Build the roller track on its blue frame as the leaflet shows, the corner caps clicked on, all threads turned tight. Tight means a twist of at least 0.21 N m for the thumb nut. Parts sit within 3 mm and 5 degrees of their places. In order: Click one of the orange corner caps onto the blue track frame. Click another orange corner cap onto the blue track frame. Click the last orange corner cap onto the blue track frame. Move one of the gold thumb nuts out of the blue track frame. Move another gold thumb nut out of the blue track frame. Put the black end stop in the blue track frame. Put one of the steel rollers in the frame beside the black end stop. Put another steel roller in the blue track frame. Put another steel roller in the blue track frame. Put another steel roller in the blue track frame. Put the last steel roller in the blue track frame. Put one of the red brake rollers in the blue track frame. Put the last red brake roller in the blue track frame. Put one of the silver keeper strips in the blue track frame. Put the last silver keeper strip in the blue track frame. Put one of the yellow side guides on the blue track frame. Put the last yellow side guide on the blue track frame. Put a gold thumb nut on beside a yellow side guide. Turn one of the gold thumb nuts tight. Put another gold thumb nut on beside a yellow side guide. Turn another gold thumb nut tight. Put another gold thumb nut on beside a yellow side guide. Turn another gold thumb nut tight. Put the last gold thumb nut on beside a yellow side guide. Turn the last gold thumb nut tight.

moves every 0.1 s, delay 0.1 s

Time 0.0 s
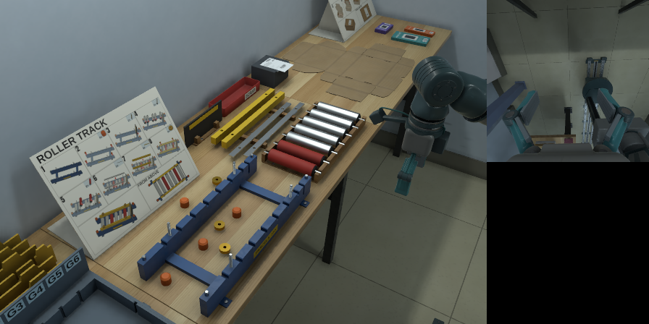C539 R583660434500600500556500583096e606614434

hold
B504500500
B513500500
B526500500
B539500500
B549500500
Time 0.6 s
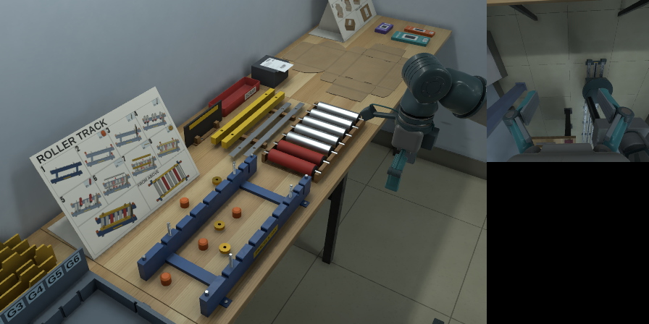C539 R577660438500600500556500583096e601614438

B556500500
B561500500
B562500500
B560500500
B555500500
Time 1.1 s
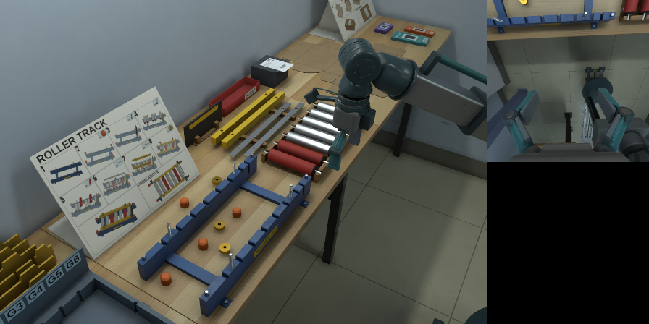C539 R547660458500600500556500583096e570614459

B548500501
B539500501
B526500500
hold
hold
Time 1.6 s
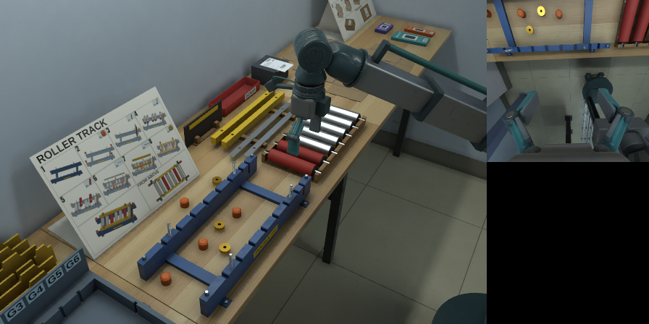C539 R532660468500600500556500583096e555614468

hold
hold
hold
hold
R494505499500500500460
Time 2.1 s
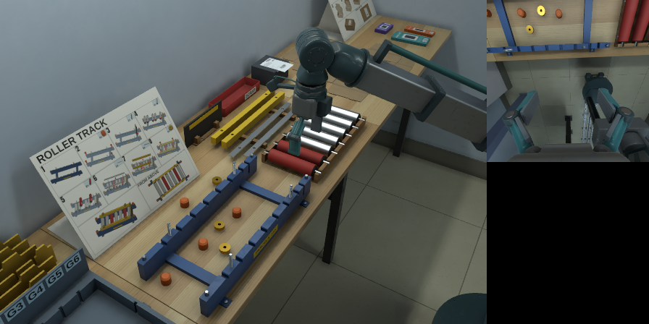C539 R533660467500600500556500583096e556614468

R487512497500500500460
R475523494500500500460
R466532492
R459538491500500500460
R456541491500500500463
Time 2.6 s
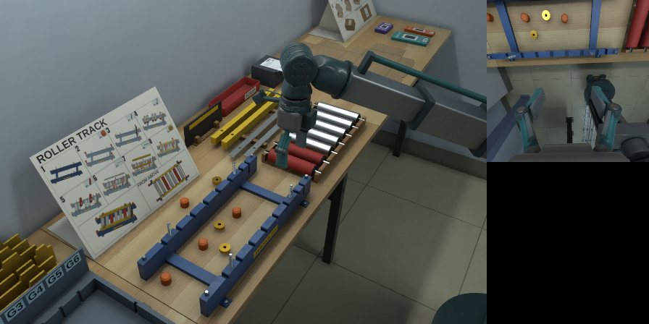C539 R521671465500600500556500583065e545623466

R455542490
R454542490
R454542490
R455542490
R455543489
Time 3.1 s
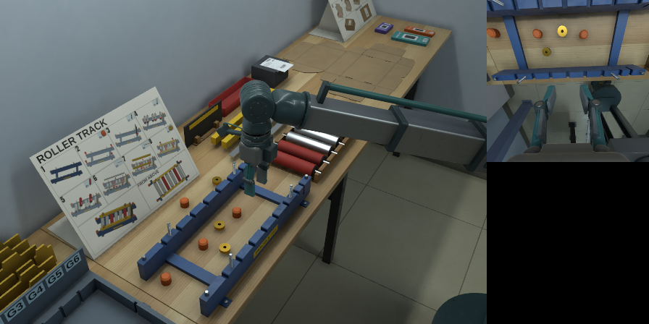C539 R503688461501600500556499583042e528636463

R456543489
R456544490
R458545491
R461546492
R465545492
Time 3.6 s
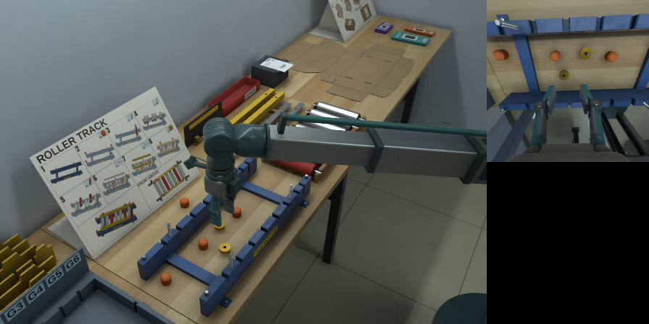C539 R483708457501600500556499583042e509653459

R475537495
R486527497
R495514499
hold
hold
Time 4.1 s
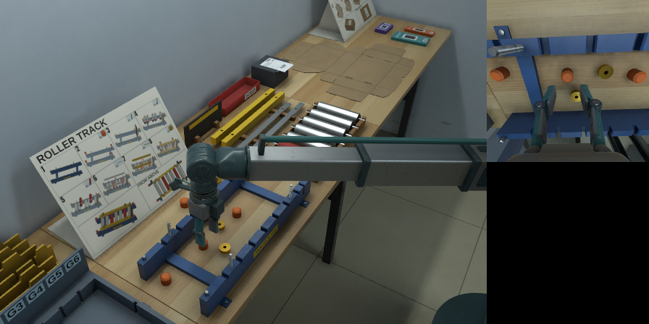C539 R474722455500600500556500583042e499667457

R500500500
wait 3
R498504501
R495509503
R492516506
R490520507
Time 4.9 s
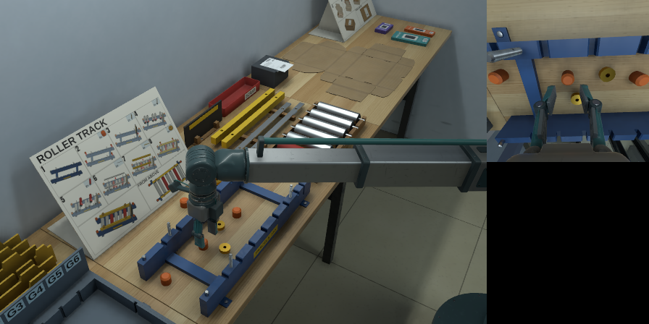C539 R473724455500600500556500583042e498668457

R493519505
R496516502
hold
hold
hold
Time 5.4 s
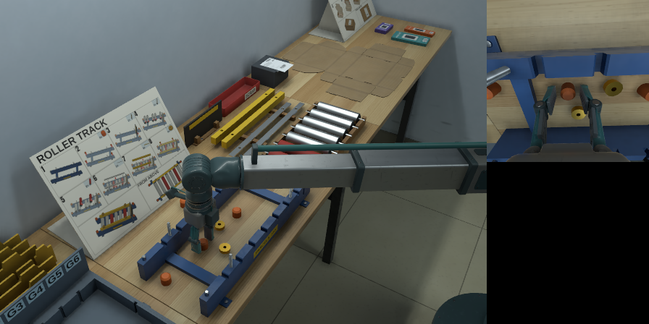C539 R471731457500600500556500583042e495675458

R500500500500500501473
hold
hold
hold
hold
hold
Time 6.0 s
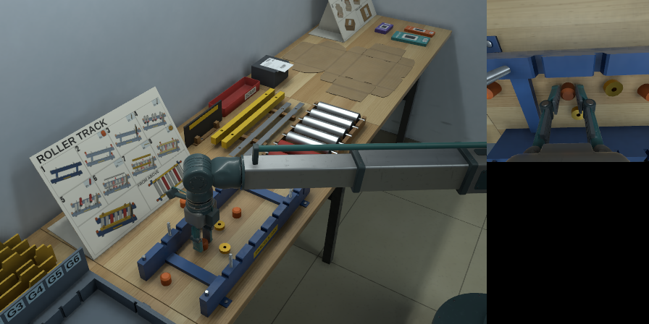C539 R471731457499600500556500583025e496675458

R500499500
R500493500
R501486498
R502476488
R503470476
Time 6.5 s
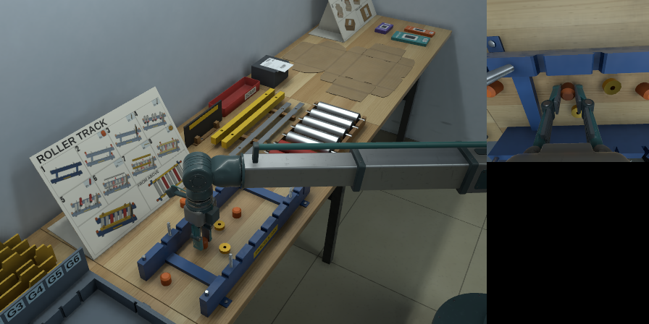C539 R471728457499600500556500583024e496673458

R504469462500500499500
R505472452
R506477445
R506481444
R507483443
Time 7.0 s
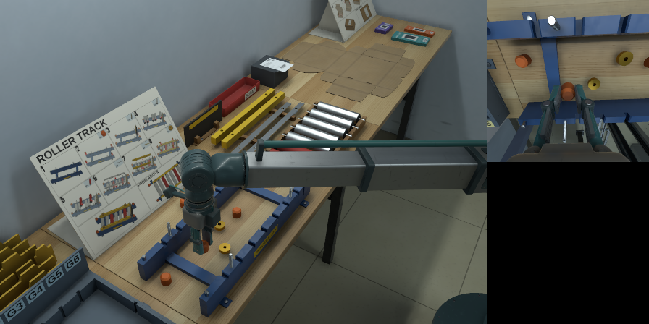C539 R473716440500600500556500583024e497662443

R507485443
R507488444
R505491449
R504498462
R502503477
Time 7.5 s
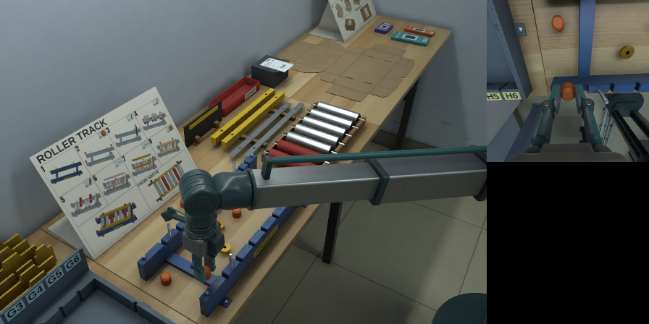C539 R475709414500600500556500583024e499656420

R501505490
hold
hold
hold
hold
hold
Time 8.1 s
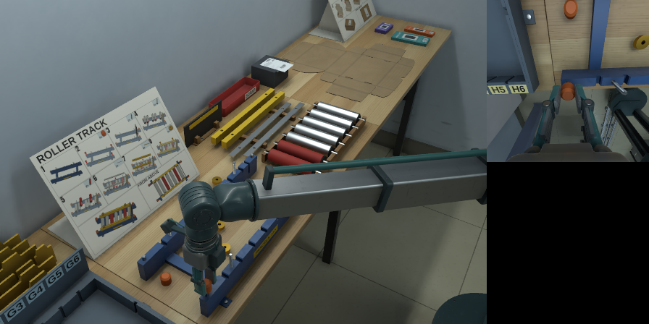C539 R476710408500600500556500583024e500657415

hold
R501504500
R501507499
R501510499
R500511500
R500511500
R500510500
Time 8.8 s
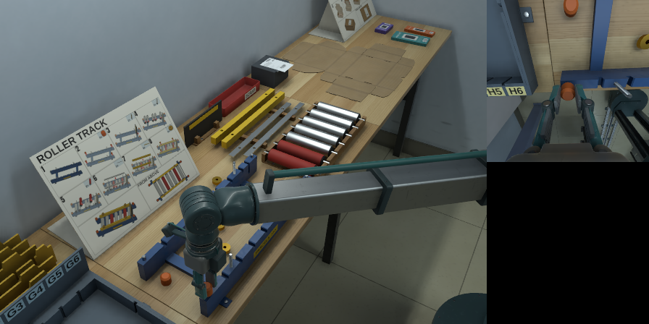C539 R476714408500600500556500583024e500660415

R500509500
R500508500
R500509500
hold
R500503500
R500499500
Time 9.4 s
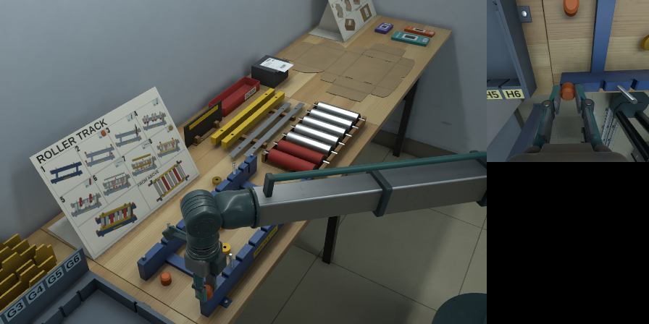C539 R476716408499600500556500583024e500662415

R501498500
hold
hold
R501498500500500499517
hold
hold
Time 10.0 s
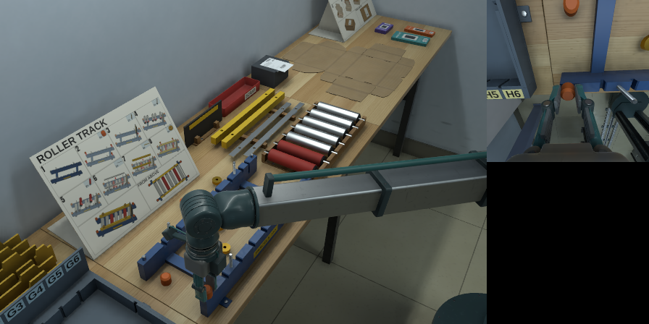C539 R476716408500600500556500583025e500661415

hold
R499500500
hold
R500496500
R500490500
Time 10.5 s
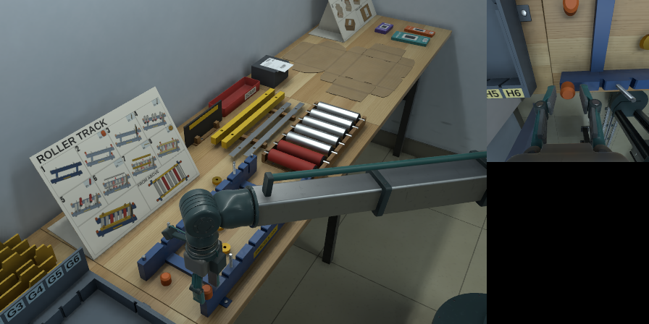C539 R476715408501600500556500583041e500661415

R498482501501500501500
R495477504502500503500
R486481511503500505500
R474492521504500507500
R463504529505500508500
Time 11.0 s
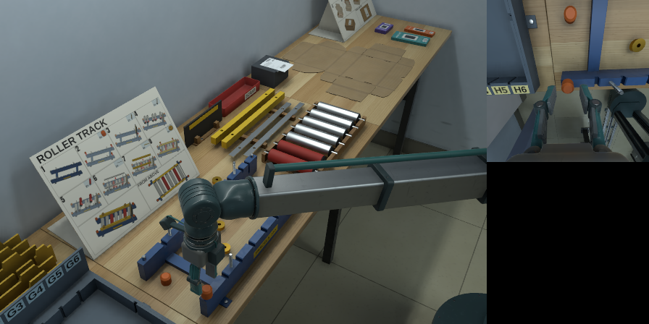C539 R474708410497600502556500583041e500654415

R457514533505500508500
R457519533505500508500
R459523532505500508500
R466523527505500507500
R477520518504500506500
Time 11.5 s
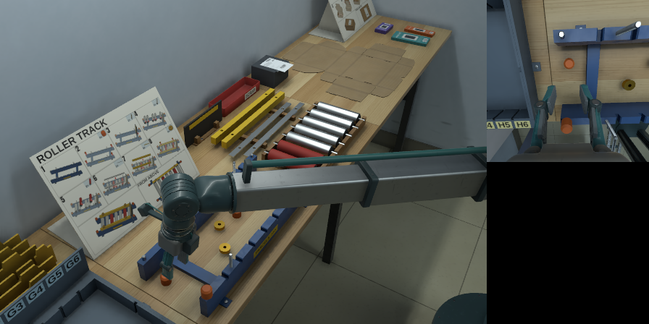C539 R456713424486598509556500583041e489660424

R488514509503500504500
hold
R499502502
hold
hold
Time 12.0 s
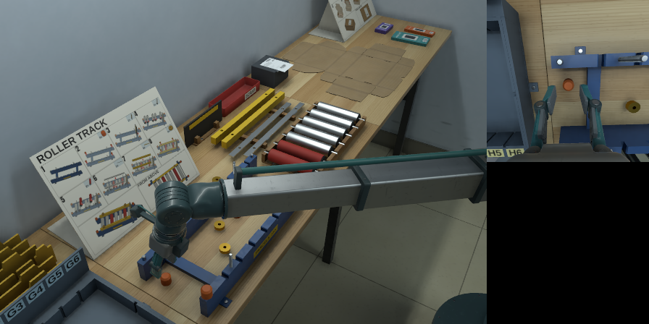C539 R450719429480597513556500583041e486666426

hold
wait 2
R500506500
R500512500
R500522500
R500527500
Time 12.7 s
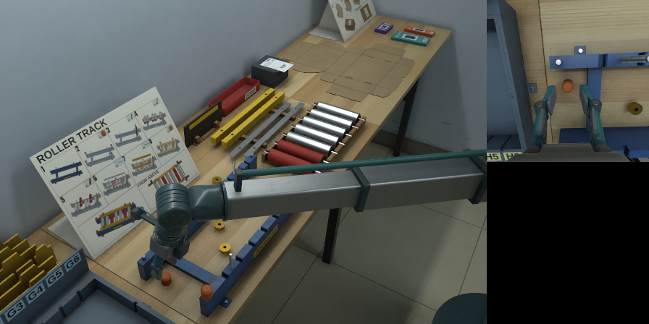C539 R450723429480597513556500583041e486669426

R500525500
R500519500
hold
R500504500
hold
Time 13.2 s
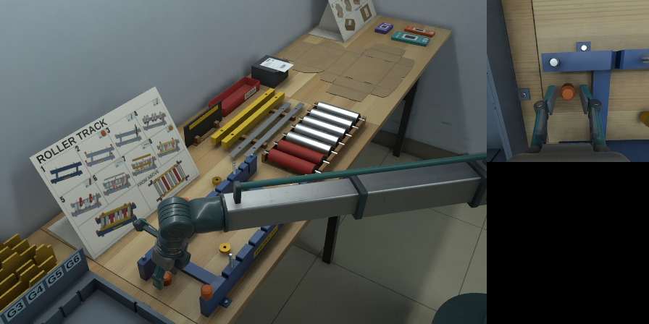C539 R450730429480597513556500583041e486676426

hold
hold
R500500500500500500473
hold
hold
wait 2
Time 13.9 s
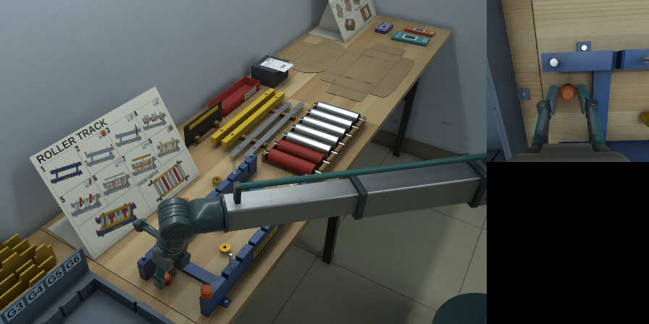C539 R450730429480597513556500583030e486676426

hold
R500499500
R500494500
R500486500
R499472500500499500500
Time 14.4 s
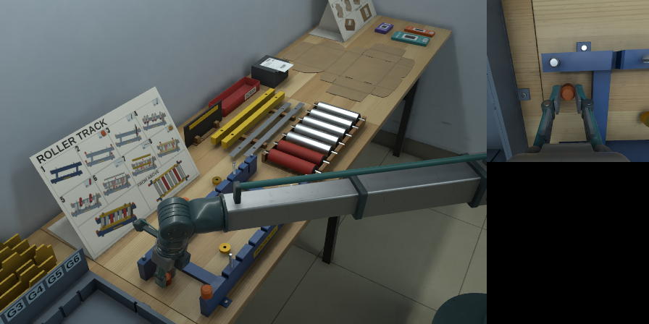C539 R450729429480597513556500583024e486674426

R496460501500498500500
R490454504500497500500
R483455508500496500500
R474466511500496500500
R470481513500496500500
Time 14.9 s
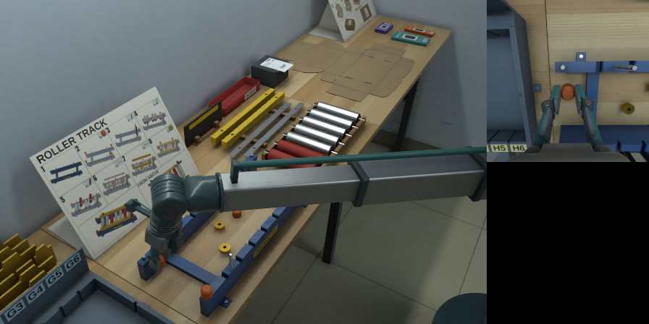C539 R447713430480597513553500585024e483661428

R476496510500496500500
R486506505
R495507501500498500500
hold
hold
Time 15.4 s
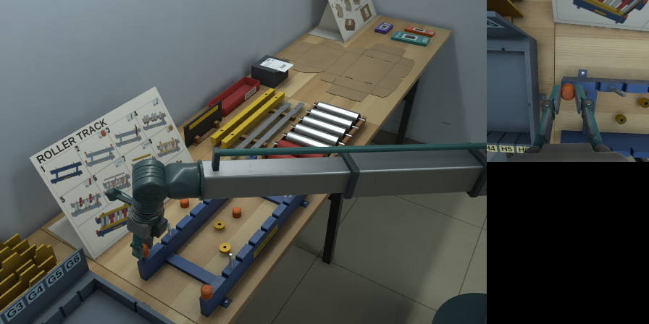C539 R438710434479597512548500587024e474658431

hold
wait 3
R500503501
R500506501500500501500
R500509501
R500510500
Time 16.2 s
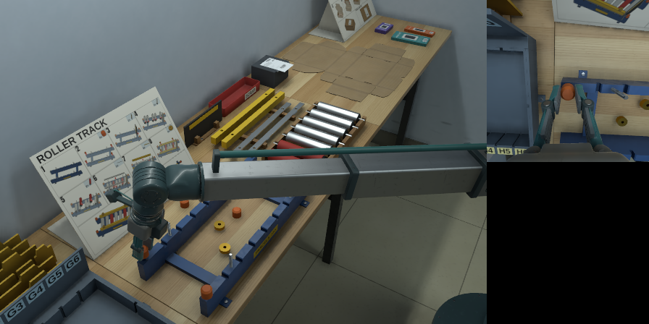C539 R438712434479597512548500588024e475659432

R500510500
R500510500
R500510500
R500509500
R500509500
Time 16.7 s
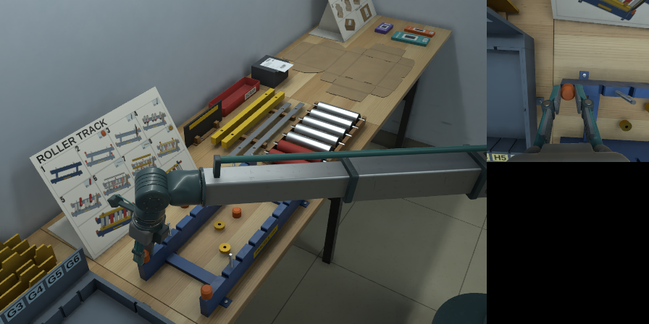C539 R438715434478597512548501588024e475662432

R500508500
R500503500
R500498500
R500497500
hold
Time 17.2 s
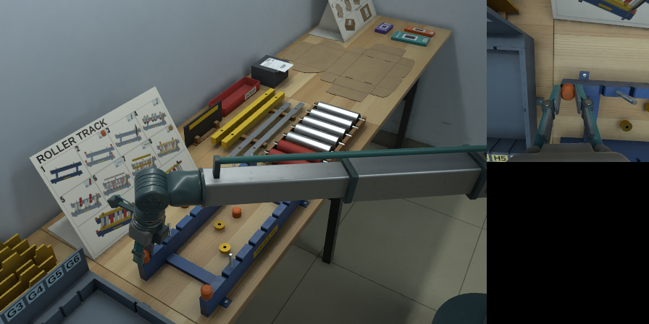C539 R438715434478597512548500588024e475663432

hold
R500497500500500500518
hold
hold
hold
hold
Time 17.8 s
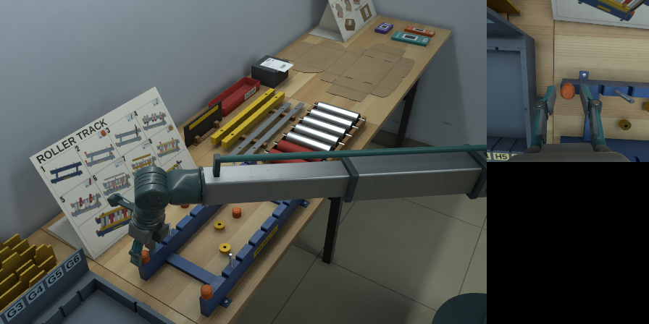C539 R438715434478597512548500588042e475662432

hold
R500496500
R500488500
R502478505499500499500
R504469513499500498500
R507471527498500497500
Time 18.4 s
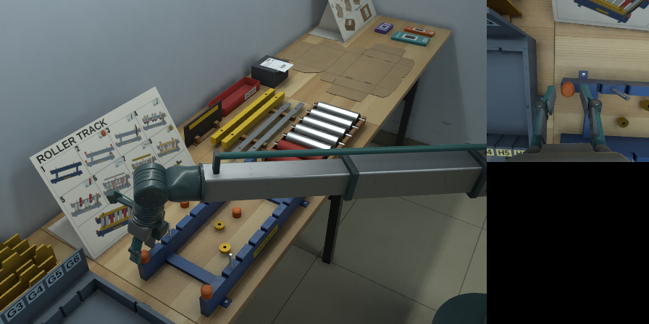C539 R438711434479597511548500588042e475659432

R512482544497500495500
R515497556497500494500
R517507562497500494500
R517513562497500494500
R517516562497500494500
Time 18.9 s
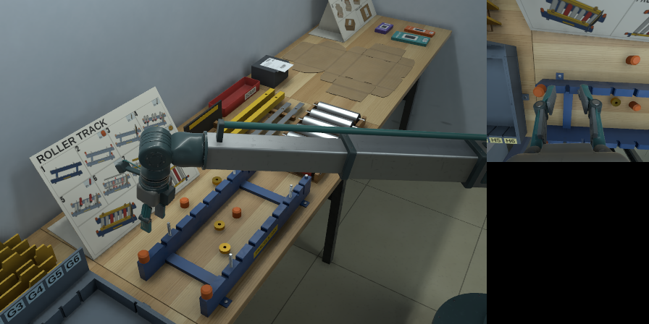C539 R443705454486599508548500588042e476652452

R516517562497500494500
R517518561497500494500
R516520560497500495500
R516521558497500495500
R513520549498500495500
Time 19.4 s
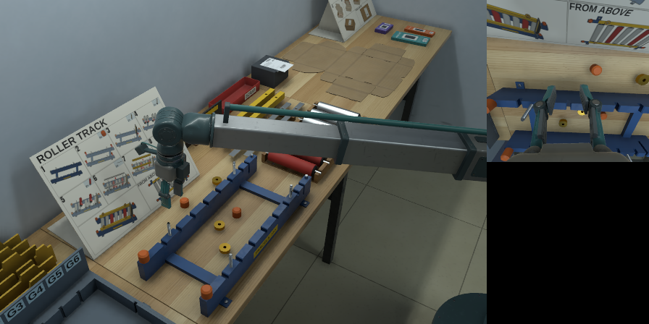C539 R451712482494600502548501588042e479658479

R510518535499500496500
R506514519499500497500
R503508509
hold
hold
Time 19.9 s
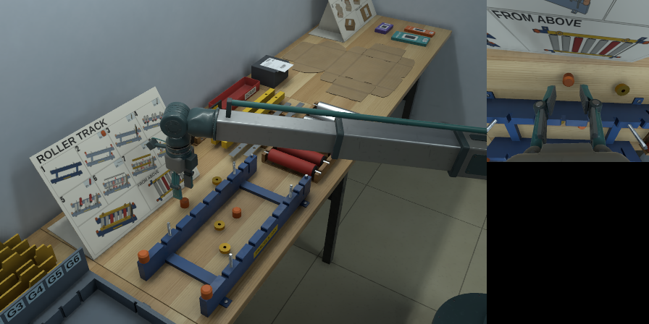C539 R455720497500600500548500588042e480665494

hold
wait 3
R500505500
R500512500
R499521500
R499526500
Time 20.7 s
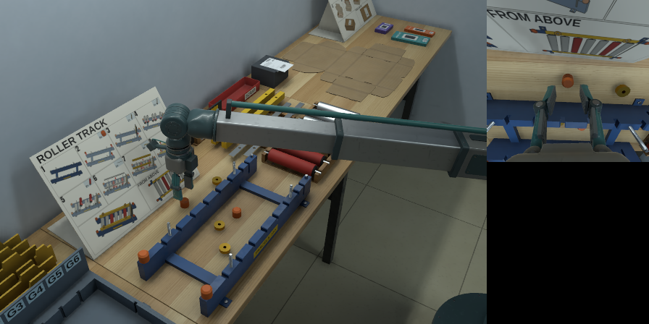C539 R455722497500600500548500588042e480668494

R499524500
R500518500
R500509500
hold
hold
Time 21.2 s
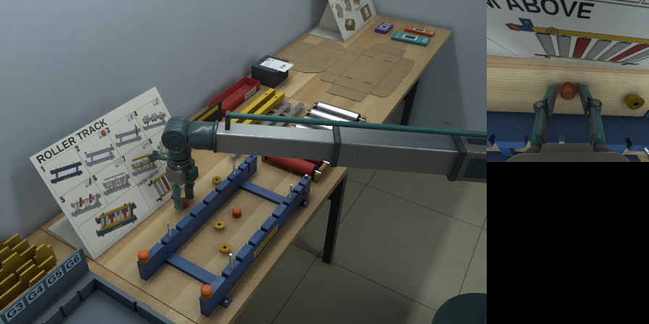C539 R455731497500600500548500588042e480675494

hold
R500500500500500500473
hold
hold
hold
hold
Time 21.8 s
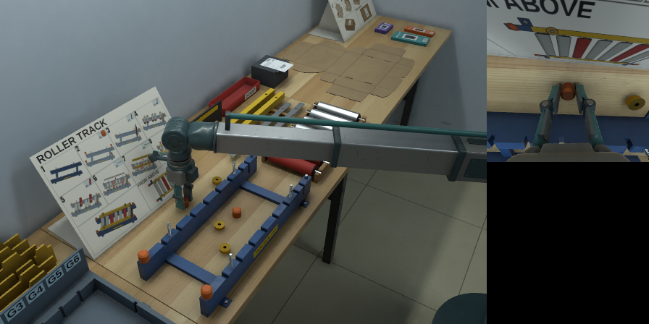C539 R455731497500600500548500588025e480675494

hold
R500496500
R500488500
R506475504
R515462511
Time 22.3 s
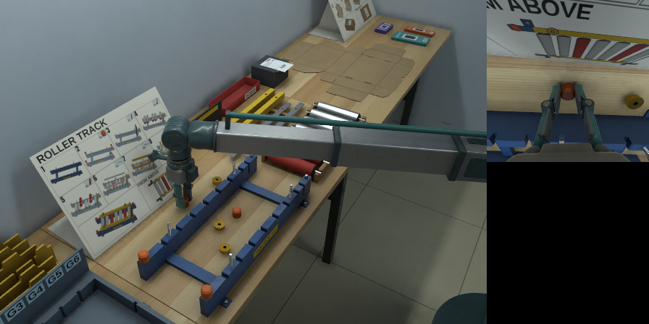C539 R455729497500600500548500588024e480673494

R526457520
R536460527
R543468533
R547474537
R549478538
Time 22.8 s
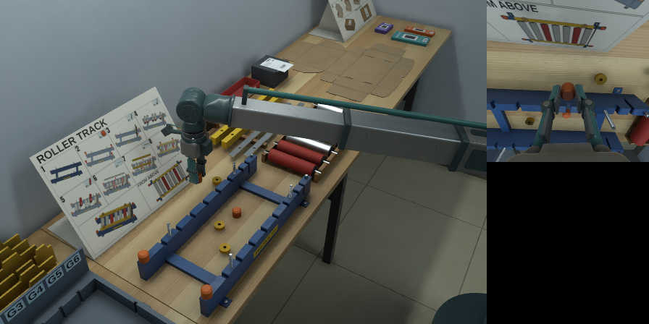C539 R469711507500600500548501588024e496656505

R550481539
R551484539
R552488539
R549497538
R545508534
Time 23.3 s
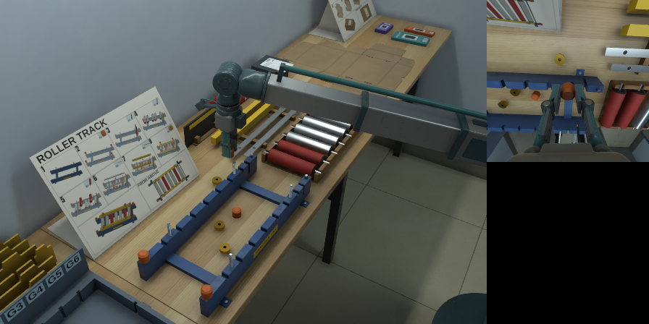C539 R490704523500600500548501588024e515651518

R534516526
R520521515
R508518507
R502511502
hold
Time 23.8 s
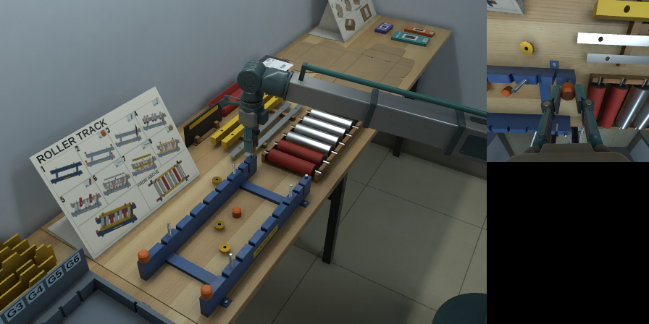C539 R504711534500600500548500588024e528658527

hold
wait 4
R500502500
R501505500500500501500
R501508499
R500509500
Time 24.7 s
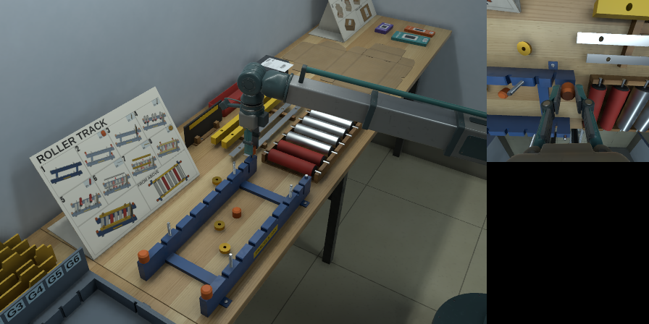C539 R504712534500600500548500588024e528658527

R500510500
R500510500
R500510500
R500509500
R500509500
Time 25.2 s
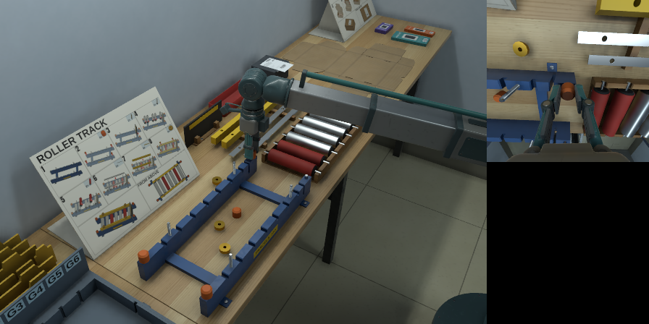C539 R504715534499600500548501588024e529662527

R500507500
R500503500
R500498500
R500497499
hold
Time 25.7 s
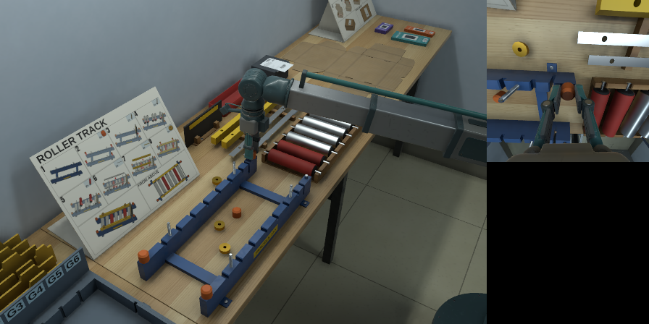C539 R504716534499600500548500588024e529662527

hold
R500497500500500500517
hold
hold
hold
R500501500
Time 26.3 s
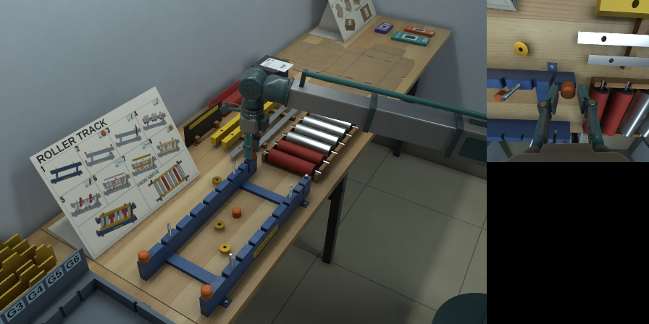C539 R504715534499600500548500588039e529661526

hold
R500496500
R500489500
R499478496
R498469489
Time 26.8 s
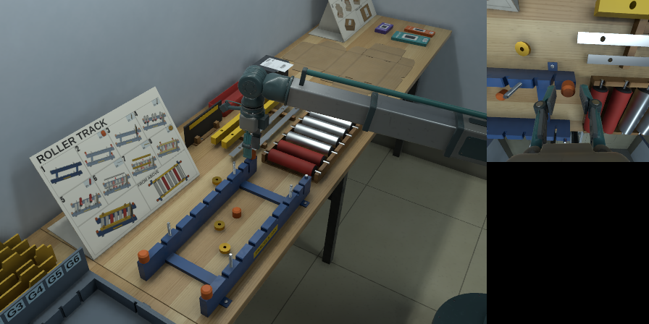C539 R504713534499600500548500588042e529660527

R494470474
R490482458
R487496445
R485507440
R486514439
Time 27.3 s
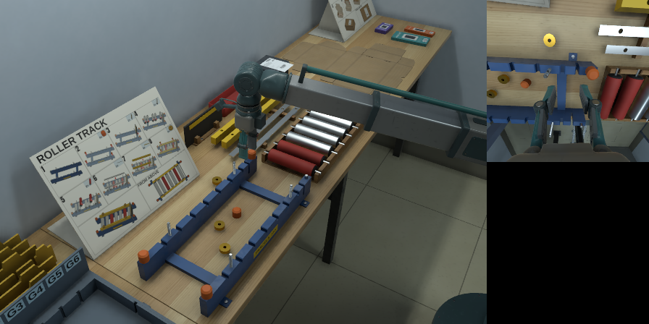C539 R501704518499600500548500588042e526651515

R486518440
R486522443
R487527446
R490528457
R493525472
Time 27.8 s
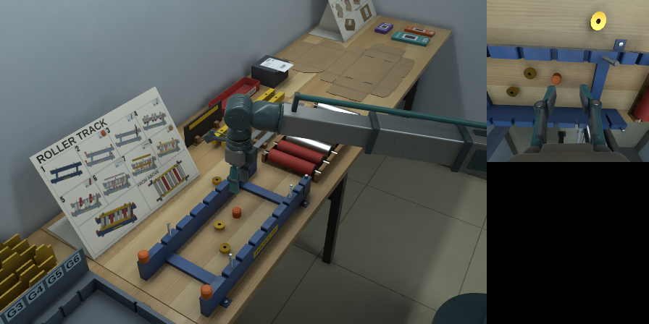C539 R494714491499600500548500588042e520659491

R497518486
hold
hold
hold
hold
hold
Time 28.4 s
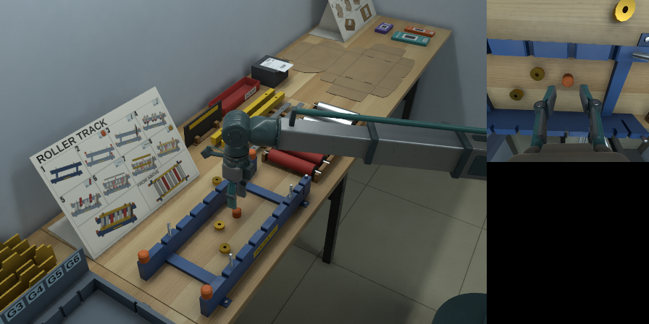C539 R493720486499600500548500588042e518665484

R500500500
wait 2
R500506500500500499500
R500512500
R500522500
R500527500
R500525500
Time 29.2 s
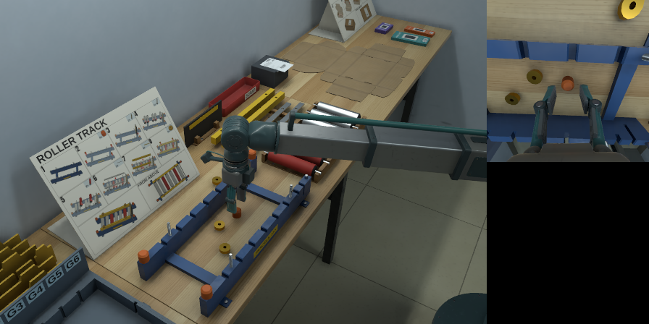C539 R493725486500600500548500588042e518669484

R500518500
hold
hold
R500500500
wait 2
R500500500500500500473
hold
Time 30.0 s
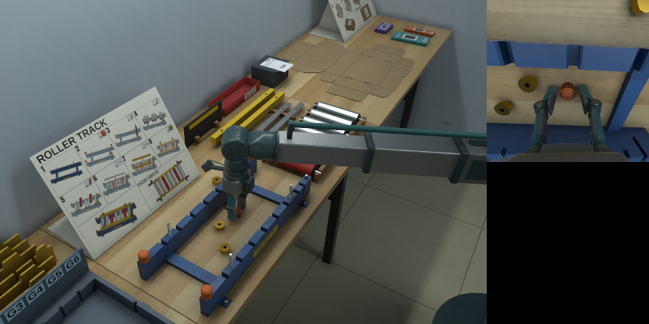C539 R493731486500600500548500588042e518675484

hold
hold
hold
hold
hold
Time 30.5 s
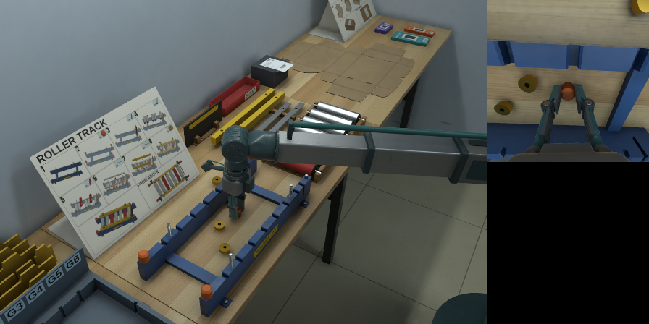C539 R493731486500600500548500588024e518675484

hold
R500496500
R500489500
R508479503
R521471509
R536469516
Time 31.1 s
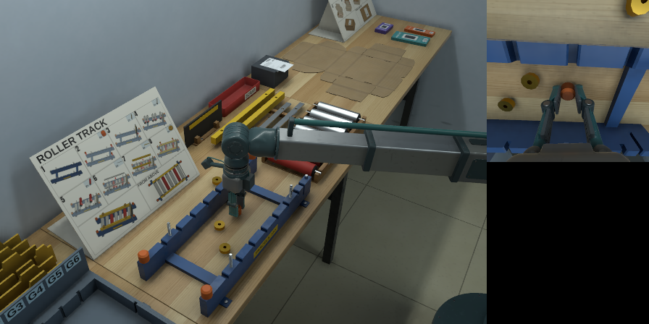C539 R494726487500600500548500588024e521670485

R547472521
R553477523
R555481524
R556483524
R557485525
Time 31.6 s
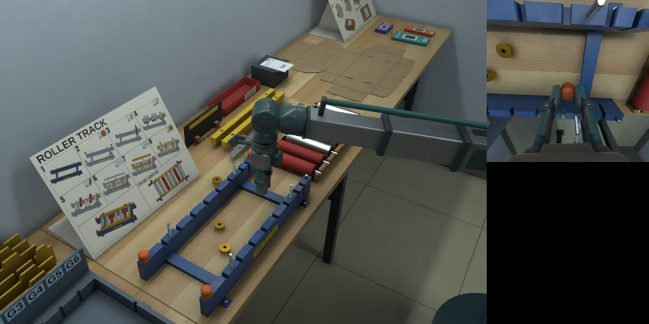C539 R516714496500600500548500588024e544660494

R556486525
R555489524
R546494520
R532501514
R517505508
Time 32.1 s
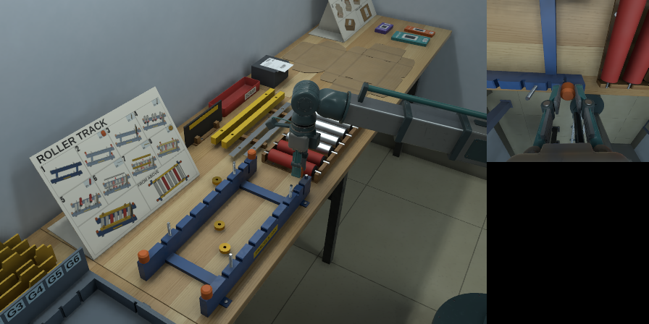C539 R539709506500600500548500588024e563657501

R507505504
hold
hold
hold
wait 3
R499503499
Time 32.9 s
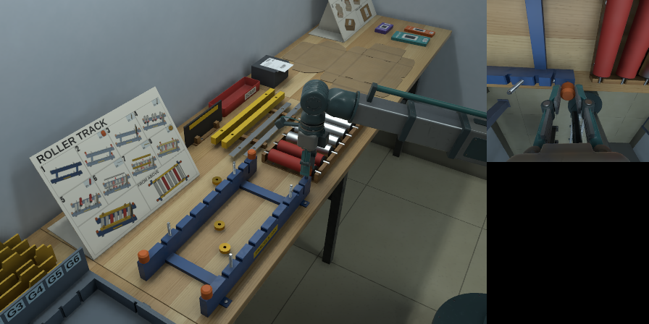C539 R543711508500600500548500588024e567658503

R499506499
R500509499
R500509500
R500510500
R500510500
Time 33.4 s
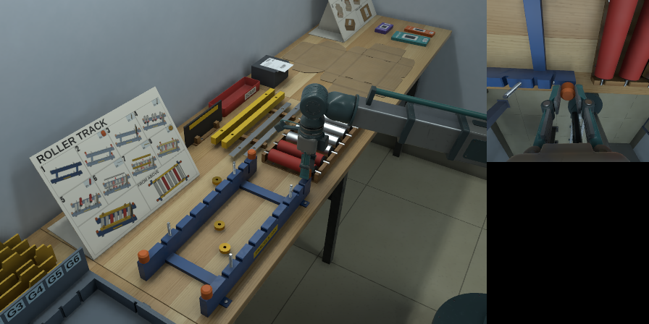C539 R543714508500600500548500588024e567661503

R500510500
R500509500
hold
hold
R500503499
R500498499
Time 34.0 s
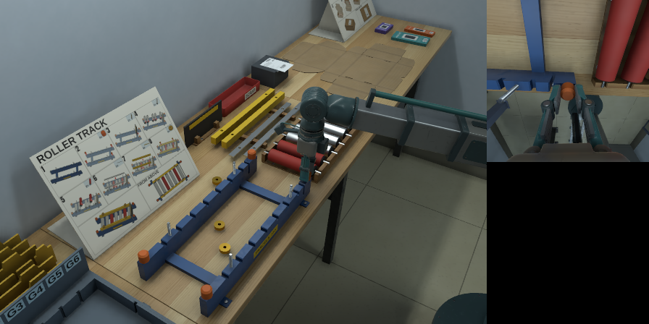C539 R543716508500600500548500588024e567663503

hold
R500497499
hold
hold
R500497499500500500517
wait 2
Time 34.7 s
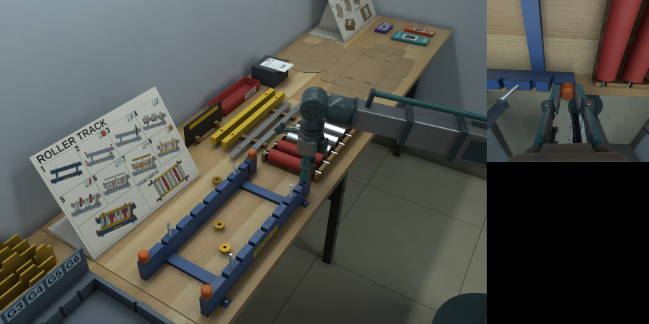C539 R543716508500600500548500588026e567663503

hold
hold
hold
R500497500
R500490500
R497482499
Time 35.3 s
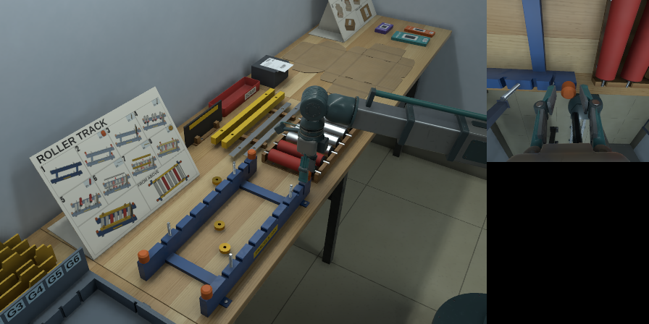C539 R543714508500600500548500588041e567661502

R491478496
R480480489
R466488481
R454497474
R448504471
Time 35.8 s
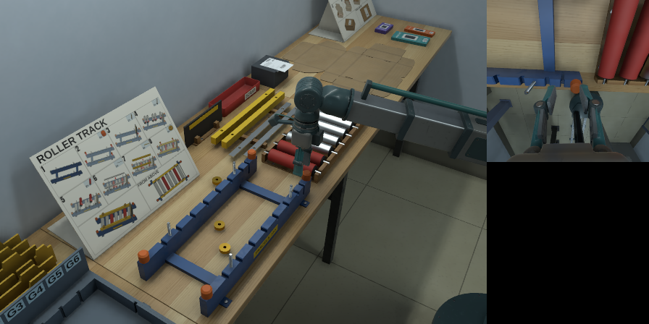C539 R537707504500600500548500588041e561655500

R447508471
R447509471
R447510470
R447510470
R447511470
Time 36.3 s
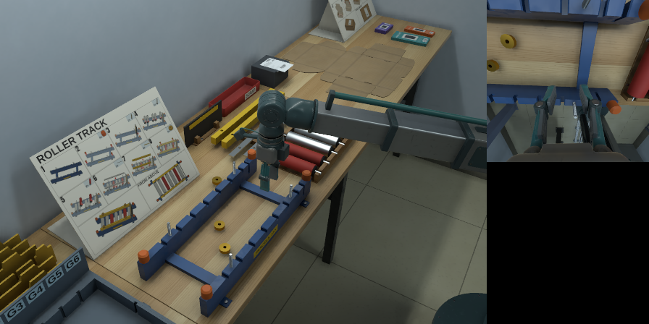C539 R513710491500600500548500588041e537657489

R447512471
R449512472
R451514473
R459515477
R471515484
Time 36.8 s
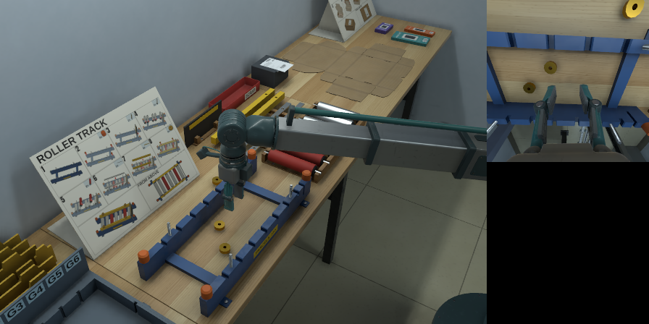C539 R489715478500600500548500588041e514661477

R484510491
R493505496
hold
R500501500
hold
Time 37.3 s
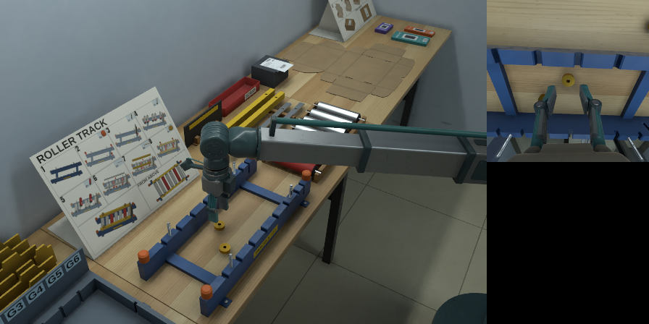C539 R481720474500600500548500588041e506665473

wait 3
R500506500
R500513500
R500522500
R501527500
R501525500
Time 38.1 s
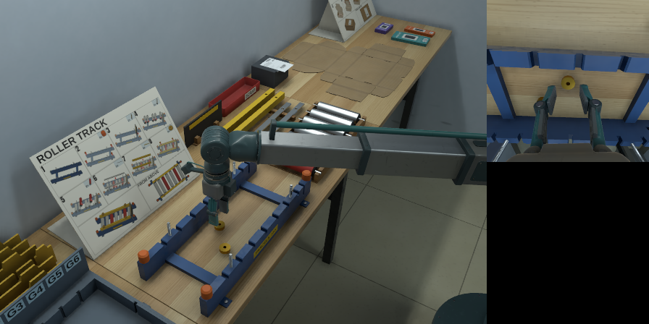C539 R481725474500600500548500588041e506671473

R500519500
R500510500
hold
hold
R500500500
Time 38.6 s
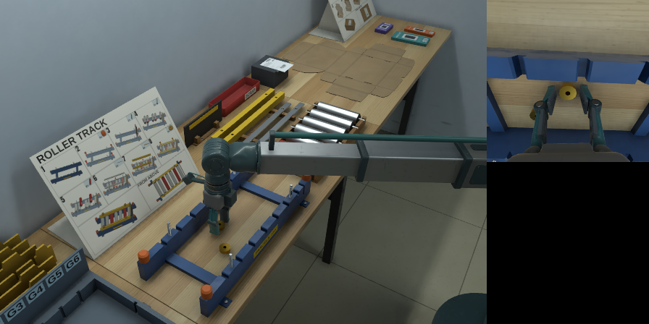C539 R481731474500600500548500588041e506676473

hold
hold
R500500500500500500475
hold
hold
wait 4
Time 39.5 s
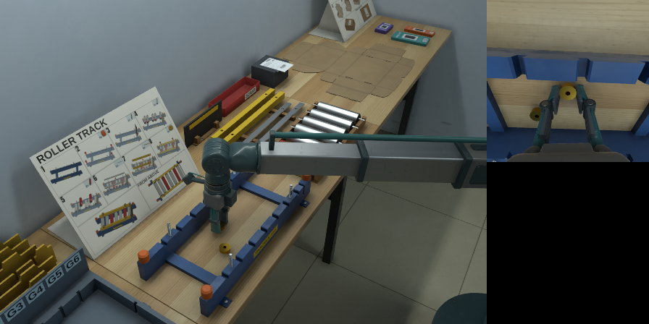C539 R481731474500600500548500588028e506676473

hold
R500495500
R500486500
R497471502
R491455506
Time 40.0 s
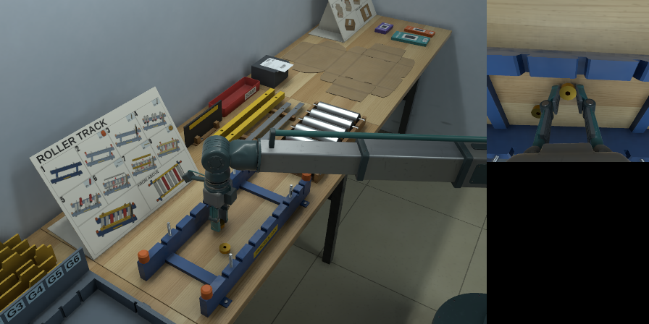C539 R481727474500600500548500588027e506671474

R480453514
R465461524
R455484531
R451506534
R458528528
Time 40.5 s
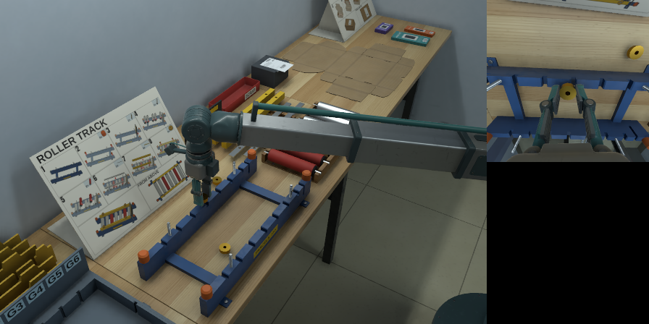C539 R468713483500600500548500588027e495659480

R471543520
R484545511
R494537504
R499522501
R501510500
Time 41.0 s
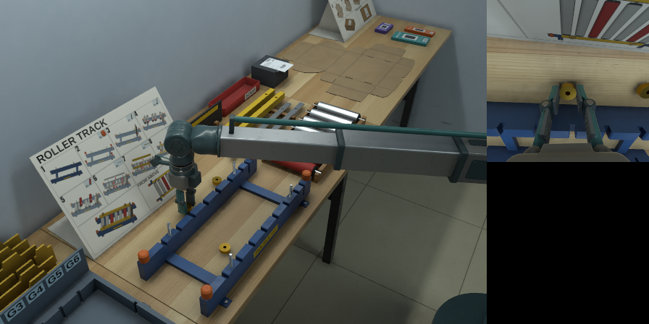C539 R458731490500600500548500588027e483675488

hold
hold
R500500500500500500514
hold
hold
hold
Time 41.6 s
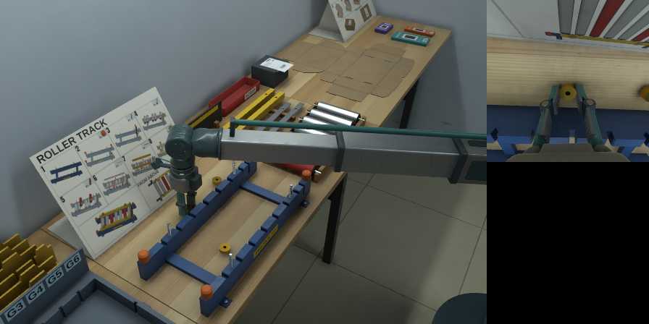C539 R458731490500600500548500588031e483675488

hold
hold
R499499500
R499493500
R500484499
R502470497
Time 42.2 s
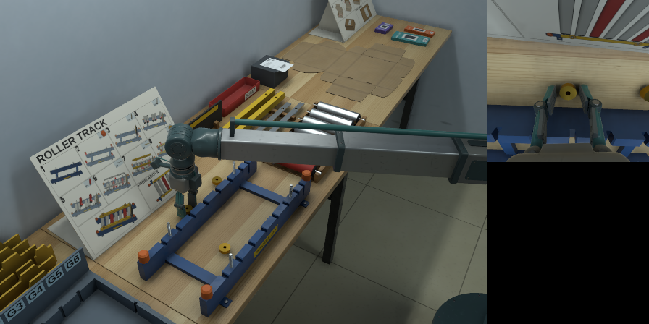C539 R458731490500600500548500588042e483675488

R505460493
R514461482
R523469469
R531481459
R535491454
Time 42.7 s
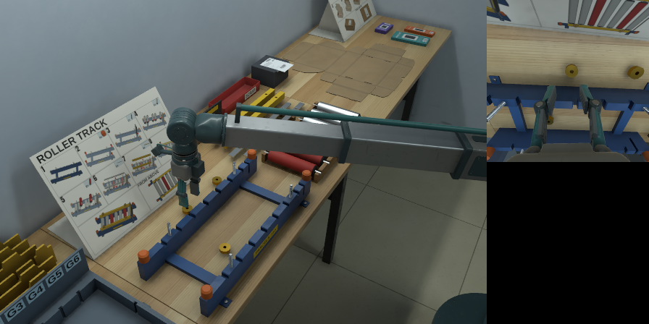C539 R462716484500600500548500588042e487662483

R537499452
R537505452
R535509453
R532511457
R524513468
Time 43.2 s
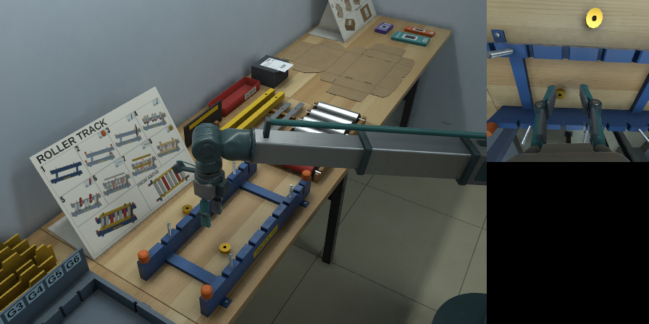C539 R478715462500600500548500588042e503661463

R515513480
R507509491
hold
hold
hold
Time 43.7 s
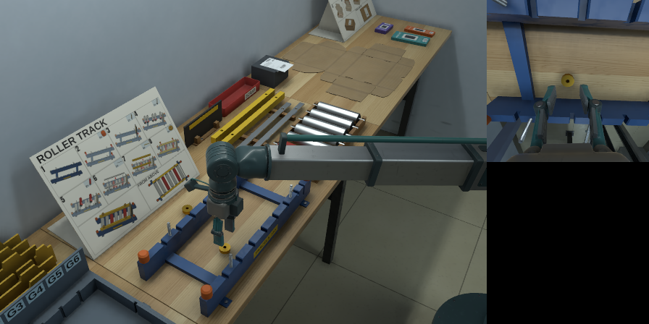C539 R485720453500600500548500588042e510665455

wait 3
R500506500
R500513500
R500523500
R500528500
R500525500
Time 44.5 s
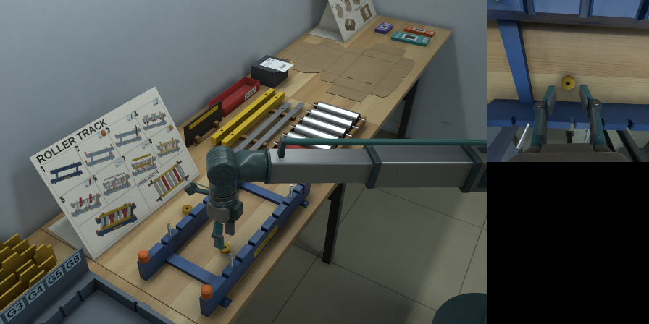C539 R485725453500600500548500588042e510671455

R500518500
R500510500
hold
hold
hold
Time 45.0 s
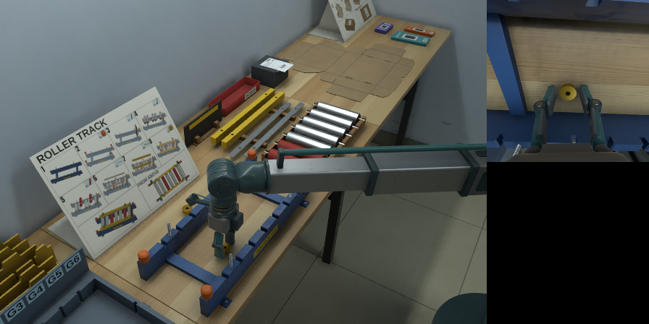C539 R485731453500600500548500588042e510676455

R500500500500500500475
hold
hold
hold
hold
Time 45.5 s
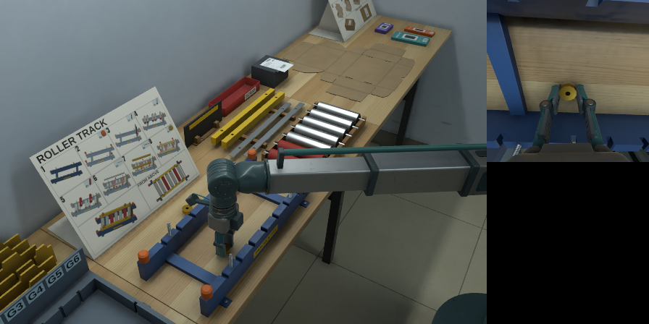C539 R485731453500600500548500588028e510676455

hold
R500499500
R500491500
R497481501
R487468507
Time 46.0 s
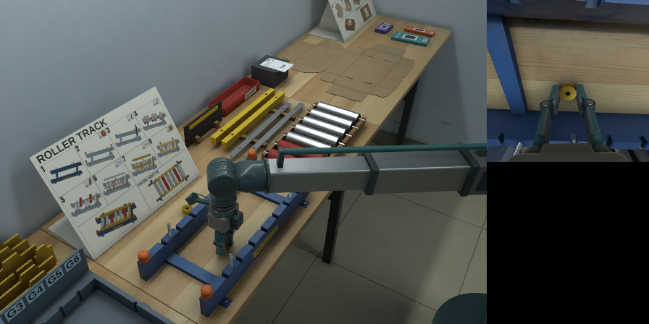C539 R485729453500600500548500588027e510673455

R475461515
R460464524
R451471529
R445482533
R444490533
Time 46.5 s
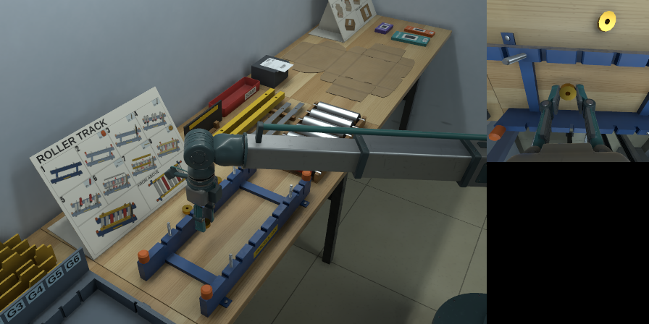C539 R467714463500600500548500588027e492660464

R446505533
R452520528
R466536520
R481544511
R493540504
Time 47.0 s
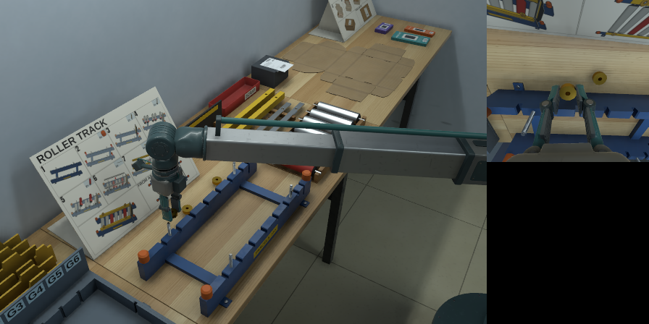C539 R449722475501600500548500588027e475665474

R498528502
R500514501
R500505500
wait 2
R500501500500500500514
hold
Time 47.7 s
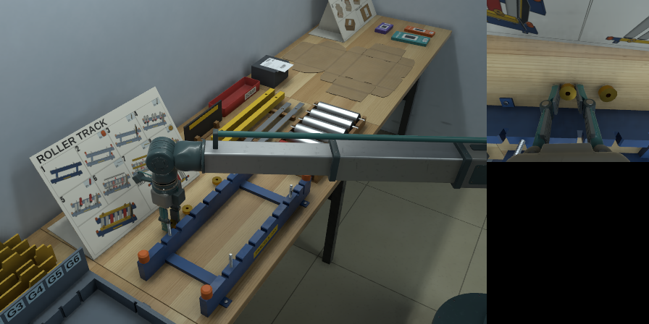C539 R448731475500600500548500588027e473676475

hold
hold
hold
hold
R500496500
R500488500
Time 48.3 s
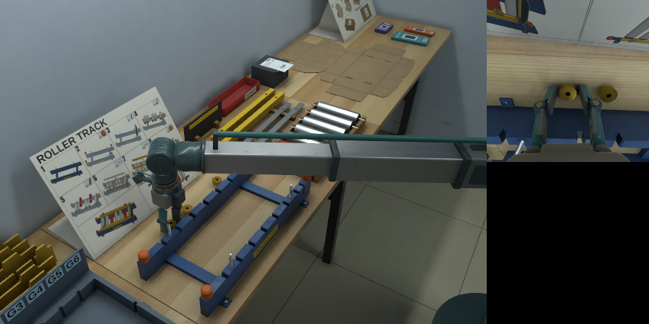C539 R448732475500600500548500588042e473676475

R500474501500499500500
R500459502500497500500
R501447509500494500500
R503443517500491499500
R505446529501487499500
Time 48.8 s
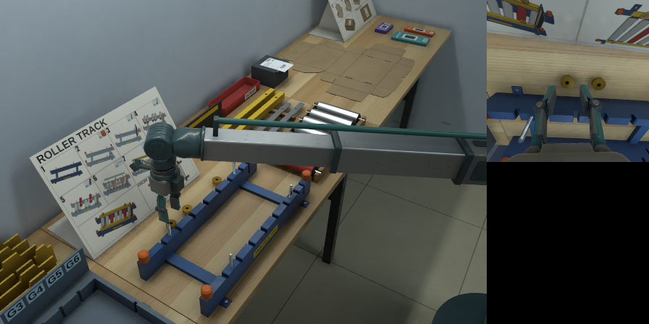C539 R448716477500600500544500590042e473659477

R506455540501484499500
R508465549501481500500
R508475556501480500500
R509484559501479500500
R509490560502478500500
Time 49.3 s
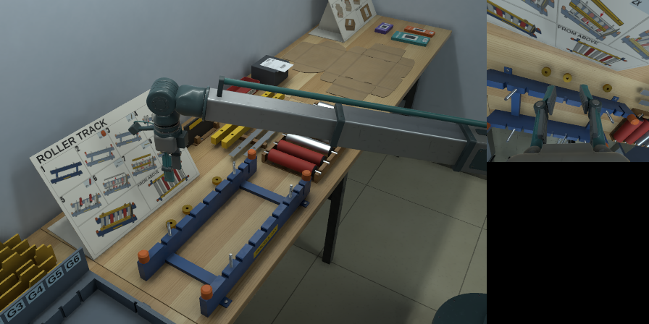C539 R451699495500600501521499598042e476646492

R509493560502478500500
R510494561502478500500
R509495560501478500500
R509495560501478500500
R509494560502478500500
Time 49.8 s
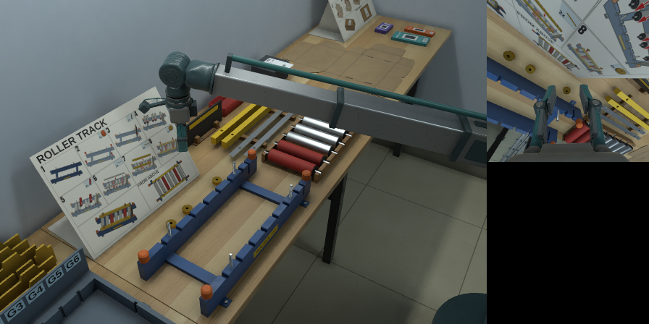C539 R456695525499600503483497599042e481642520

R509494560502478500500
R509494560502478501500
R510495561501478501500
R510495560501478501500
R509496560501478501500
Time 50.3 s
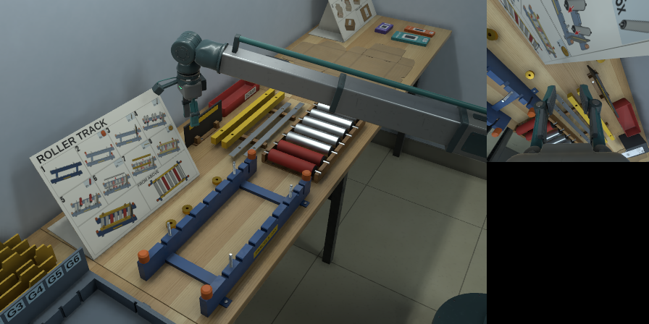C539 R460693550497600505453494588042e485640540

R509500560502478501500
R511506560502478501500
R511517554501479501500
R509529546501481500500
R505535534501486500500
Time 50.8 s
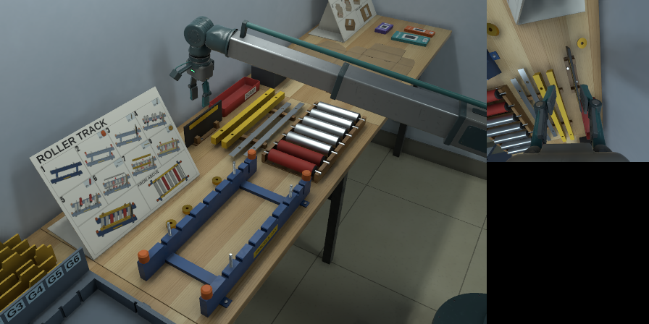C539 R465695579494600505424492565042e491645568

R501531520501491501500
R500521509
R499510502500498500500
hold
hold
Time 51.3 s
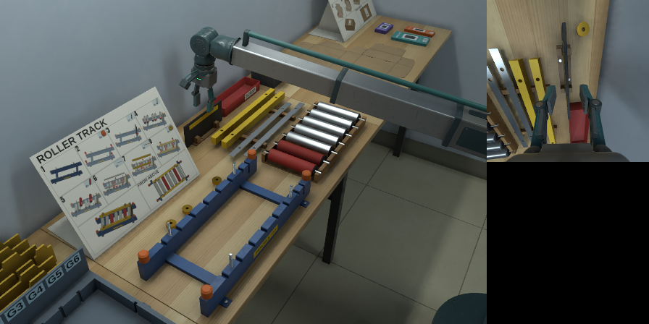C539 R466706586493600505417491556042e492652573

hold
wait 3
R500505500500500500484
R500511500501500501500
R500520500
R500524500
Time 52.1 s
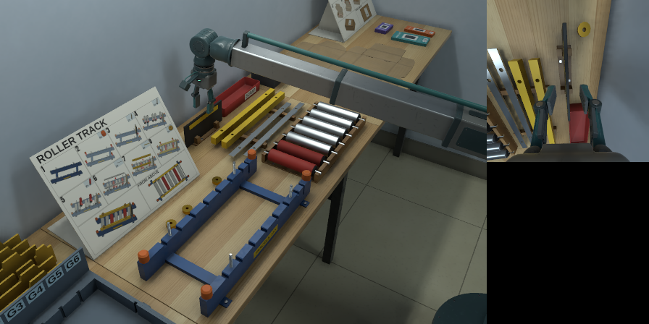C539 R465707586493600505417491556042e492654572

R500523500
R500516500
R500509500
hold
hold
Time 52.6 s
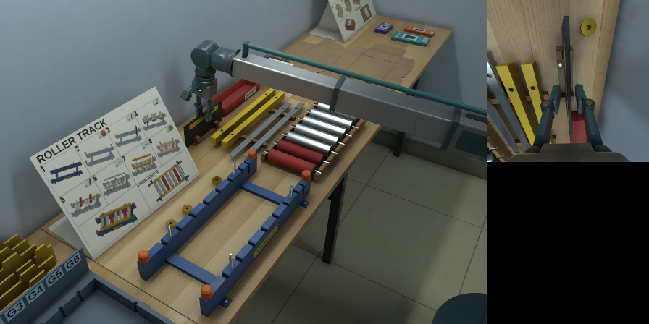C539 R465716586492600505417491555026e492662572

hold
R500500500500500500474
hold
hold
hold
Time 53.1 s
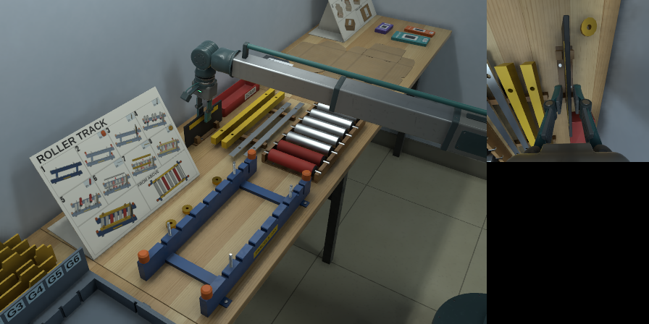C539 R465716586492600505417491555013e492662572

hold
hold
R499498501
R499491500
R500482500
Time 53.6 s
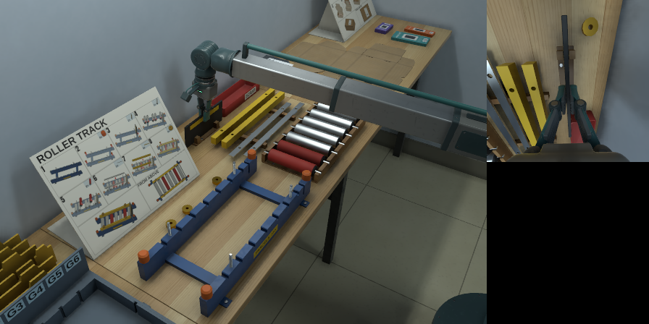C539 R466716585493600505417492556005e492662572

R501472499501501501500
R502467498501502501500
R506467492500508500500
R512471485499514499500
R519477476499519499500
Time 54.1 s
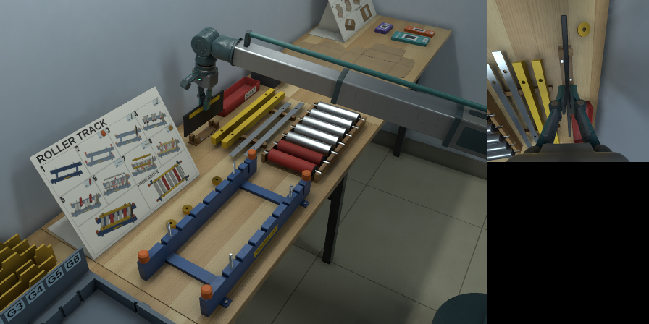C539 R468703583493600506422491562005e494650569

R525481469499521499500
R528486464499522499500
R528489462499523499500
R528491461499523499500
R529493462499523499500
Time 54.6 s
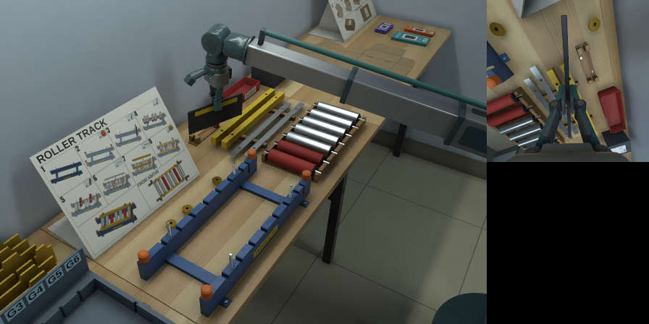C539 R478696569496600506446493584005e502645558

R529494462498523499500
R529495462498523499500
R529494462498522500500
R529494462499522500500
R529494462499522500500
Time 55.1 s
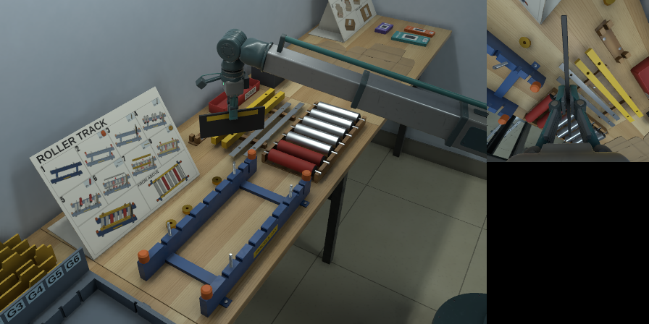C539 R491694552499600505479495598005e514642542

R529494462498523499500
R529494462498523500500
R529494462498523500500
R529496462498523500500
R529497462498523500500
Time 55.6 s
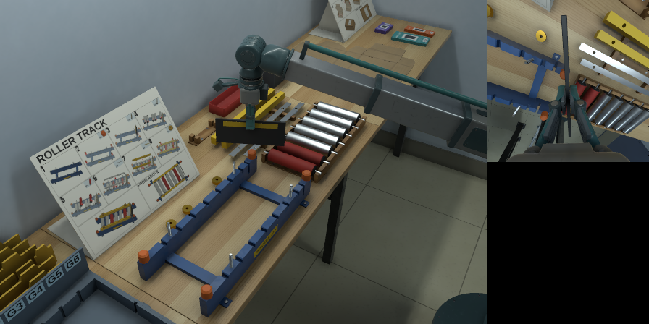C539 R506691532500600503518497598005e529640524

R529500462499522500500
R528503463499522500500
R525511467499521500500
R521518472498519501500
R514522483499514500500
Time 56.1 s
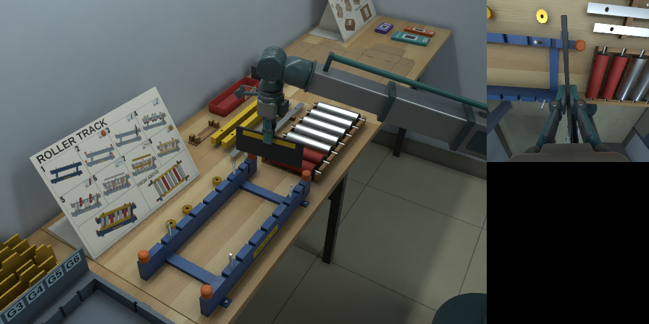C539 R518694516500600501550499586005e542643510

R507519492
R501512498
hold
hold
R500500500
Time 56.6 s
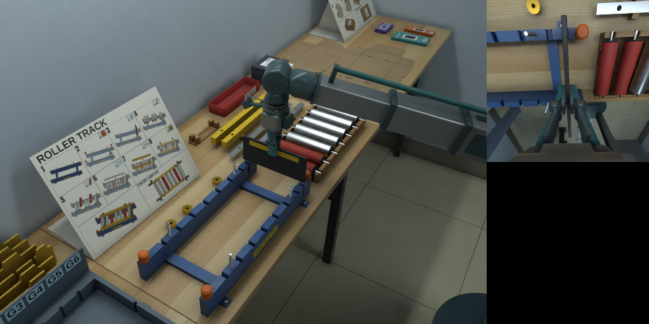C539 R520700514500600500556499583005e543648509

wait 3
R500503500499500501500
R500507500
R500510500
R500512499
R500518499
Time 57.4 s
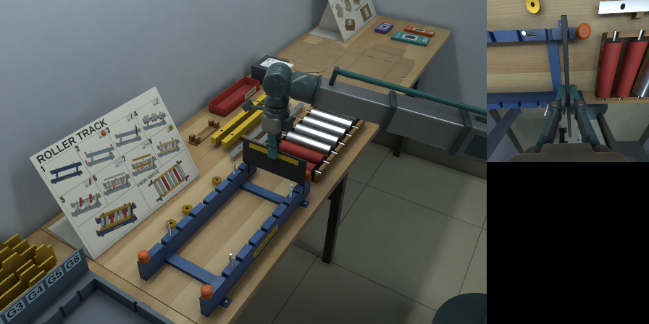C539 R519703514500600500556501583005e544650509

R500524499
R500524500
R500518500
R500510500
hold
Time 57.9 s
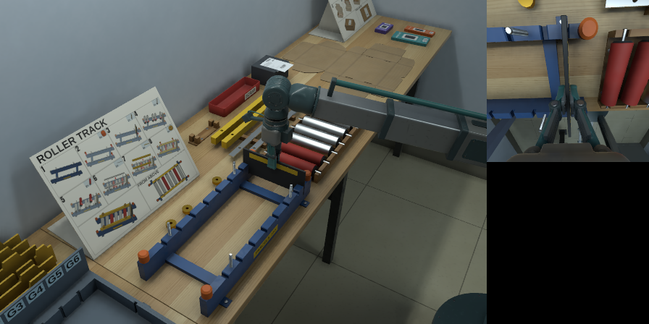C539 R519712514500600500556501583005e544659509

hold
R500501500500500500539
hold
hold
R500500500
hold
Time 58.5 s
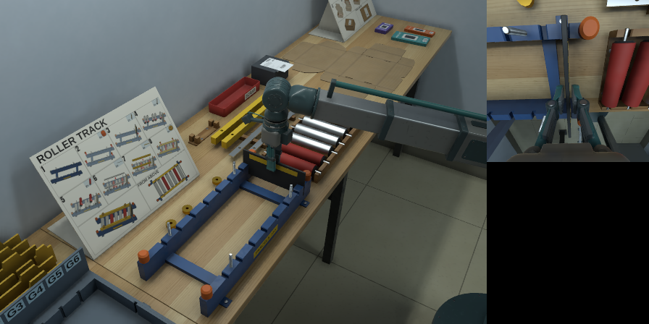C539 R519712514500600500556501583025e544659509

hold
hold
hold
R500499500
R500493500
R501486501
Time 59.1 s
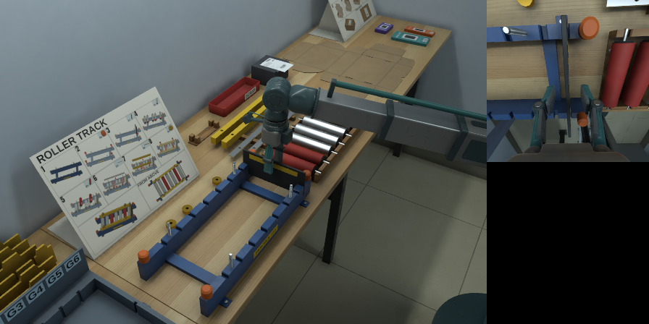C539 R519712514500600500556501583045e544659509

R504476506
R509470514
R518475527
R527487538
R532500545
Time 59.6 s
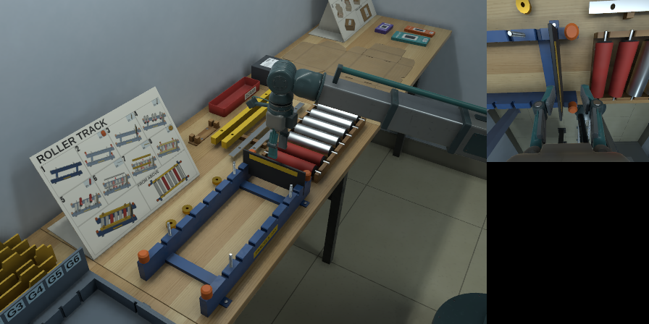C539 R524702521499600500556501583045e547650513

R534508547
R534513547
R533516547
R533518547501501500500
R532519546
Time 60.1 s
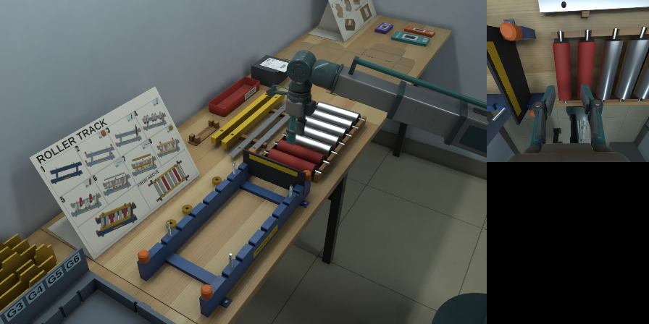C539 R539706542499600499556501583045e561653531

R531521544
R528521540
R521519530
R513515519
R506509509
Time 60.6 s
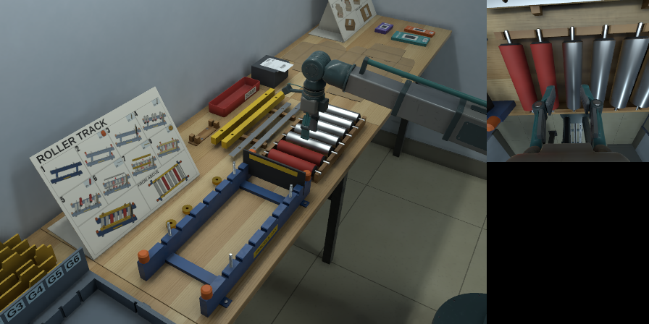C539 R552715559499600500556501583045e573661547

hold
hold
hold
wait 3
R500505500
R500511501500499499500
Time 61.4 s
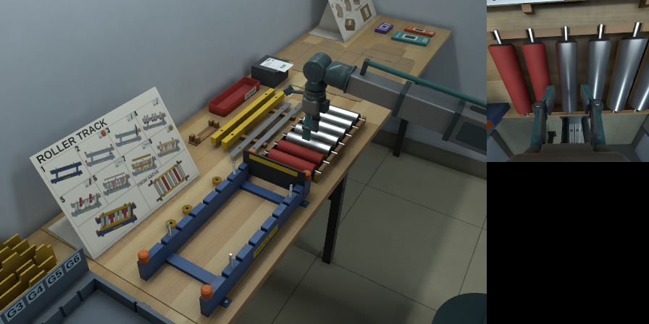C539 R553717561499600500556500583045e574664548

R500520501
R500524501
R500522500
R500516500
R500509500
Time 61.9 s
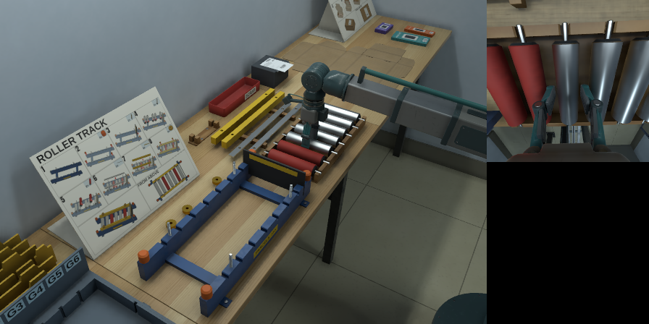C539 R552726561500600500556500583045e574671549

R500504500
hold
hold
R500500500500500500484
hold
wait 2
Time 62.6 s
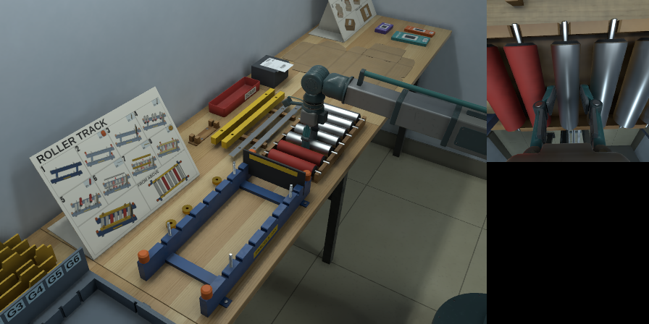C539 R552727561500600500556500583039e574672549

hold
hold
R500496500
R500489500
R499476499
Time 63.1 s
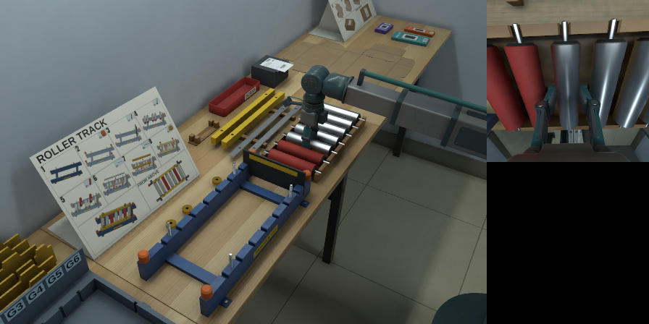C539 R552726561500600500556500583038e574672549

R498462497502500499500
R493455489504500497500
R484457477507500495500
R475465464510500493500
R470474457511500493500
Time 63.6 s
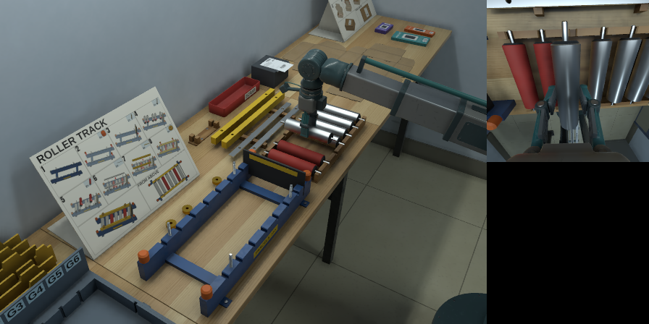C539 R549710556504600506555493583038e570659543

R467481453511500493500
R467486451511500492500
R466489450511500492500
R466490450512500492500
R466490450511500493500
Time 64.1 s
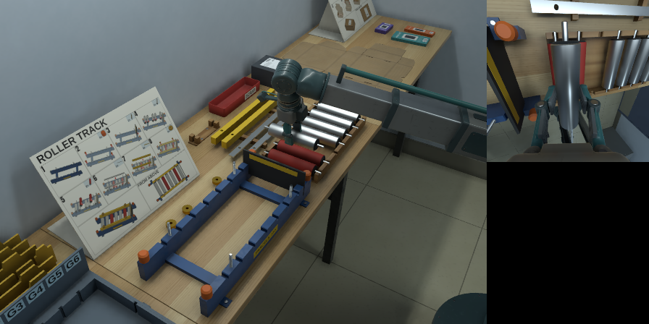C539 R534702534517596524553471580038e550653517

R465491450511500493500
R465493450510500493500
R465497449510500493500
R469504454508500495500
R475513462506500496500
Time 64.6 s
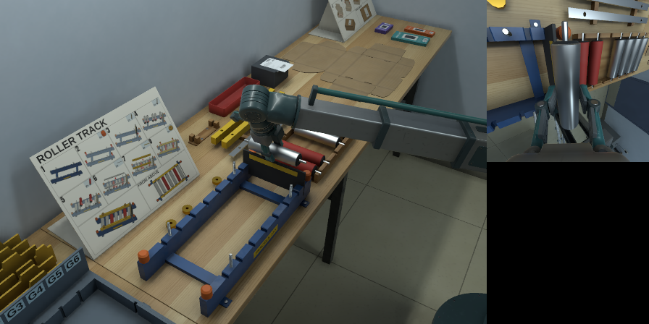C539 R518700511527588539549452573038e529653490

R484523475505500497500
R491532488506500496500
R497533496505500496500
R500527500
R501517500
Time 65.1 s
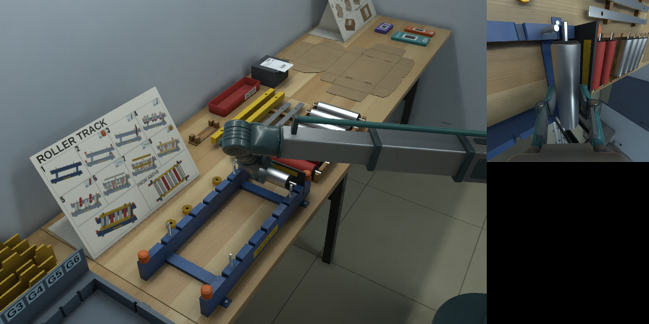C539 R512713503533582547546443568038e519668476

hold
hold
hold
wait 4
R501503503501500500500
R503507506
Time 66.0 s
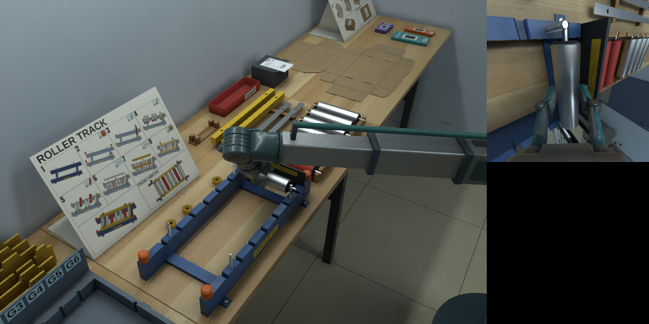C539 R512715503533582547546443568038e519670476

R504512508
R504514507
R503513505
R502511502
R500507500501500501500
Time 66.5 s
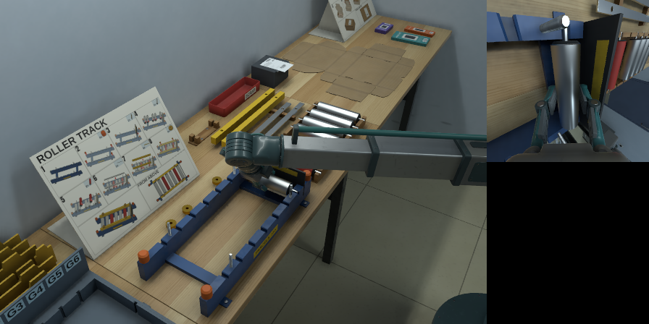C539 R514720506533582548545442568038e520674478

hold
hold
hold
R500500500500500500510
R500500500500500501505
hold
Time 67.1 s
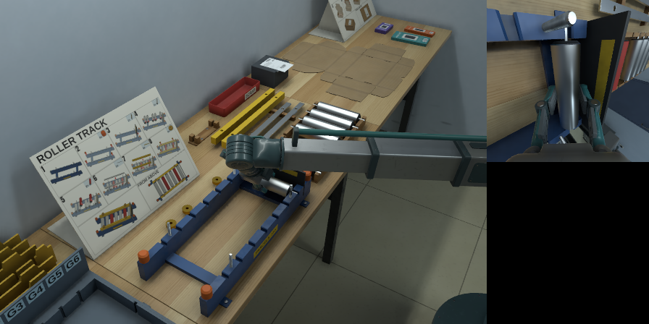C539 R514721506532581548545442568038e520676478

hold
R499497498
R496490494
R493481490
R491472486
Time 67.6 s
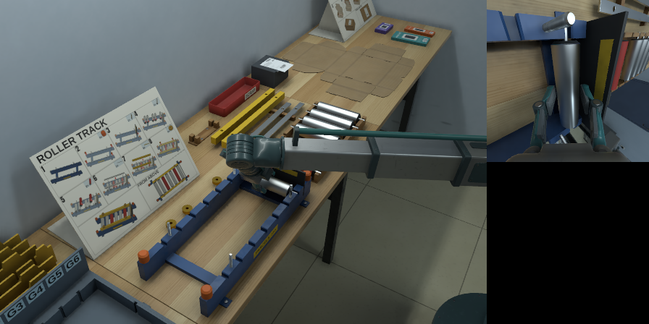C539 R513719505532582548546442568044e520673476

R494464491498500500500
R502456502495500502500
R513457519493500504500
R525467536492500505500
R532482547492500506500
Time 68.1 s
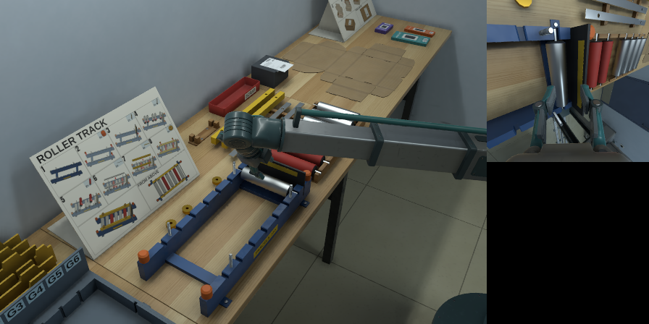C539 R514702506529586543548448571044e524656483

R536494553491500506500
R537503554490500507500
R538508554490500507500
R537510554490500507500
R537510554490500507500
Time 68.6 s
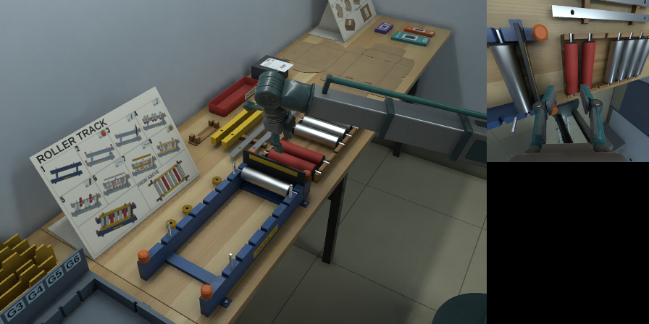C539 R530701530520594529552465578044e545653510

R537510554490500507500
R537511553490500507500
R537511553490500506500
R537512553490500506500
R535515552491500507500
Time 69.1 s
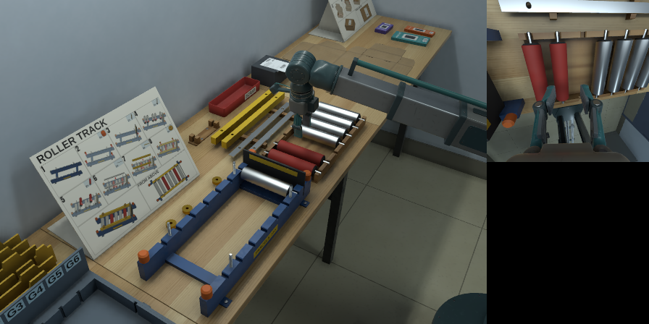C539 R547706554509599513555484582044e566655539

R534520550491500507500
R528522541492500506500
R519522528494500504500
R510517514497500502500
R504510506
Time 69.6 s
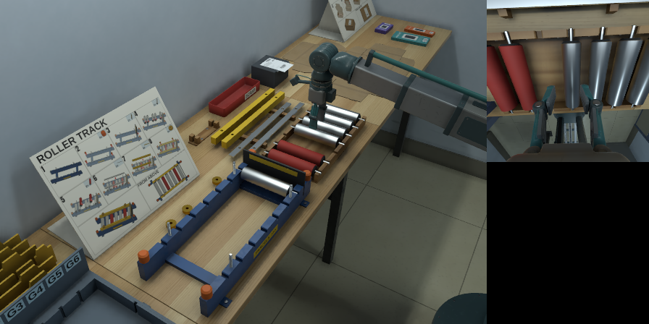C539 R559714572500600501556499583044e580661557

hold
hold
hold
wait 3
R500505499
R500511499499500500500
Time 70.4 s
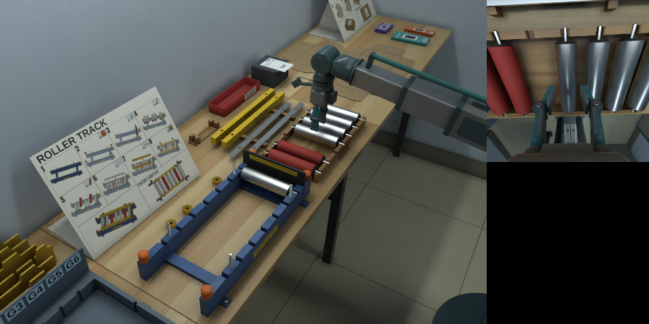C539 R560716573500600501556499583044e581663559

R500520499
R500525500
R500523500
R500517500
R500509500
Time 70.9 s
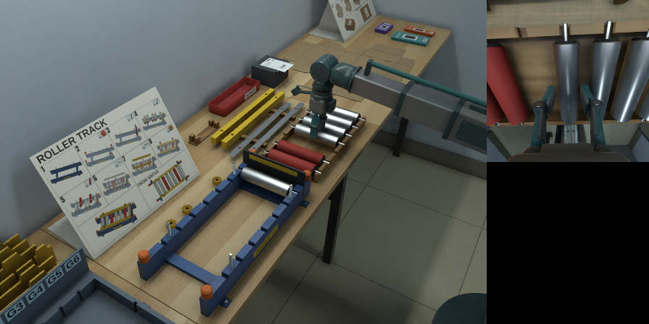C539 R560725573500600500556500583044e581670559

hold
hold
hold
R500500500500500500485
hold
hold
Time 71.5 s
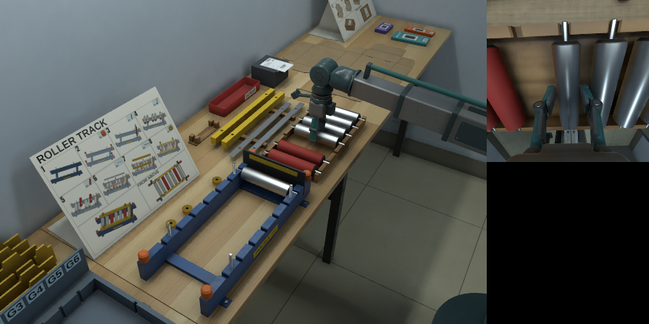C539 R560727573500600500556500583043e581672559

hold
hold
hold
R500496500
R500488500
R499473498
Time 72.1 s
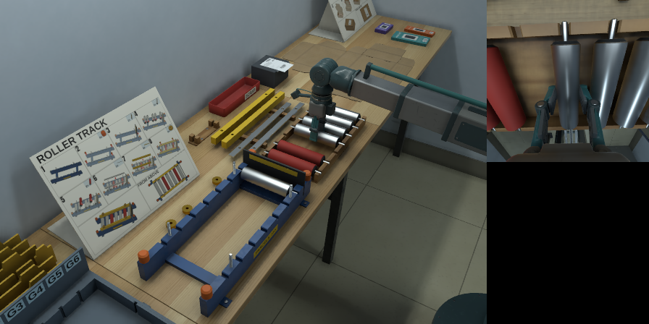C539 R560727573500600500556500583039e581672559

R498457496
R492449488
R483451475
R474461462
R468473453
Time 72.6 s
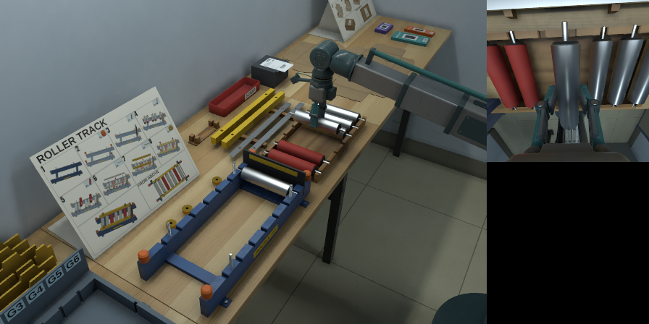C539 R556707567500600500556500583038e576654552

R465483449
R464490447
R463493446
R463495446
R463495446
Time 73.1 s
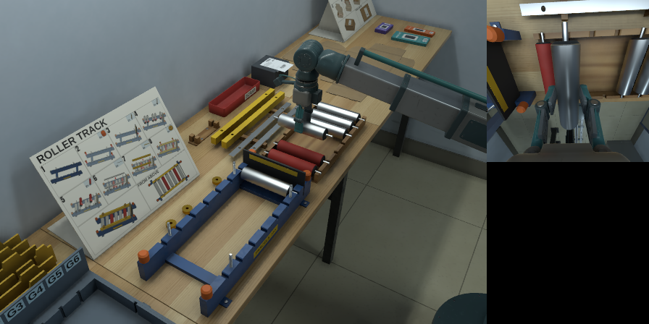C539 R542701546500600500556500583038e564650536

R464495446
R464495446
R464495446
R463495446
R463495446
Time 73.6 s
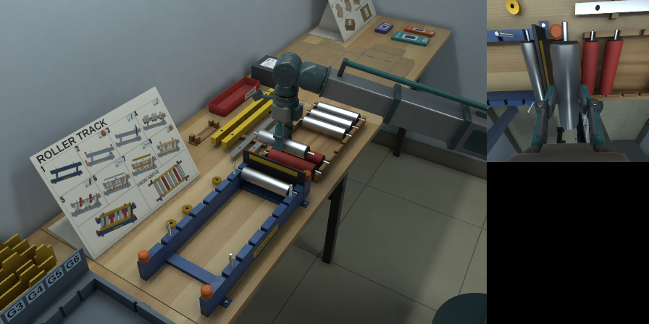C539 R525699521500600500556500583038e549648515

R463496446
R464498446
R464503447
R465511448
R469522455
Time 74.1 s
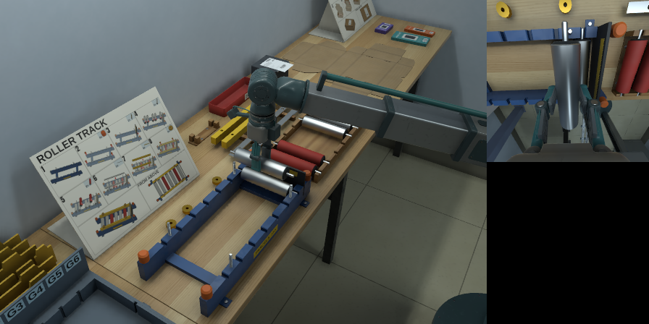C539 R506699495500600500556500583038e529648490

R477533466
R486535480
R494529491
R499518498
R501508500
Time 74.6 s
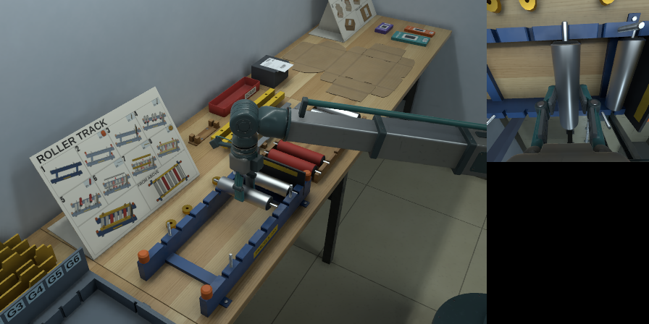C539 R498712483500600500556500583038e523658482

hold
hold
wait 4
R500507500
R499515501
R499519501
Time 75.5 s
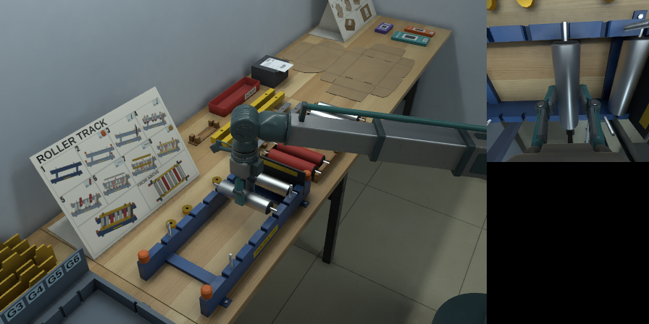C539 R498715483500600500556500583038e523662482

R500518501
R501511500
hold
R500500500
hold
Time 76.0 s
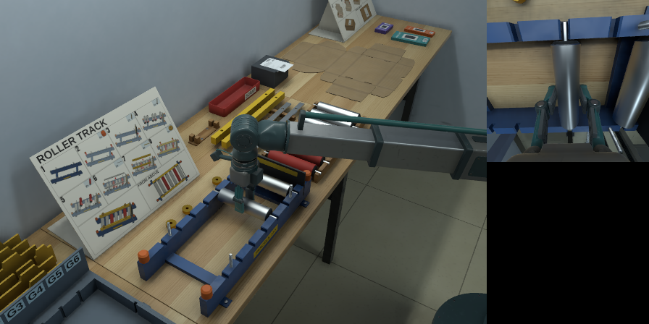C539 R498721483500600500556500583038e523666482

hold
R500501500500499500510
R500501500500499500506
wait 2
R500495500
R500487500
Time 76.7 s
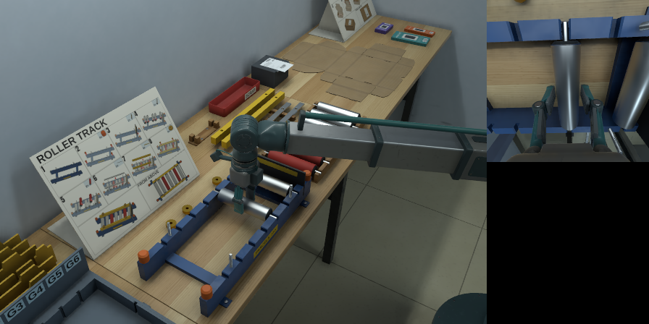C539 R498721483500600500555500583045e523666482

R501473502
R504460506
R511456517
R522463532
R531475545
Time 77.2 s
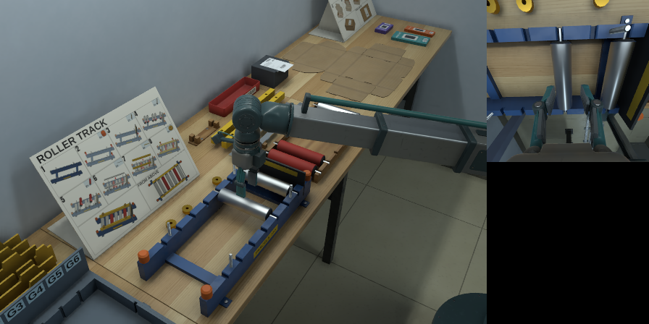C539 R502705489500600500555500583045e527653487

R536486552
R538495554
R538500556
R538502556
R538503556
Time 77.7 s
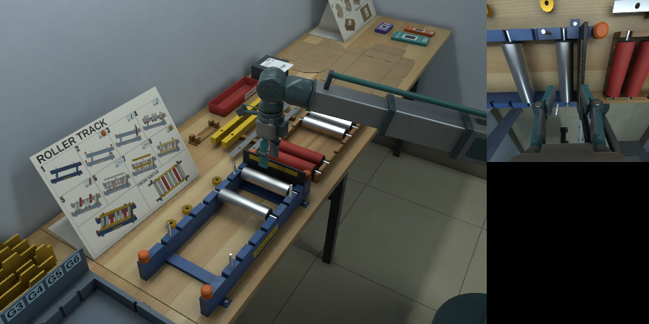C539 R519702513500600499555501583045e543650508

R538503556
R538503556501501500500
R538503556
R538503556
R538503556
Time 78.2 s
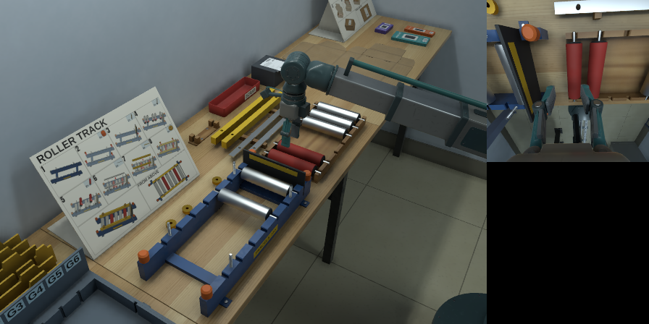C539 R536704539500600500556500583045e560652530

R538502556
R538503556
R538503556
R537504556
R537506555
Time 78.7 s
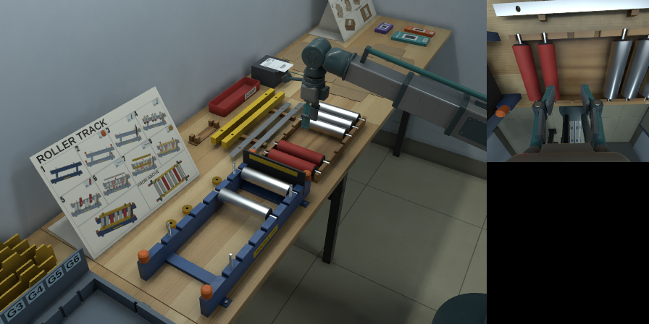C539 R552705562500600500556501583045e572653547

R536512553
R534520550
R527525540
R517526525
R508520511
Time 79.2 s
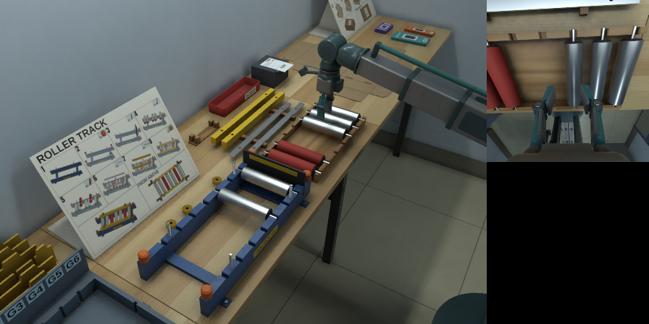C539 R567712584500600500556501583045e586658567

R503511504
R501504501
hold
hold
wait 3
R500505500
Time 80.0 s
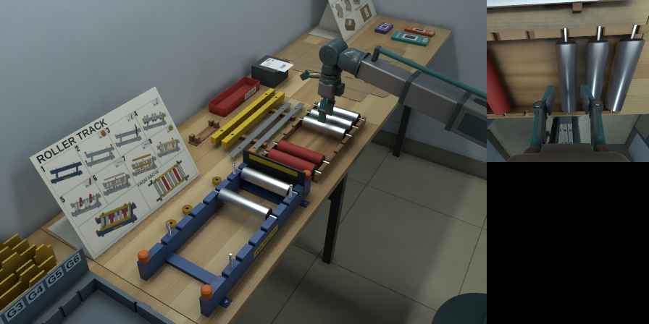C539 R568716585500600500556500583045e588663570

R500511499
R501520499
R501525499
R501523500
R500517500
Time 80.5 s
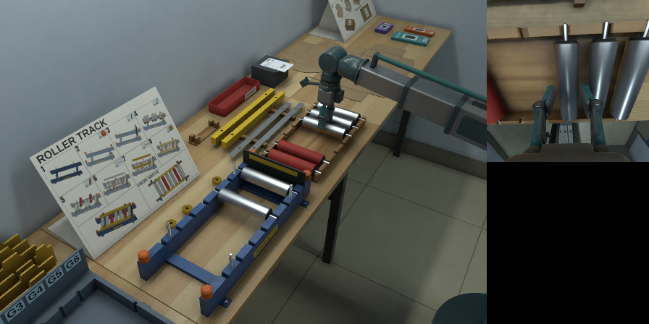C539 R569725585500600500556500583045e588670569

R500509500
hold
hold
R500500500
hold
hold
R500500500500500500484
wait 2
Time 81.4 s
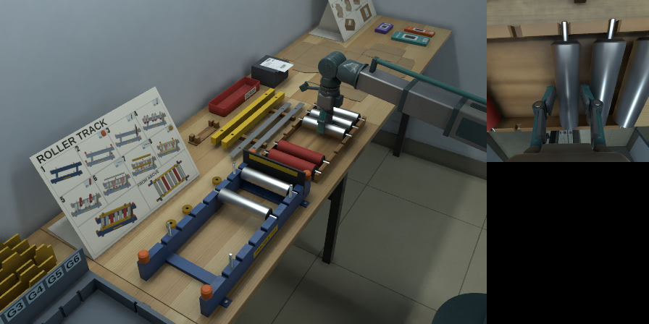C539 R569727585500600500556500583045e588672569

hold
hold
hold
R500495500
R500487500
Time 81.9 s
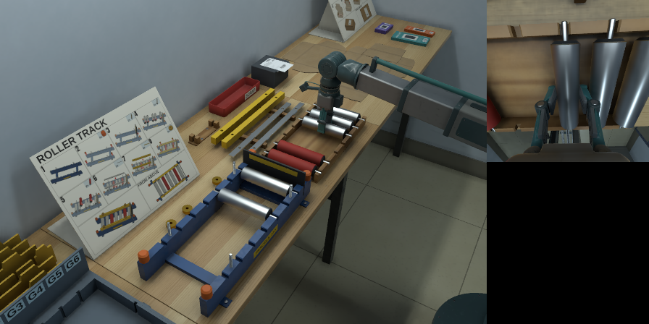C539 R569727585500600500556500583039e588672569

R499472498
R497456496
R491448487
R482451473
R473462459
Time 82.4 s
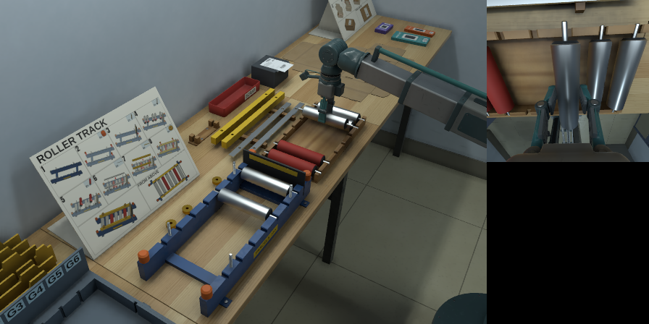C539 R567713583500600500556500583038e587660568

R466475450
R463485447
R463491445
R462494444
R462496444
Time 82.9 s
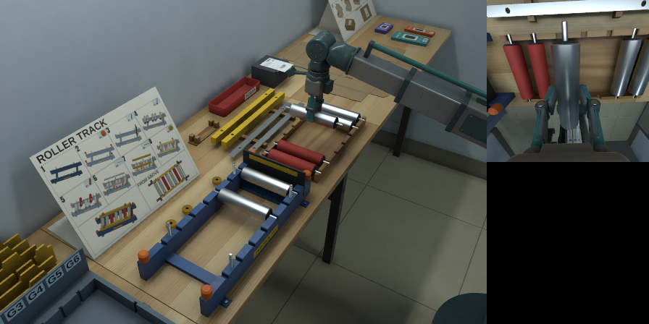C539 R553702562500600501556499583038e574650549

R462496444
R463496444
R463496444
R463496445
R462496445
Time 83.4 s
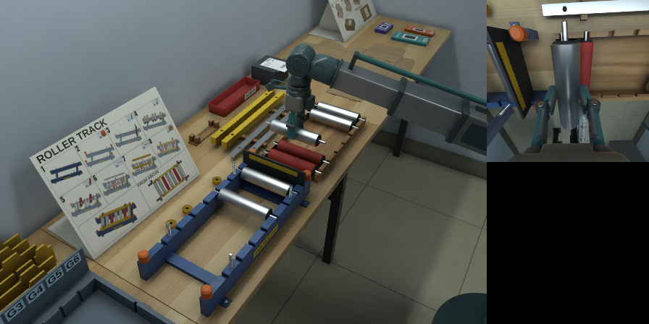C539 R534700534500600501556499583038e555648523

R462496445
R462496444
R463496444
R463496444
R463496445
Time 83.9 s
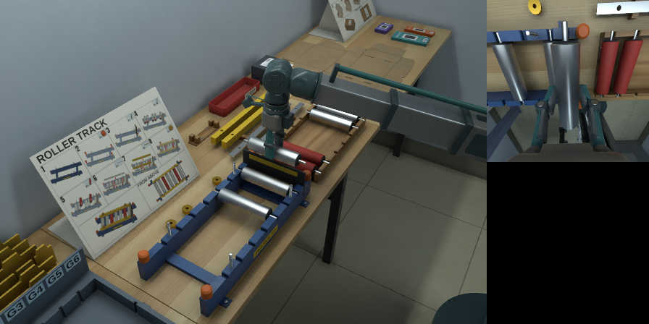C539 R518699511500600501556500583038e542647506

R462497445
R462498445
R463503445
R464510445
R469521453
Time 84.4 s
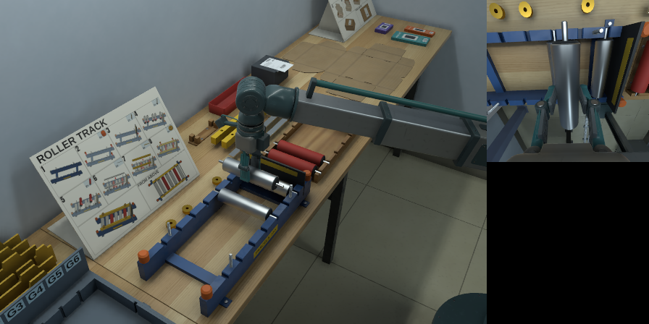C539 R500698486500600501556500583038e525646484

R476533464
R485537478
R493531489
R498520497
hold
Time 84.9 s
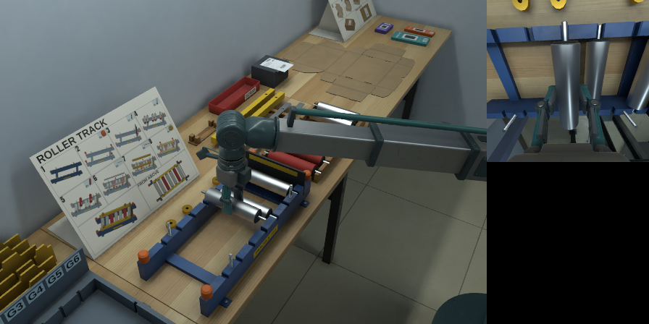C539 R490713471500600500556500583038e515659471

hold
hold
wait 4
R500507500
R500514500
R500519500
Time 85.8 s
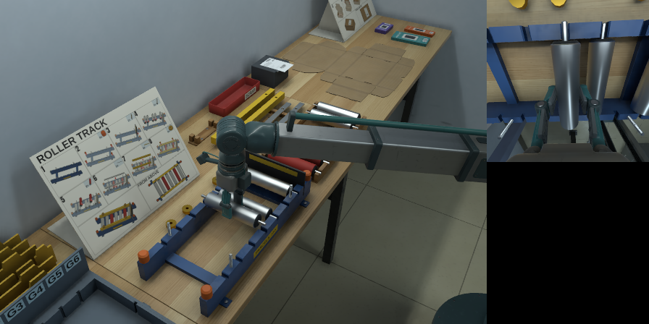C539 R490715471500600500556500583038e515662471

R500517500
R500510500
hold
R501501500
R501500500
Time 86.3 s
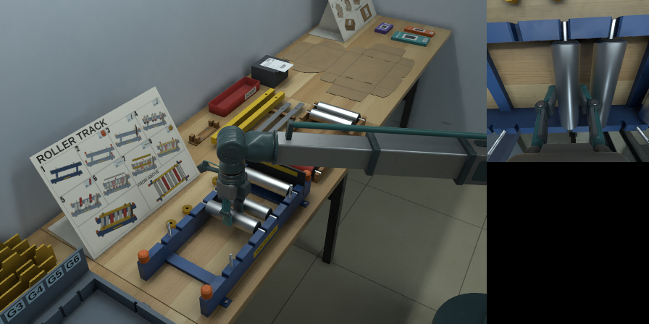C539 R490721471500600500556500583038e515666471

hold
hold
R500501500500500499510
R500501500500500499506
hold
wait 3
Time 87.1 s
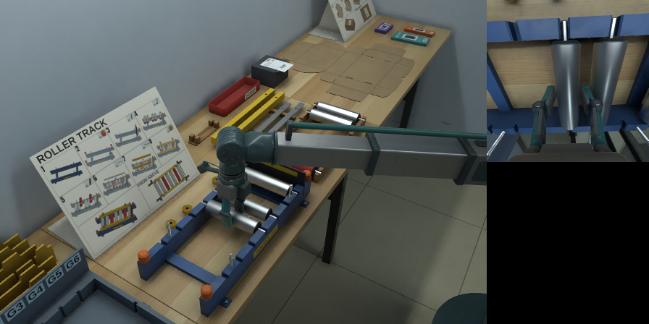C539 R490721471501600500556499583045e515667471

R500495500
R500488500
R501474501
R502460504
R509454514
R519459528
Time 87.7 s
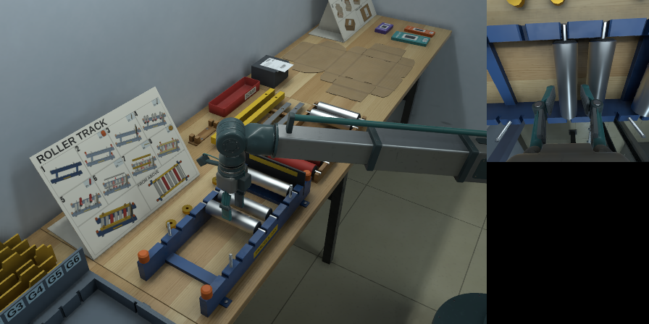C539 R491713471501600500556500583045e515659471

R528471540
R533483548
R535493552
R536499553
R536502553
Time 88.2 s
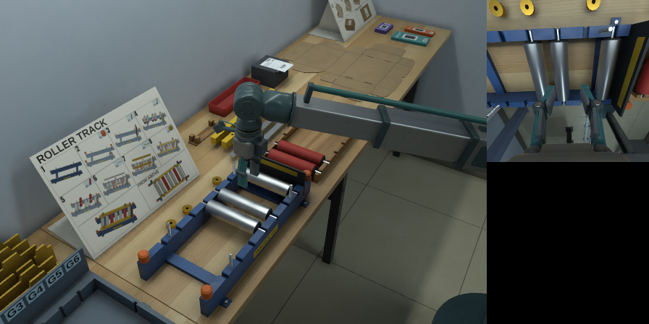C539 R504701491500600500556500583045e530649491

R536503553
R536504554
R536504554
R536503554
R536503553
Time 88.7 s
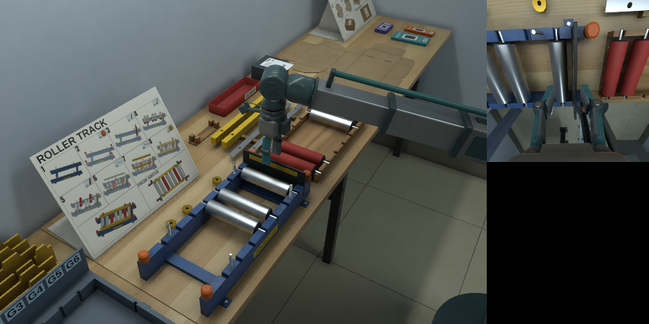C539 R521702516500600500556500583045e546650512

R536503553
R536504553
R536504553
R536504553
R536503553
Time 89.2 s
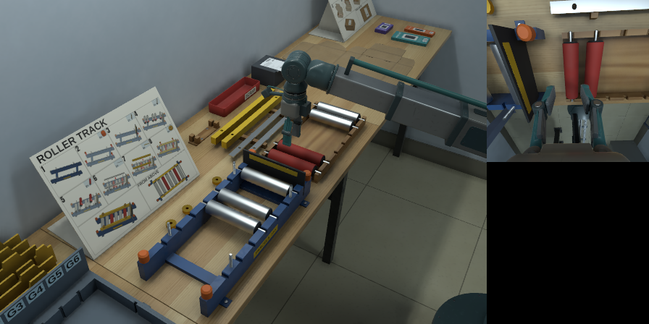C539 R536704538500600500556500583045e558652529

R536503554
R536503554
R536504554
R536504553
R536504553
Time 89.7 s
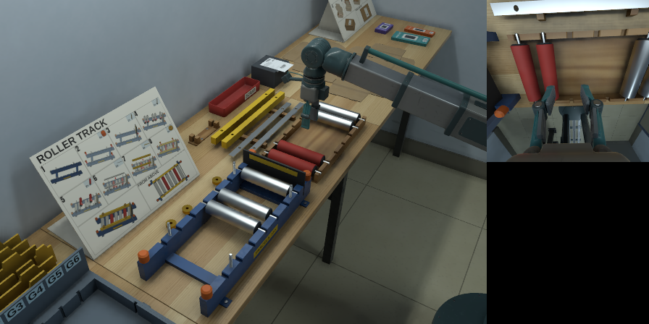C539 R554705565500600500556500583045e576654554

R536505553
R536507553
R535511551
R532517549
R526521539
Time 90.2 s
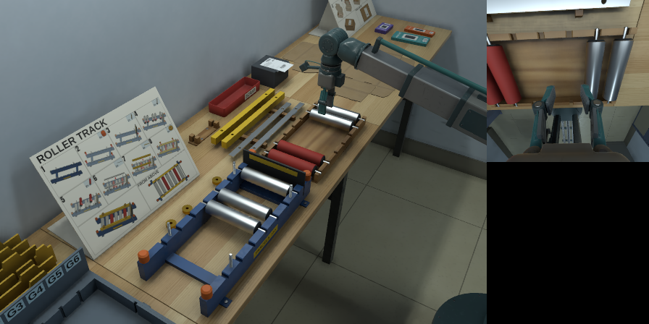C539 R570709588500600500556500583045e590657574

R517522525
R508517512
R503510504
hold
hold
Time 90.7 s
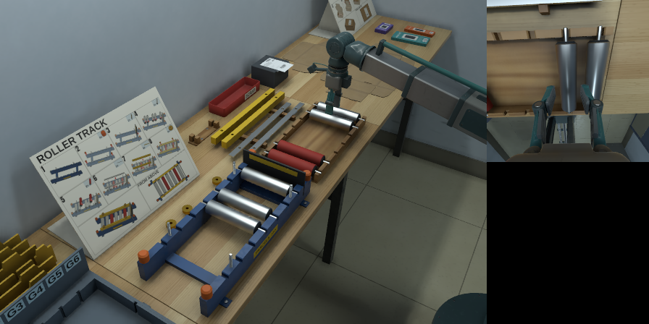C539 R576716597501600500556500583045e594663580

hold
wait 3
R500505499500500501500
R500512499
R500520499
R500525500
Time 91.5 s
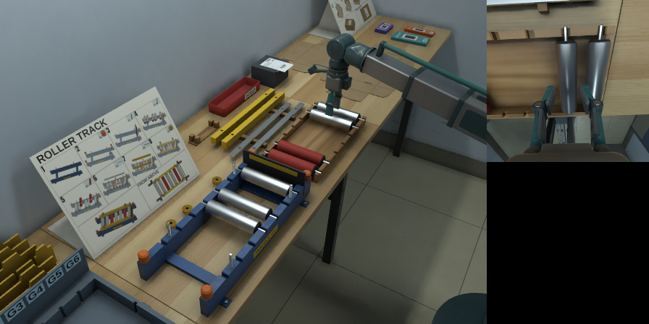C539 R576718597500600500556500583045e594664580

R500524500
R500517500
R500510500
hold
hold
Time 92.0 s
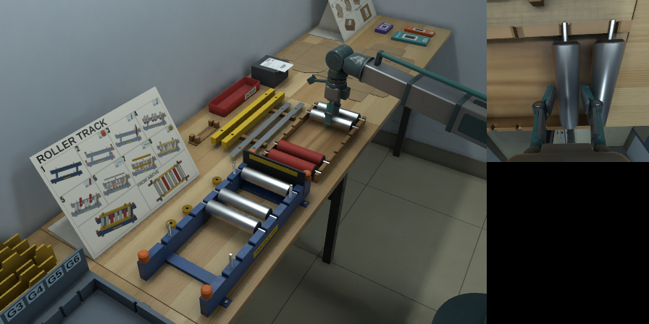C539 R576727597500600500556500583045e595672580

hold
R500499500500500500484
hold
hold
hold
hold
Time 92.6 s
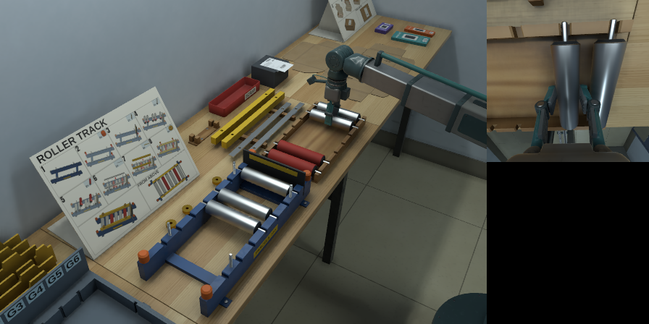C539 R576727597500600500556500583039e595672580

hold
R500499500
R500492500
R500482499
R499464498
R496450494
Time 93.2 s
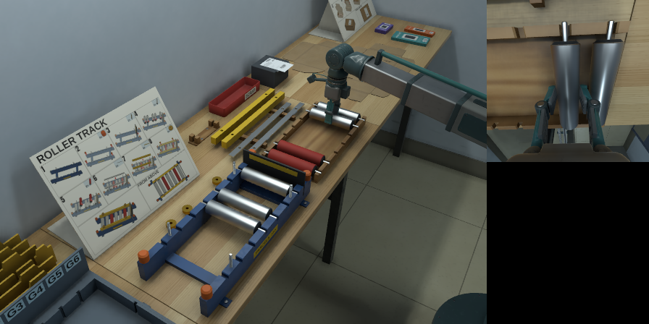C539 R576723597500600500556500583038e595667579

R488447483
R479453469
R471467457
R467478451
R465487448
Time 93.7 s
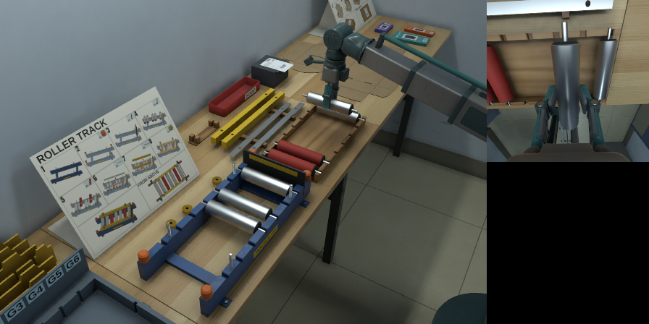C539 R568703585500600500556500583038e586651567

R464493446
R464496445
R464497445
R463497446
R463498446
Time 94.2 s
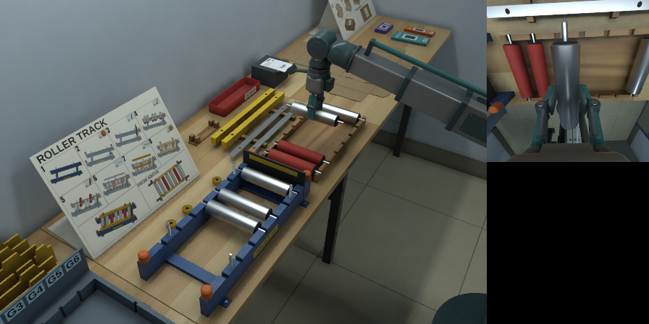C539 R553700563500600500556500583038e574649550

R463498446
R464498445
R464497445
R464497445
R463497445
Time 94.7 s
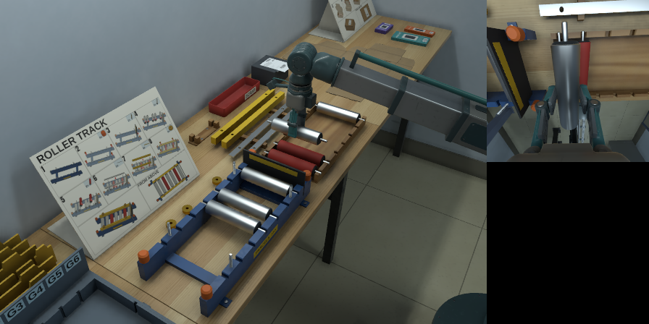C539 R536700538500600501556500583038e559648529

R463497445
R463497446
R464498446
R464498446
R464498445
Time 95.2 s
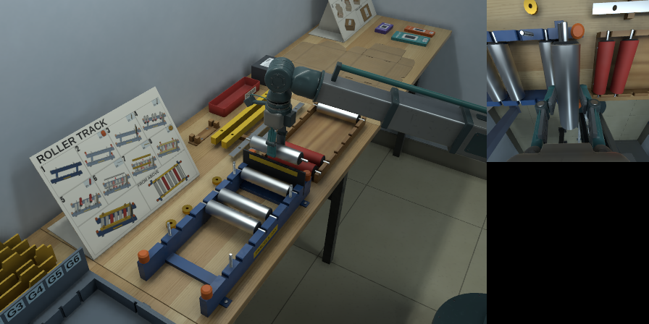C539 R519699513500600501556500583038e543647508

R463497445
R463497445
R463497446
R464497446
R464497446
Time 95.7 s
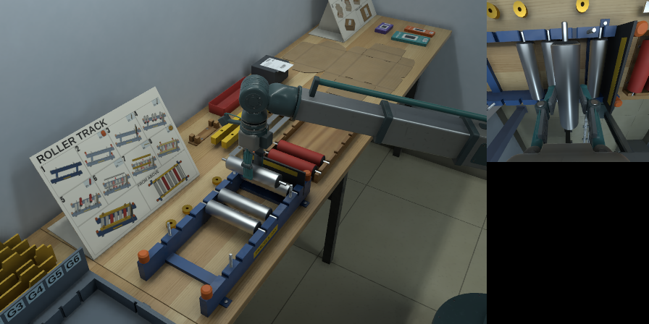C539 R501698486500600500556500583038e524646482

R464497445
R463499445
R464502446
R464509447
R467517450
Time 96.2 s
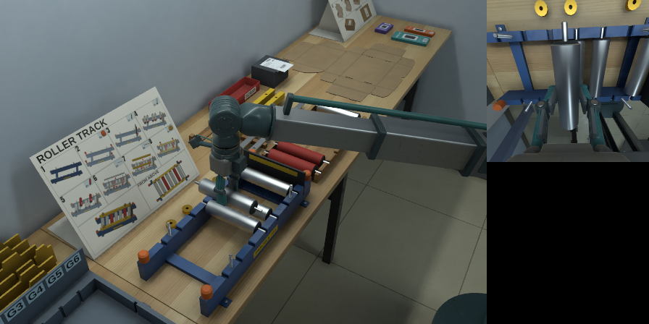C539 R486698464500600500556500583038e510646464

R473529460
R482537473
R491534486
R497525495
R499512499
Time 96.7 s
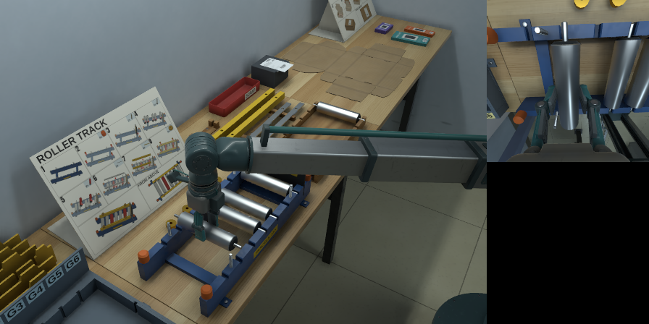C539 R474712447500600500556500583038e499659450

R500505500
hold
hold
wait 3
R500506500500499500500
R499514500
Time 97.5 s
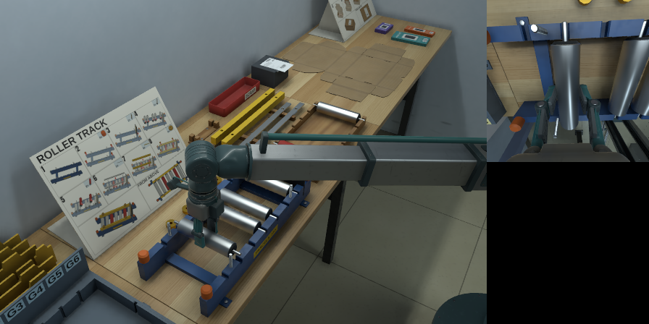C539 R474714447500600500556500583038e499660450

R499519501
R500517501
R500511500
hold
hold
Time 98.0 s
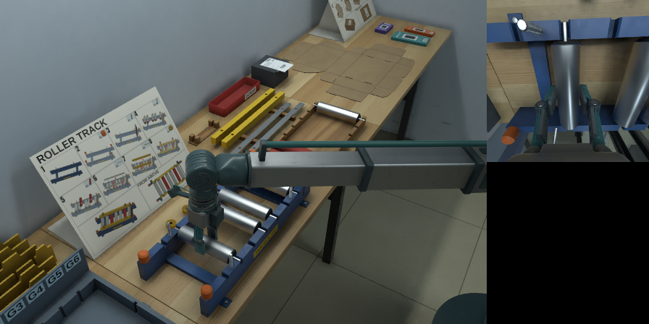C539 R474721447500600500555500583039e499666450

R500501500500500500510
R500501500500500500506
hold
hold
R500499500
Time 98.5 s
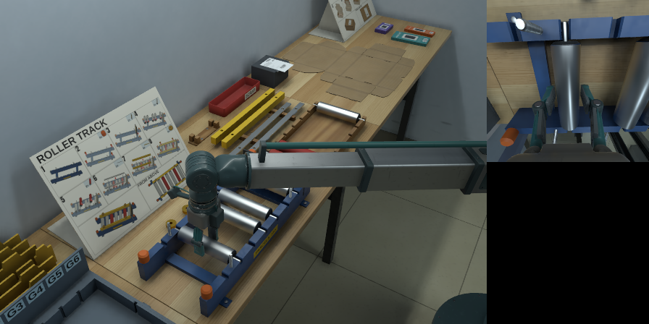C539 R474721447500600500555500583045e499666450

R500491500
R501481501
R503466504
R507456510
R516457524
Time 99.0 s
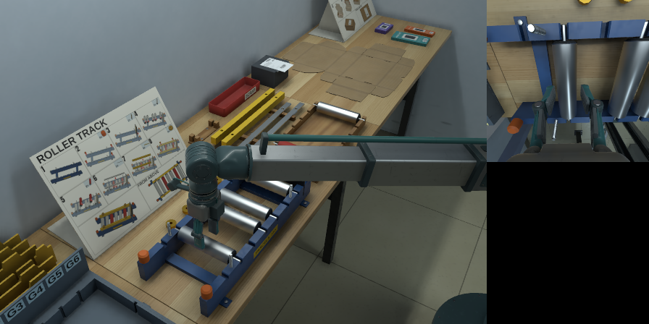C539 R475713448500600500555500583045e499661450

R526467538
R533480549
R536490554
R537496556
R538499556
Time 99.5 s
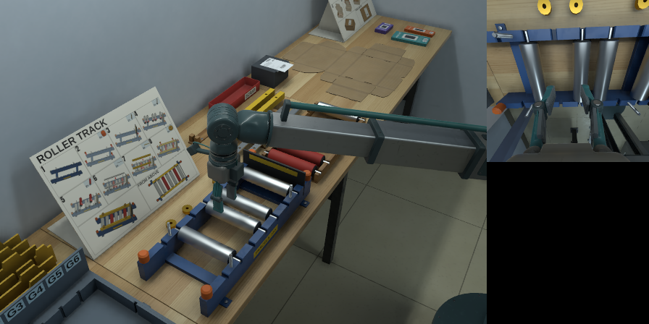C539 R489701469500600500555500583045e514649470

R538501556
R538501556
R538501556
R538501556
R537502556
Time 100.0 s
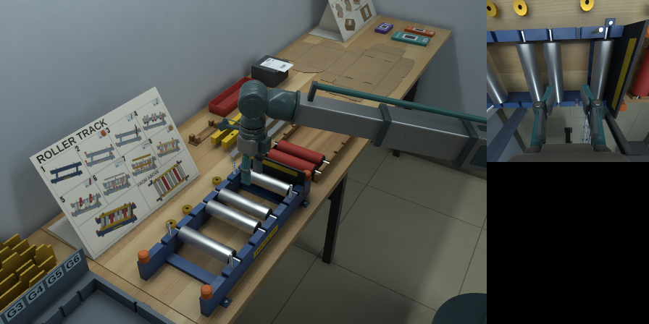C539 R505701492500600500555500583045e528649488

R537501556
R537501556
R538501556
R538501556
R538501556
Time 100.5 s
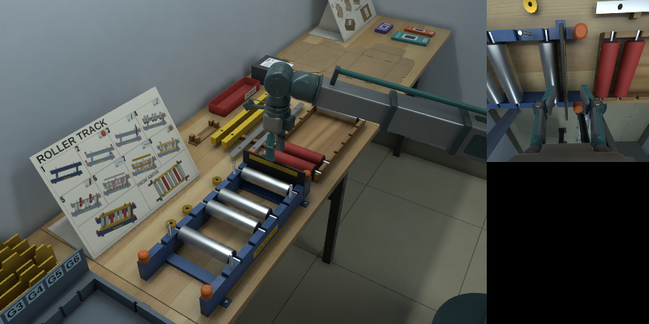C539 R524702521500600500555501583045e548650515

R537501556
R537501556
R538501556
R538501555
R538501555
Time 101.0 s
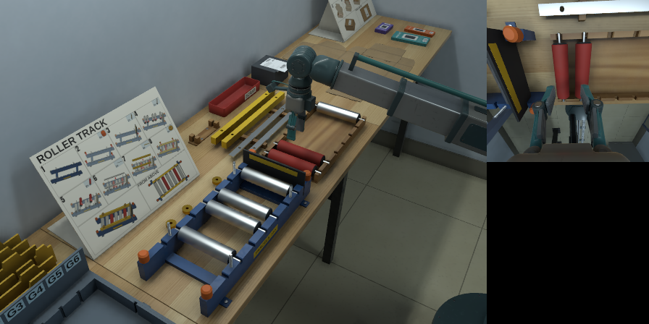C539 R541703546500600500555501583045e564651536

R537502556
R537502556
R537501556
R538501556
R538501556
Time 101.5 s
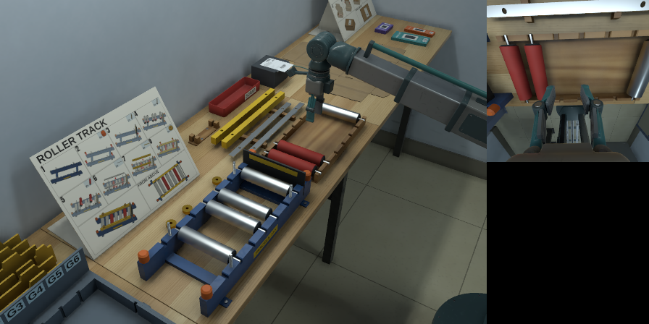C539 R558703572500600500555501583045e579652558

R538502556
R537502556
R537504556
R537509555
R534518551
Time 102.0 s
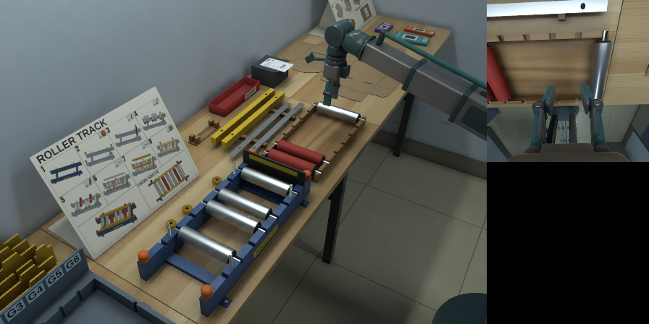C539 R574704595500600500555501583045e591652576

R530526544
R520529530
R511526516
R504516506
hold
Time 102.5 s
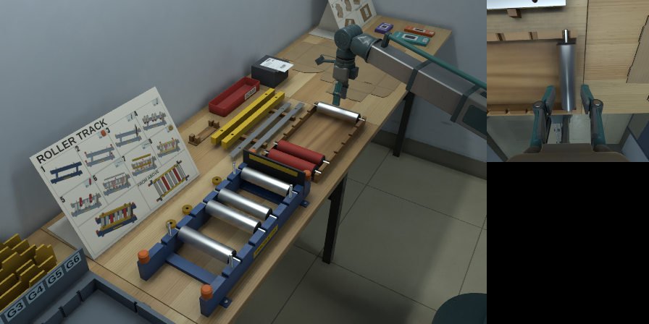C539 R584716610500600500555500583045e601663591

hold
hold
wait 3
R500506499
R500512498500501500500
R500520497
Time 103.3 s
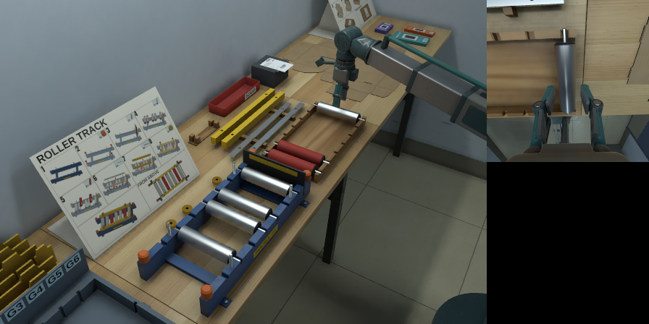C539 R585717610500600500555500583045e601664591

R500525498
R500523499
R500517500
R500510500
hold
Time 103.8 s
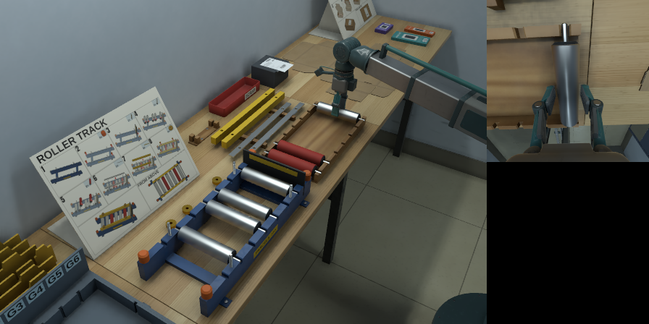C539 R584726609500600500556500583045e601671590

hold
hold
R500499500500500500484
hold
hold
hold
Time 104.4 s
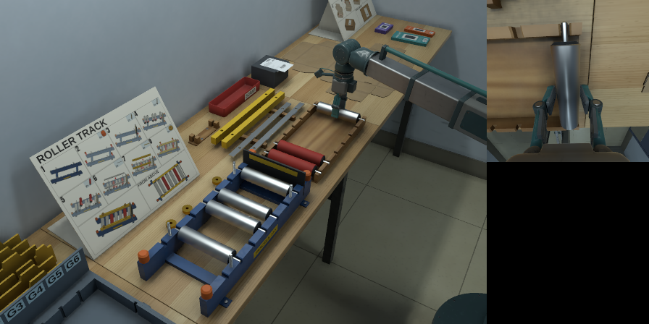C539 R584727609500600500556500583040e601672590

hold
hold
R500499500
R500492500
R500481499
R499463497
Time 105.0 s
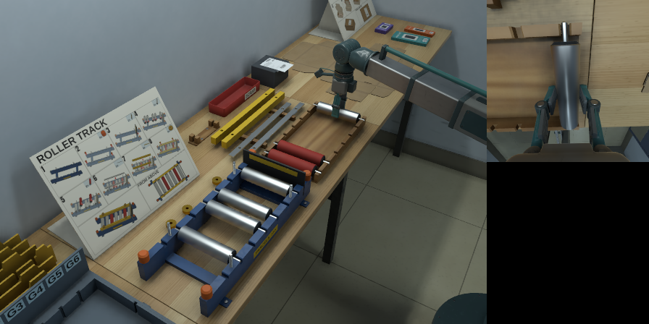C539 R584726609500600500556500583039e601671590

R496449493
R487447482
R479454468
R470468456
R466479449
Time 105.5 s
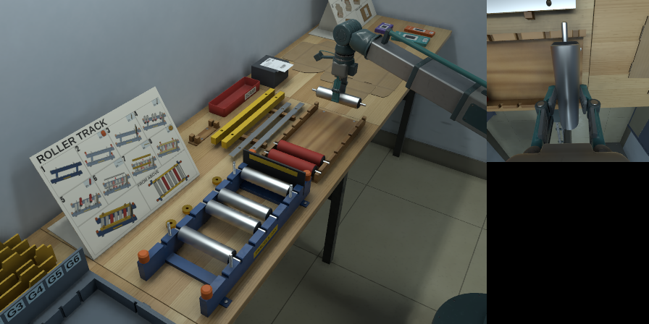C539 R580707603500600500556500583038e598655585

R464488446
R463494444
R463497444
R462498444
R463497445
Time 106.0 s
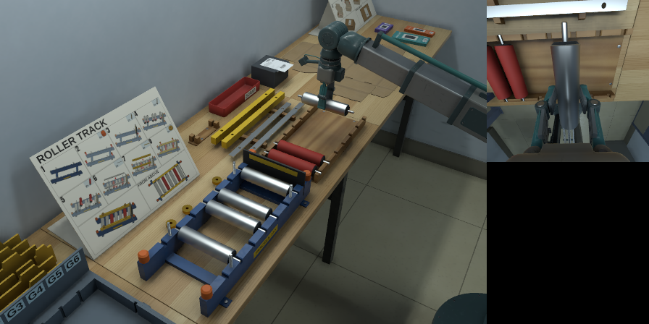C539 R562701576500600500556499583038e581649560

R463497445
R463498445
R462498444
R462498444
R462497444
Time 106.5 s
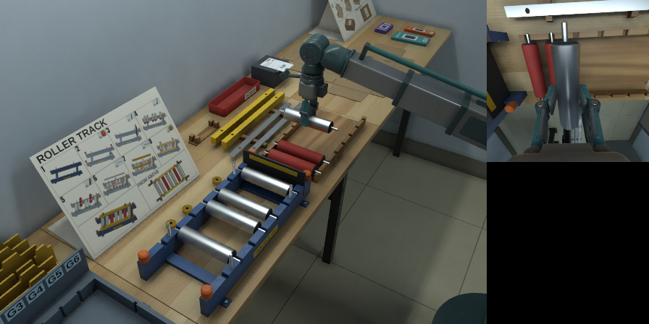C539 R547700554500600500556500583038e569649542

R463498444
R463498444
R463498444
R463497445
R463498445
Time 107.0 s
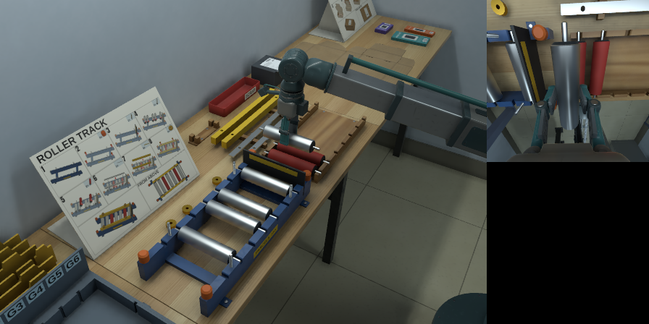C539 R530700528500600500556500583038e553648521

R462498445
R462498444
R463497444
R463497444
R463497444
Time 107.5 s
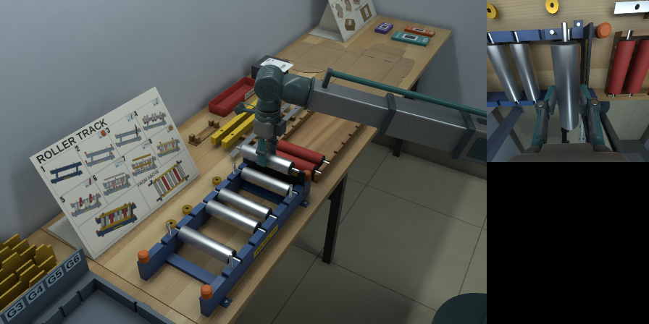C539 R512699503500600500556500583038e536647499

R463498444
R463498444
R463498445
R462497445
R462497444
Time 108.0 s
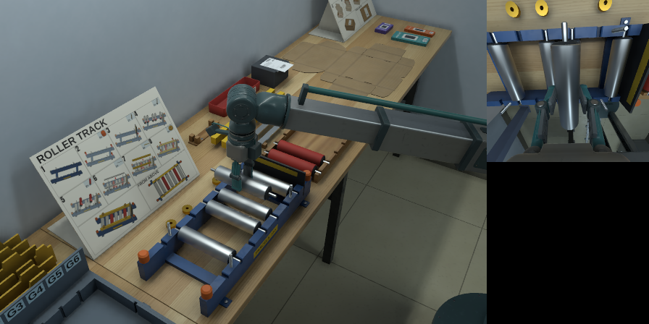C539 R495698478500600500556500583038e520646477

R463497444
R463499444
R463502445
R463509446500499500500
R466517449
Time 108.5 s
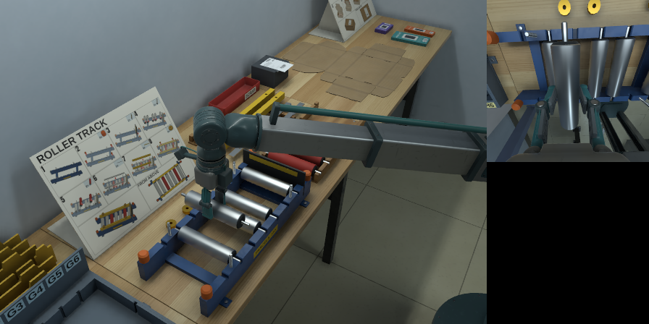C539 R478698452500600500556500583038e502646454

R473529459
R481537471
R490535486
R496526494
R500513498
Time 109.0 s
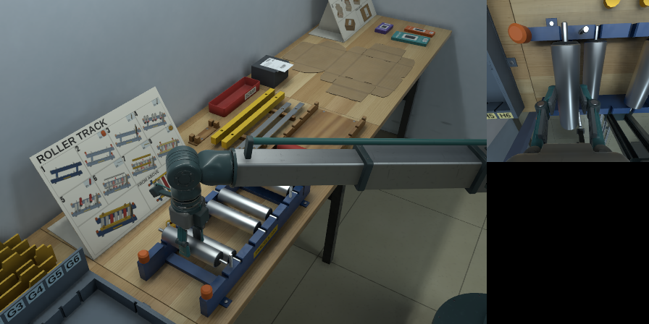C539 R466711435500600501555499583038e491657439

hold
R500500500
hold
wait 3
R500506501
R500513501499501500500
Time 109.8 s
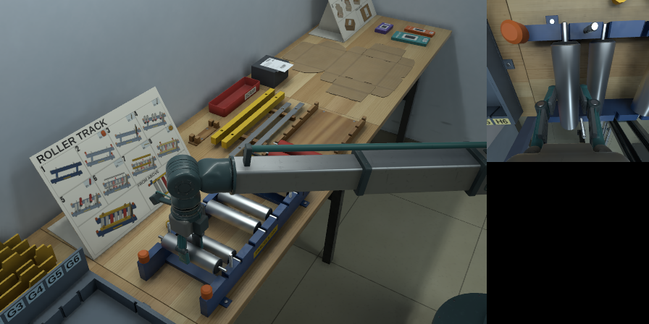C539 R466715435500600500555500583038e490661439

R500518501
R499516500
R500511500
hold
hold
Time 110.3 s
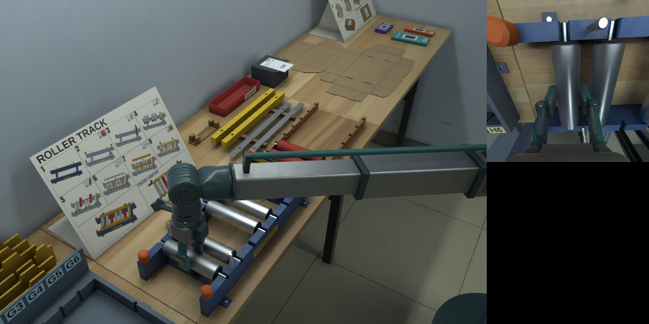C539 R466721435500600500556500583039e490666439

R500501500500500500510
R500501500500500500506
hold
hold
R500499500
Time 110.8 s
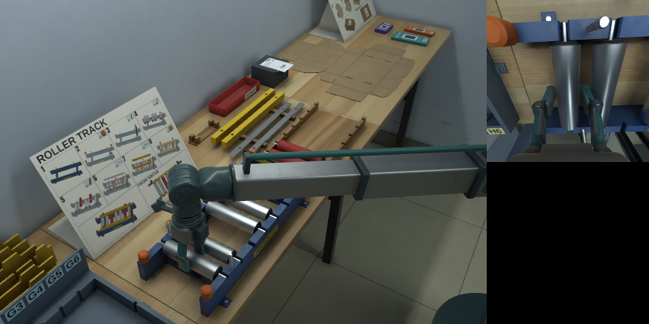C539 R466721435500600499556500583045e490666439

R500492500
R500484500
R502473502
R505467506
R513468520
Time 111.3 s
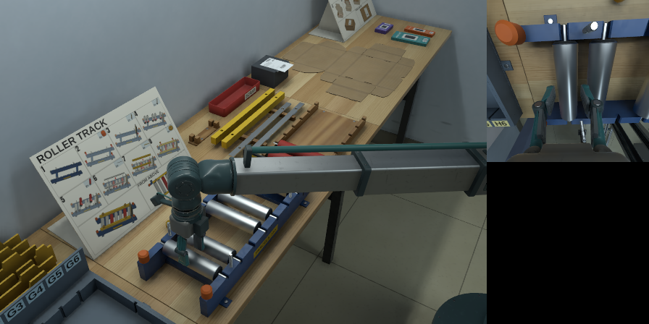C539 R466715436500600499556500583045e491662439

R523475534
R531484546
R535490551
R536494552
R536496553
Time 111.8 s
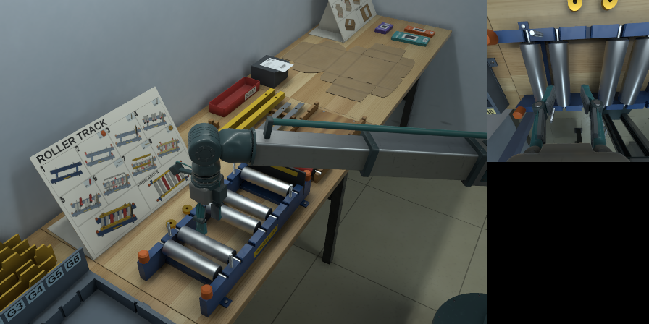C539 R478705453500600499556501583045e501652453

R536497553501500500500
R536497552
R536497553
R536497552
R536497553
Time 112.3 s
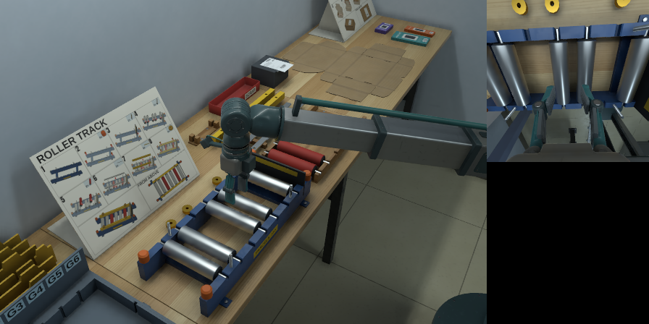C539 R495704477500600500556500583045e518651474

R536498553
R536498553
R537498552
R537497552
R536498553
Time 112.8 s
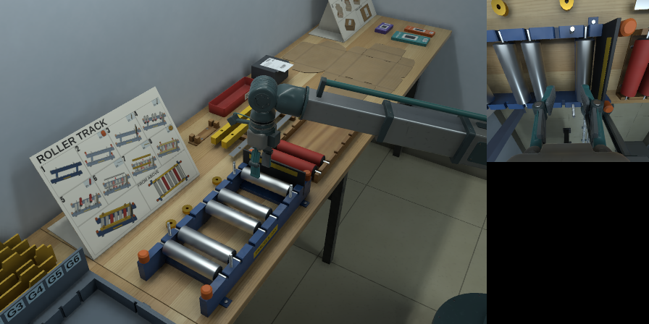C539 R511703501500600500556500583045e534651495

R536498553
R536500553
R536505552
R534512550
R530523544
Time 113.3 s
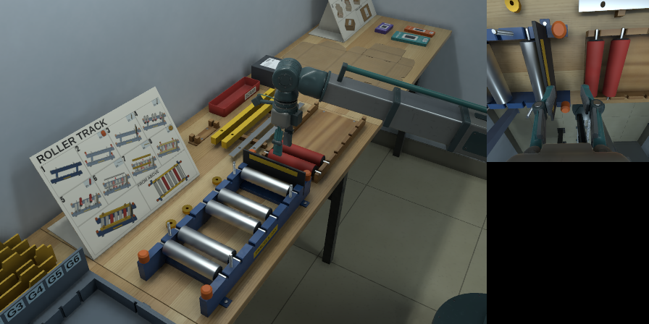C539 R528703525500600500556501583045e550651516

R524532536
R516533523
R508527511
R503516503
hold
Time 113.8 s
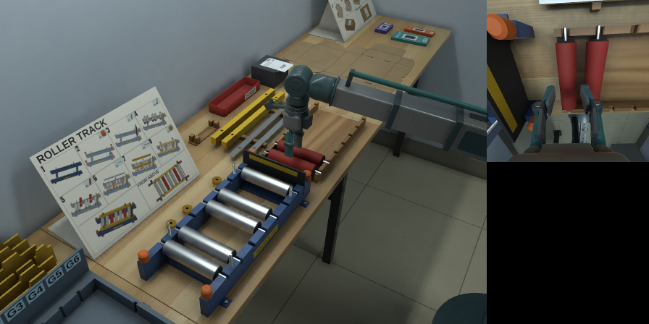C539 R536716537500600500556500583045e560662528

R500501501500499500500
hold
hold
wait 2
R499505499
R499511499
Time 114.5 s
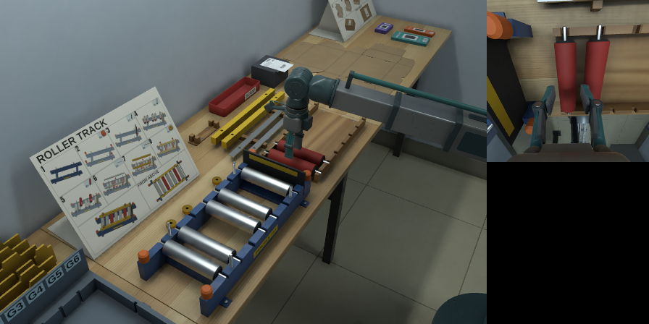C539 R536717537500600500555500583045e560663528

R499520498
R499525499501501500500
R500523499
R500516500
R500509500
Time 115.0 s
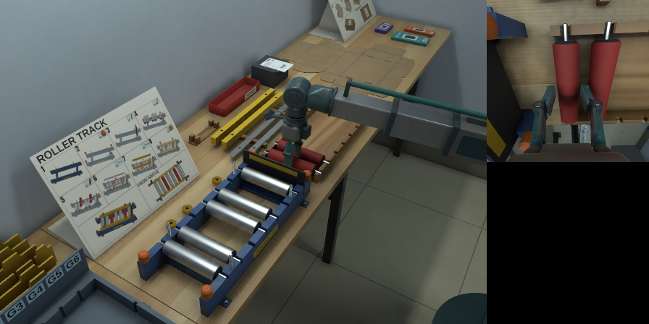C539 R536726537500600501556500583045e560671528

hold
hold
hold
R500500500500500500484
hold
hold
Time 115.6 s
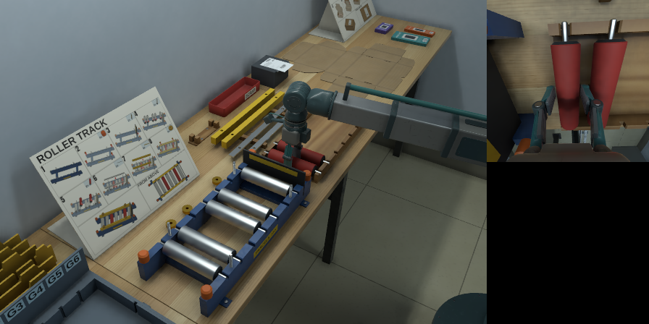C539 R536727537500600501556500583043e559672528

hold
hold
hold
R500498500
R500491500
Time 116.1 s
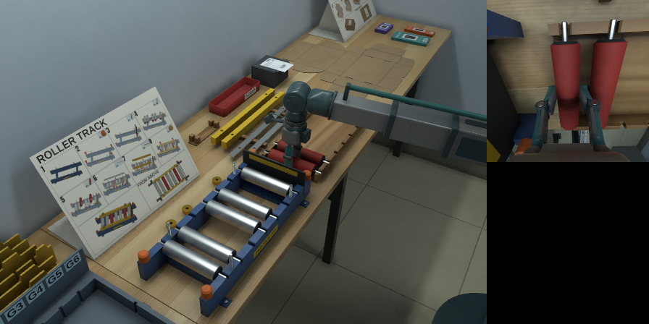C539 R536727537500600501556499583038e559672528

R500480499
R499462497
R496448493
R487444483
R479450471
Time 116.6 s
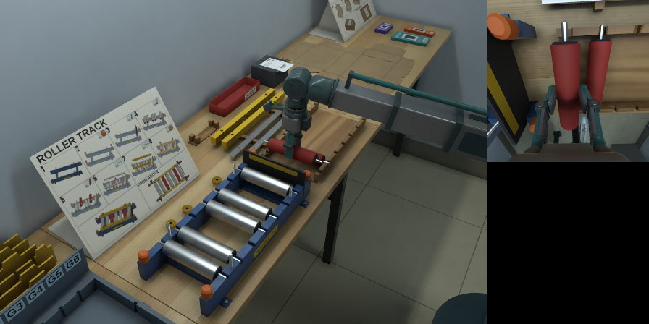C539 R535713535500600501556500583038e559662527

R470463458
R466475451
R463486447
R462494446
R462503446
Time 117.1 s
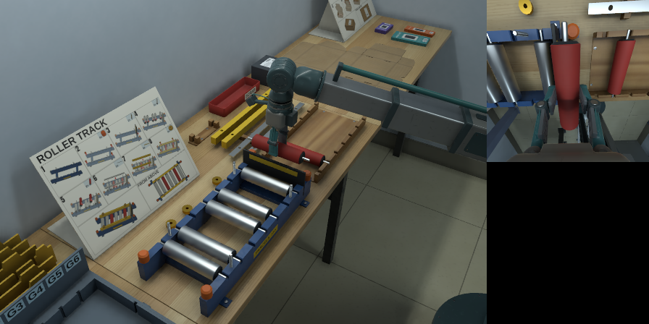C539 R521699515500600501556499583038e546648511

R464512448
R471525458
R479535470
R489534484
R495525493
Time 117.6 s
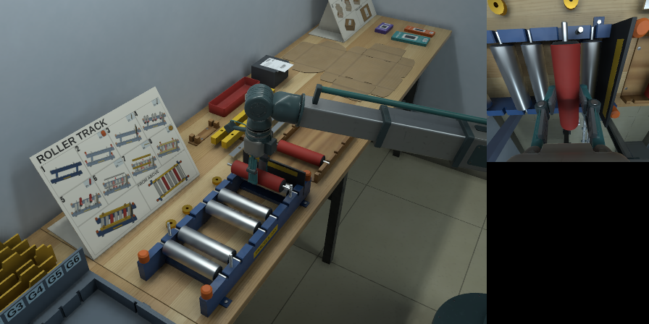C539 R507709496500600501556499583038e532655493

R499513499
R500505500
hold
hold
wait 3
R501506500
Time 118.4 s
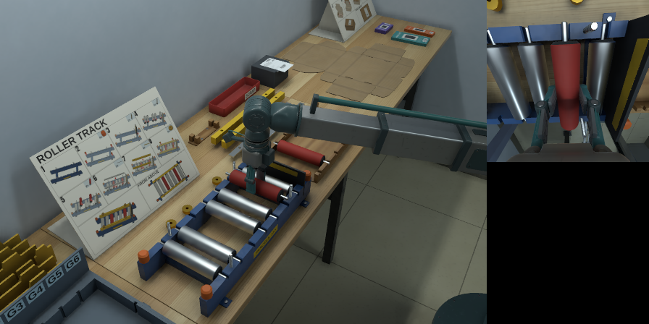C539 R506714495500600501556500583038e531661492

R501513501499500500500
R500518501
R500517500
R500511500
hold
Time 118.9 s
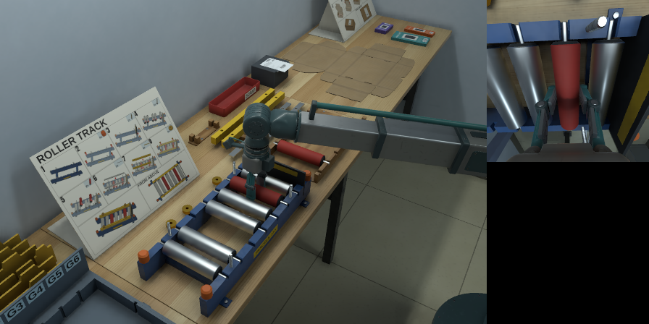C539 R506721495500600500556500583038e531667492

R500500500
hold
hold
R500500500500500500510
R500500500500500500506
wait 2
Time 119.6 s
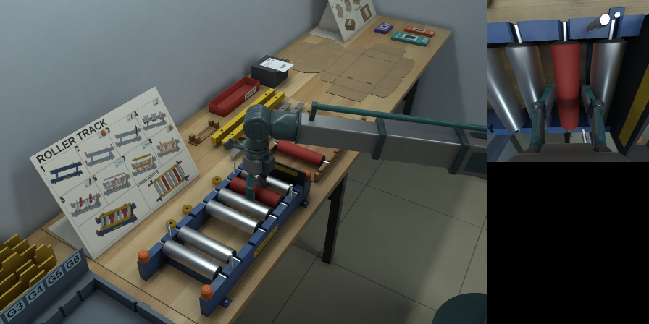C539 R506721495500600500556500583048e531667492

R500496500
R500489500
R501477501
R503463503
R509458513
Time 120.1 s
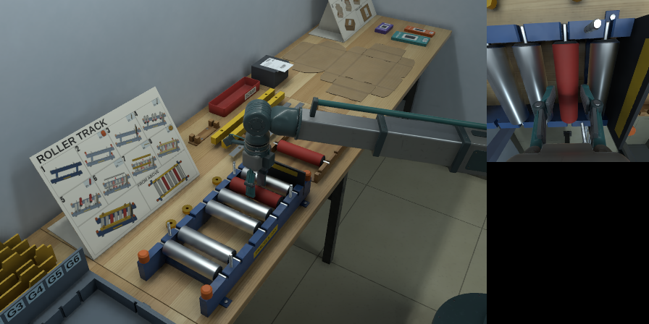C539 R506716495500600500556500583045e531663492

R518462526
R527474539
R533485547
R535494551
R536499552
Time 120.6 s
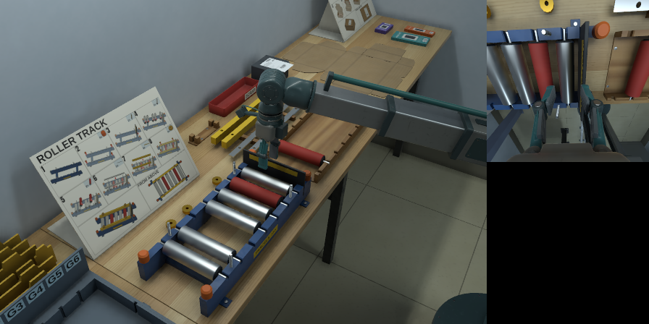C539 R517703510499600500556500583045e540651503

R535502551
R536504551
R535506551
R535510551
R533517548
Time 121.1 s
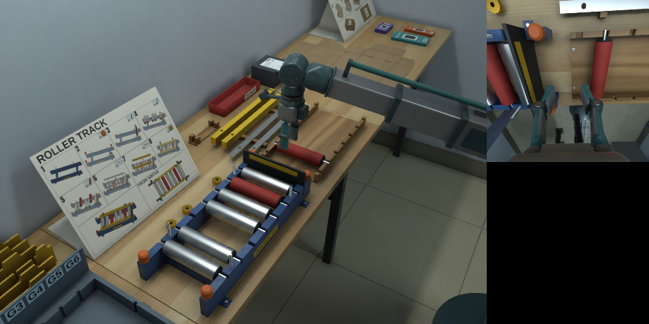C539 R533704533499600500556501583045e555652524

R530526543
R522529532
R513527519
R505519508
hold
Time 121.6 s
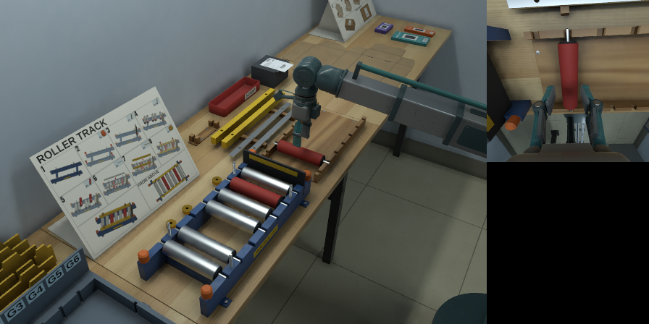C539 R544715549499600500556501583045e566661538

R500503500500499500500
R500500500
hold
hold
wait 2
R500505499
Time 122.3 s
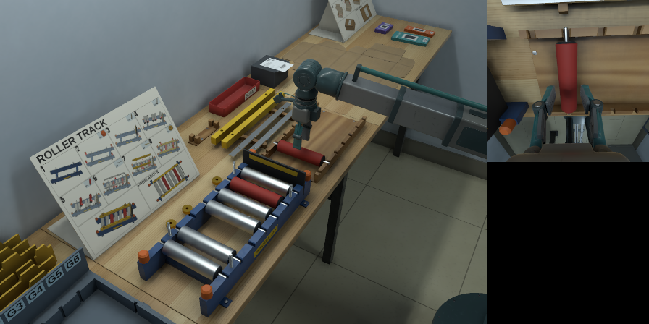C539 R544717549500600500555501583045e567663539

R501512499501501499500
R501520499
R501525500
R500523500
R500516500
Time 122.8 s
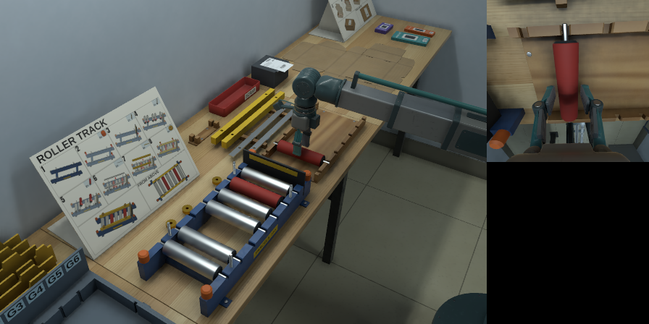C539 R544724549501600500556499583045e567668538

R500509500
hold
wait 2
R500500500500500500484
hold
hold
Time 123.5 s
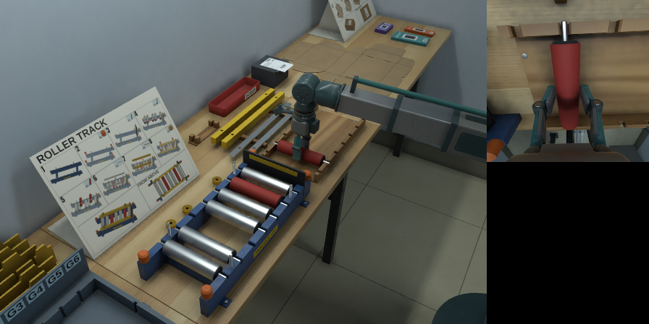C539 R544727549500600501556499583045e567672538

hold
hold
hold
R500498500
R500491500
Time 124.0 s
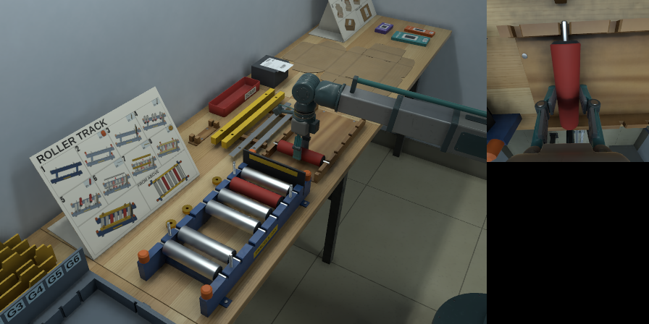C539 R544727549500600501556499583038e567672538

R500481500
R499464499
R497450495
R490444485
R483448474
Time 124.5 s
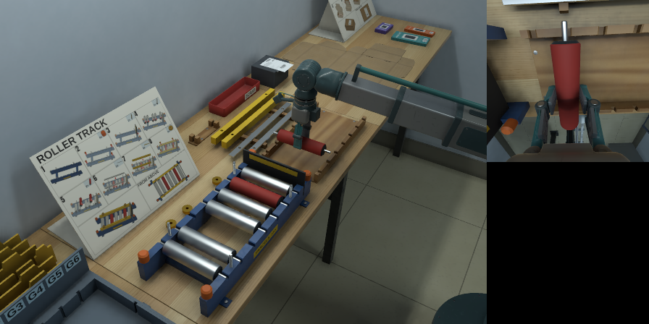C539 R543711547500600501556499583038e565658536

R474461462
R468473454
R465485449
R463493447
R463498446
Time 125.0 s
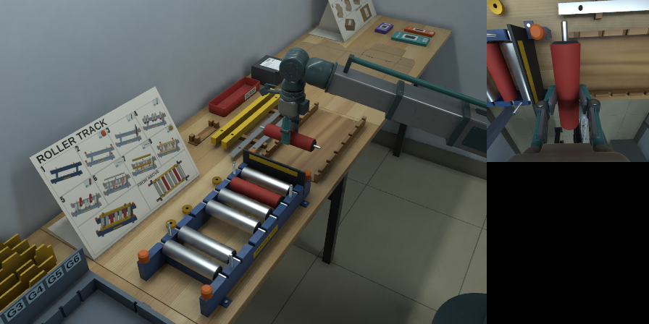C539 R529699527501600501556499583038e552648519

R463500446
R463501446
R463501446
R463501445
R463500445
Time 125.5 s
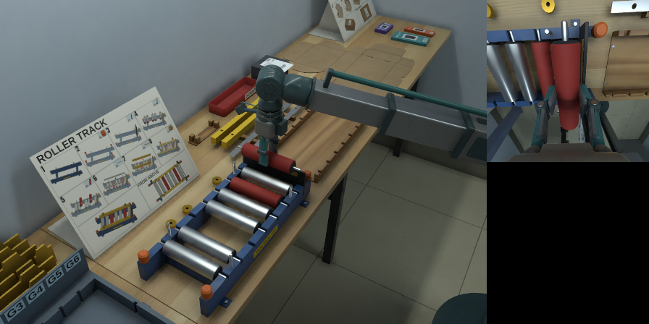C539 R513700504501600501556499583038e539648502

R463500446
R463500446
R464501446
R464503446
R464507447
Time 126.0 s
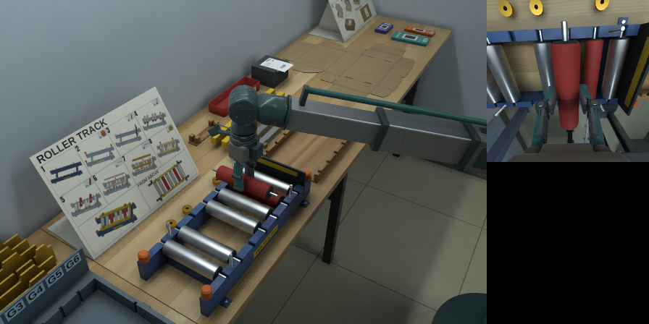C539 R496700480501600501556499583038e522648480

R465513449
R471523457
R478531467
R488530482
R495523492
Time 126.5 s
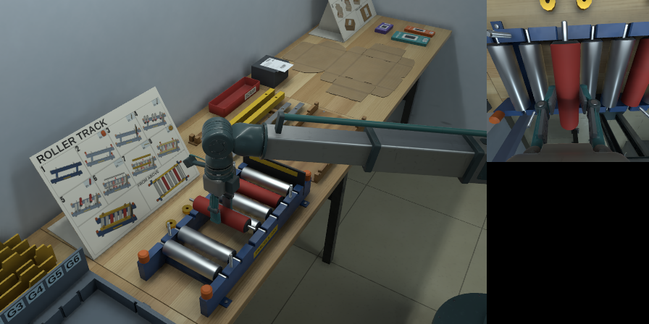C539 R482711459501600501556499583038e507658460

R499511498
R500504500
hold
hold
R501499500
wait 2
R500499500
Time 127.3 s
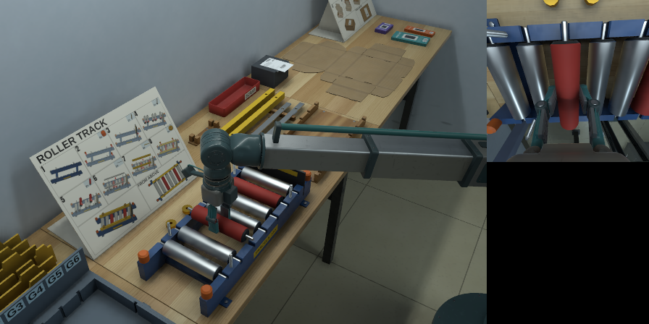C539 R482715459500600501556499583038e507661460

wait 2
R500506500499500500500
R500513500
R500518500
R500516500
R500510500
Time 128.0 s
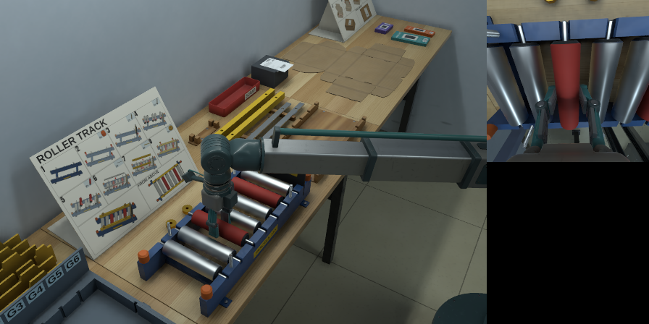C539 R482720459501600500556500583038e507665461

hold
hold
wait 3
R500501500500499500510
R500501500500499500506
hold
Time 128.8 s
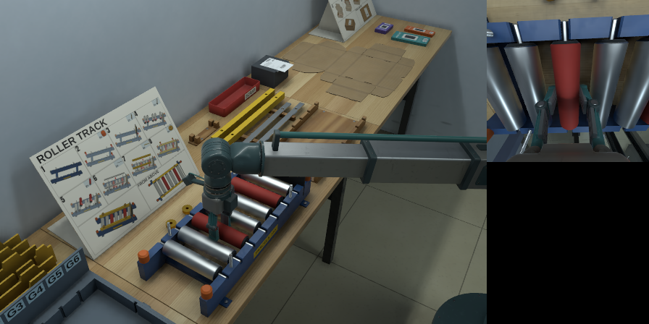C539 R482721459500600500556500583038e507666461

hold
R500495500
R500486500
R501473502500502500500
R502460506500506500500
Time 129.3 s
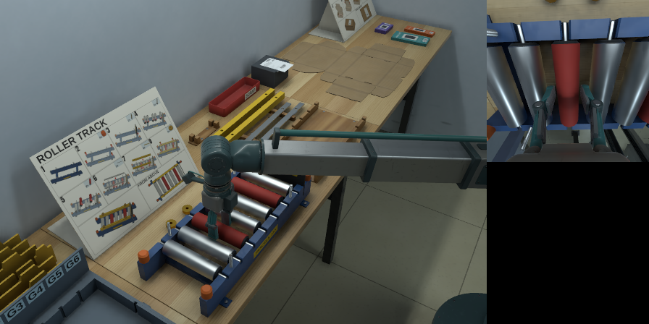C539 R482718459500600500555500583045e507665461

R505456520500511500500
R508462538500517500500
R511475554500521500500
R513487562500523500500
R514494565500523500500
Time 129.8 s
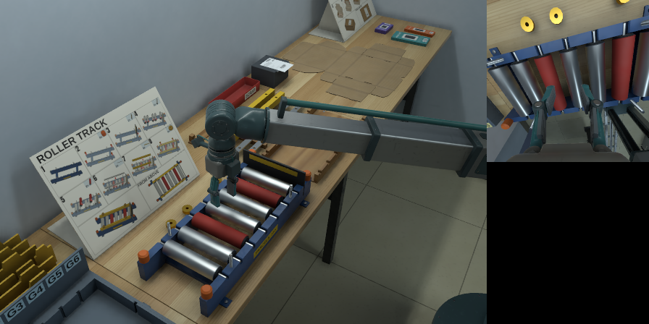C539 R486702477500600500575500566045e511650476

R515499566500523500500
R515501566500523500500
R514502566500523500500
R514502566500523500500
R514502566500523500500
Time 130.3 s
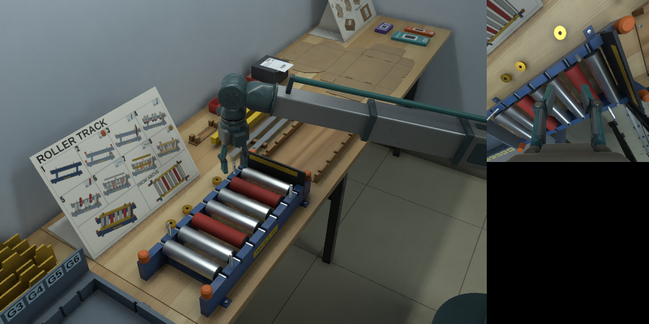C539 R493702507500600499594501534045e517650503

R515502566501524500500
R514502566501524499500
R514502566501524499500
R514502566500523500500
R515502566500523500500
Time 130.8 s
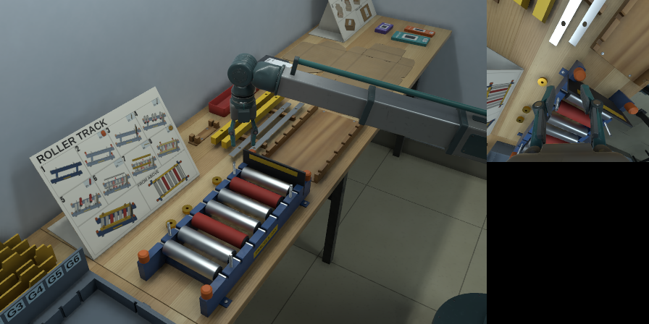C539 R499703534500600500600500501045e522651524

R515502566500523500500
R514503566501523500500
R514506566501523500500
R514512563501523500500
R513520560500522500500
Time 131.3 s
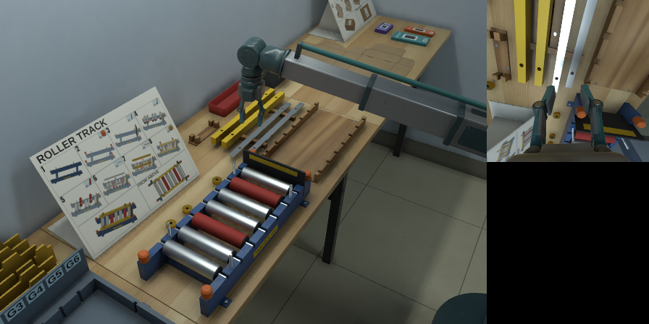C539 R505705564500600500594500465045e527652551

R510525547500518500500
R506525530500512500500
R503519514501507500500
hold
hold
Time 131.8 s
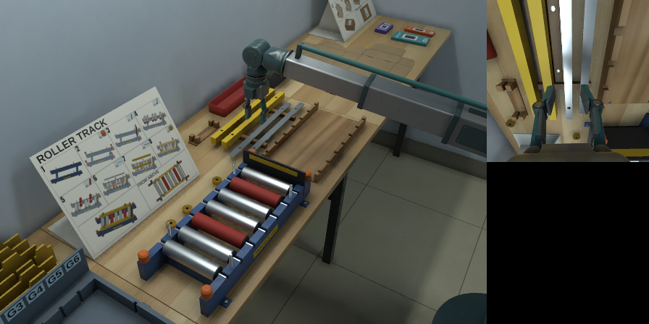C539 R509715580500600500584500445045e531660568

hold
hold
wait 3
R502506503500500500483
R504514507
R506524509
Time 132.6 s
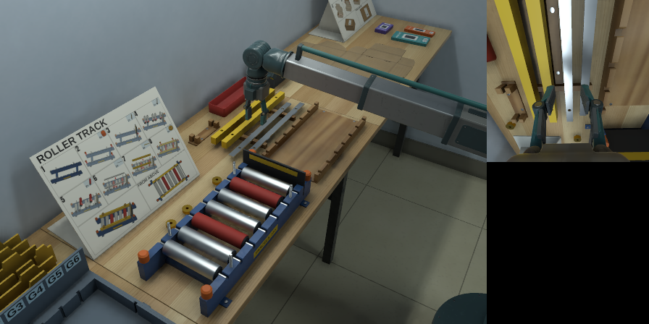C539 R509716581500600500583500445045e531661568

R506530508
R504528505
R502522502
R500511501
R500505500
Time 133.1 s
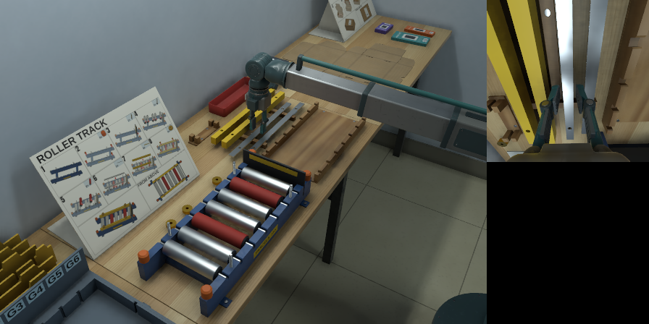C539 R511727583500600500583500445028e533671571

hold
hold
hold
R500500500500500499472
hold
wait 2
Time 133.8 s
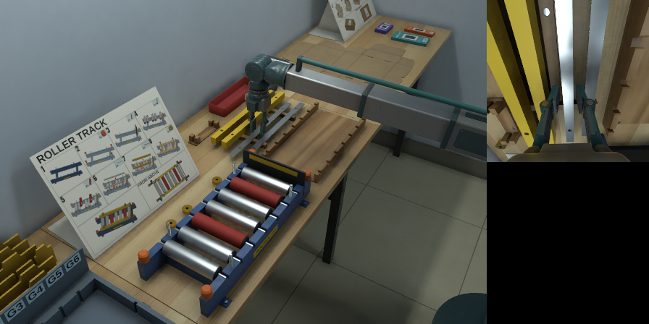C539 R511728583500600500583500445027e533673571

hold
hold
R500495500
R500487500
R497477493
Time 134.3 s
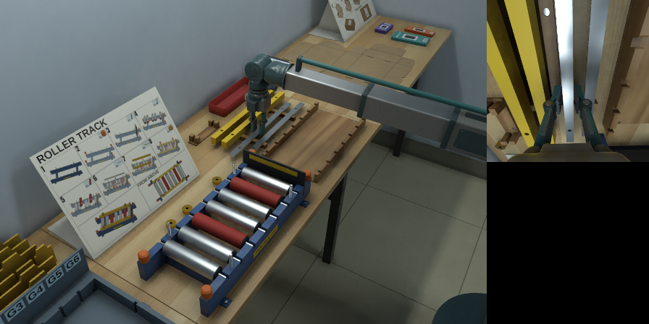C539 R511728583501600500583500445019e533672571

R491470479
R485468463500500500500
R480471451
R477477444
R475481441
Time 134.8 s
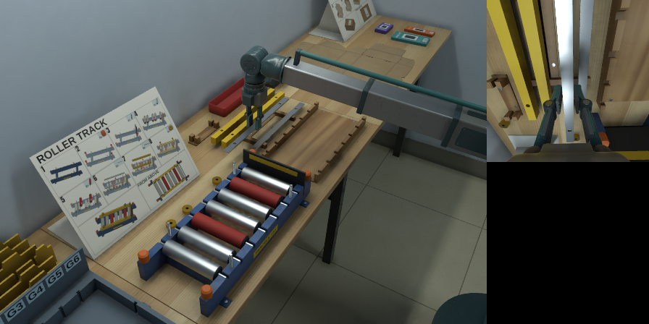C539 R505715570500600500583500445019e527660556

R475484440
R475486440
R476486440
R475486439
R475486439
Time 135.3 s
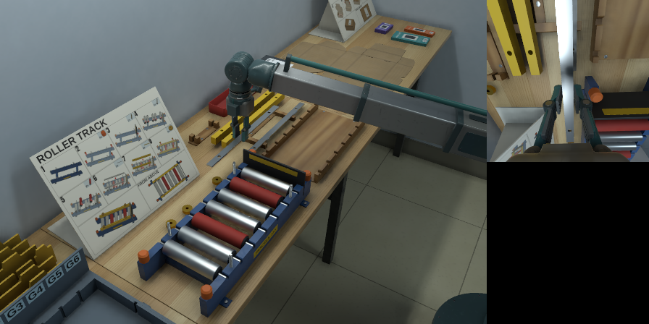C539 R495709545500600500583500445019e518656537

R475486439
R475486440
R475486440
R475486440
R475486440
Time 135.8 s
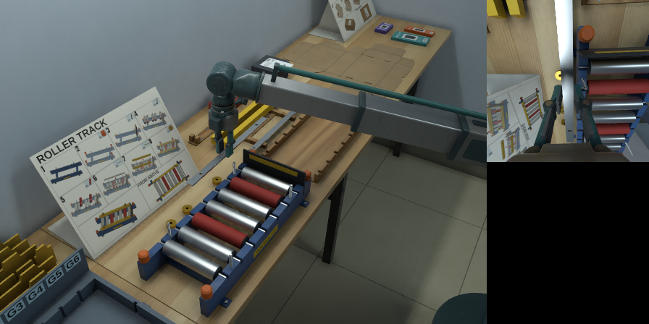C539 R483703517500600500583500445019e507650512

R476487439
R476489439
R476495440
R477503444
R481512456
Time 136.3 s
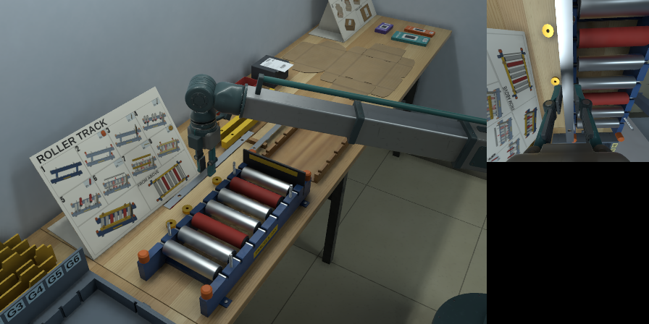C539 R472698490500600500583500445019e496646488

R489517473
R495515489
R499508497
hold
hold
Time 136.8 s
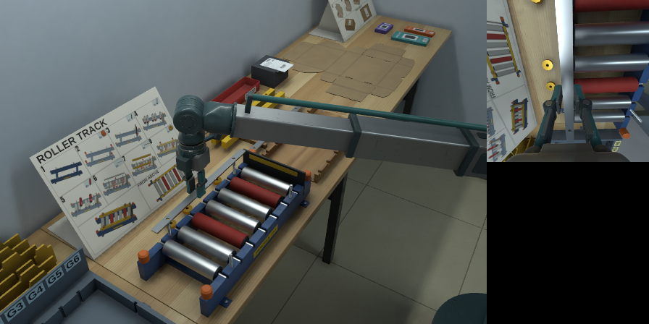C539 R467704478500600500583500445019e491651477

hold
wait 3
R501502501501501500500
R501506501
R501510501
R501513500
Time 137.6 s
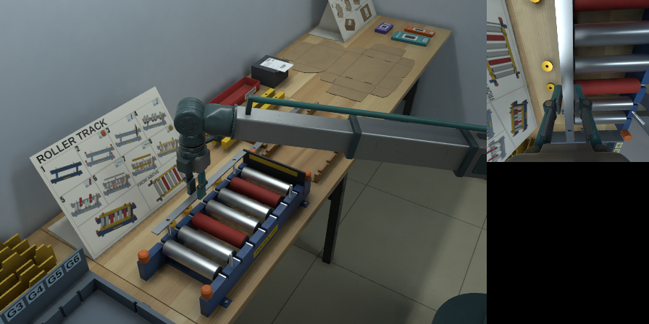C539 R467706478500600500583500444019e492652477

R501520500
R500525500
R500524500
R500517500
R501508500
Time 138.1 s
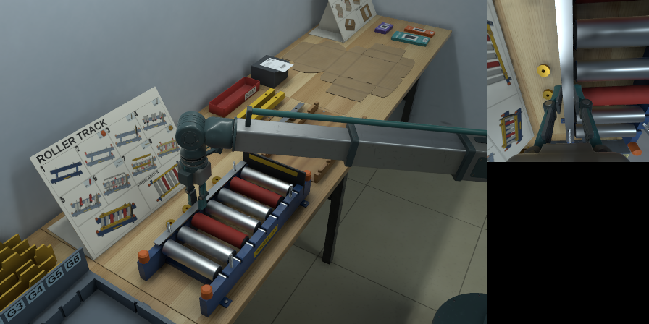C539 R467716478500600500583500444019e492662477

hold
R500500500
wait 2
R500501500500500500510
R500501500500500500508
hold
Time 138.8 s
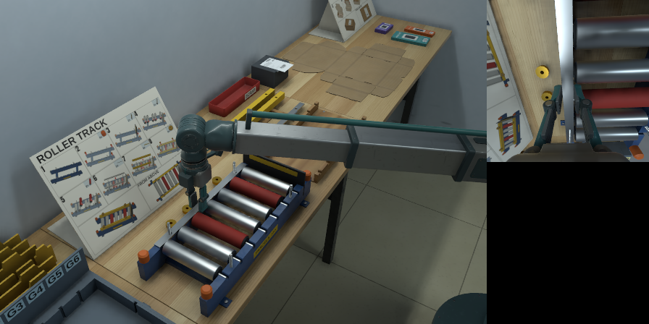C539 R467717478500600500583500444020e492663477

hold
R500495500
R500487500
R503474505
R507462513
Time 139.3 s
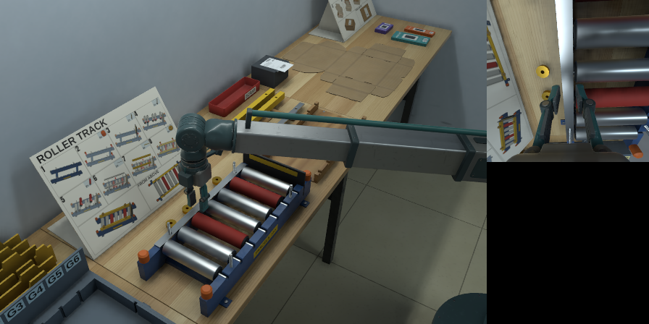C539 R467714478500600500583500444027e492659477

R514460527
R522469541
R528481552
R531492558
R532498560
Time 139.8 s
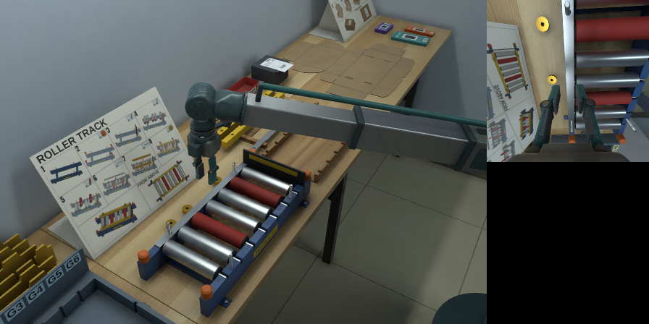C539 R474701491500600500583500444027e499649489

R532501560500500500500
R532503560
R531503560
R531503560
R532503560
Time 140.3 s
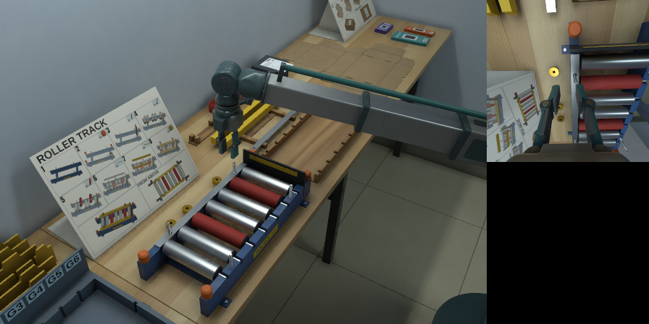C539 R490701521500600500583500444027e516649518

R532503560
R532503560
R531503560
R532504560
R532505560
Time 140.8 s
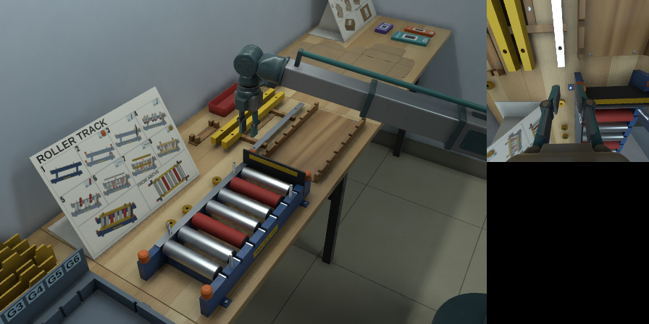C539 R505703549500600500583500444027e529650543

R532507559
R530512557
R528520554
R522525543
R514526527
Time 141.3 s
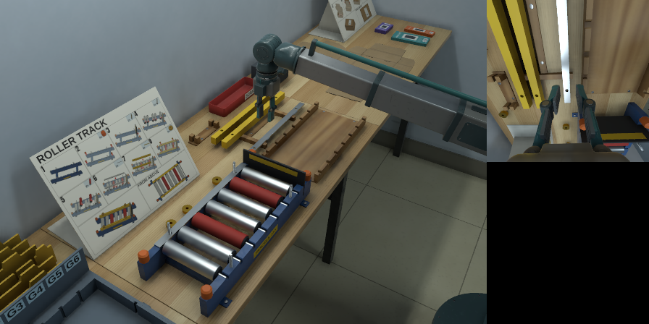C539 R519708575500600500583500444027e541656564

R507520512
R503511504
hold
hold
hold
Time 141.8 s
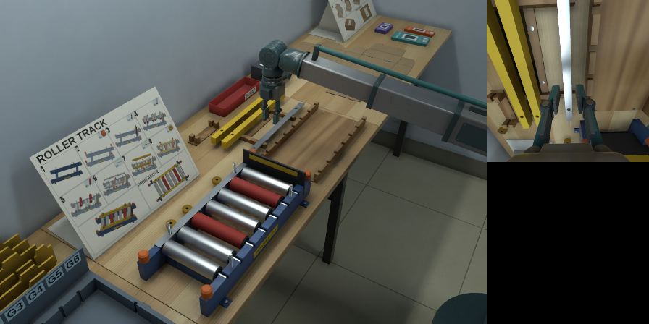C539 R522715580500600500583500444027e543661567

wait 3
R501506502
R502514505
R504525508
R505530510
R504528508
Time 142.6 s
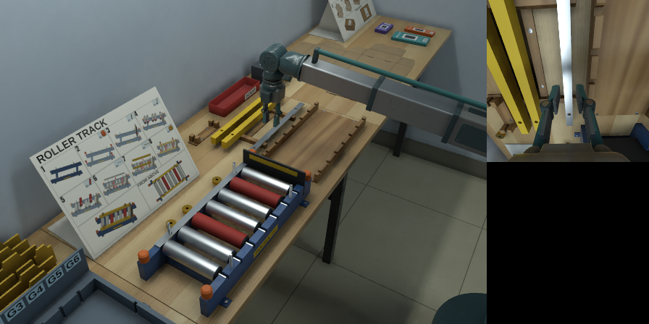C539 R522719581500600500583500444027e544665568

R502521504
R500511501
hold
hold
hold
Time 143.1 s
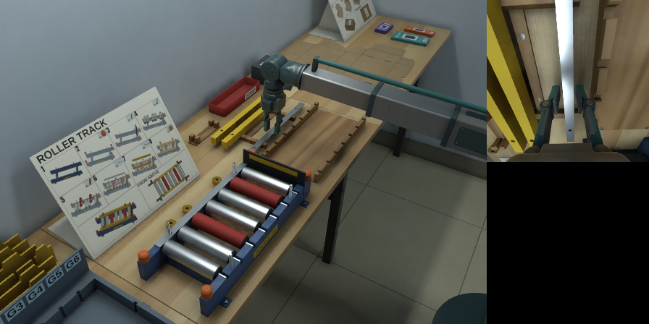C539 R523728583500600500583500444027e545672570

R500500500499500500472
hold
R500500500500500500500
hold
hold
hold
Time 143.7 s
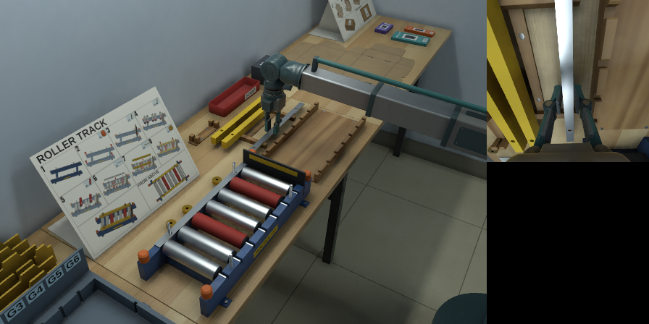C539 R523728583500600500583500444019e545672570

R500499500
R500491500
R500481499
R500463494
R499450487
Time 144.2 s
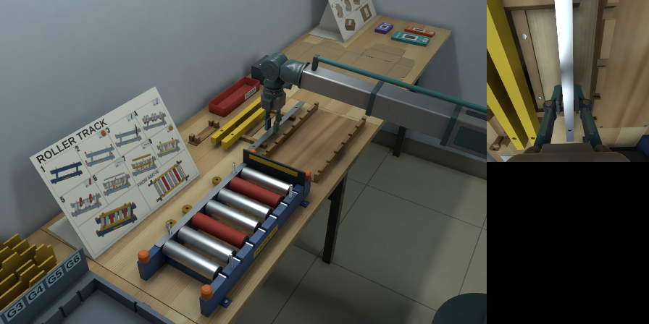C539 R523725583500600500583500444019e545670570

R497446474
R495451462
R493463450
R493475442
R492485437
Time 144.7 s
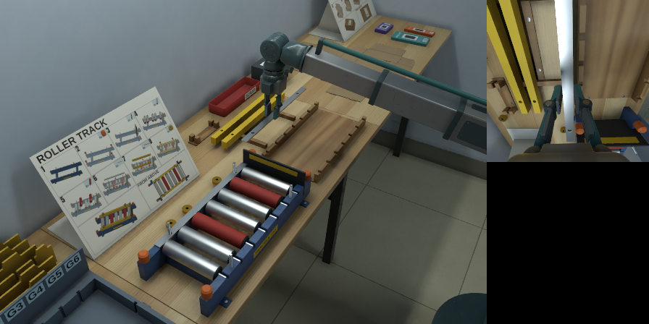C539 R521704570500600500583500444019e543652559

R492492435
R491495434
R491496434
R492496434
R492496435
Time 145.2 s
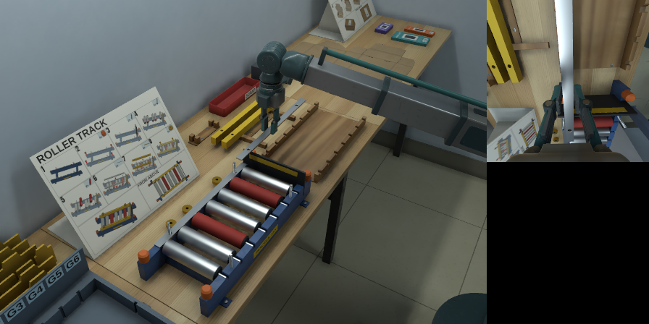C539 R517700541500600500583500444019e541648532

R492496435
R492496435
R492497435
R492497435
R491496434
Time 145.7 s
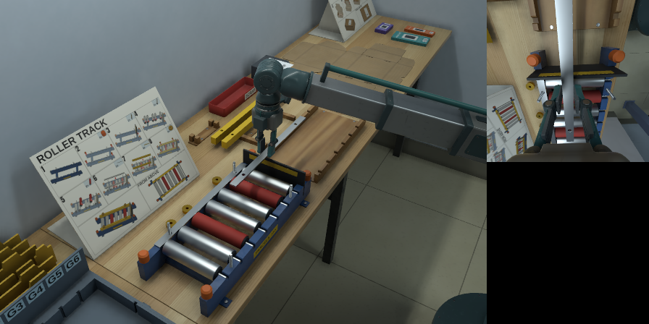C539 R513699511500600500583500444019e538647506

R491496434
R492496434
R492497435
R492498435
R492500435
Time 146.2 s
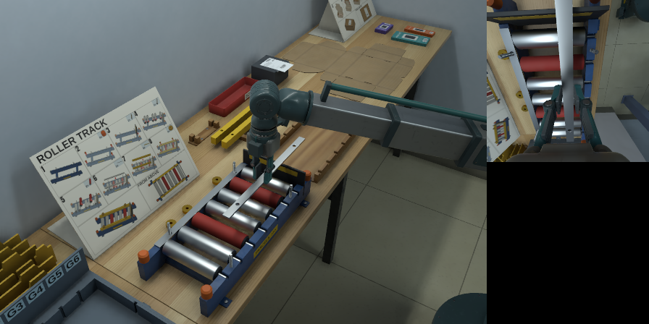C539 R509698481500600500583500444019e534646480

R492505437
R493510442
R495514459
R497515477
R499510492
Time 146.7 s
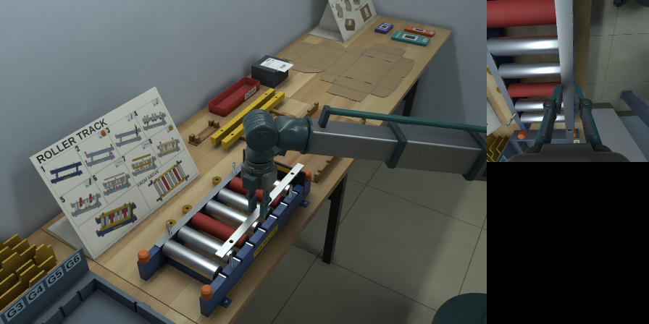C539 R506701454500600500583500444019e530649456

hold
R500500500
hold
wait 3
R501503500501499499500
R501507500
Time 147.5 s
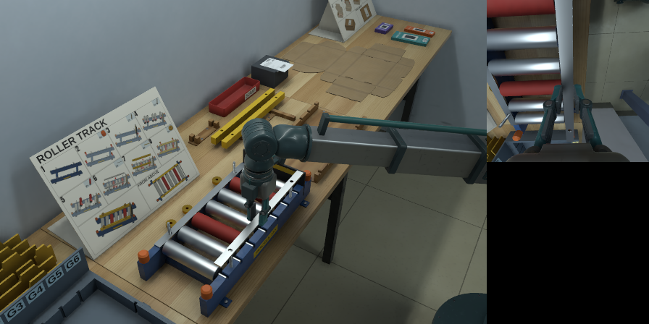C539 R506704452500600500583500444019e530652455

R501510500
R500513500
R500519500
R500526500
R500524500
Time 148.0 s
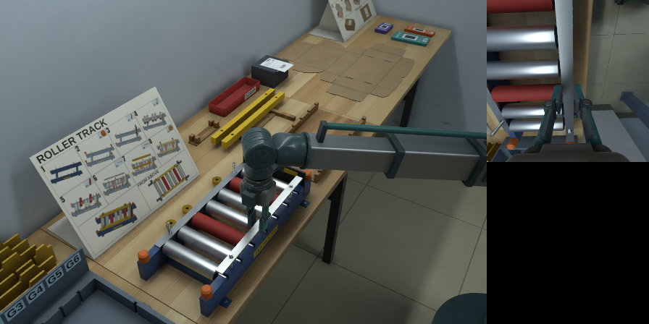C539 R506711452501600500583500445019e530656454

R500518500
hold
R500503500
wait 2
R501501500500500500510
R501501500500500500508
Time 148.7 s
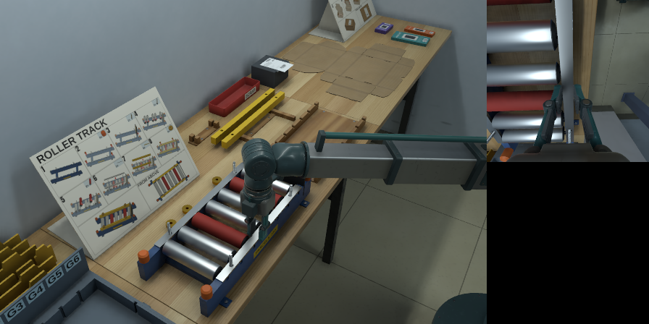C539 R506717452500600500583500445019e530663454

hold
hold
R500496500
R500487500
R499475506
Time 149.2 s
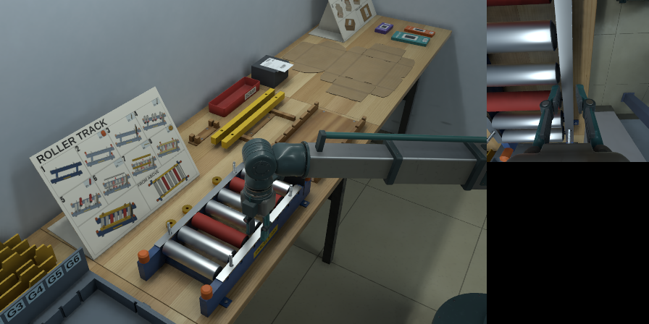C539 R506716452500600500583500445027e530663454

R499463515
R499461531
R499469547
R499481559
R499492565
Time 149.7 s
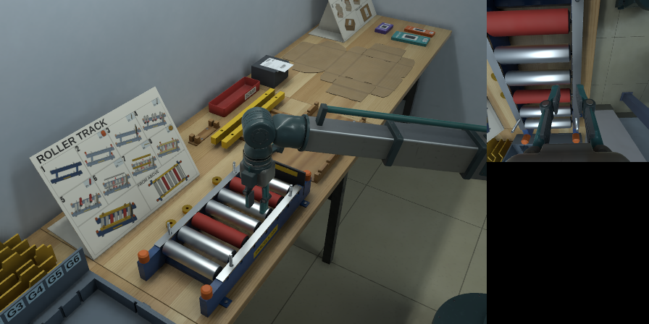C539 R505702465500600500583500445027e530651463

R499498567
R499501568
R498502569
R498502568
R498502568
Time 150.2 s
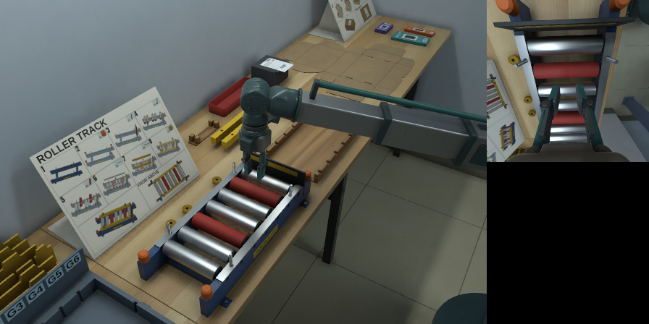C539 R505701498500600500583499445027e529649495

R499502568
R499503568
R499503568
R499503568
R499503568
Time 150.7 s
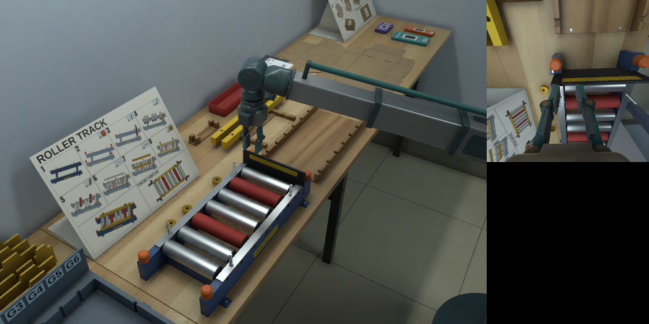C539 R504702529500600500583499445027e528650523

R499503568
R498502568
R498502568
R499502567
R499504567
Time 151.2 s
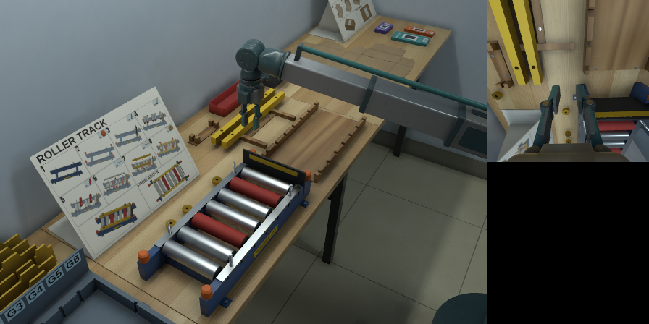C539 R504703557501600500583499445027e527651545

R499506567
R498512565
R498520561
R499525549
R500526531
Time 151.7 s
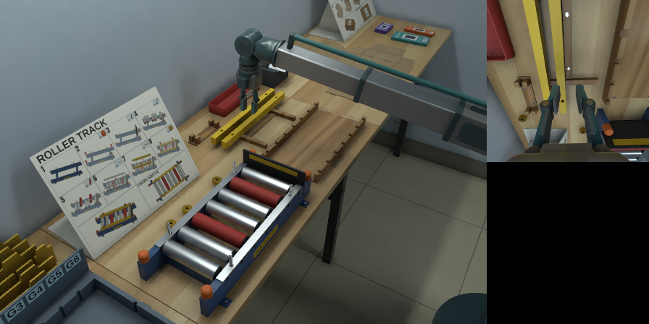C539 R503709587501600500583499445027e525654572

R500519514
R500511505
hold
hold
hold
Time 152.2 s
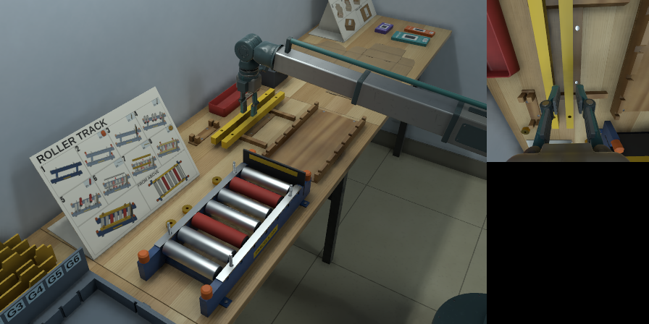C539 R504715593500600500583500445027e525661580

R500500499
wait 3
R505504507
R510509514500501501500
R515516522
R516521523
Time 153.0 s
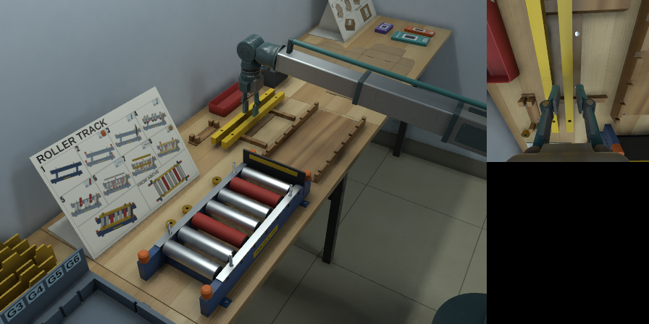C539 R506717595500600500583500444027e526662582

R512523517
R506521508
R502513502
hold
hold
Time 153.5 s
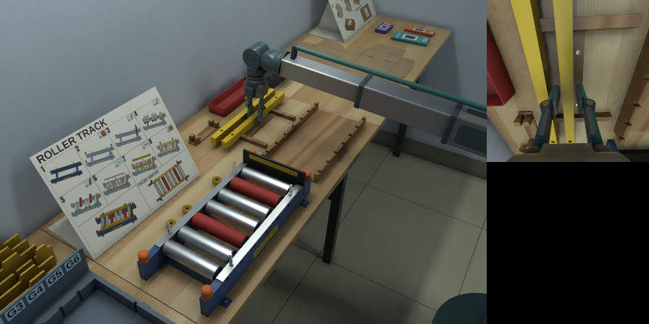C539 R510725601500600500583500444027e531670587

hold
hold
R500501500500500500472
hold
hold
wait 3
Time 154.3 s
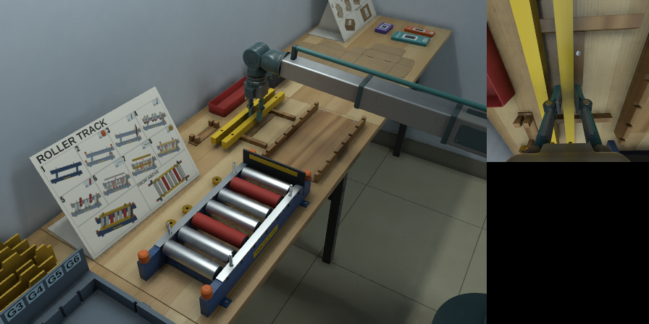C539 R510726601500600500583500444019e531671587

R500495500
R500487500
R499476496
R497467490
R492465477
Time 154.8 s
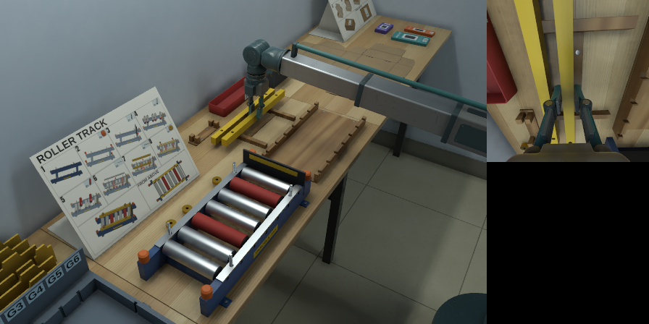C539 R509721600500600500583500444019e531664586

R487470461
R482477447
R481483440
R480487438
R480489438
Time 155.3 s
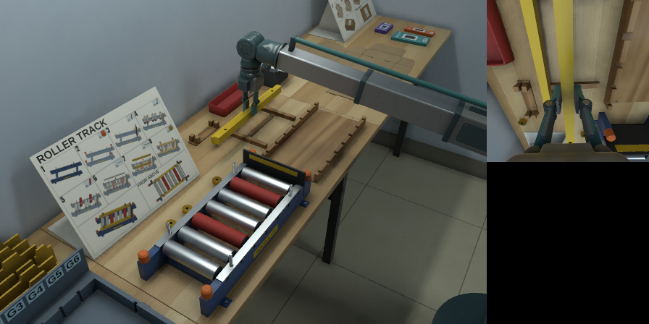C539 R504710583500600500583500444019e526656571

R480490438
R480491438
R480491438
R480492438
R480491438
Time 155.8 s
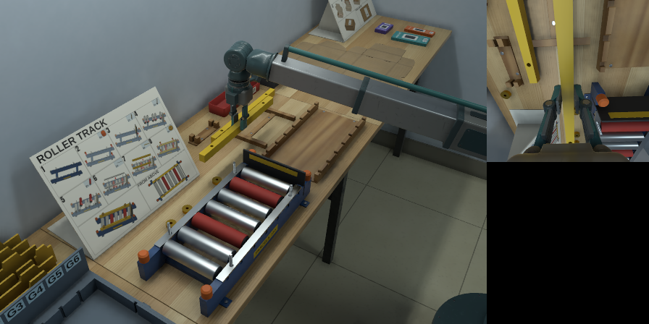C539 R493705552500600500583501444019e516652540

R480491438
R479491438
R479491438
R480491438
R480491438
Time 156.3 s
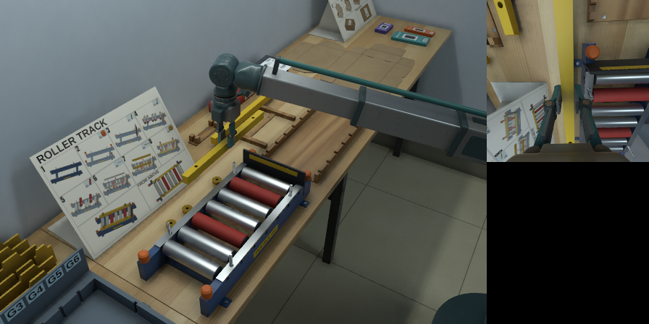C539 R485702526500600500583500444019e509649520

R480491438
R480492438
R480495439
R481499441
R484504452
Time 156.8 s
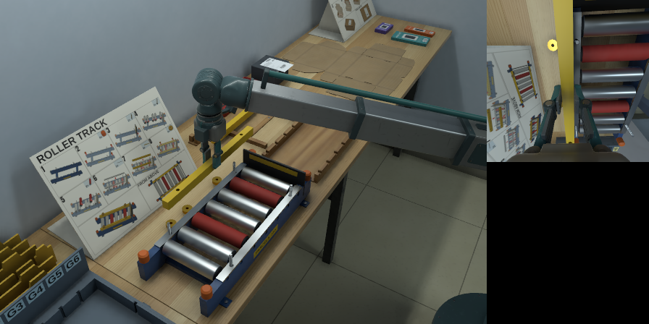C539 R475698498500600500583501444019e500646495

R490510468
R495510484
R499506494499500500500
hold
hold
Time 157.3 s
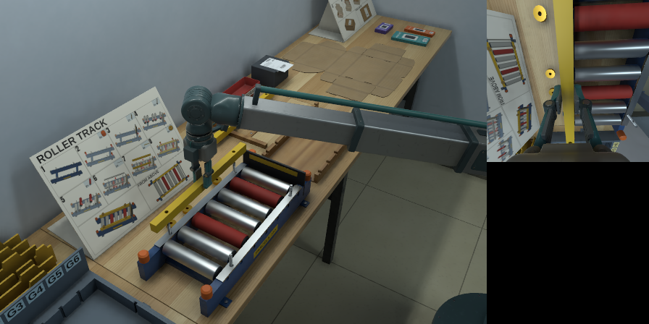C539 R471702484500600500583500444019e496649483

R500500501
hold
hold
R500499500
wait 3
R500502500
R501506500
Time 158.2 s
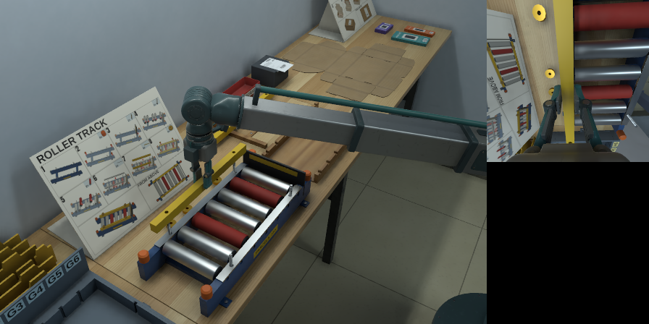C539 R471702484500600500583500444019e496649483

R501510500
R501512500
R500518500
R500523500
R500522500
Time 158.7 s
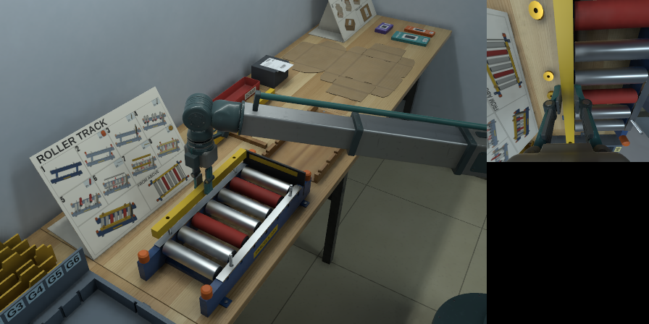C539 R471708484500600500583500444019e496653483

R500516500
R501508500
hold
hold
hold
R500500500500499500510
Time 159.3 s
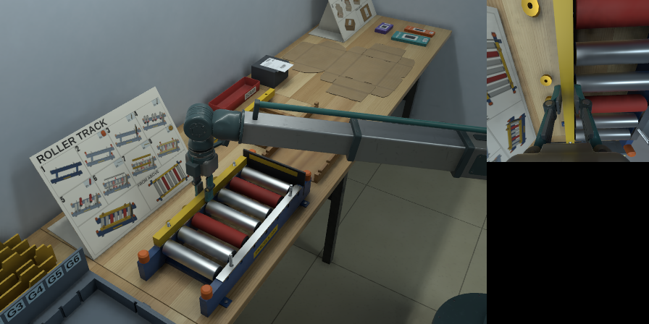C539 R471713484500600500583500444019e496659483

R500500500500499500509
hold
hold
R500499500
R500492500
R500482501
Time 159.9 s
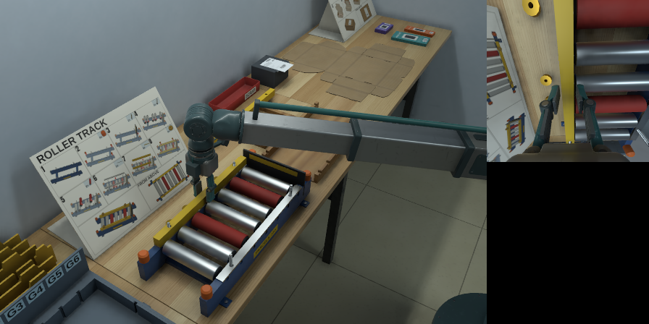C539 R471713484500600500583500445028e496659483

R501473507
R503470516
R507476534
R511486551
R513496562
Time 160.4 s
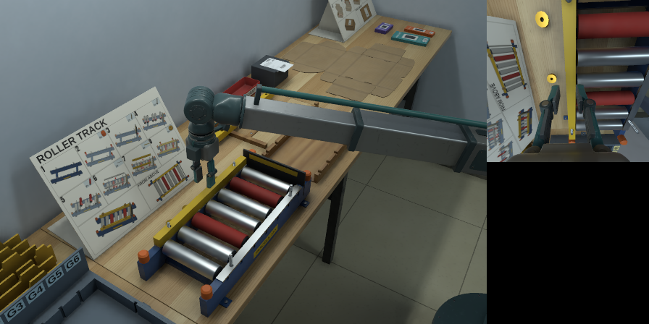C539 R472703490500600500583500445028e497650488

R513502566
R513505566
R513507566
R513507566
R513507565
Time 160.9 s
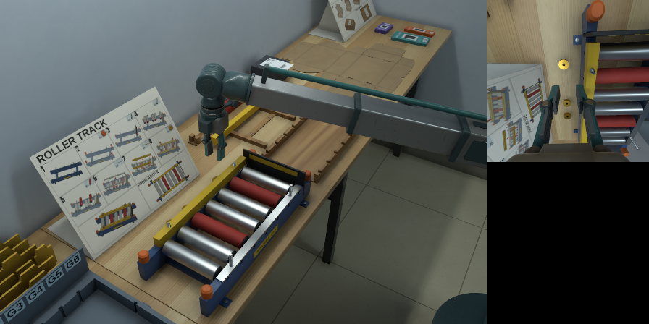C539 R478703519500600499583500445028e503650514

R513507565501501500500
R514507566
R514507566
R514507566
R513507565
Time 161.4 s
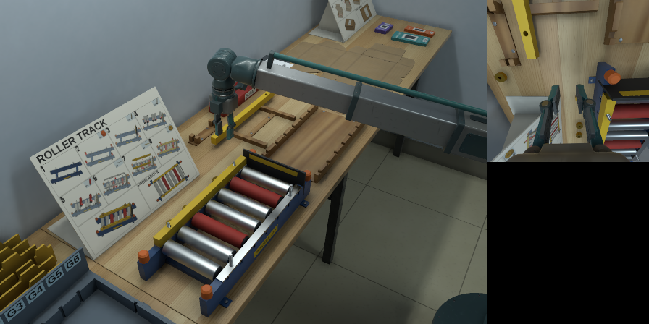C539 R485707552500600500583500444028e509654546

R513507566
R513507566
R513508566
R513510564
R512512560
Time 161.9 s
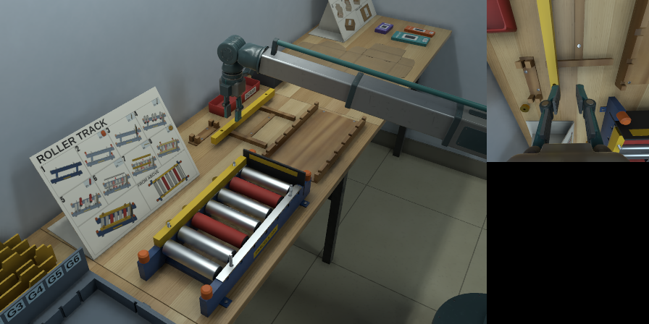C539 R491710579500600500583500444028e513656568

R510513546
R507513531
R503508515
hold
hold
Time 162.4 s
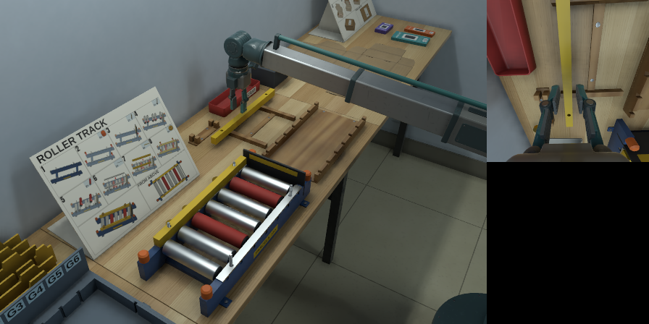C539 R495715598500600500583500444028e516661585

R500500500
hold
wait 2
R505504507
R510509514
R515517522
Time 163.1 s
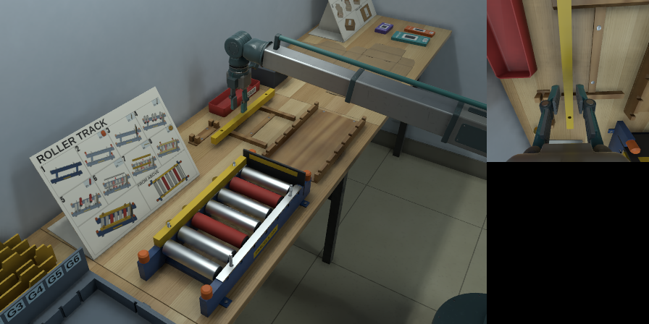C539 R496716601500600500583500444028e518662587

R516522524
R512523518
R506521508
R501513502
R500506500500500499500
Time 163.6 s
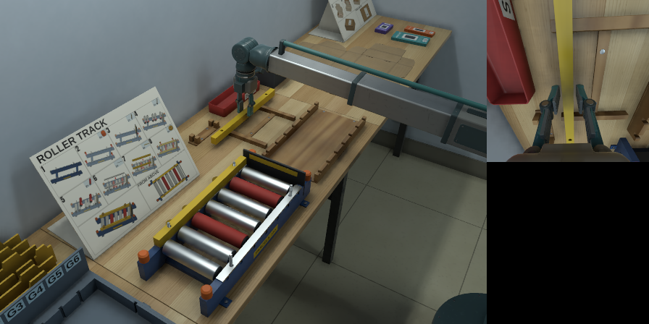C539 R501725607500600500583500444028e522669593

hold
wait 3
R500500500500500500471
hold
hold
hold
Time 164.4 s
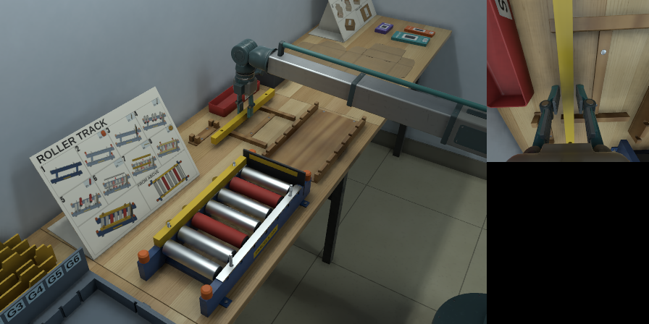C539 R501726607501600500583499444027e521670593

hold
hold
hold
hold
R500496500
R500487500
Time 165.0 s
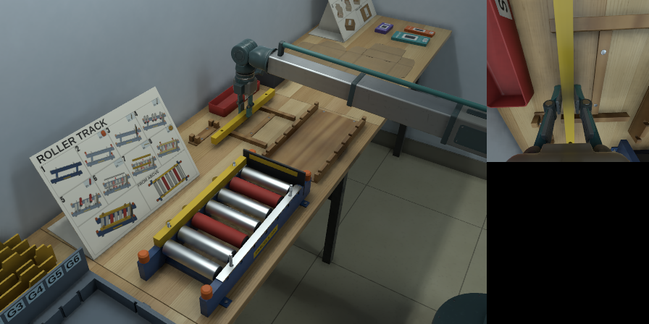C539 R501726607501600500583499444019e521670593

R500472496
R501457489
R502450476
R503453461
R503464447
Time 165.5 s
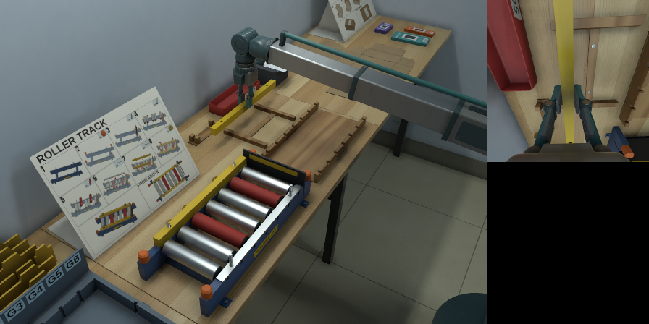C539 R501713603500600500583500444019e522659590

R504476439
R504485435
R505491434
R504494433
R504495433
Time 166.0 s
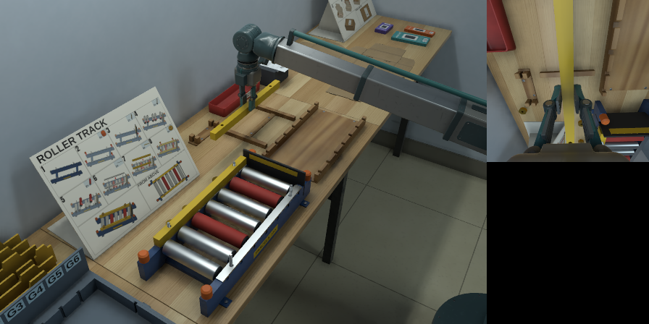C539 R502702577501600500583500444019e524649565

R504495433
R505495433
R505496433
R505496433
R504496434
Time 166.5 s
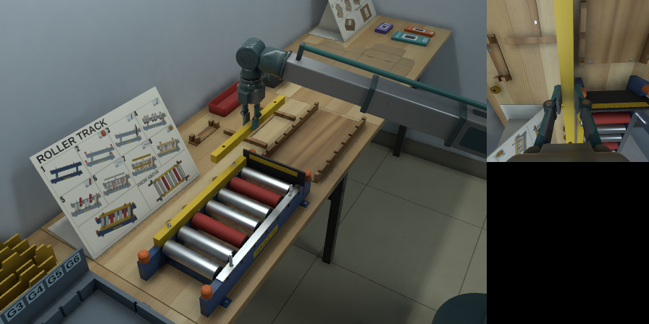C539 R504700546501600500583500444019e527647537

R504495434
R504495433
R505495433
R505495433
R505495433
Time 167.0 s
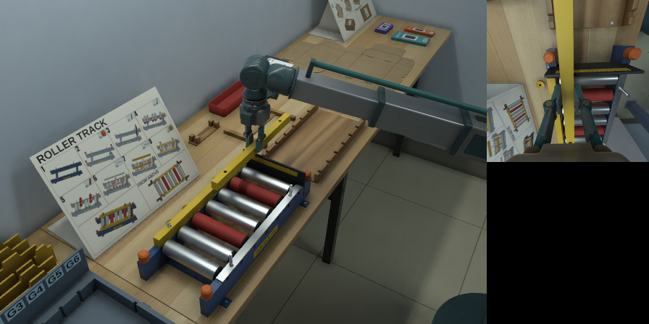C539 R506698512501600500583500444019e530646505

R504496433
R504496433
R504497433
R505497433
R505501434
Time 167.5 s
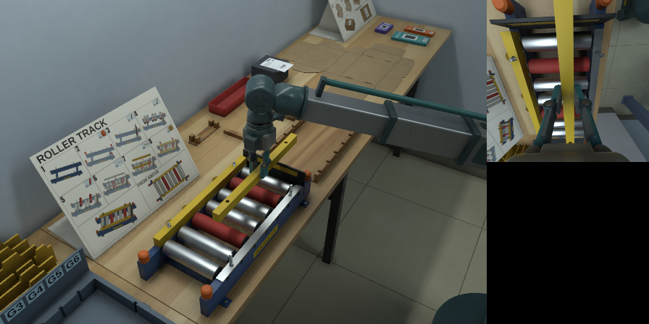C539 R508696482501600500583500444019e532645478

R505506437
R503511448
R502515467
R501514484
hold
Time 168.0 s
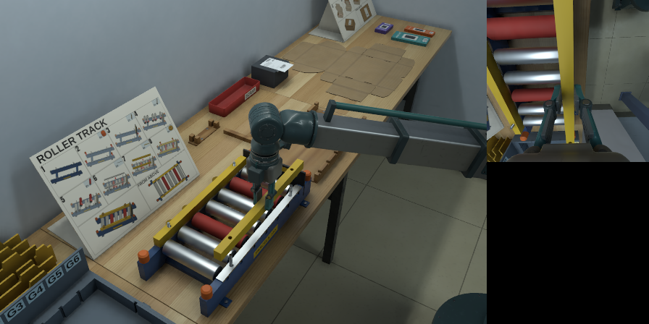C539 R510700459501600500583500444019e534649460

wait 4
R500500500
hold
hold
hold
R500502500500499501500
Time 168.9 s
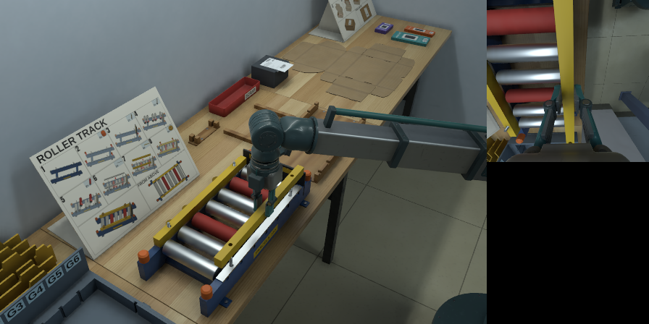C539 R510702458501600500583500444019e534650460

R500506500
R500510501
R500512501
R500518500
R500523500
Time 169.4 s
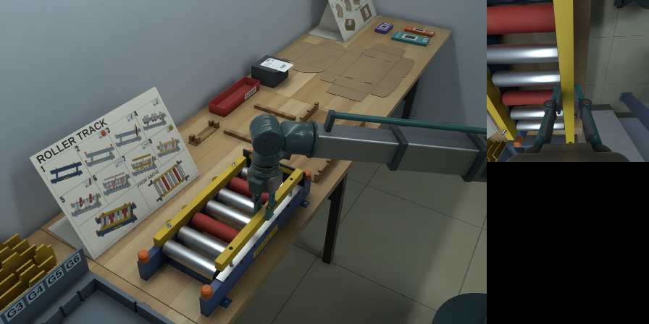C539 R510707458500600500583500445019e534654460

R500522500
R500516500
R500508500
hold
hold
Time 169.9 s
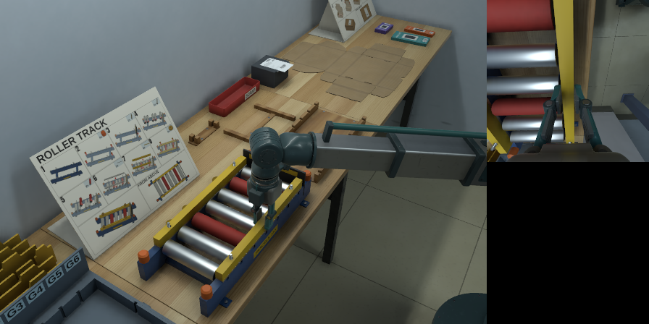C539 R510713458500600500583500445019e534660460

R500500500500500500523
hold
hold
hold
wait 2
R500499500
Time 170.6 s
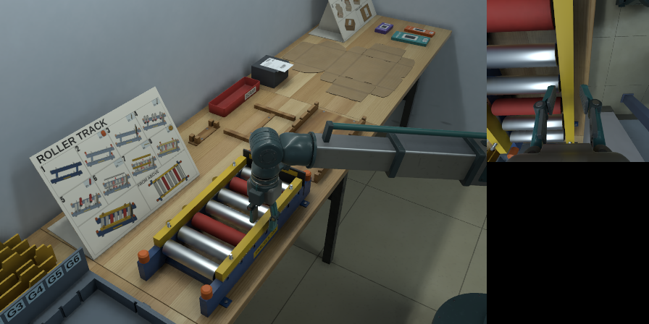C539 R510713458500600500583500445042e534660460

R500492500
R500482501
R497470505501496500500
R493463512502491499500
R484464527503485498500
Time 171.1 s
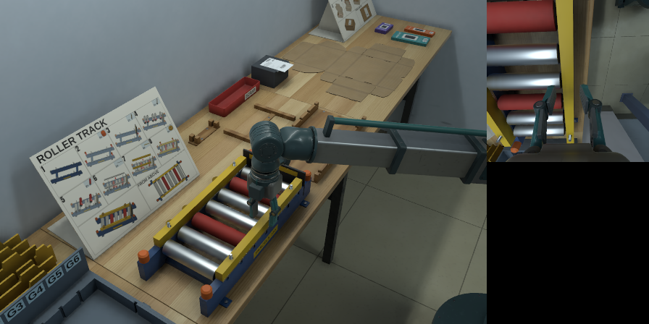C539 R509708458500600500584500446042e534655460

R476469541504481498500
R470477551504479498500
R468482554505478498500
R467486555505478499500
R467488555505477499500
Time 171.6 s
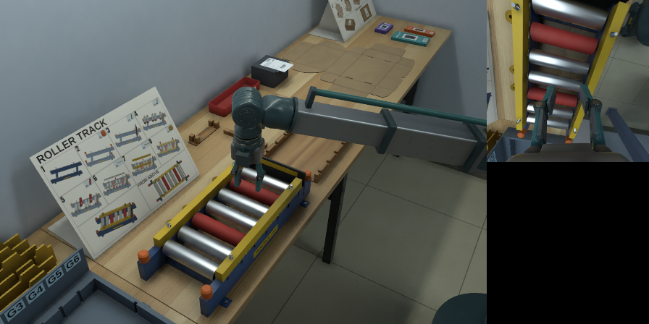C539 R499694476502600506596500472042e522643473

R467489555505477500500
R467489555505477500500
R467489556506478500500
R467489555506478501500
R466489555506478501500
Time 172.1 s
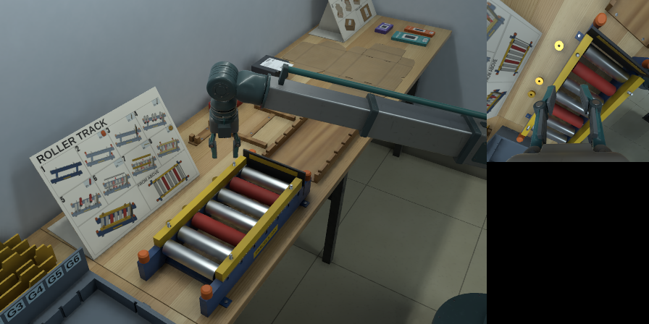C539 R484689502499599514600500507042e509638491

R466488555505477502500
R467488555505477502500
R467488555505478502500
R467489555505478502500
R466489555505478503500
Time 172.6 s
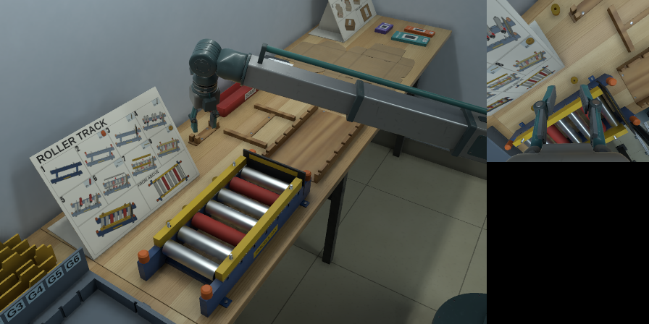C539 R469684527491598520591500542042e498634511

R467489555504477503500
R467491555504477503500
R467499554504478504500
R467510552504478504500
R471526547503481504500
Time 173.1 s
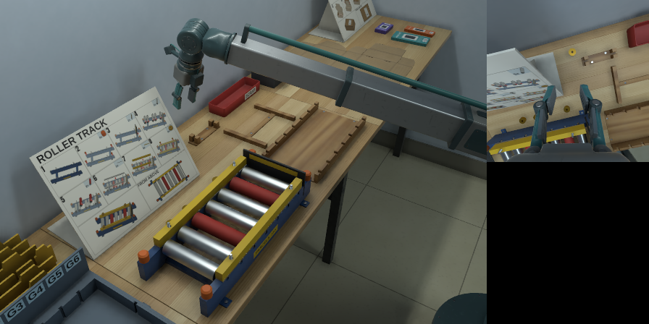C539 R454680552479596521570500571042e489631534

R476540540502483503500
R483553530502487503500
R487559521502490502500
R492561513501494502500
R495559508500496501500
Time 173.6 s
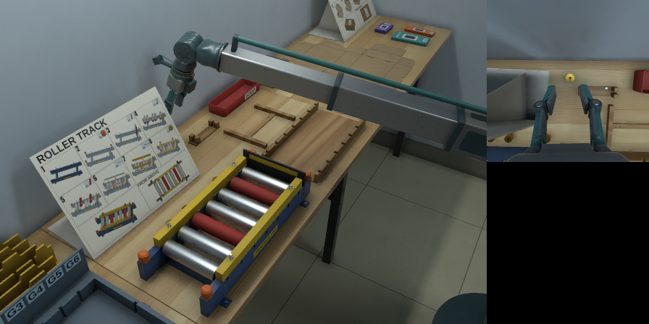C539 R443698569470594518551500586042e484649550

R497548504500497501500
R498535501
R500519500
hold
hold
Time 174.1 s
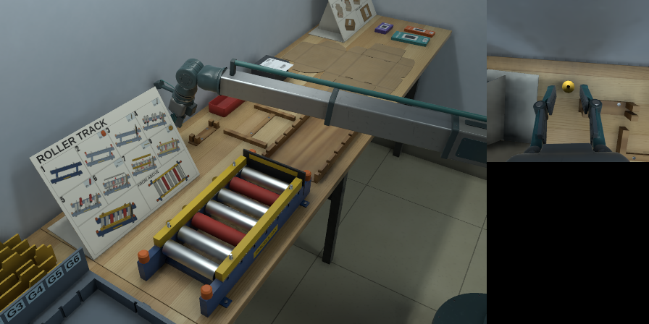C539 R442718571468593517547500589042e483667553

hold
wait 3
R500506500
R499513500
R499523501
R499529501
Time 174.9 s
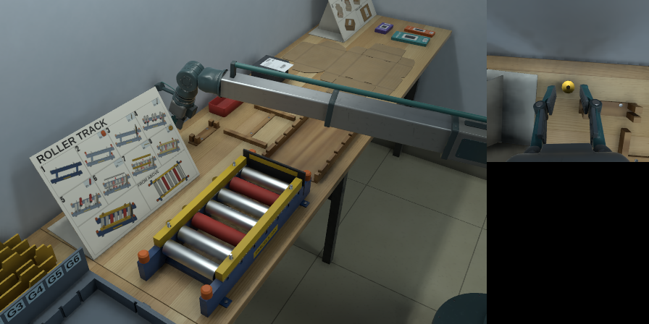C539 R442721571468593517547500588042e483671553

R500527501
R500519500
R501510500
hold
R500501500
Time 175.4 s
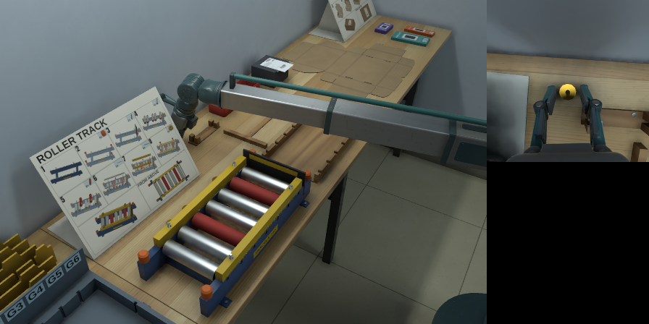C539 R442730571468593517547500588042e483678553

hold
hold
R500500500500500500474
hold
hold
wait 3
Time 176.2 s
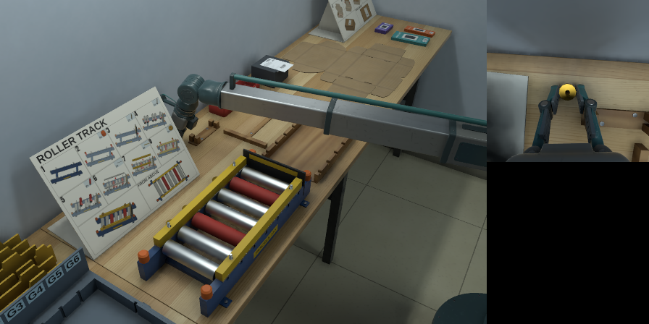C539 R442731571468593517547500588027e483678553

hold
hold
R500496500
R500489499
R505479494500499500500
R514471484500497500500
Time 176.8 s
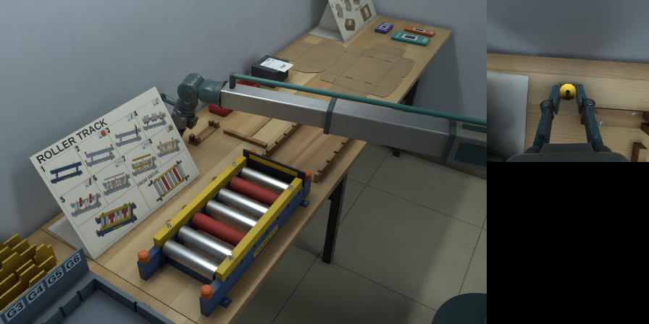C539 R442728571468593517547500588027e484675553

R524467473500496500500
R532469464500495500500
R537474459500495500500
R539478456500495500500
R540479455500495500500
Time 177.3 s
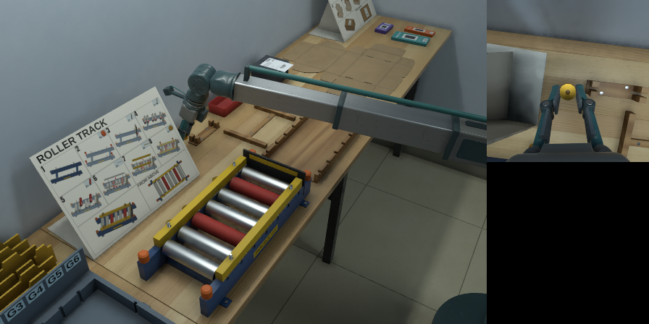C539 R452716559467593515541500591027e495665543

R540481454500495500500
R540482455500495500500
R540482455500495500500
R540483454500495500500
R540483455500495499500
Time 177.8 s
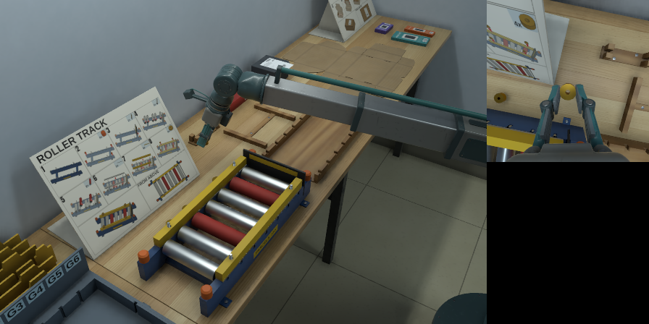C539 R472707536466593512533500594027e518656521

R540484455500495499500
R539486456500495500500
R533491462499496500500
R524496472499497500500
R514500484
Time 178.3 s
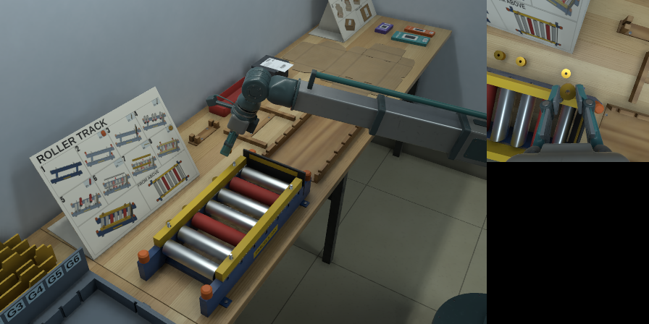C539 R489700517465593510526500596027e534652506

R506502492
R502501497500499500500
hold
hold
hold
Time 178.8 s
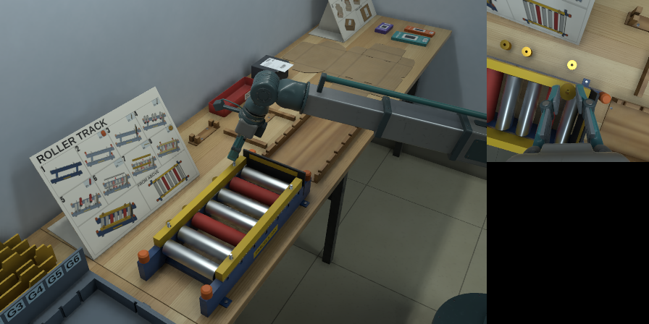C539 R492701514465593509525500597027e536652504

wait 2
R500504500500500499500
R500509500
R500512500
R500512500
R500510500
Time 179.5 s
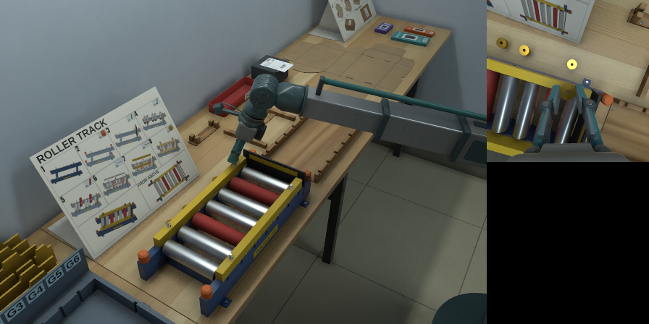C539 R492705514466594509525500597027e536655504

R500509500
hold
hold
hold
R499501501500500500511
hold
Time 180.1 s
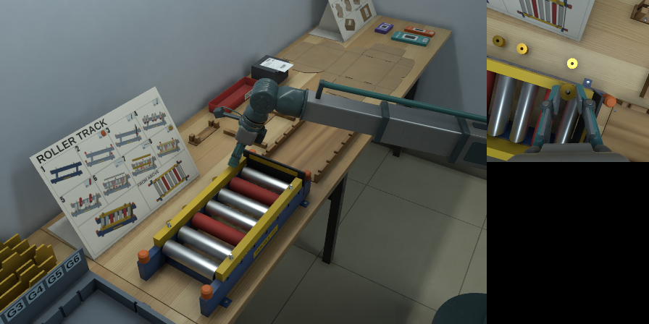C539 R492707514466594509525500597027e536657504

hold
R500501500
hold
hold
R500500500500500498500
R500500500499500496500
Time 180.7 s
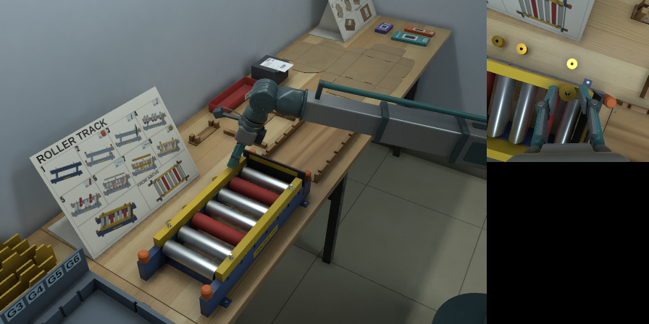C539 R492707514466594509525500597038e535658504

R500500500498500492500
R499501500496501486500
R499501500495501482500
R498501500495500480500
R499500500496500482500
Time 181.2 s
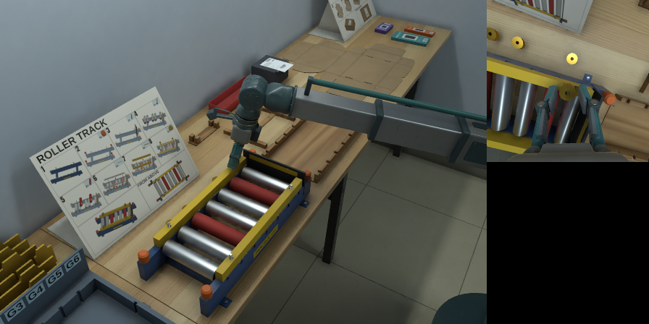C539 R492707514481598505525500597038e527655507

R499500500497500486500
R500500500498500491500
hold
R500500500
hold
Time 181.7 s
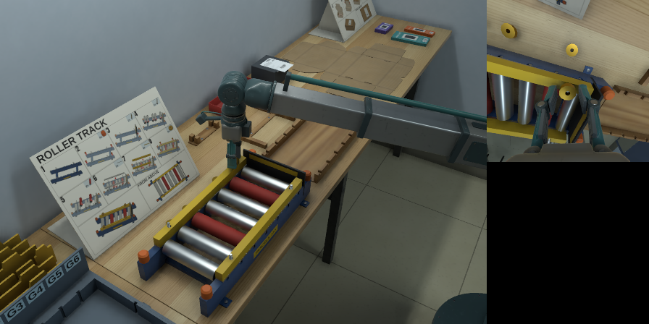C539 R491707514500600500525500597038e516654509

hold
R500500500500500500479
hold
hold
hold
hold
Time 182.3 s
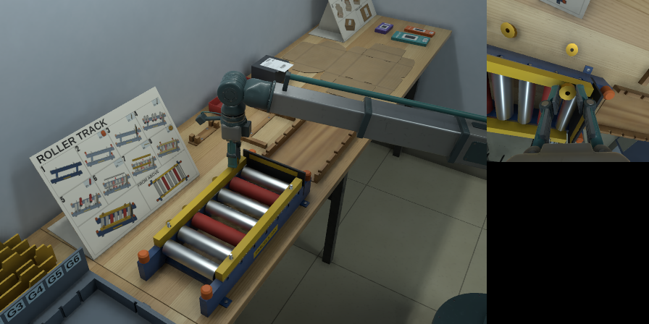C539 R491707514500600500525500597027e515654509

hold
hold
hold
R500500500500511500500
R500501500500523500500
R500501500500541500500
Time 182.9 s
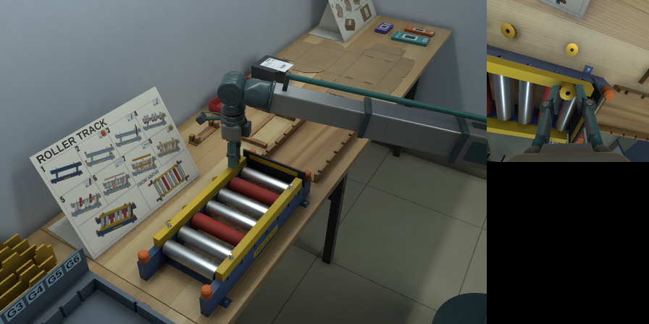C539 R491707514500600500528500596027e515654509

R500501500500554500500
R500501500500563500500
R500501501500566500500
R500501501500566500500
R500501501500566500500
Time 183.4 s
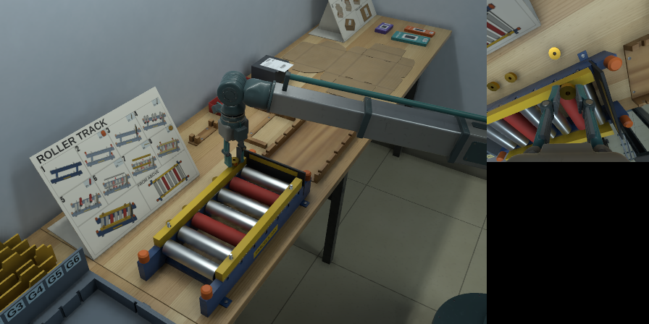C539 R491707514501600500589500545027e515654509

R500501500500566500500
R500501500500567500500
R500501500500567500500
R500501501501567500500
R500501501501566500500
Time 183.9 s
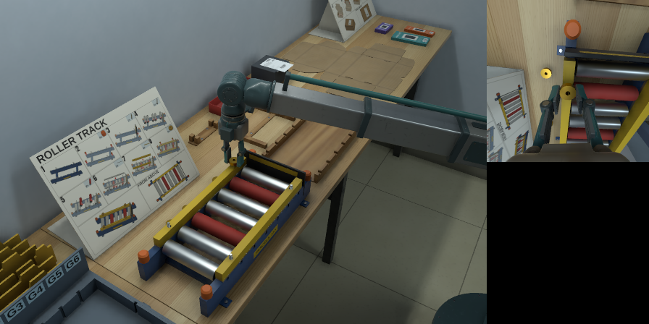C539 R491707514500600499584500445027e515654510

R501501501500564500500
R501501500500554500500
R501501500500540500500
R501501500500523500500
hold
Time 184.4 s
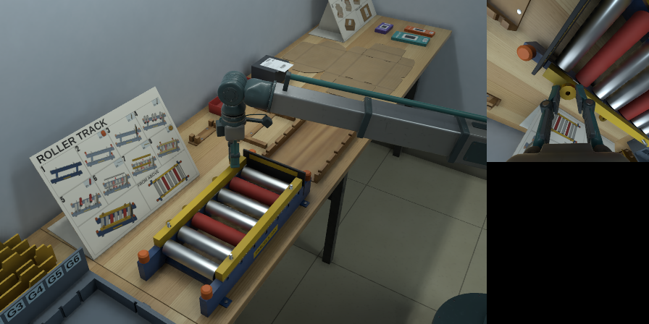C539 R491707514500600500509500400027e516654510

R501501500500503500500
hold
hold
R501501500500498500510
R501501500500495500509
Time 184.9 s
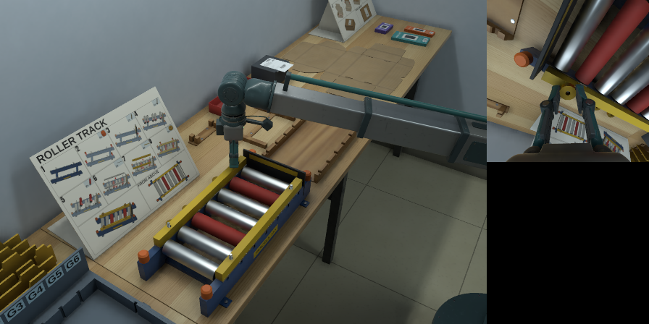C539 R491707514500600500500500400027e516654509

R500500500500485500500
R500499500500473500500
R500500500500457500500
R500500500500444500500
R500500500500437500500
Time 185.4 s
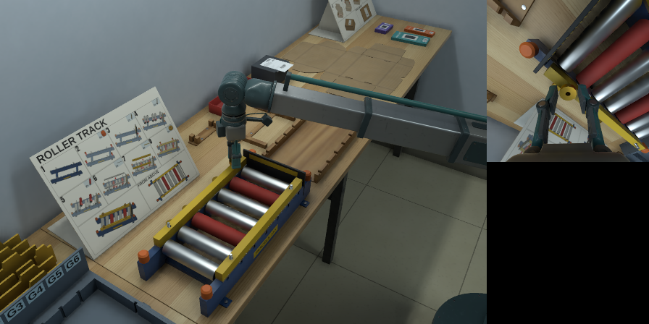C539 R491708514500600500538500408036e516655510

R500500500500434500500
R500500500500434500500
R500500500500434500500
R500500500500434500500
R500500500500433500500
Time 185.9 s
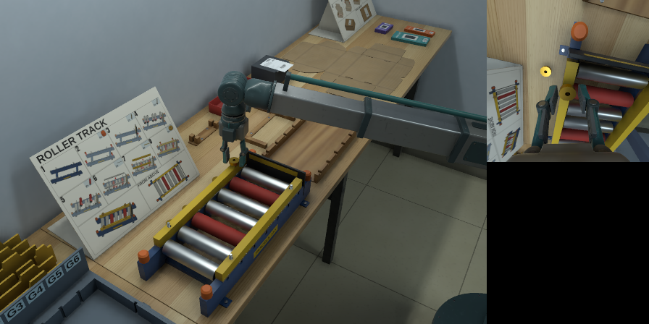C539 R491708514500600500597500475036e516655510

R500500500500433500500
R499500500500434500500
R500500500500434500500
R500500500500434500500
R500500500500433500500
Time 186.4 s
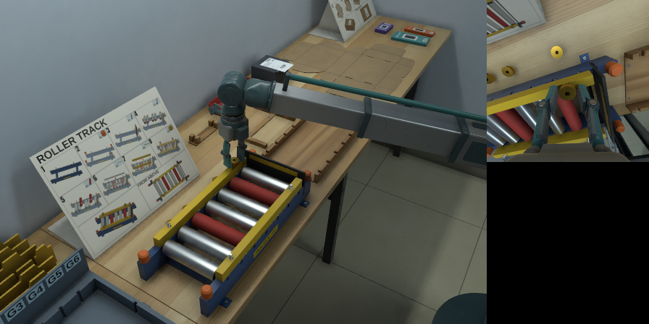C539 R491708514500600500562500578036e515654510

R500500500500433500500
R500500500500434500500
R500500500500434500500
R500500500500434500500
R500500500500433500500
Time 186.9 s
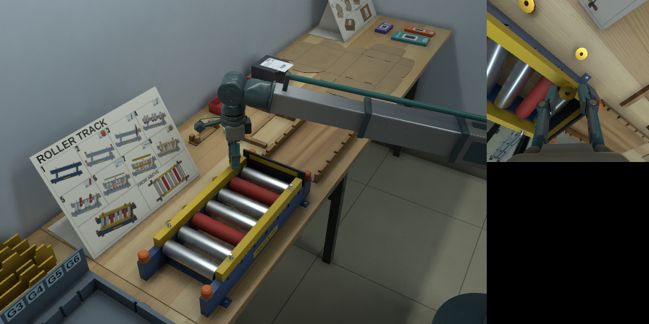C539 R491708514500600500464500593036e515654509

R500500500500433500500
R500500500500434500500
R500500500500434500500
R500500500500434500500
R500500500500433500500
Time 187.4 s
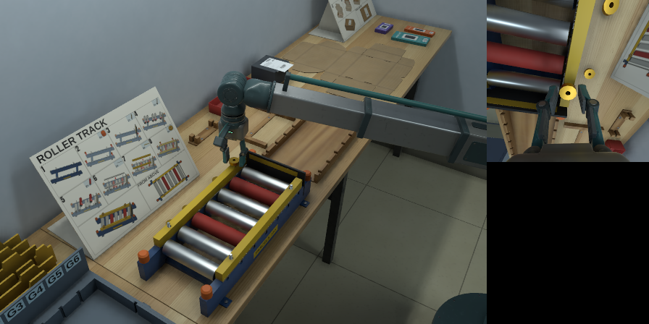C539 R491708514500600500401500516036e515654509

R500500500500433500500
R500500500500434500500
R500500500500436500500
R500500500500445500500
R500500500500457500500
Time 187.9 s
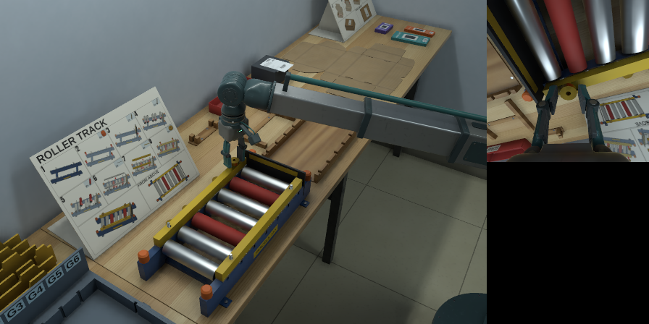C539 R491708514500600500429500430036e516654509

R500500500500474500500
hold
hold
hold
hold
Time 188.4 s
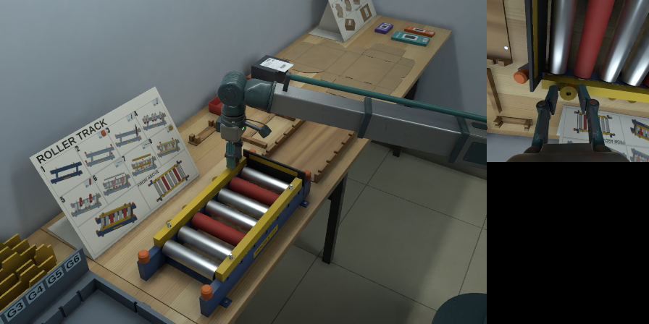C539 R491708514500600501462500408036e516654509

R500500500500502500481
R500500500500505500500
R500500500500515500500
R500500500500526500500
R500500500500542500500
R500500500500555500500
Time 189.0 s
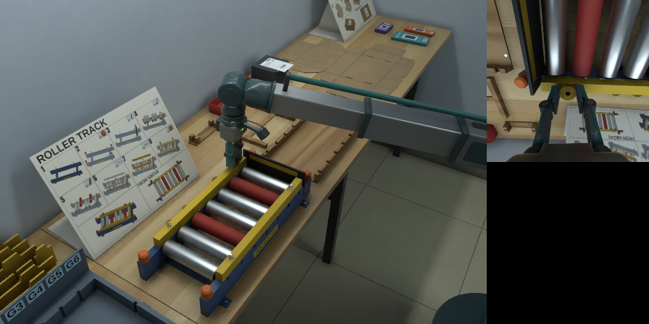C539 R491708514500600500442500418029e516654509

R500500500500563500500
R500500500500566500500
R500500500500567500500
R500500500500567500500
R500500500500567500500
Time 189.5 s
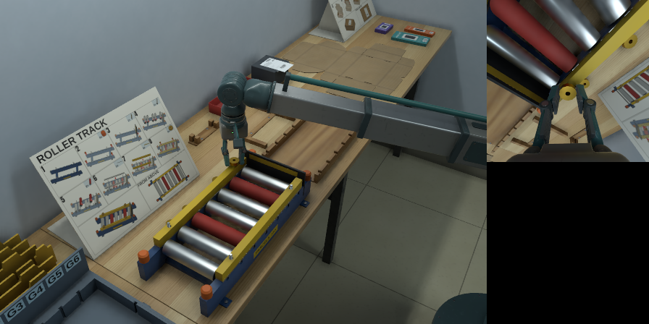C539 R491708514500600500400500504028e515654509

R500500500500566500500
R500500500500566500500
R500501500500566500500
R500501500500567500500
R500501500500567500500
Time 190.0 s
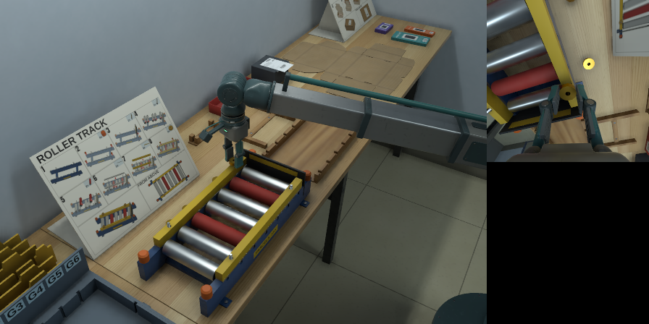C539 R491708514500600500444500583028e515655509

R500501500500567500500
R500501500500566500500
R500501500500566500500
R500501500500566500500
R500501500500567500500
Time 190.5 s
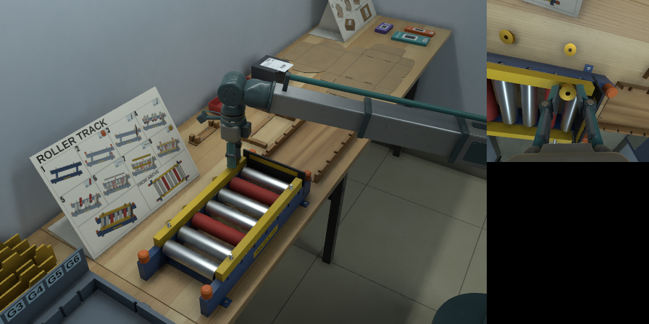C539 R491708514500600500543500590028e515655509

R500501500500567500500
R500501500500567500500
R500501500500566500500
R500501500500566500500
R500501500500566500500
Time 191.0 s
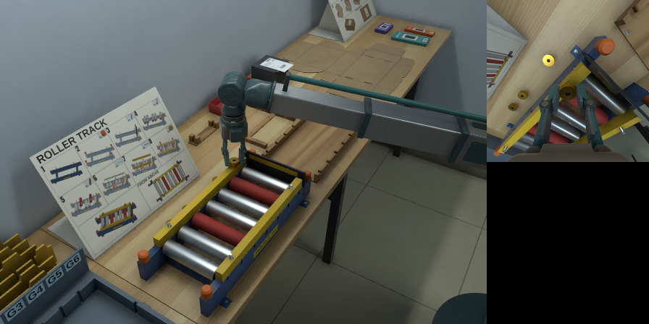C539 R491708514500600500600500507028e516655509

R500501500500567500500
R500501500500567500500
R500501500500567500500
R500501500500565500500
R500501500500555500500
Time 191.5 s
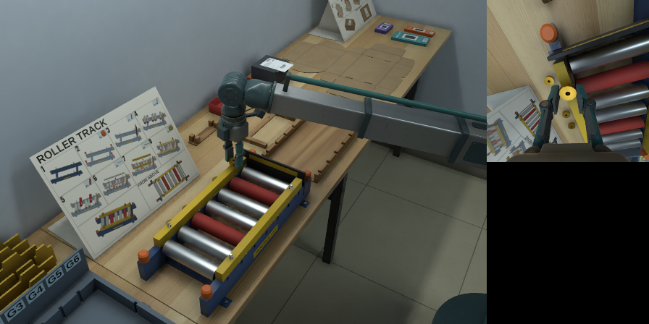C539 R491708514500600500556500417028e516655509

R500501500500542500500
R500501500500525500500
R500500500500512500500
hold
hold
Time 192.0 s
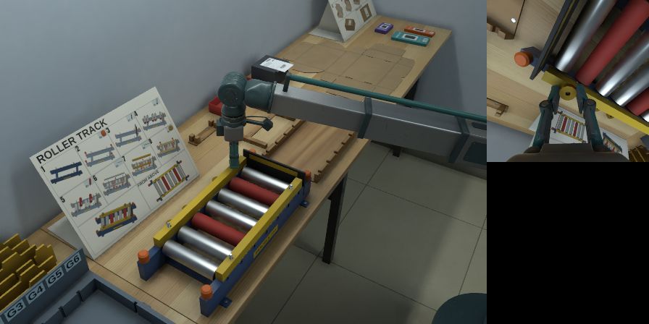C539 R491708514500600500500500400028e516655509

hold
R500500500500498500510
R500500500500495500507
R500500500500485500500
R500500500500474500500
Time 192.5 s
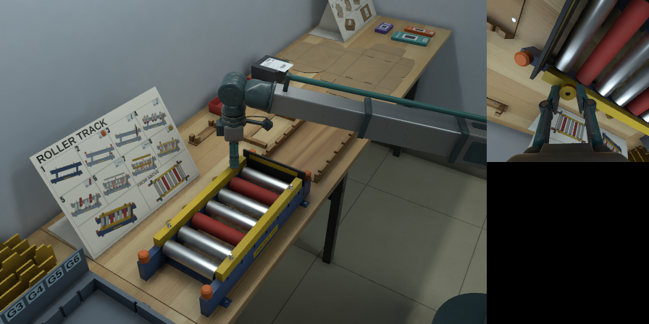C539 R491708514500600500507500400036e516655509

R500500500500458500500
R500500500500445500500
R500500500500437500500
R500500500500434500500
R500500500500433500500
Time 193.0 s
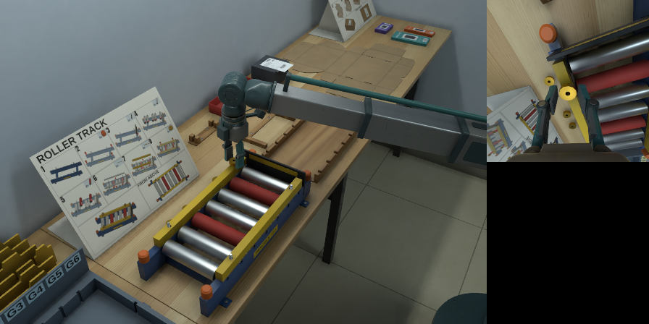C539 R491708514500600500578500438036e516655509

R500500500500433500500
R500500500500434500500
R500500500500434499500
R500500500500434499500
R500501500500433500500
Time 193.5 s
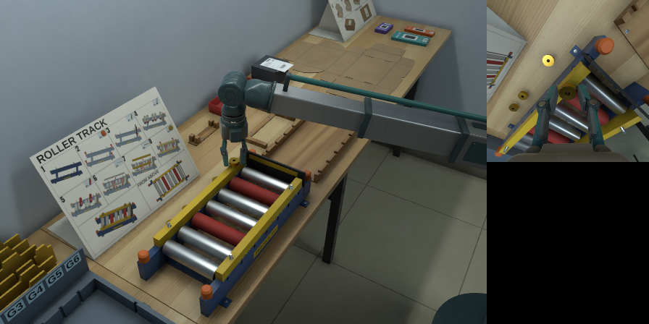C539 R491708514500600500593500536036e515655509

R500501500500433500500
R500500500500433500500
R500500500500434500500
R500500500500434500500
R500500500500434500500
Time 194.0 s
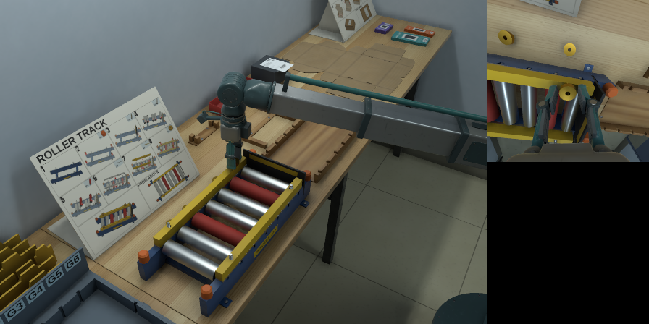C539 R491708514500600500525500597036e515655509

R500500500500434500500
R500500500500433500500
R500500500500433500500
R500500500500433500500
R500500500500434500500
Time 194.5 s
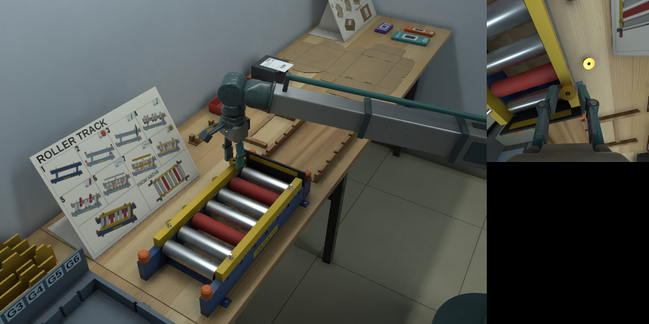C539 R491708514500600500429500570036e515655509

R500500500500434500500
R500500500500434500500
R500500500500434500500
R500500500500433500500
R500500500500433500500
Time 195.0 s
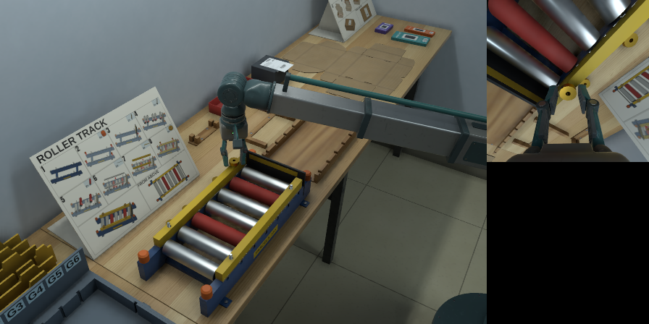C539 R491708514500600500403500474036e515655509

R500500500500435500500
R500500500500445500500
R500500500500458500500
R500500500500475500500
hold
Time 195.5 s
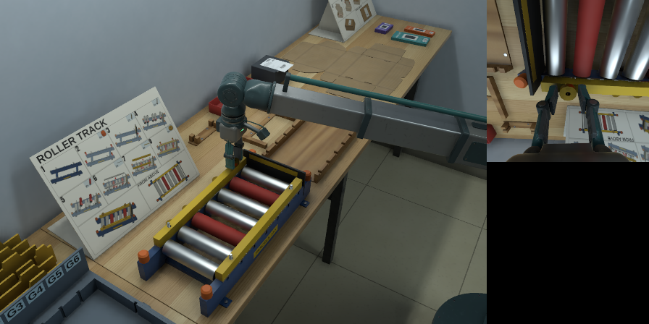C539 R491708514500600500457500410036e516655509

hold
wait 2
R500500500500501500481
R500500500500504500500
R500500500500514500500
R500500500500527500500
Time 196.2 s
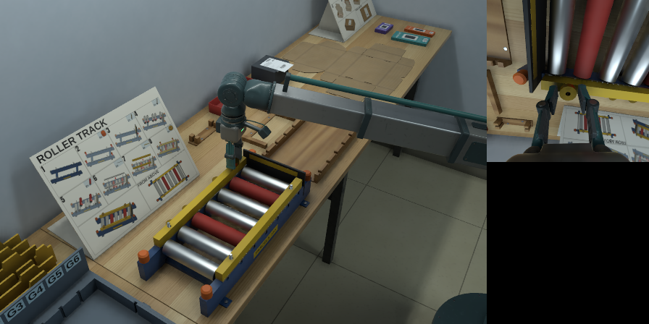C539 R491708514500600500460500408035e516655509

R500500500500543500500
R500500500500556500500
R500500500500563500500
R500500500500566500500
R500500500500566500500
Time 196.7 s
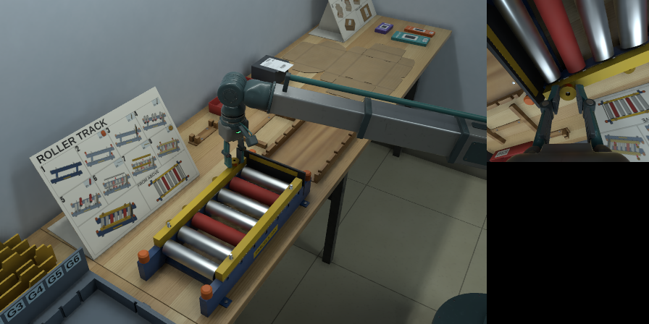C539 R491708514500600500411500454027e515655509

R500500500500566500500
R500500500500566500500
R500500500500567500500
R500500500500567500500
R500500500500567500500
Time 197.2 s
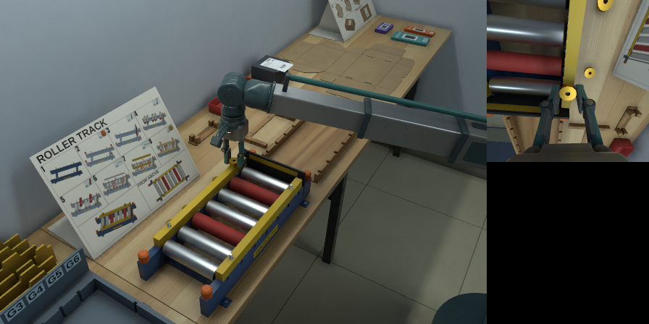C539 R491708514500600500415500553027e515655509

R500500500500566500500
R500500500500566500500
R500500500500566500500
R500500500500567500500
R500500500500567500500
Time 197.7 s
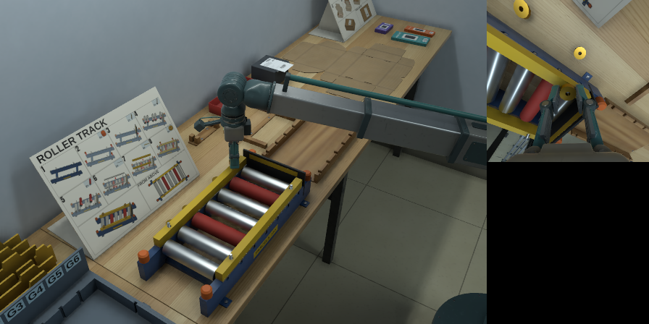C539 R491708514500600500503500600027e515655509

R500500500500567500500
R500500500500566500500
R500500500500566500500
R500500500500566500500
R500500500500567500500
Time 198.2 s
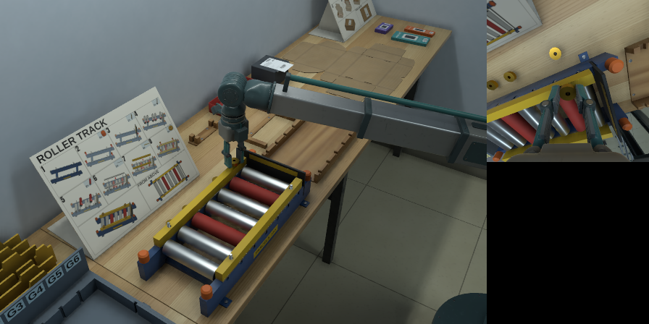C539 R491708514500600500588500547027e516655509

R500500500500567500500
R500500500500567500500
R500500500500566500500
R500500500500566500500
R500500500500567500500
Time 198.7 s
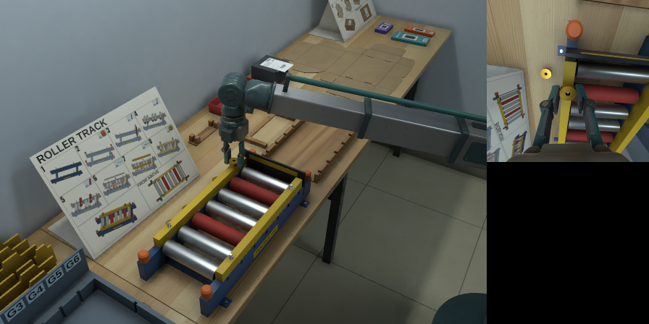C539 R491708514500600500579500439027e516655509

R500500500500565500500
R500500500500555500500
R500500500500543500500
R500500500500526500500
hold
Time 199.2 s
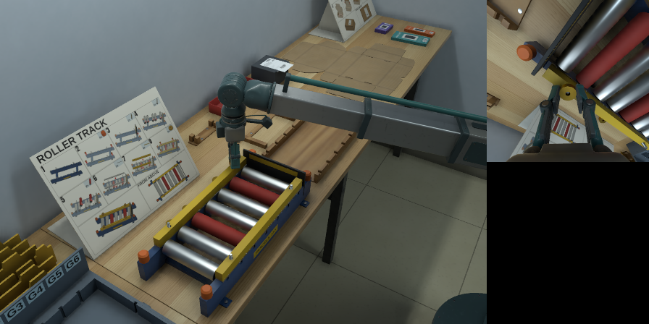C539 R491708514500600500510500401027e516655509

hold
hold
hold
R500500500500498500510
R500500500500495500508
R500500500500486500500
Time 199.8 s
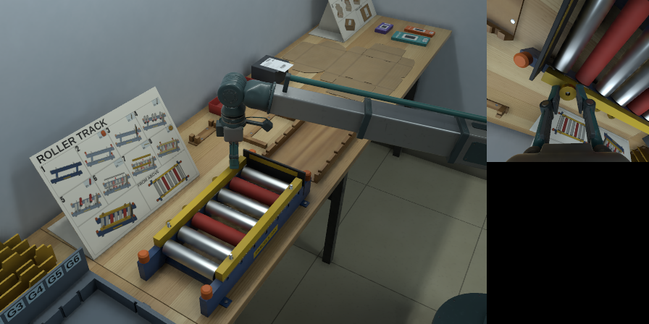C539 R491708514500600500500500400027e515655509

R500500500500474500500
R500500500500457500500
R500500500499444500500
R500500500499437500500
R500500500500435500500
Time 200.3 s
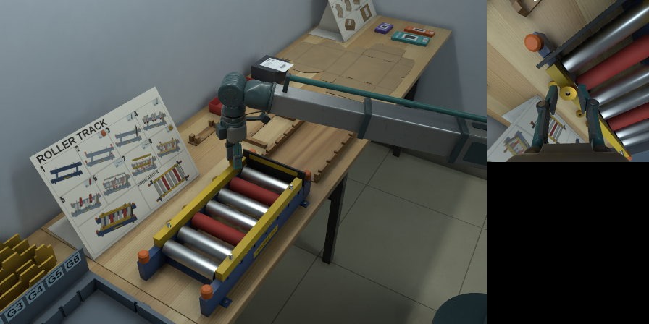C539 R491708514500600500547500412036e516655509

R500500500500434500500
R500500500500433500500
R500500500500433500500
R500500500500434500500
R500500500500434500500
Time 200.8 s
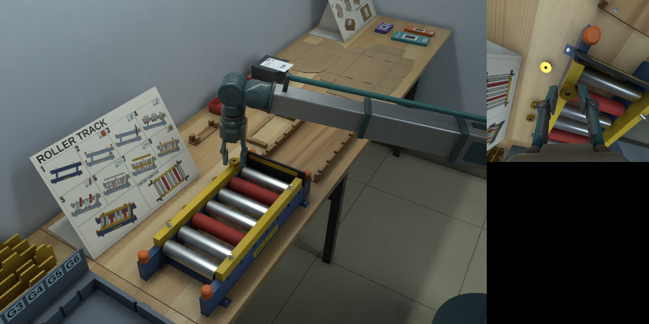C539 R491708514500600500600500496036e516655509

R500500500500434500500
R500500500500433500500
R500500500500433500500
R500500500500433500500
R500500500500434500500
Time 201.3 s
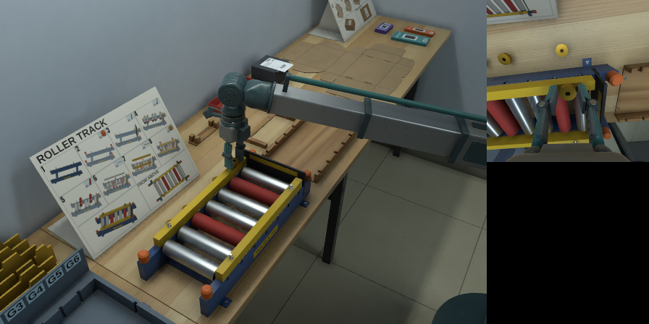C539 R491708514500600500554500584036e516655509

R500500500500434500500
R500500500500434500500
R500500500500434500500
R500500500500433500500
R500500500500433500500
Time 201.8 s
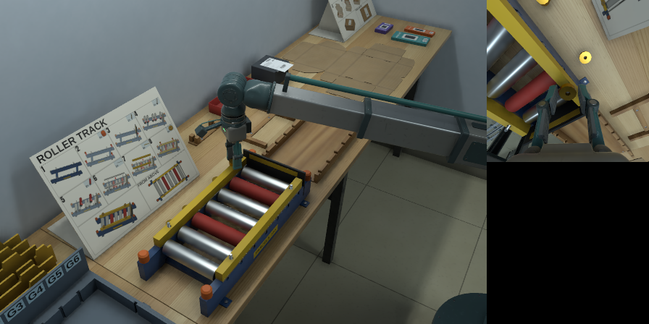C539 R491708514500600500454500589036e515655509

R500500500500434500500
R500500500500434500500
R500500500500434500500
R500500500500433501500
R500500500500433501500
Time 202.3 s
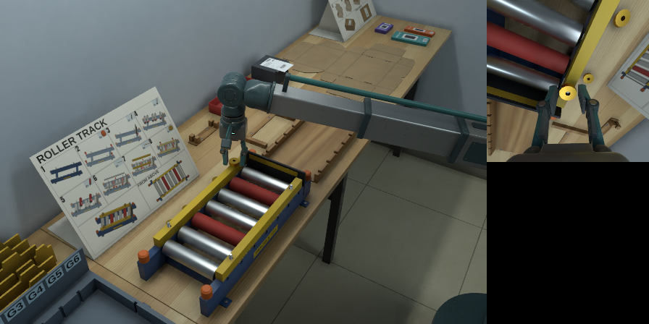C539 R491708514500600500400500505036e515655509

R500500500500434500500
R500500500500436500500
R500500500500445500500
R500500500500457500500
R500500500500475500500
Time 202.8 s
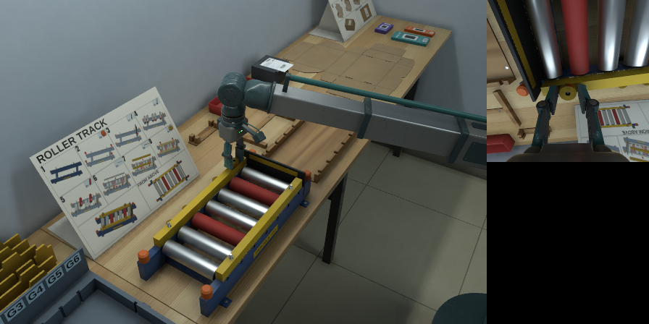C539 R491708514500600500442500419036e516655509

R500500500500489500500
R500500500500497500500
hold
hold
R500500500500502500481
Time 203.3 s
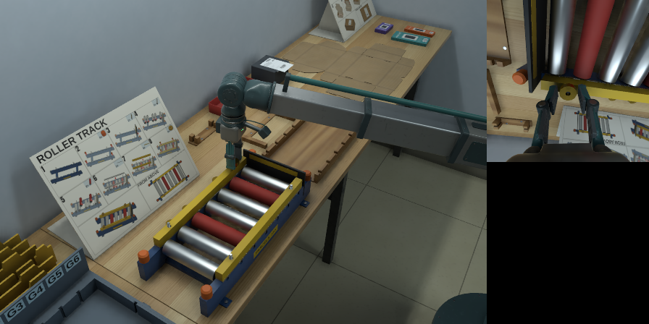C539 R491708514500600500462500408036e516655509

R500500500500505500500
R500500500500514500500
R500500500500526500500
R500500500500543500500
R500500500500556500500
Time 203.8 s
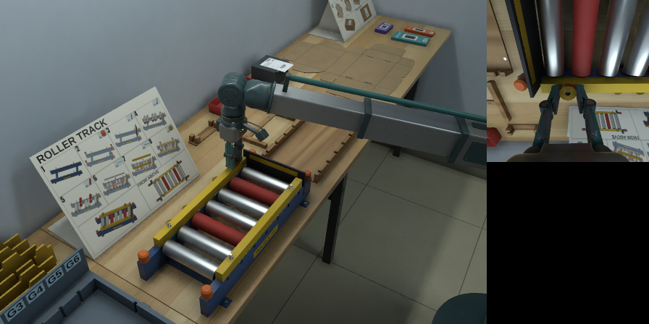C539 R491708514500600500442500418028e515655509

R500500500500563500500
R500500500500565500500
R500500500500566500500
R500500500500567500500
R500500500500567500500
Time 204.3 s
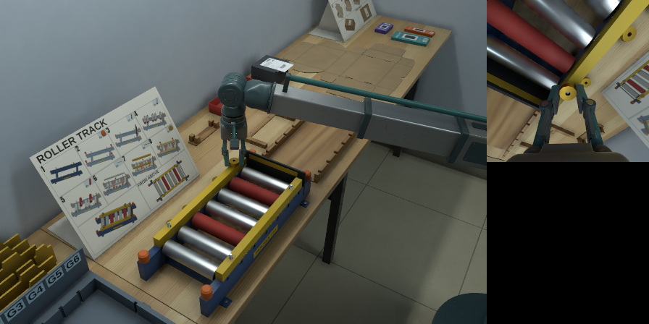C539 R491708514500600500400500504028e516655509

R500500500500567500500
R500500500500566500500
R500500500500566500500
R500500500500566500500
R500500500500567500500
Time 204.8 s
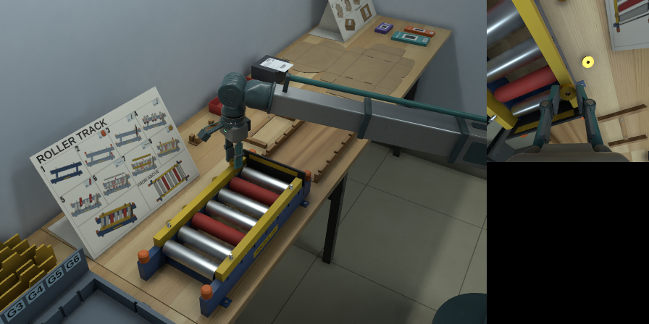C539 R491708514500600500453500588028e516655509

R500500500500567500500
R500500500500567500500
R500500500500566500500
R500500500500566500500
R500500500500566500500
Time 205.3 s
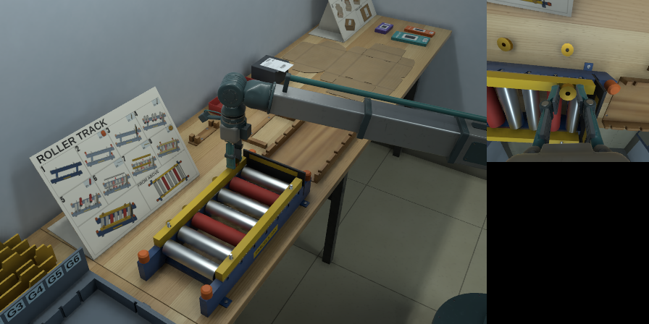C539 R491708514500600500553500585028e516655509

R500500500500567500500
R500500500500567500500
R500500500500567500500
R500500500500566500500
R500500500500566500500
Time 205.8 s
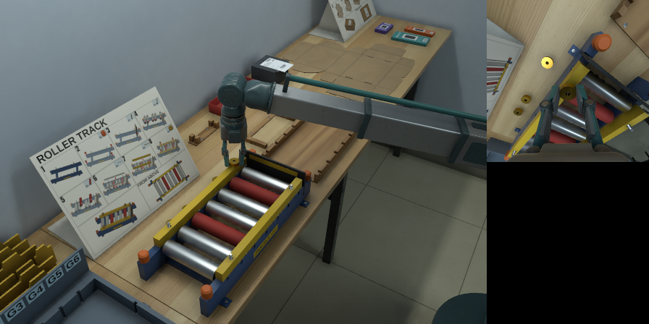C539 R491708514500600500600500497028e516655509

R500500500500567500500
R500500500500567500500
R500500500500567500500
R500500500500564500500
R500500500500555500500
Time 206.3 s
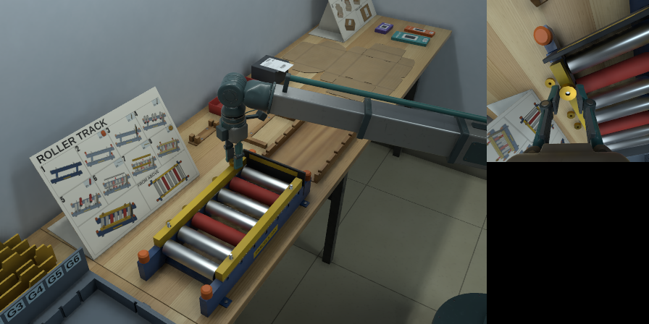C539 R491708514500600500547500412028e516655509

R500500500500543500500
R500500500500526500500
hold
hold
hold
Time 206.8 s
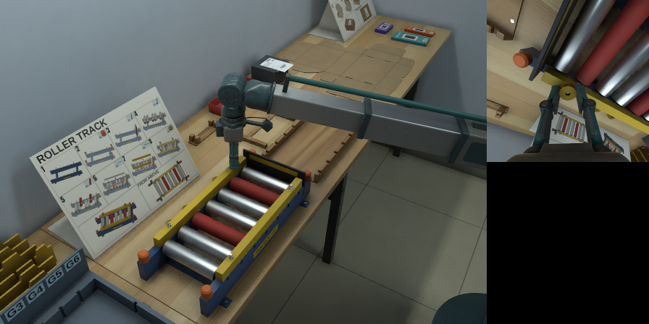C539 R491708514500600500500500400028e515655509

hold
R500500500500498500510
R500500500500495500507
R500500500500486500500
R500500500500474500500
R500500500500457500500
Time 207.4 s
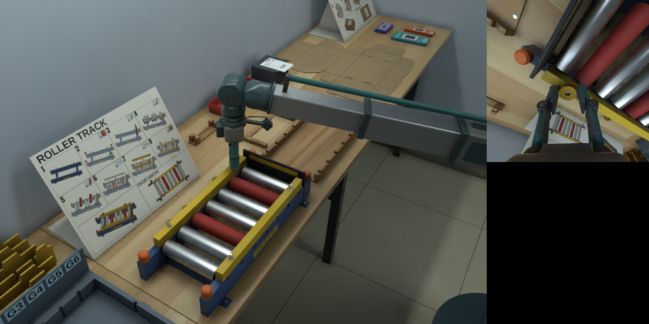C539 R491708514500600500511500401035e515655509

R500500500500444500500
R500500500500437500500
R500500500500434500500
R500500500500434500500
R500500500500434500500
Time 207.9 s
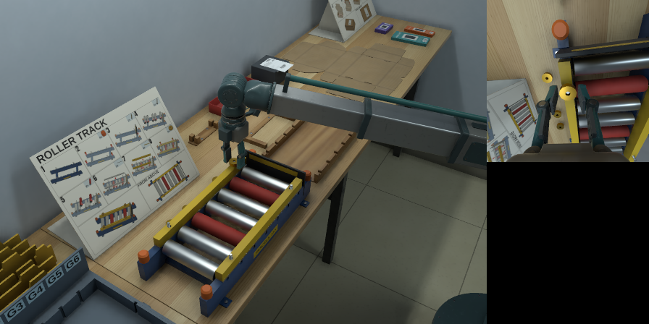C539 R491708514500600500585500447035e516655509

R500500500500434500500
R500500500500433500500
R500500500500433500500
R500500500500434500500
R500500500500434500500
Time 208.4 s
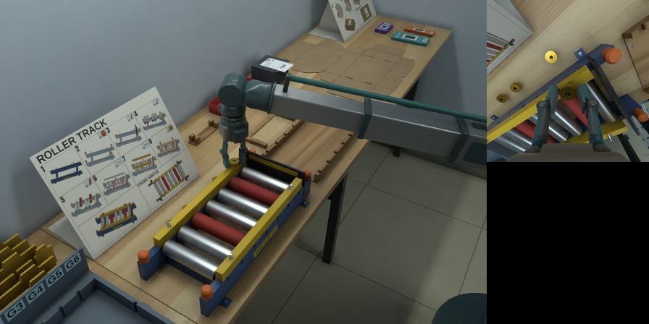C539 R491708514500600500589500546035e516655509

R500500500500434499500
R500500500500433500500
R500500500500433500500
R500500500500433500500
R500500500501434500500
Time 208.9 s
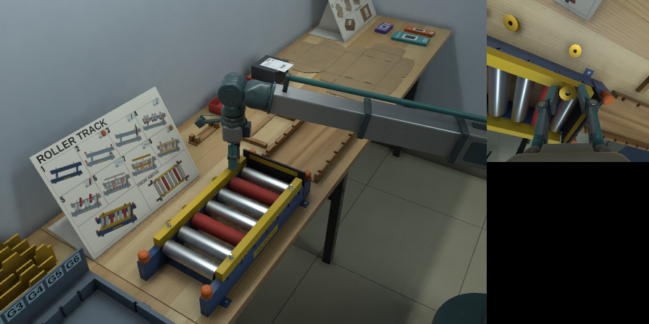C539 R491708514500600500504500600035e516655509

R500500500501434500500
R500500500500434500500
R500500500500434500500
R500500500500434500500
R500500500500433500500
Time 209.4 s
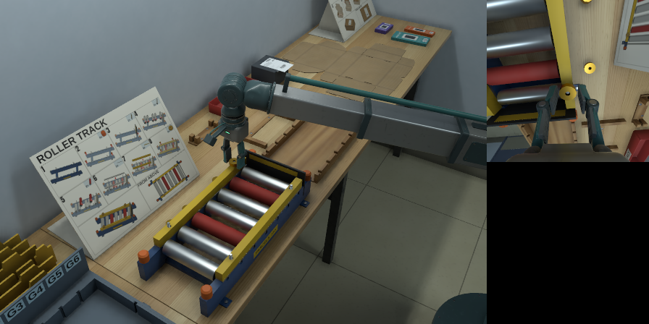C539 R491709514500600500416500554035e515655509

R500500500500433500500
R500500500500433500500
R500500500500434500500
R500500500500434500500
R500500500500436500500
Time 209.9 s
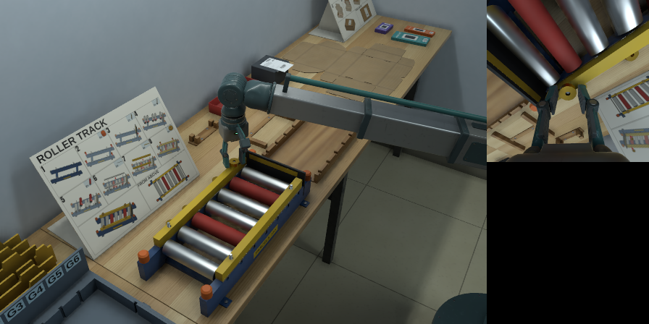C539 R491708514500600500411500454035e516655509

R500500500500445500500
R500500500500457500500
R500500500500474500500
hold
hold
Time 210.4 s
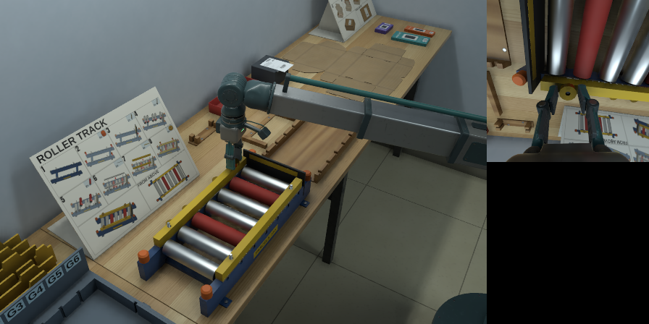C539 R491708514500600500461500408035e516655509

hold
hold
R500500500500502500481
R500500500500504500500
R500500500500508500500
R500500500500515500500
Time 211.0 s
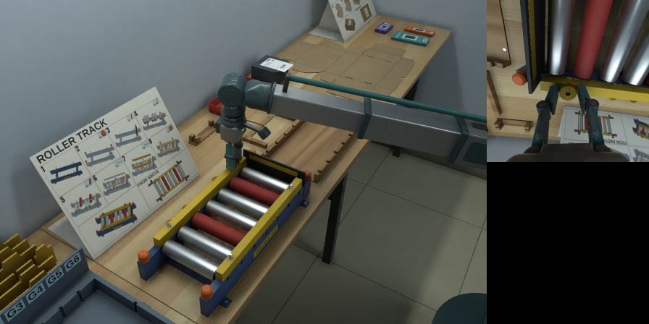C539 R491708514500600500458500409029e516655509

R500500500500532500500
R500500500500550500500
R500500500500561500500
R500500500500565500500
R500500500500566500500
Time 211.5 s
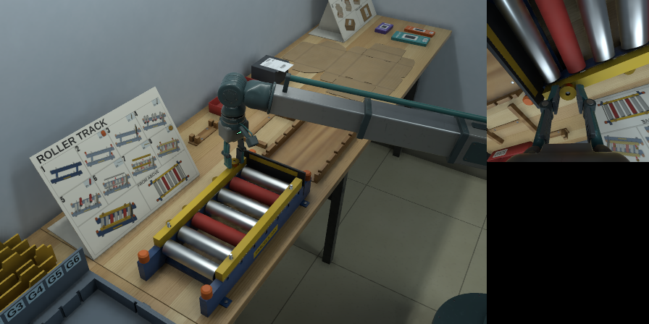C539 R491709514500600500408500462028e516655509

R500500500500567500500
R500500500500567500500
R500501500500567500500
R500501500500566500500
R500501500500566500500
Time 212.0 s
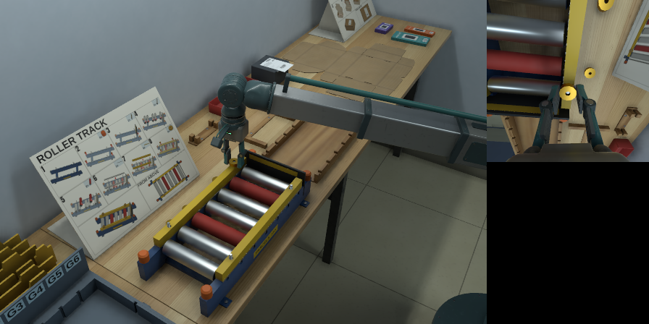C539 R491709514500600500421500561028e516655509

R500501500500566500500
R500501500500567500500
R500501500500567500500
R500501500500567500500
R500501500500566500500
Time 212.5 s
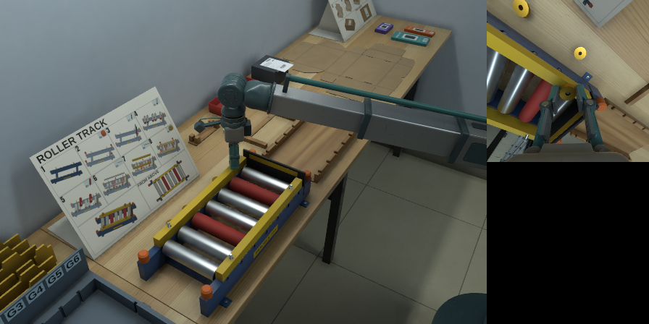C539 R491709514500600500513500599028e515655509

R500501500500566500500
R500501500500566500500
R500501500500567500500
R500501500500567500500
R500501500500567500500
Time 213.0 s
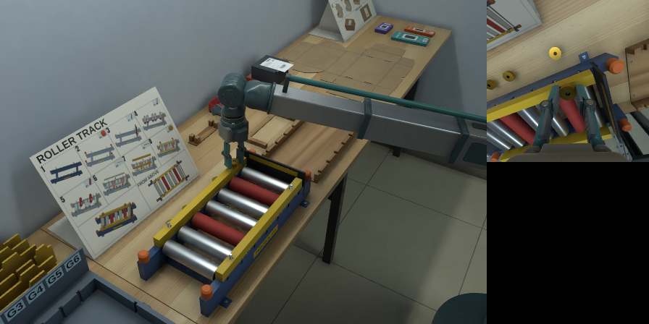C539 R491709514500600500592500539028e515656509

R500501500500566500500
R500501500500566500500
R500501500500566500500
R500501500500564500500
R500501500500549500500
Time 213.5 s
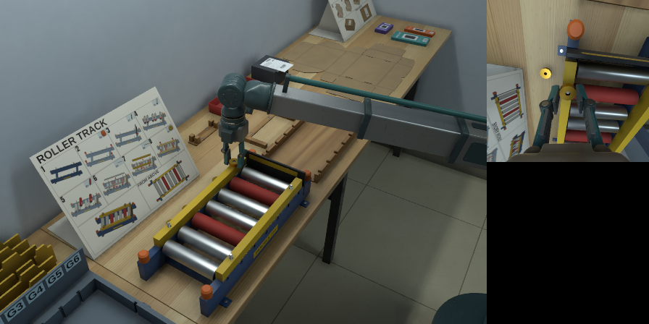C539 R491709514500600500581500441028e515656509

R500501500500532500500
R500501500500516500500
hold
hold
hold
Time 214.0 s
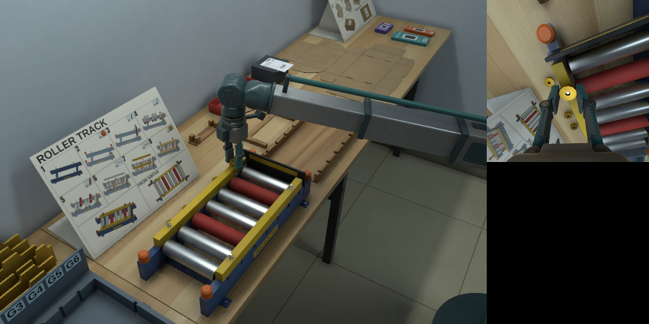C539 R491709514500600500561500421028e515656509

R500500500500508500500
R500500500500514500500
R500500500500519500500
R500500500500519500500
R500500500500514500500
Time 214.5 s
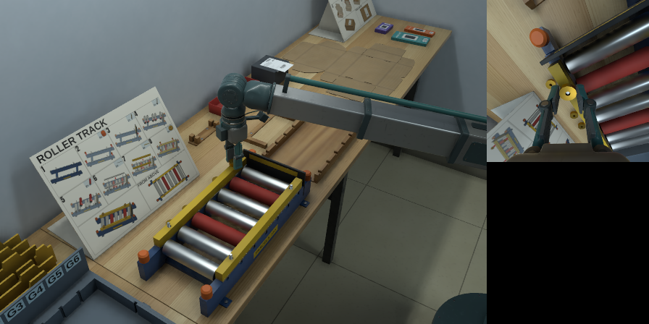C539 R491709514500600500545500411029e516656509

hold
hold
hold
R500500500500507500500
R500500500500514500500
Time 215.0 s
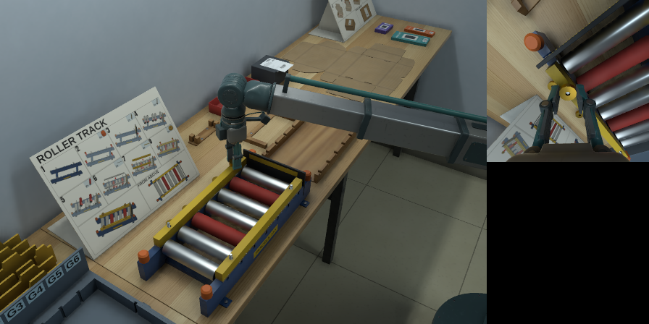C539 R491709514500600500539500408028e516656509

R500500500500518500500
R500500500500518500500
R500500500500512500500
R500500500500506500500
hold
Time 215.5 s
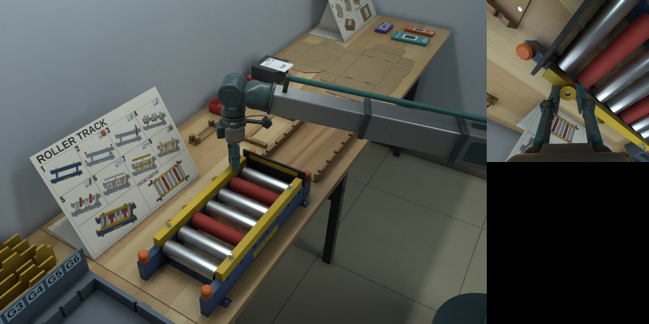C539 R491709514500600500518500402027e516656509

hold
hold
R500500500500510500500
R500500500500518500500
R500500500500517500500
hold
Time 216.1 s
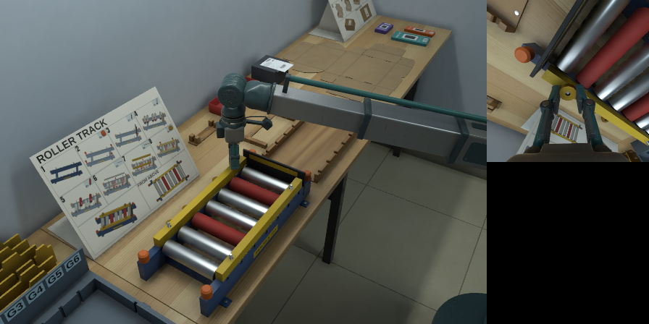C539 R491709514500600500508500400027e516656509

hold
hold
R500500500500502500515
hold
hold
hold
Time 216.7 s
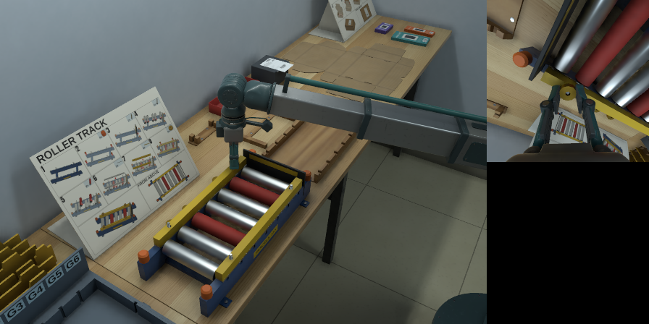C539 R491709514500600500501500400027e516656509

hold
hold
R500499500
R500491500
R500484500500499500500
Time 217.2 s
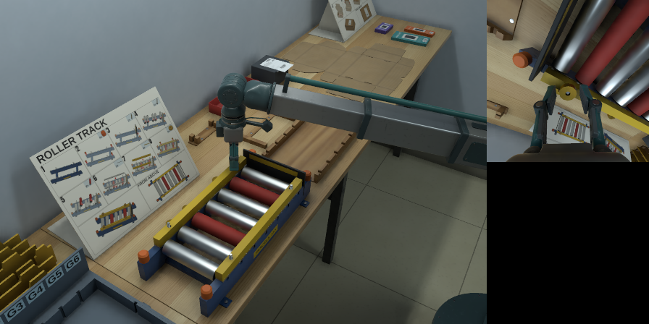C539 R491709514500600500500500400042e516656509

R500482500500494500500
R500486500500488500500
R500490500500482500500
R499492501500478500500
R499494501500477500500
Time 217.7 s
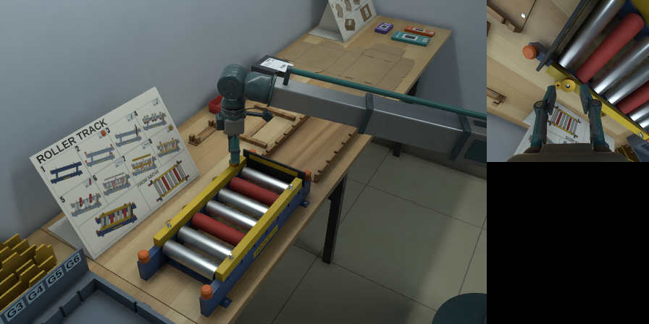C539 R491702514500600500520500402042e515649509

R498495501500477500500
R498495501500477500500
R497495502500477500500
R496496502500476500500
R495497503500476500500
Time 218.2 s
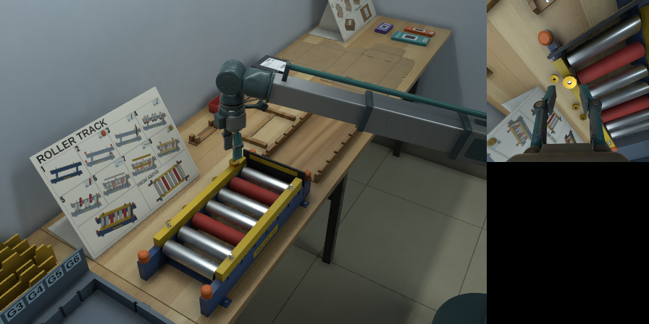C539 R490700515500600500551500414042e515647510

R494498503500477500500
R493499504500477500500
R492500504500477500500
R492501504500477500500
R492502504500477500500
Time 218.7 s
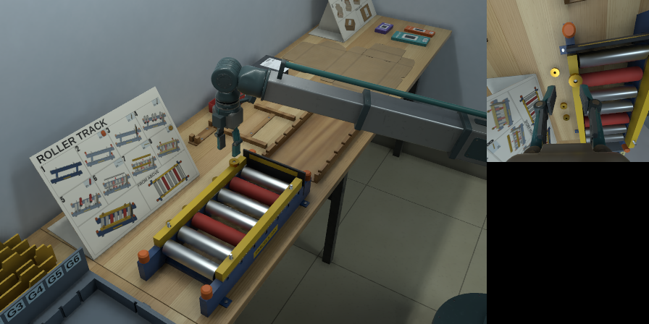C539 R487699517500600500581500441042e511647512

R492503504500477500500
R492503504500477500500
R492503504500477500500
R492503504500476500500
R492504504500476500500
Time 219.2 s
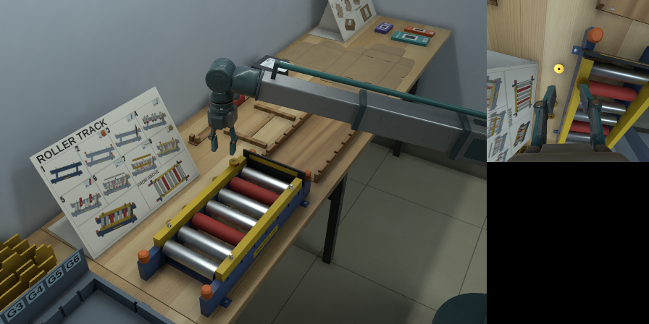C539 R484700518500600500596500471042e508648513

R492505504500477500500
R492505504500477500500
R493505504500477500500
R493506504500477500500
R494507503500477500500
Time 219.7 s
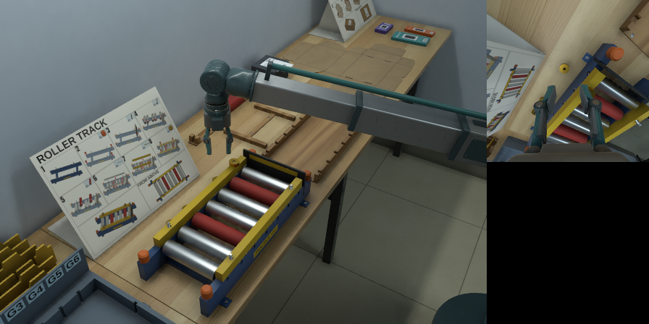C539 R480703520500600500599500511042e504650515

R495507503500477500500
R497507502500477500500
R498507502500477500500
R498508501500478500500
R499511500500481500500
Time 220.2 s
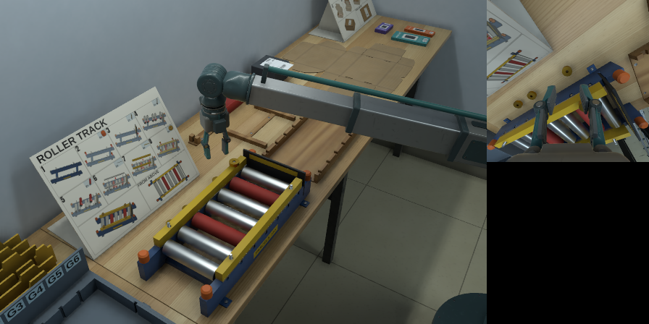C539 R478706521500600500590500543042e502652516

R500523500500488500500
R500534500
R500535500
R500527500
R500514500
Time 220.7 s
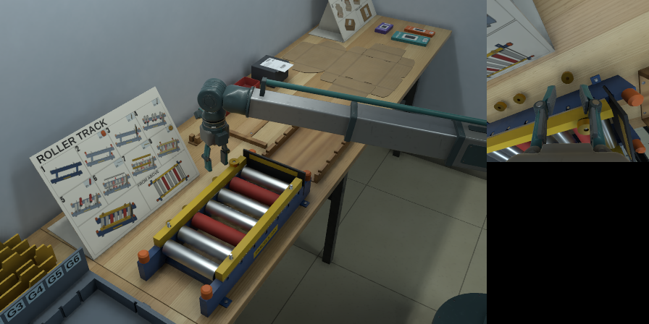C539 R478718521501600500583500555042e502664516

hold
hold
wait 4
R500506500
R500513500
R500522500500500501500
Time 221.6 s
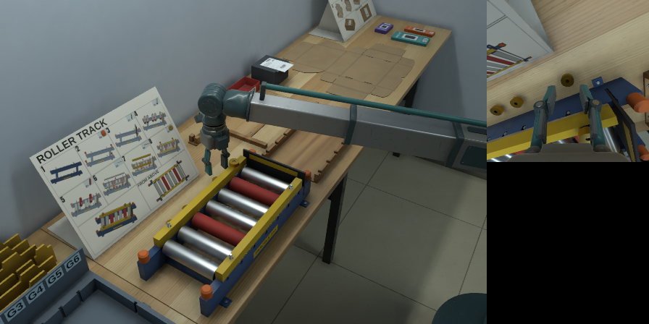C539 R478721521500600500583500555042e502667516

R500527499
R500525499
R500519500500501500500
R500510500
hold
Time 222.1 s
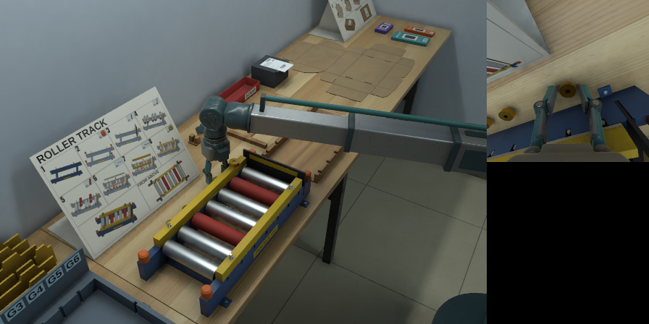C539 R478731521500600500584500555042e503675516

hold
hold
R500500500500500500475
hold
hold
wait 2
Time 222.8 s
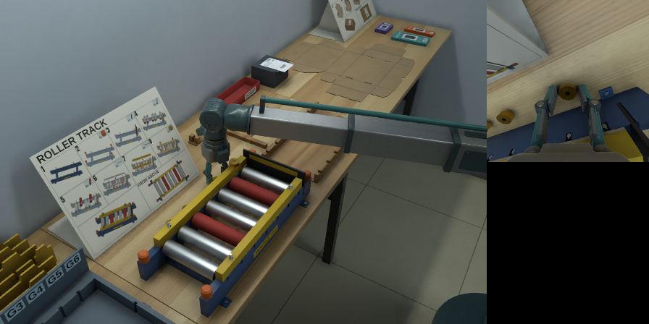C539 R478731521500600500584500554029e503676516

hold
hold
hold
R500496500
R500488500
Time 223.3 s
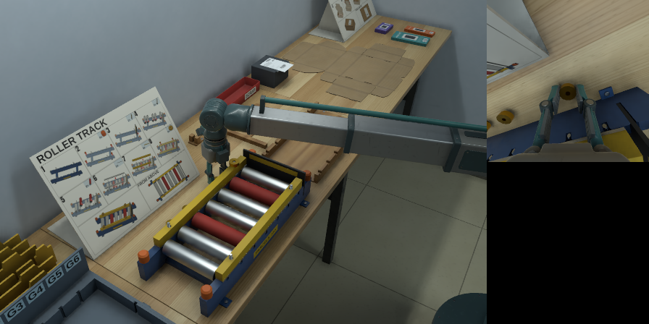C539 R478731521500600500584500554028e503675516

R500473500
R500456500
R503444498500497500500
R509439494500493500500
R520444487500487500500
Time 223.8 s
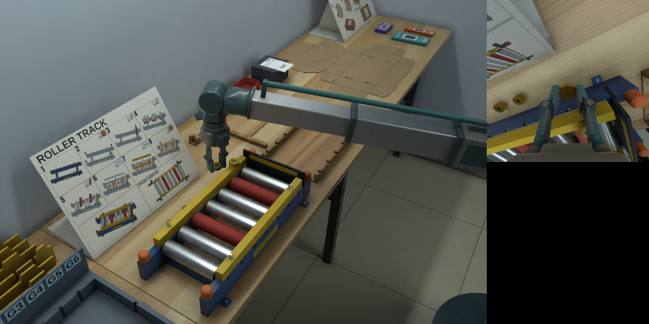C539 R478715521500600500583500556028e503663516

R533454479500483500500
R544467473500480500500
R551480469500478500500
R553490467500478499500
R554496467500478499500
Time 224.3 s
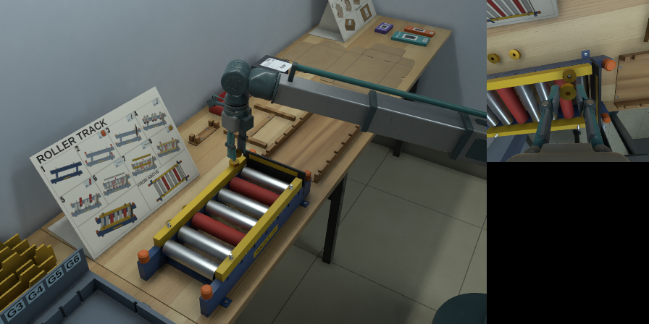C539 R498698508499600500560500580028e523646504

R553499467500477500500
R554501466500477500500
R553504467500477500500
R551507468500478499500
R542510474500481499500
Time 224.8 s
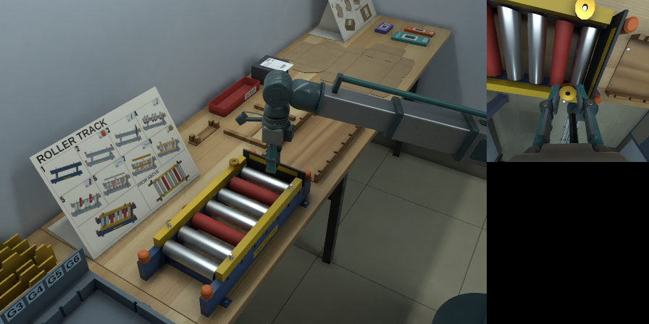C539 R520698494499600500532500595028e542646493

R528512483500486499500
R515510491499491500500
R505506496
hold
hold
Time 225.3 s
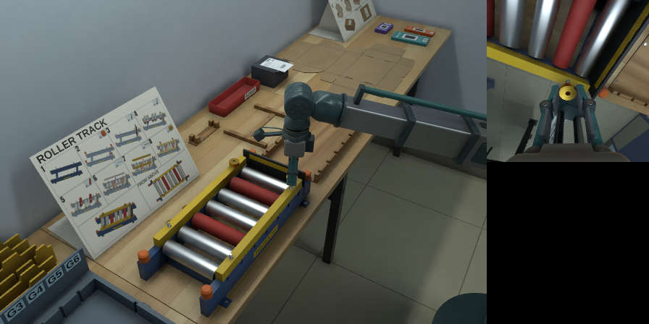C539 R530702488499600499515501599028e555651486

R500500500
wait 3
R500504500501500499500
R501509501
R500512500
R500511500
R500510500
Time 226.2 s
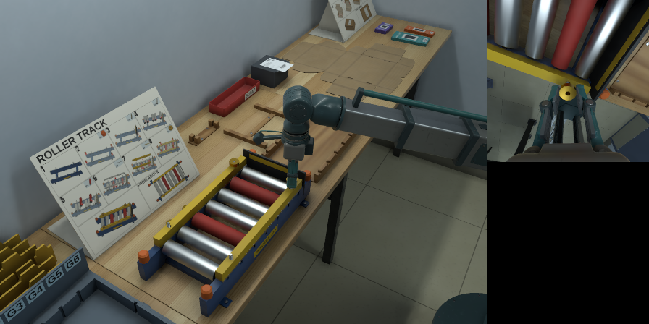C539 R530705488500600500515500599028e554653486

R500508500500502500500
R500505500500511500500
R500502500500523500500
R500502500500540500500
R500502500500554500500
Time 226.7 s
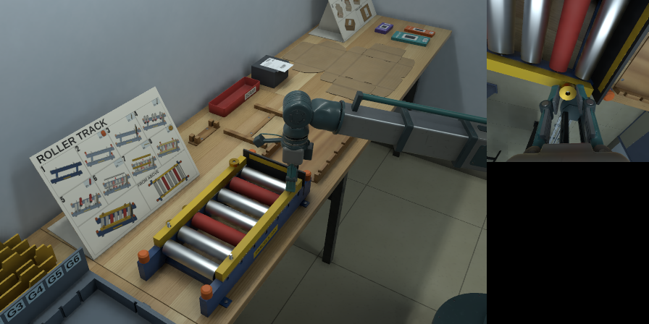C539 R530707488500600500527500596028e554655486

R500502500500563500500
R500502500500567500500
R501501500500567500500
R501501500500567500500
R501501500500567500500
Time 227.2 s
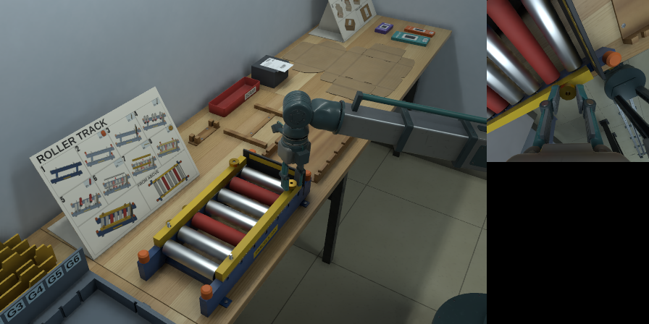C539 R530707488500600500593500536028e554655486

R501501500500567500500
R501501500500567500500
R501501500500567501500
R501501500500568501500
R501500500500566500500
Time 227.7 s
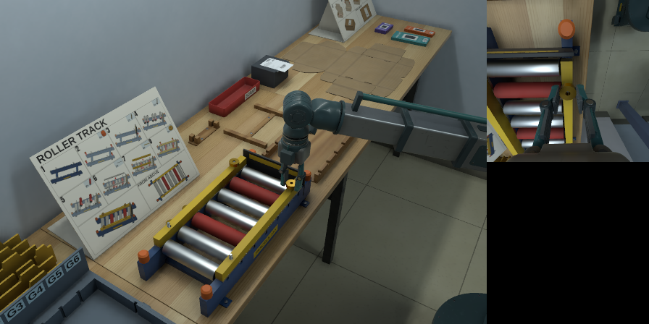C539 R530708488499600500571500430028e555655486

R501500500500555500500
R501500500500540500500
R501500500500523500500
hold
hold
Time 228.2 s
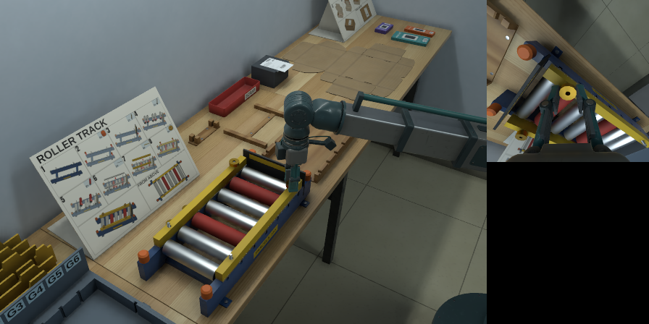C539 R530708488499600500513500401028e555655486

hold
hold
R501500500500498499510
R501500500500495499508
R501500500500485500500
R500500500500473500500
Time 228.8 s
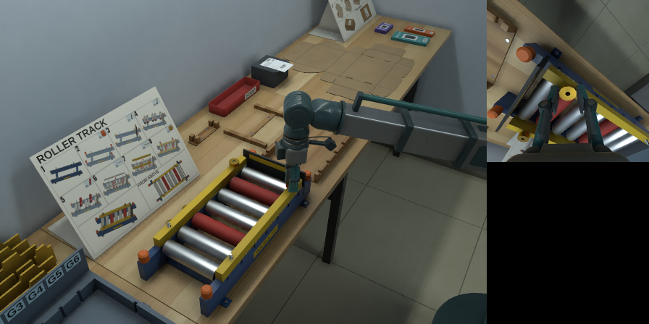C539 R530708488500600500514500401035e555655486

R500500500500457500500
R500500500500445500500
R500500500500437500500
R500500500500434500500
R500500500500434500500
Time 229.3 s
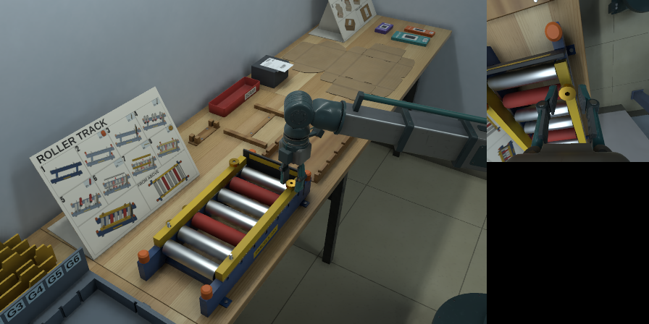C539 R530708488499600500578500438036e555655486

R500500500500434500500
R500500500500434500500
R500500500500433500500
R500500500500433500500
R500500500501433500500
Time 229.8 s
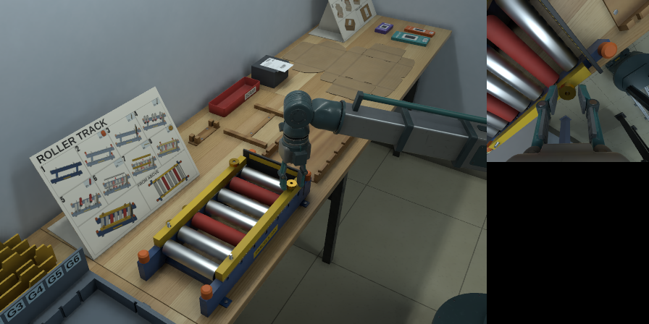C539 R530708488500600499589501546036e555655486

R500500500501434500500
R500500500500434499500
R500500501500434499500
R499500501500434500500
R500500500500433500500
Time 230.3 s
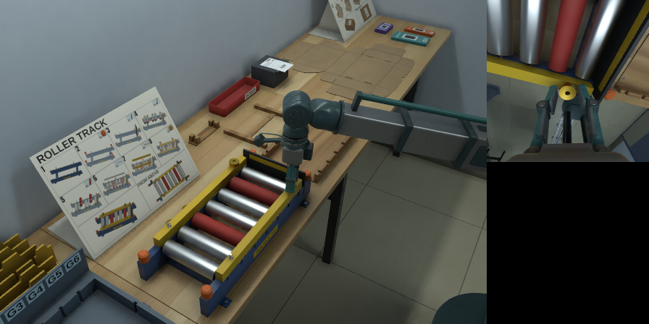C539 R530708488501600500515500599036e554655486

R500500500500433500500
R500500500500433500500
R500500500500434500500
R500500500500434500500
R500500500500434500500
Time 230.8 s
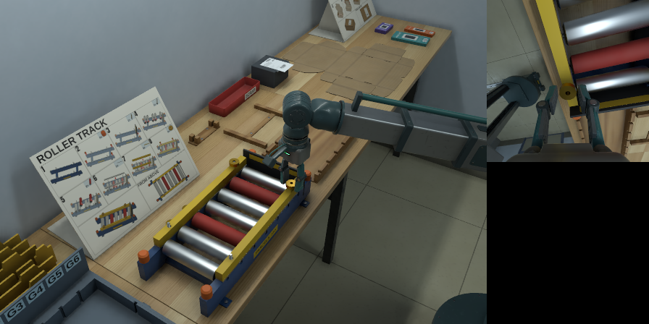C539 R530708488501600500422500563036e554655486

R500500500500434500500
R500500500500434500500
R500500500500433500500
R500500500500433500500
R500500500500433500500
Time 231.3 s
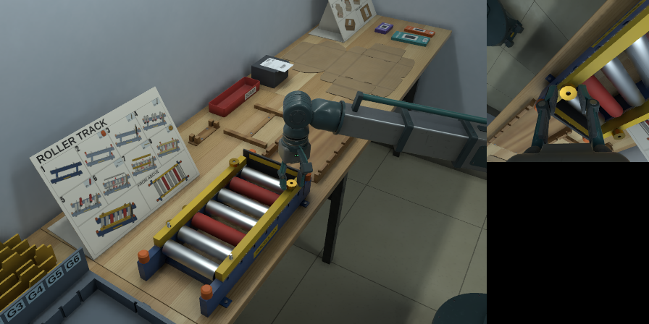C539 R530708488500600501407500464036e554655486

R500500500500436500500
R500500500500445500500
R500500500500458500500
R500500500500475500500
hold
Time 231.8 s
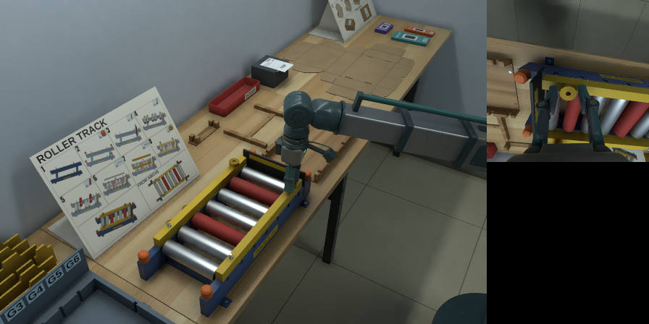C539 R530708488500600501466500406036e555655486

R500500500500497500500
hold
hold
R500500500500501500481
R500500500500505500500
R500500500500514500500
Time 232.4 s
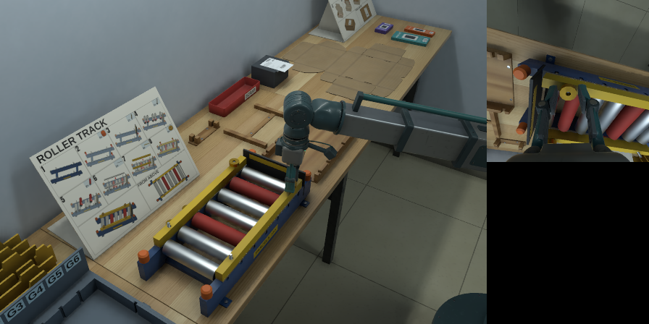C539 R530708488500600501469500405035e555655486

R500500500500526500500
R500501501500543500500
R500501501500556500500
R500501501500563500500
R500501501501566500500
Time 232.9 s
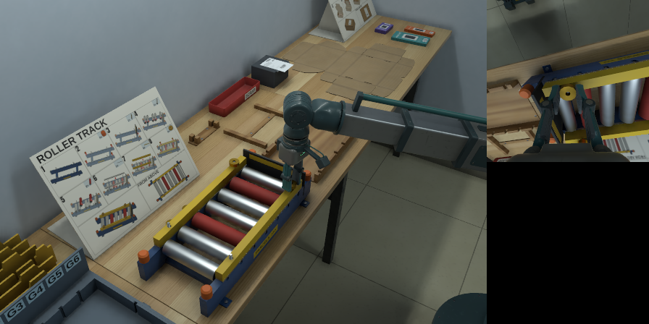C539 R530708488500600501423500436027e554655486

R500501501501566500500
R500501501500567500500
R501501501500567500500
R501501501500567500500
R501501501500566500500
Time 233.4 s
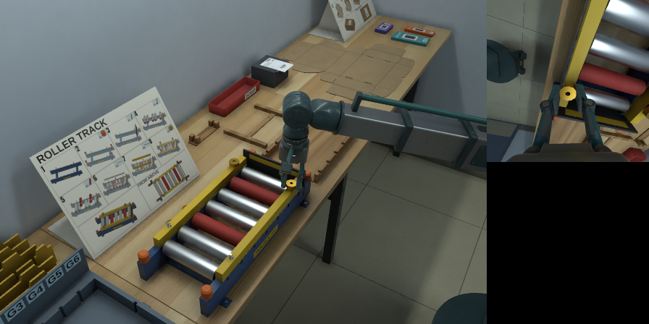C539 R530708488500600500410500544027e554655486

R501501501500566500500
R501501501500566500500
R501501501500567500500
R501501501500567500500
R501501500500567500500
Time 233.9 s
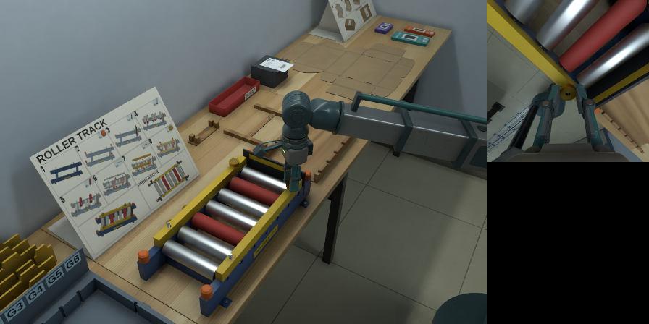C539 R530708488500600500483500599027e554655486

R501501500500567500500
R501501500500566500500
R501501500500566500500
R501501500500566500500
R501501500500567500500
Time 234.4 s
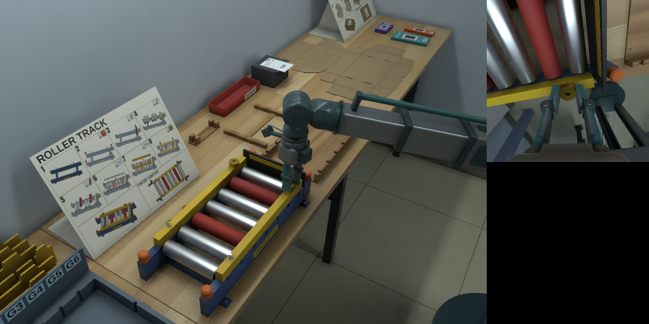C539 R530708488500600500577500564027e554655486

R501501500500567500500
R501501500500567500500
R501501500500566500500
R500501500500566500500
R500501500500566500500
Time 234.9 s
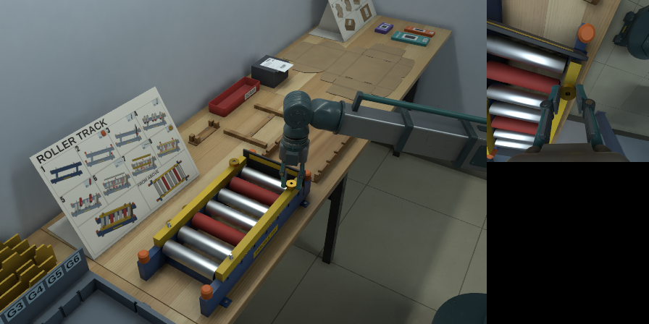C539 R530708488500600500590500457027e555656486

R500501500500567500500
R500501500500565500500
R500501500500555500500
R500501500500543500500
R500501500500526500500
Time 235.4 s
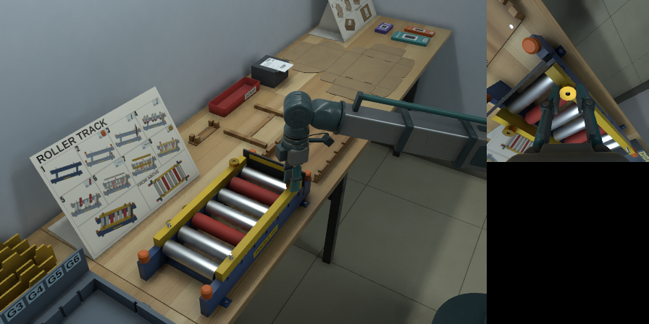C539 R530708488500600500520500402027e555656486

hold
hold
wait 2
R500501500500498500510
R500501500500495500509
R500501500500485500500
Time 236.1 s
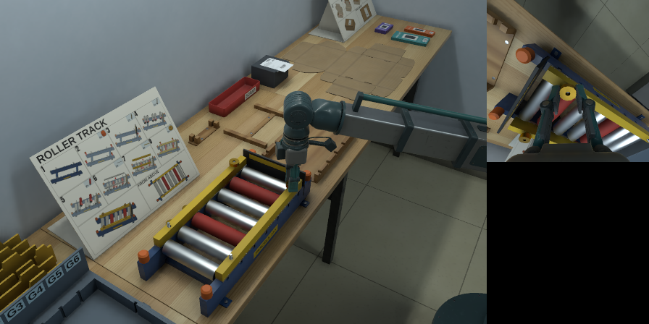C539 R530708488500600500510500400027e555656486

R500500500500473500500
R500500500500457500500
R500500500500444500500
R500500500500437500500
R500500500500434500500
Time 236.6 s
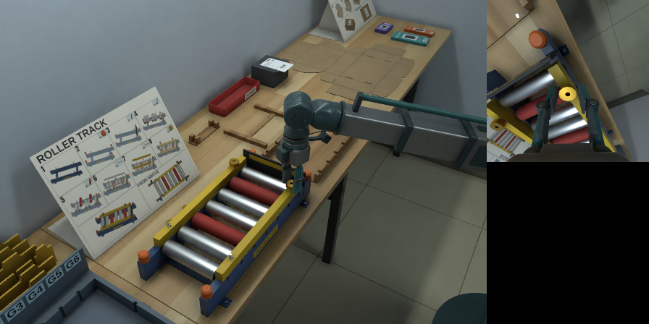C539 R530708488500600500564500423036e555656486

R500500500500434500500
R500500500500434500500
R500500500500434500500
R500500500500433500500
R500500500500433500500
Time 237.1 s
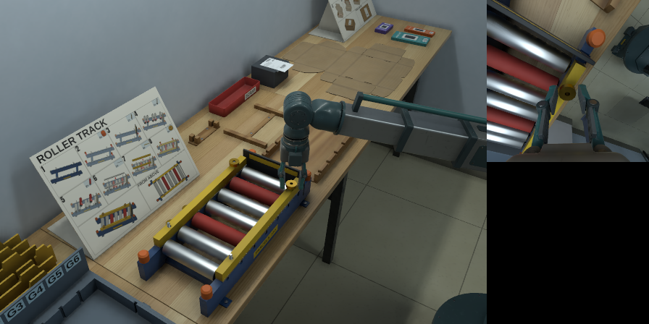C539 R530708488500600500599500516036e555656486

R500500500500433500500
R500500500500434500500
R500500500500434500500
R500500500501434500500
R500500500501433500500
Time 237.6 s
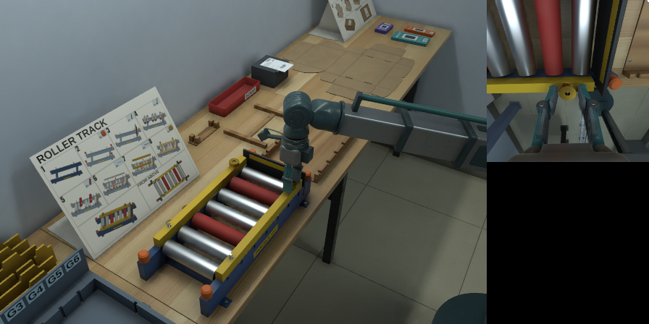C539 R530708488500600499545500589036e554656486

R500500500500433500500
R500500500500434499500
R500500500500434499500
R500500500500434500500
R500500500500433500500
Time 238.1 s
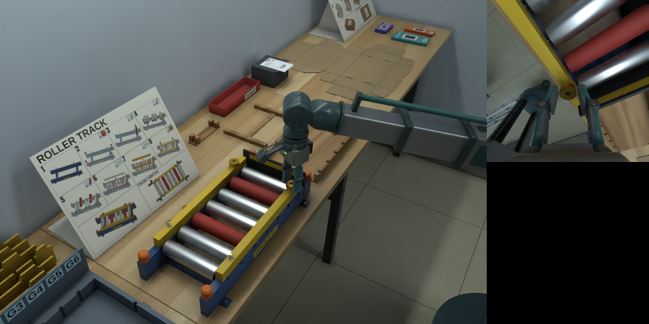C539 R530708488501600500437500578036e554656486

R500500501500433500500
R499500500500434500500
R500500500500434500500
R500500500500434500500
R500500500500433500500
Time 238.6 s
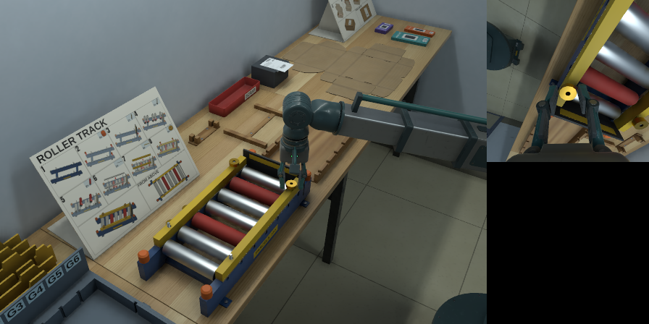C539 R530708488500600501400500495036e554656486

R500500500500433500500
R500500500500435500500
R500500500500445500500
R500500500500458500500
R500500500500475500500
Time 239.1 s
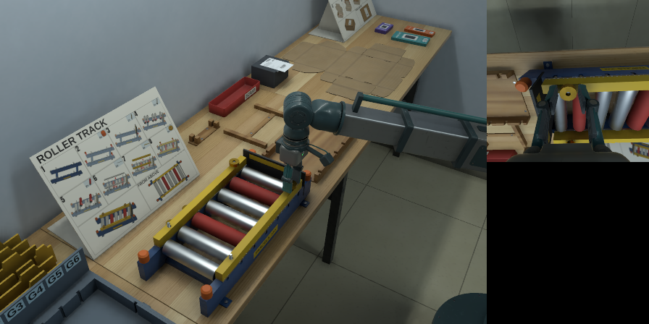C539 R530708488500600501451501413036e555656486

hold
hold
hold
hold
R500500500500501500481
R500500500500505500500
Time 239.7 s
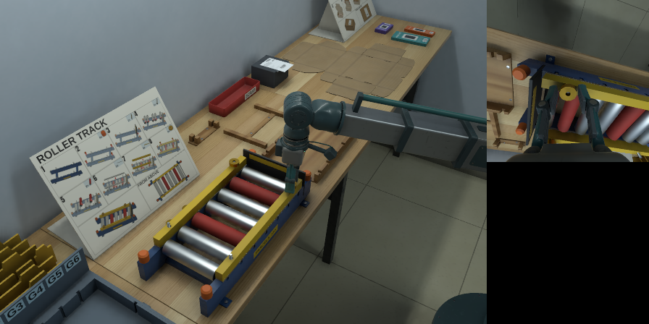C539 R530708488500600501471500404036e555656486

R500500500500514500500
R500500500500526500500
R500500501500543500500
R500500501500556500500
R500500501500563500500
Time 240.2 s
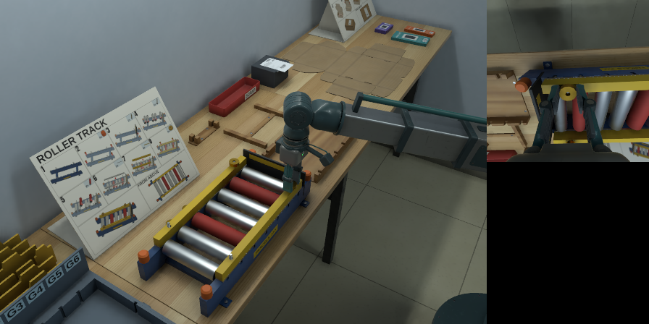C539 R530708488500600501429500429029e555656486

R500500501500566500500
R500500501500566500500
R500500501500567500500
R501500501500567500500
R501500501500567500500
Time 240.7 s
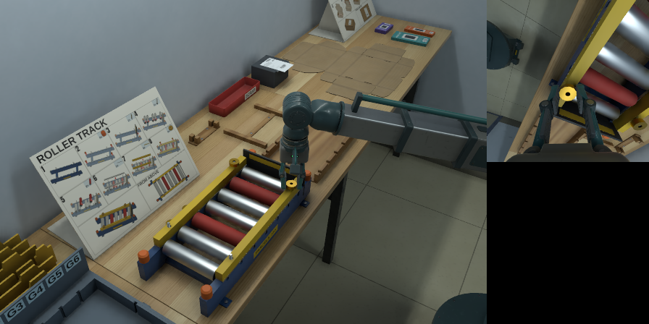C539 R530708488500600501401500515028e554656486

R501500501500566500500
R501500501501566500500
R501500501501566500500
R501500501500567500500
R501500501500567500500
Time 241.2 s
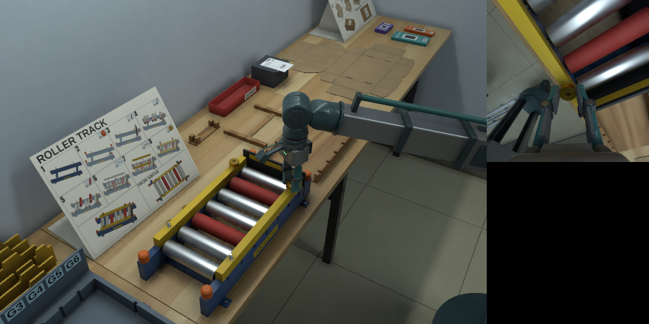C539 R530708488501600500473500596028e554656486

R501500500500567500500
R501500500500566500500
R501500500500566500500
R501500500500566500500
R501500500500567500500
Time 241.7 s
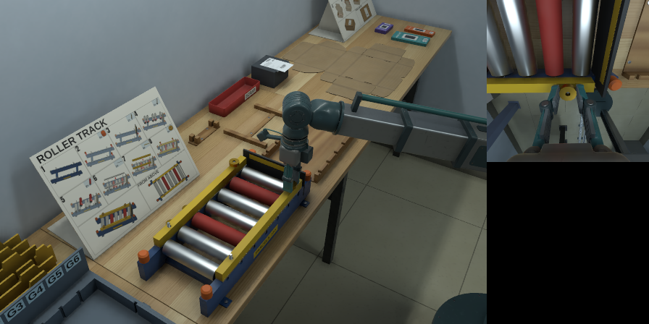C539 R530708488500600500569500572028e554656486

R501500500500567500500
R501500500500567500500
R501500500500566500500
R501500500500566500500
R500500500500567500500
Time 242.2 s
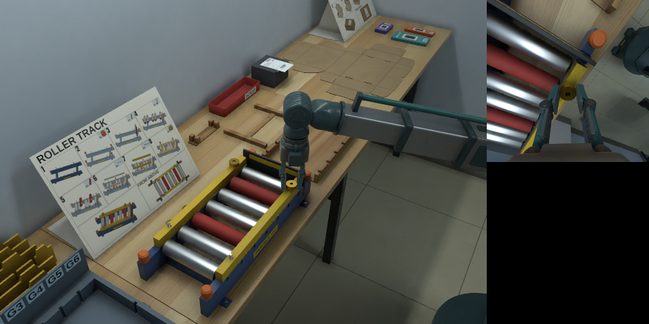C539 R530708488500600500599500486028e555656486

R500500500500567500500
R500500500500567500500
R500500500500564500500
R500500500500555500500
R500500500500543500500
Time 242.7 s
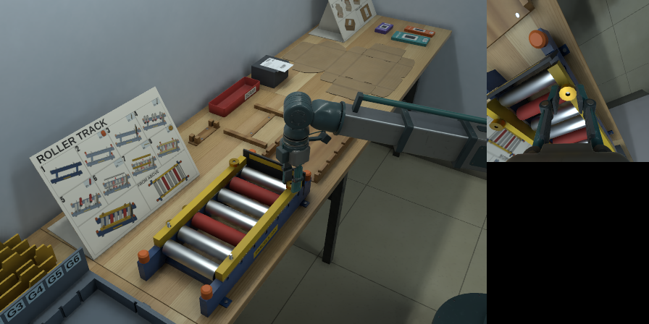C539 R530708488499600500539500408028e555656486

R500500500500526500500
hold
hold
hold
hold
R500500500500498500510
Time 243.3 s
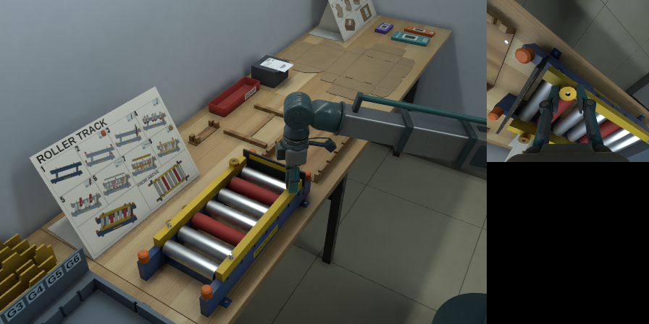C539 R530708488500600500510500400028e555656486

R500500500500495500507
R500500500500486500500
R500500500500474500500
R500500500500457500500
R500500500500444500500
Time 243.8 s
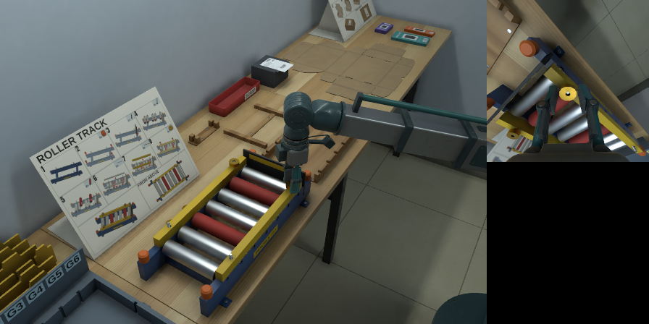C539 R530708488499600500532500405036e555656486

R500500500500437500500
R500500500500435500500
R500500500500434500500
R500500500500433500500
R500500500500433500500
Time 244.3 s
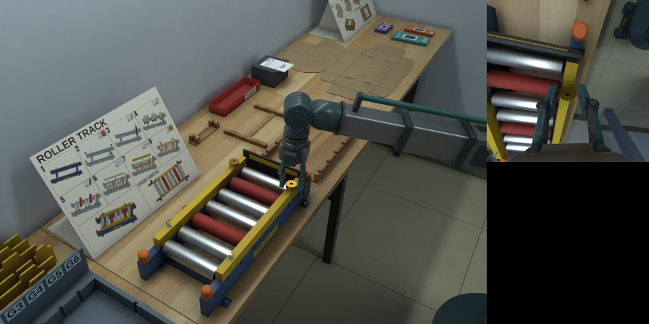C539 R530708488499600500599500485036e555656486

R500500500500434500500
R500500500500434500500
R500500500500434499500
R500500500501433499500
R500500500500433500500
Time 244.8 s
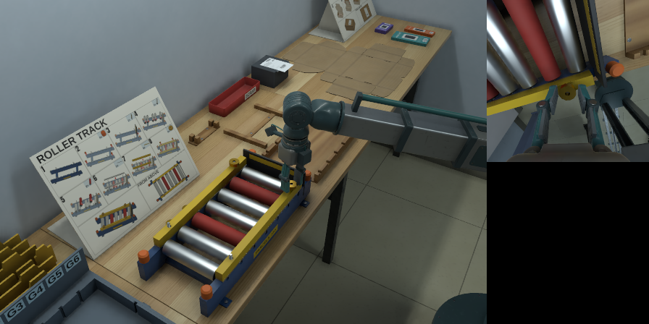C539 R530708488501600500571500571036e554656486

R500500500500433500500
R500500500500434500500
R500500500500434500500
R500500500500434500500
R500500500500434500500
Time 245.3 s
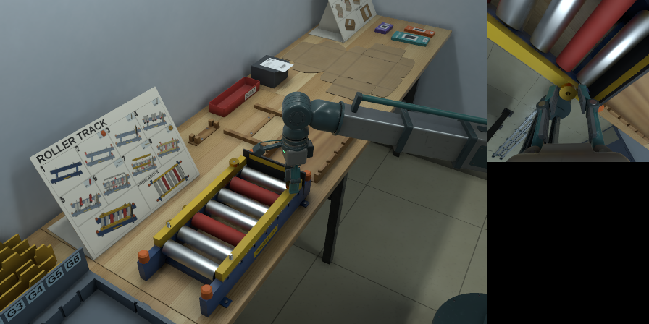C539 R530708488501600500474500597036e554656486

R500500500500434500500
R500500500500433500500
R500500500500433500500
R500500500500433500500
R500500500500434500500
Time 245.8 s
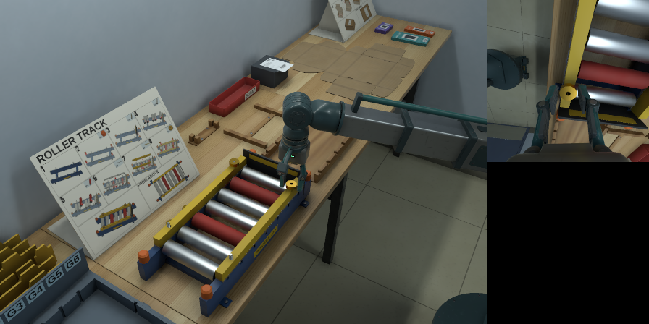C539 R530708488500600501403500526036e554656486

R500500500500434500500
R500500500500434500500
R500500500500434500500
R500500500500435500500
R500500500500445500500
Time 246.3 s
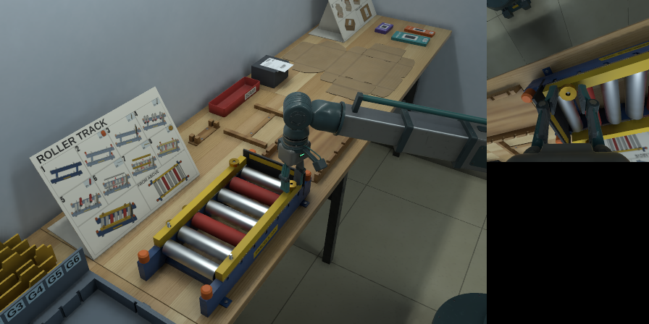C539 R530708488500600501436500423036e555656486

R500500500500457500500
R500500500500475500500
hold
R500500500500497500500
hold
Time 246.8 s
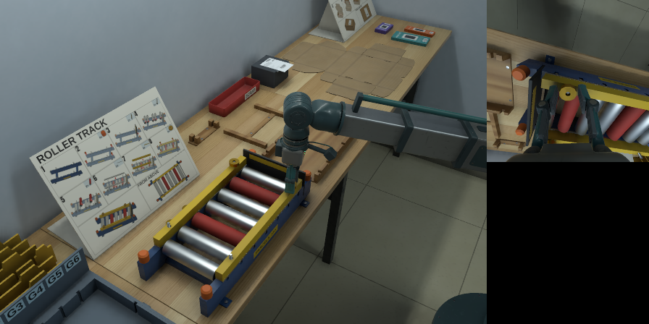C539 R530708488500600500471500404036e555656486

hold
R500500500500502500481
R500500500500505500500
R500500500500514500500
R500500500500526500500
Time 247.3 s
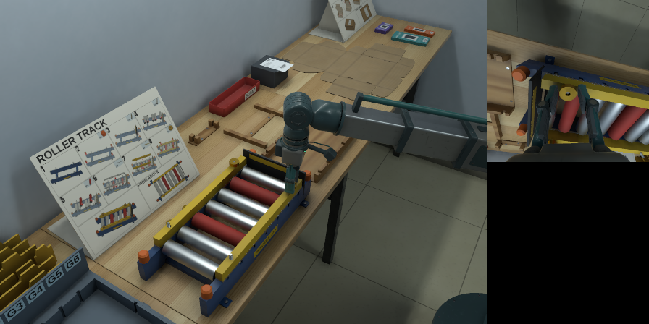C539 R530708488500600500468500405033e555656486

R500500501500543500500
R500500501500556500500
R500500501500563500500
R500500501501566500500
R500500501501566500500
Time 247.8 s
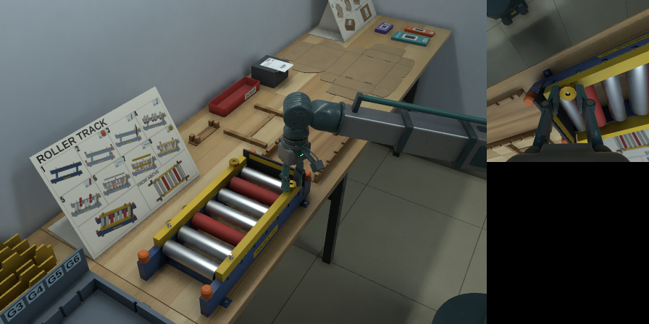C539 R530708488500600501411500454028e554656486

R500500501500566500500
R501500501500567500500
R501500501500567500500
R501500501500567500500
R501500501500566500500
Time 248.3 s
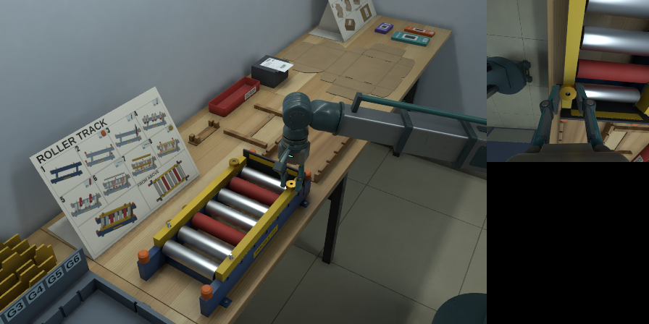C539 R530708488500600500415500553028e554656486

R501501501500566500500
R501501501500567500500
R501501500500567500500
R501501500500567500500
R501501500500566500500
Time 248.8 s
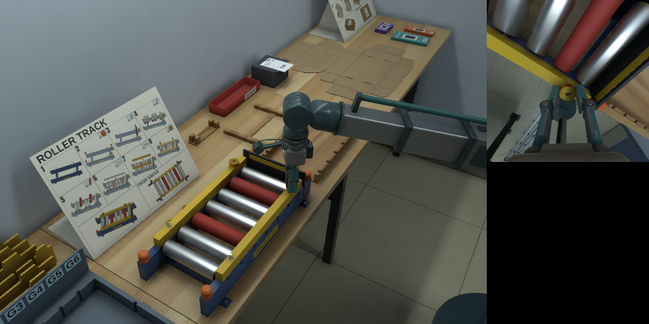C539 R530708488500600500504500600027e554656486

R501501500500566500500
R501501500500566500500
R501501500500567500500
R501501500499567500500
R501501500499567500500
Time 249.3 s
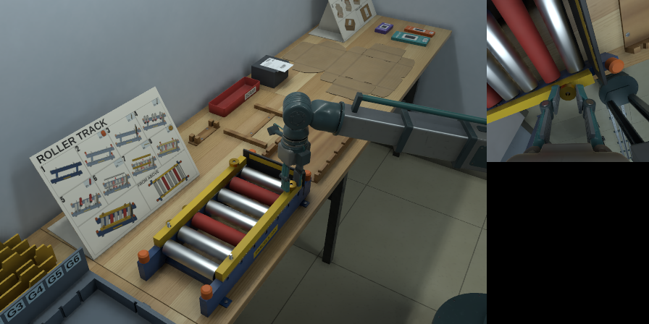C539 R530708488500600500588500547027e554656486

R501501500500566500500
R501501500500566500500
R500501500500566500500
R500501500500567500500
R500501500500567500500
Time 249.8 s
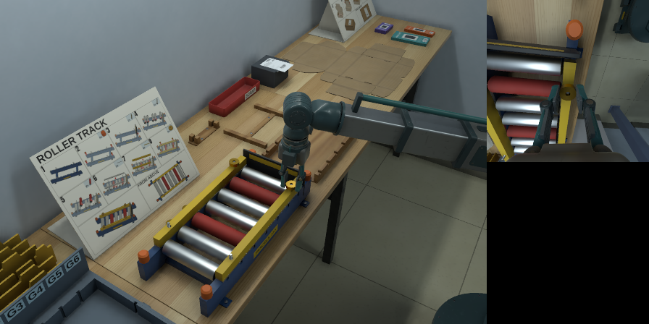C539 R530708488500600500585500447027e555656486

R500501500500565500500
R500501500500555500500
R500501500500543500500
R500500500500525500500
hold
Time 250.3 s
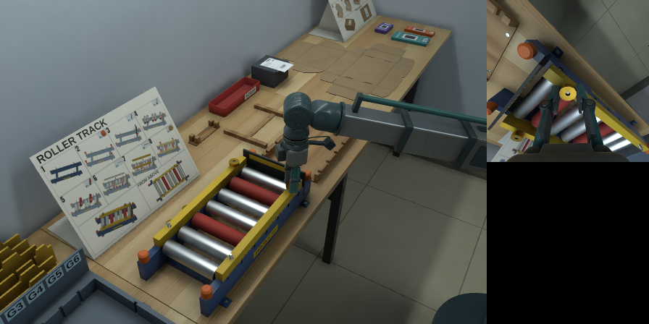C539 R530709488500600500515500401027e555656486

R500500500500503500500
hold
hold
R500500500500499500510
R500500500500495500508
R500500500500485500500
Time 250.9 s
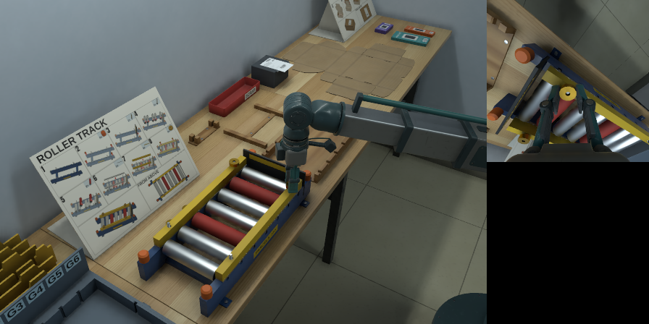C539 R530709488500600500510500401027e555656486

R500500500500472500500
R500500500500456500500
R500500500500444500500
R500500500500437500500
R500500500500434500500
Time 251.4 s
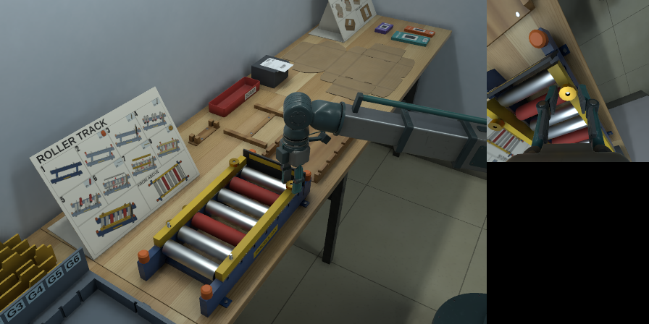C539 R530709488500600500557500418036e555656486

R500500500500434500500
R500500500500434500500
R500500500500434500500
R500500500500433500500
R500500500500433500500
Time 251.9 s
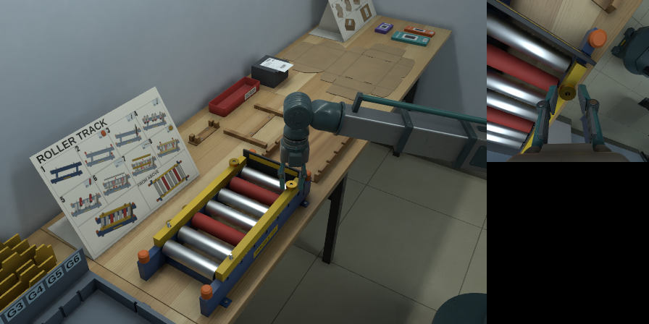C539 R530709488500600500599500517036e555656486

R500500500500433500500
R500501500500434499500
R500501500500434499500
R500500500500434500500
R500500500500434500500
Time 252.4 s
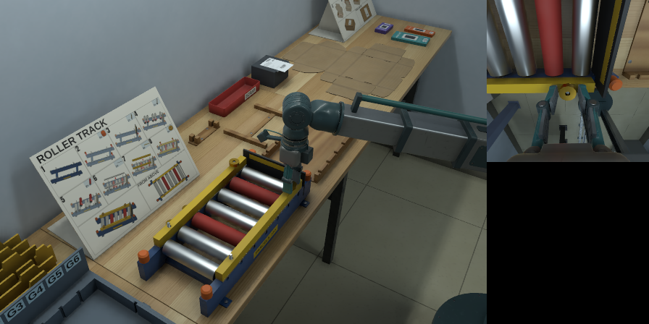C539 R530709488501600500534500594036e554656486

R500500500500433500500
R500500500500433500500
R500500500500433500500
R500500500500434500500
R500500500500434500500
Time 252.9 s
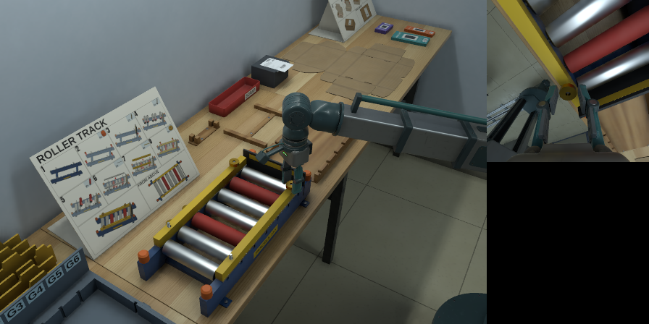C539 R530709488501600500444500583036e554656486

R500500500500434500500
R500500501500434500500
R500500500500433500500
R500500500500433500500
R500500500500435500500
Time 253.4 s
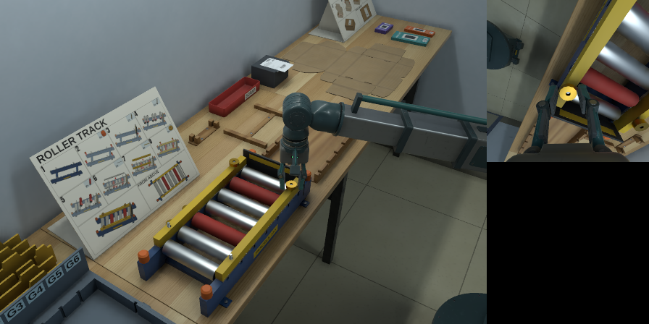C539 R530709488500600501401500483036e554656486

R500500500500444500500
R500500500500457500500
R500500500500474500500
hold
hold
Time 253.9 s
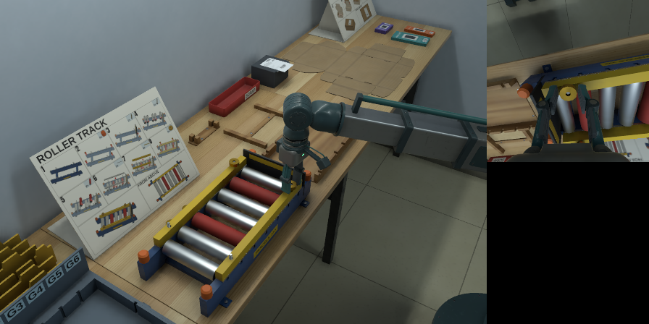C539 R530709488500600501435501424036e555656486

hold
R500500500500500500500
R500500500500500500481
R500500500500501500500
R500500500500503500500
R500500500500508500500
R500500501500515500500
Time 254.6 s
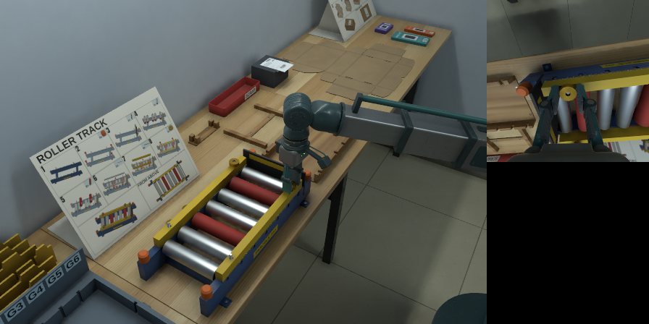C539 R530709488500600501436500423028e555656486

R500500501500532500500
R500500501500550500500
R500500500500562500500
R501500500500566500500
R501500500500566500500
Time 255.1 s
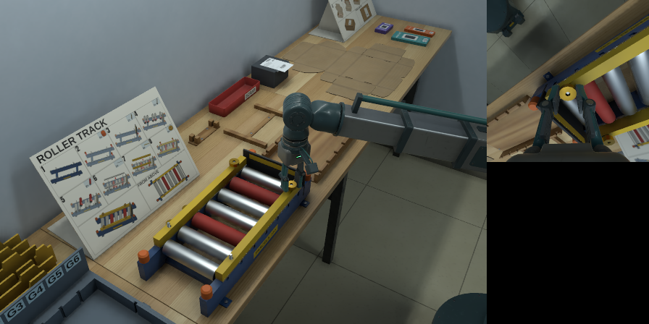C539 R530709488500600501402500480027e554656486

R501500501500566500500
R501500501500567500500
R501500501500567500500
R501500500500567500500
R500500500500566500500
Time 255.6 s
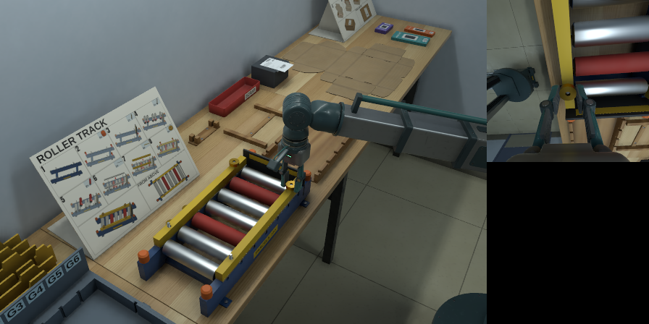C539 R530709488500600500426500567027e554656486

R500500500500566500500
R500500500500566500500
R500500500500567500500
R500500500500567500500
R500500500500567500500
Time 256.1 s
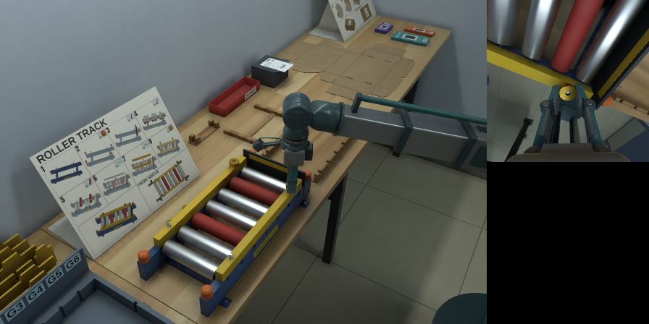C539 R530709488500600500531500595027e554656486

R500500501500566500500
R500500501500566500500
R500500501500567500500
R500500501500567500500
R500500501500567500500
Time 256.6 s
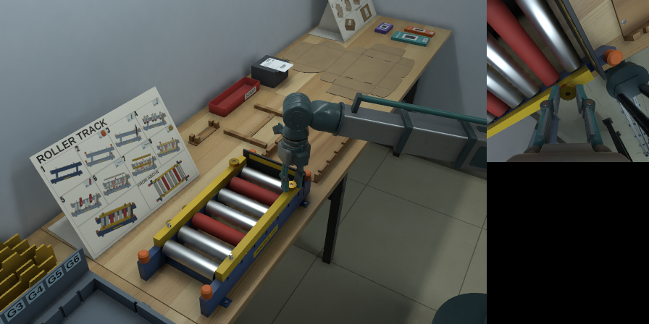C539 R530709488500600500598500521027e554656486

R500500501500566500500
R501500501500566500500
R501500501500567500500
R501500501500564500500
R501500501500549500500
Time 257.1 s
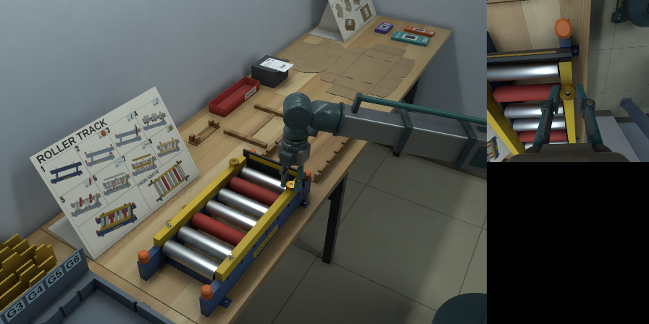C539 R530709488500600500575500434027e555656486

R501500501501531500500
R501500501501516500500
hold
hold
hold
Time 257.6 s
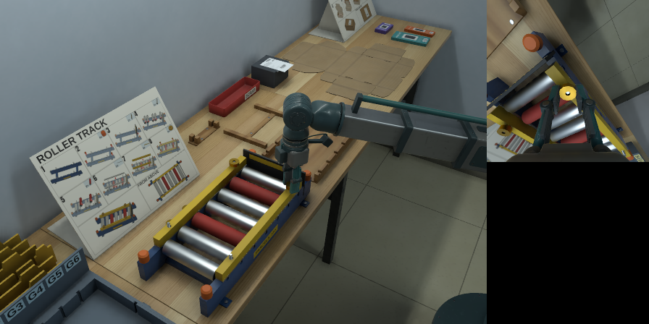C539 R530709488499600500537500407027e555657486

R501500501500512500500
R501500501500521500500
R501500501500519500500
hold
hold
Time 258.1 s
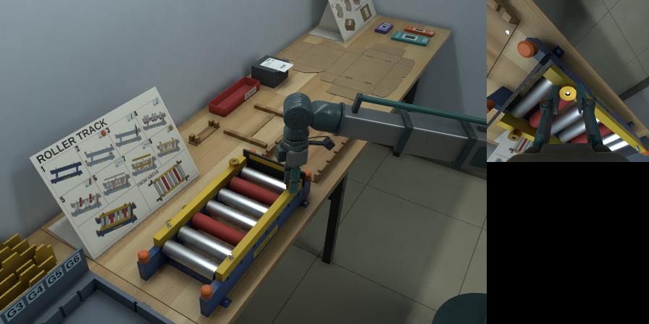C539 R530709488499600500520500402027e555657486

hold
R500500500500502500514
hold
hold
hold
R500500500
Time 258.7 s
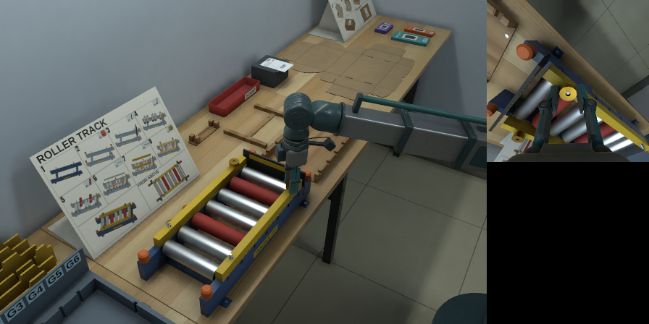C539 R530709488499600500518500402040e555657486

hold
R500499500
R500492500
R500484500
R498479500500495500500
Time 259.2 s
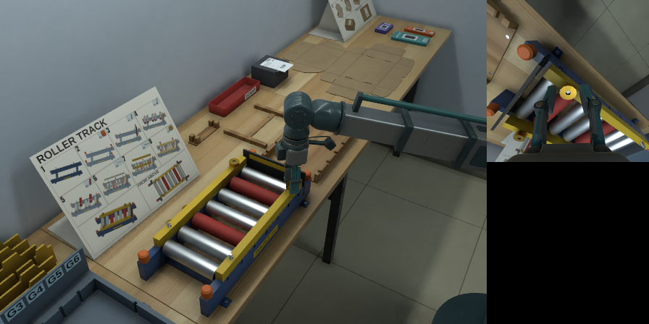C539 R530706488499600500517500401041e555654486

R494480500500490500500
R485484500500484500500
R478489500500480500500
R471493500500478500500
R469496501500477500500
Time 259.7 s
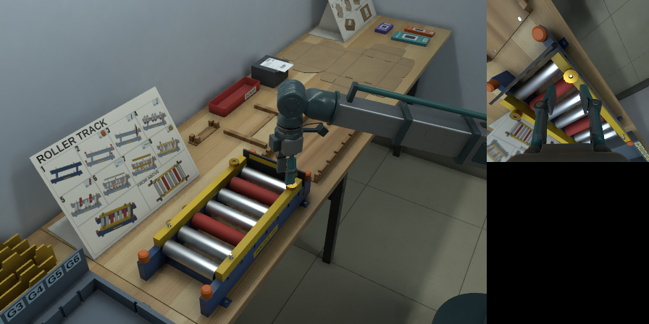C539 R523700488499600500541500409041e548648486

R467498501500477500500
R467500501501477500500
R466501500501477500500
R466502500500477500500
R466503501500477500500
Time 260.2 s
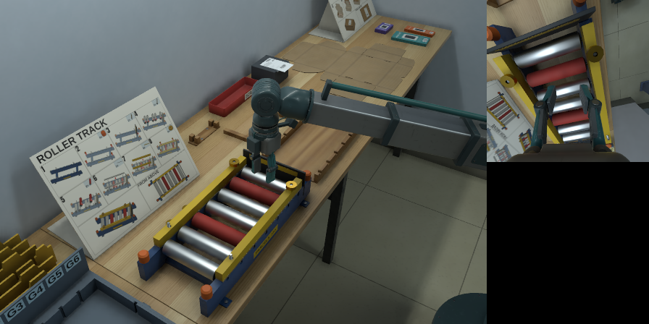C539 R508699489500600500571501429041e532648486

R467503501500477500500
R467503501500477500500
R466503501500477500500
R466503501500477500500
R466503500500477500500
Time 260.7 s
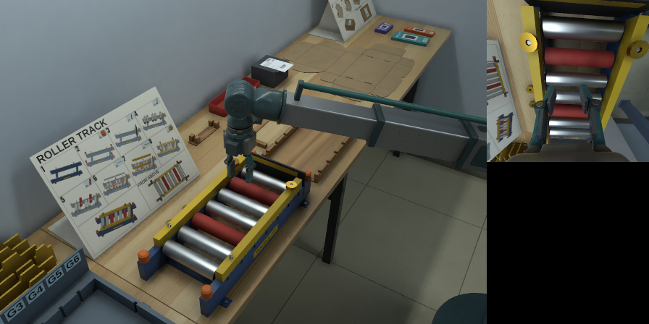C539 R494701489500600500590500456041e520648487

R467504500500477500500
R466504500500477500500
R466504501500477500500
R466504501500477500500
R467505501500477500500
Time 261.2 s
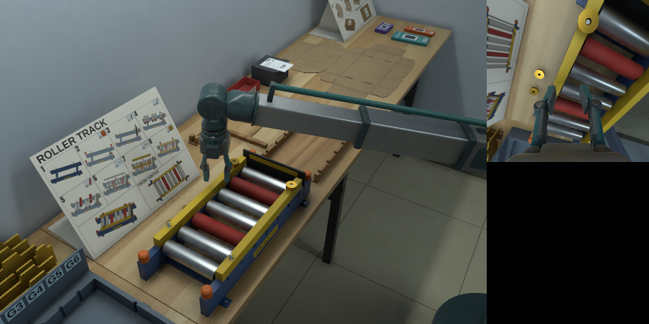C539 R478702489500600500600500491041e504650487

R467506500500477500500
R467508500500477500500
R467511501500477500500
R470515501500478501500
R475519501500479501500
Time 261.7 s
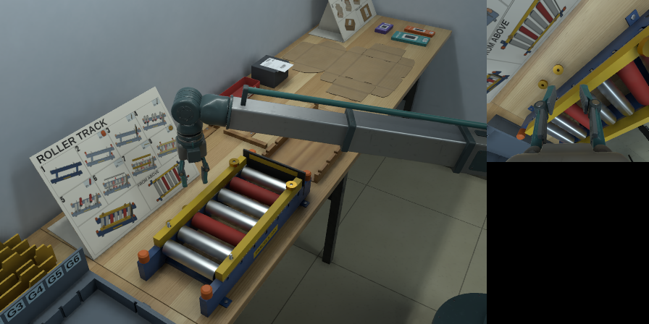C539 R463706490501600500596499528041e489652488

R485525500500485500500
R493529500500492500500
R498529500500497500500
R500522500
R500513500
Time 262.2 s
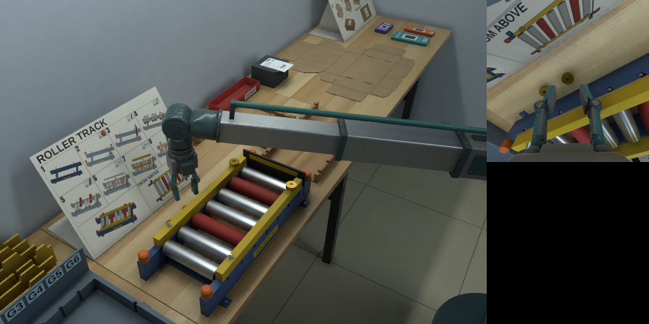C539 R458718490500600500590500544041e483664488

hold
hold
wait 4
R500506500
R500512500
R500522500
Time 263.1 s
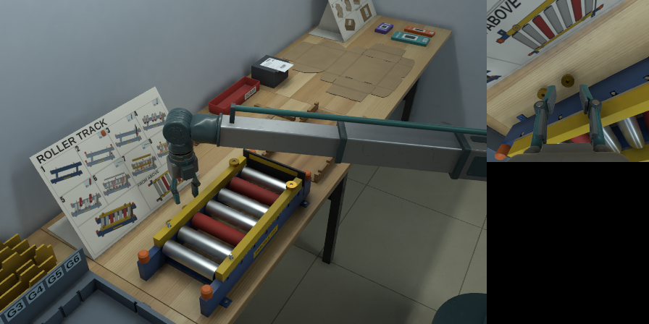C539 R458721490500600500590500544041e483667488

R500527499
R500525499
R500519500
R500509500
hold
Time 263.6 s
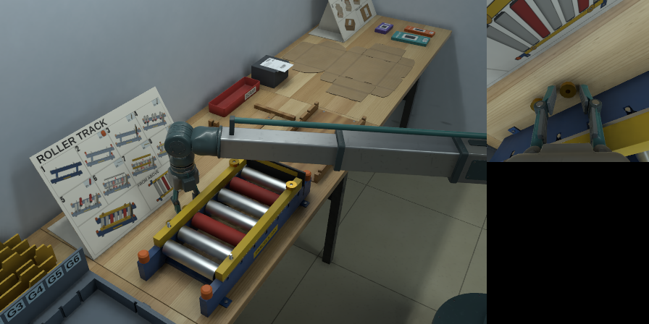C539 R458730490500600500590500544041e483675488

hold
hold
R500500500500500500475
hold
hold
hold
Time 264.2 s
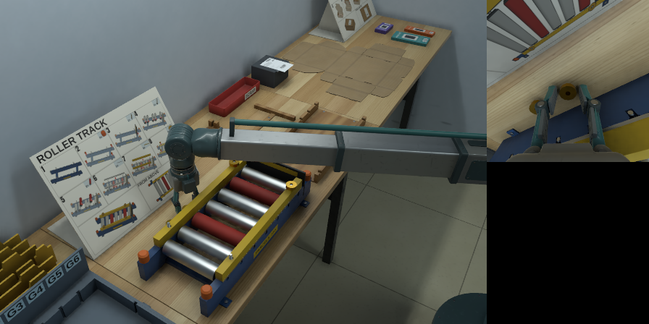C539 R458731490500600500590500544029e483675488

hold
hold
R500496500
R500490500500499500500
R500478498500495500500
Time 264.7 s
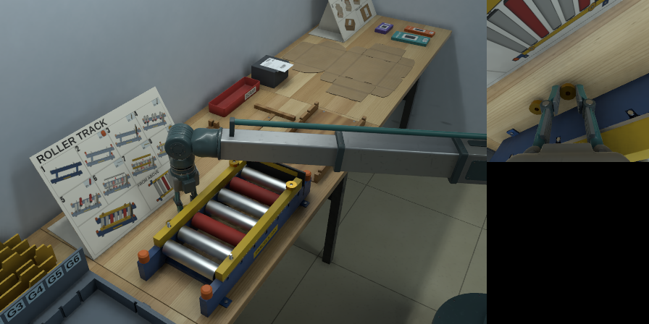C539 R458731490500600500590500544027e483675488

R499466495500489500500
R498459489500483500500
R497460482500480500500
R496465477500479500500
R495471474500479500500
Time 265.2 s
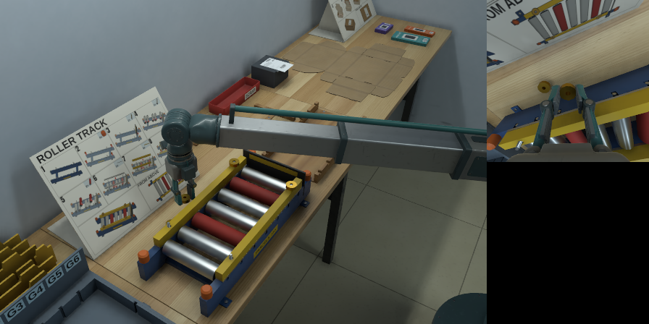C539 R457717486500600500580500560027e482662485

R495476473500479500500
R495480472500479500500
R495484472500479500500
R494486472500478500500
R494487472500478500500
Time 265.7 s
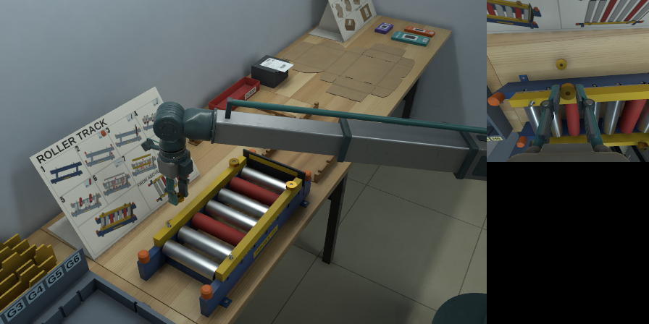C539 R455706474500600500556500583027e480653474

R494488471500479500500
R495490472500479500500
R495492472500479500500
R495495474500479500500
R495498477500480500500
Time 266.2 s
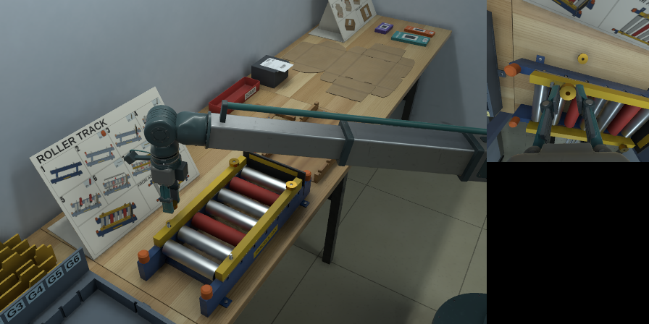C539 R452701460500600500522500598027e477647460

R496502482500483500500
R498505489500487500500
R499505495500492500500
hold
hold
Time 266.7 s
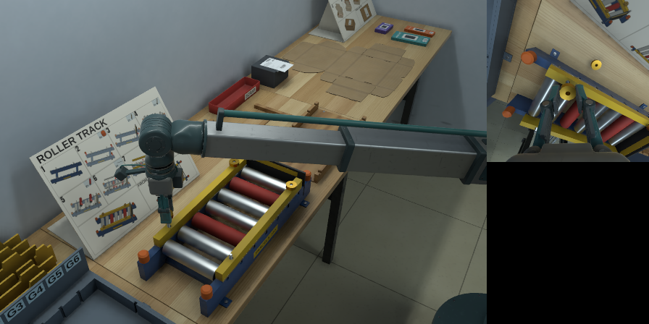C539 R451702454500600501500499600027e476649455

hold
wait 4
R500504501
R500509501
R500512501500499500500
R500512500
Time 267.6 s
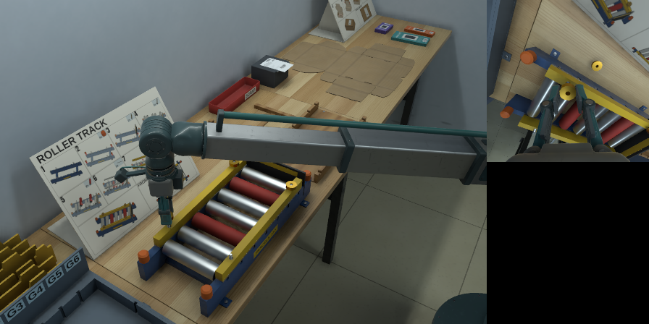C539 R451703454500600500500500600027e476650455

R500510500
R500508500500502500500
R500505500500511500500
R500502500500523500500
R500502500500540500500
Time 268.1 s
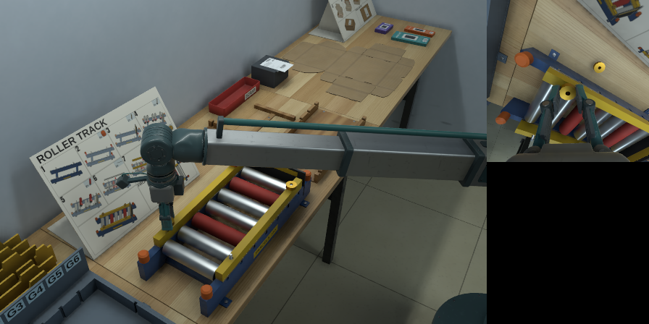C539 R451707454500600500503500600027e476654455

R500502500500554500500
R500501501500563500500
R500501501500566500500
R500501501500567500500
R500501501500567500500
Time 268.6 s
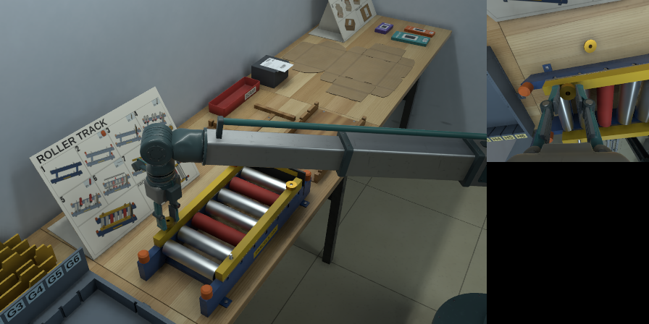C539 R451707454500600500574500567027e476654455

R500501500500567500500
R501501500500567500500
R501501500500566500500
R501500500500566500500
R501500500500566500500
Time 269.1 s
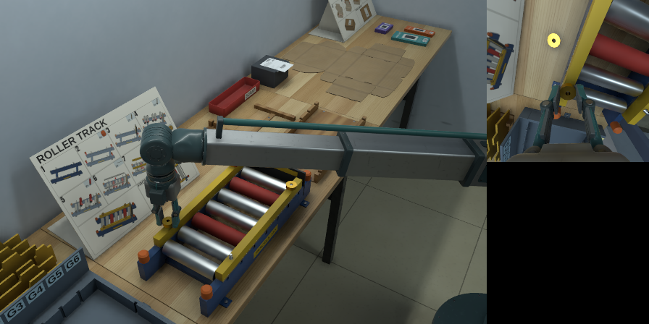C539 R451707454500600500595500469027e475654456

R501500500500565500500
R501500500500554500500
R501500500500540500500
R501500500500523500500
hold
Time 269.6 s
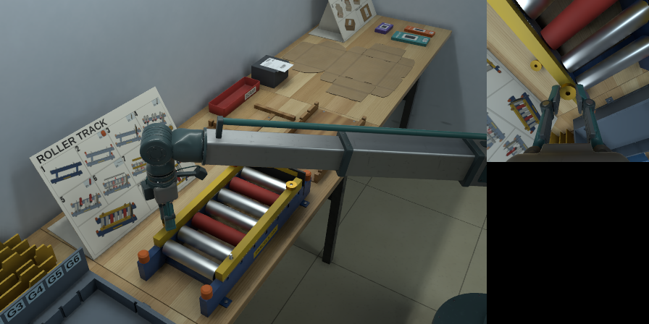C539 R451707454500600500531500405027e475654456

R501500500500503500500
hold
hold
R501500500500498500510
R501500500500495500509
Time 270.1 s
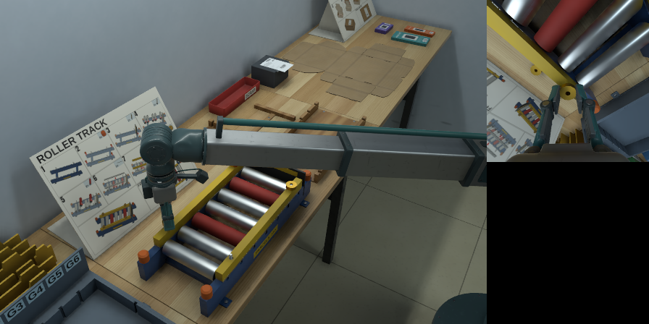C539 R451707454500600500525500403027e475654456

R501500500500485500500
R500500500500473500500
R500500500500457500500
R500500500500444500500
R500500500500437500500
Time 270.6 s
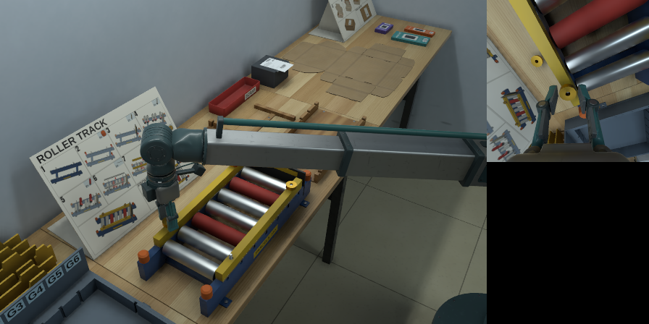C539 R451707454500600500568500427036e476654456

R499500500500434500500
R499500500500434500500
R500500500500434500500
R500500500500434500500
R500500500500433500500
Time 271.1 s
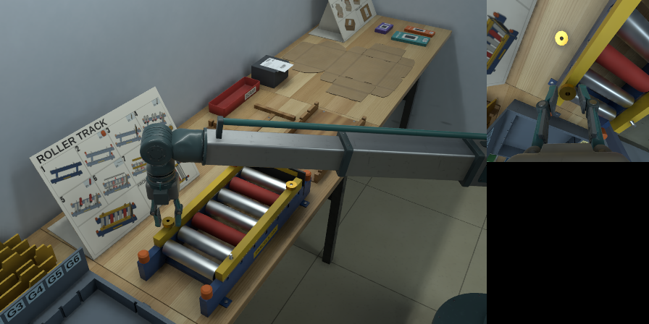C539 R451707454500600500599500511036e476654456

R500500500500433500500
R500500500500433500500
R500500500500434500500
R500500500500434500500
R500500500500434500500
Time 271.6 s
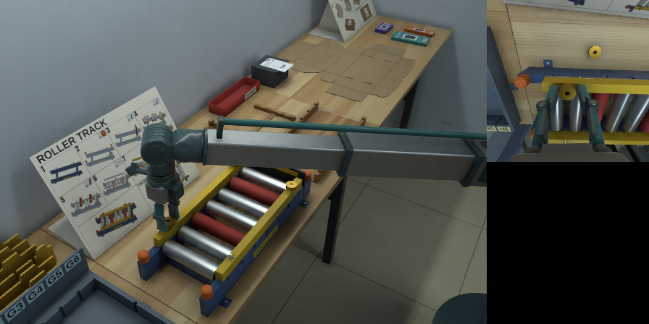C539 R451707454500600500540500592036e476654456

R500500500500433500500
R500500500500433500500
R500500500500434500500
R500500500500434500500
R500500500500434500500
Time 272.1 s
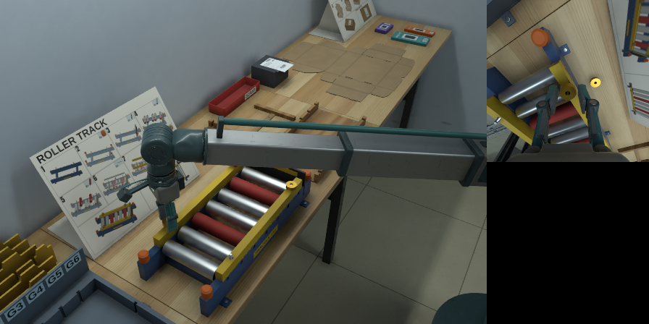C539 R451707454500600500441500581036e476654456

R500500500500433500500
R500500500500433500500
R500500500500434500500
R500500500500434500500
R500500500500434500500
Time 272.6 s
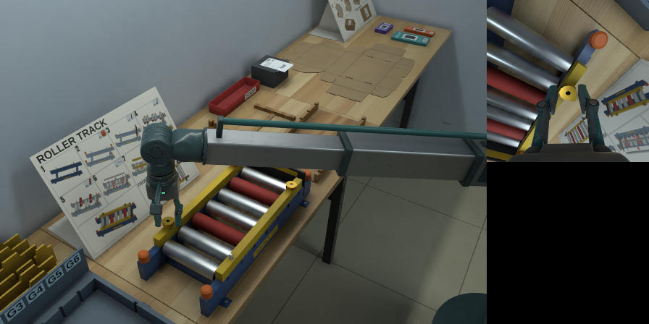C539 R451707454500600500402500479036e476654456

R500500500500433500500
R500500500500433500500
R500500500500435500500
R500500500500445500500
R500500500500458500500
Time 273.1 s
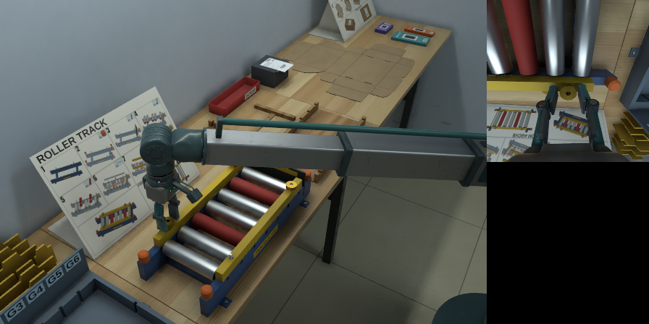C539 R451707454501600500458500409036e475654456

R500500500500475500500
hold
hold
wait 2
R500500500500501500481
R500500500500505500500
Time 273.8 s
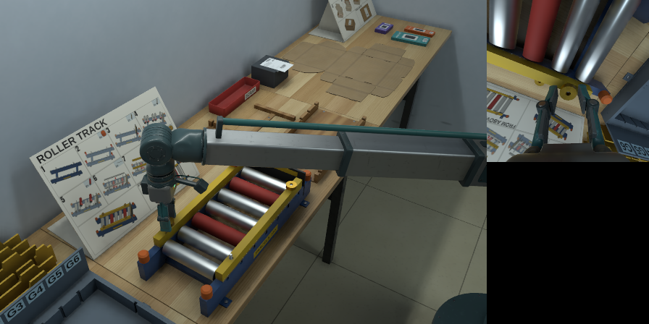C539 R451707454501600500487500401036e475654456

R500500500500514500500
R500500500500526500500
R500500500500543500500
R500500500500556500500
R500500500500563500500
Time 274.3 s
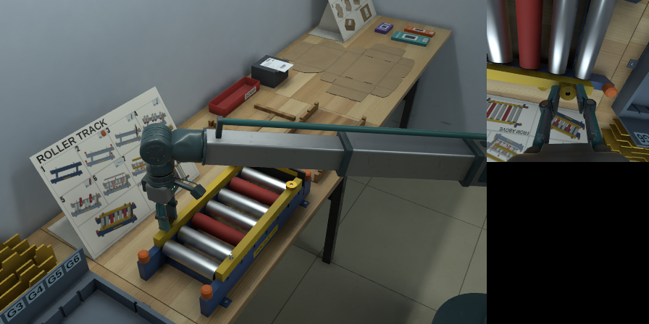C539 R451707454501600500458500409029e475654456

R500500500500566500500
R500500501500566500500
R500500501500567500500
R500500501501567500500
R500500500501567500500
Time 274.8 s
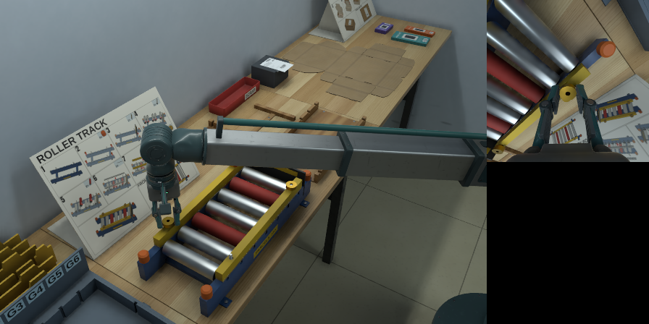C539 R451707454500600499401500488028e476654456

R500500500500566500500
R500500501500566500500
R500500501500566500500
R500500501500567500500
R501500500500567500500
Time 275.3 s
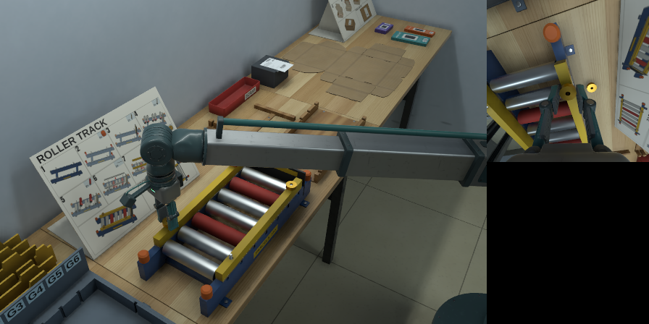C539 R451708454500600500440500580028e476654456

R501500500500567500500
R501500500500566500500
R501500500500566500500
R501500500500566500500
R501500500500567500500
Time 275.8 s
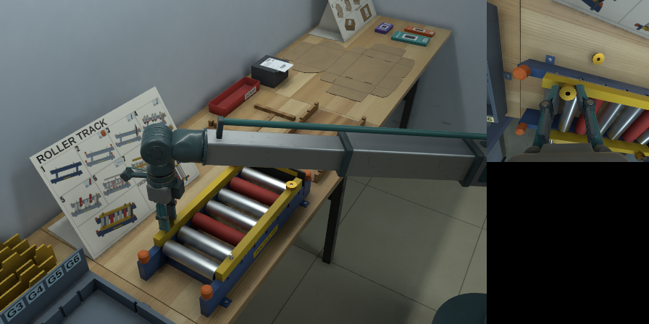C539 R451708454500600500539500592028e476654456

R500500500500567500500
R500500500500567500500
R500500500500566500500
R500500500500566500500
R500500500500566500500
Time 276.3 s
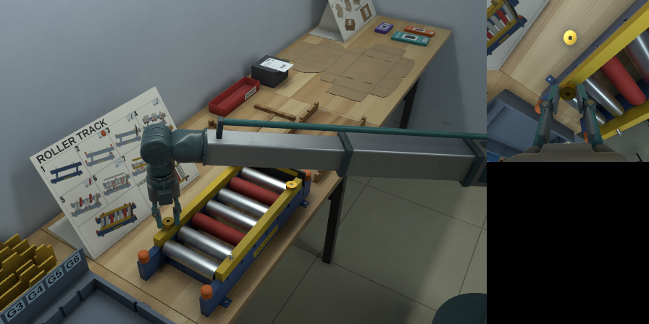C539 R451708454500600500599500513028e476654455

R500500500500567500500
R500500500500567500500
R500500500500565500500
R500500500500555500500
R500500500500542500500
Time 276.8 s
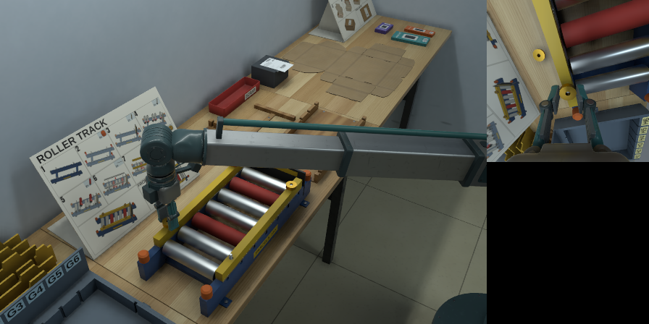C539 R451708454500600500553500415028e475654456

R500500500500525500500
R500500500500512500500
hold
hold
hold
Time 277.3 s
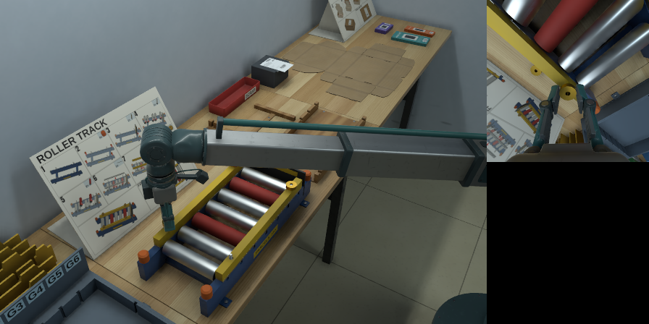C539 R451708454500600500526500403028e475654456

R500500500500498500510
R500500500500495500507
R500500500500485500500
R500500500500474500500
R500500500500458500500
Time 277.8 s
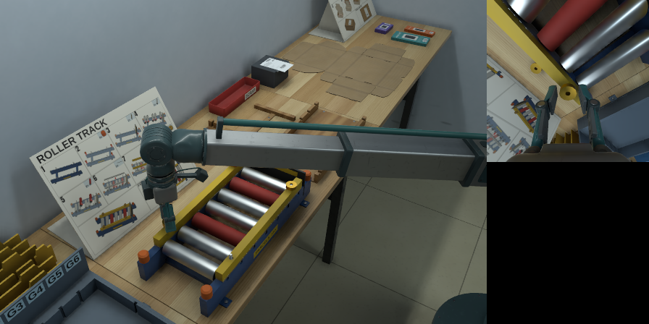C539 R451708454500600500537500407036e475654456

R500500500500445500500
R500500500500437500500
R500500500500434500500
R500500500500433500500
R500500500500433500500
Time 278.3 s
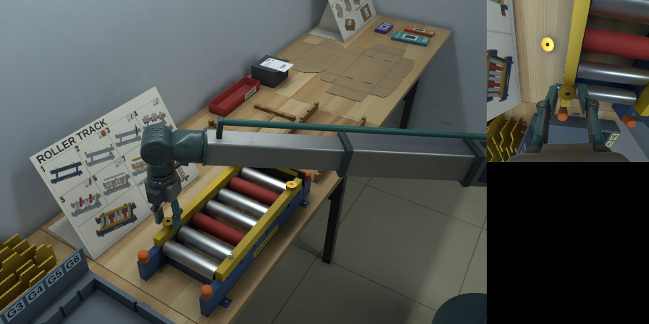C539 R451708454500600500595500470036e476654455

R500500500500434500500
R500500500500434500500
R500500500500434500500
R500500500500433500500
R500500500500433500500
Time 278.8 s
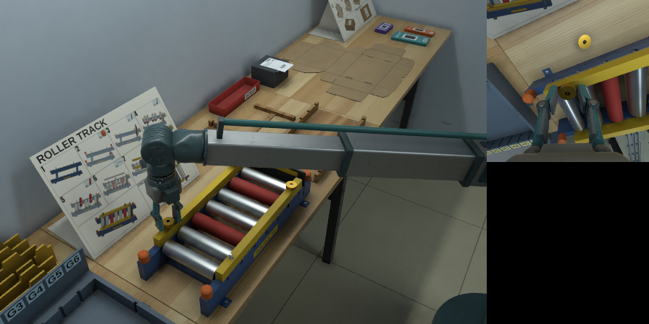C539 R451708454500600500574500567036e476654455

R500500500500434500500
R500500500500434500500
R500500500500434500500
R500500500500433500500
R500500500500433500500
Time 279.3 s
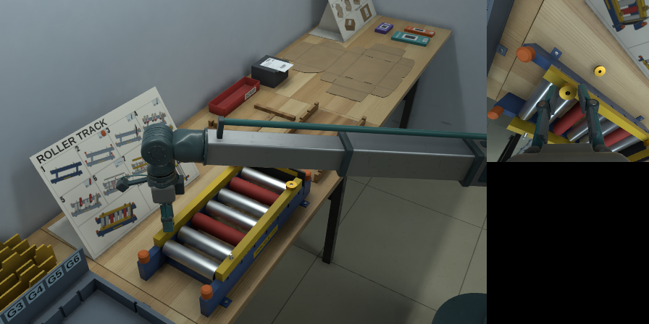C539 R451708454500600500479500598036e476654456

R500500500501434500500
R500500500501434500500
R500500500500434500500
R500500500500433500500
R500500500500433500500
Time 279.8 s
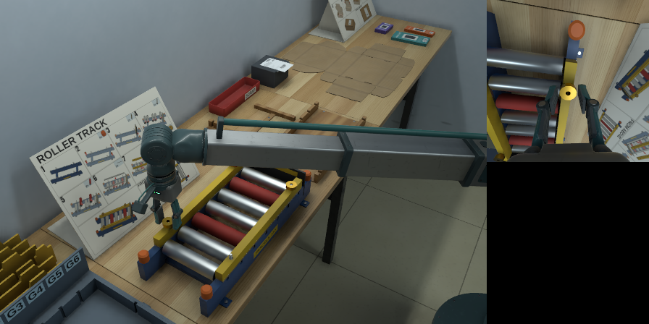C539 R451708454500600500405500531036e476654456

R500500500500434500500
R500500500500434500500
R500500500500434500500
R500500500500433500500
R500500500500435500500
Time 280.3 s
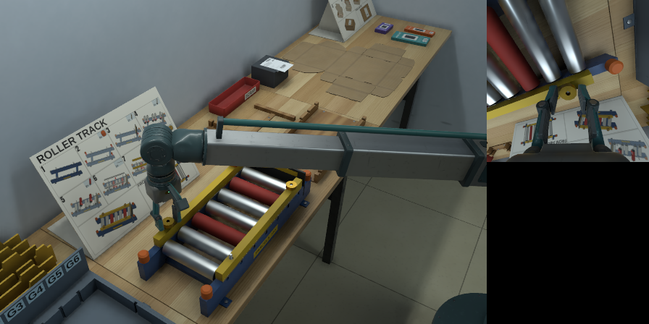C539 R451708454500600500426500433036e476654456

R500500500500445500500
R500500500500458500500
R500500500500475500500
hold
R500500500500497500500
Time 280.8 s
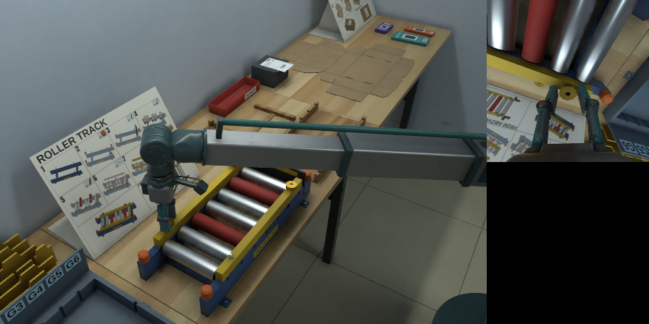C539 R451708454500600500486500401036e475654456

hold
hold
R500500500500501500481
R500500500500505500500
R500500500500515500500
R500500500500526500500
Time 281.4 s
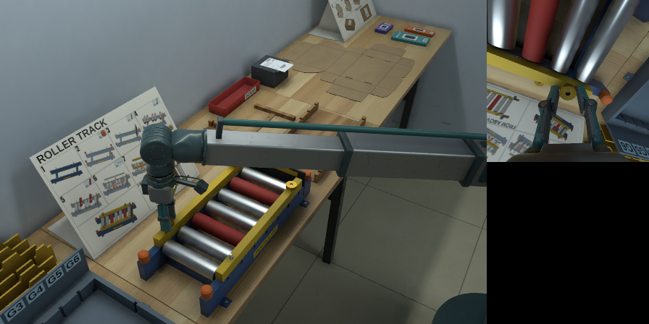C539 R451708454500600500485500401028e475654455

R500500500500542500500
R500500500500555500500
R500500500500563500500
R500500501500566500500
R500500501500567500500
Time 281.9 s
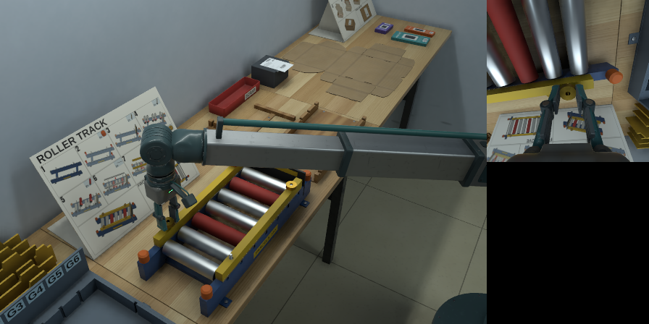C539 R451708454500600500427500432027e475654456

R500500501500567500500
R500500500500567500500
R500500500500566500500
R500501500500566500500
R500501501500566500500
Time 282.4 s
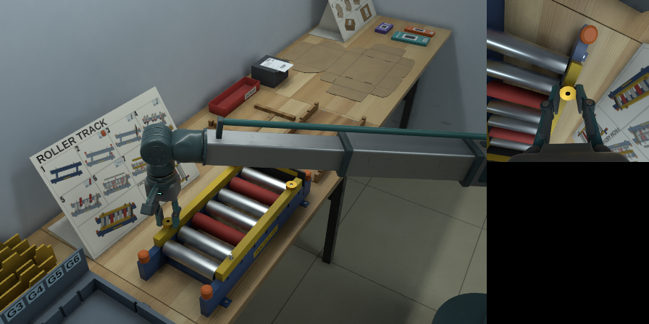C539 R451708454500600500404500529027e476654456

R500501501500567500500
R500501501500567500500
R501501500500567500500
R501501500500566500500
R501501500500566500500
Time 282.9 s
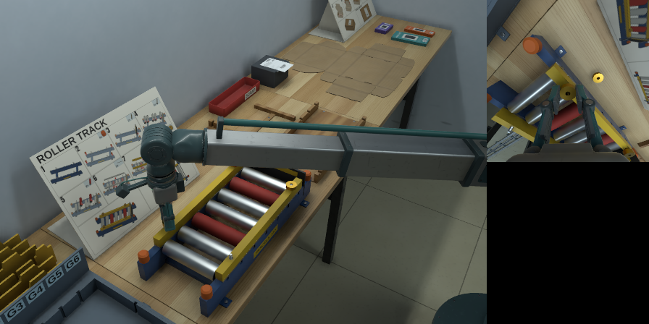C539 R451708454500600500477500597027e476654456

R501501500500567500500
R501501500500567500500
R500501500500567500500
R500501500500566500500
R500501500500566500500
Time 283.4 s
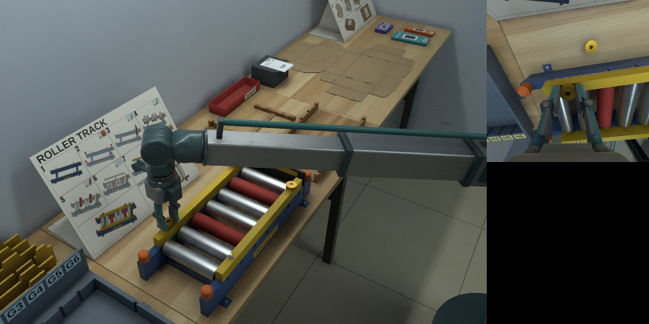C539 R451708454500600500573500568027e476654456

R500501500500566500500
R500501500500567500500
R500501500500567500500
R500501500500567500500
R500501500500566500500
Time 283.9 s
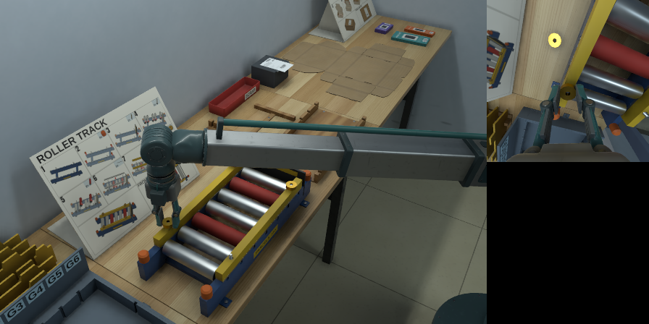C539 R451708454500600500596500471027e476654455

R500501500500564500500
R500501500500555500500
R500501500500543500500
R500501500500526500500
hold
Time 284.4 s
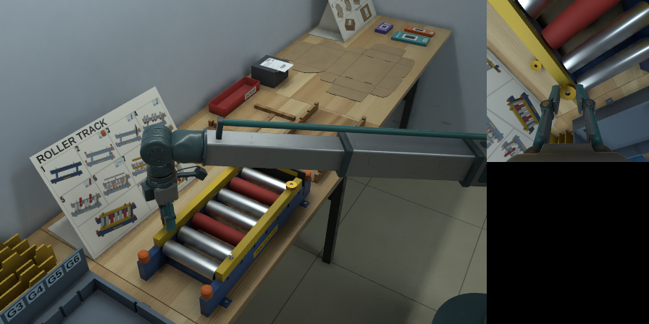C539 R451708454500600500536500407027e475654455

hold
hold
hold
R500500500500498500510
R500500500500495500509
R500500500500486500500
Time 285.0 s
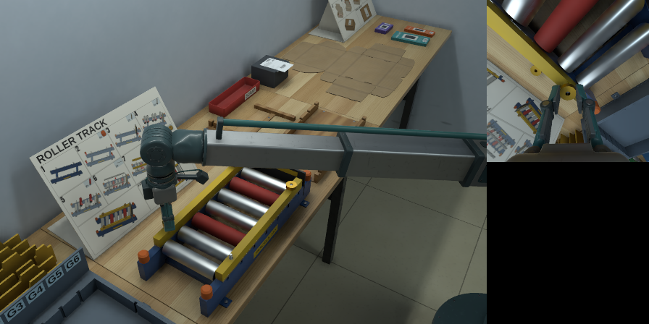C539 R451708454500600500527500404027e475654455

R500500500500474500500
R500500500500457500500
R500501500500444500500
R500500500500437500500
R500500500500435500500
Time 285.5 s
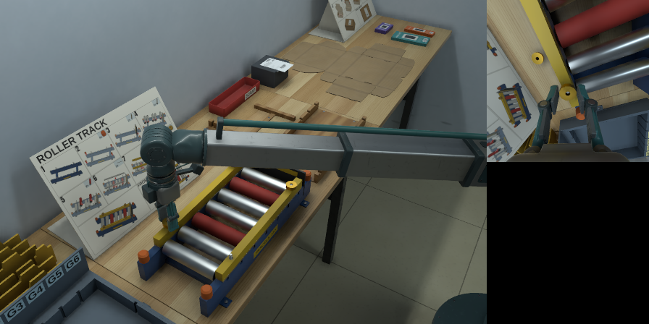C539 R451708454500600500568500427036e476654455

R500500500500434500500
R500500500500433500500
R500500500500433500500
R500500500500434500500
R500500500500434500500
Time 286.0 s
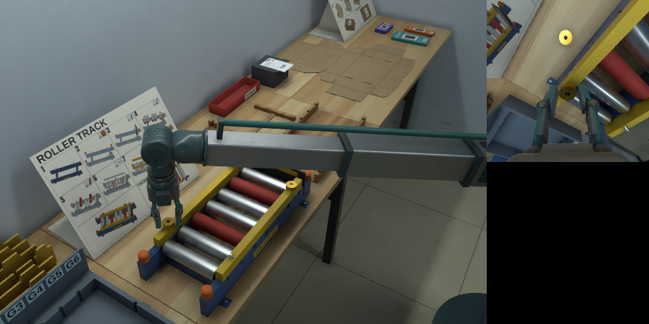C539 R451708454500600500595500532036e476654455

R500500500500434500500
R500500500500433499500
R500500500500433499500
R500500500500434500500
R500500500500434500500
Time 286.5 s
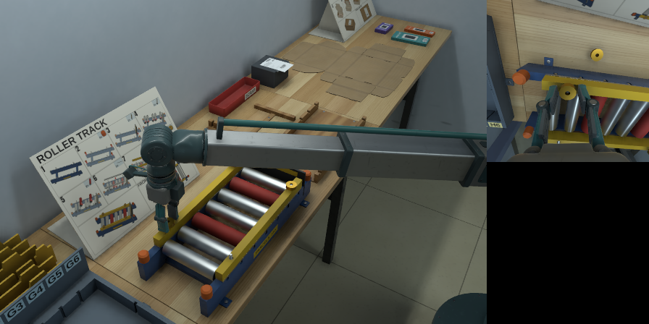C539 R451708454500600500530500595036e476654456

R500500500500434500500
R499500500500433500500
R500500500500433500500
R500500500500433500500
R500500500500434500500
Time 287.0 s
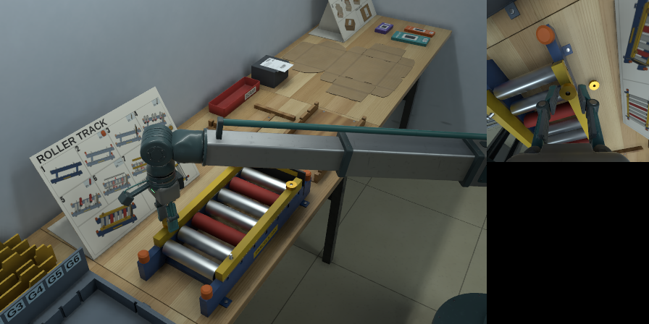C539 R451708454500600500432500574036e476654456

R500500500500434500500
R500500500500434500500
R500500500500434500500
R500500500500434500500
R500500500500433500500
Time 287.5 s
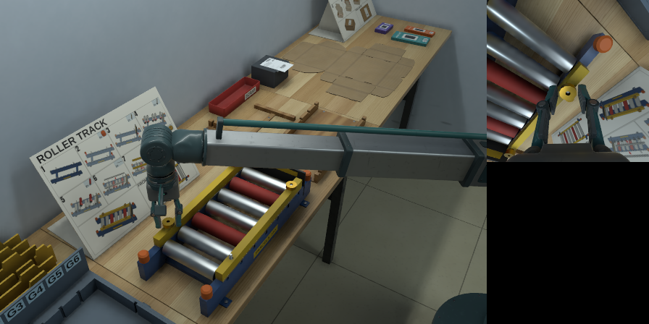C539 R451708454500600500402500479036e475654456

R500500500500433500500
R500500500500435500500
R500500500500445500500
R500500500500458500500
R500500500500475500500
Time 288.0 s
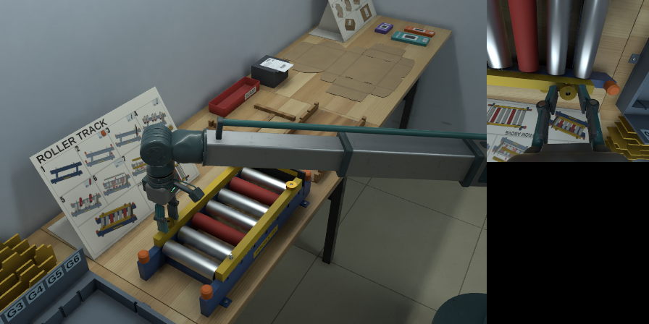C539 R451708454500600500465500406036e475654455

hold
hold
hold
hold
R500500500500501500481
R500500500500504500500
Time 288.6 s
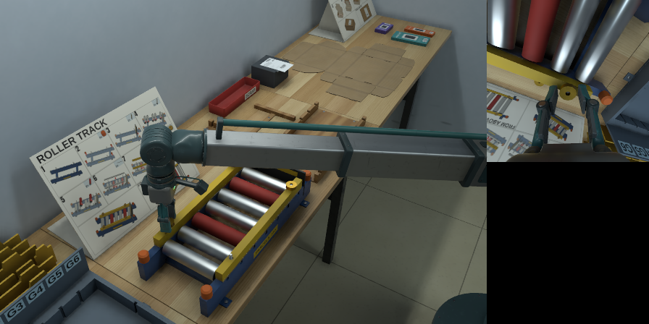C539 R451708454500600500487500401036e475654455

R500500500500514500500
R500500500500527500500
R500500500500543500500
R500500500500555500500
R500500500500563500500
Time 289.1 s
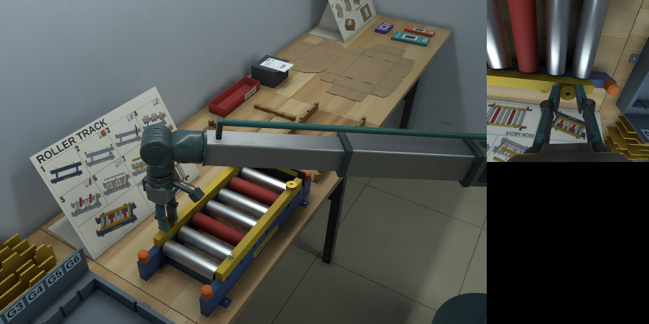C539 R451708454500600500450500413027e475654455

R500500500500566500500
R500500500500567500500
R500500500500566500500
R500500501500566500500
R500500501500566500500
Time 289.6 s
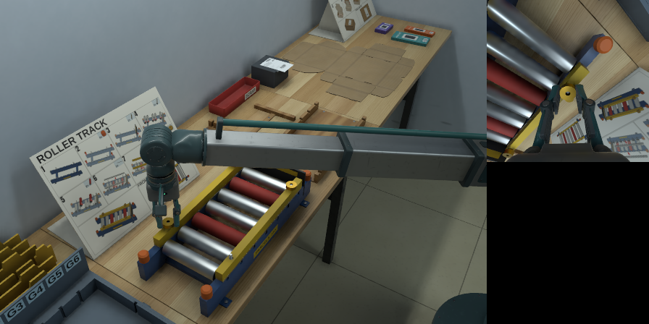C539 R451708454500600500400500509027e475654456

R500501500500567500500
R500501500500567500500
R500501500500567500500
R500501500500566500500
R500501500500566500500
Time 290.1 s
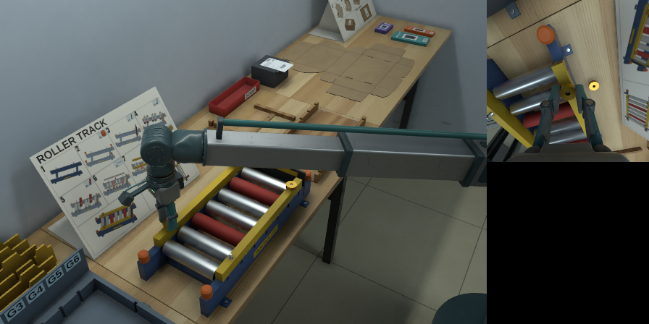C539 R451708454500600500449500586027e476654456

R500501500500567500500
R500501500500567500500
R500501500500567500500
R500501500500566500500
R500501500500566500500
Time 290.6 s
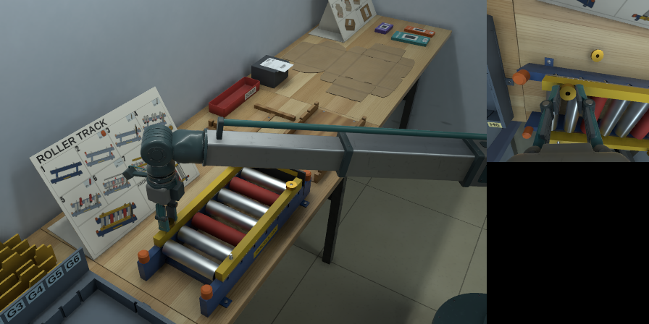C539 R451708454500600500557500582027e476655456

R500501500500566500500
R500501500500567500500
R500501500500567500500
R500501500500567500500
R500501500500566500500
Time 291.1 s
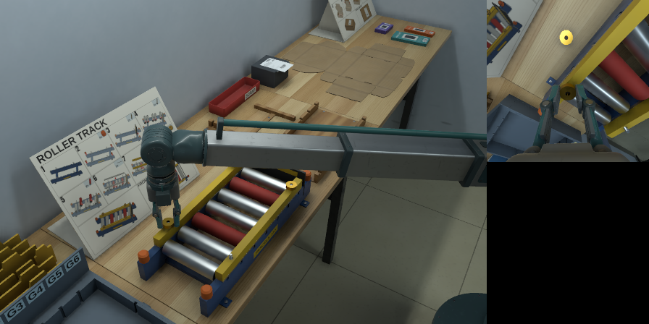C539 R451708454500600500600500502027e476655455

R500501500500566500500
R500501500500566500500
R500501500500565500500
R500501500500556500500
R500501500500543500500
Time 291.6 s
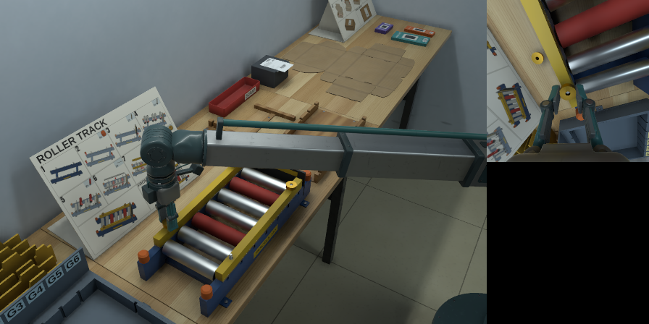C539 R451708454500600500554500416027e475655455

R500501500500525500500
R500501500500511500500
hold
hold
hold
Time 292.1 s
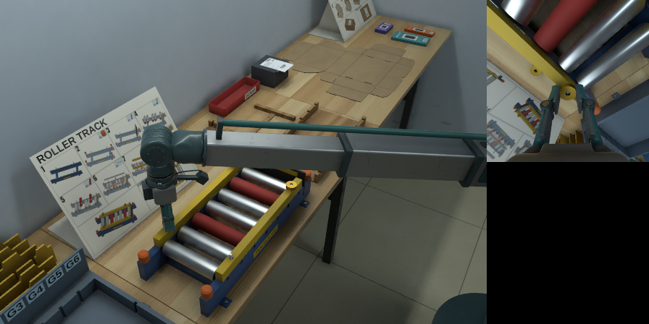C539 R451708454500600500526500403027e475655455

R500500500500499500510
R500500500500495500509
R500500500500485500500
R500500500500472500500
R500500500500456500500
R500500500500444500500
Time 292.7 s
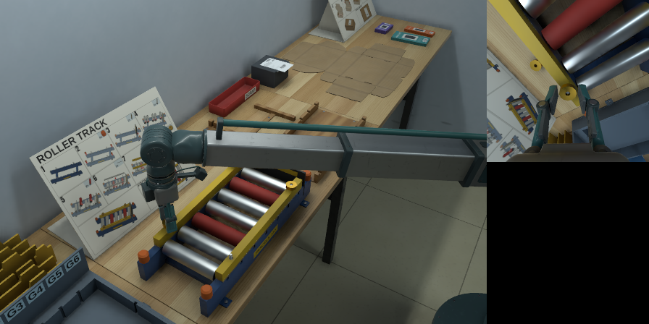C539 R451708454500600500548500412036e476655455

R500500500500437500500
R500500500500434500500
R500500500500434500500
R500500500500434500500
R500500500500434500500
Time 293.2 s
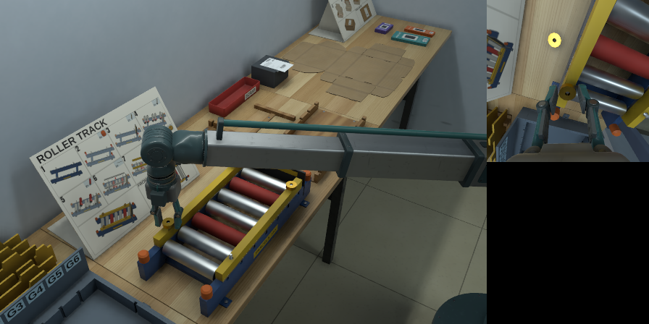C539 R451708454500600500600500502036e476655455

R500500500500433500500
R500500500500433500500
R500500500500434500500
R500500500500434500500
R500500500500434500500
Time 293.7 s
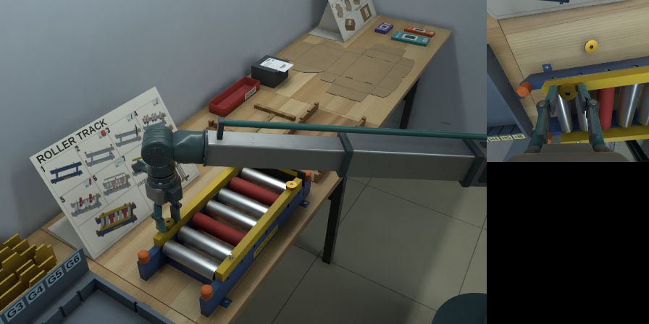C539 R451708454499600500548500588036e476655456

R500500500500433500500
R500500500500433500500
R500500500500434500500
R500500500501434500500
R500500500501434500500
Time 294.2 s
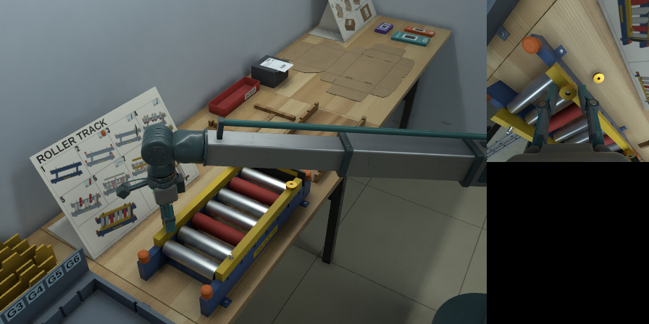C539 R451708454500600499458500591036e476655456

R500500500500433500500
R500500500500433500500
R500500501500434500500
R500500500500434500500
R500500500500434500500
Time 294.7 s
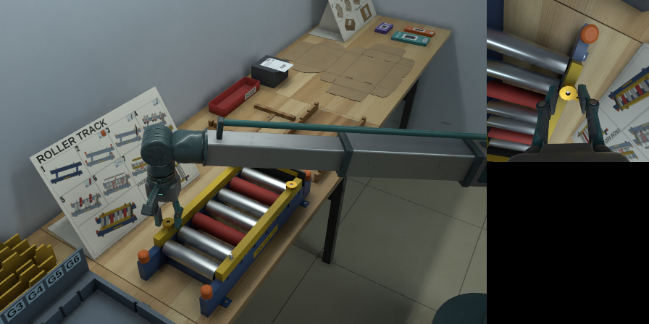C539 R451708454500600500400500509036e476655456

R500500500500433500500
R500500500500435500500
R500500500500444500500
R500500500500456500500
R500500500500474500500
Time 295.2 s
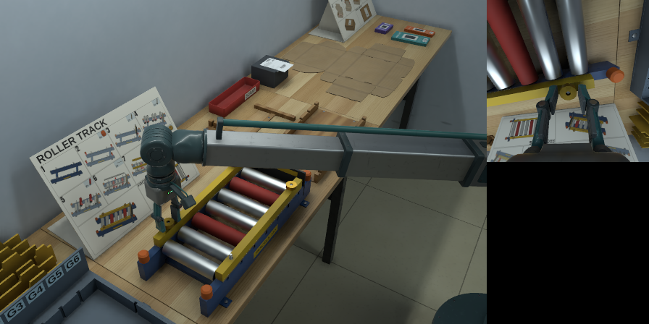C539 R451708454500600500437500423036e475655456

R500500500500488500500
hold
hold
hold
R500500500500502500481
R500500500500504500500
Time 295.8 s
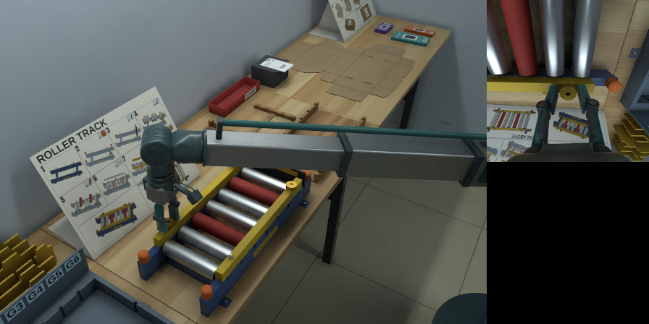C539 R451708454500600500450500413036e475655456

R500500500500508500500
R500500500500515500500
R500500500500532500500
R500500500500550500500
R500501500500561500500
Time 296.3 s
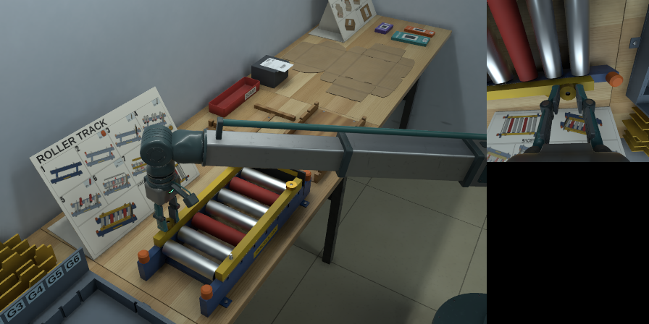C539 R451708454500600500434500425027e475655456

R500501500500565500500
R500501501500566500500
R500501501500567500500
R500501501500567500500
R500501500500567500500
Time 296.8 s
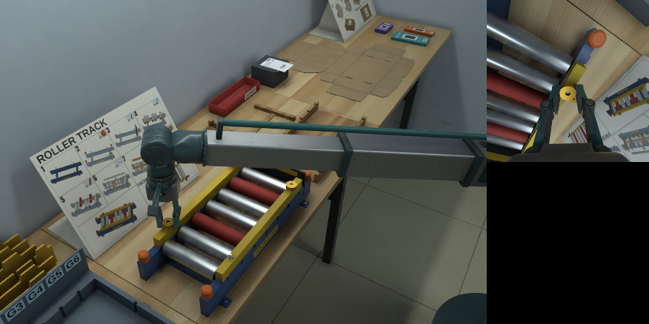C539 R451708454500600500403500525027e476655456

R500501500500566500500
R500501500500566500500
R500501501500566500500
R500501501500567500500
R500501500500567500500
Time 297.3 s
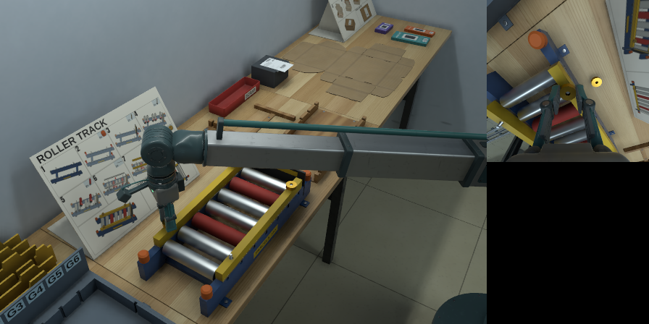C539 R451708454500600500463500593027e476655456

R501501500500567500500
R501501500500566500500
R501501500500566500500
R500501500500567500500
R500501500500567500500
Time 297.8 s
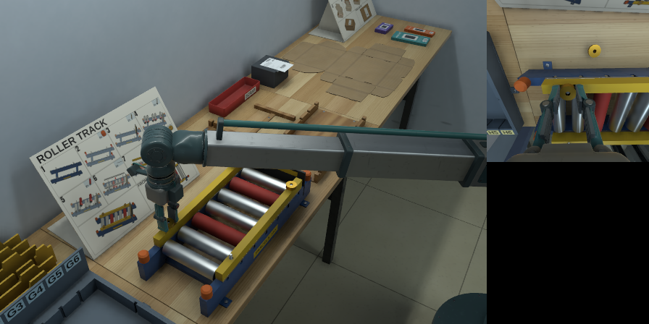C539 R451708454500600500562500578027e476655455

R500501500500567500500
R500501500500566500500
R500501500500566500500
R500501500500566500500
R500501500500567500500
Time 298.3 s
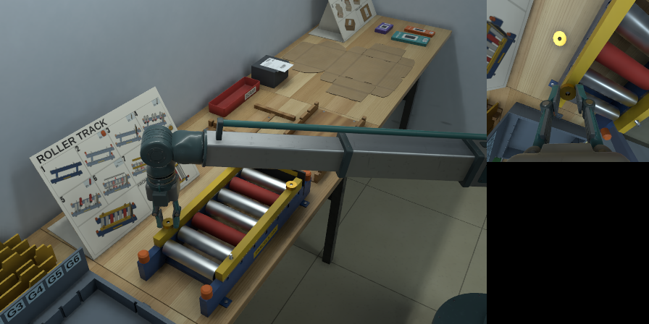C539 R451709454500600501599500486027e475655455

R500501500500564500500
R500501500500549500500
R500501500500531500500
R500501500500515500500
hold
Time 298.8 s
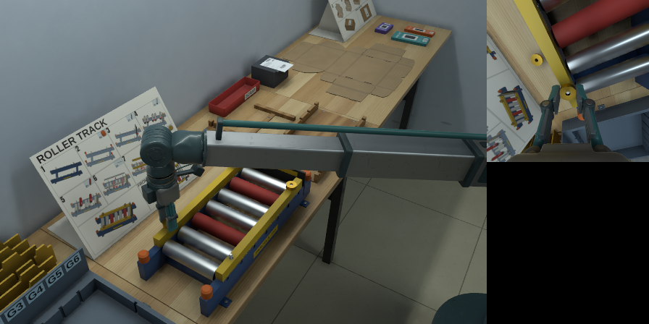C539 R451709454501600500555500416027e475655456

hold
hold
R500501500500507500500
R500501500500514500500
R500501500500519500500
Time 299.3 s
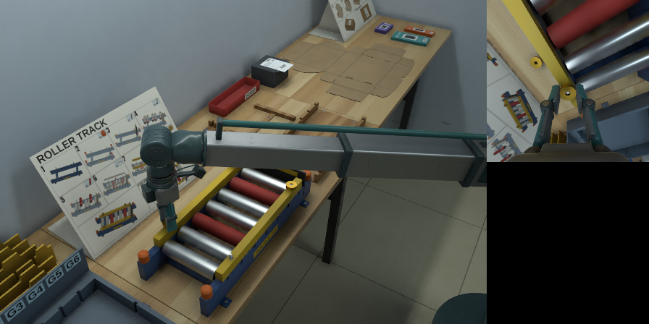C539 R451709454500600500549500413027e475655456

R500501500500519500500
R500501500500514500500
hold
hold
hold
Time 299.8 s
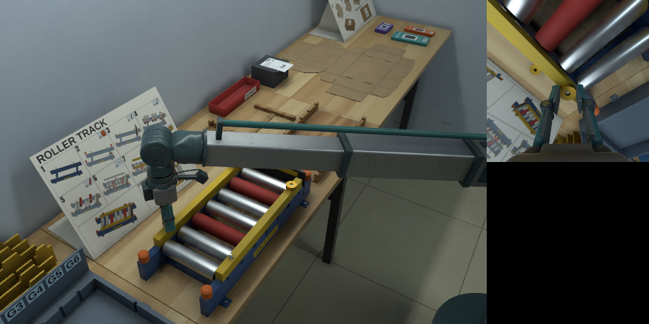C539 R451709454500600500529500404027e475655456

R500501500500500500510
R500501500500497500509
R500500500500489500500
R500499500500479500500
R500499500500462500500
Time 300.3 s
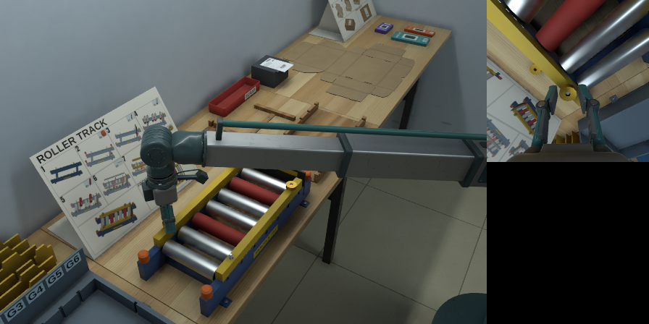C539 R451709454500600500537500407036e475655456

R500500500500449500500
R500500500500451500500
R500500500500463500500
R500500500500479500500
hold
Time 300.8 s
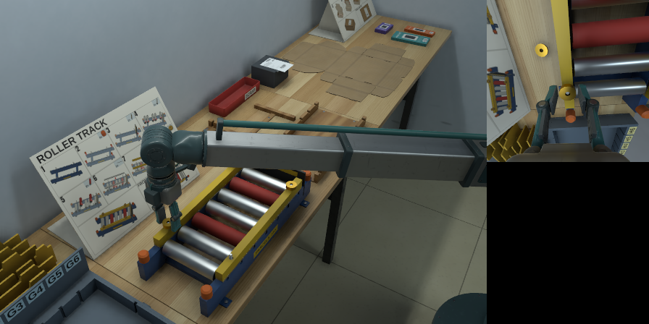C539 R451709454500600500585500448036e476655455

hold
hold
R500500500500501500481
R500500500500504500500
R500500500500509500500
R500500500500513500500
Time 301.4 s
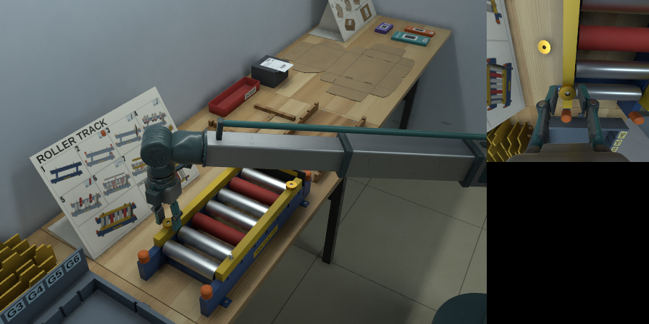C539 R451709454500600500587500450034e476655455

R500500500500516500500
R500500500500516500500
R500500500500512500500
hold
hold
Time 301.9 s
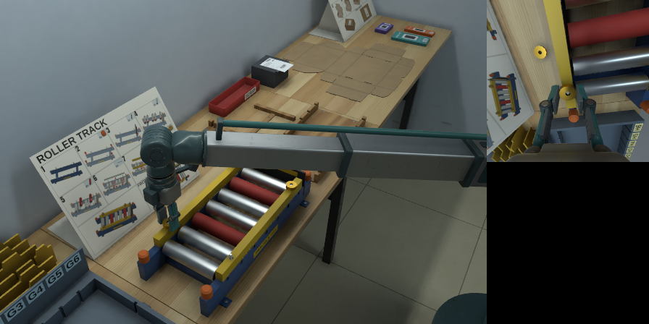C539 R451709454500600500575500434028e475655455

hold
R500500500500502500513
hold
hold
hold
hold
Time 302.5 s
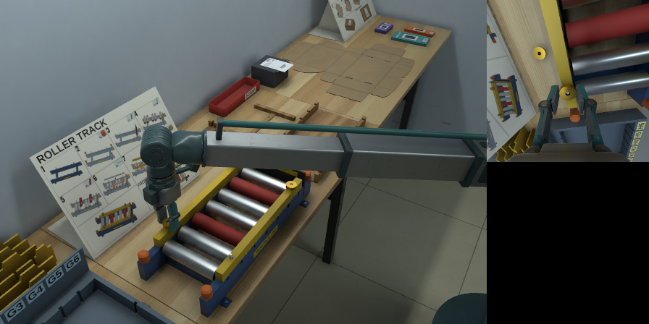C539 R451709454500600500574500432035e475655455

hold
R500499500
R500492500
R500484500500499500500
R500481501500494500500
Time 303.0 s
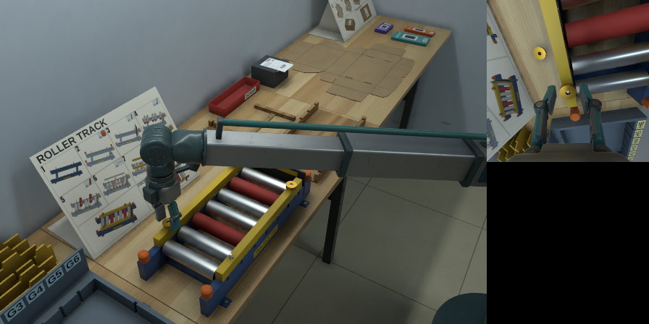C539 R451706454500600500573500432041e475653455

R500482502500489500500
R499486504500484500500
R499489507500480500500
R498494512500477500500
R498498516500476500500
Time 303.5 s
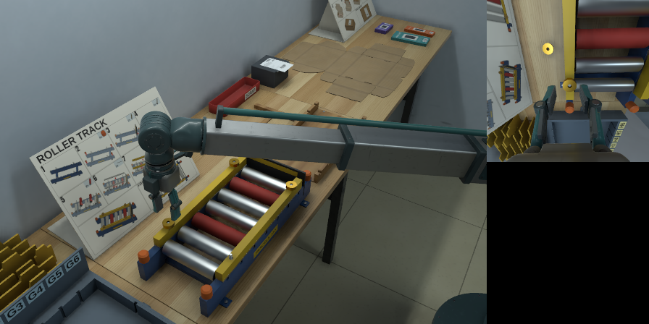C539 R450700456500600500588500453041e475647458

R497501518500477500500
R497504519500477500500
R497506520500477500500
R497508522500477500500
R497510522500477500500
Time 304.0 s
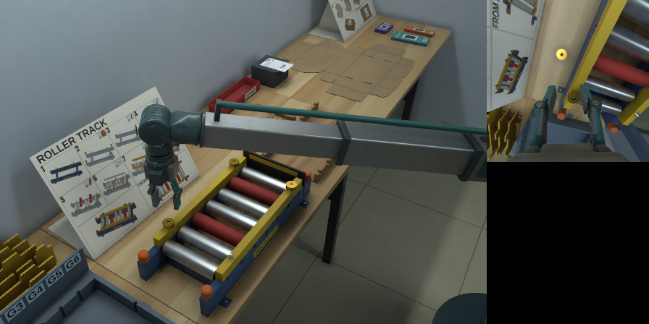C539 R449701464500600500599500484041e474648464

R497511521500477500500
R498513519500477500500
R498514518500477500500
R498515515500477500500
R498517510500479500500
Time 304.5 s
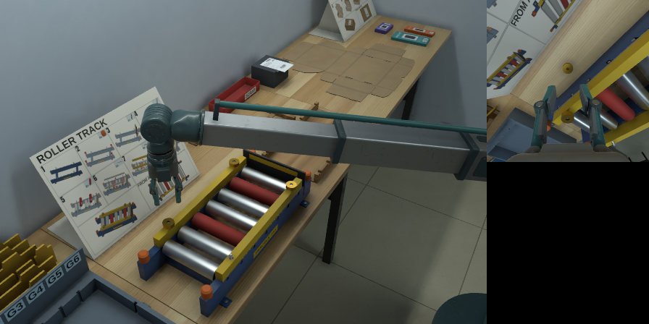C539 R448708474500600500597500524041e473654474

R499522505500485500500
R500527502500492500500
R500527501500497500500
R500522500
R500513500
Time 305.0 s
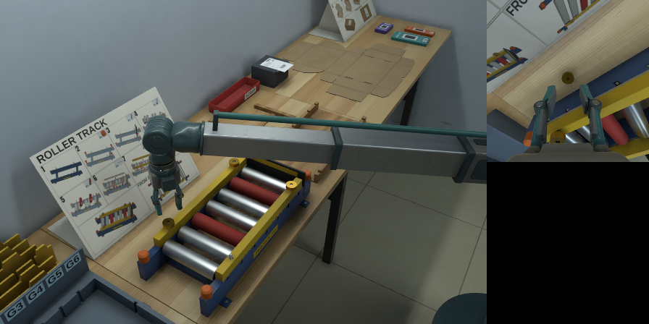C539 R448718475500600500593500538041e473664475

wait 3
R500500500
hold
hold
R500506500
R500513500
R500522500
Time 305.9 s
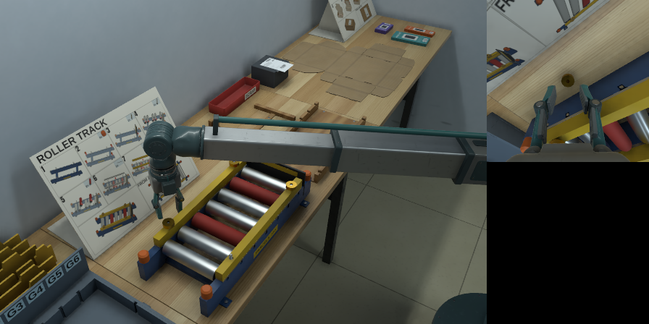C539 R448720475500600500593500538041e473665475

R500527500
R500525500
R500519500
R500509500
hold
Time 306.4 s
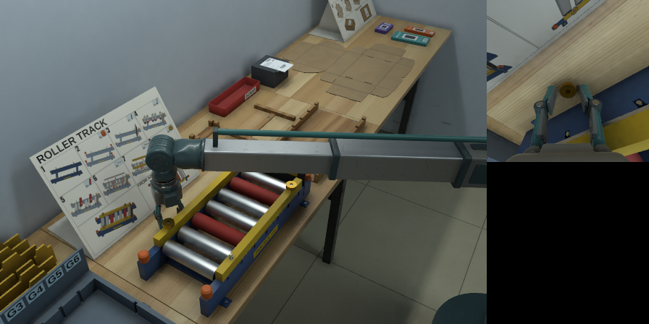C539 R448731475500600500593500538041e473675475

R500501500
hold
hold
hold
R500500500500500500475
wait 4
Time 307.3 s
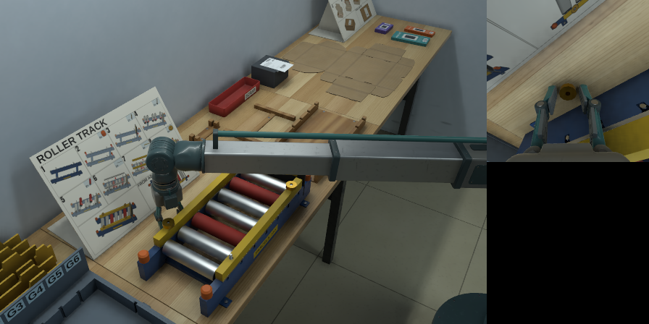C539 R448731475500600500593500538035e473675475

hold
hold
hold
R500496500
R500488500
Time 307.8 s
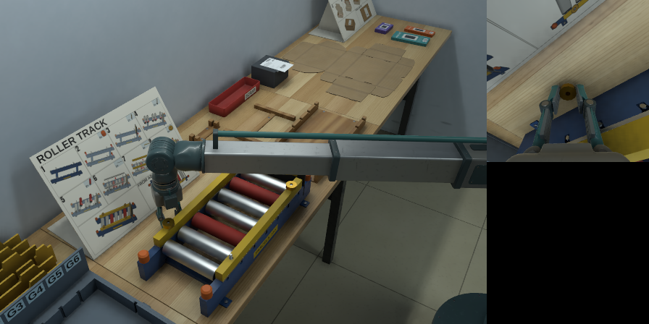C539 R448731475500600500593500538028e473675475

R500473500
R500456500
R503446497500496500500
R508444491500489500500
R514451484500482500500
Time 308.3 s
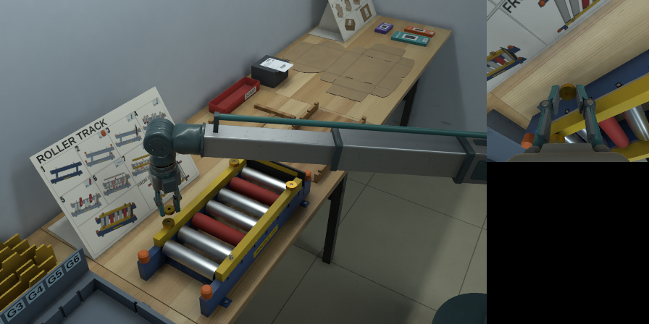C539 R449713474500600500591500542028e474658474

R520463477500479500500
R524476473500478499500
R526484470500477499500
R527489470500477500500
R527493469500477500500
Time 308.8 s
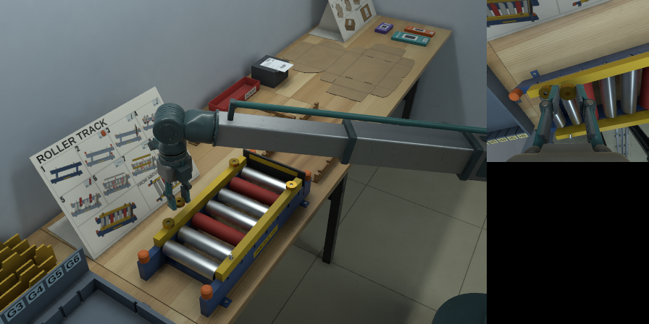C539 R459701462500600500570500571028e484648463

R527496470500478500500
R526498470500478500500
R527498470500478500500
R527498470500478500500
R527499469500477499500
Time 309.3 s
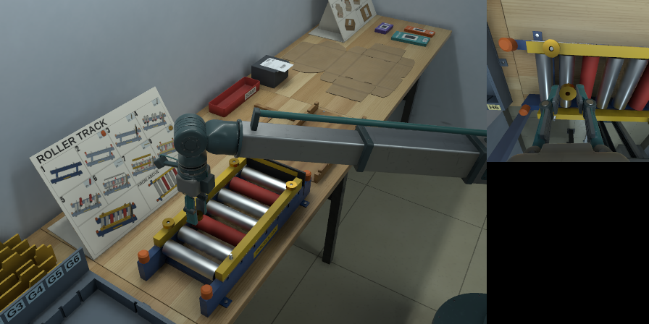C539 R470700450500600500545500589028e494647453

R527500469500477499500
R526500470499478499500
R527500470499478500500
R526502471500478500500
R525504471500478500500
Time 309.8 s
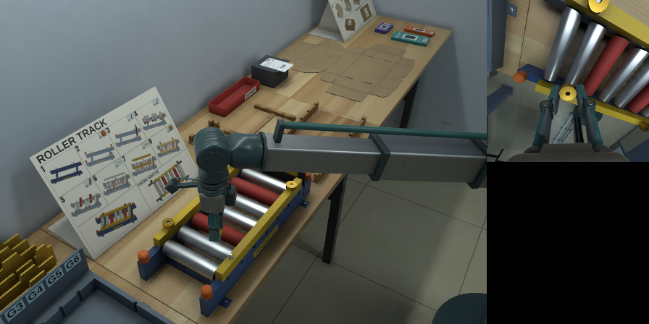C539 R482699436500600500510500599028e505647441

R520505477500481500500
R513505485500486500500
R506504493500492500500
R502503498
hold
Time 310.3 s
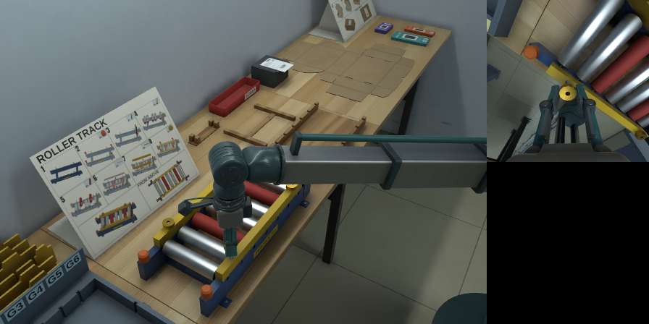C539 R489702428500600500487500599028e513649433

hold
hold
R500499500500499500500
hold
hold
R500500500
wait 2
R500505500
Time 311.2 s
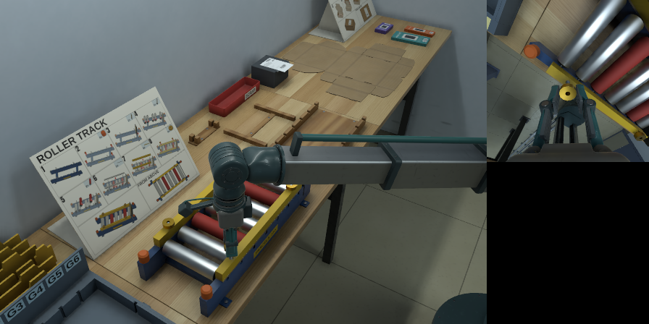C539 R489702428500600500486500599028e514649433

R500510500
R500513500
R499512500
R500510500
R500509500500502500500
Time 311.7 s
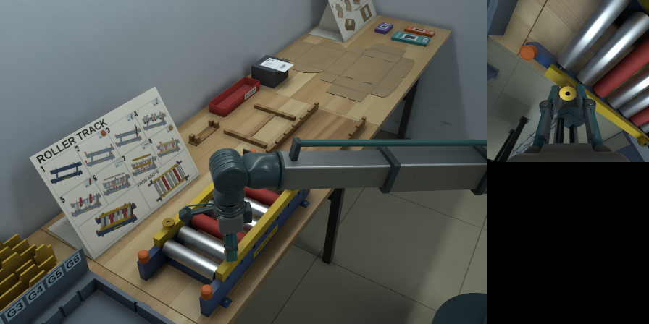C539 R489706428500600500486500599028e513653433

R500506500500511500500
R500503500500523500500
R500502500500540500500
R500502500500555500500
R500502501500564500500
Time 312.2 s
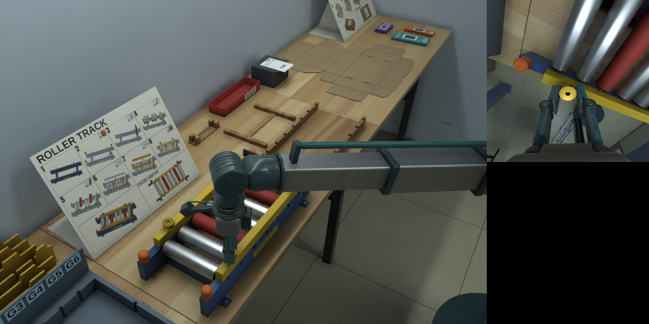C539 R489707428500600500520500598028e513654433

R500502501500567500500
R500502501500567500500
R500502501500567500500
R500501500500567500500
R500501500500567500500
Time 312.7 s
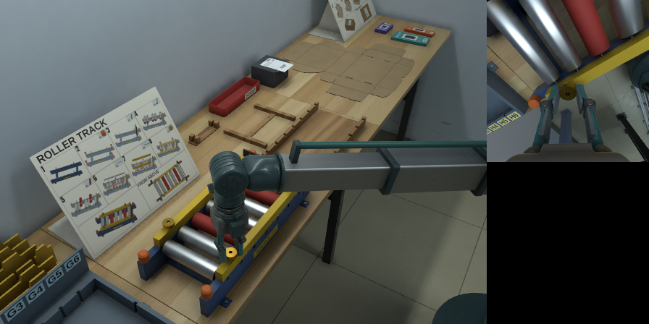C539 R489707428500600500594500533028e514654433

R501501500500567500500
R501501500500567500500
R501501500500567500500
R501501500500564500500
R501501500500554500500
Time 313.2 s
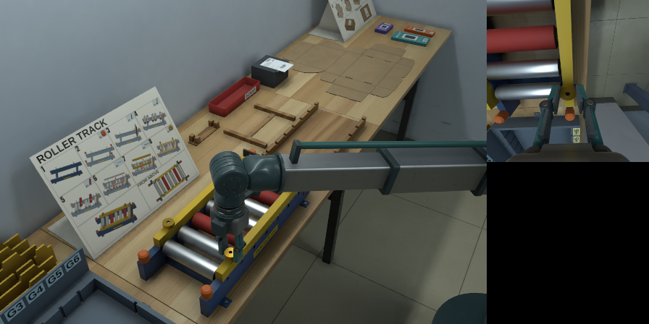C539 R489708428500600500569500428028e514654433

R501501500500540500500
R501501500500523500500
R501501500500510500500
hold
hold
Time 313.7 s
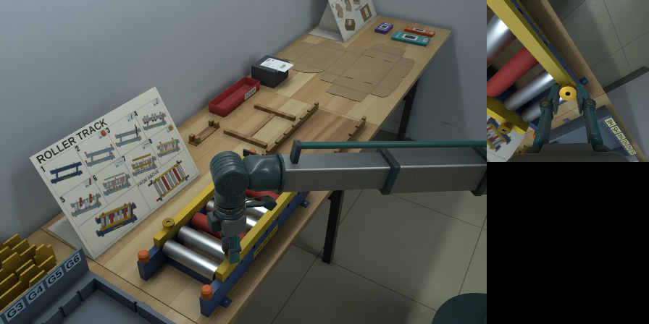C539 R489708428500600500538500408028e514654433

hold
R501501500500498500510
R501501500500495500507
R500500500500485500500
R499499500500474500500
R499500500500457500500
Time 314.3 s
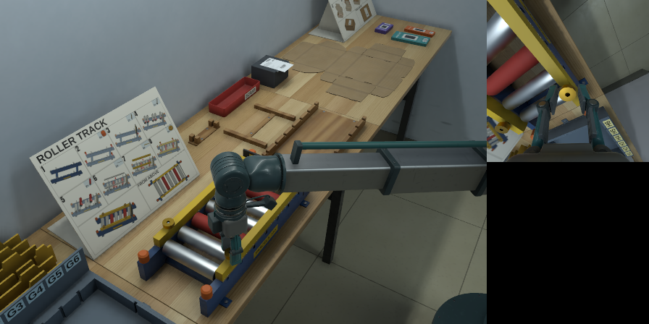C539 R490708428500600500544500410035e514655433

R500500501500444500500
R500500501500437500500
R500500500500435500500
R500500500500434500500
R500500500500433500500
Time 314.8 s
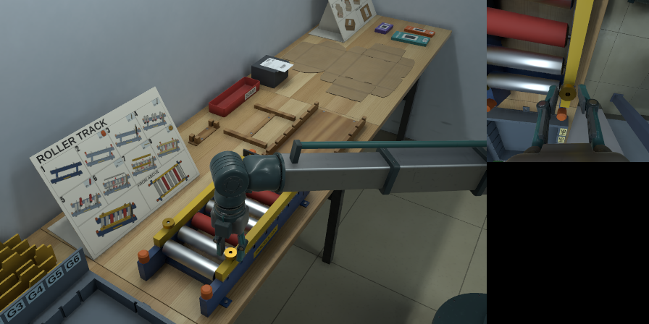C539 R489708428500600500598500482035e514655433

R500500500500433500500
R499500500500434500500
R499500500500434500500
R500500500500434500500
R500500500500433500500
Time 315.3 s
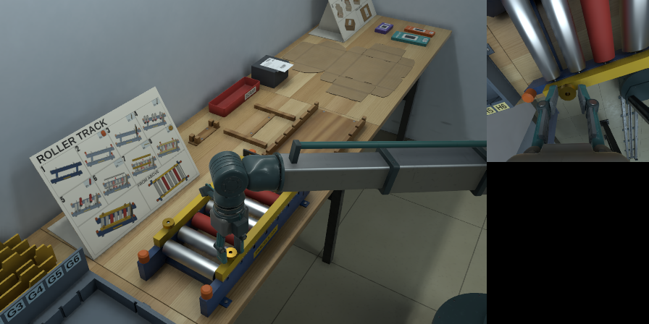C539 R489708428500600500572500569035e514655433

R500500499500433500500
R500500499500433500500
R500500500500434500500
R500500500500434500500
R500500500500434500500
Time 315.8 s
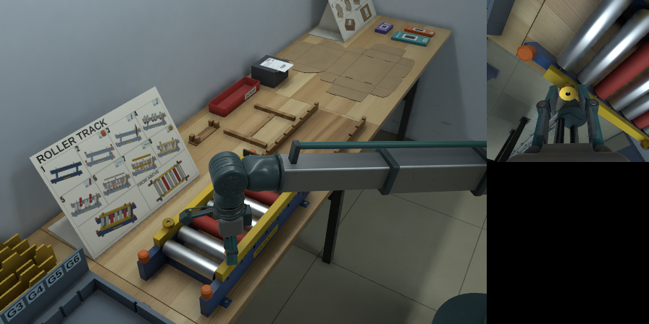C539 R489708428501600500466500594035e513655433

R500500500500434500500
R500500500500433501500
R500500500500433501500
R500500500500434500500
R501500500500434500500
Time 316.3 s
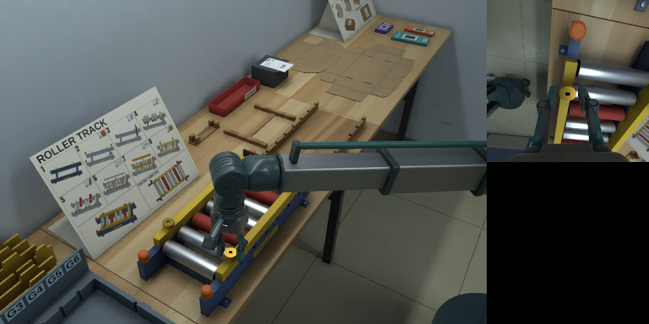C539 R489708428500600500404500528035e514655433

R500500500500434500500
R500500500500433500500
R500500500500433500500
R500500500500434500500
R500500500500436500500
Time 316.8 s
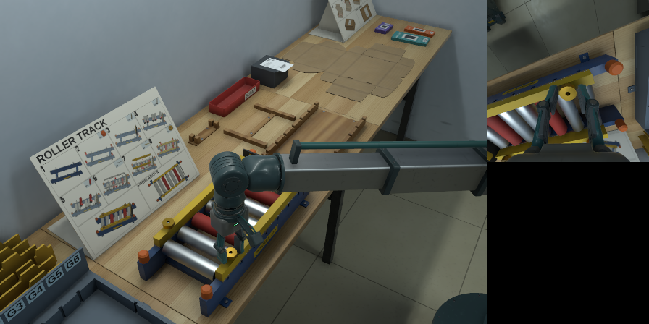C539 R489708428500600500428500431035e514655433

R500500500500445500500
R500500500500457500500
R500500500500475500500
R500500500500489500500
hold
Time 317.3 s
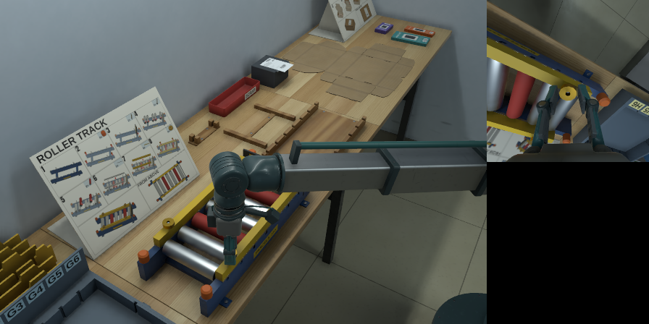C539 R489708428500600500497500400035e514655433

hold
hold
R500500500500501500481
R500500500500504500500
R500500500500514500500
R500500500500527500500
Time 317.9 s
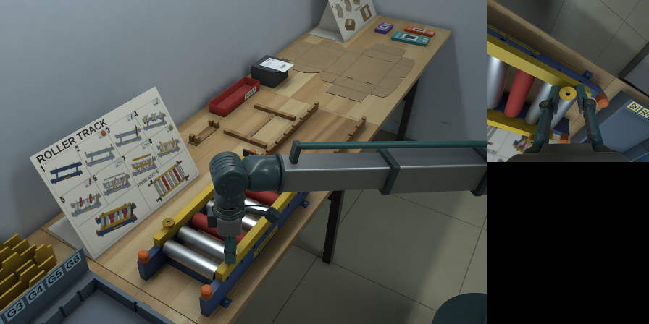C539 R489708428500600500496500400029e514655433

R500500500500543500500
R500500500500556500500
R500500500500563500500
R500500500500566500500
R500500500500566500500
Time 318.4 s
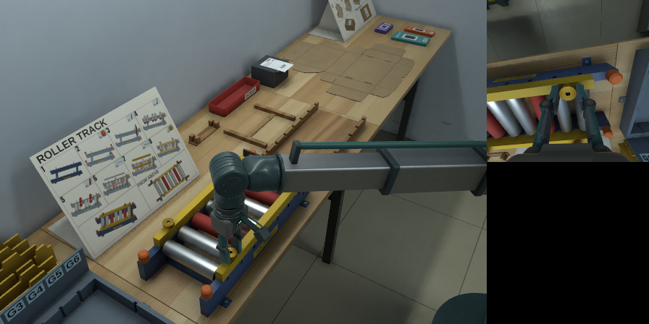C539 R489708428500600500428500430028e514655433

R500500500500566500500
R500500500500566500500
R500500500500567500500
R500500500500567500500
R500500500500567500500
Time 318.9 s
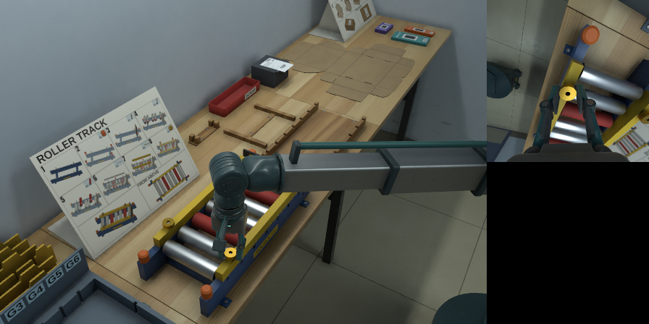C539 R489708428500600500404500527028e514655433

R500500500500566500500
R500500500500566500500
R500500500500566500500
R500500500500567500500
R501500500500567500500
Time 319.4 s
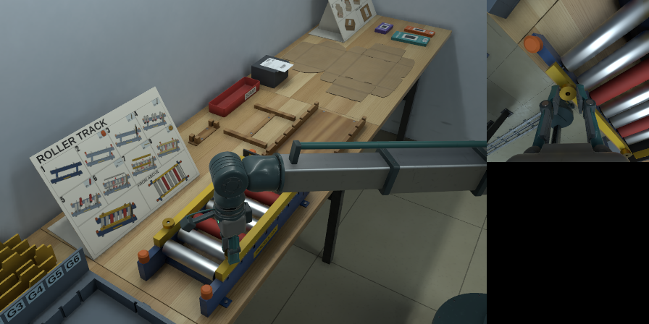C539 R489708428500600500475500597028e514655433

R501500500500567500500
R500500500500566499500
R500500500500566499500
R500500500500566500500
R500500500500567500500
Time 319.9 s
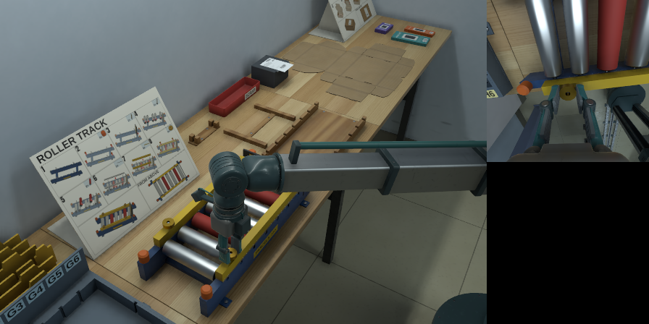C539 R489708428500600500571500570028e513655433

R500500500500567500500
R500500500500567500500
R500500500500566500500
R500501500500566500500
R500501500500567500500
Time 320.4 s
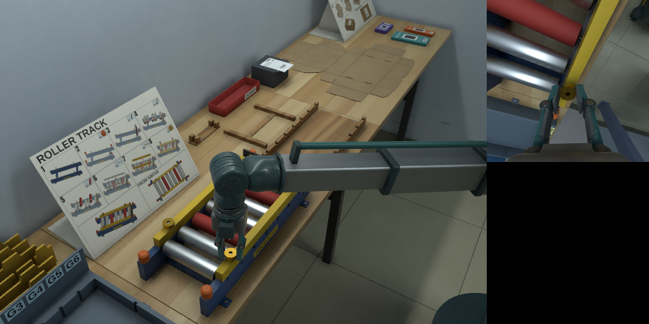C539 R489708428500600500593500464028e514655433

R500501500500565500500
R500500500500555500500
R500500500500542500500
R500500500500526500500
hold
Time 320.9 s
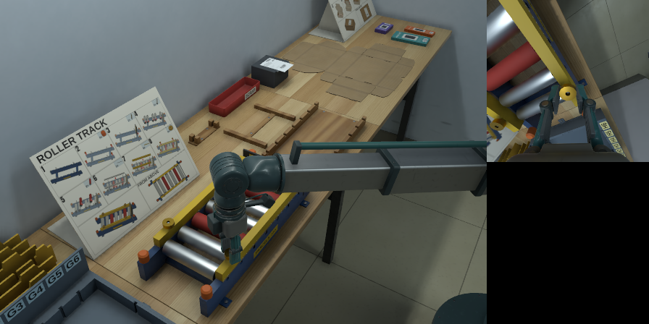C539 R489708428500600500543500410028e514655433

hold
hold
hold
R500500500500498500510
R500500500500495500508
R500500500500486500500
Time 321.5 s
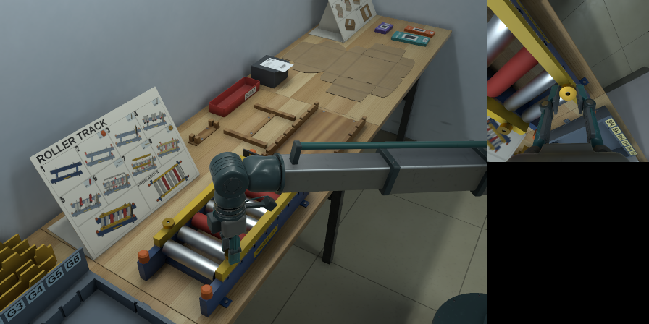C539 R489708428500600500539500408028e514655433

R500500500500474500500
R500500500500457500500
R500500500500444500500
R500500500500437500500
R500500500500435500500
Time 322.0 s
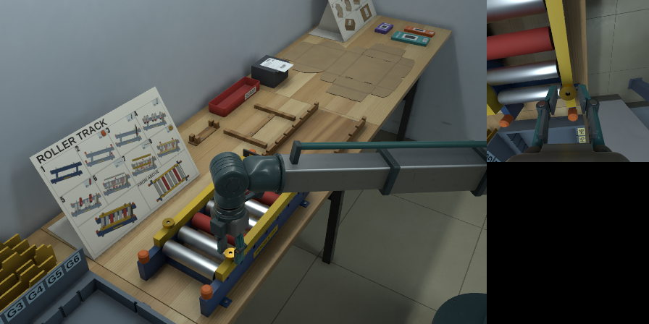C539 R489708428500600500588500453036e514655433

R500500500500434500500
R500500500500433500500
R500500500500433500500
R500500500500434500500
R500500500500434500500
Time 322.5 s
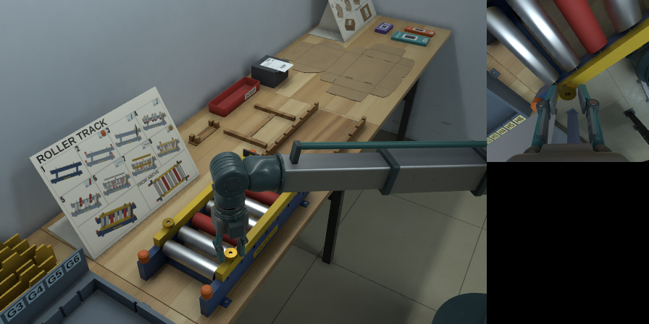C539 R489708428500600500590500544036e514655433

R500500500500434500500
R500500500500433500500
R500500500500433500500
R500500500500434500500
R500500500500434500500
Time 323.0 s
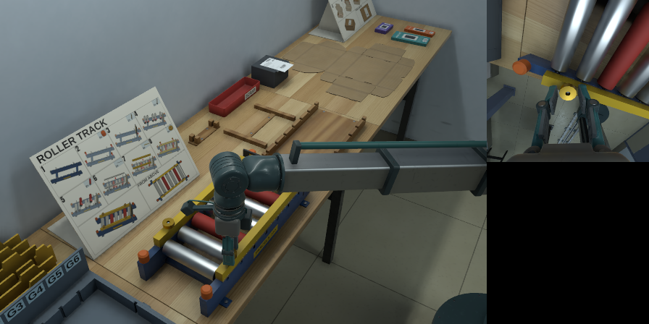C539 R489708428500600499497501600036e514655433

R500500500500434500500
R500500500500433500500
R500500500500433500500
R500500500500433501500
R500500500500434501500
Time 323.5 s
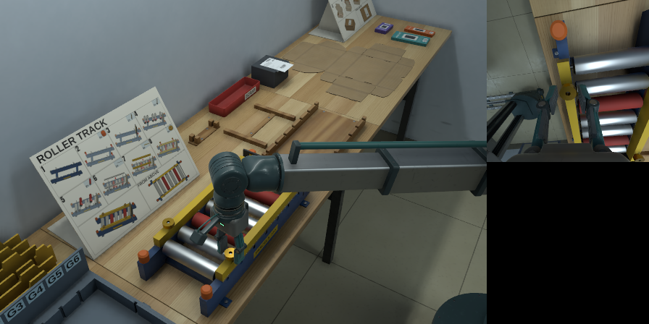C539 R489708428501600500417501556036e513655433

R500500500500434501500
R500500500500434500500
R500500500500434500500
R500500500500434500500
R500500500500433500500
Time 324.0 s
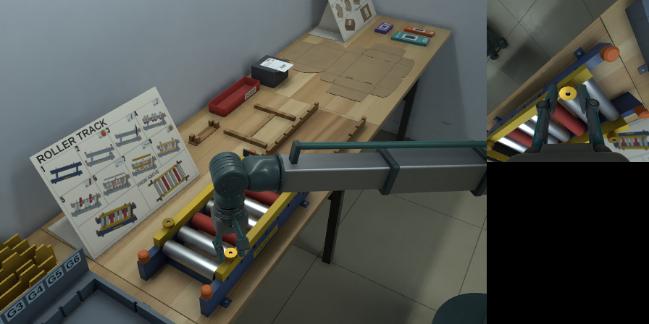C539 R489708428500600500410500457036e514655433

R500500500500433501500
R500500500500435501500
R500500500500445500500
R500500500500458500500
R500500500500475500500
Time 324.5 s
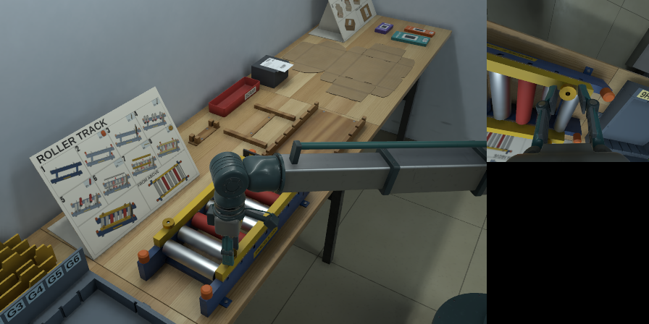C539 R489708428500600500484500401036e514655433

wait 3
R500500500500500500500
hold
R500501500500500500481
R500500500500501500500
R500500500500505500500
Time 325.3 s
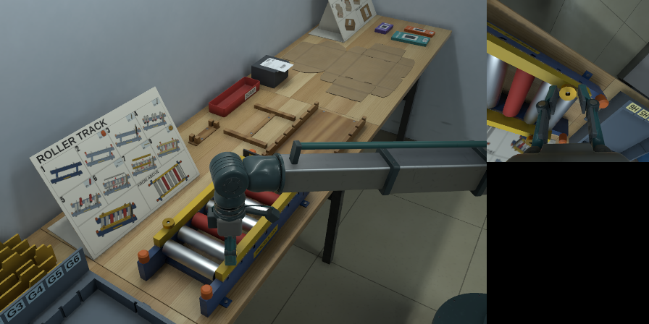C539 R489708428500600500500500400036e514655433

R500500500500515500500
R500500500500526500500
R500500500500542500500
R500500500500555500500
R500500500500563500500
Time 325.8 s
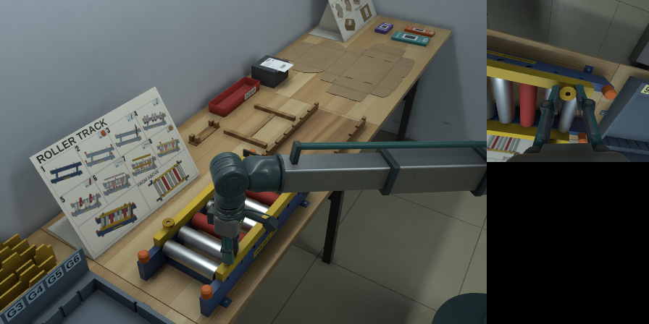C539 R489708428500600500462500408027e514655433

R500500500500566500500
R500500500500567500500
R500500500500567500500
R500500500500567500500
R500500500500566500500
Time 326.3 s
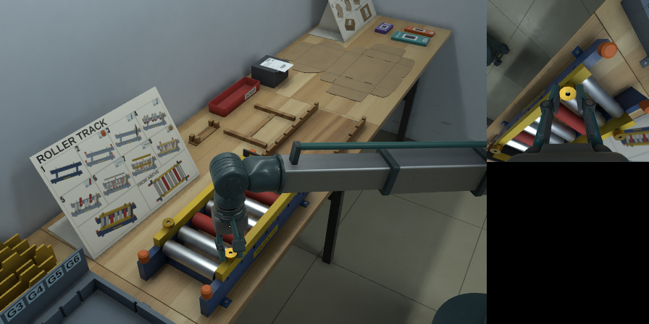C539 R489708428500600500400500496027e514655433

R500500501500566500500
R500500501500566500500
R500500500500567500500
R501500500500567500500
R501500500500567500500
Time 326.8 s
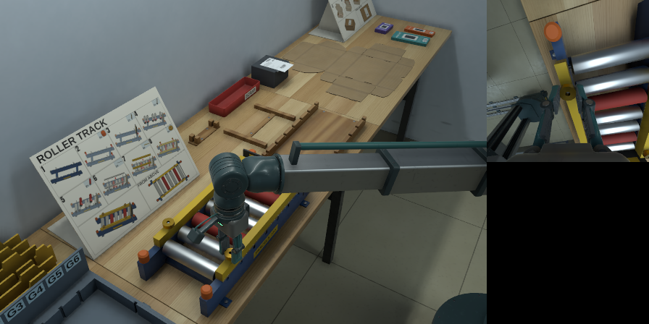C539 R489708428500600500438500578027e514655433

R501500500500566500500
R501500500500566500500
R501500500500566500500
R501500500500567500500
R501500500500567500500
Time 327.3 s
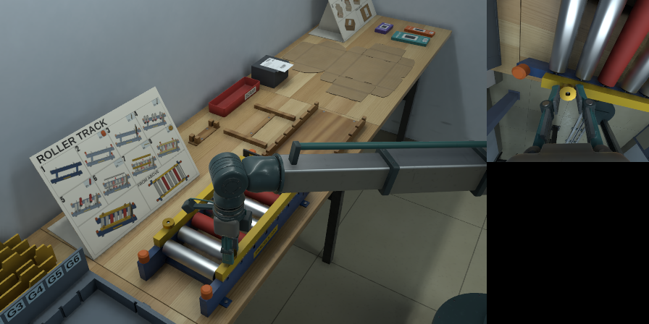C539 R489708428500600500546500589027e514655433

R501500500500567500500
R501500500500566500500
R500500500500566500500
R500500500500566500500
R500501500500567500500
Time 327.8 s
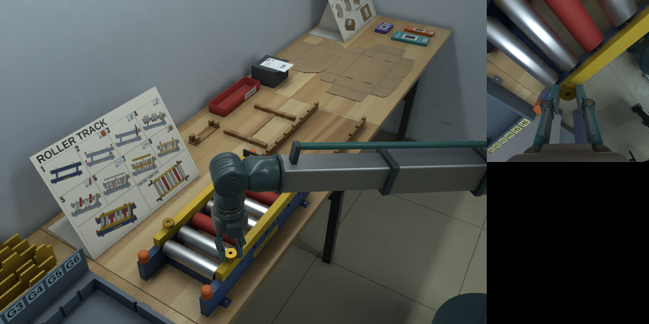C539 R489708428500600500599500515027e514655433

R500501500500567500500
R500501500500567500500
R500501500500565500500
R500500500500555500500
R500500500500542500500
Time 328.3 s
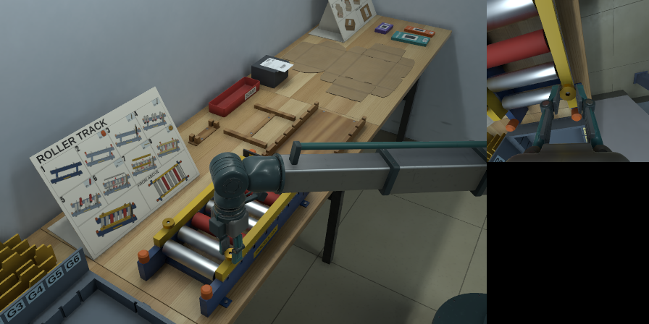C539 R489708428500600500558500418027e514655433

R500500500500525500500
R500500500500512500500
hold
hold
hold
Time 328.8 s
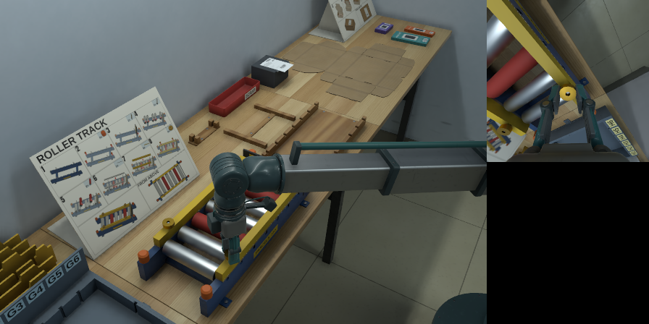C539 R489708428500600500538500407027e514655433

R500500500500498500510
R500500500500495500509
R500500500500485500500
R500500500500474500500
R500500500500458500500
R500500500500445500500
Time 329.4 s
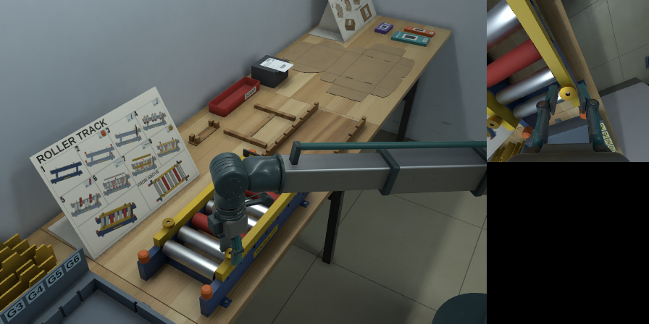C539 R489708428500600500558500418036e514655433

R500500500500437500500
R500500500500434500500
R500500500500433500500
R500500500500433500500
R500500500500434500500
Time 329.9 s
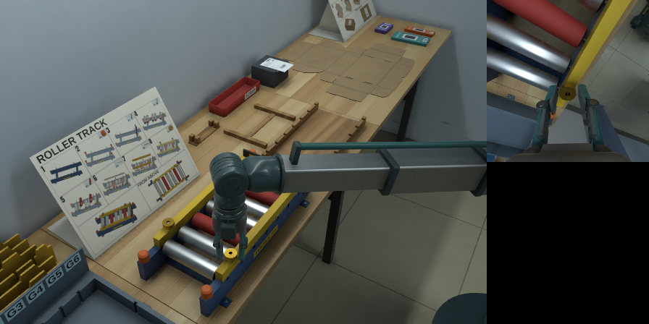C539 R489708428500600500600500504036e514655433

R500500500500434500500
R500500500500434500500
R500500500500433500500
R500500500500433500500
R500500500500433500500
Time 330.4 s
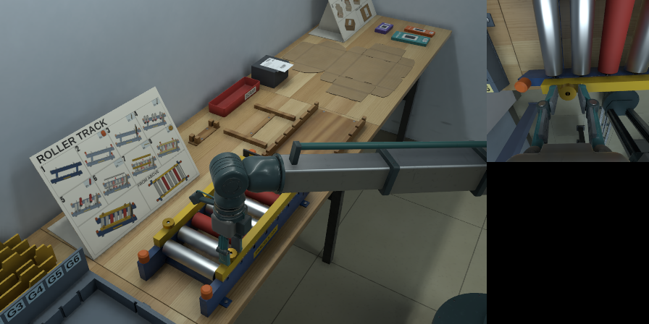C539 R489708428500600500547500588036e514655433

R500500500500434500500
R500500500500434500500
R500500500500434500500
R500500500500434500500
R500500500500434500500
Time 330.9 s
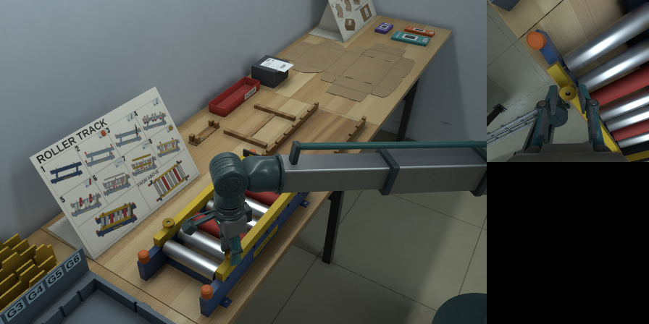C539 R489708428500600500448500585036e514655433

R500500500500433500500
R500500500500433500500
R500500500500433501500
R500500500500434501500
R500500500500434500500
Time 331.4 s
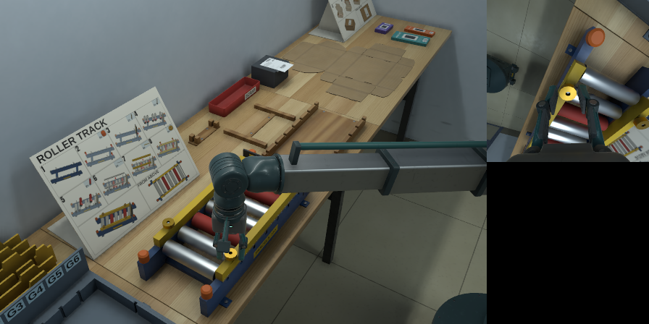C539 R489708428500600500400500497036e514655433

R500500500500434500500
R500500500500433500500
R500500500500433500500
R500500500500435500500
R500500500500445500500
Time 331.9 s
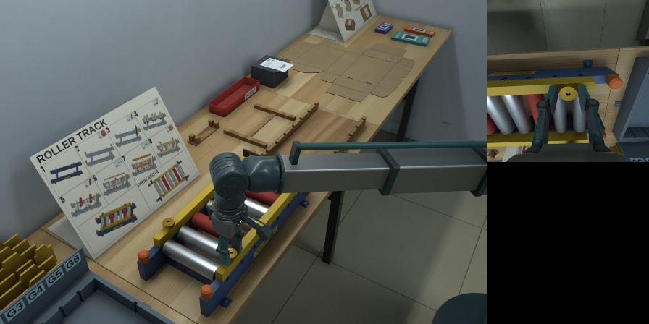C539 R489708428500600500452500412036e514655433

R500500500500458500500
R500500500500475501500
hold
R500500500500497500500
hold
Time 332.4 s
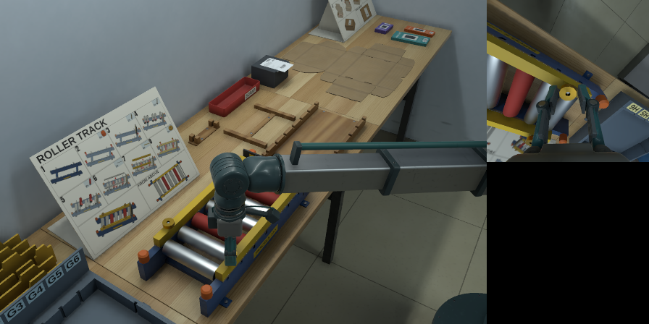C539 R489708428499600500500500400036e514655433

hold
R500500500500502500481
R500500500500505500500
R500500500500514500500
R500500500500526500500
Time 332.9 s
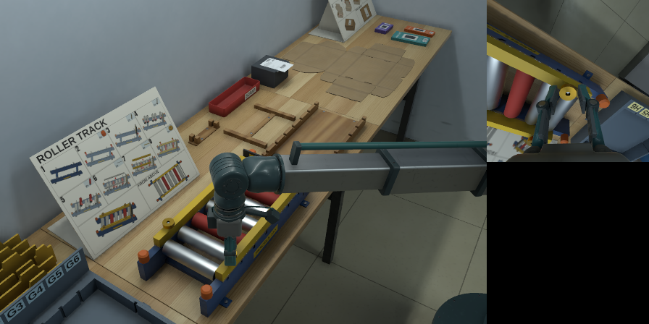C539 R489708428500600500496500400034e514655433

R500500500500543500500
R500500500500556500500
R500500500500563500500
R500500500500566500500
R500500500500566500500
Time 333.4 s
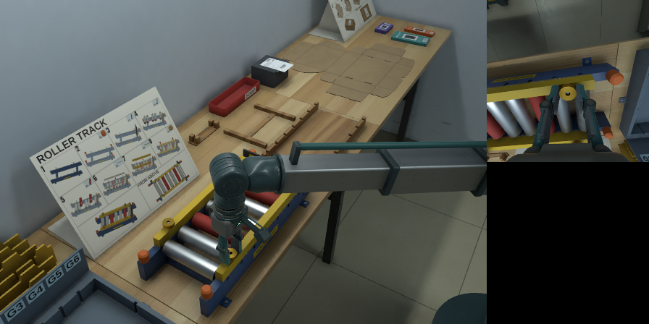C539 R489708428500600500421500438028e514655433

R500500500500566500500
R500500500500566500500
R500500500500567500500
R500500500500567500500
R500500500500567500500
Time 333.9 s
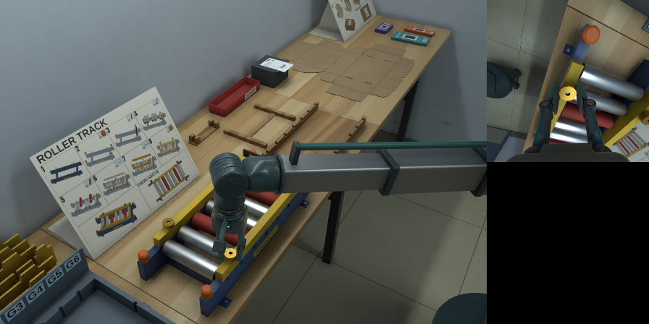C539 R489708428500600500404500527028e514655433

R500500500500566500500
R500501500500566500500
R500501500500567500500
R500501500500567500500
R500501500500567500500
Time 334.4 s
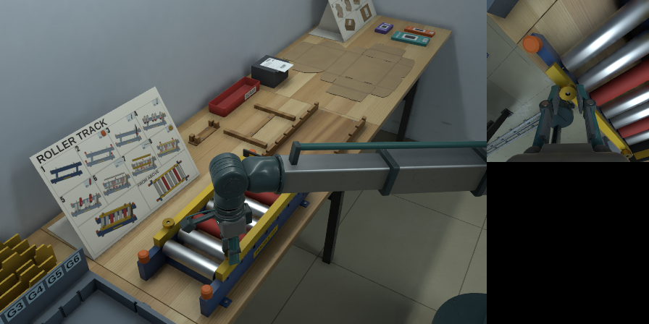C539 R489708428500600500475500597028e514655433

R500501500500566500500
R500501500500566500500
R500501500500566500500
R500501500500567500500
R500501500500567500500
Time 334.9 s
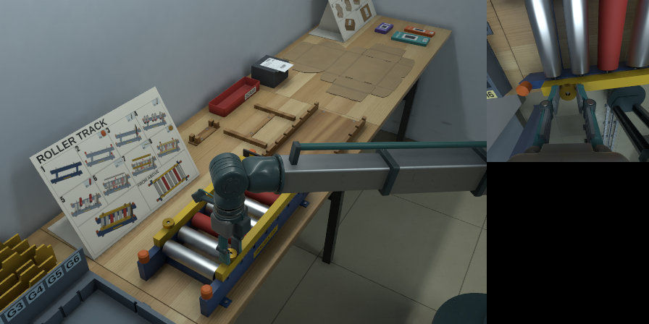C539 R489708428500600500571500570028e514655433

R500501500500567500500
R500501500500566500500
R500501500500566500500
R500501500500566500500
R500501500500567500500
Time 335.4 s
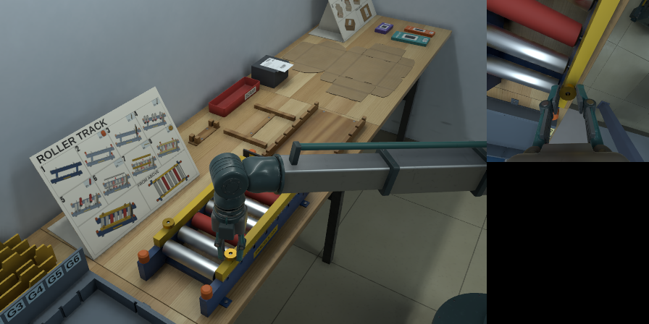C539 R489709428500600500597500474028e514655433

R500501500500565500500
R500501500500556500500
R500501500500543500500
R500501500500525500500
R500500500500511500500
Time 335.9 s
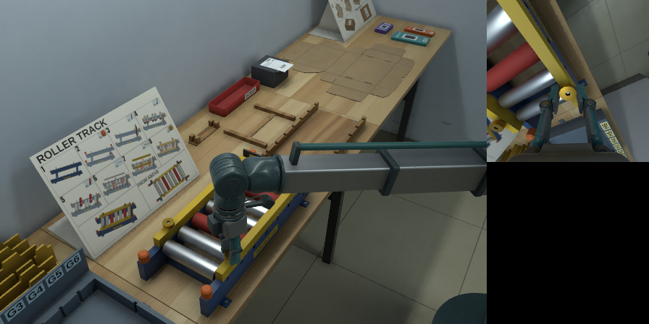C539 R489709428500600500543500410028e514655433

hold
hold
hold
R500500500500499500510
R500500500500495500507
R500500500500485500500
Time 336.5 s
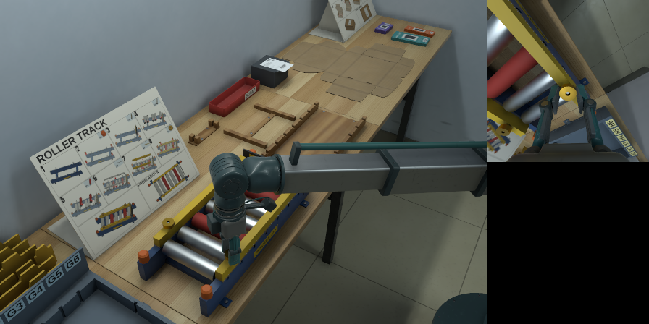C539 R489709428500600500539500408032e514655433

R500500500500474500500
R500500500500458500500
R500500500500445500500
R500500500500437500500
R500500500500434500500
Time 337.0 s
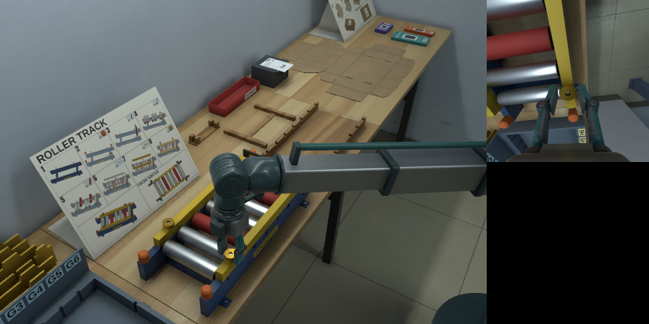C539 R489709428500600500583500444036e514655433

R500500500500433500500
R500500500500433500500
R500500500500434500500
R500500500500434500500
R500500500500434500500
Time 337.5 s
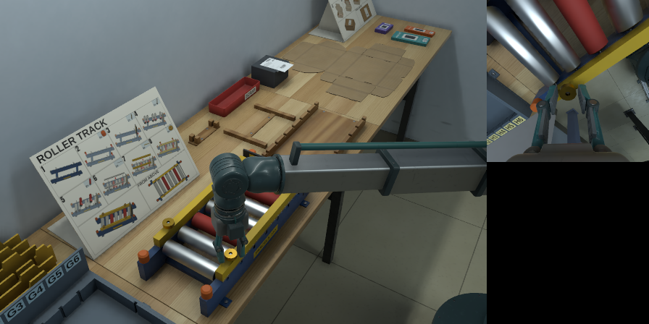C539 R489709428500600500590500544036e514655433

R500500500500433500500
R500500500500433500500
R500500500500434500500
R500500500500434500500
R500500500500434500500
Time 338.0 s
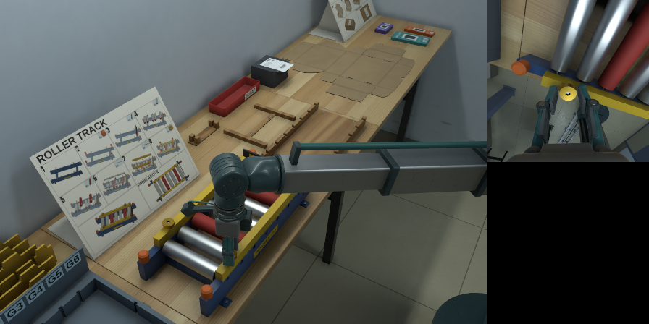C539 R489709428500600500507500600036e514655433

R500500500500433500500
R500500500500433500500
R500500500500434500500
R500500500500434500500
R500500500500434500500
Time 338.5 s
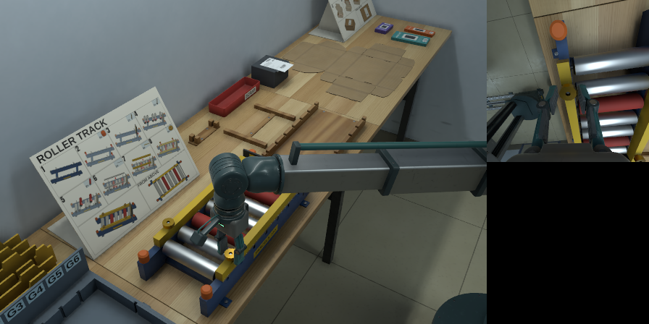C539 R489709428500600500418500557036e514655433

R500500500500433501500
R500500500500433501500
R500500500500434501500
R500500500500434500500
R500500500500434500500
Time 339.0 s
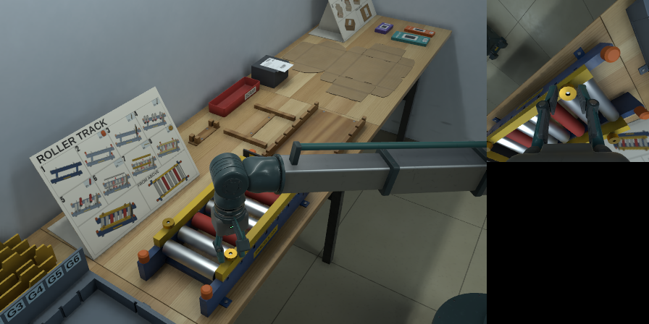C539 R489709428500600500410500457036e514655433

R500500500500433500500
R500500500500435500500
R500500500500445500500
R500500500500458500500
R500500500500475501500
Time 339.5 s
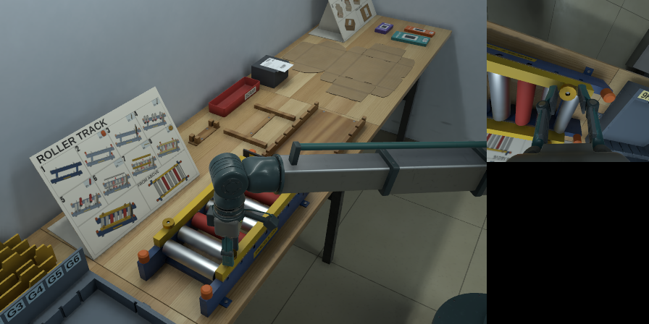C539 R489709428500600500484500401036e514655433

hold
R500500500500497500500
hold
hold
R500500500500502500481
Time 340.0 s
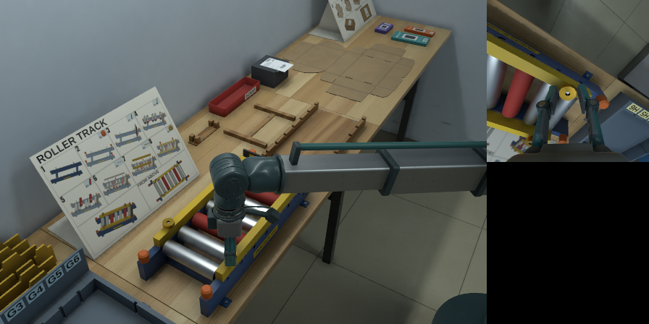C539 R489709428500600500500500400036e514655433

R500500500500504500500
R500500500500508500500
R500500500500514500500
R500500500500532500500
R500500500500550500500
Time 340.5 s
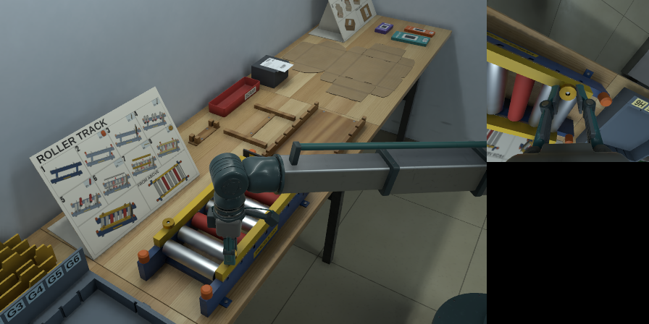C539 R489709428500600500486500401027e514655433

R500501500500561500500
R500501500500565500500
R500501500500566500500
R500501500500567500500
R500501500500567500500
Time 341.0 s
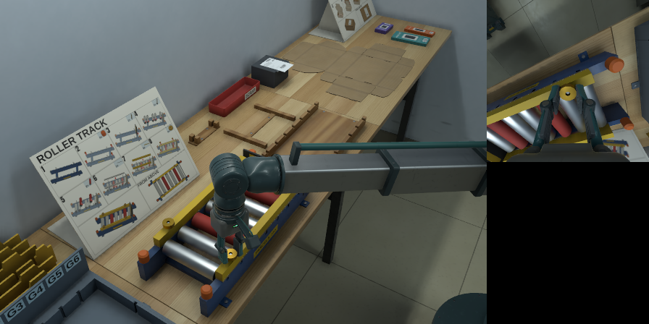C539 R489709428500600500411500454027e514655433

R500501500500567500500
R500501500500566500500
R500501500500566500500
R500501500500566500500
R500501500500567500500
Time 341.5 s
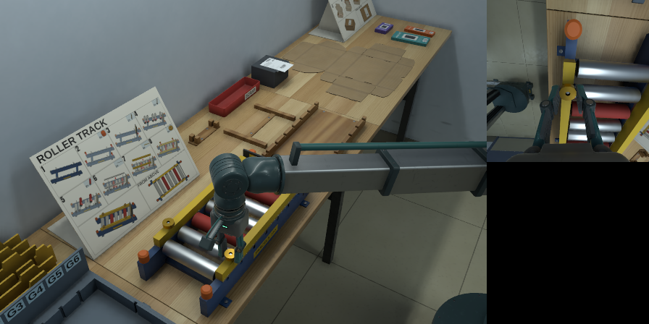C539 R489709428500600500422500562027e514655433

R500501500500567500500
R500501500500567500500
R500501500500566500500
R500501500500566500500
R500501500499566500500
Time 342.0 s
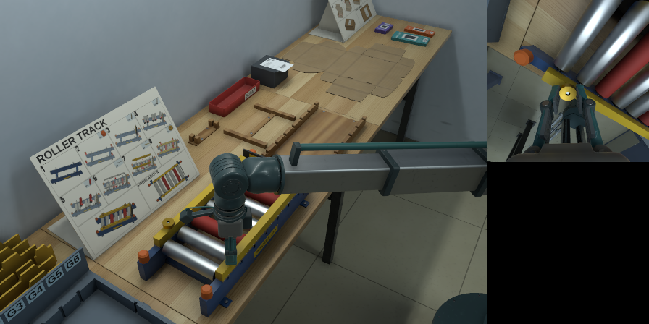C539 R489709428500600500515500599027e514656433

R500501500499567500500
R500501500499567500500
R500501500500567500500
R500501500500566500500
R500501500500566500500
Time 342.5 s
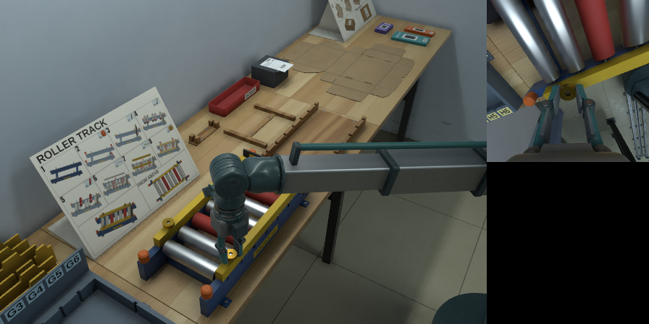C539 R489709428500600500593500537027e514656433

R500501500500567500500
R500501500500564500500
R500501500500549500500
R500500500500531500500
R500500500500515500500
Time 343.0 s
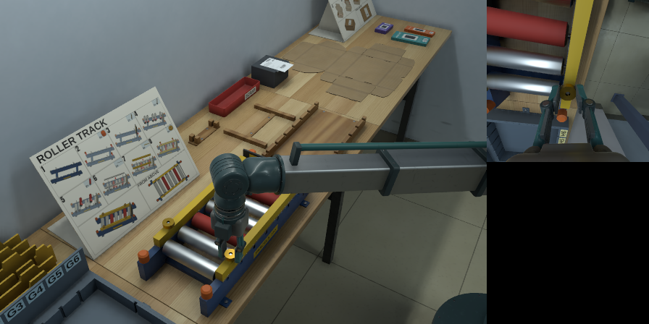C539 R489709428500600500589500455027e514656433

hold
hold
hold
R500500500500508500500
R500500500500515500500
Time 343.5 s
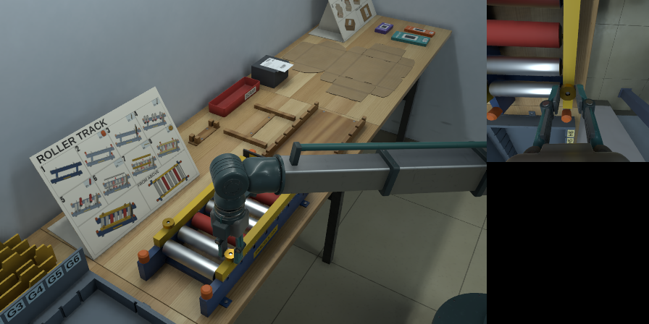C539 R489709428500600500587500451027e514656433

R500500500500520500500
R500500500500520500500
R500500500500514500500
R500500500500508500500
hold
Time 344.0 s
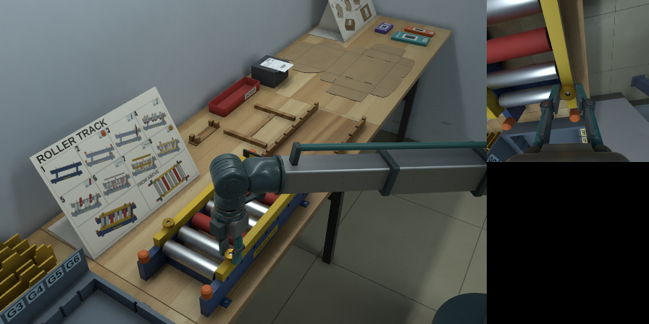C539 R489709428500600500574500432027e514656433

hold
hold
R500500500500502500532
hold
hold
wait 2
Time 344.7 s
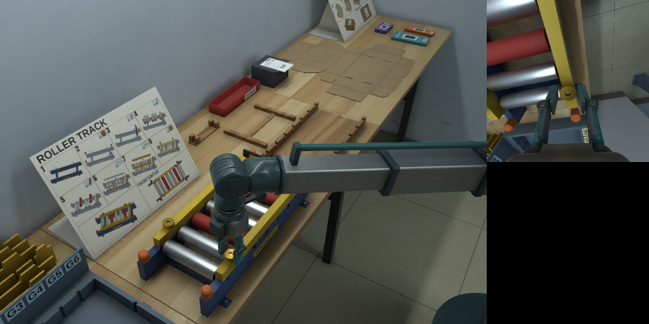C539 R489709428500600500572500431046e514656433

hold
hold
hold
R500496500
R500489500
R502476501500498500500
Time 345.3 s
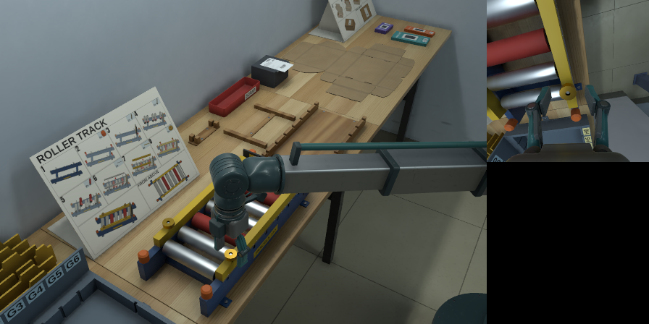C539 R489707428500600500572500430059e514654433

R504462501500495500500
R508456502500490500500
R512460503500485500500
R515469503500481500500
R516477504500479500500
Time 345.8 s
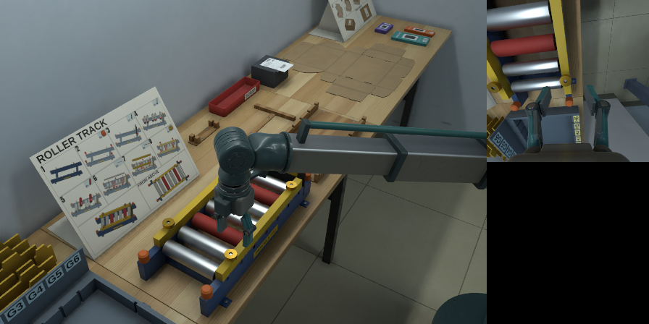C539 R493691429499600500583500444059e518639434

R516481503500478500500
R516482504500478499500
R517483503500478499500
R517484504500478500500
R516484503500479500500
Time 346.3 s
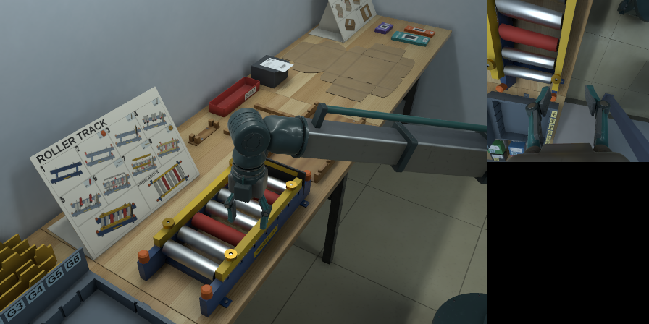C539 R500683430500600500596500472059e523633435

R516484503500480500500
R513486503500482500500
R510490502500487500500
R506494502500492500500
hold
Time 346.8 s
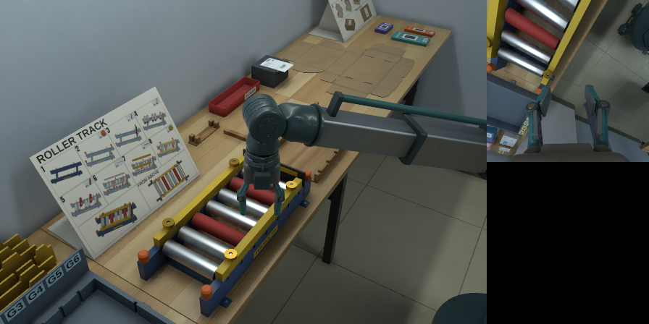C539 R506677431499600500600501499059e530628436

R501499500
hold
hold
hold
hold
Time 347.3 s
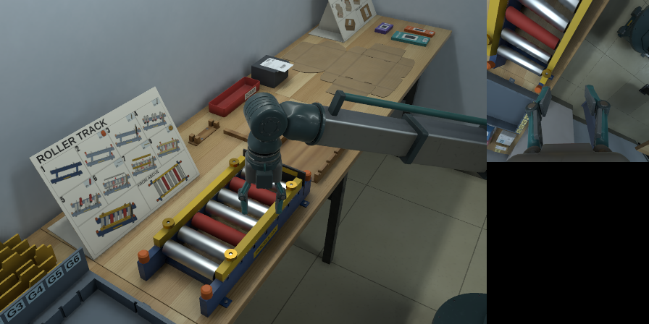C539 R507676432500600500600500501059e530627437

hold
hold
hold
hold
hold
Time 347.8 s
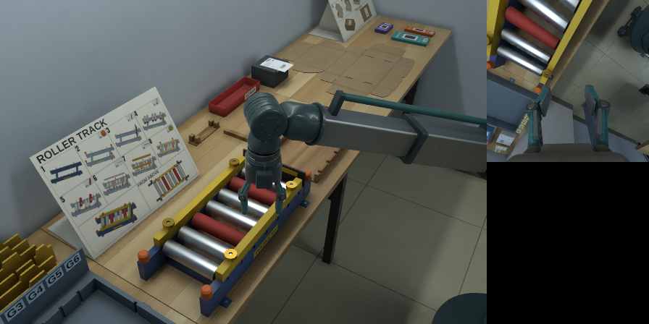C539 R507676432500600500600500501059e530627436

done
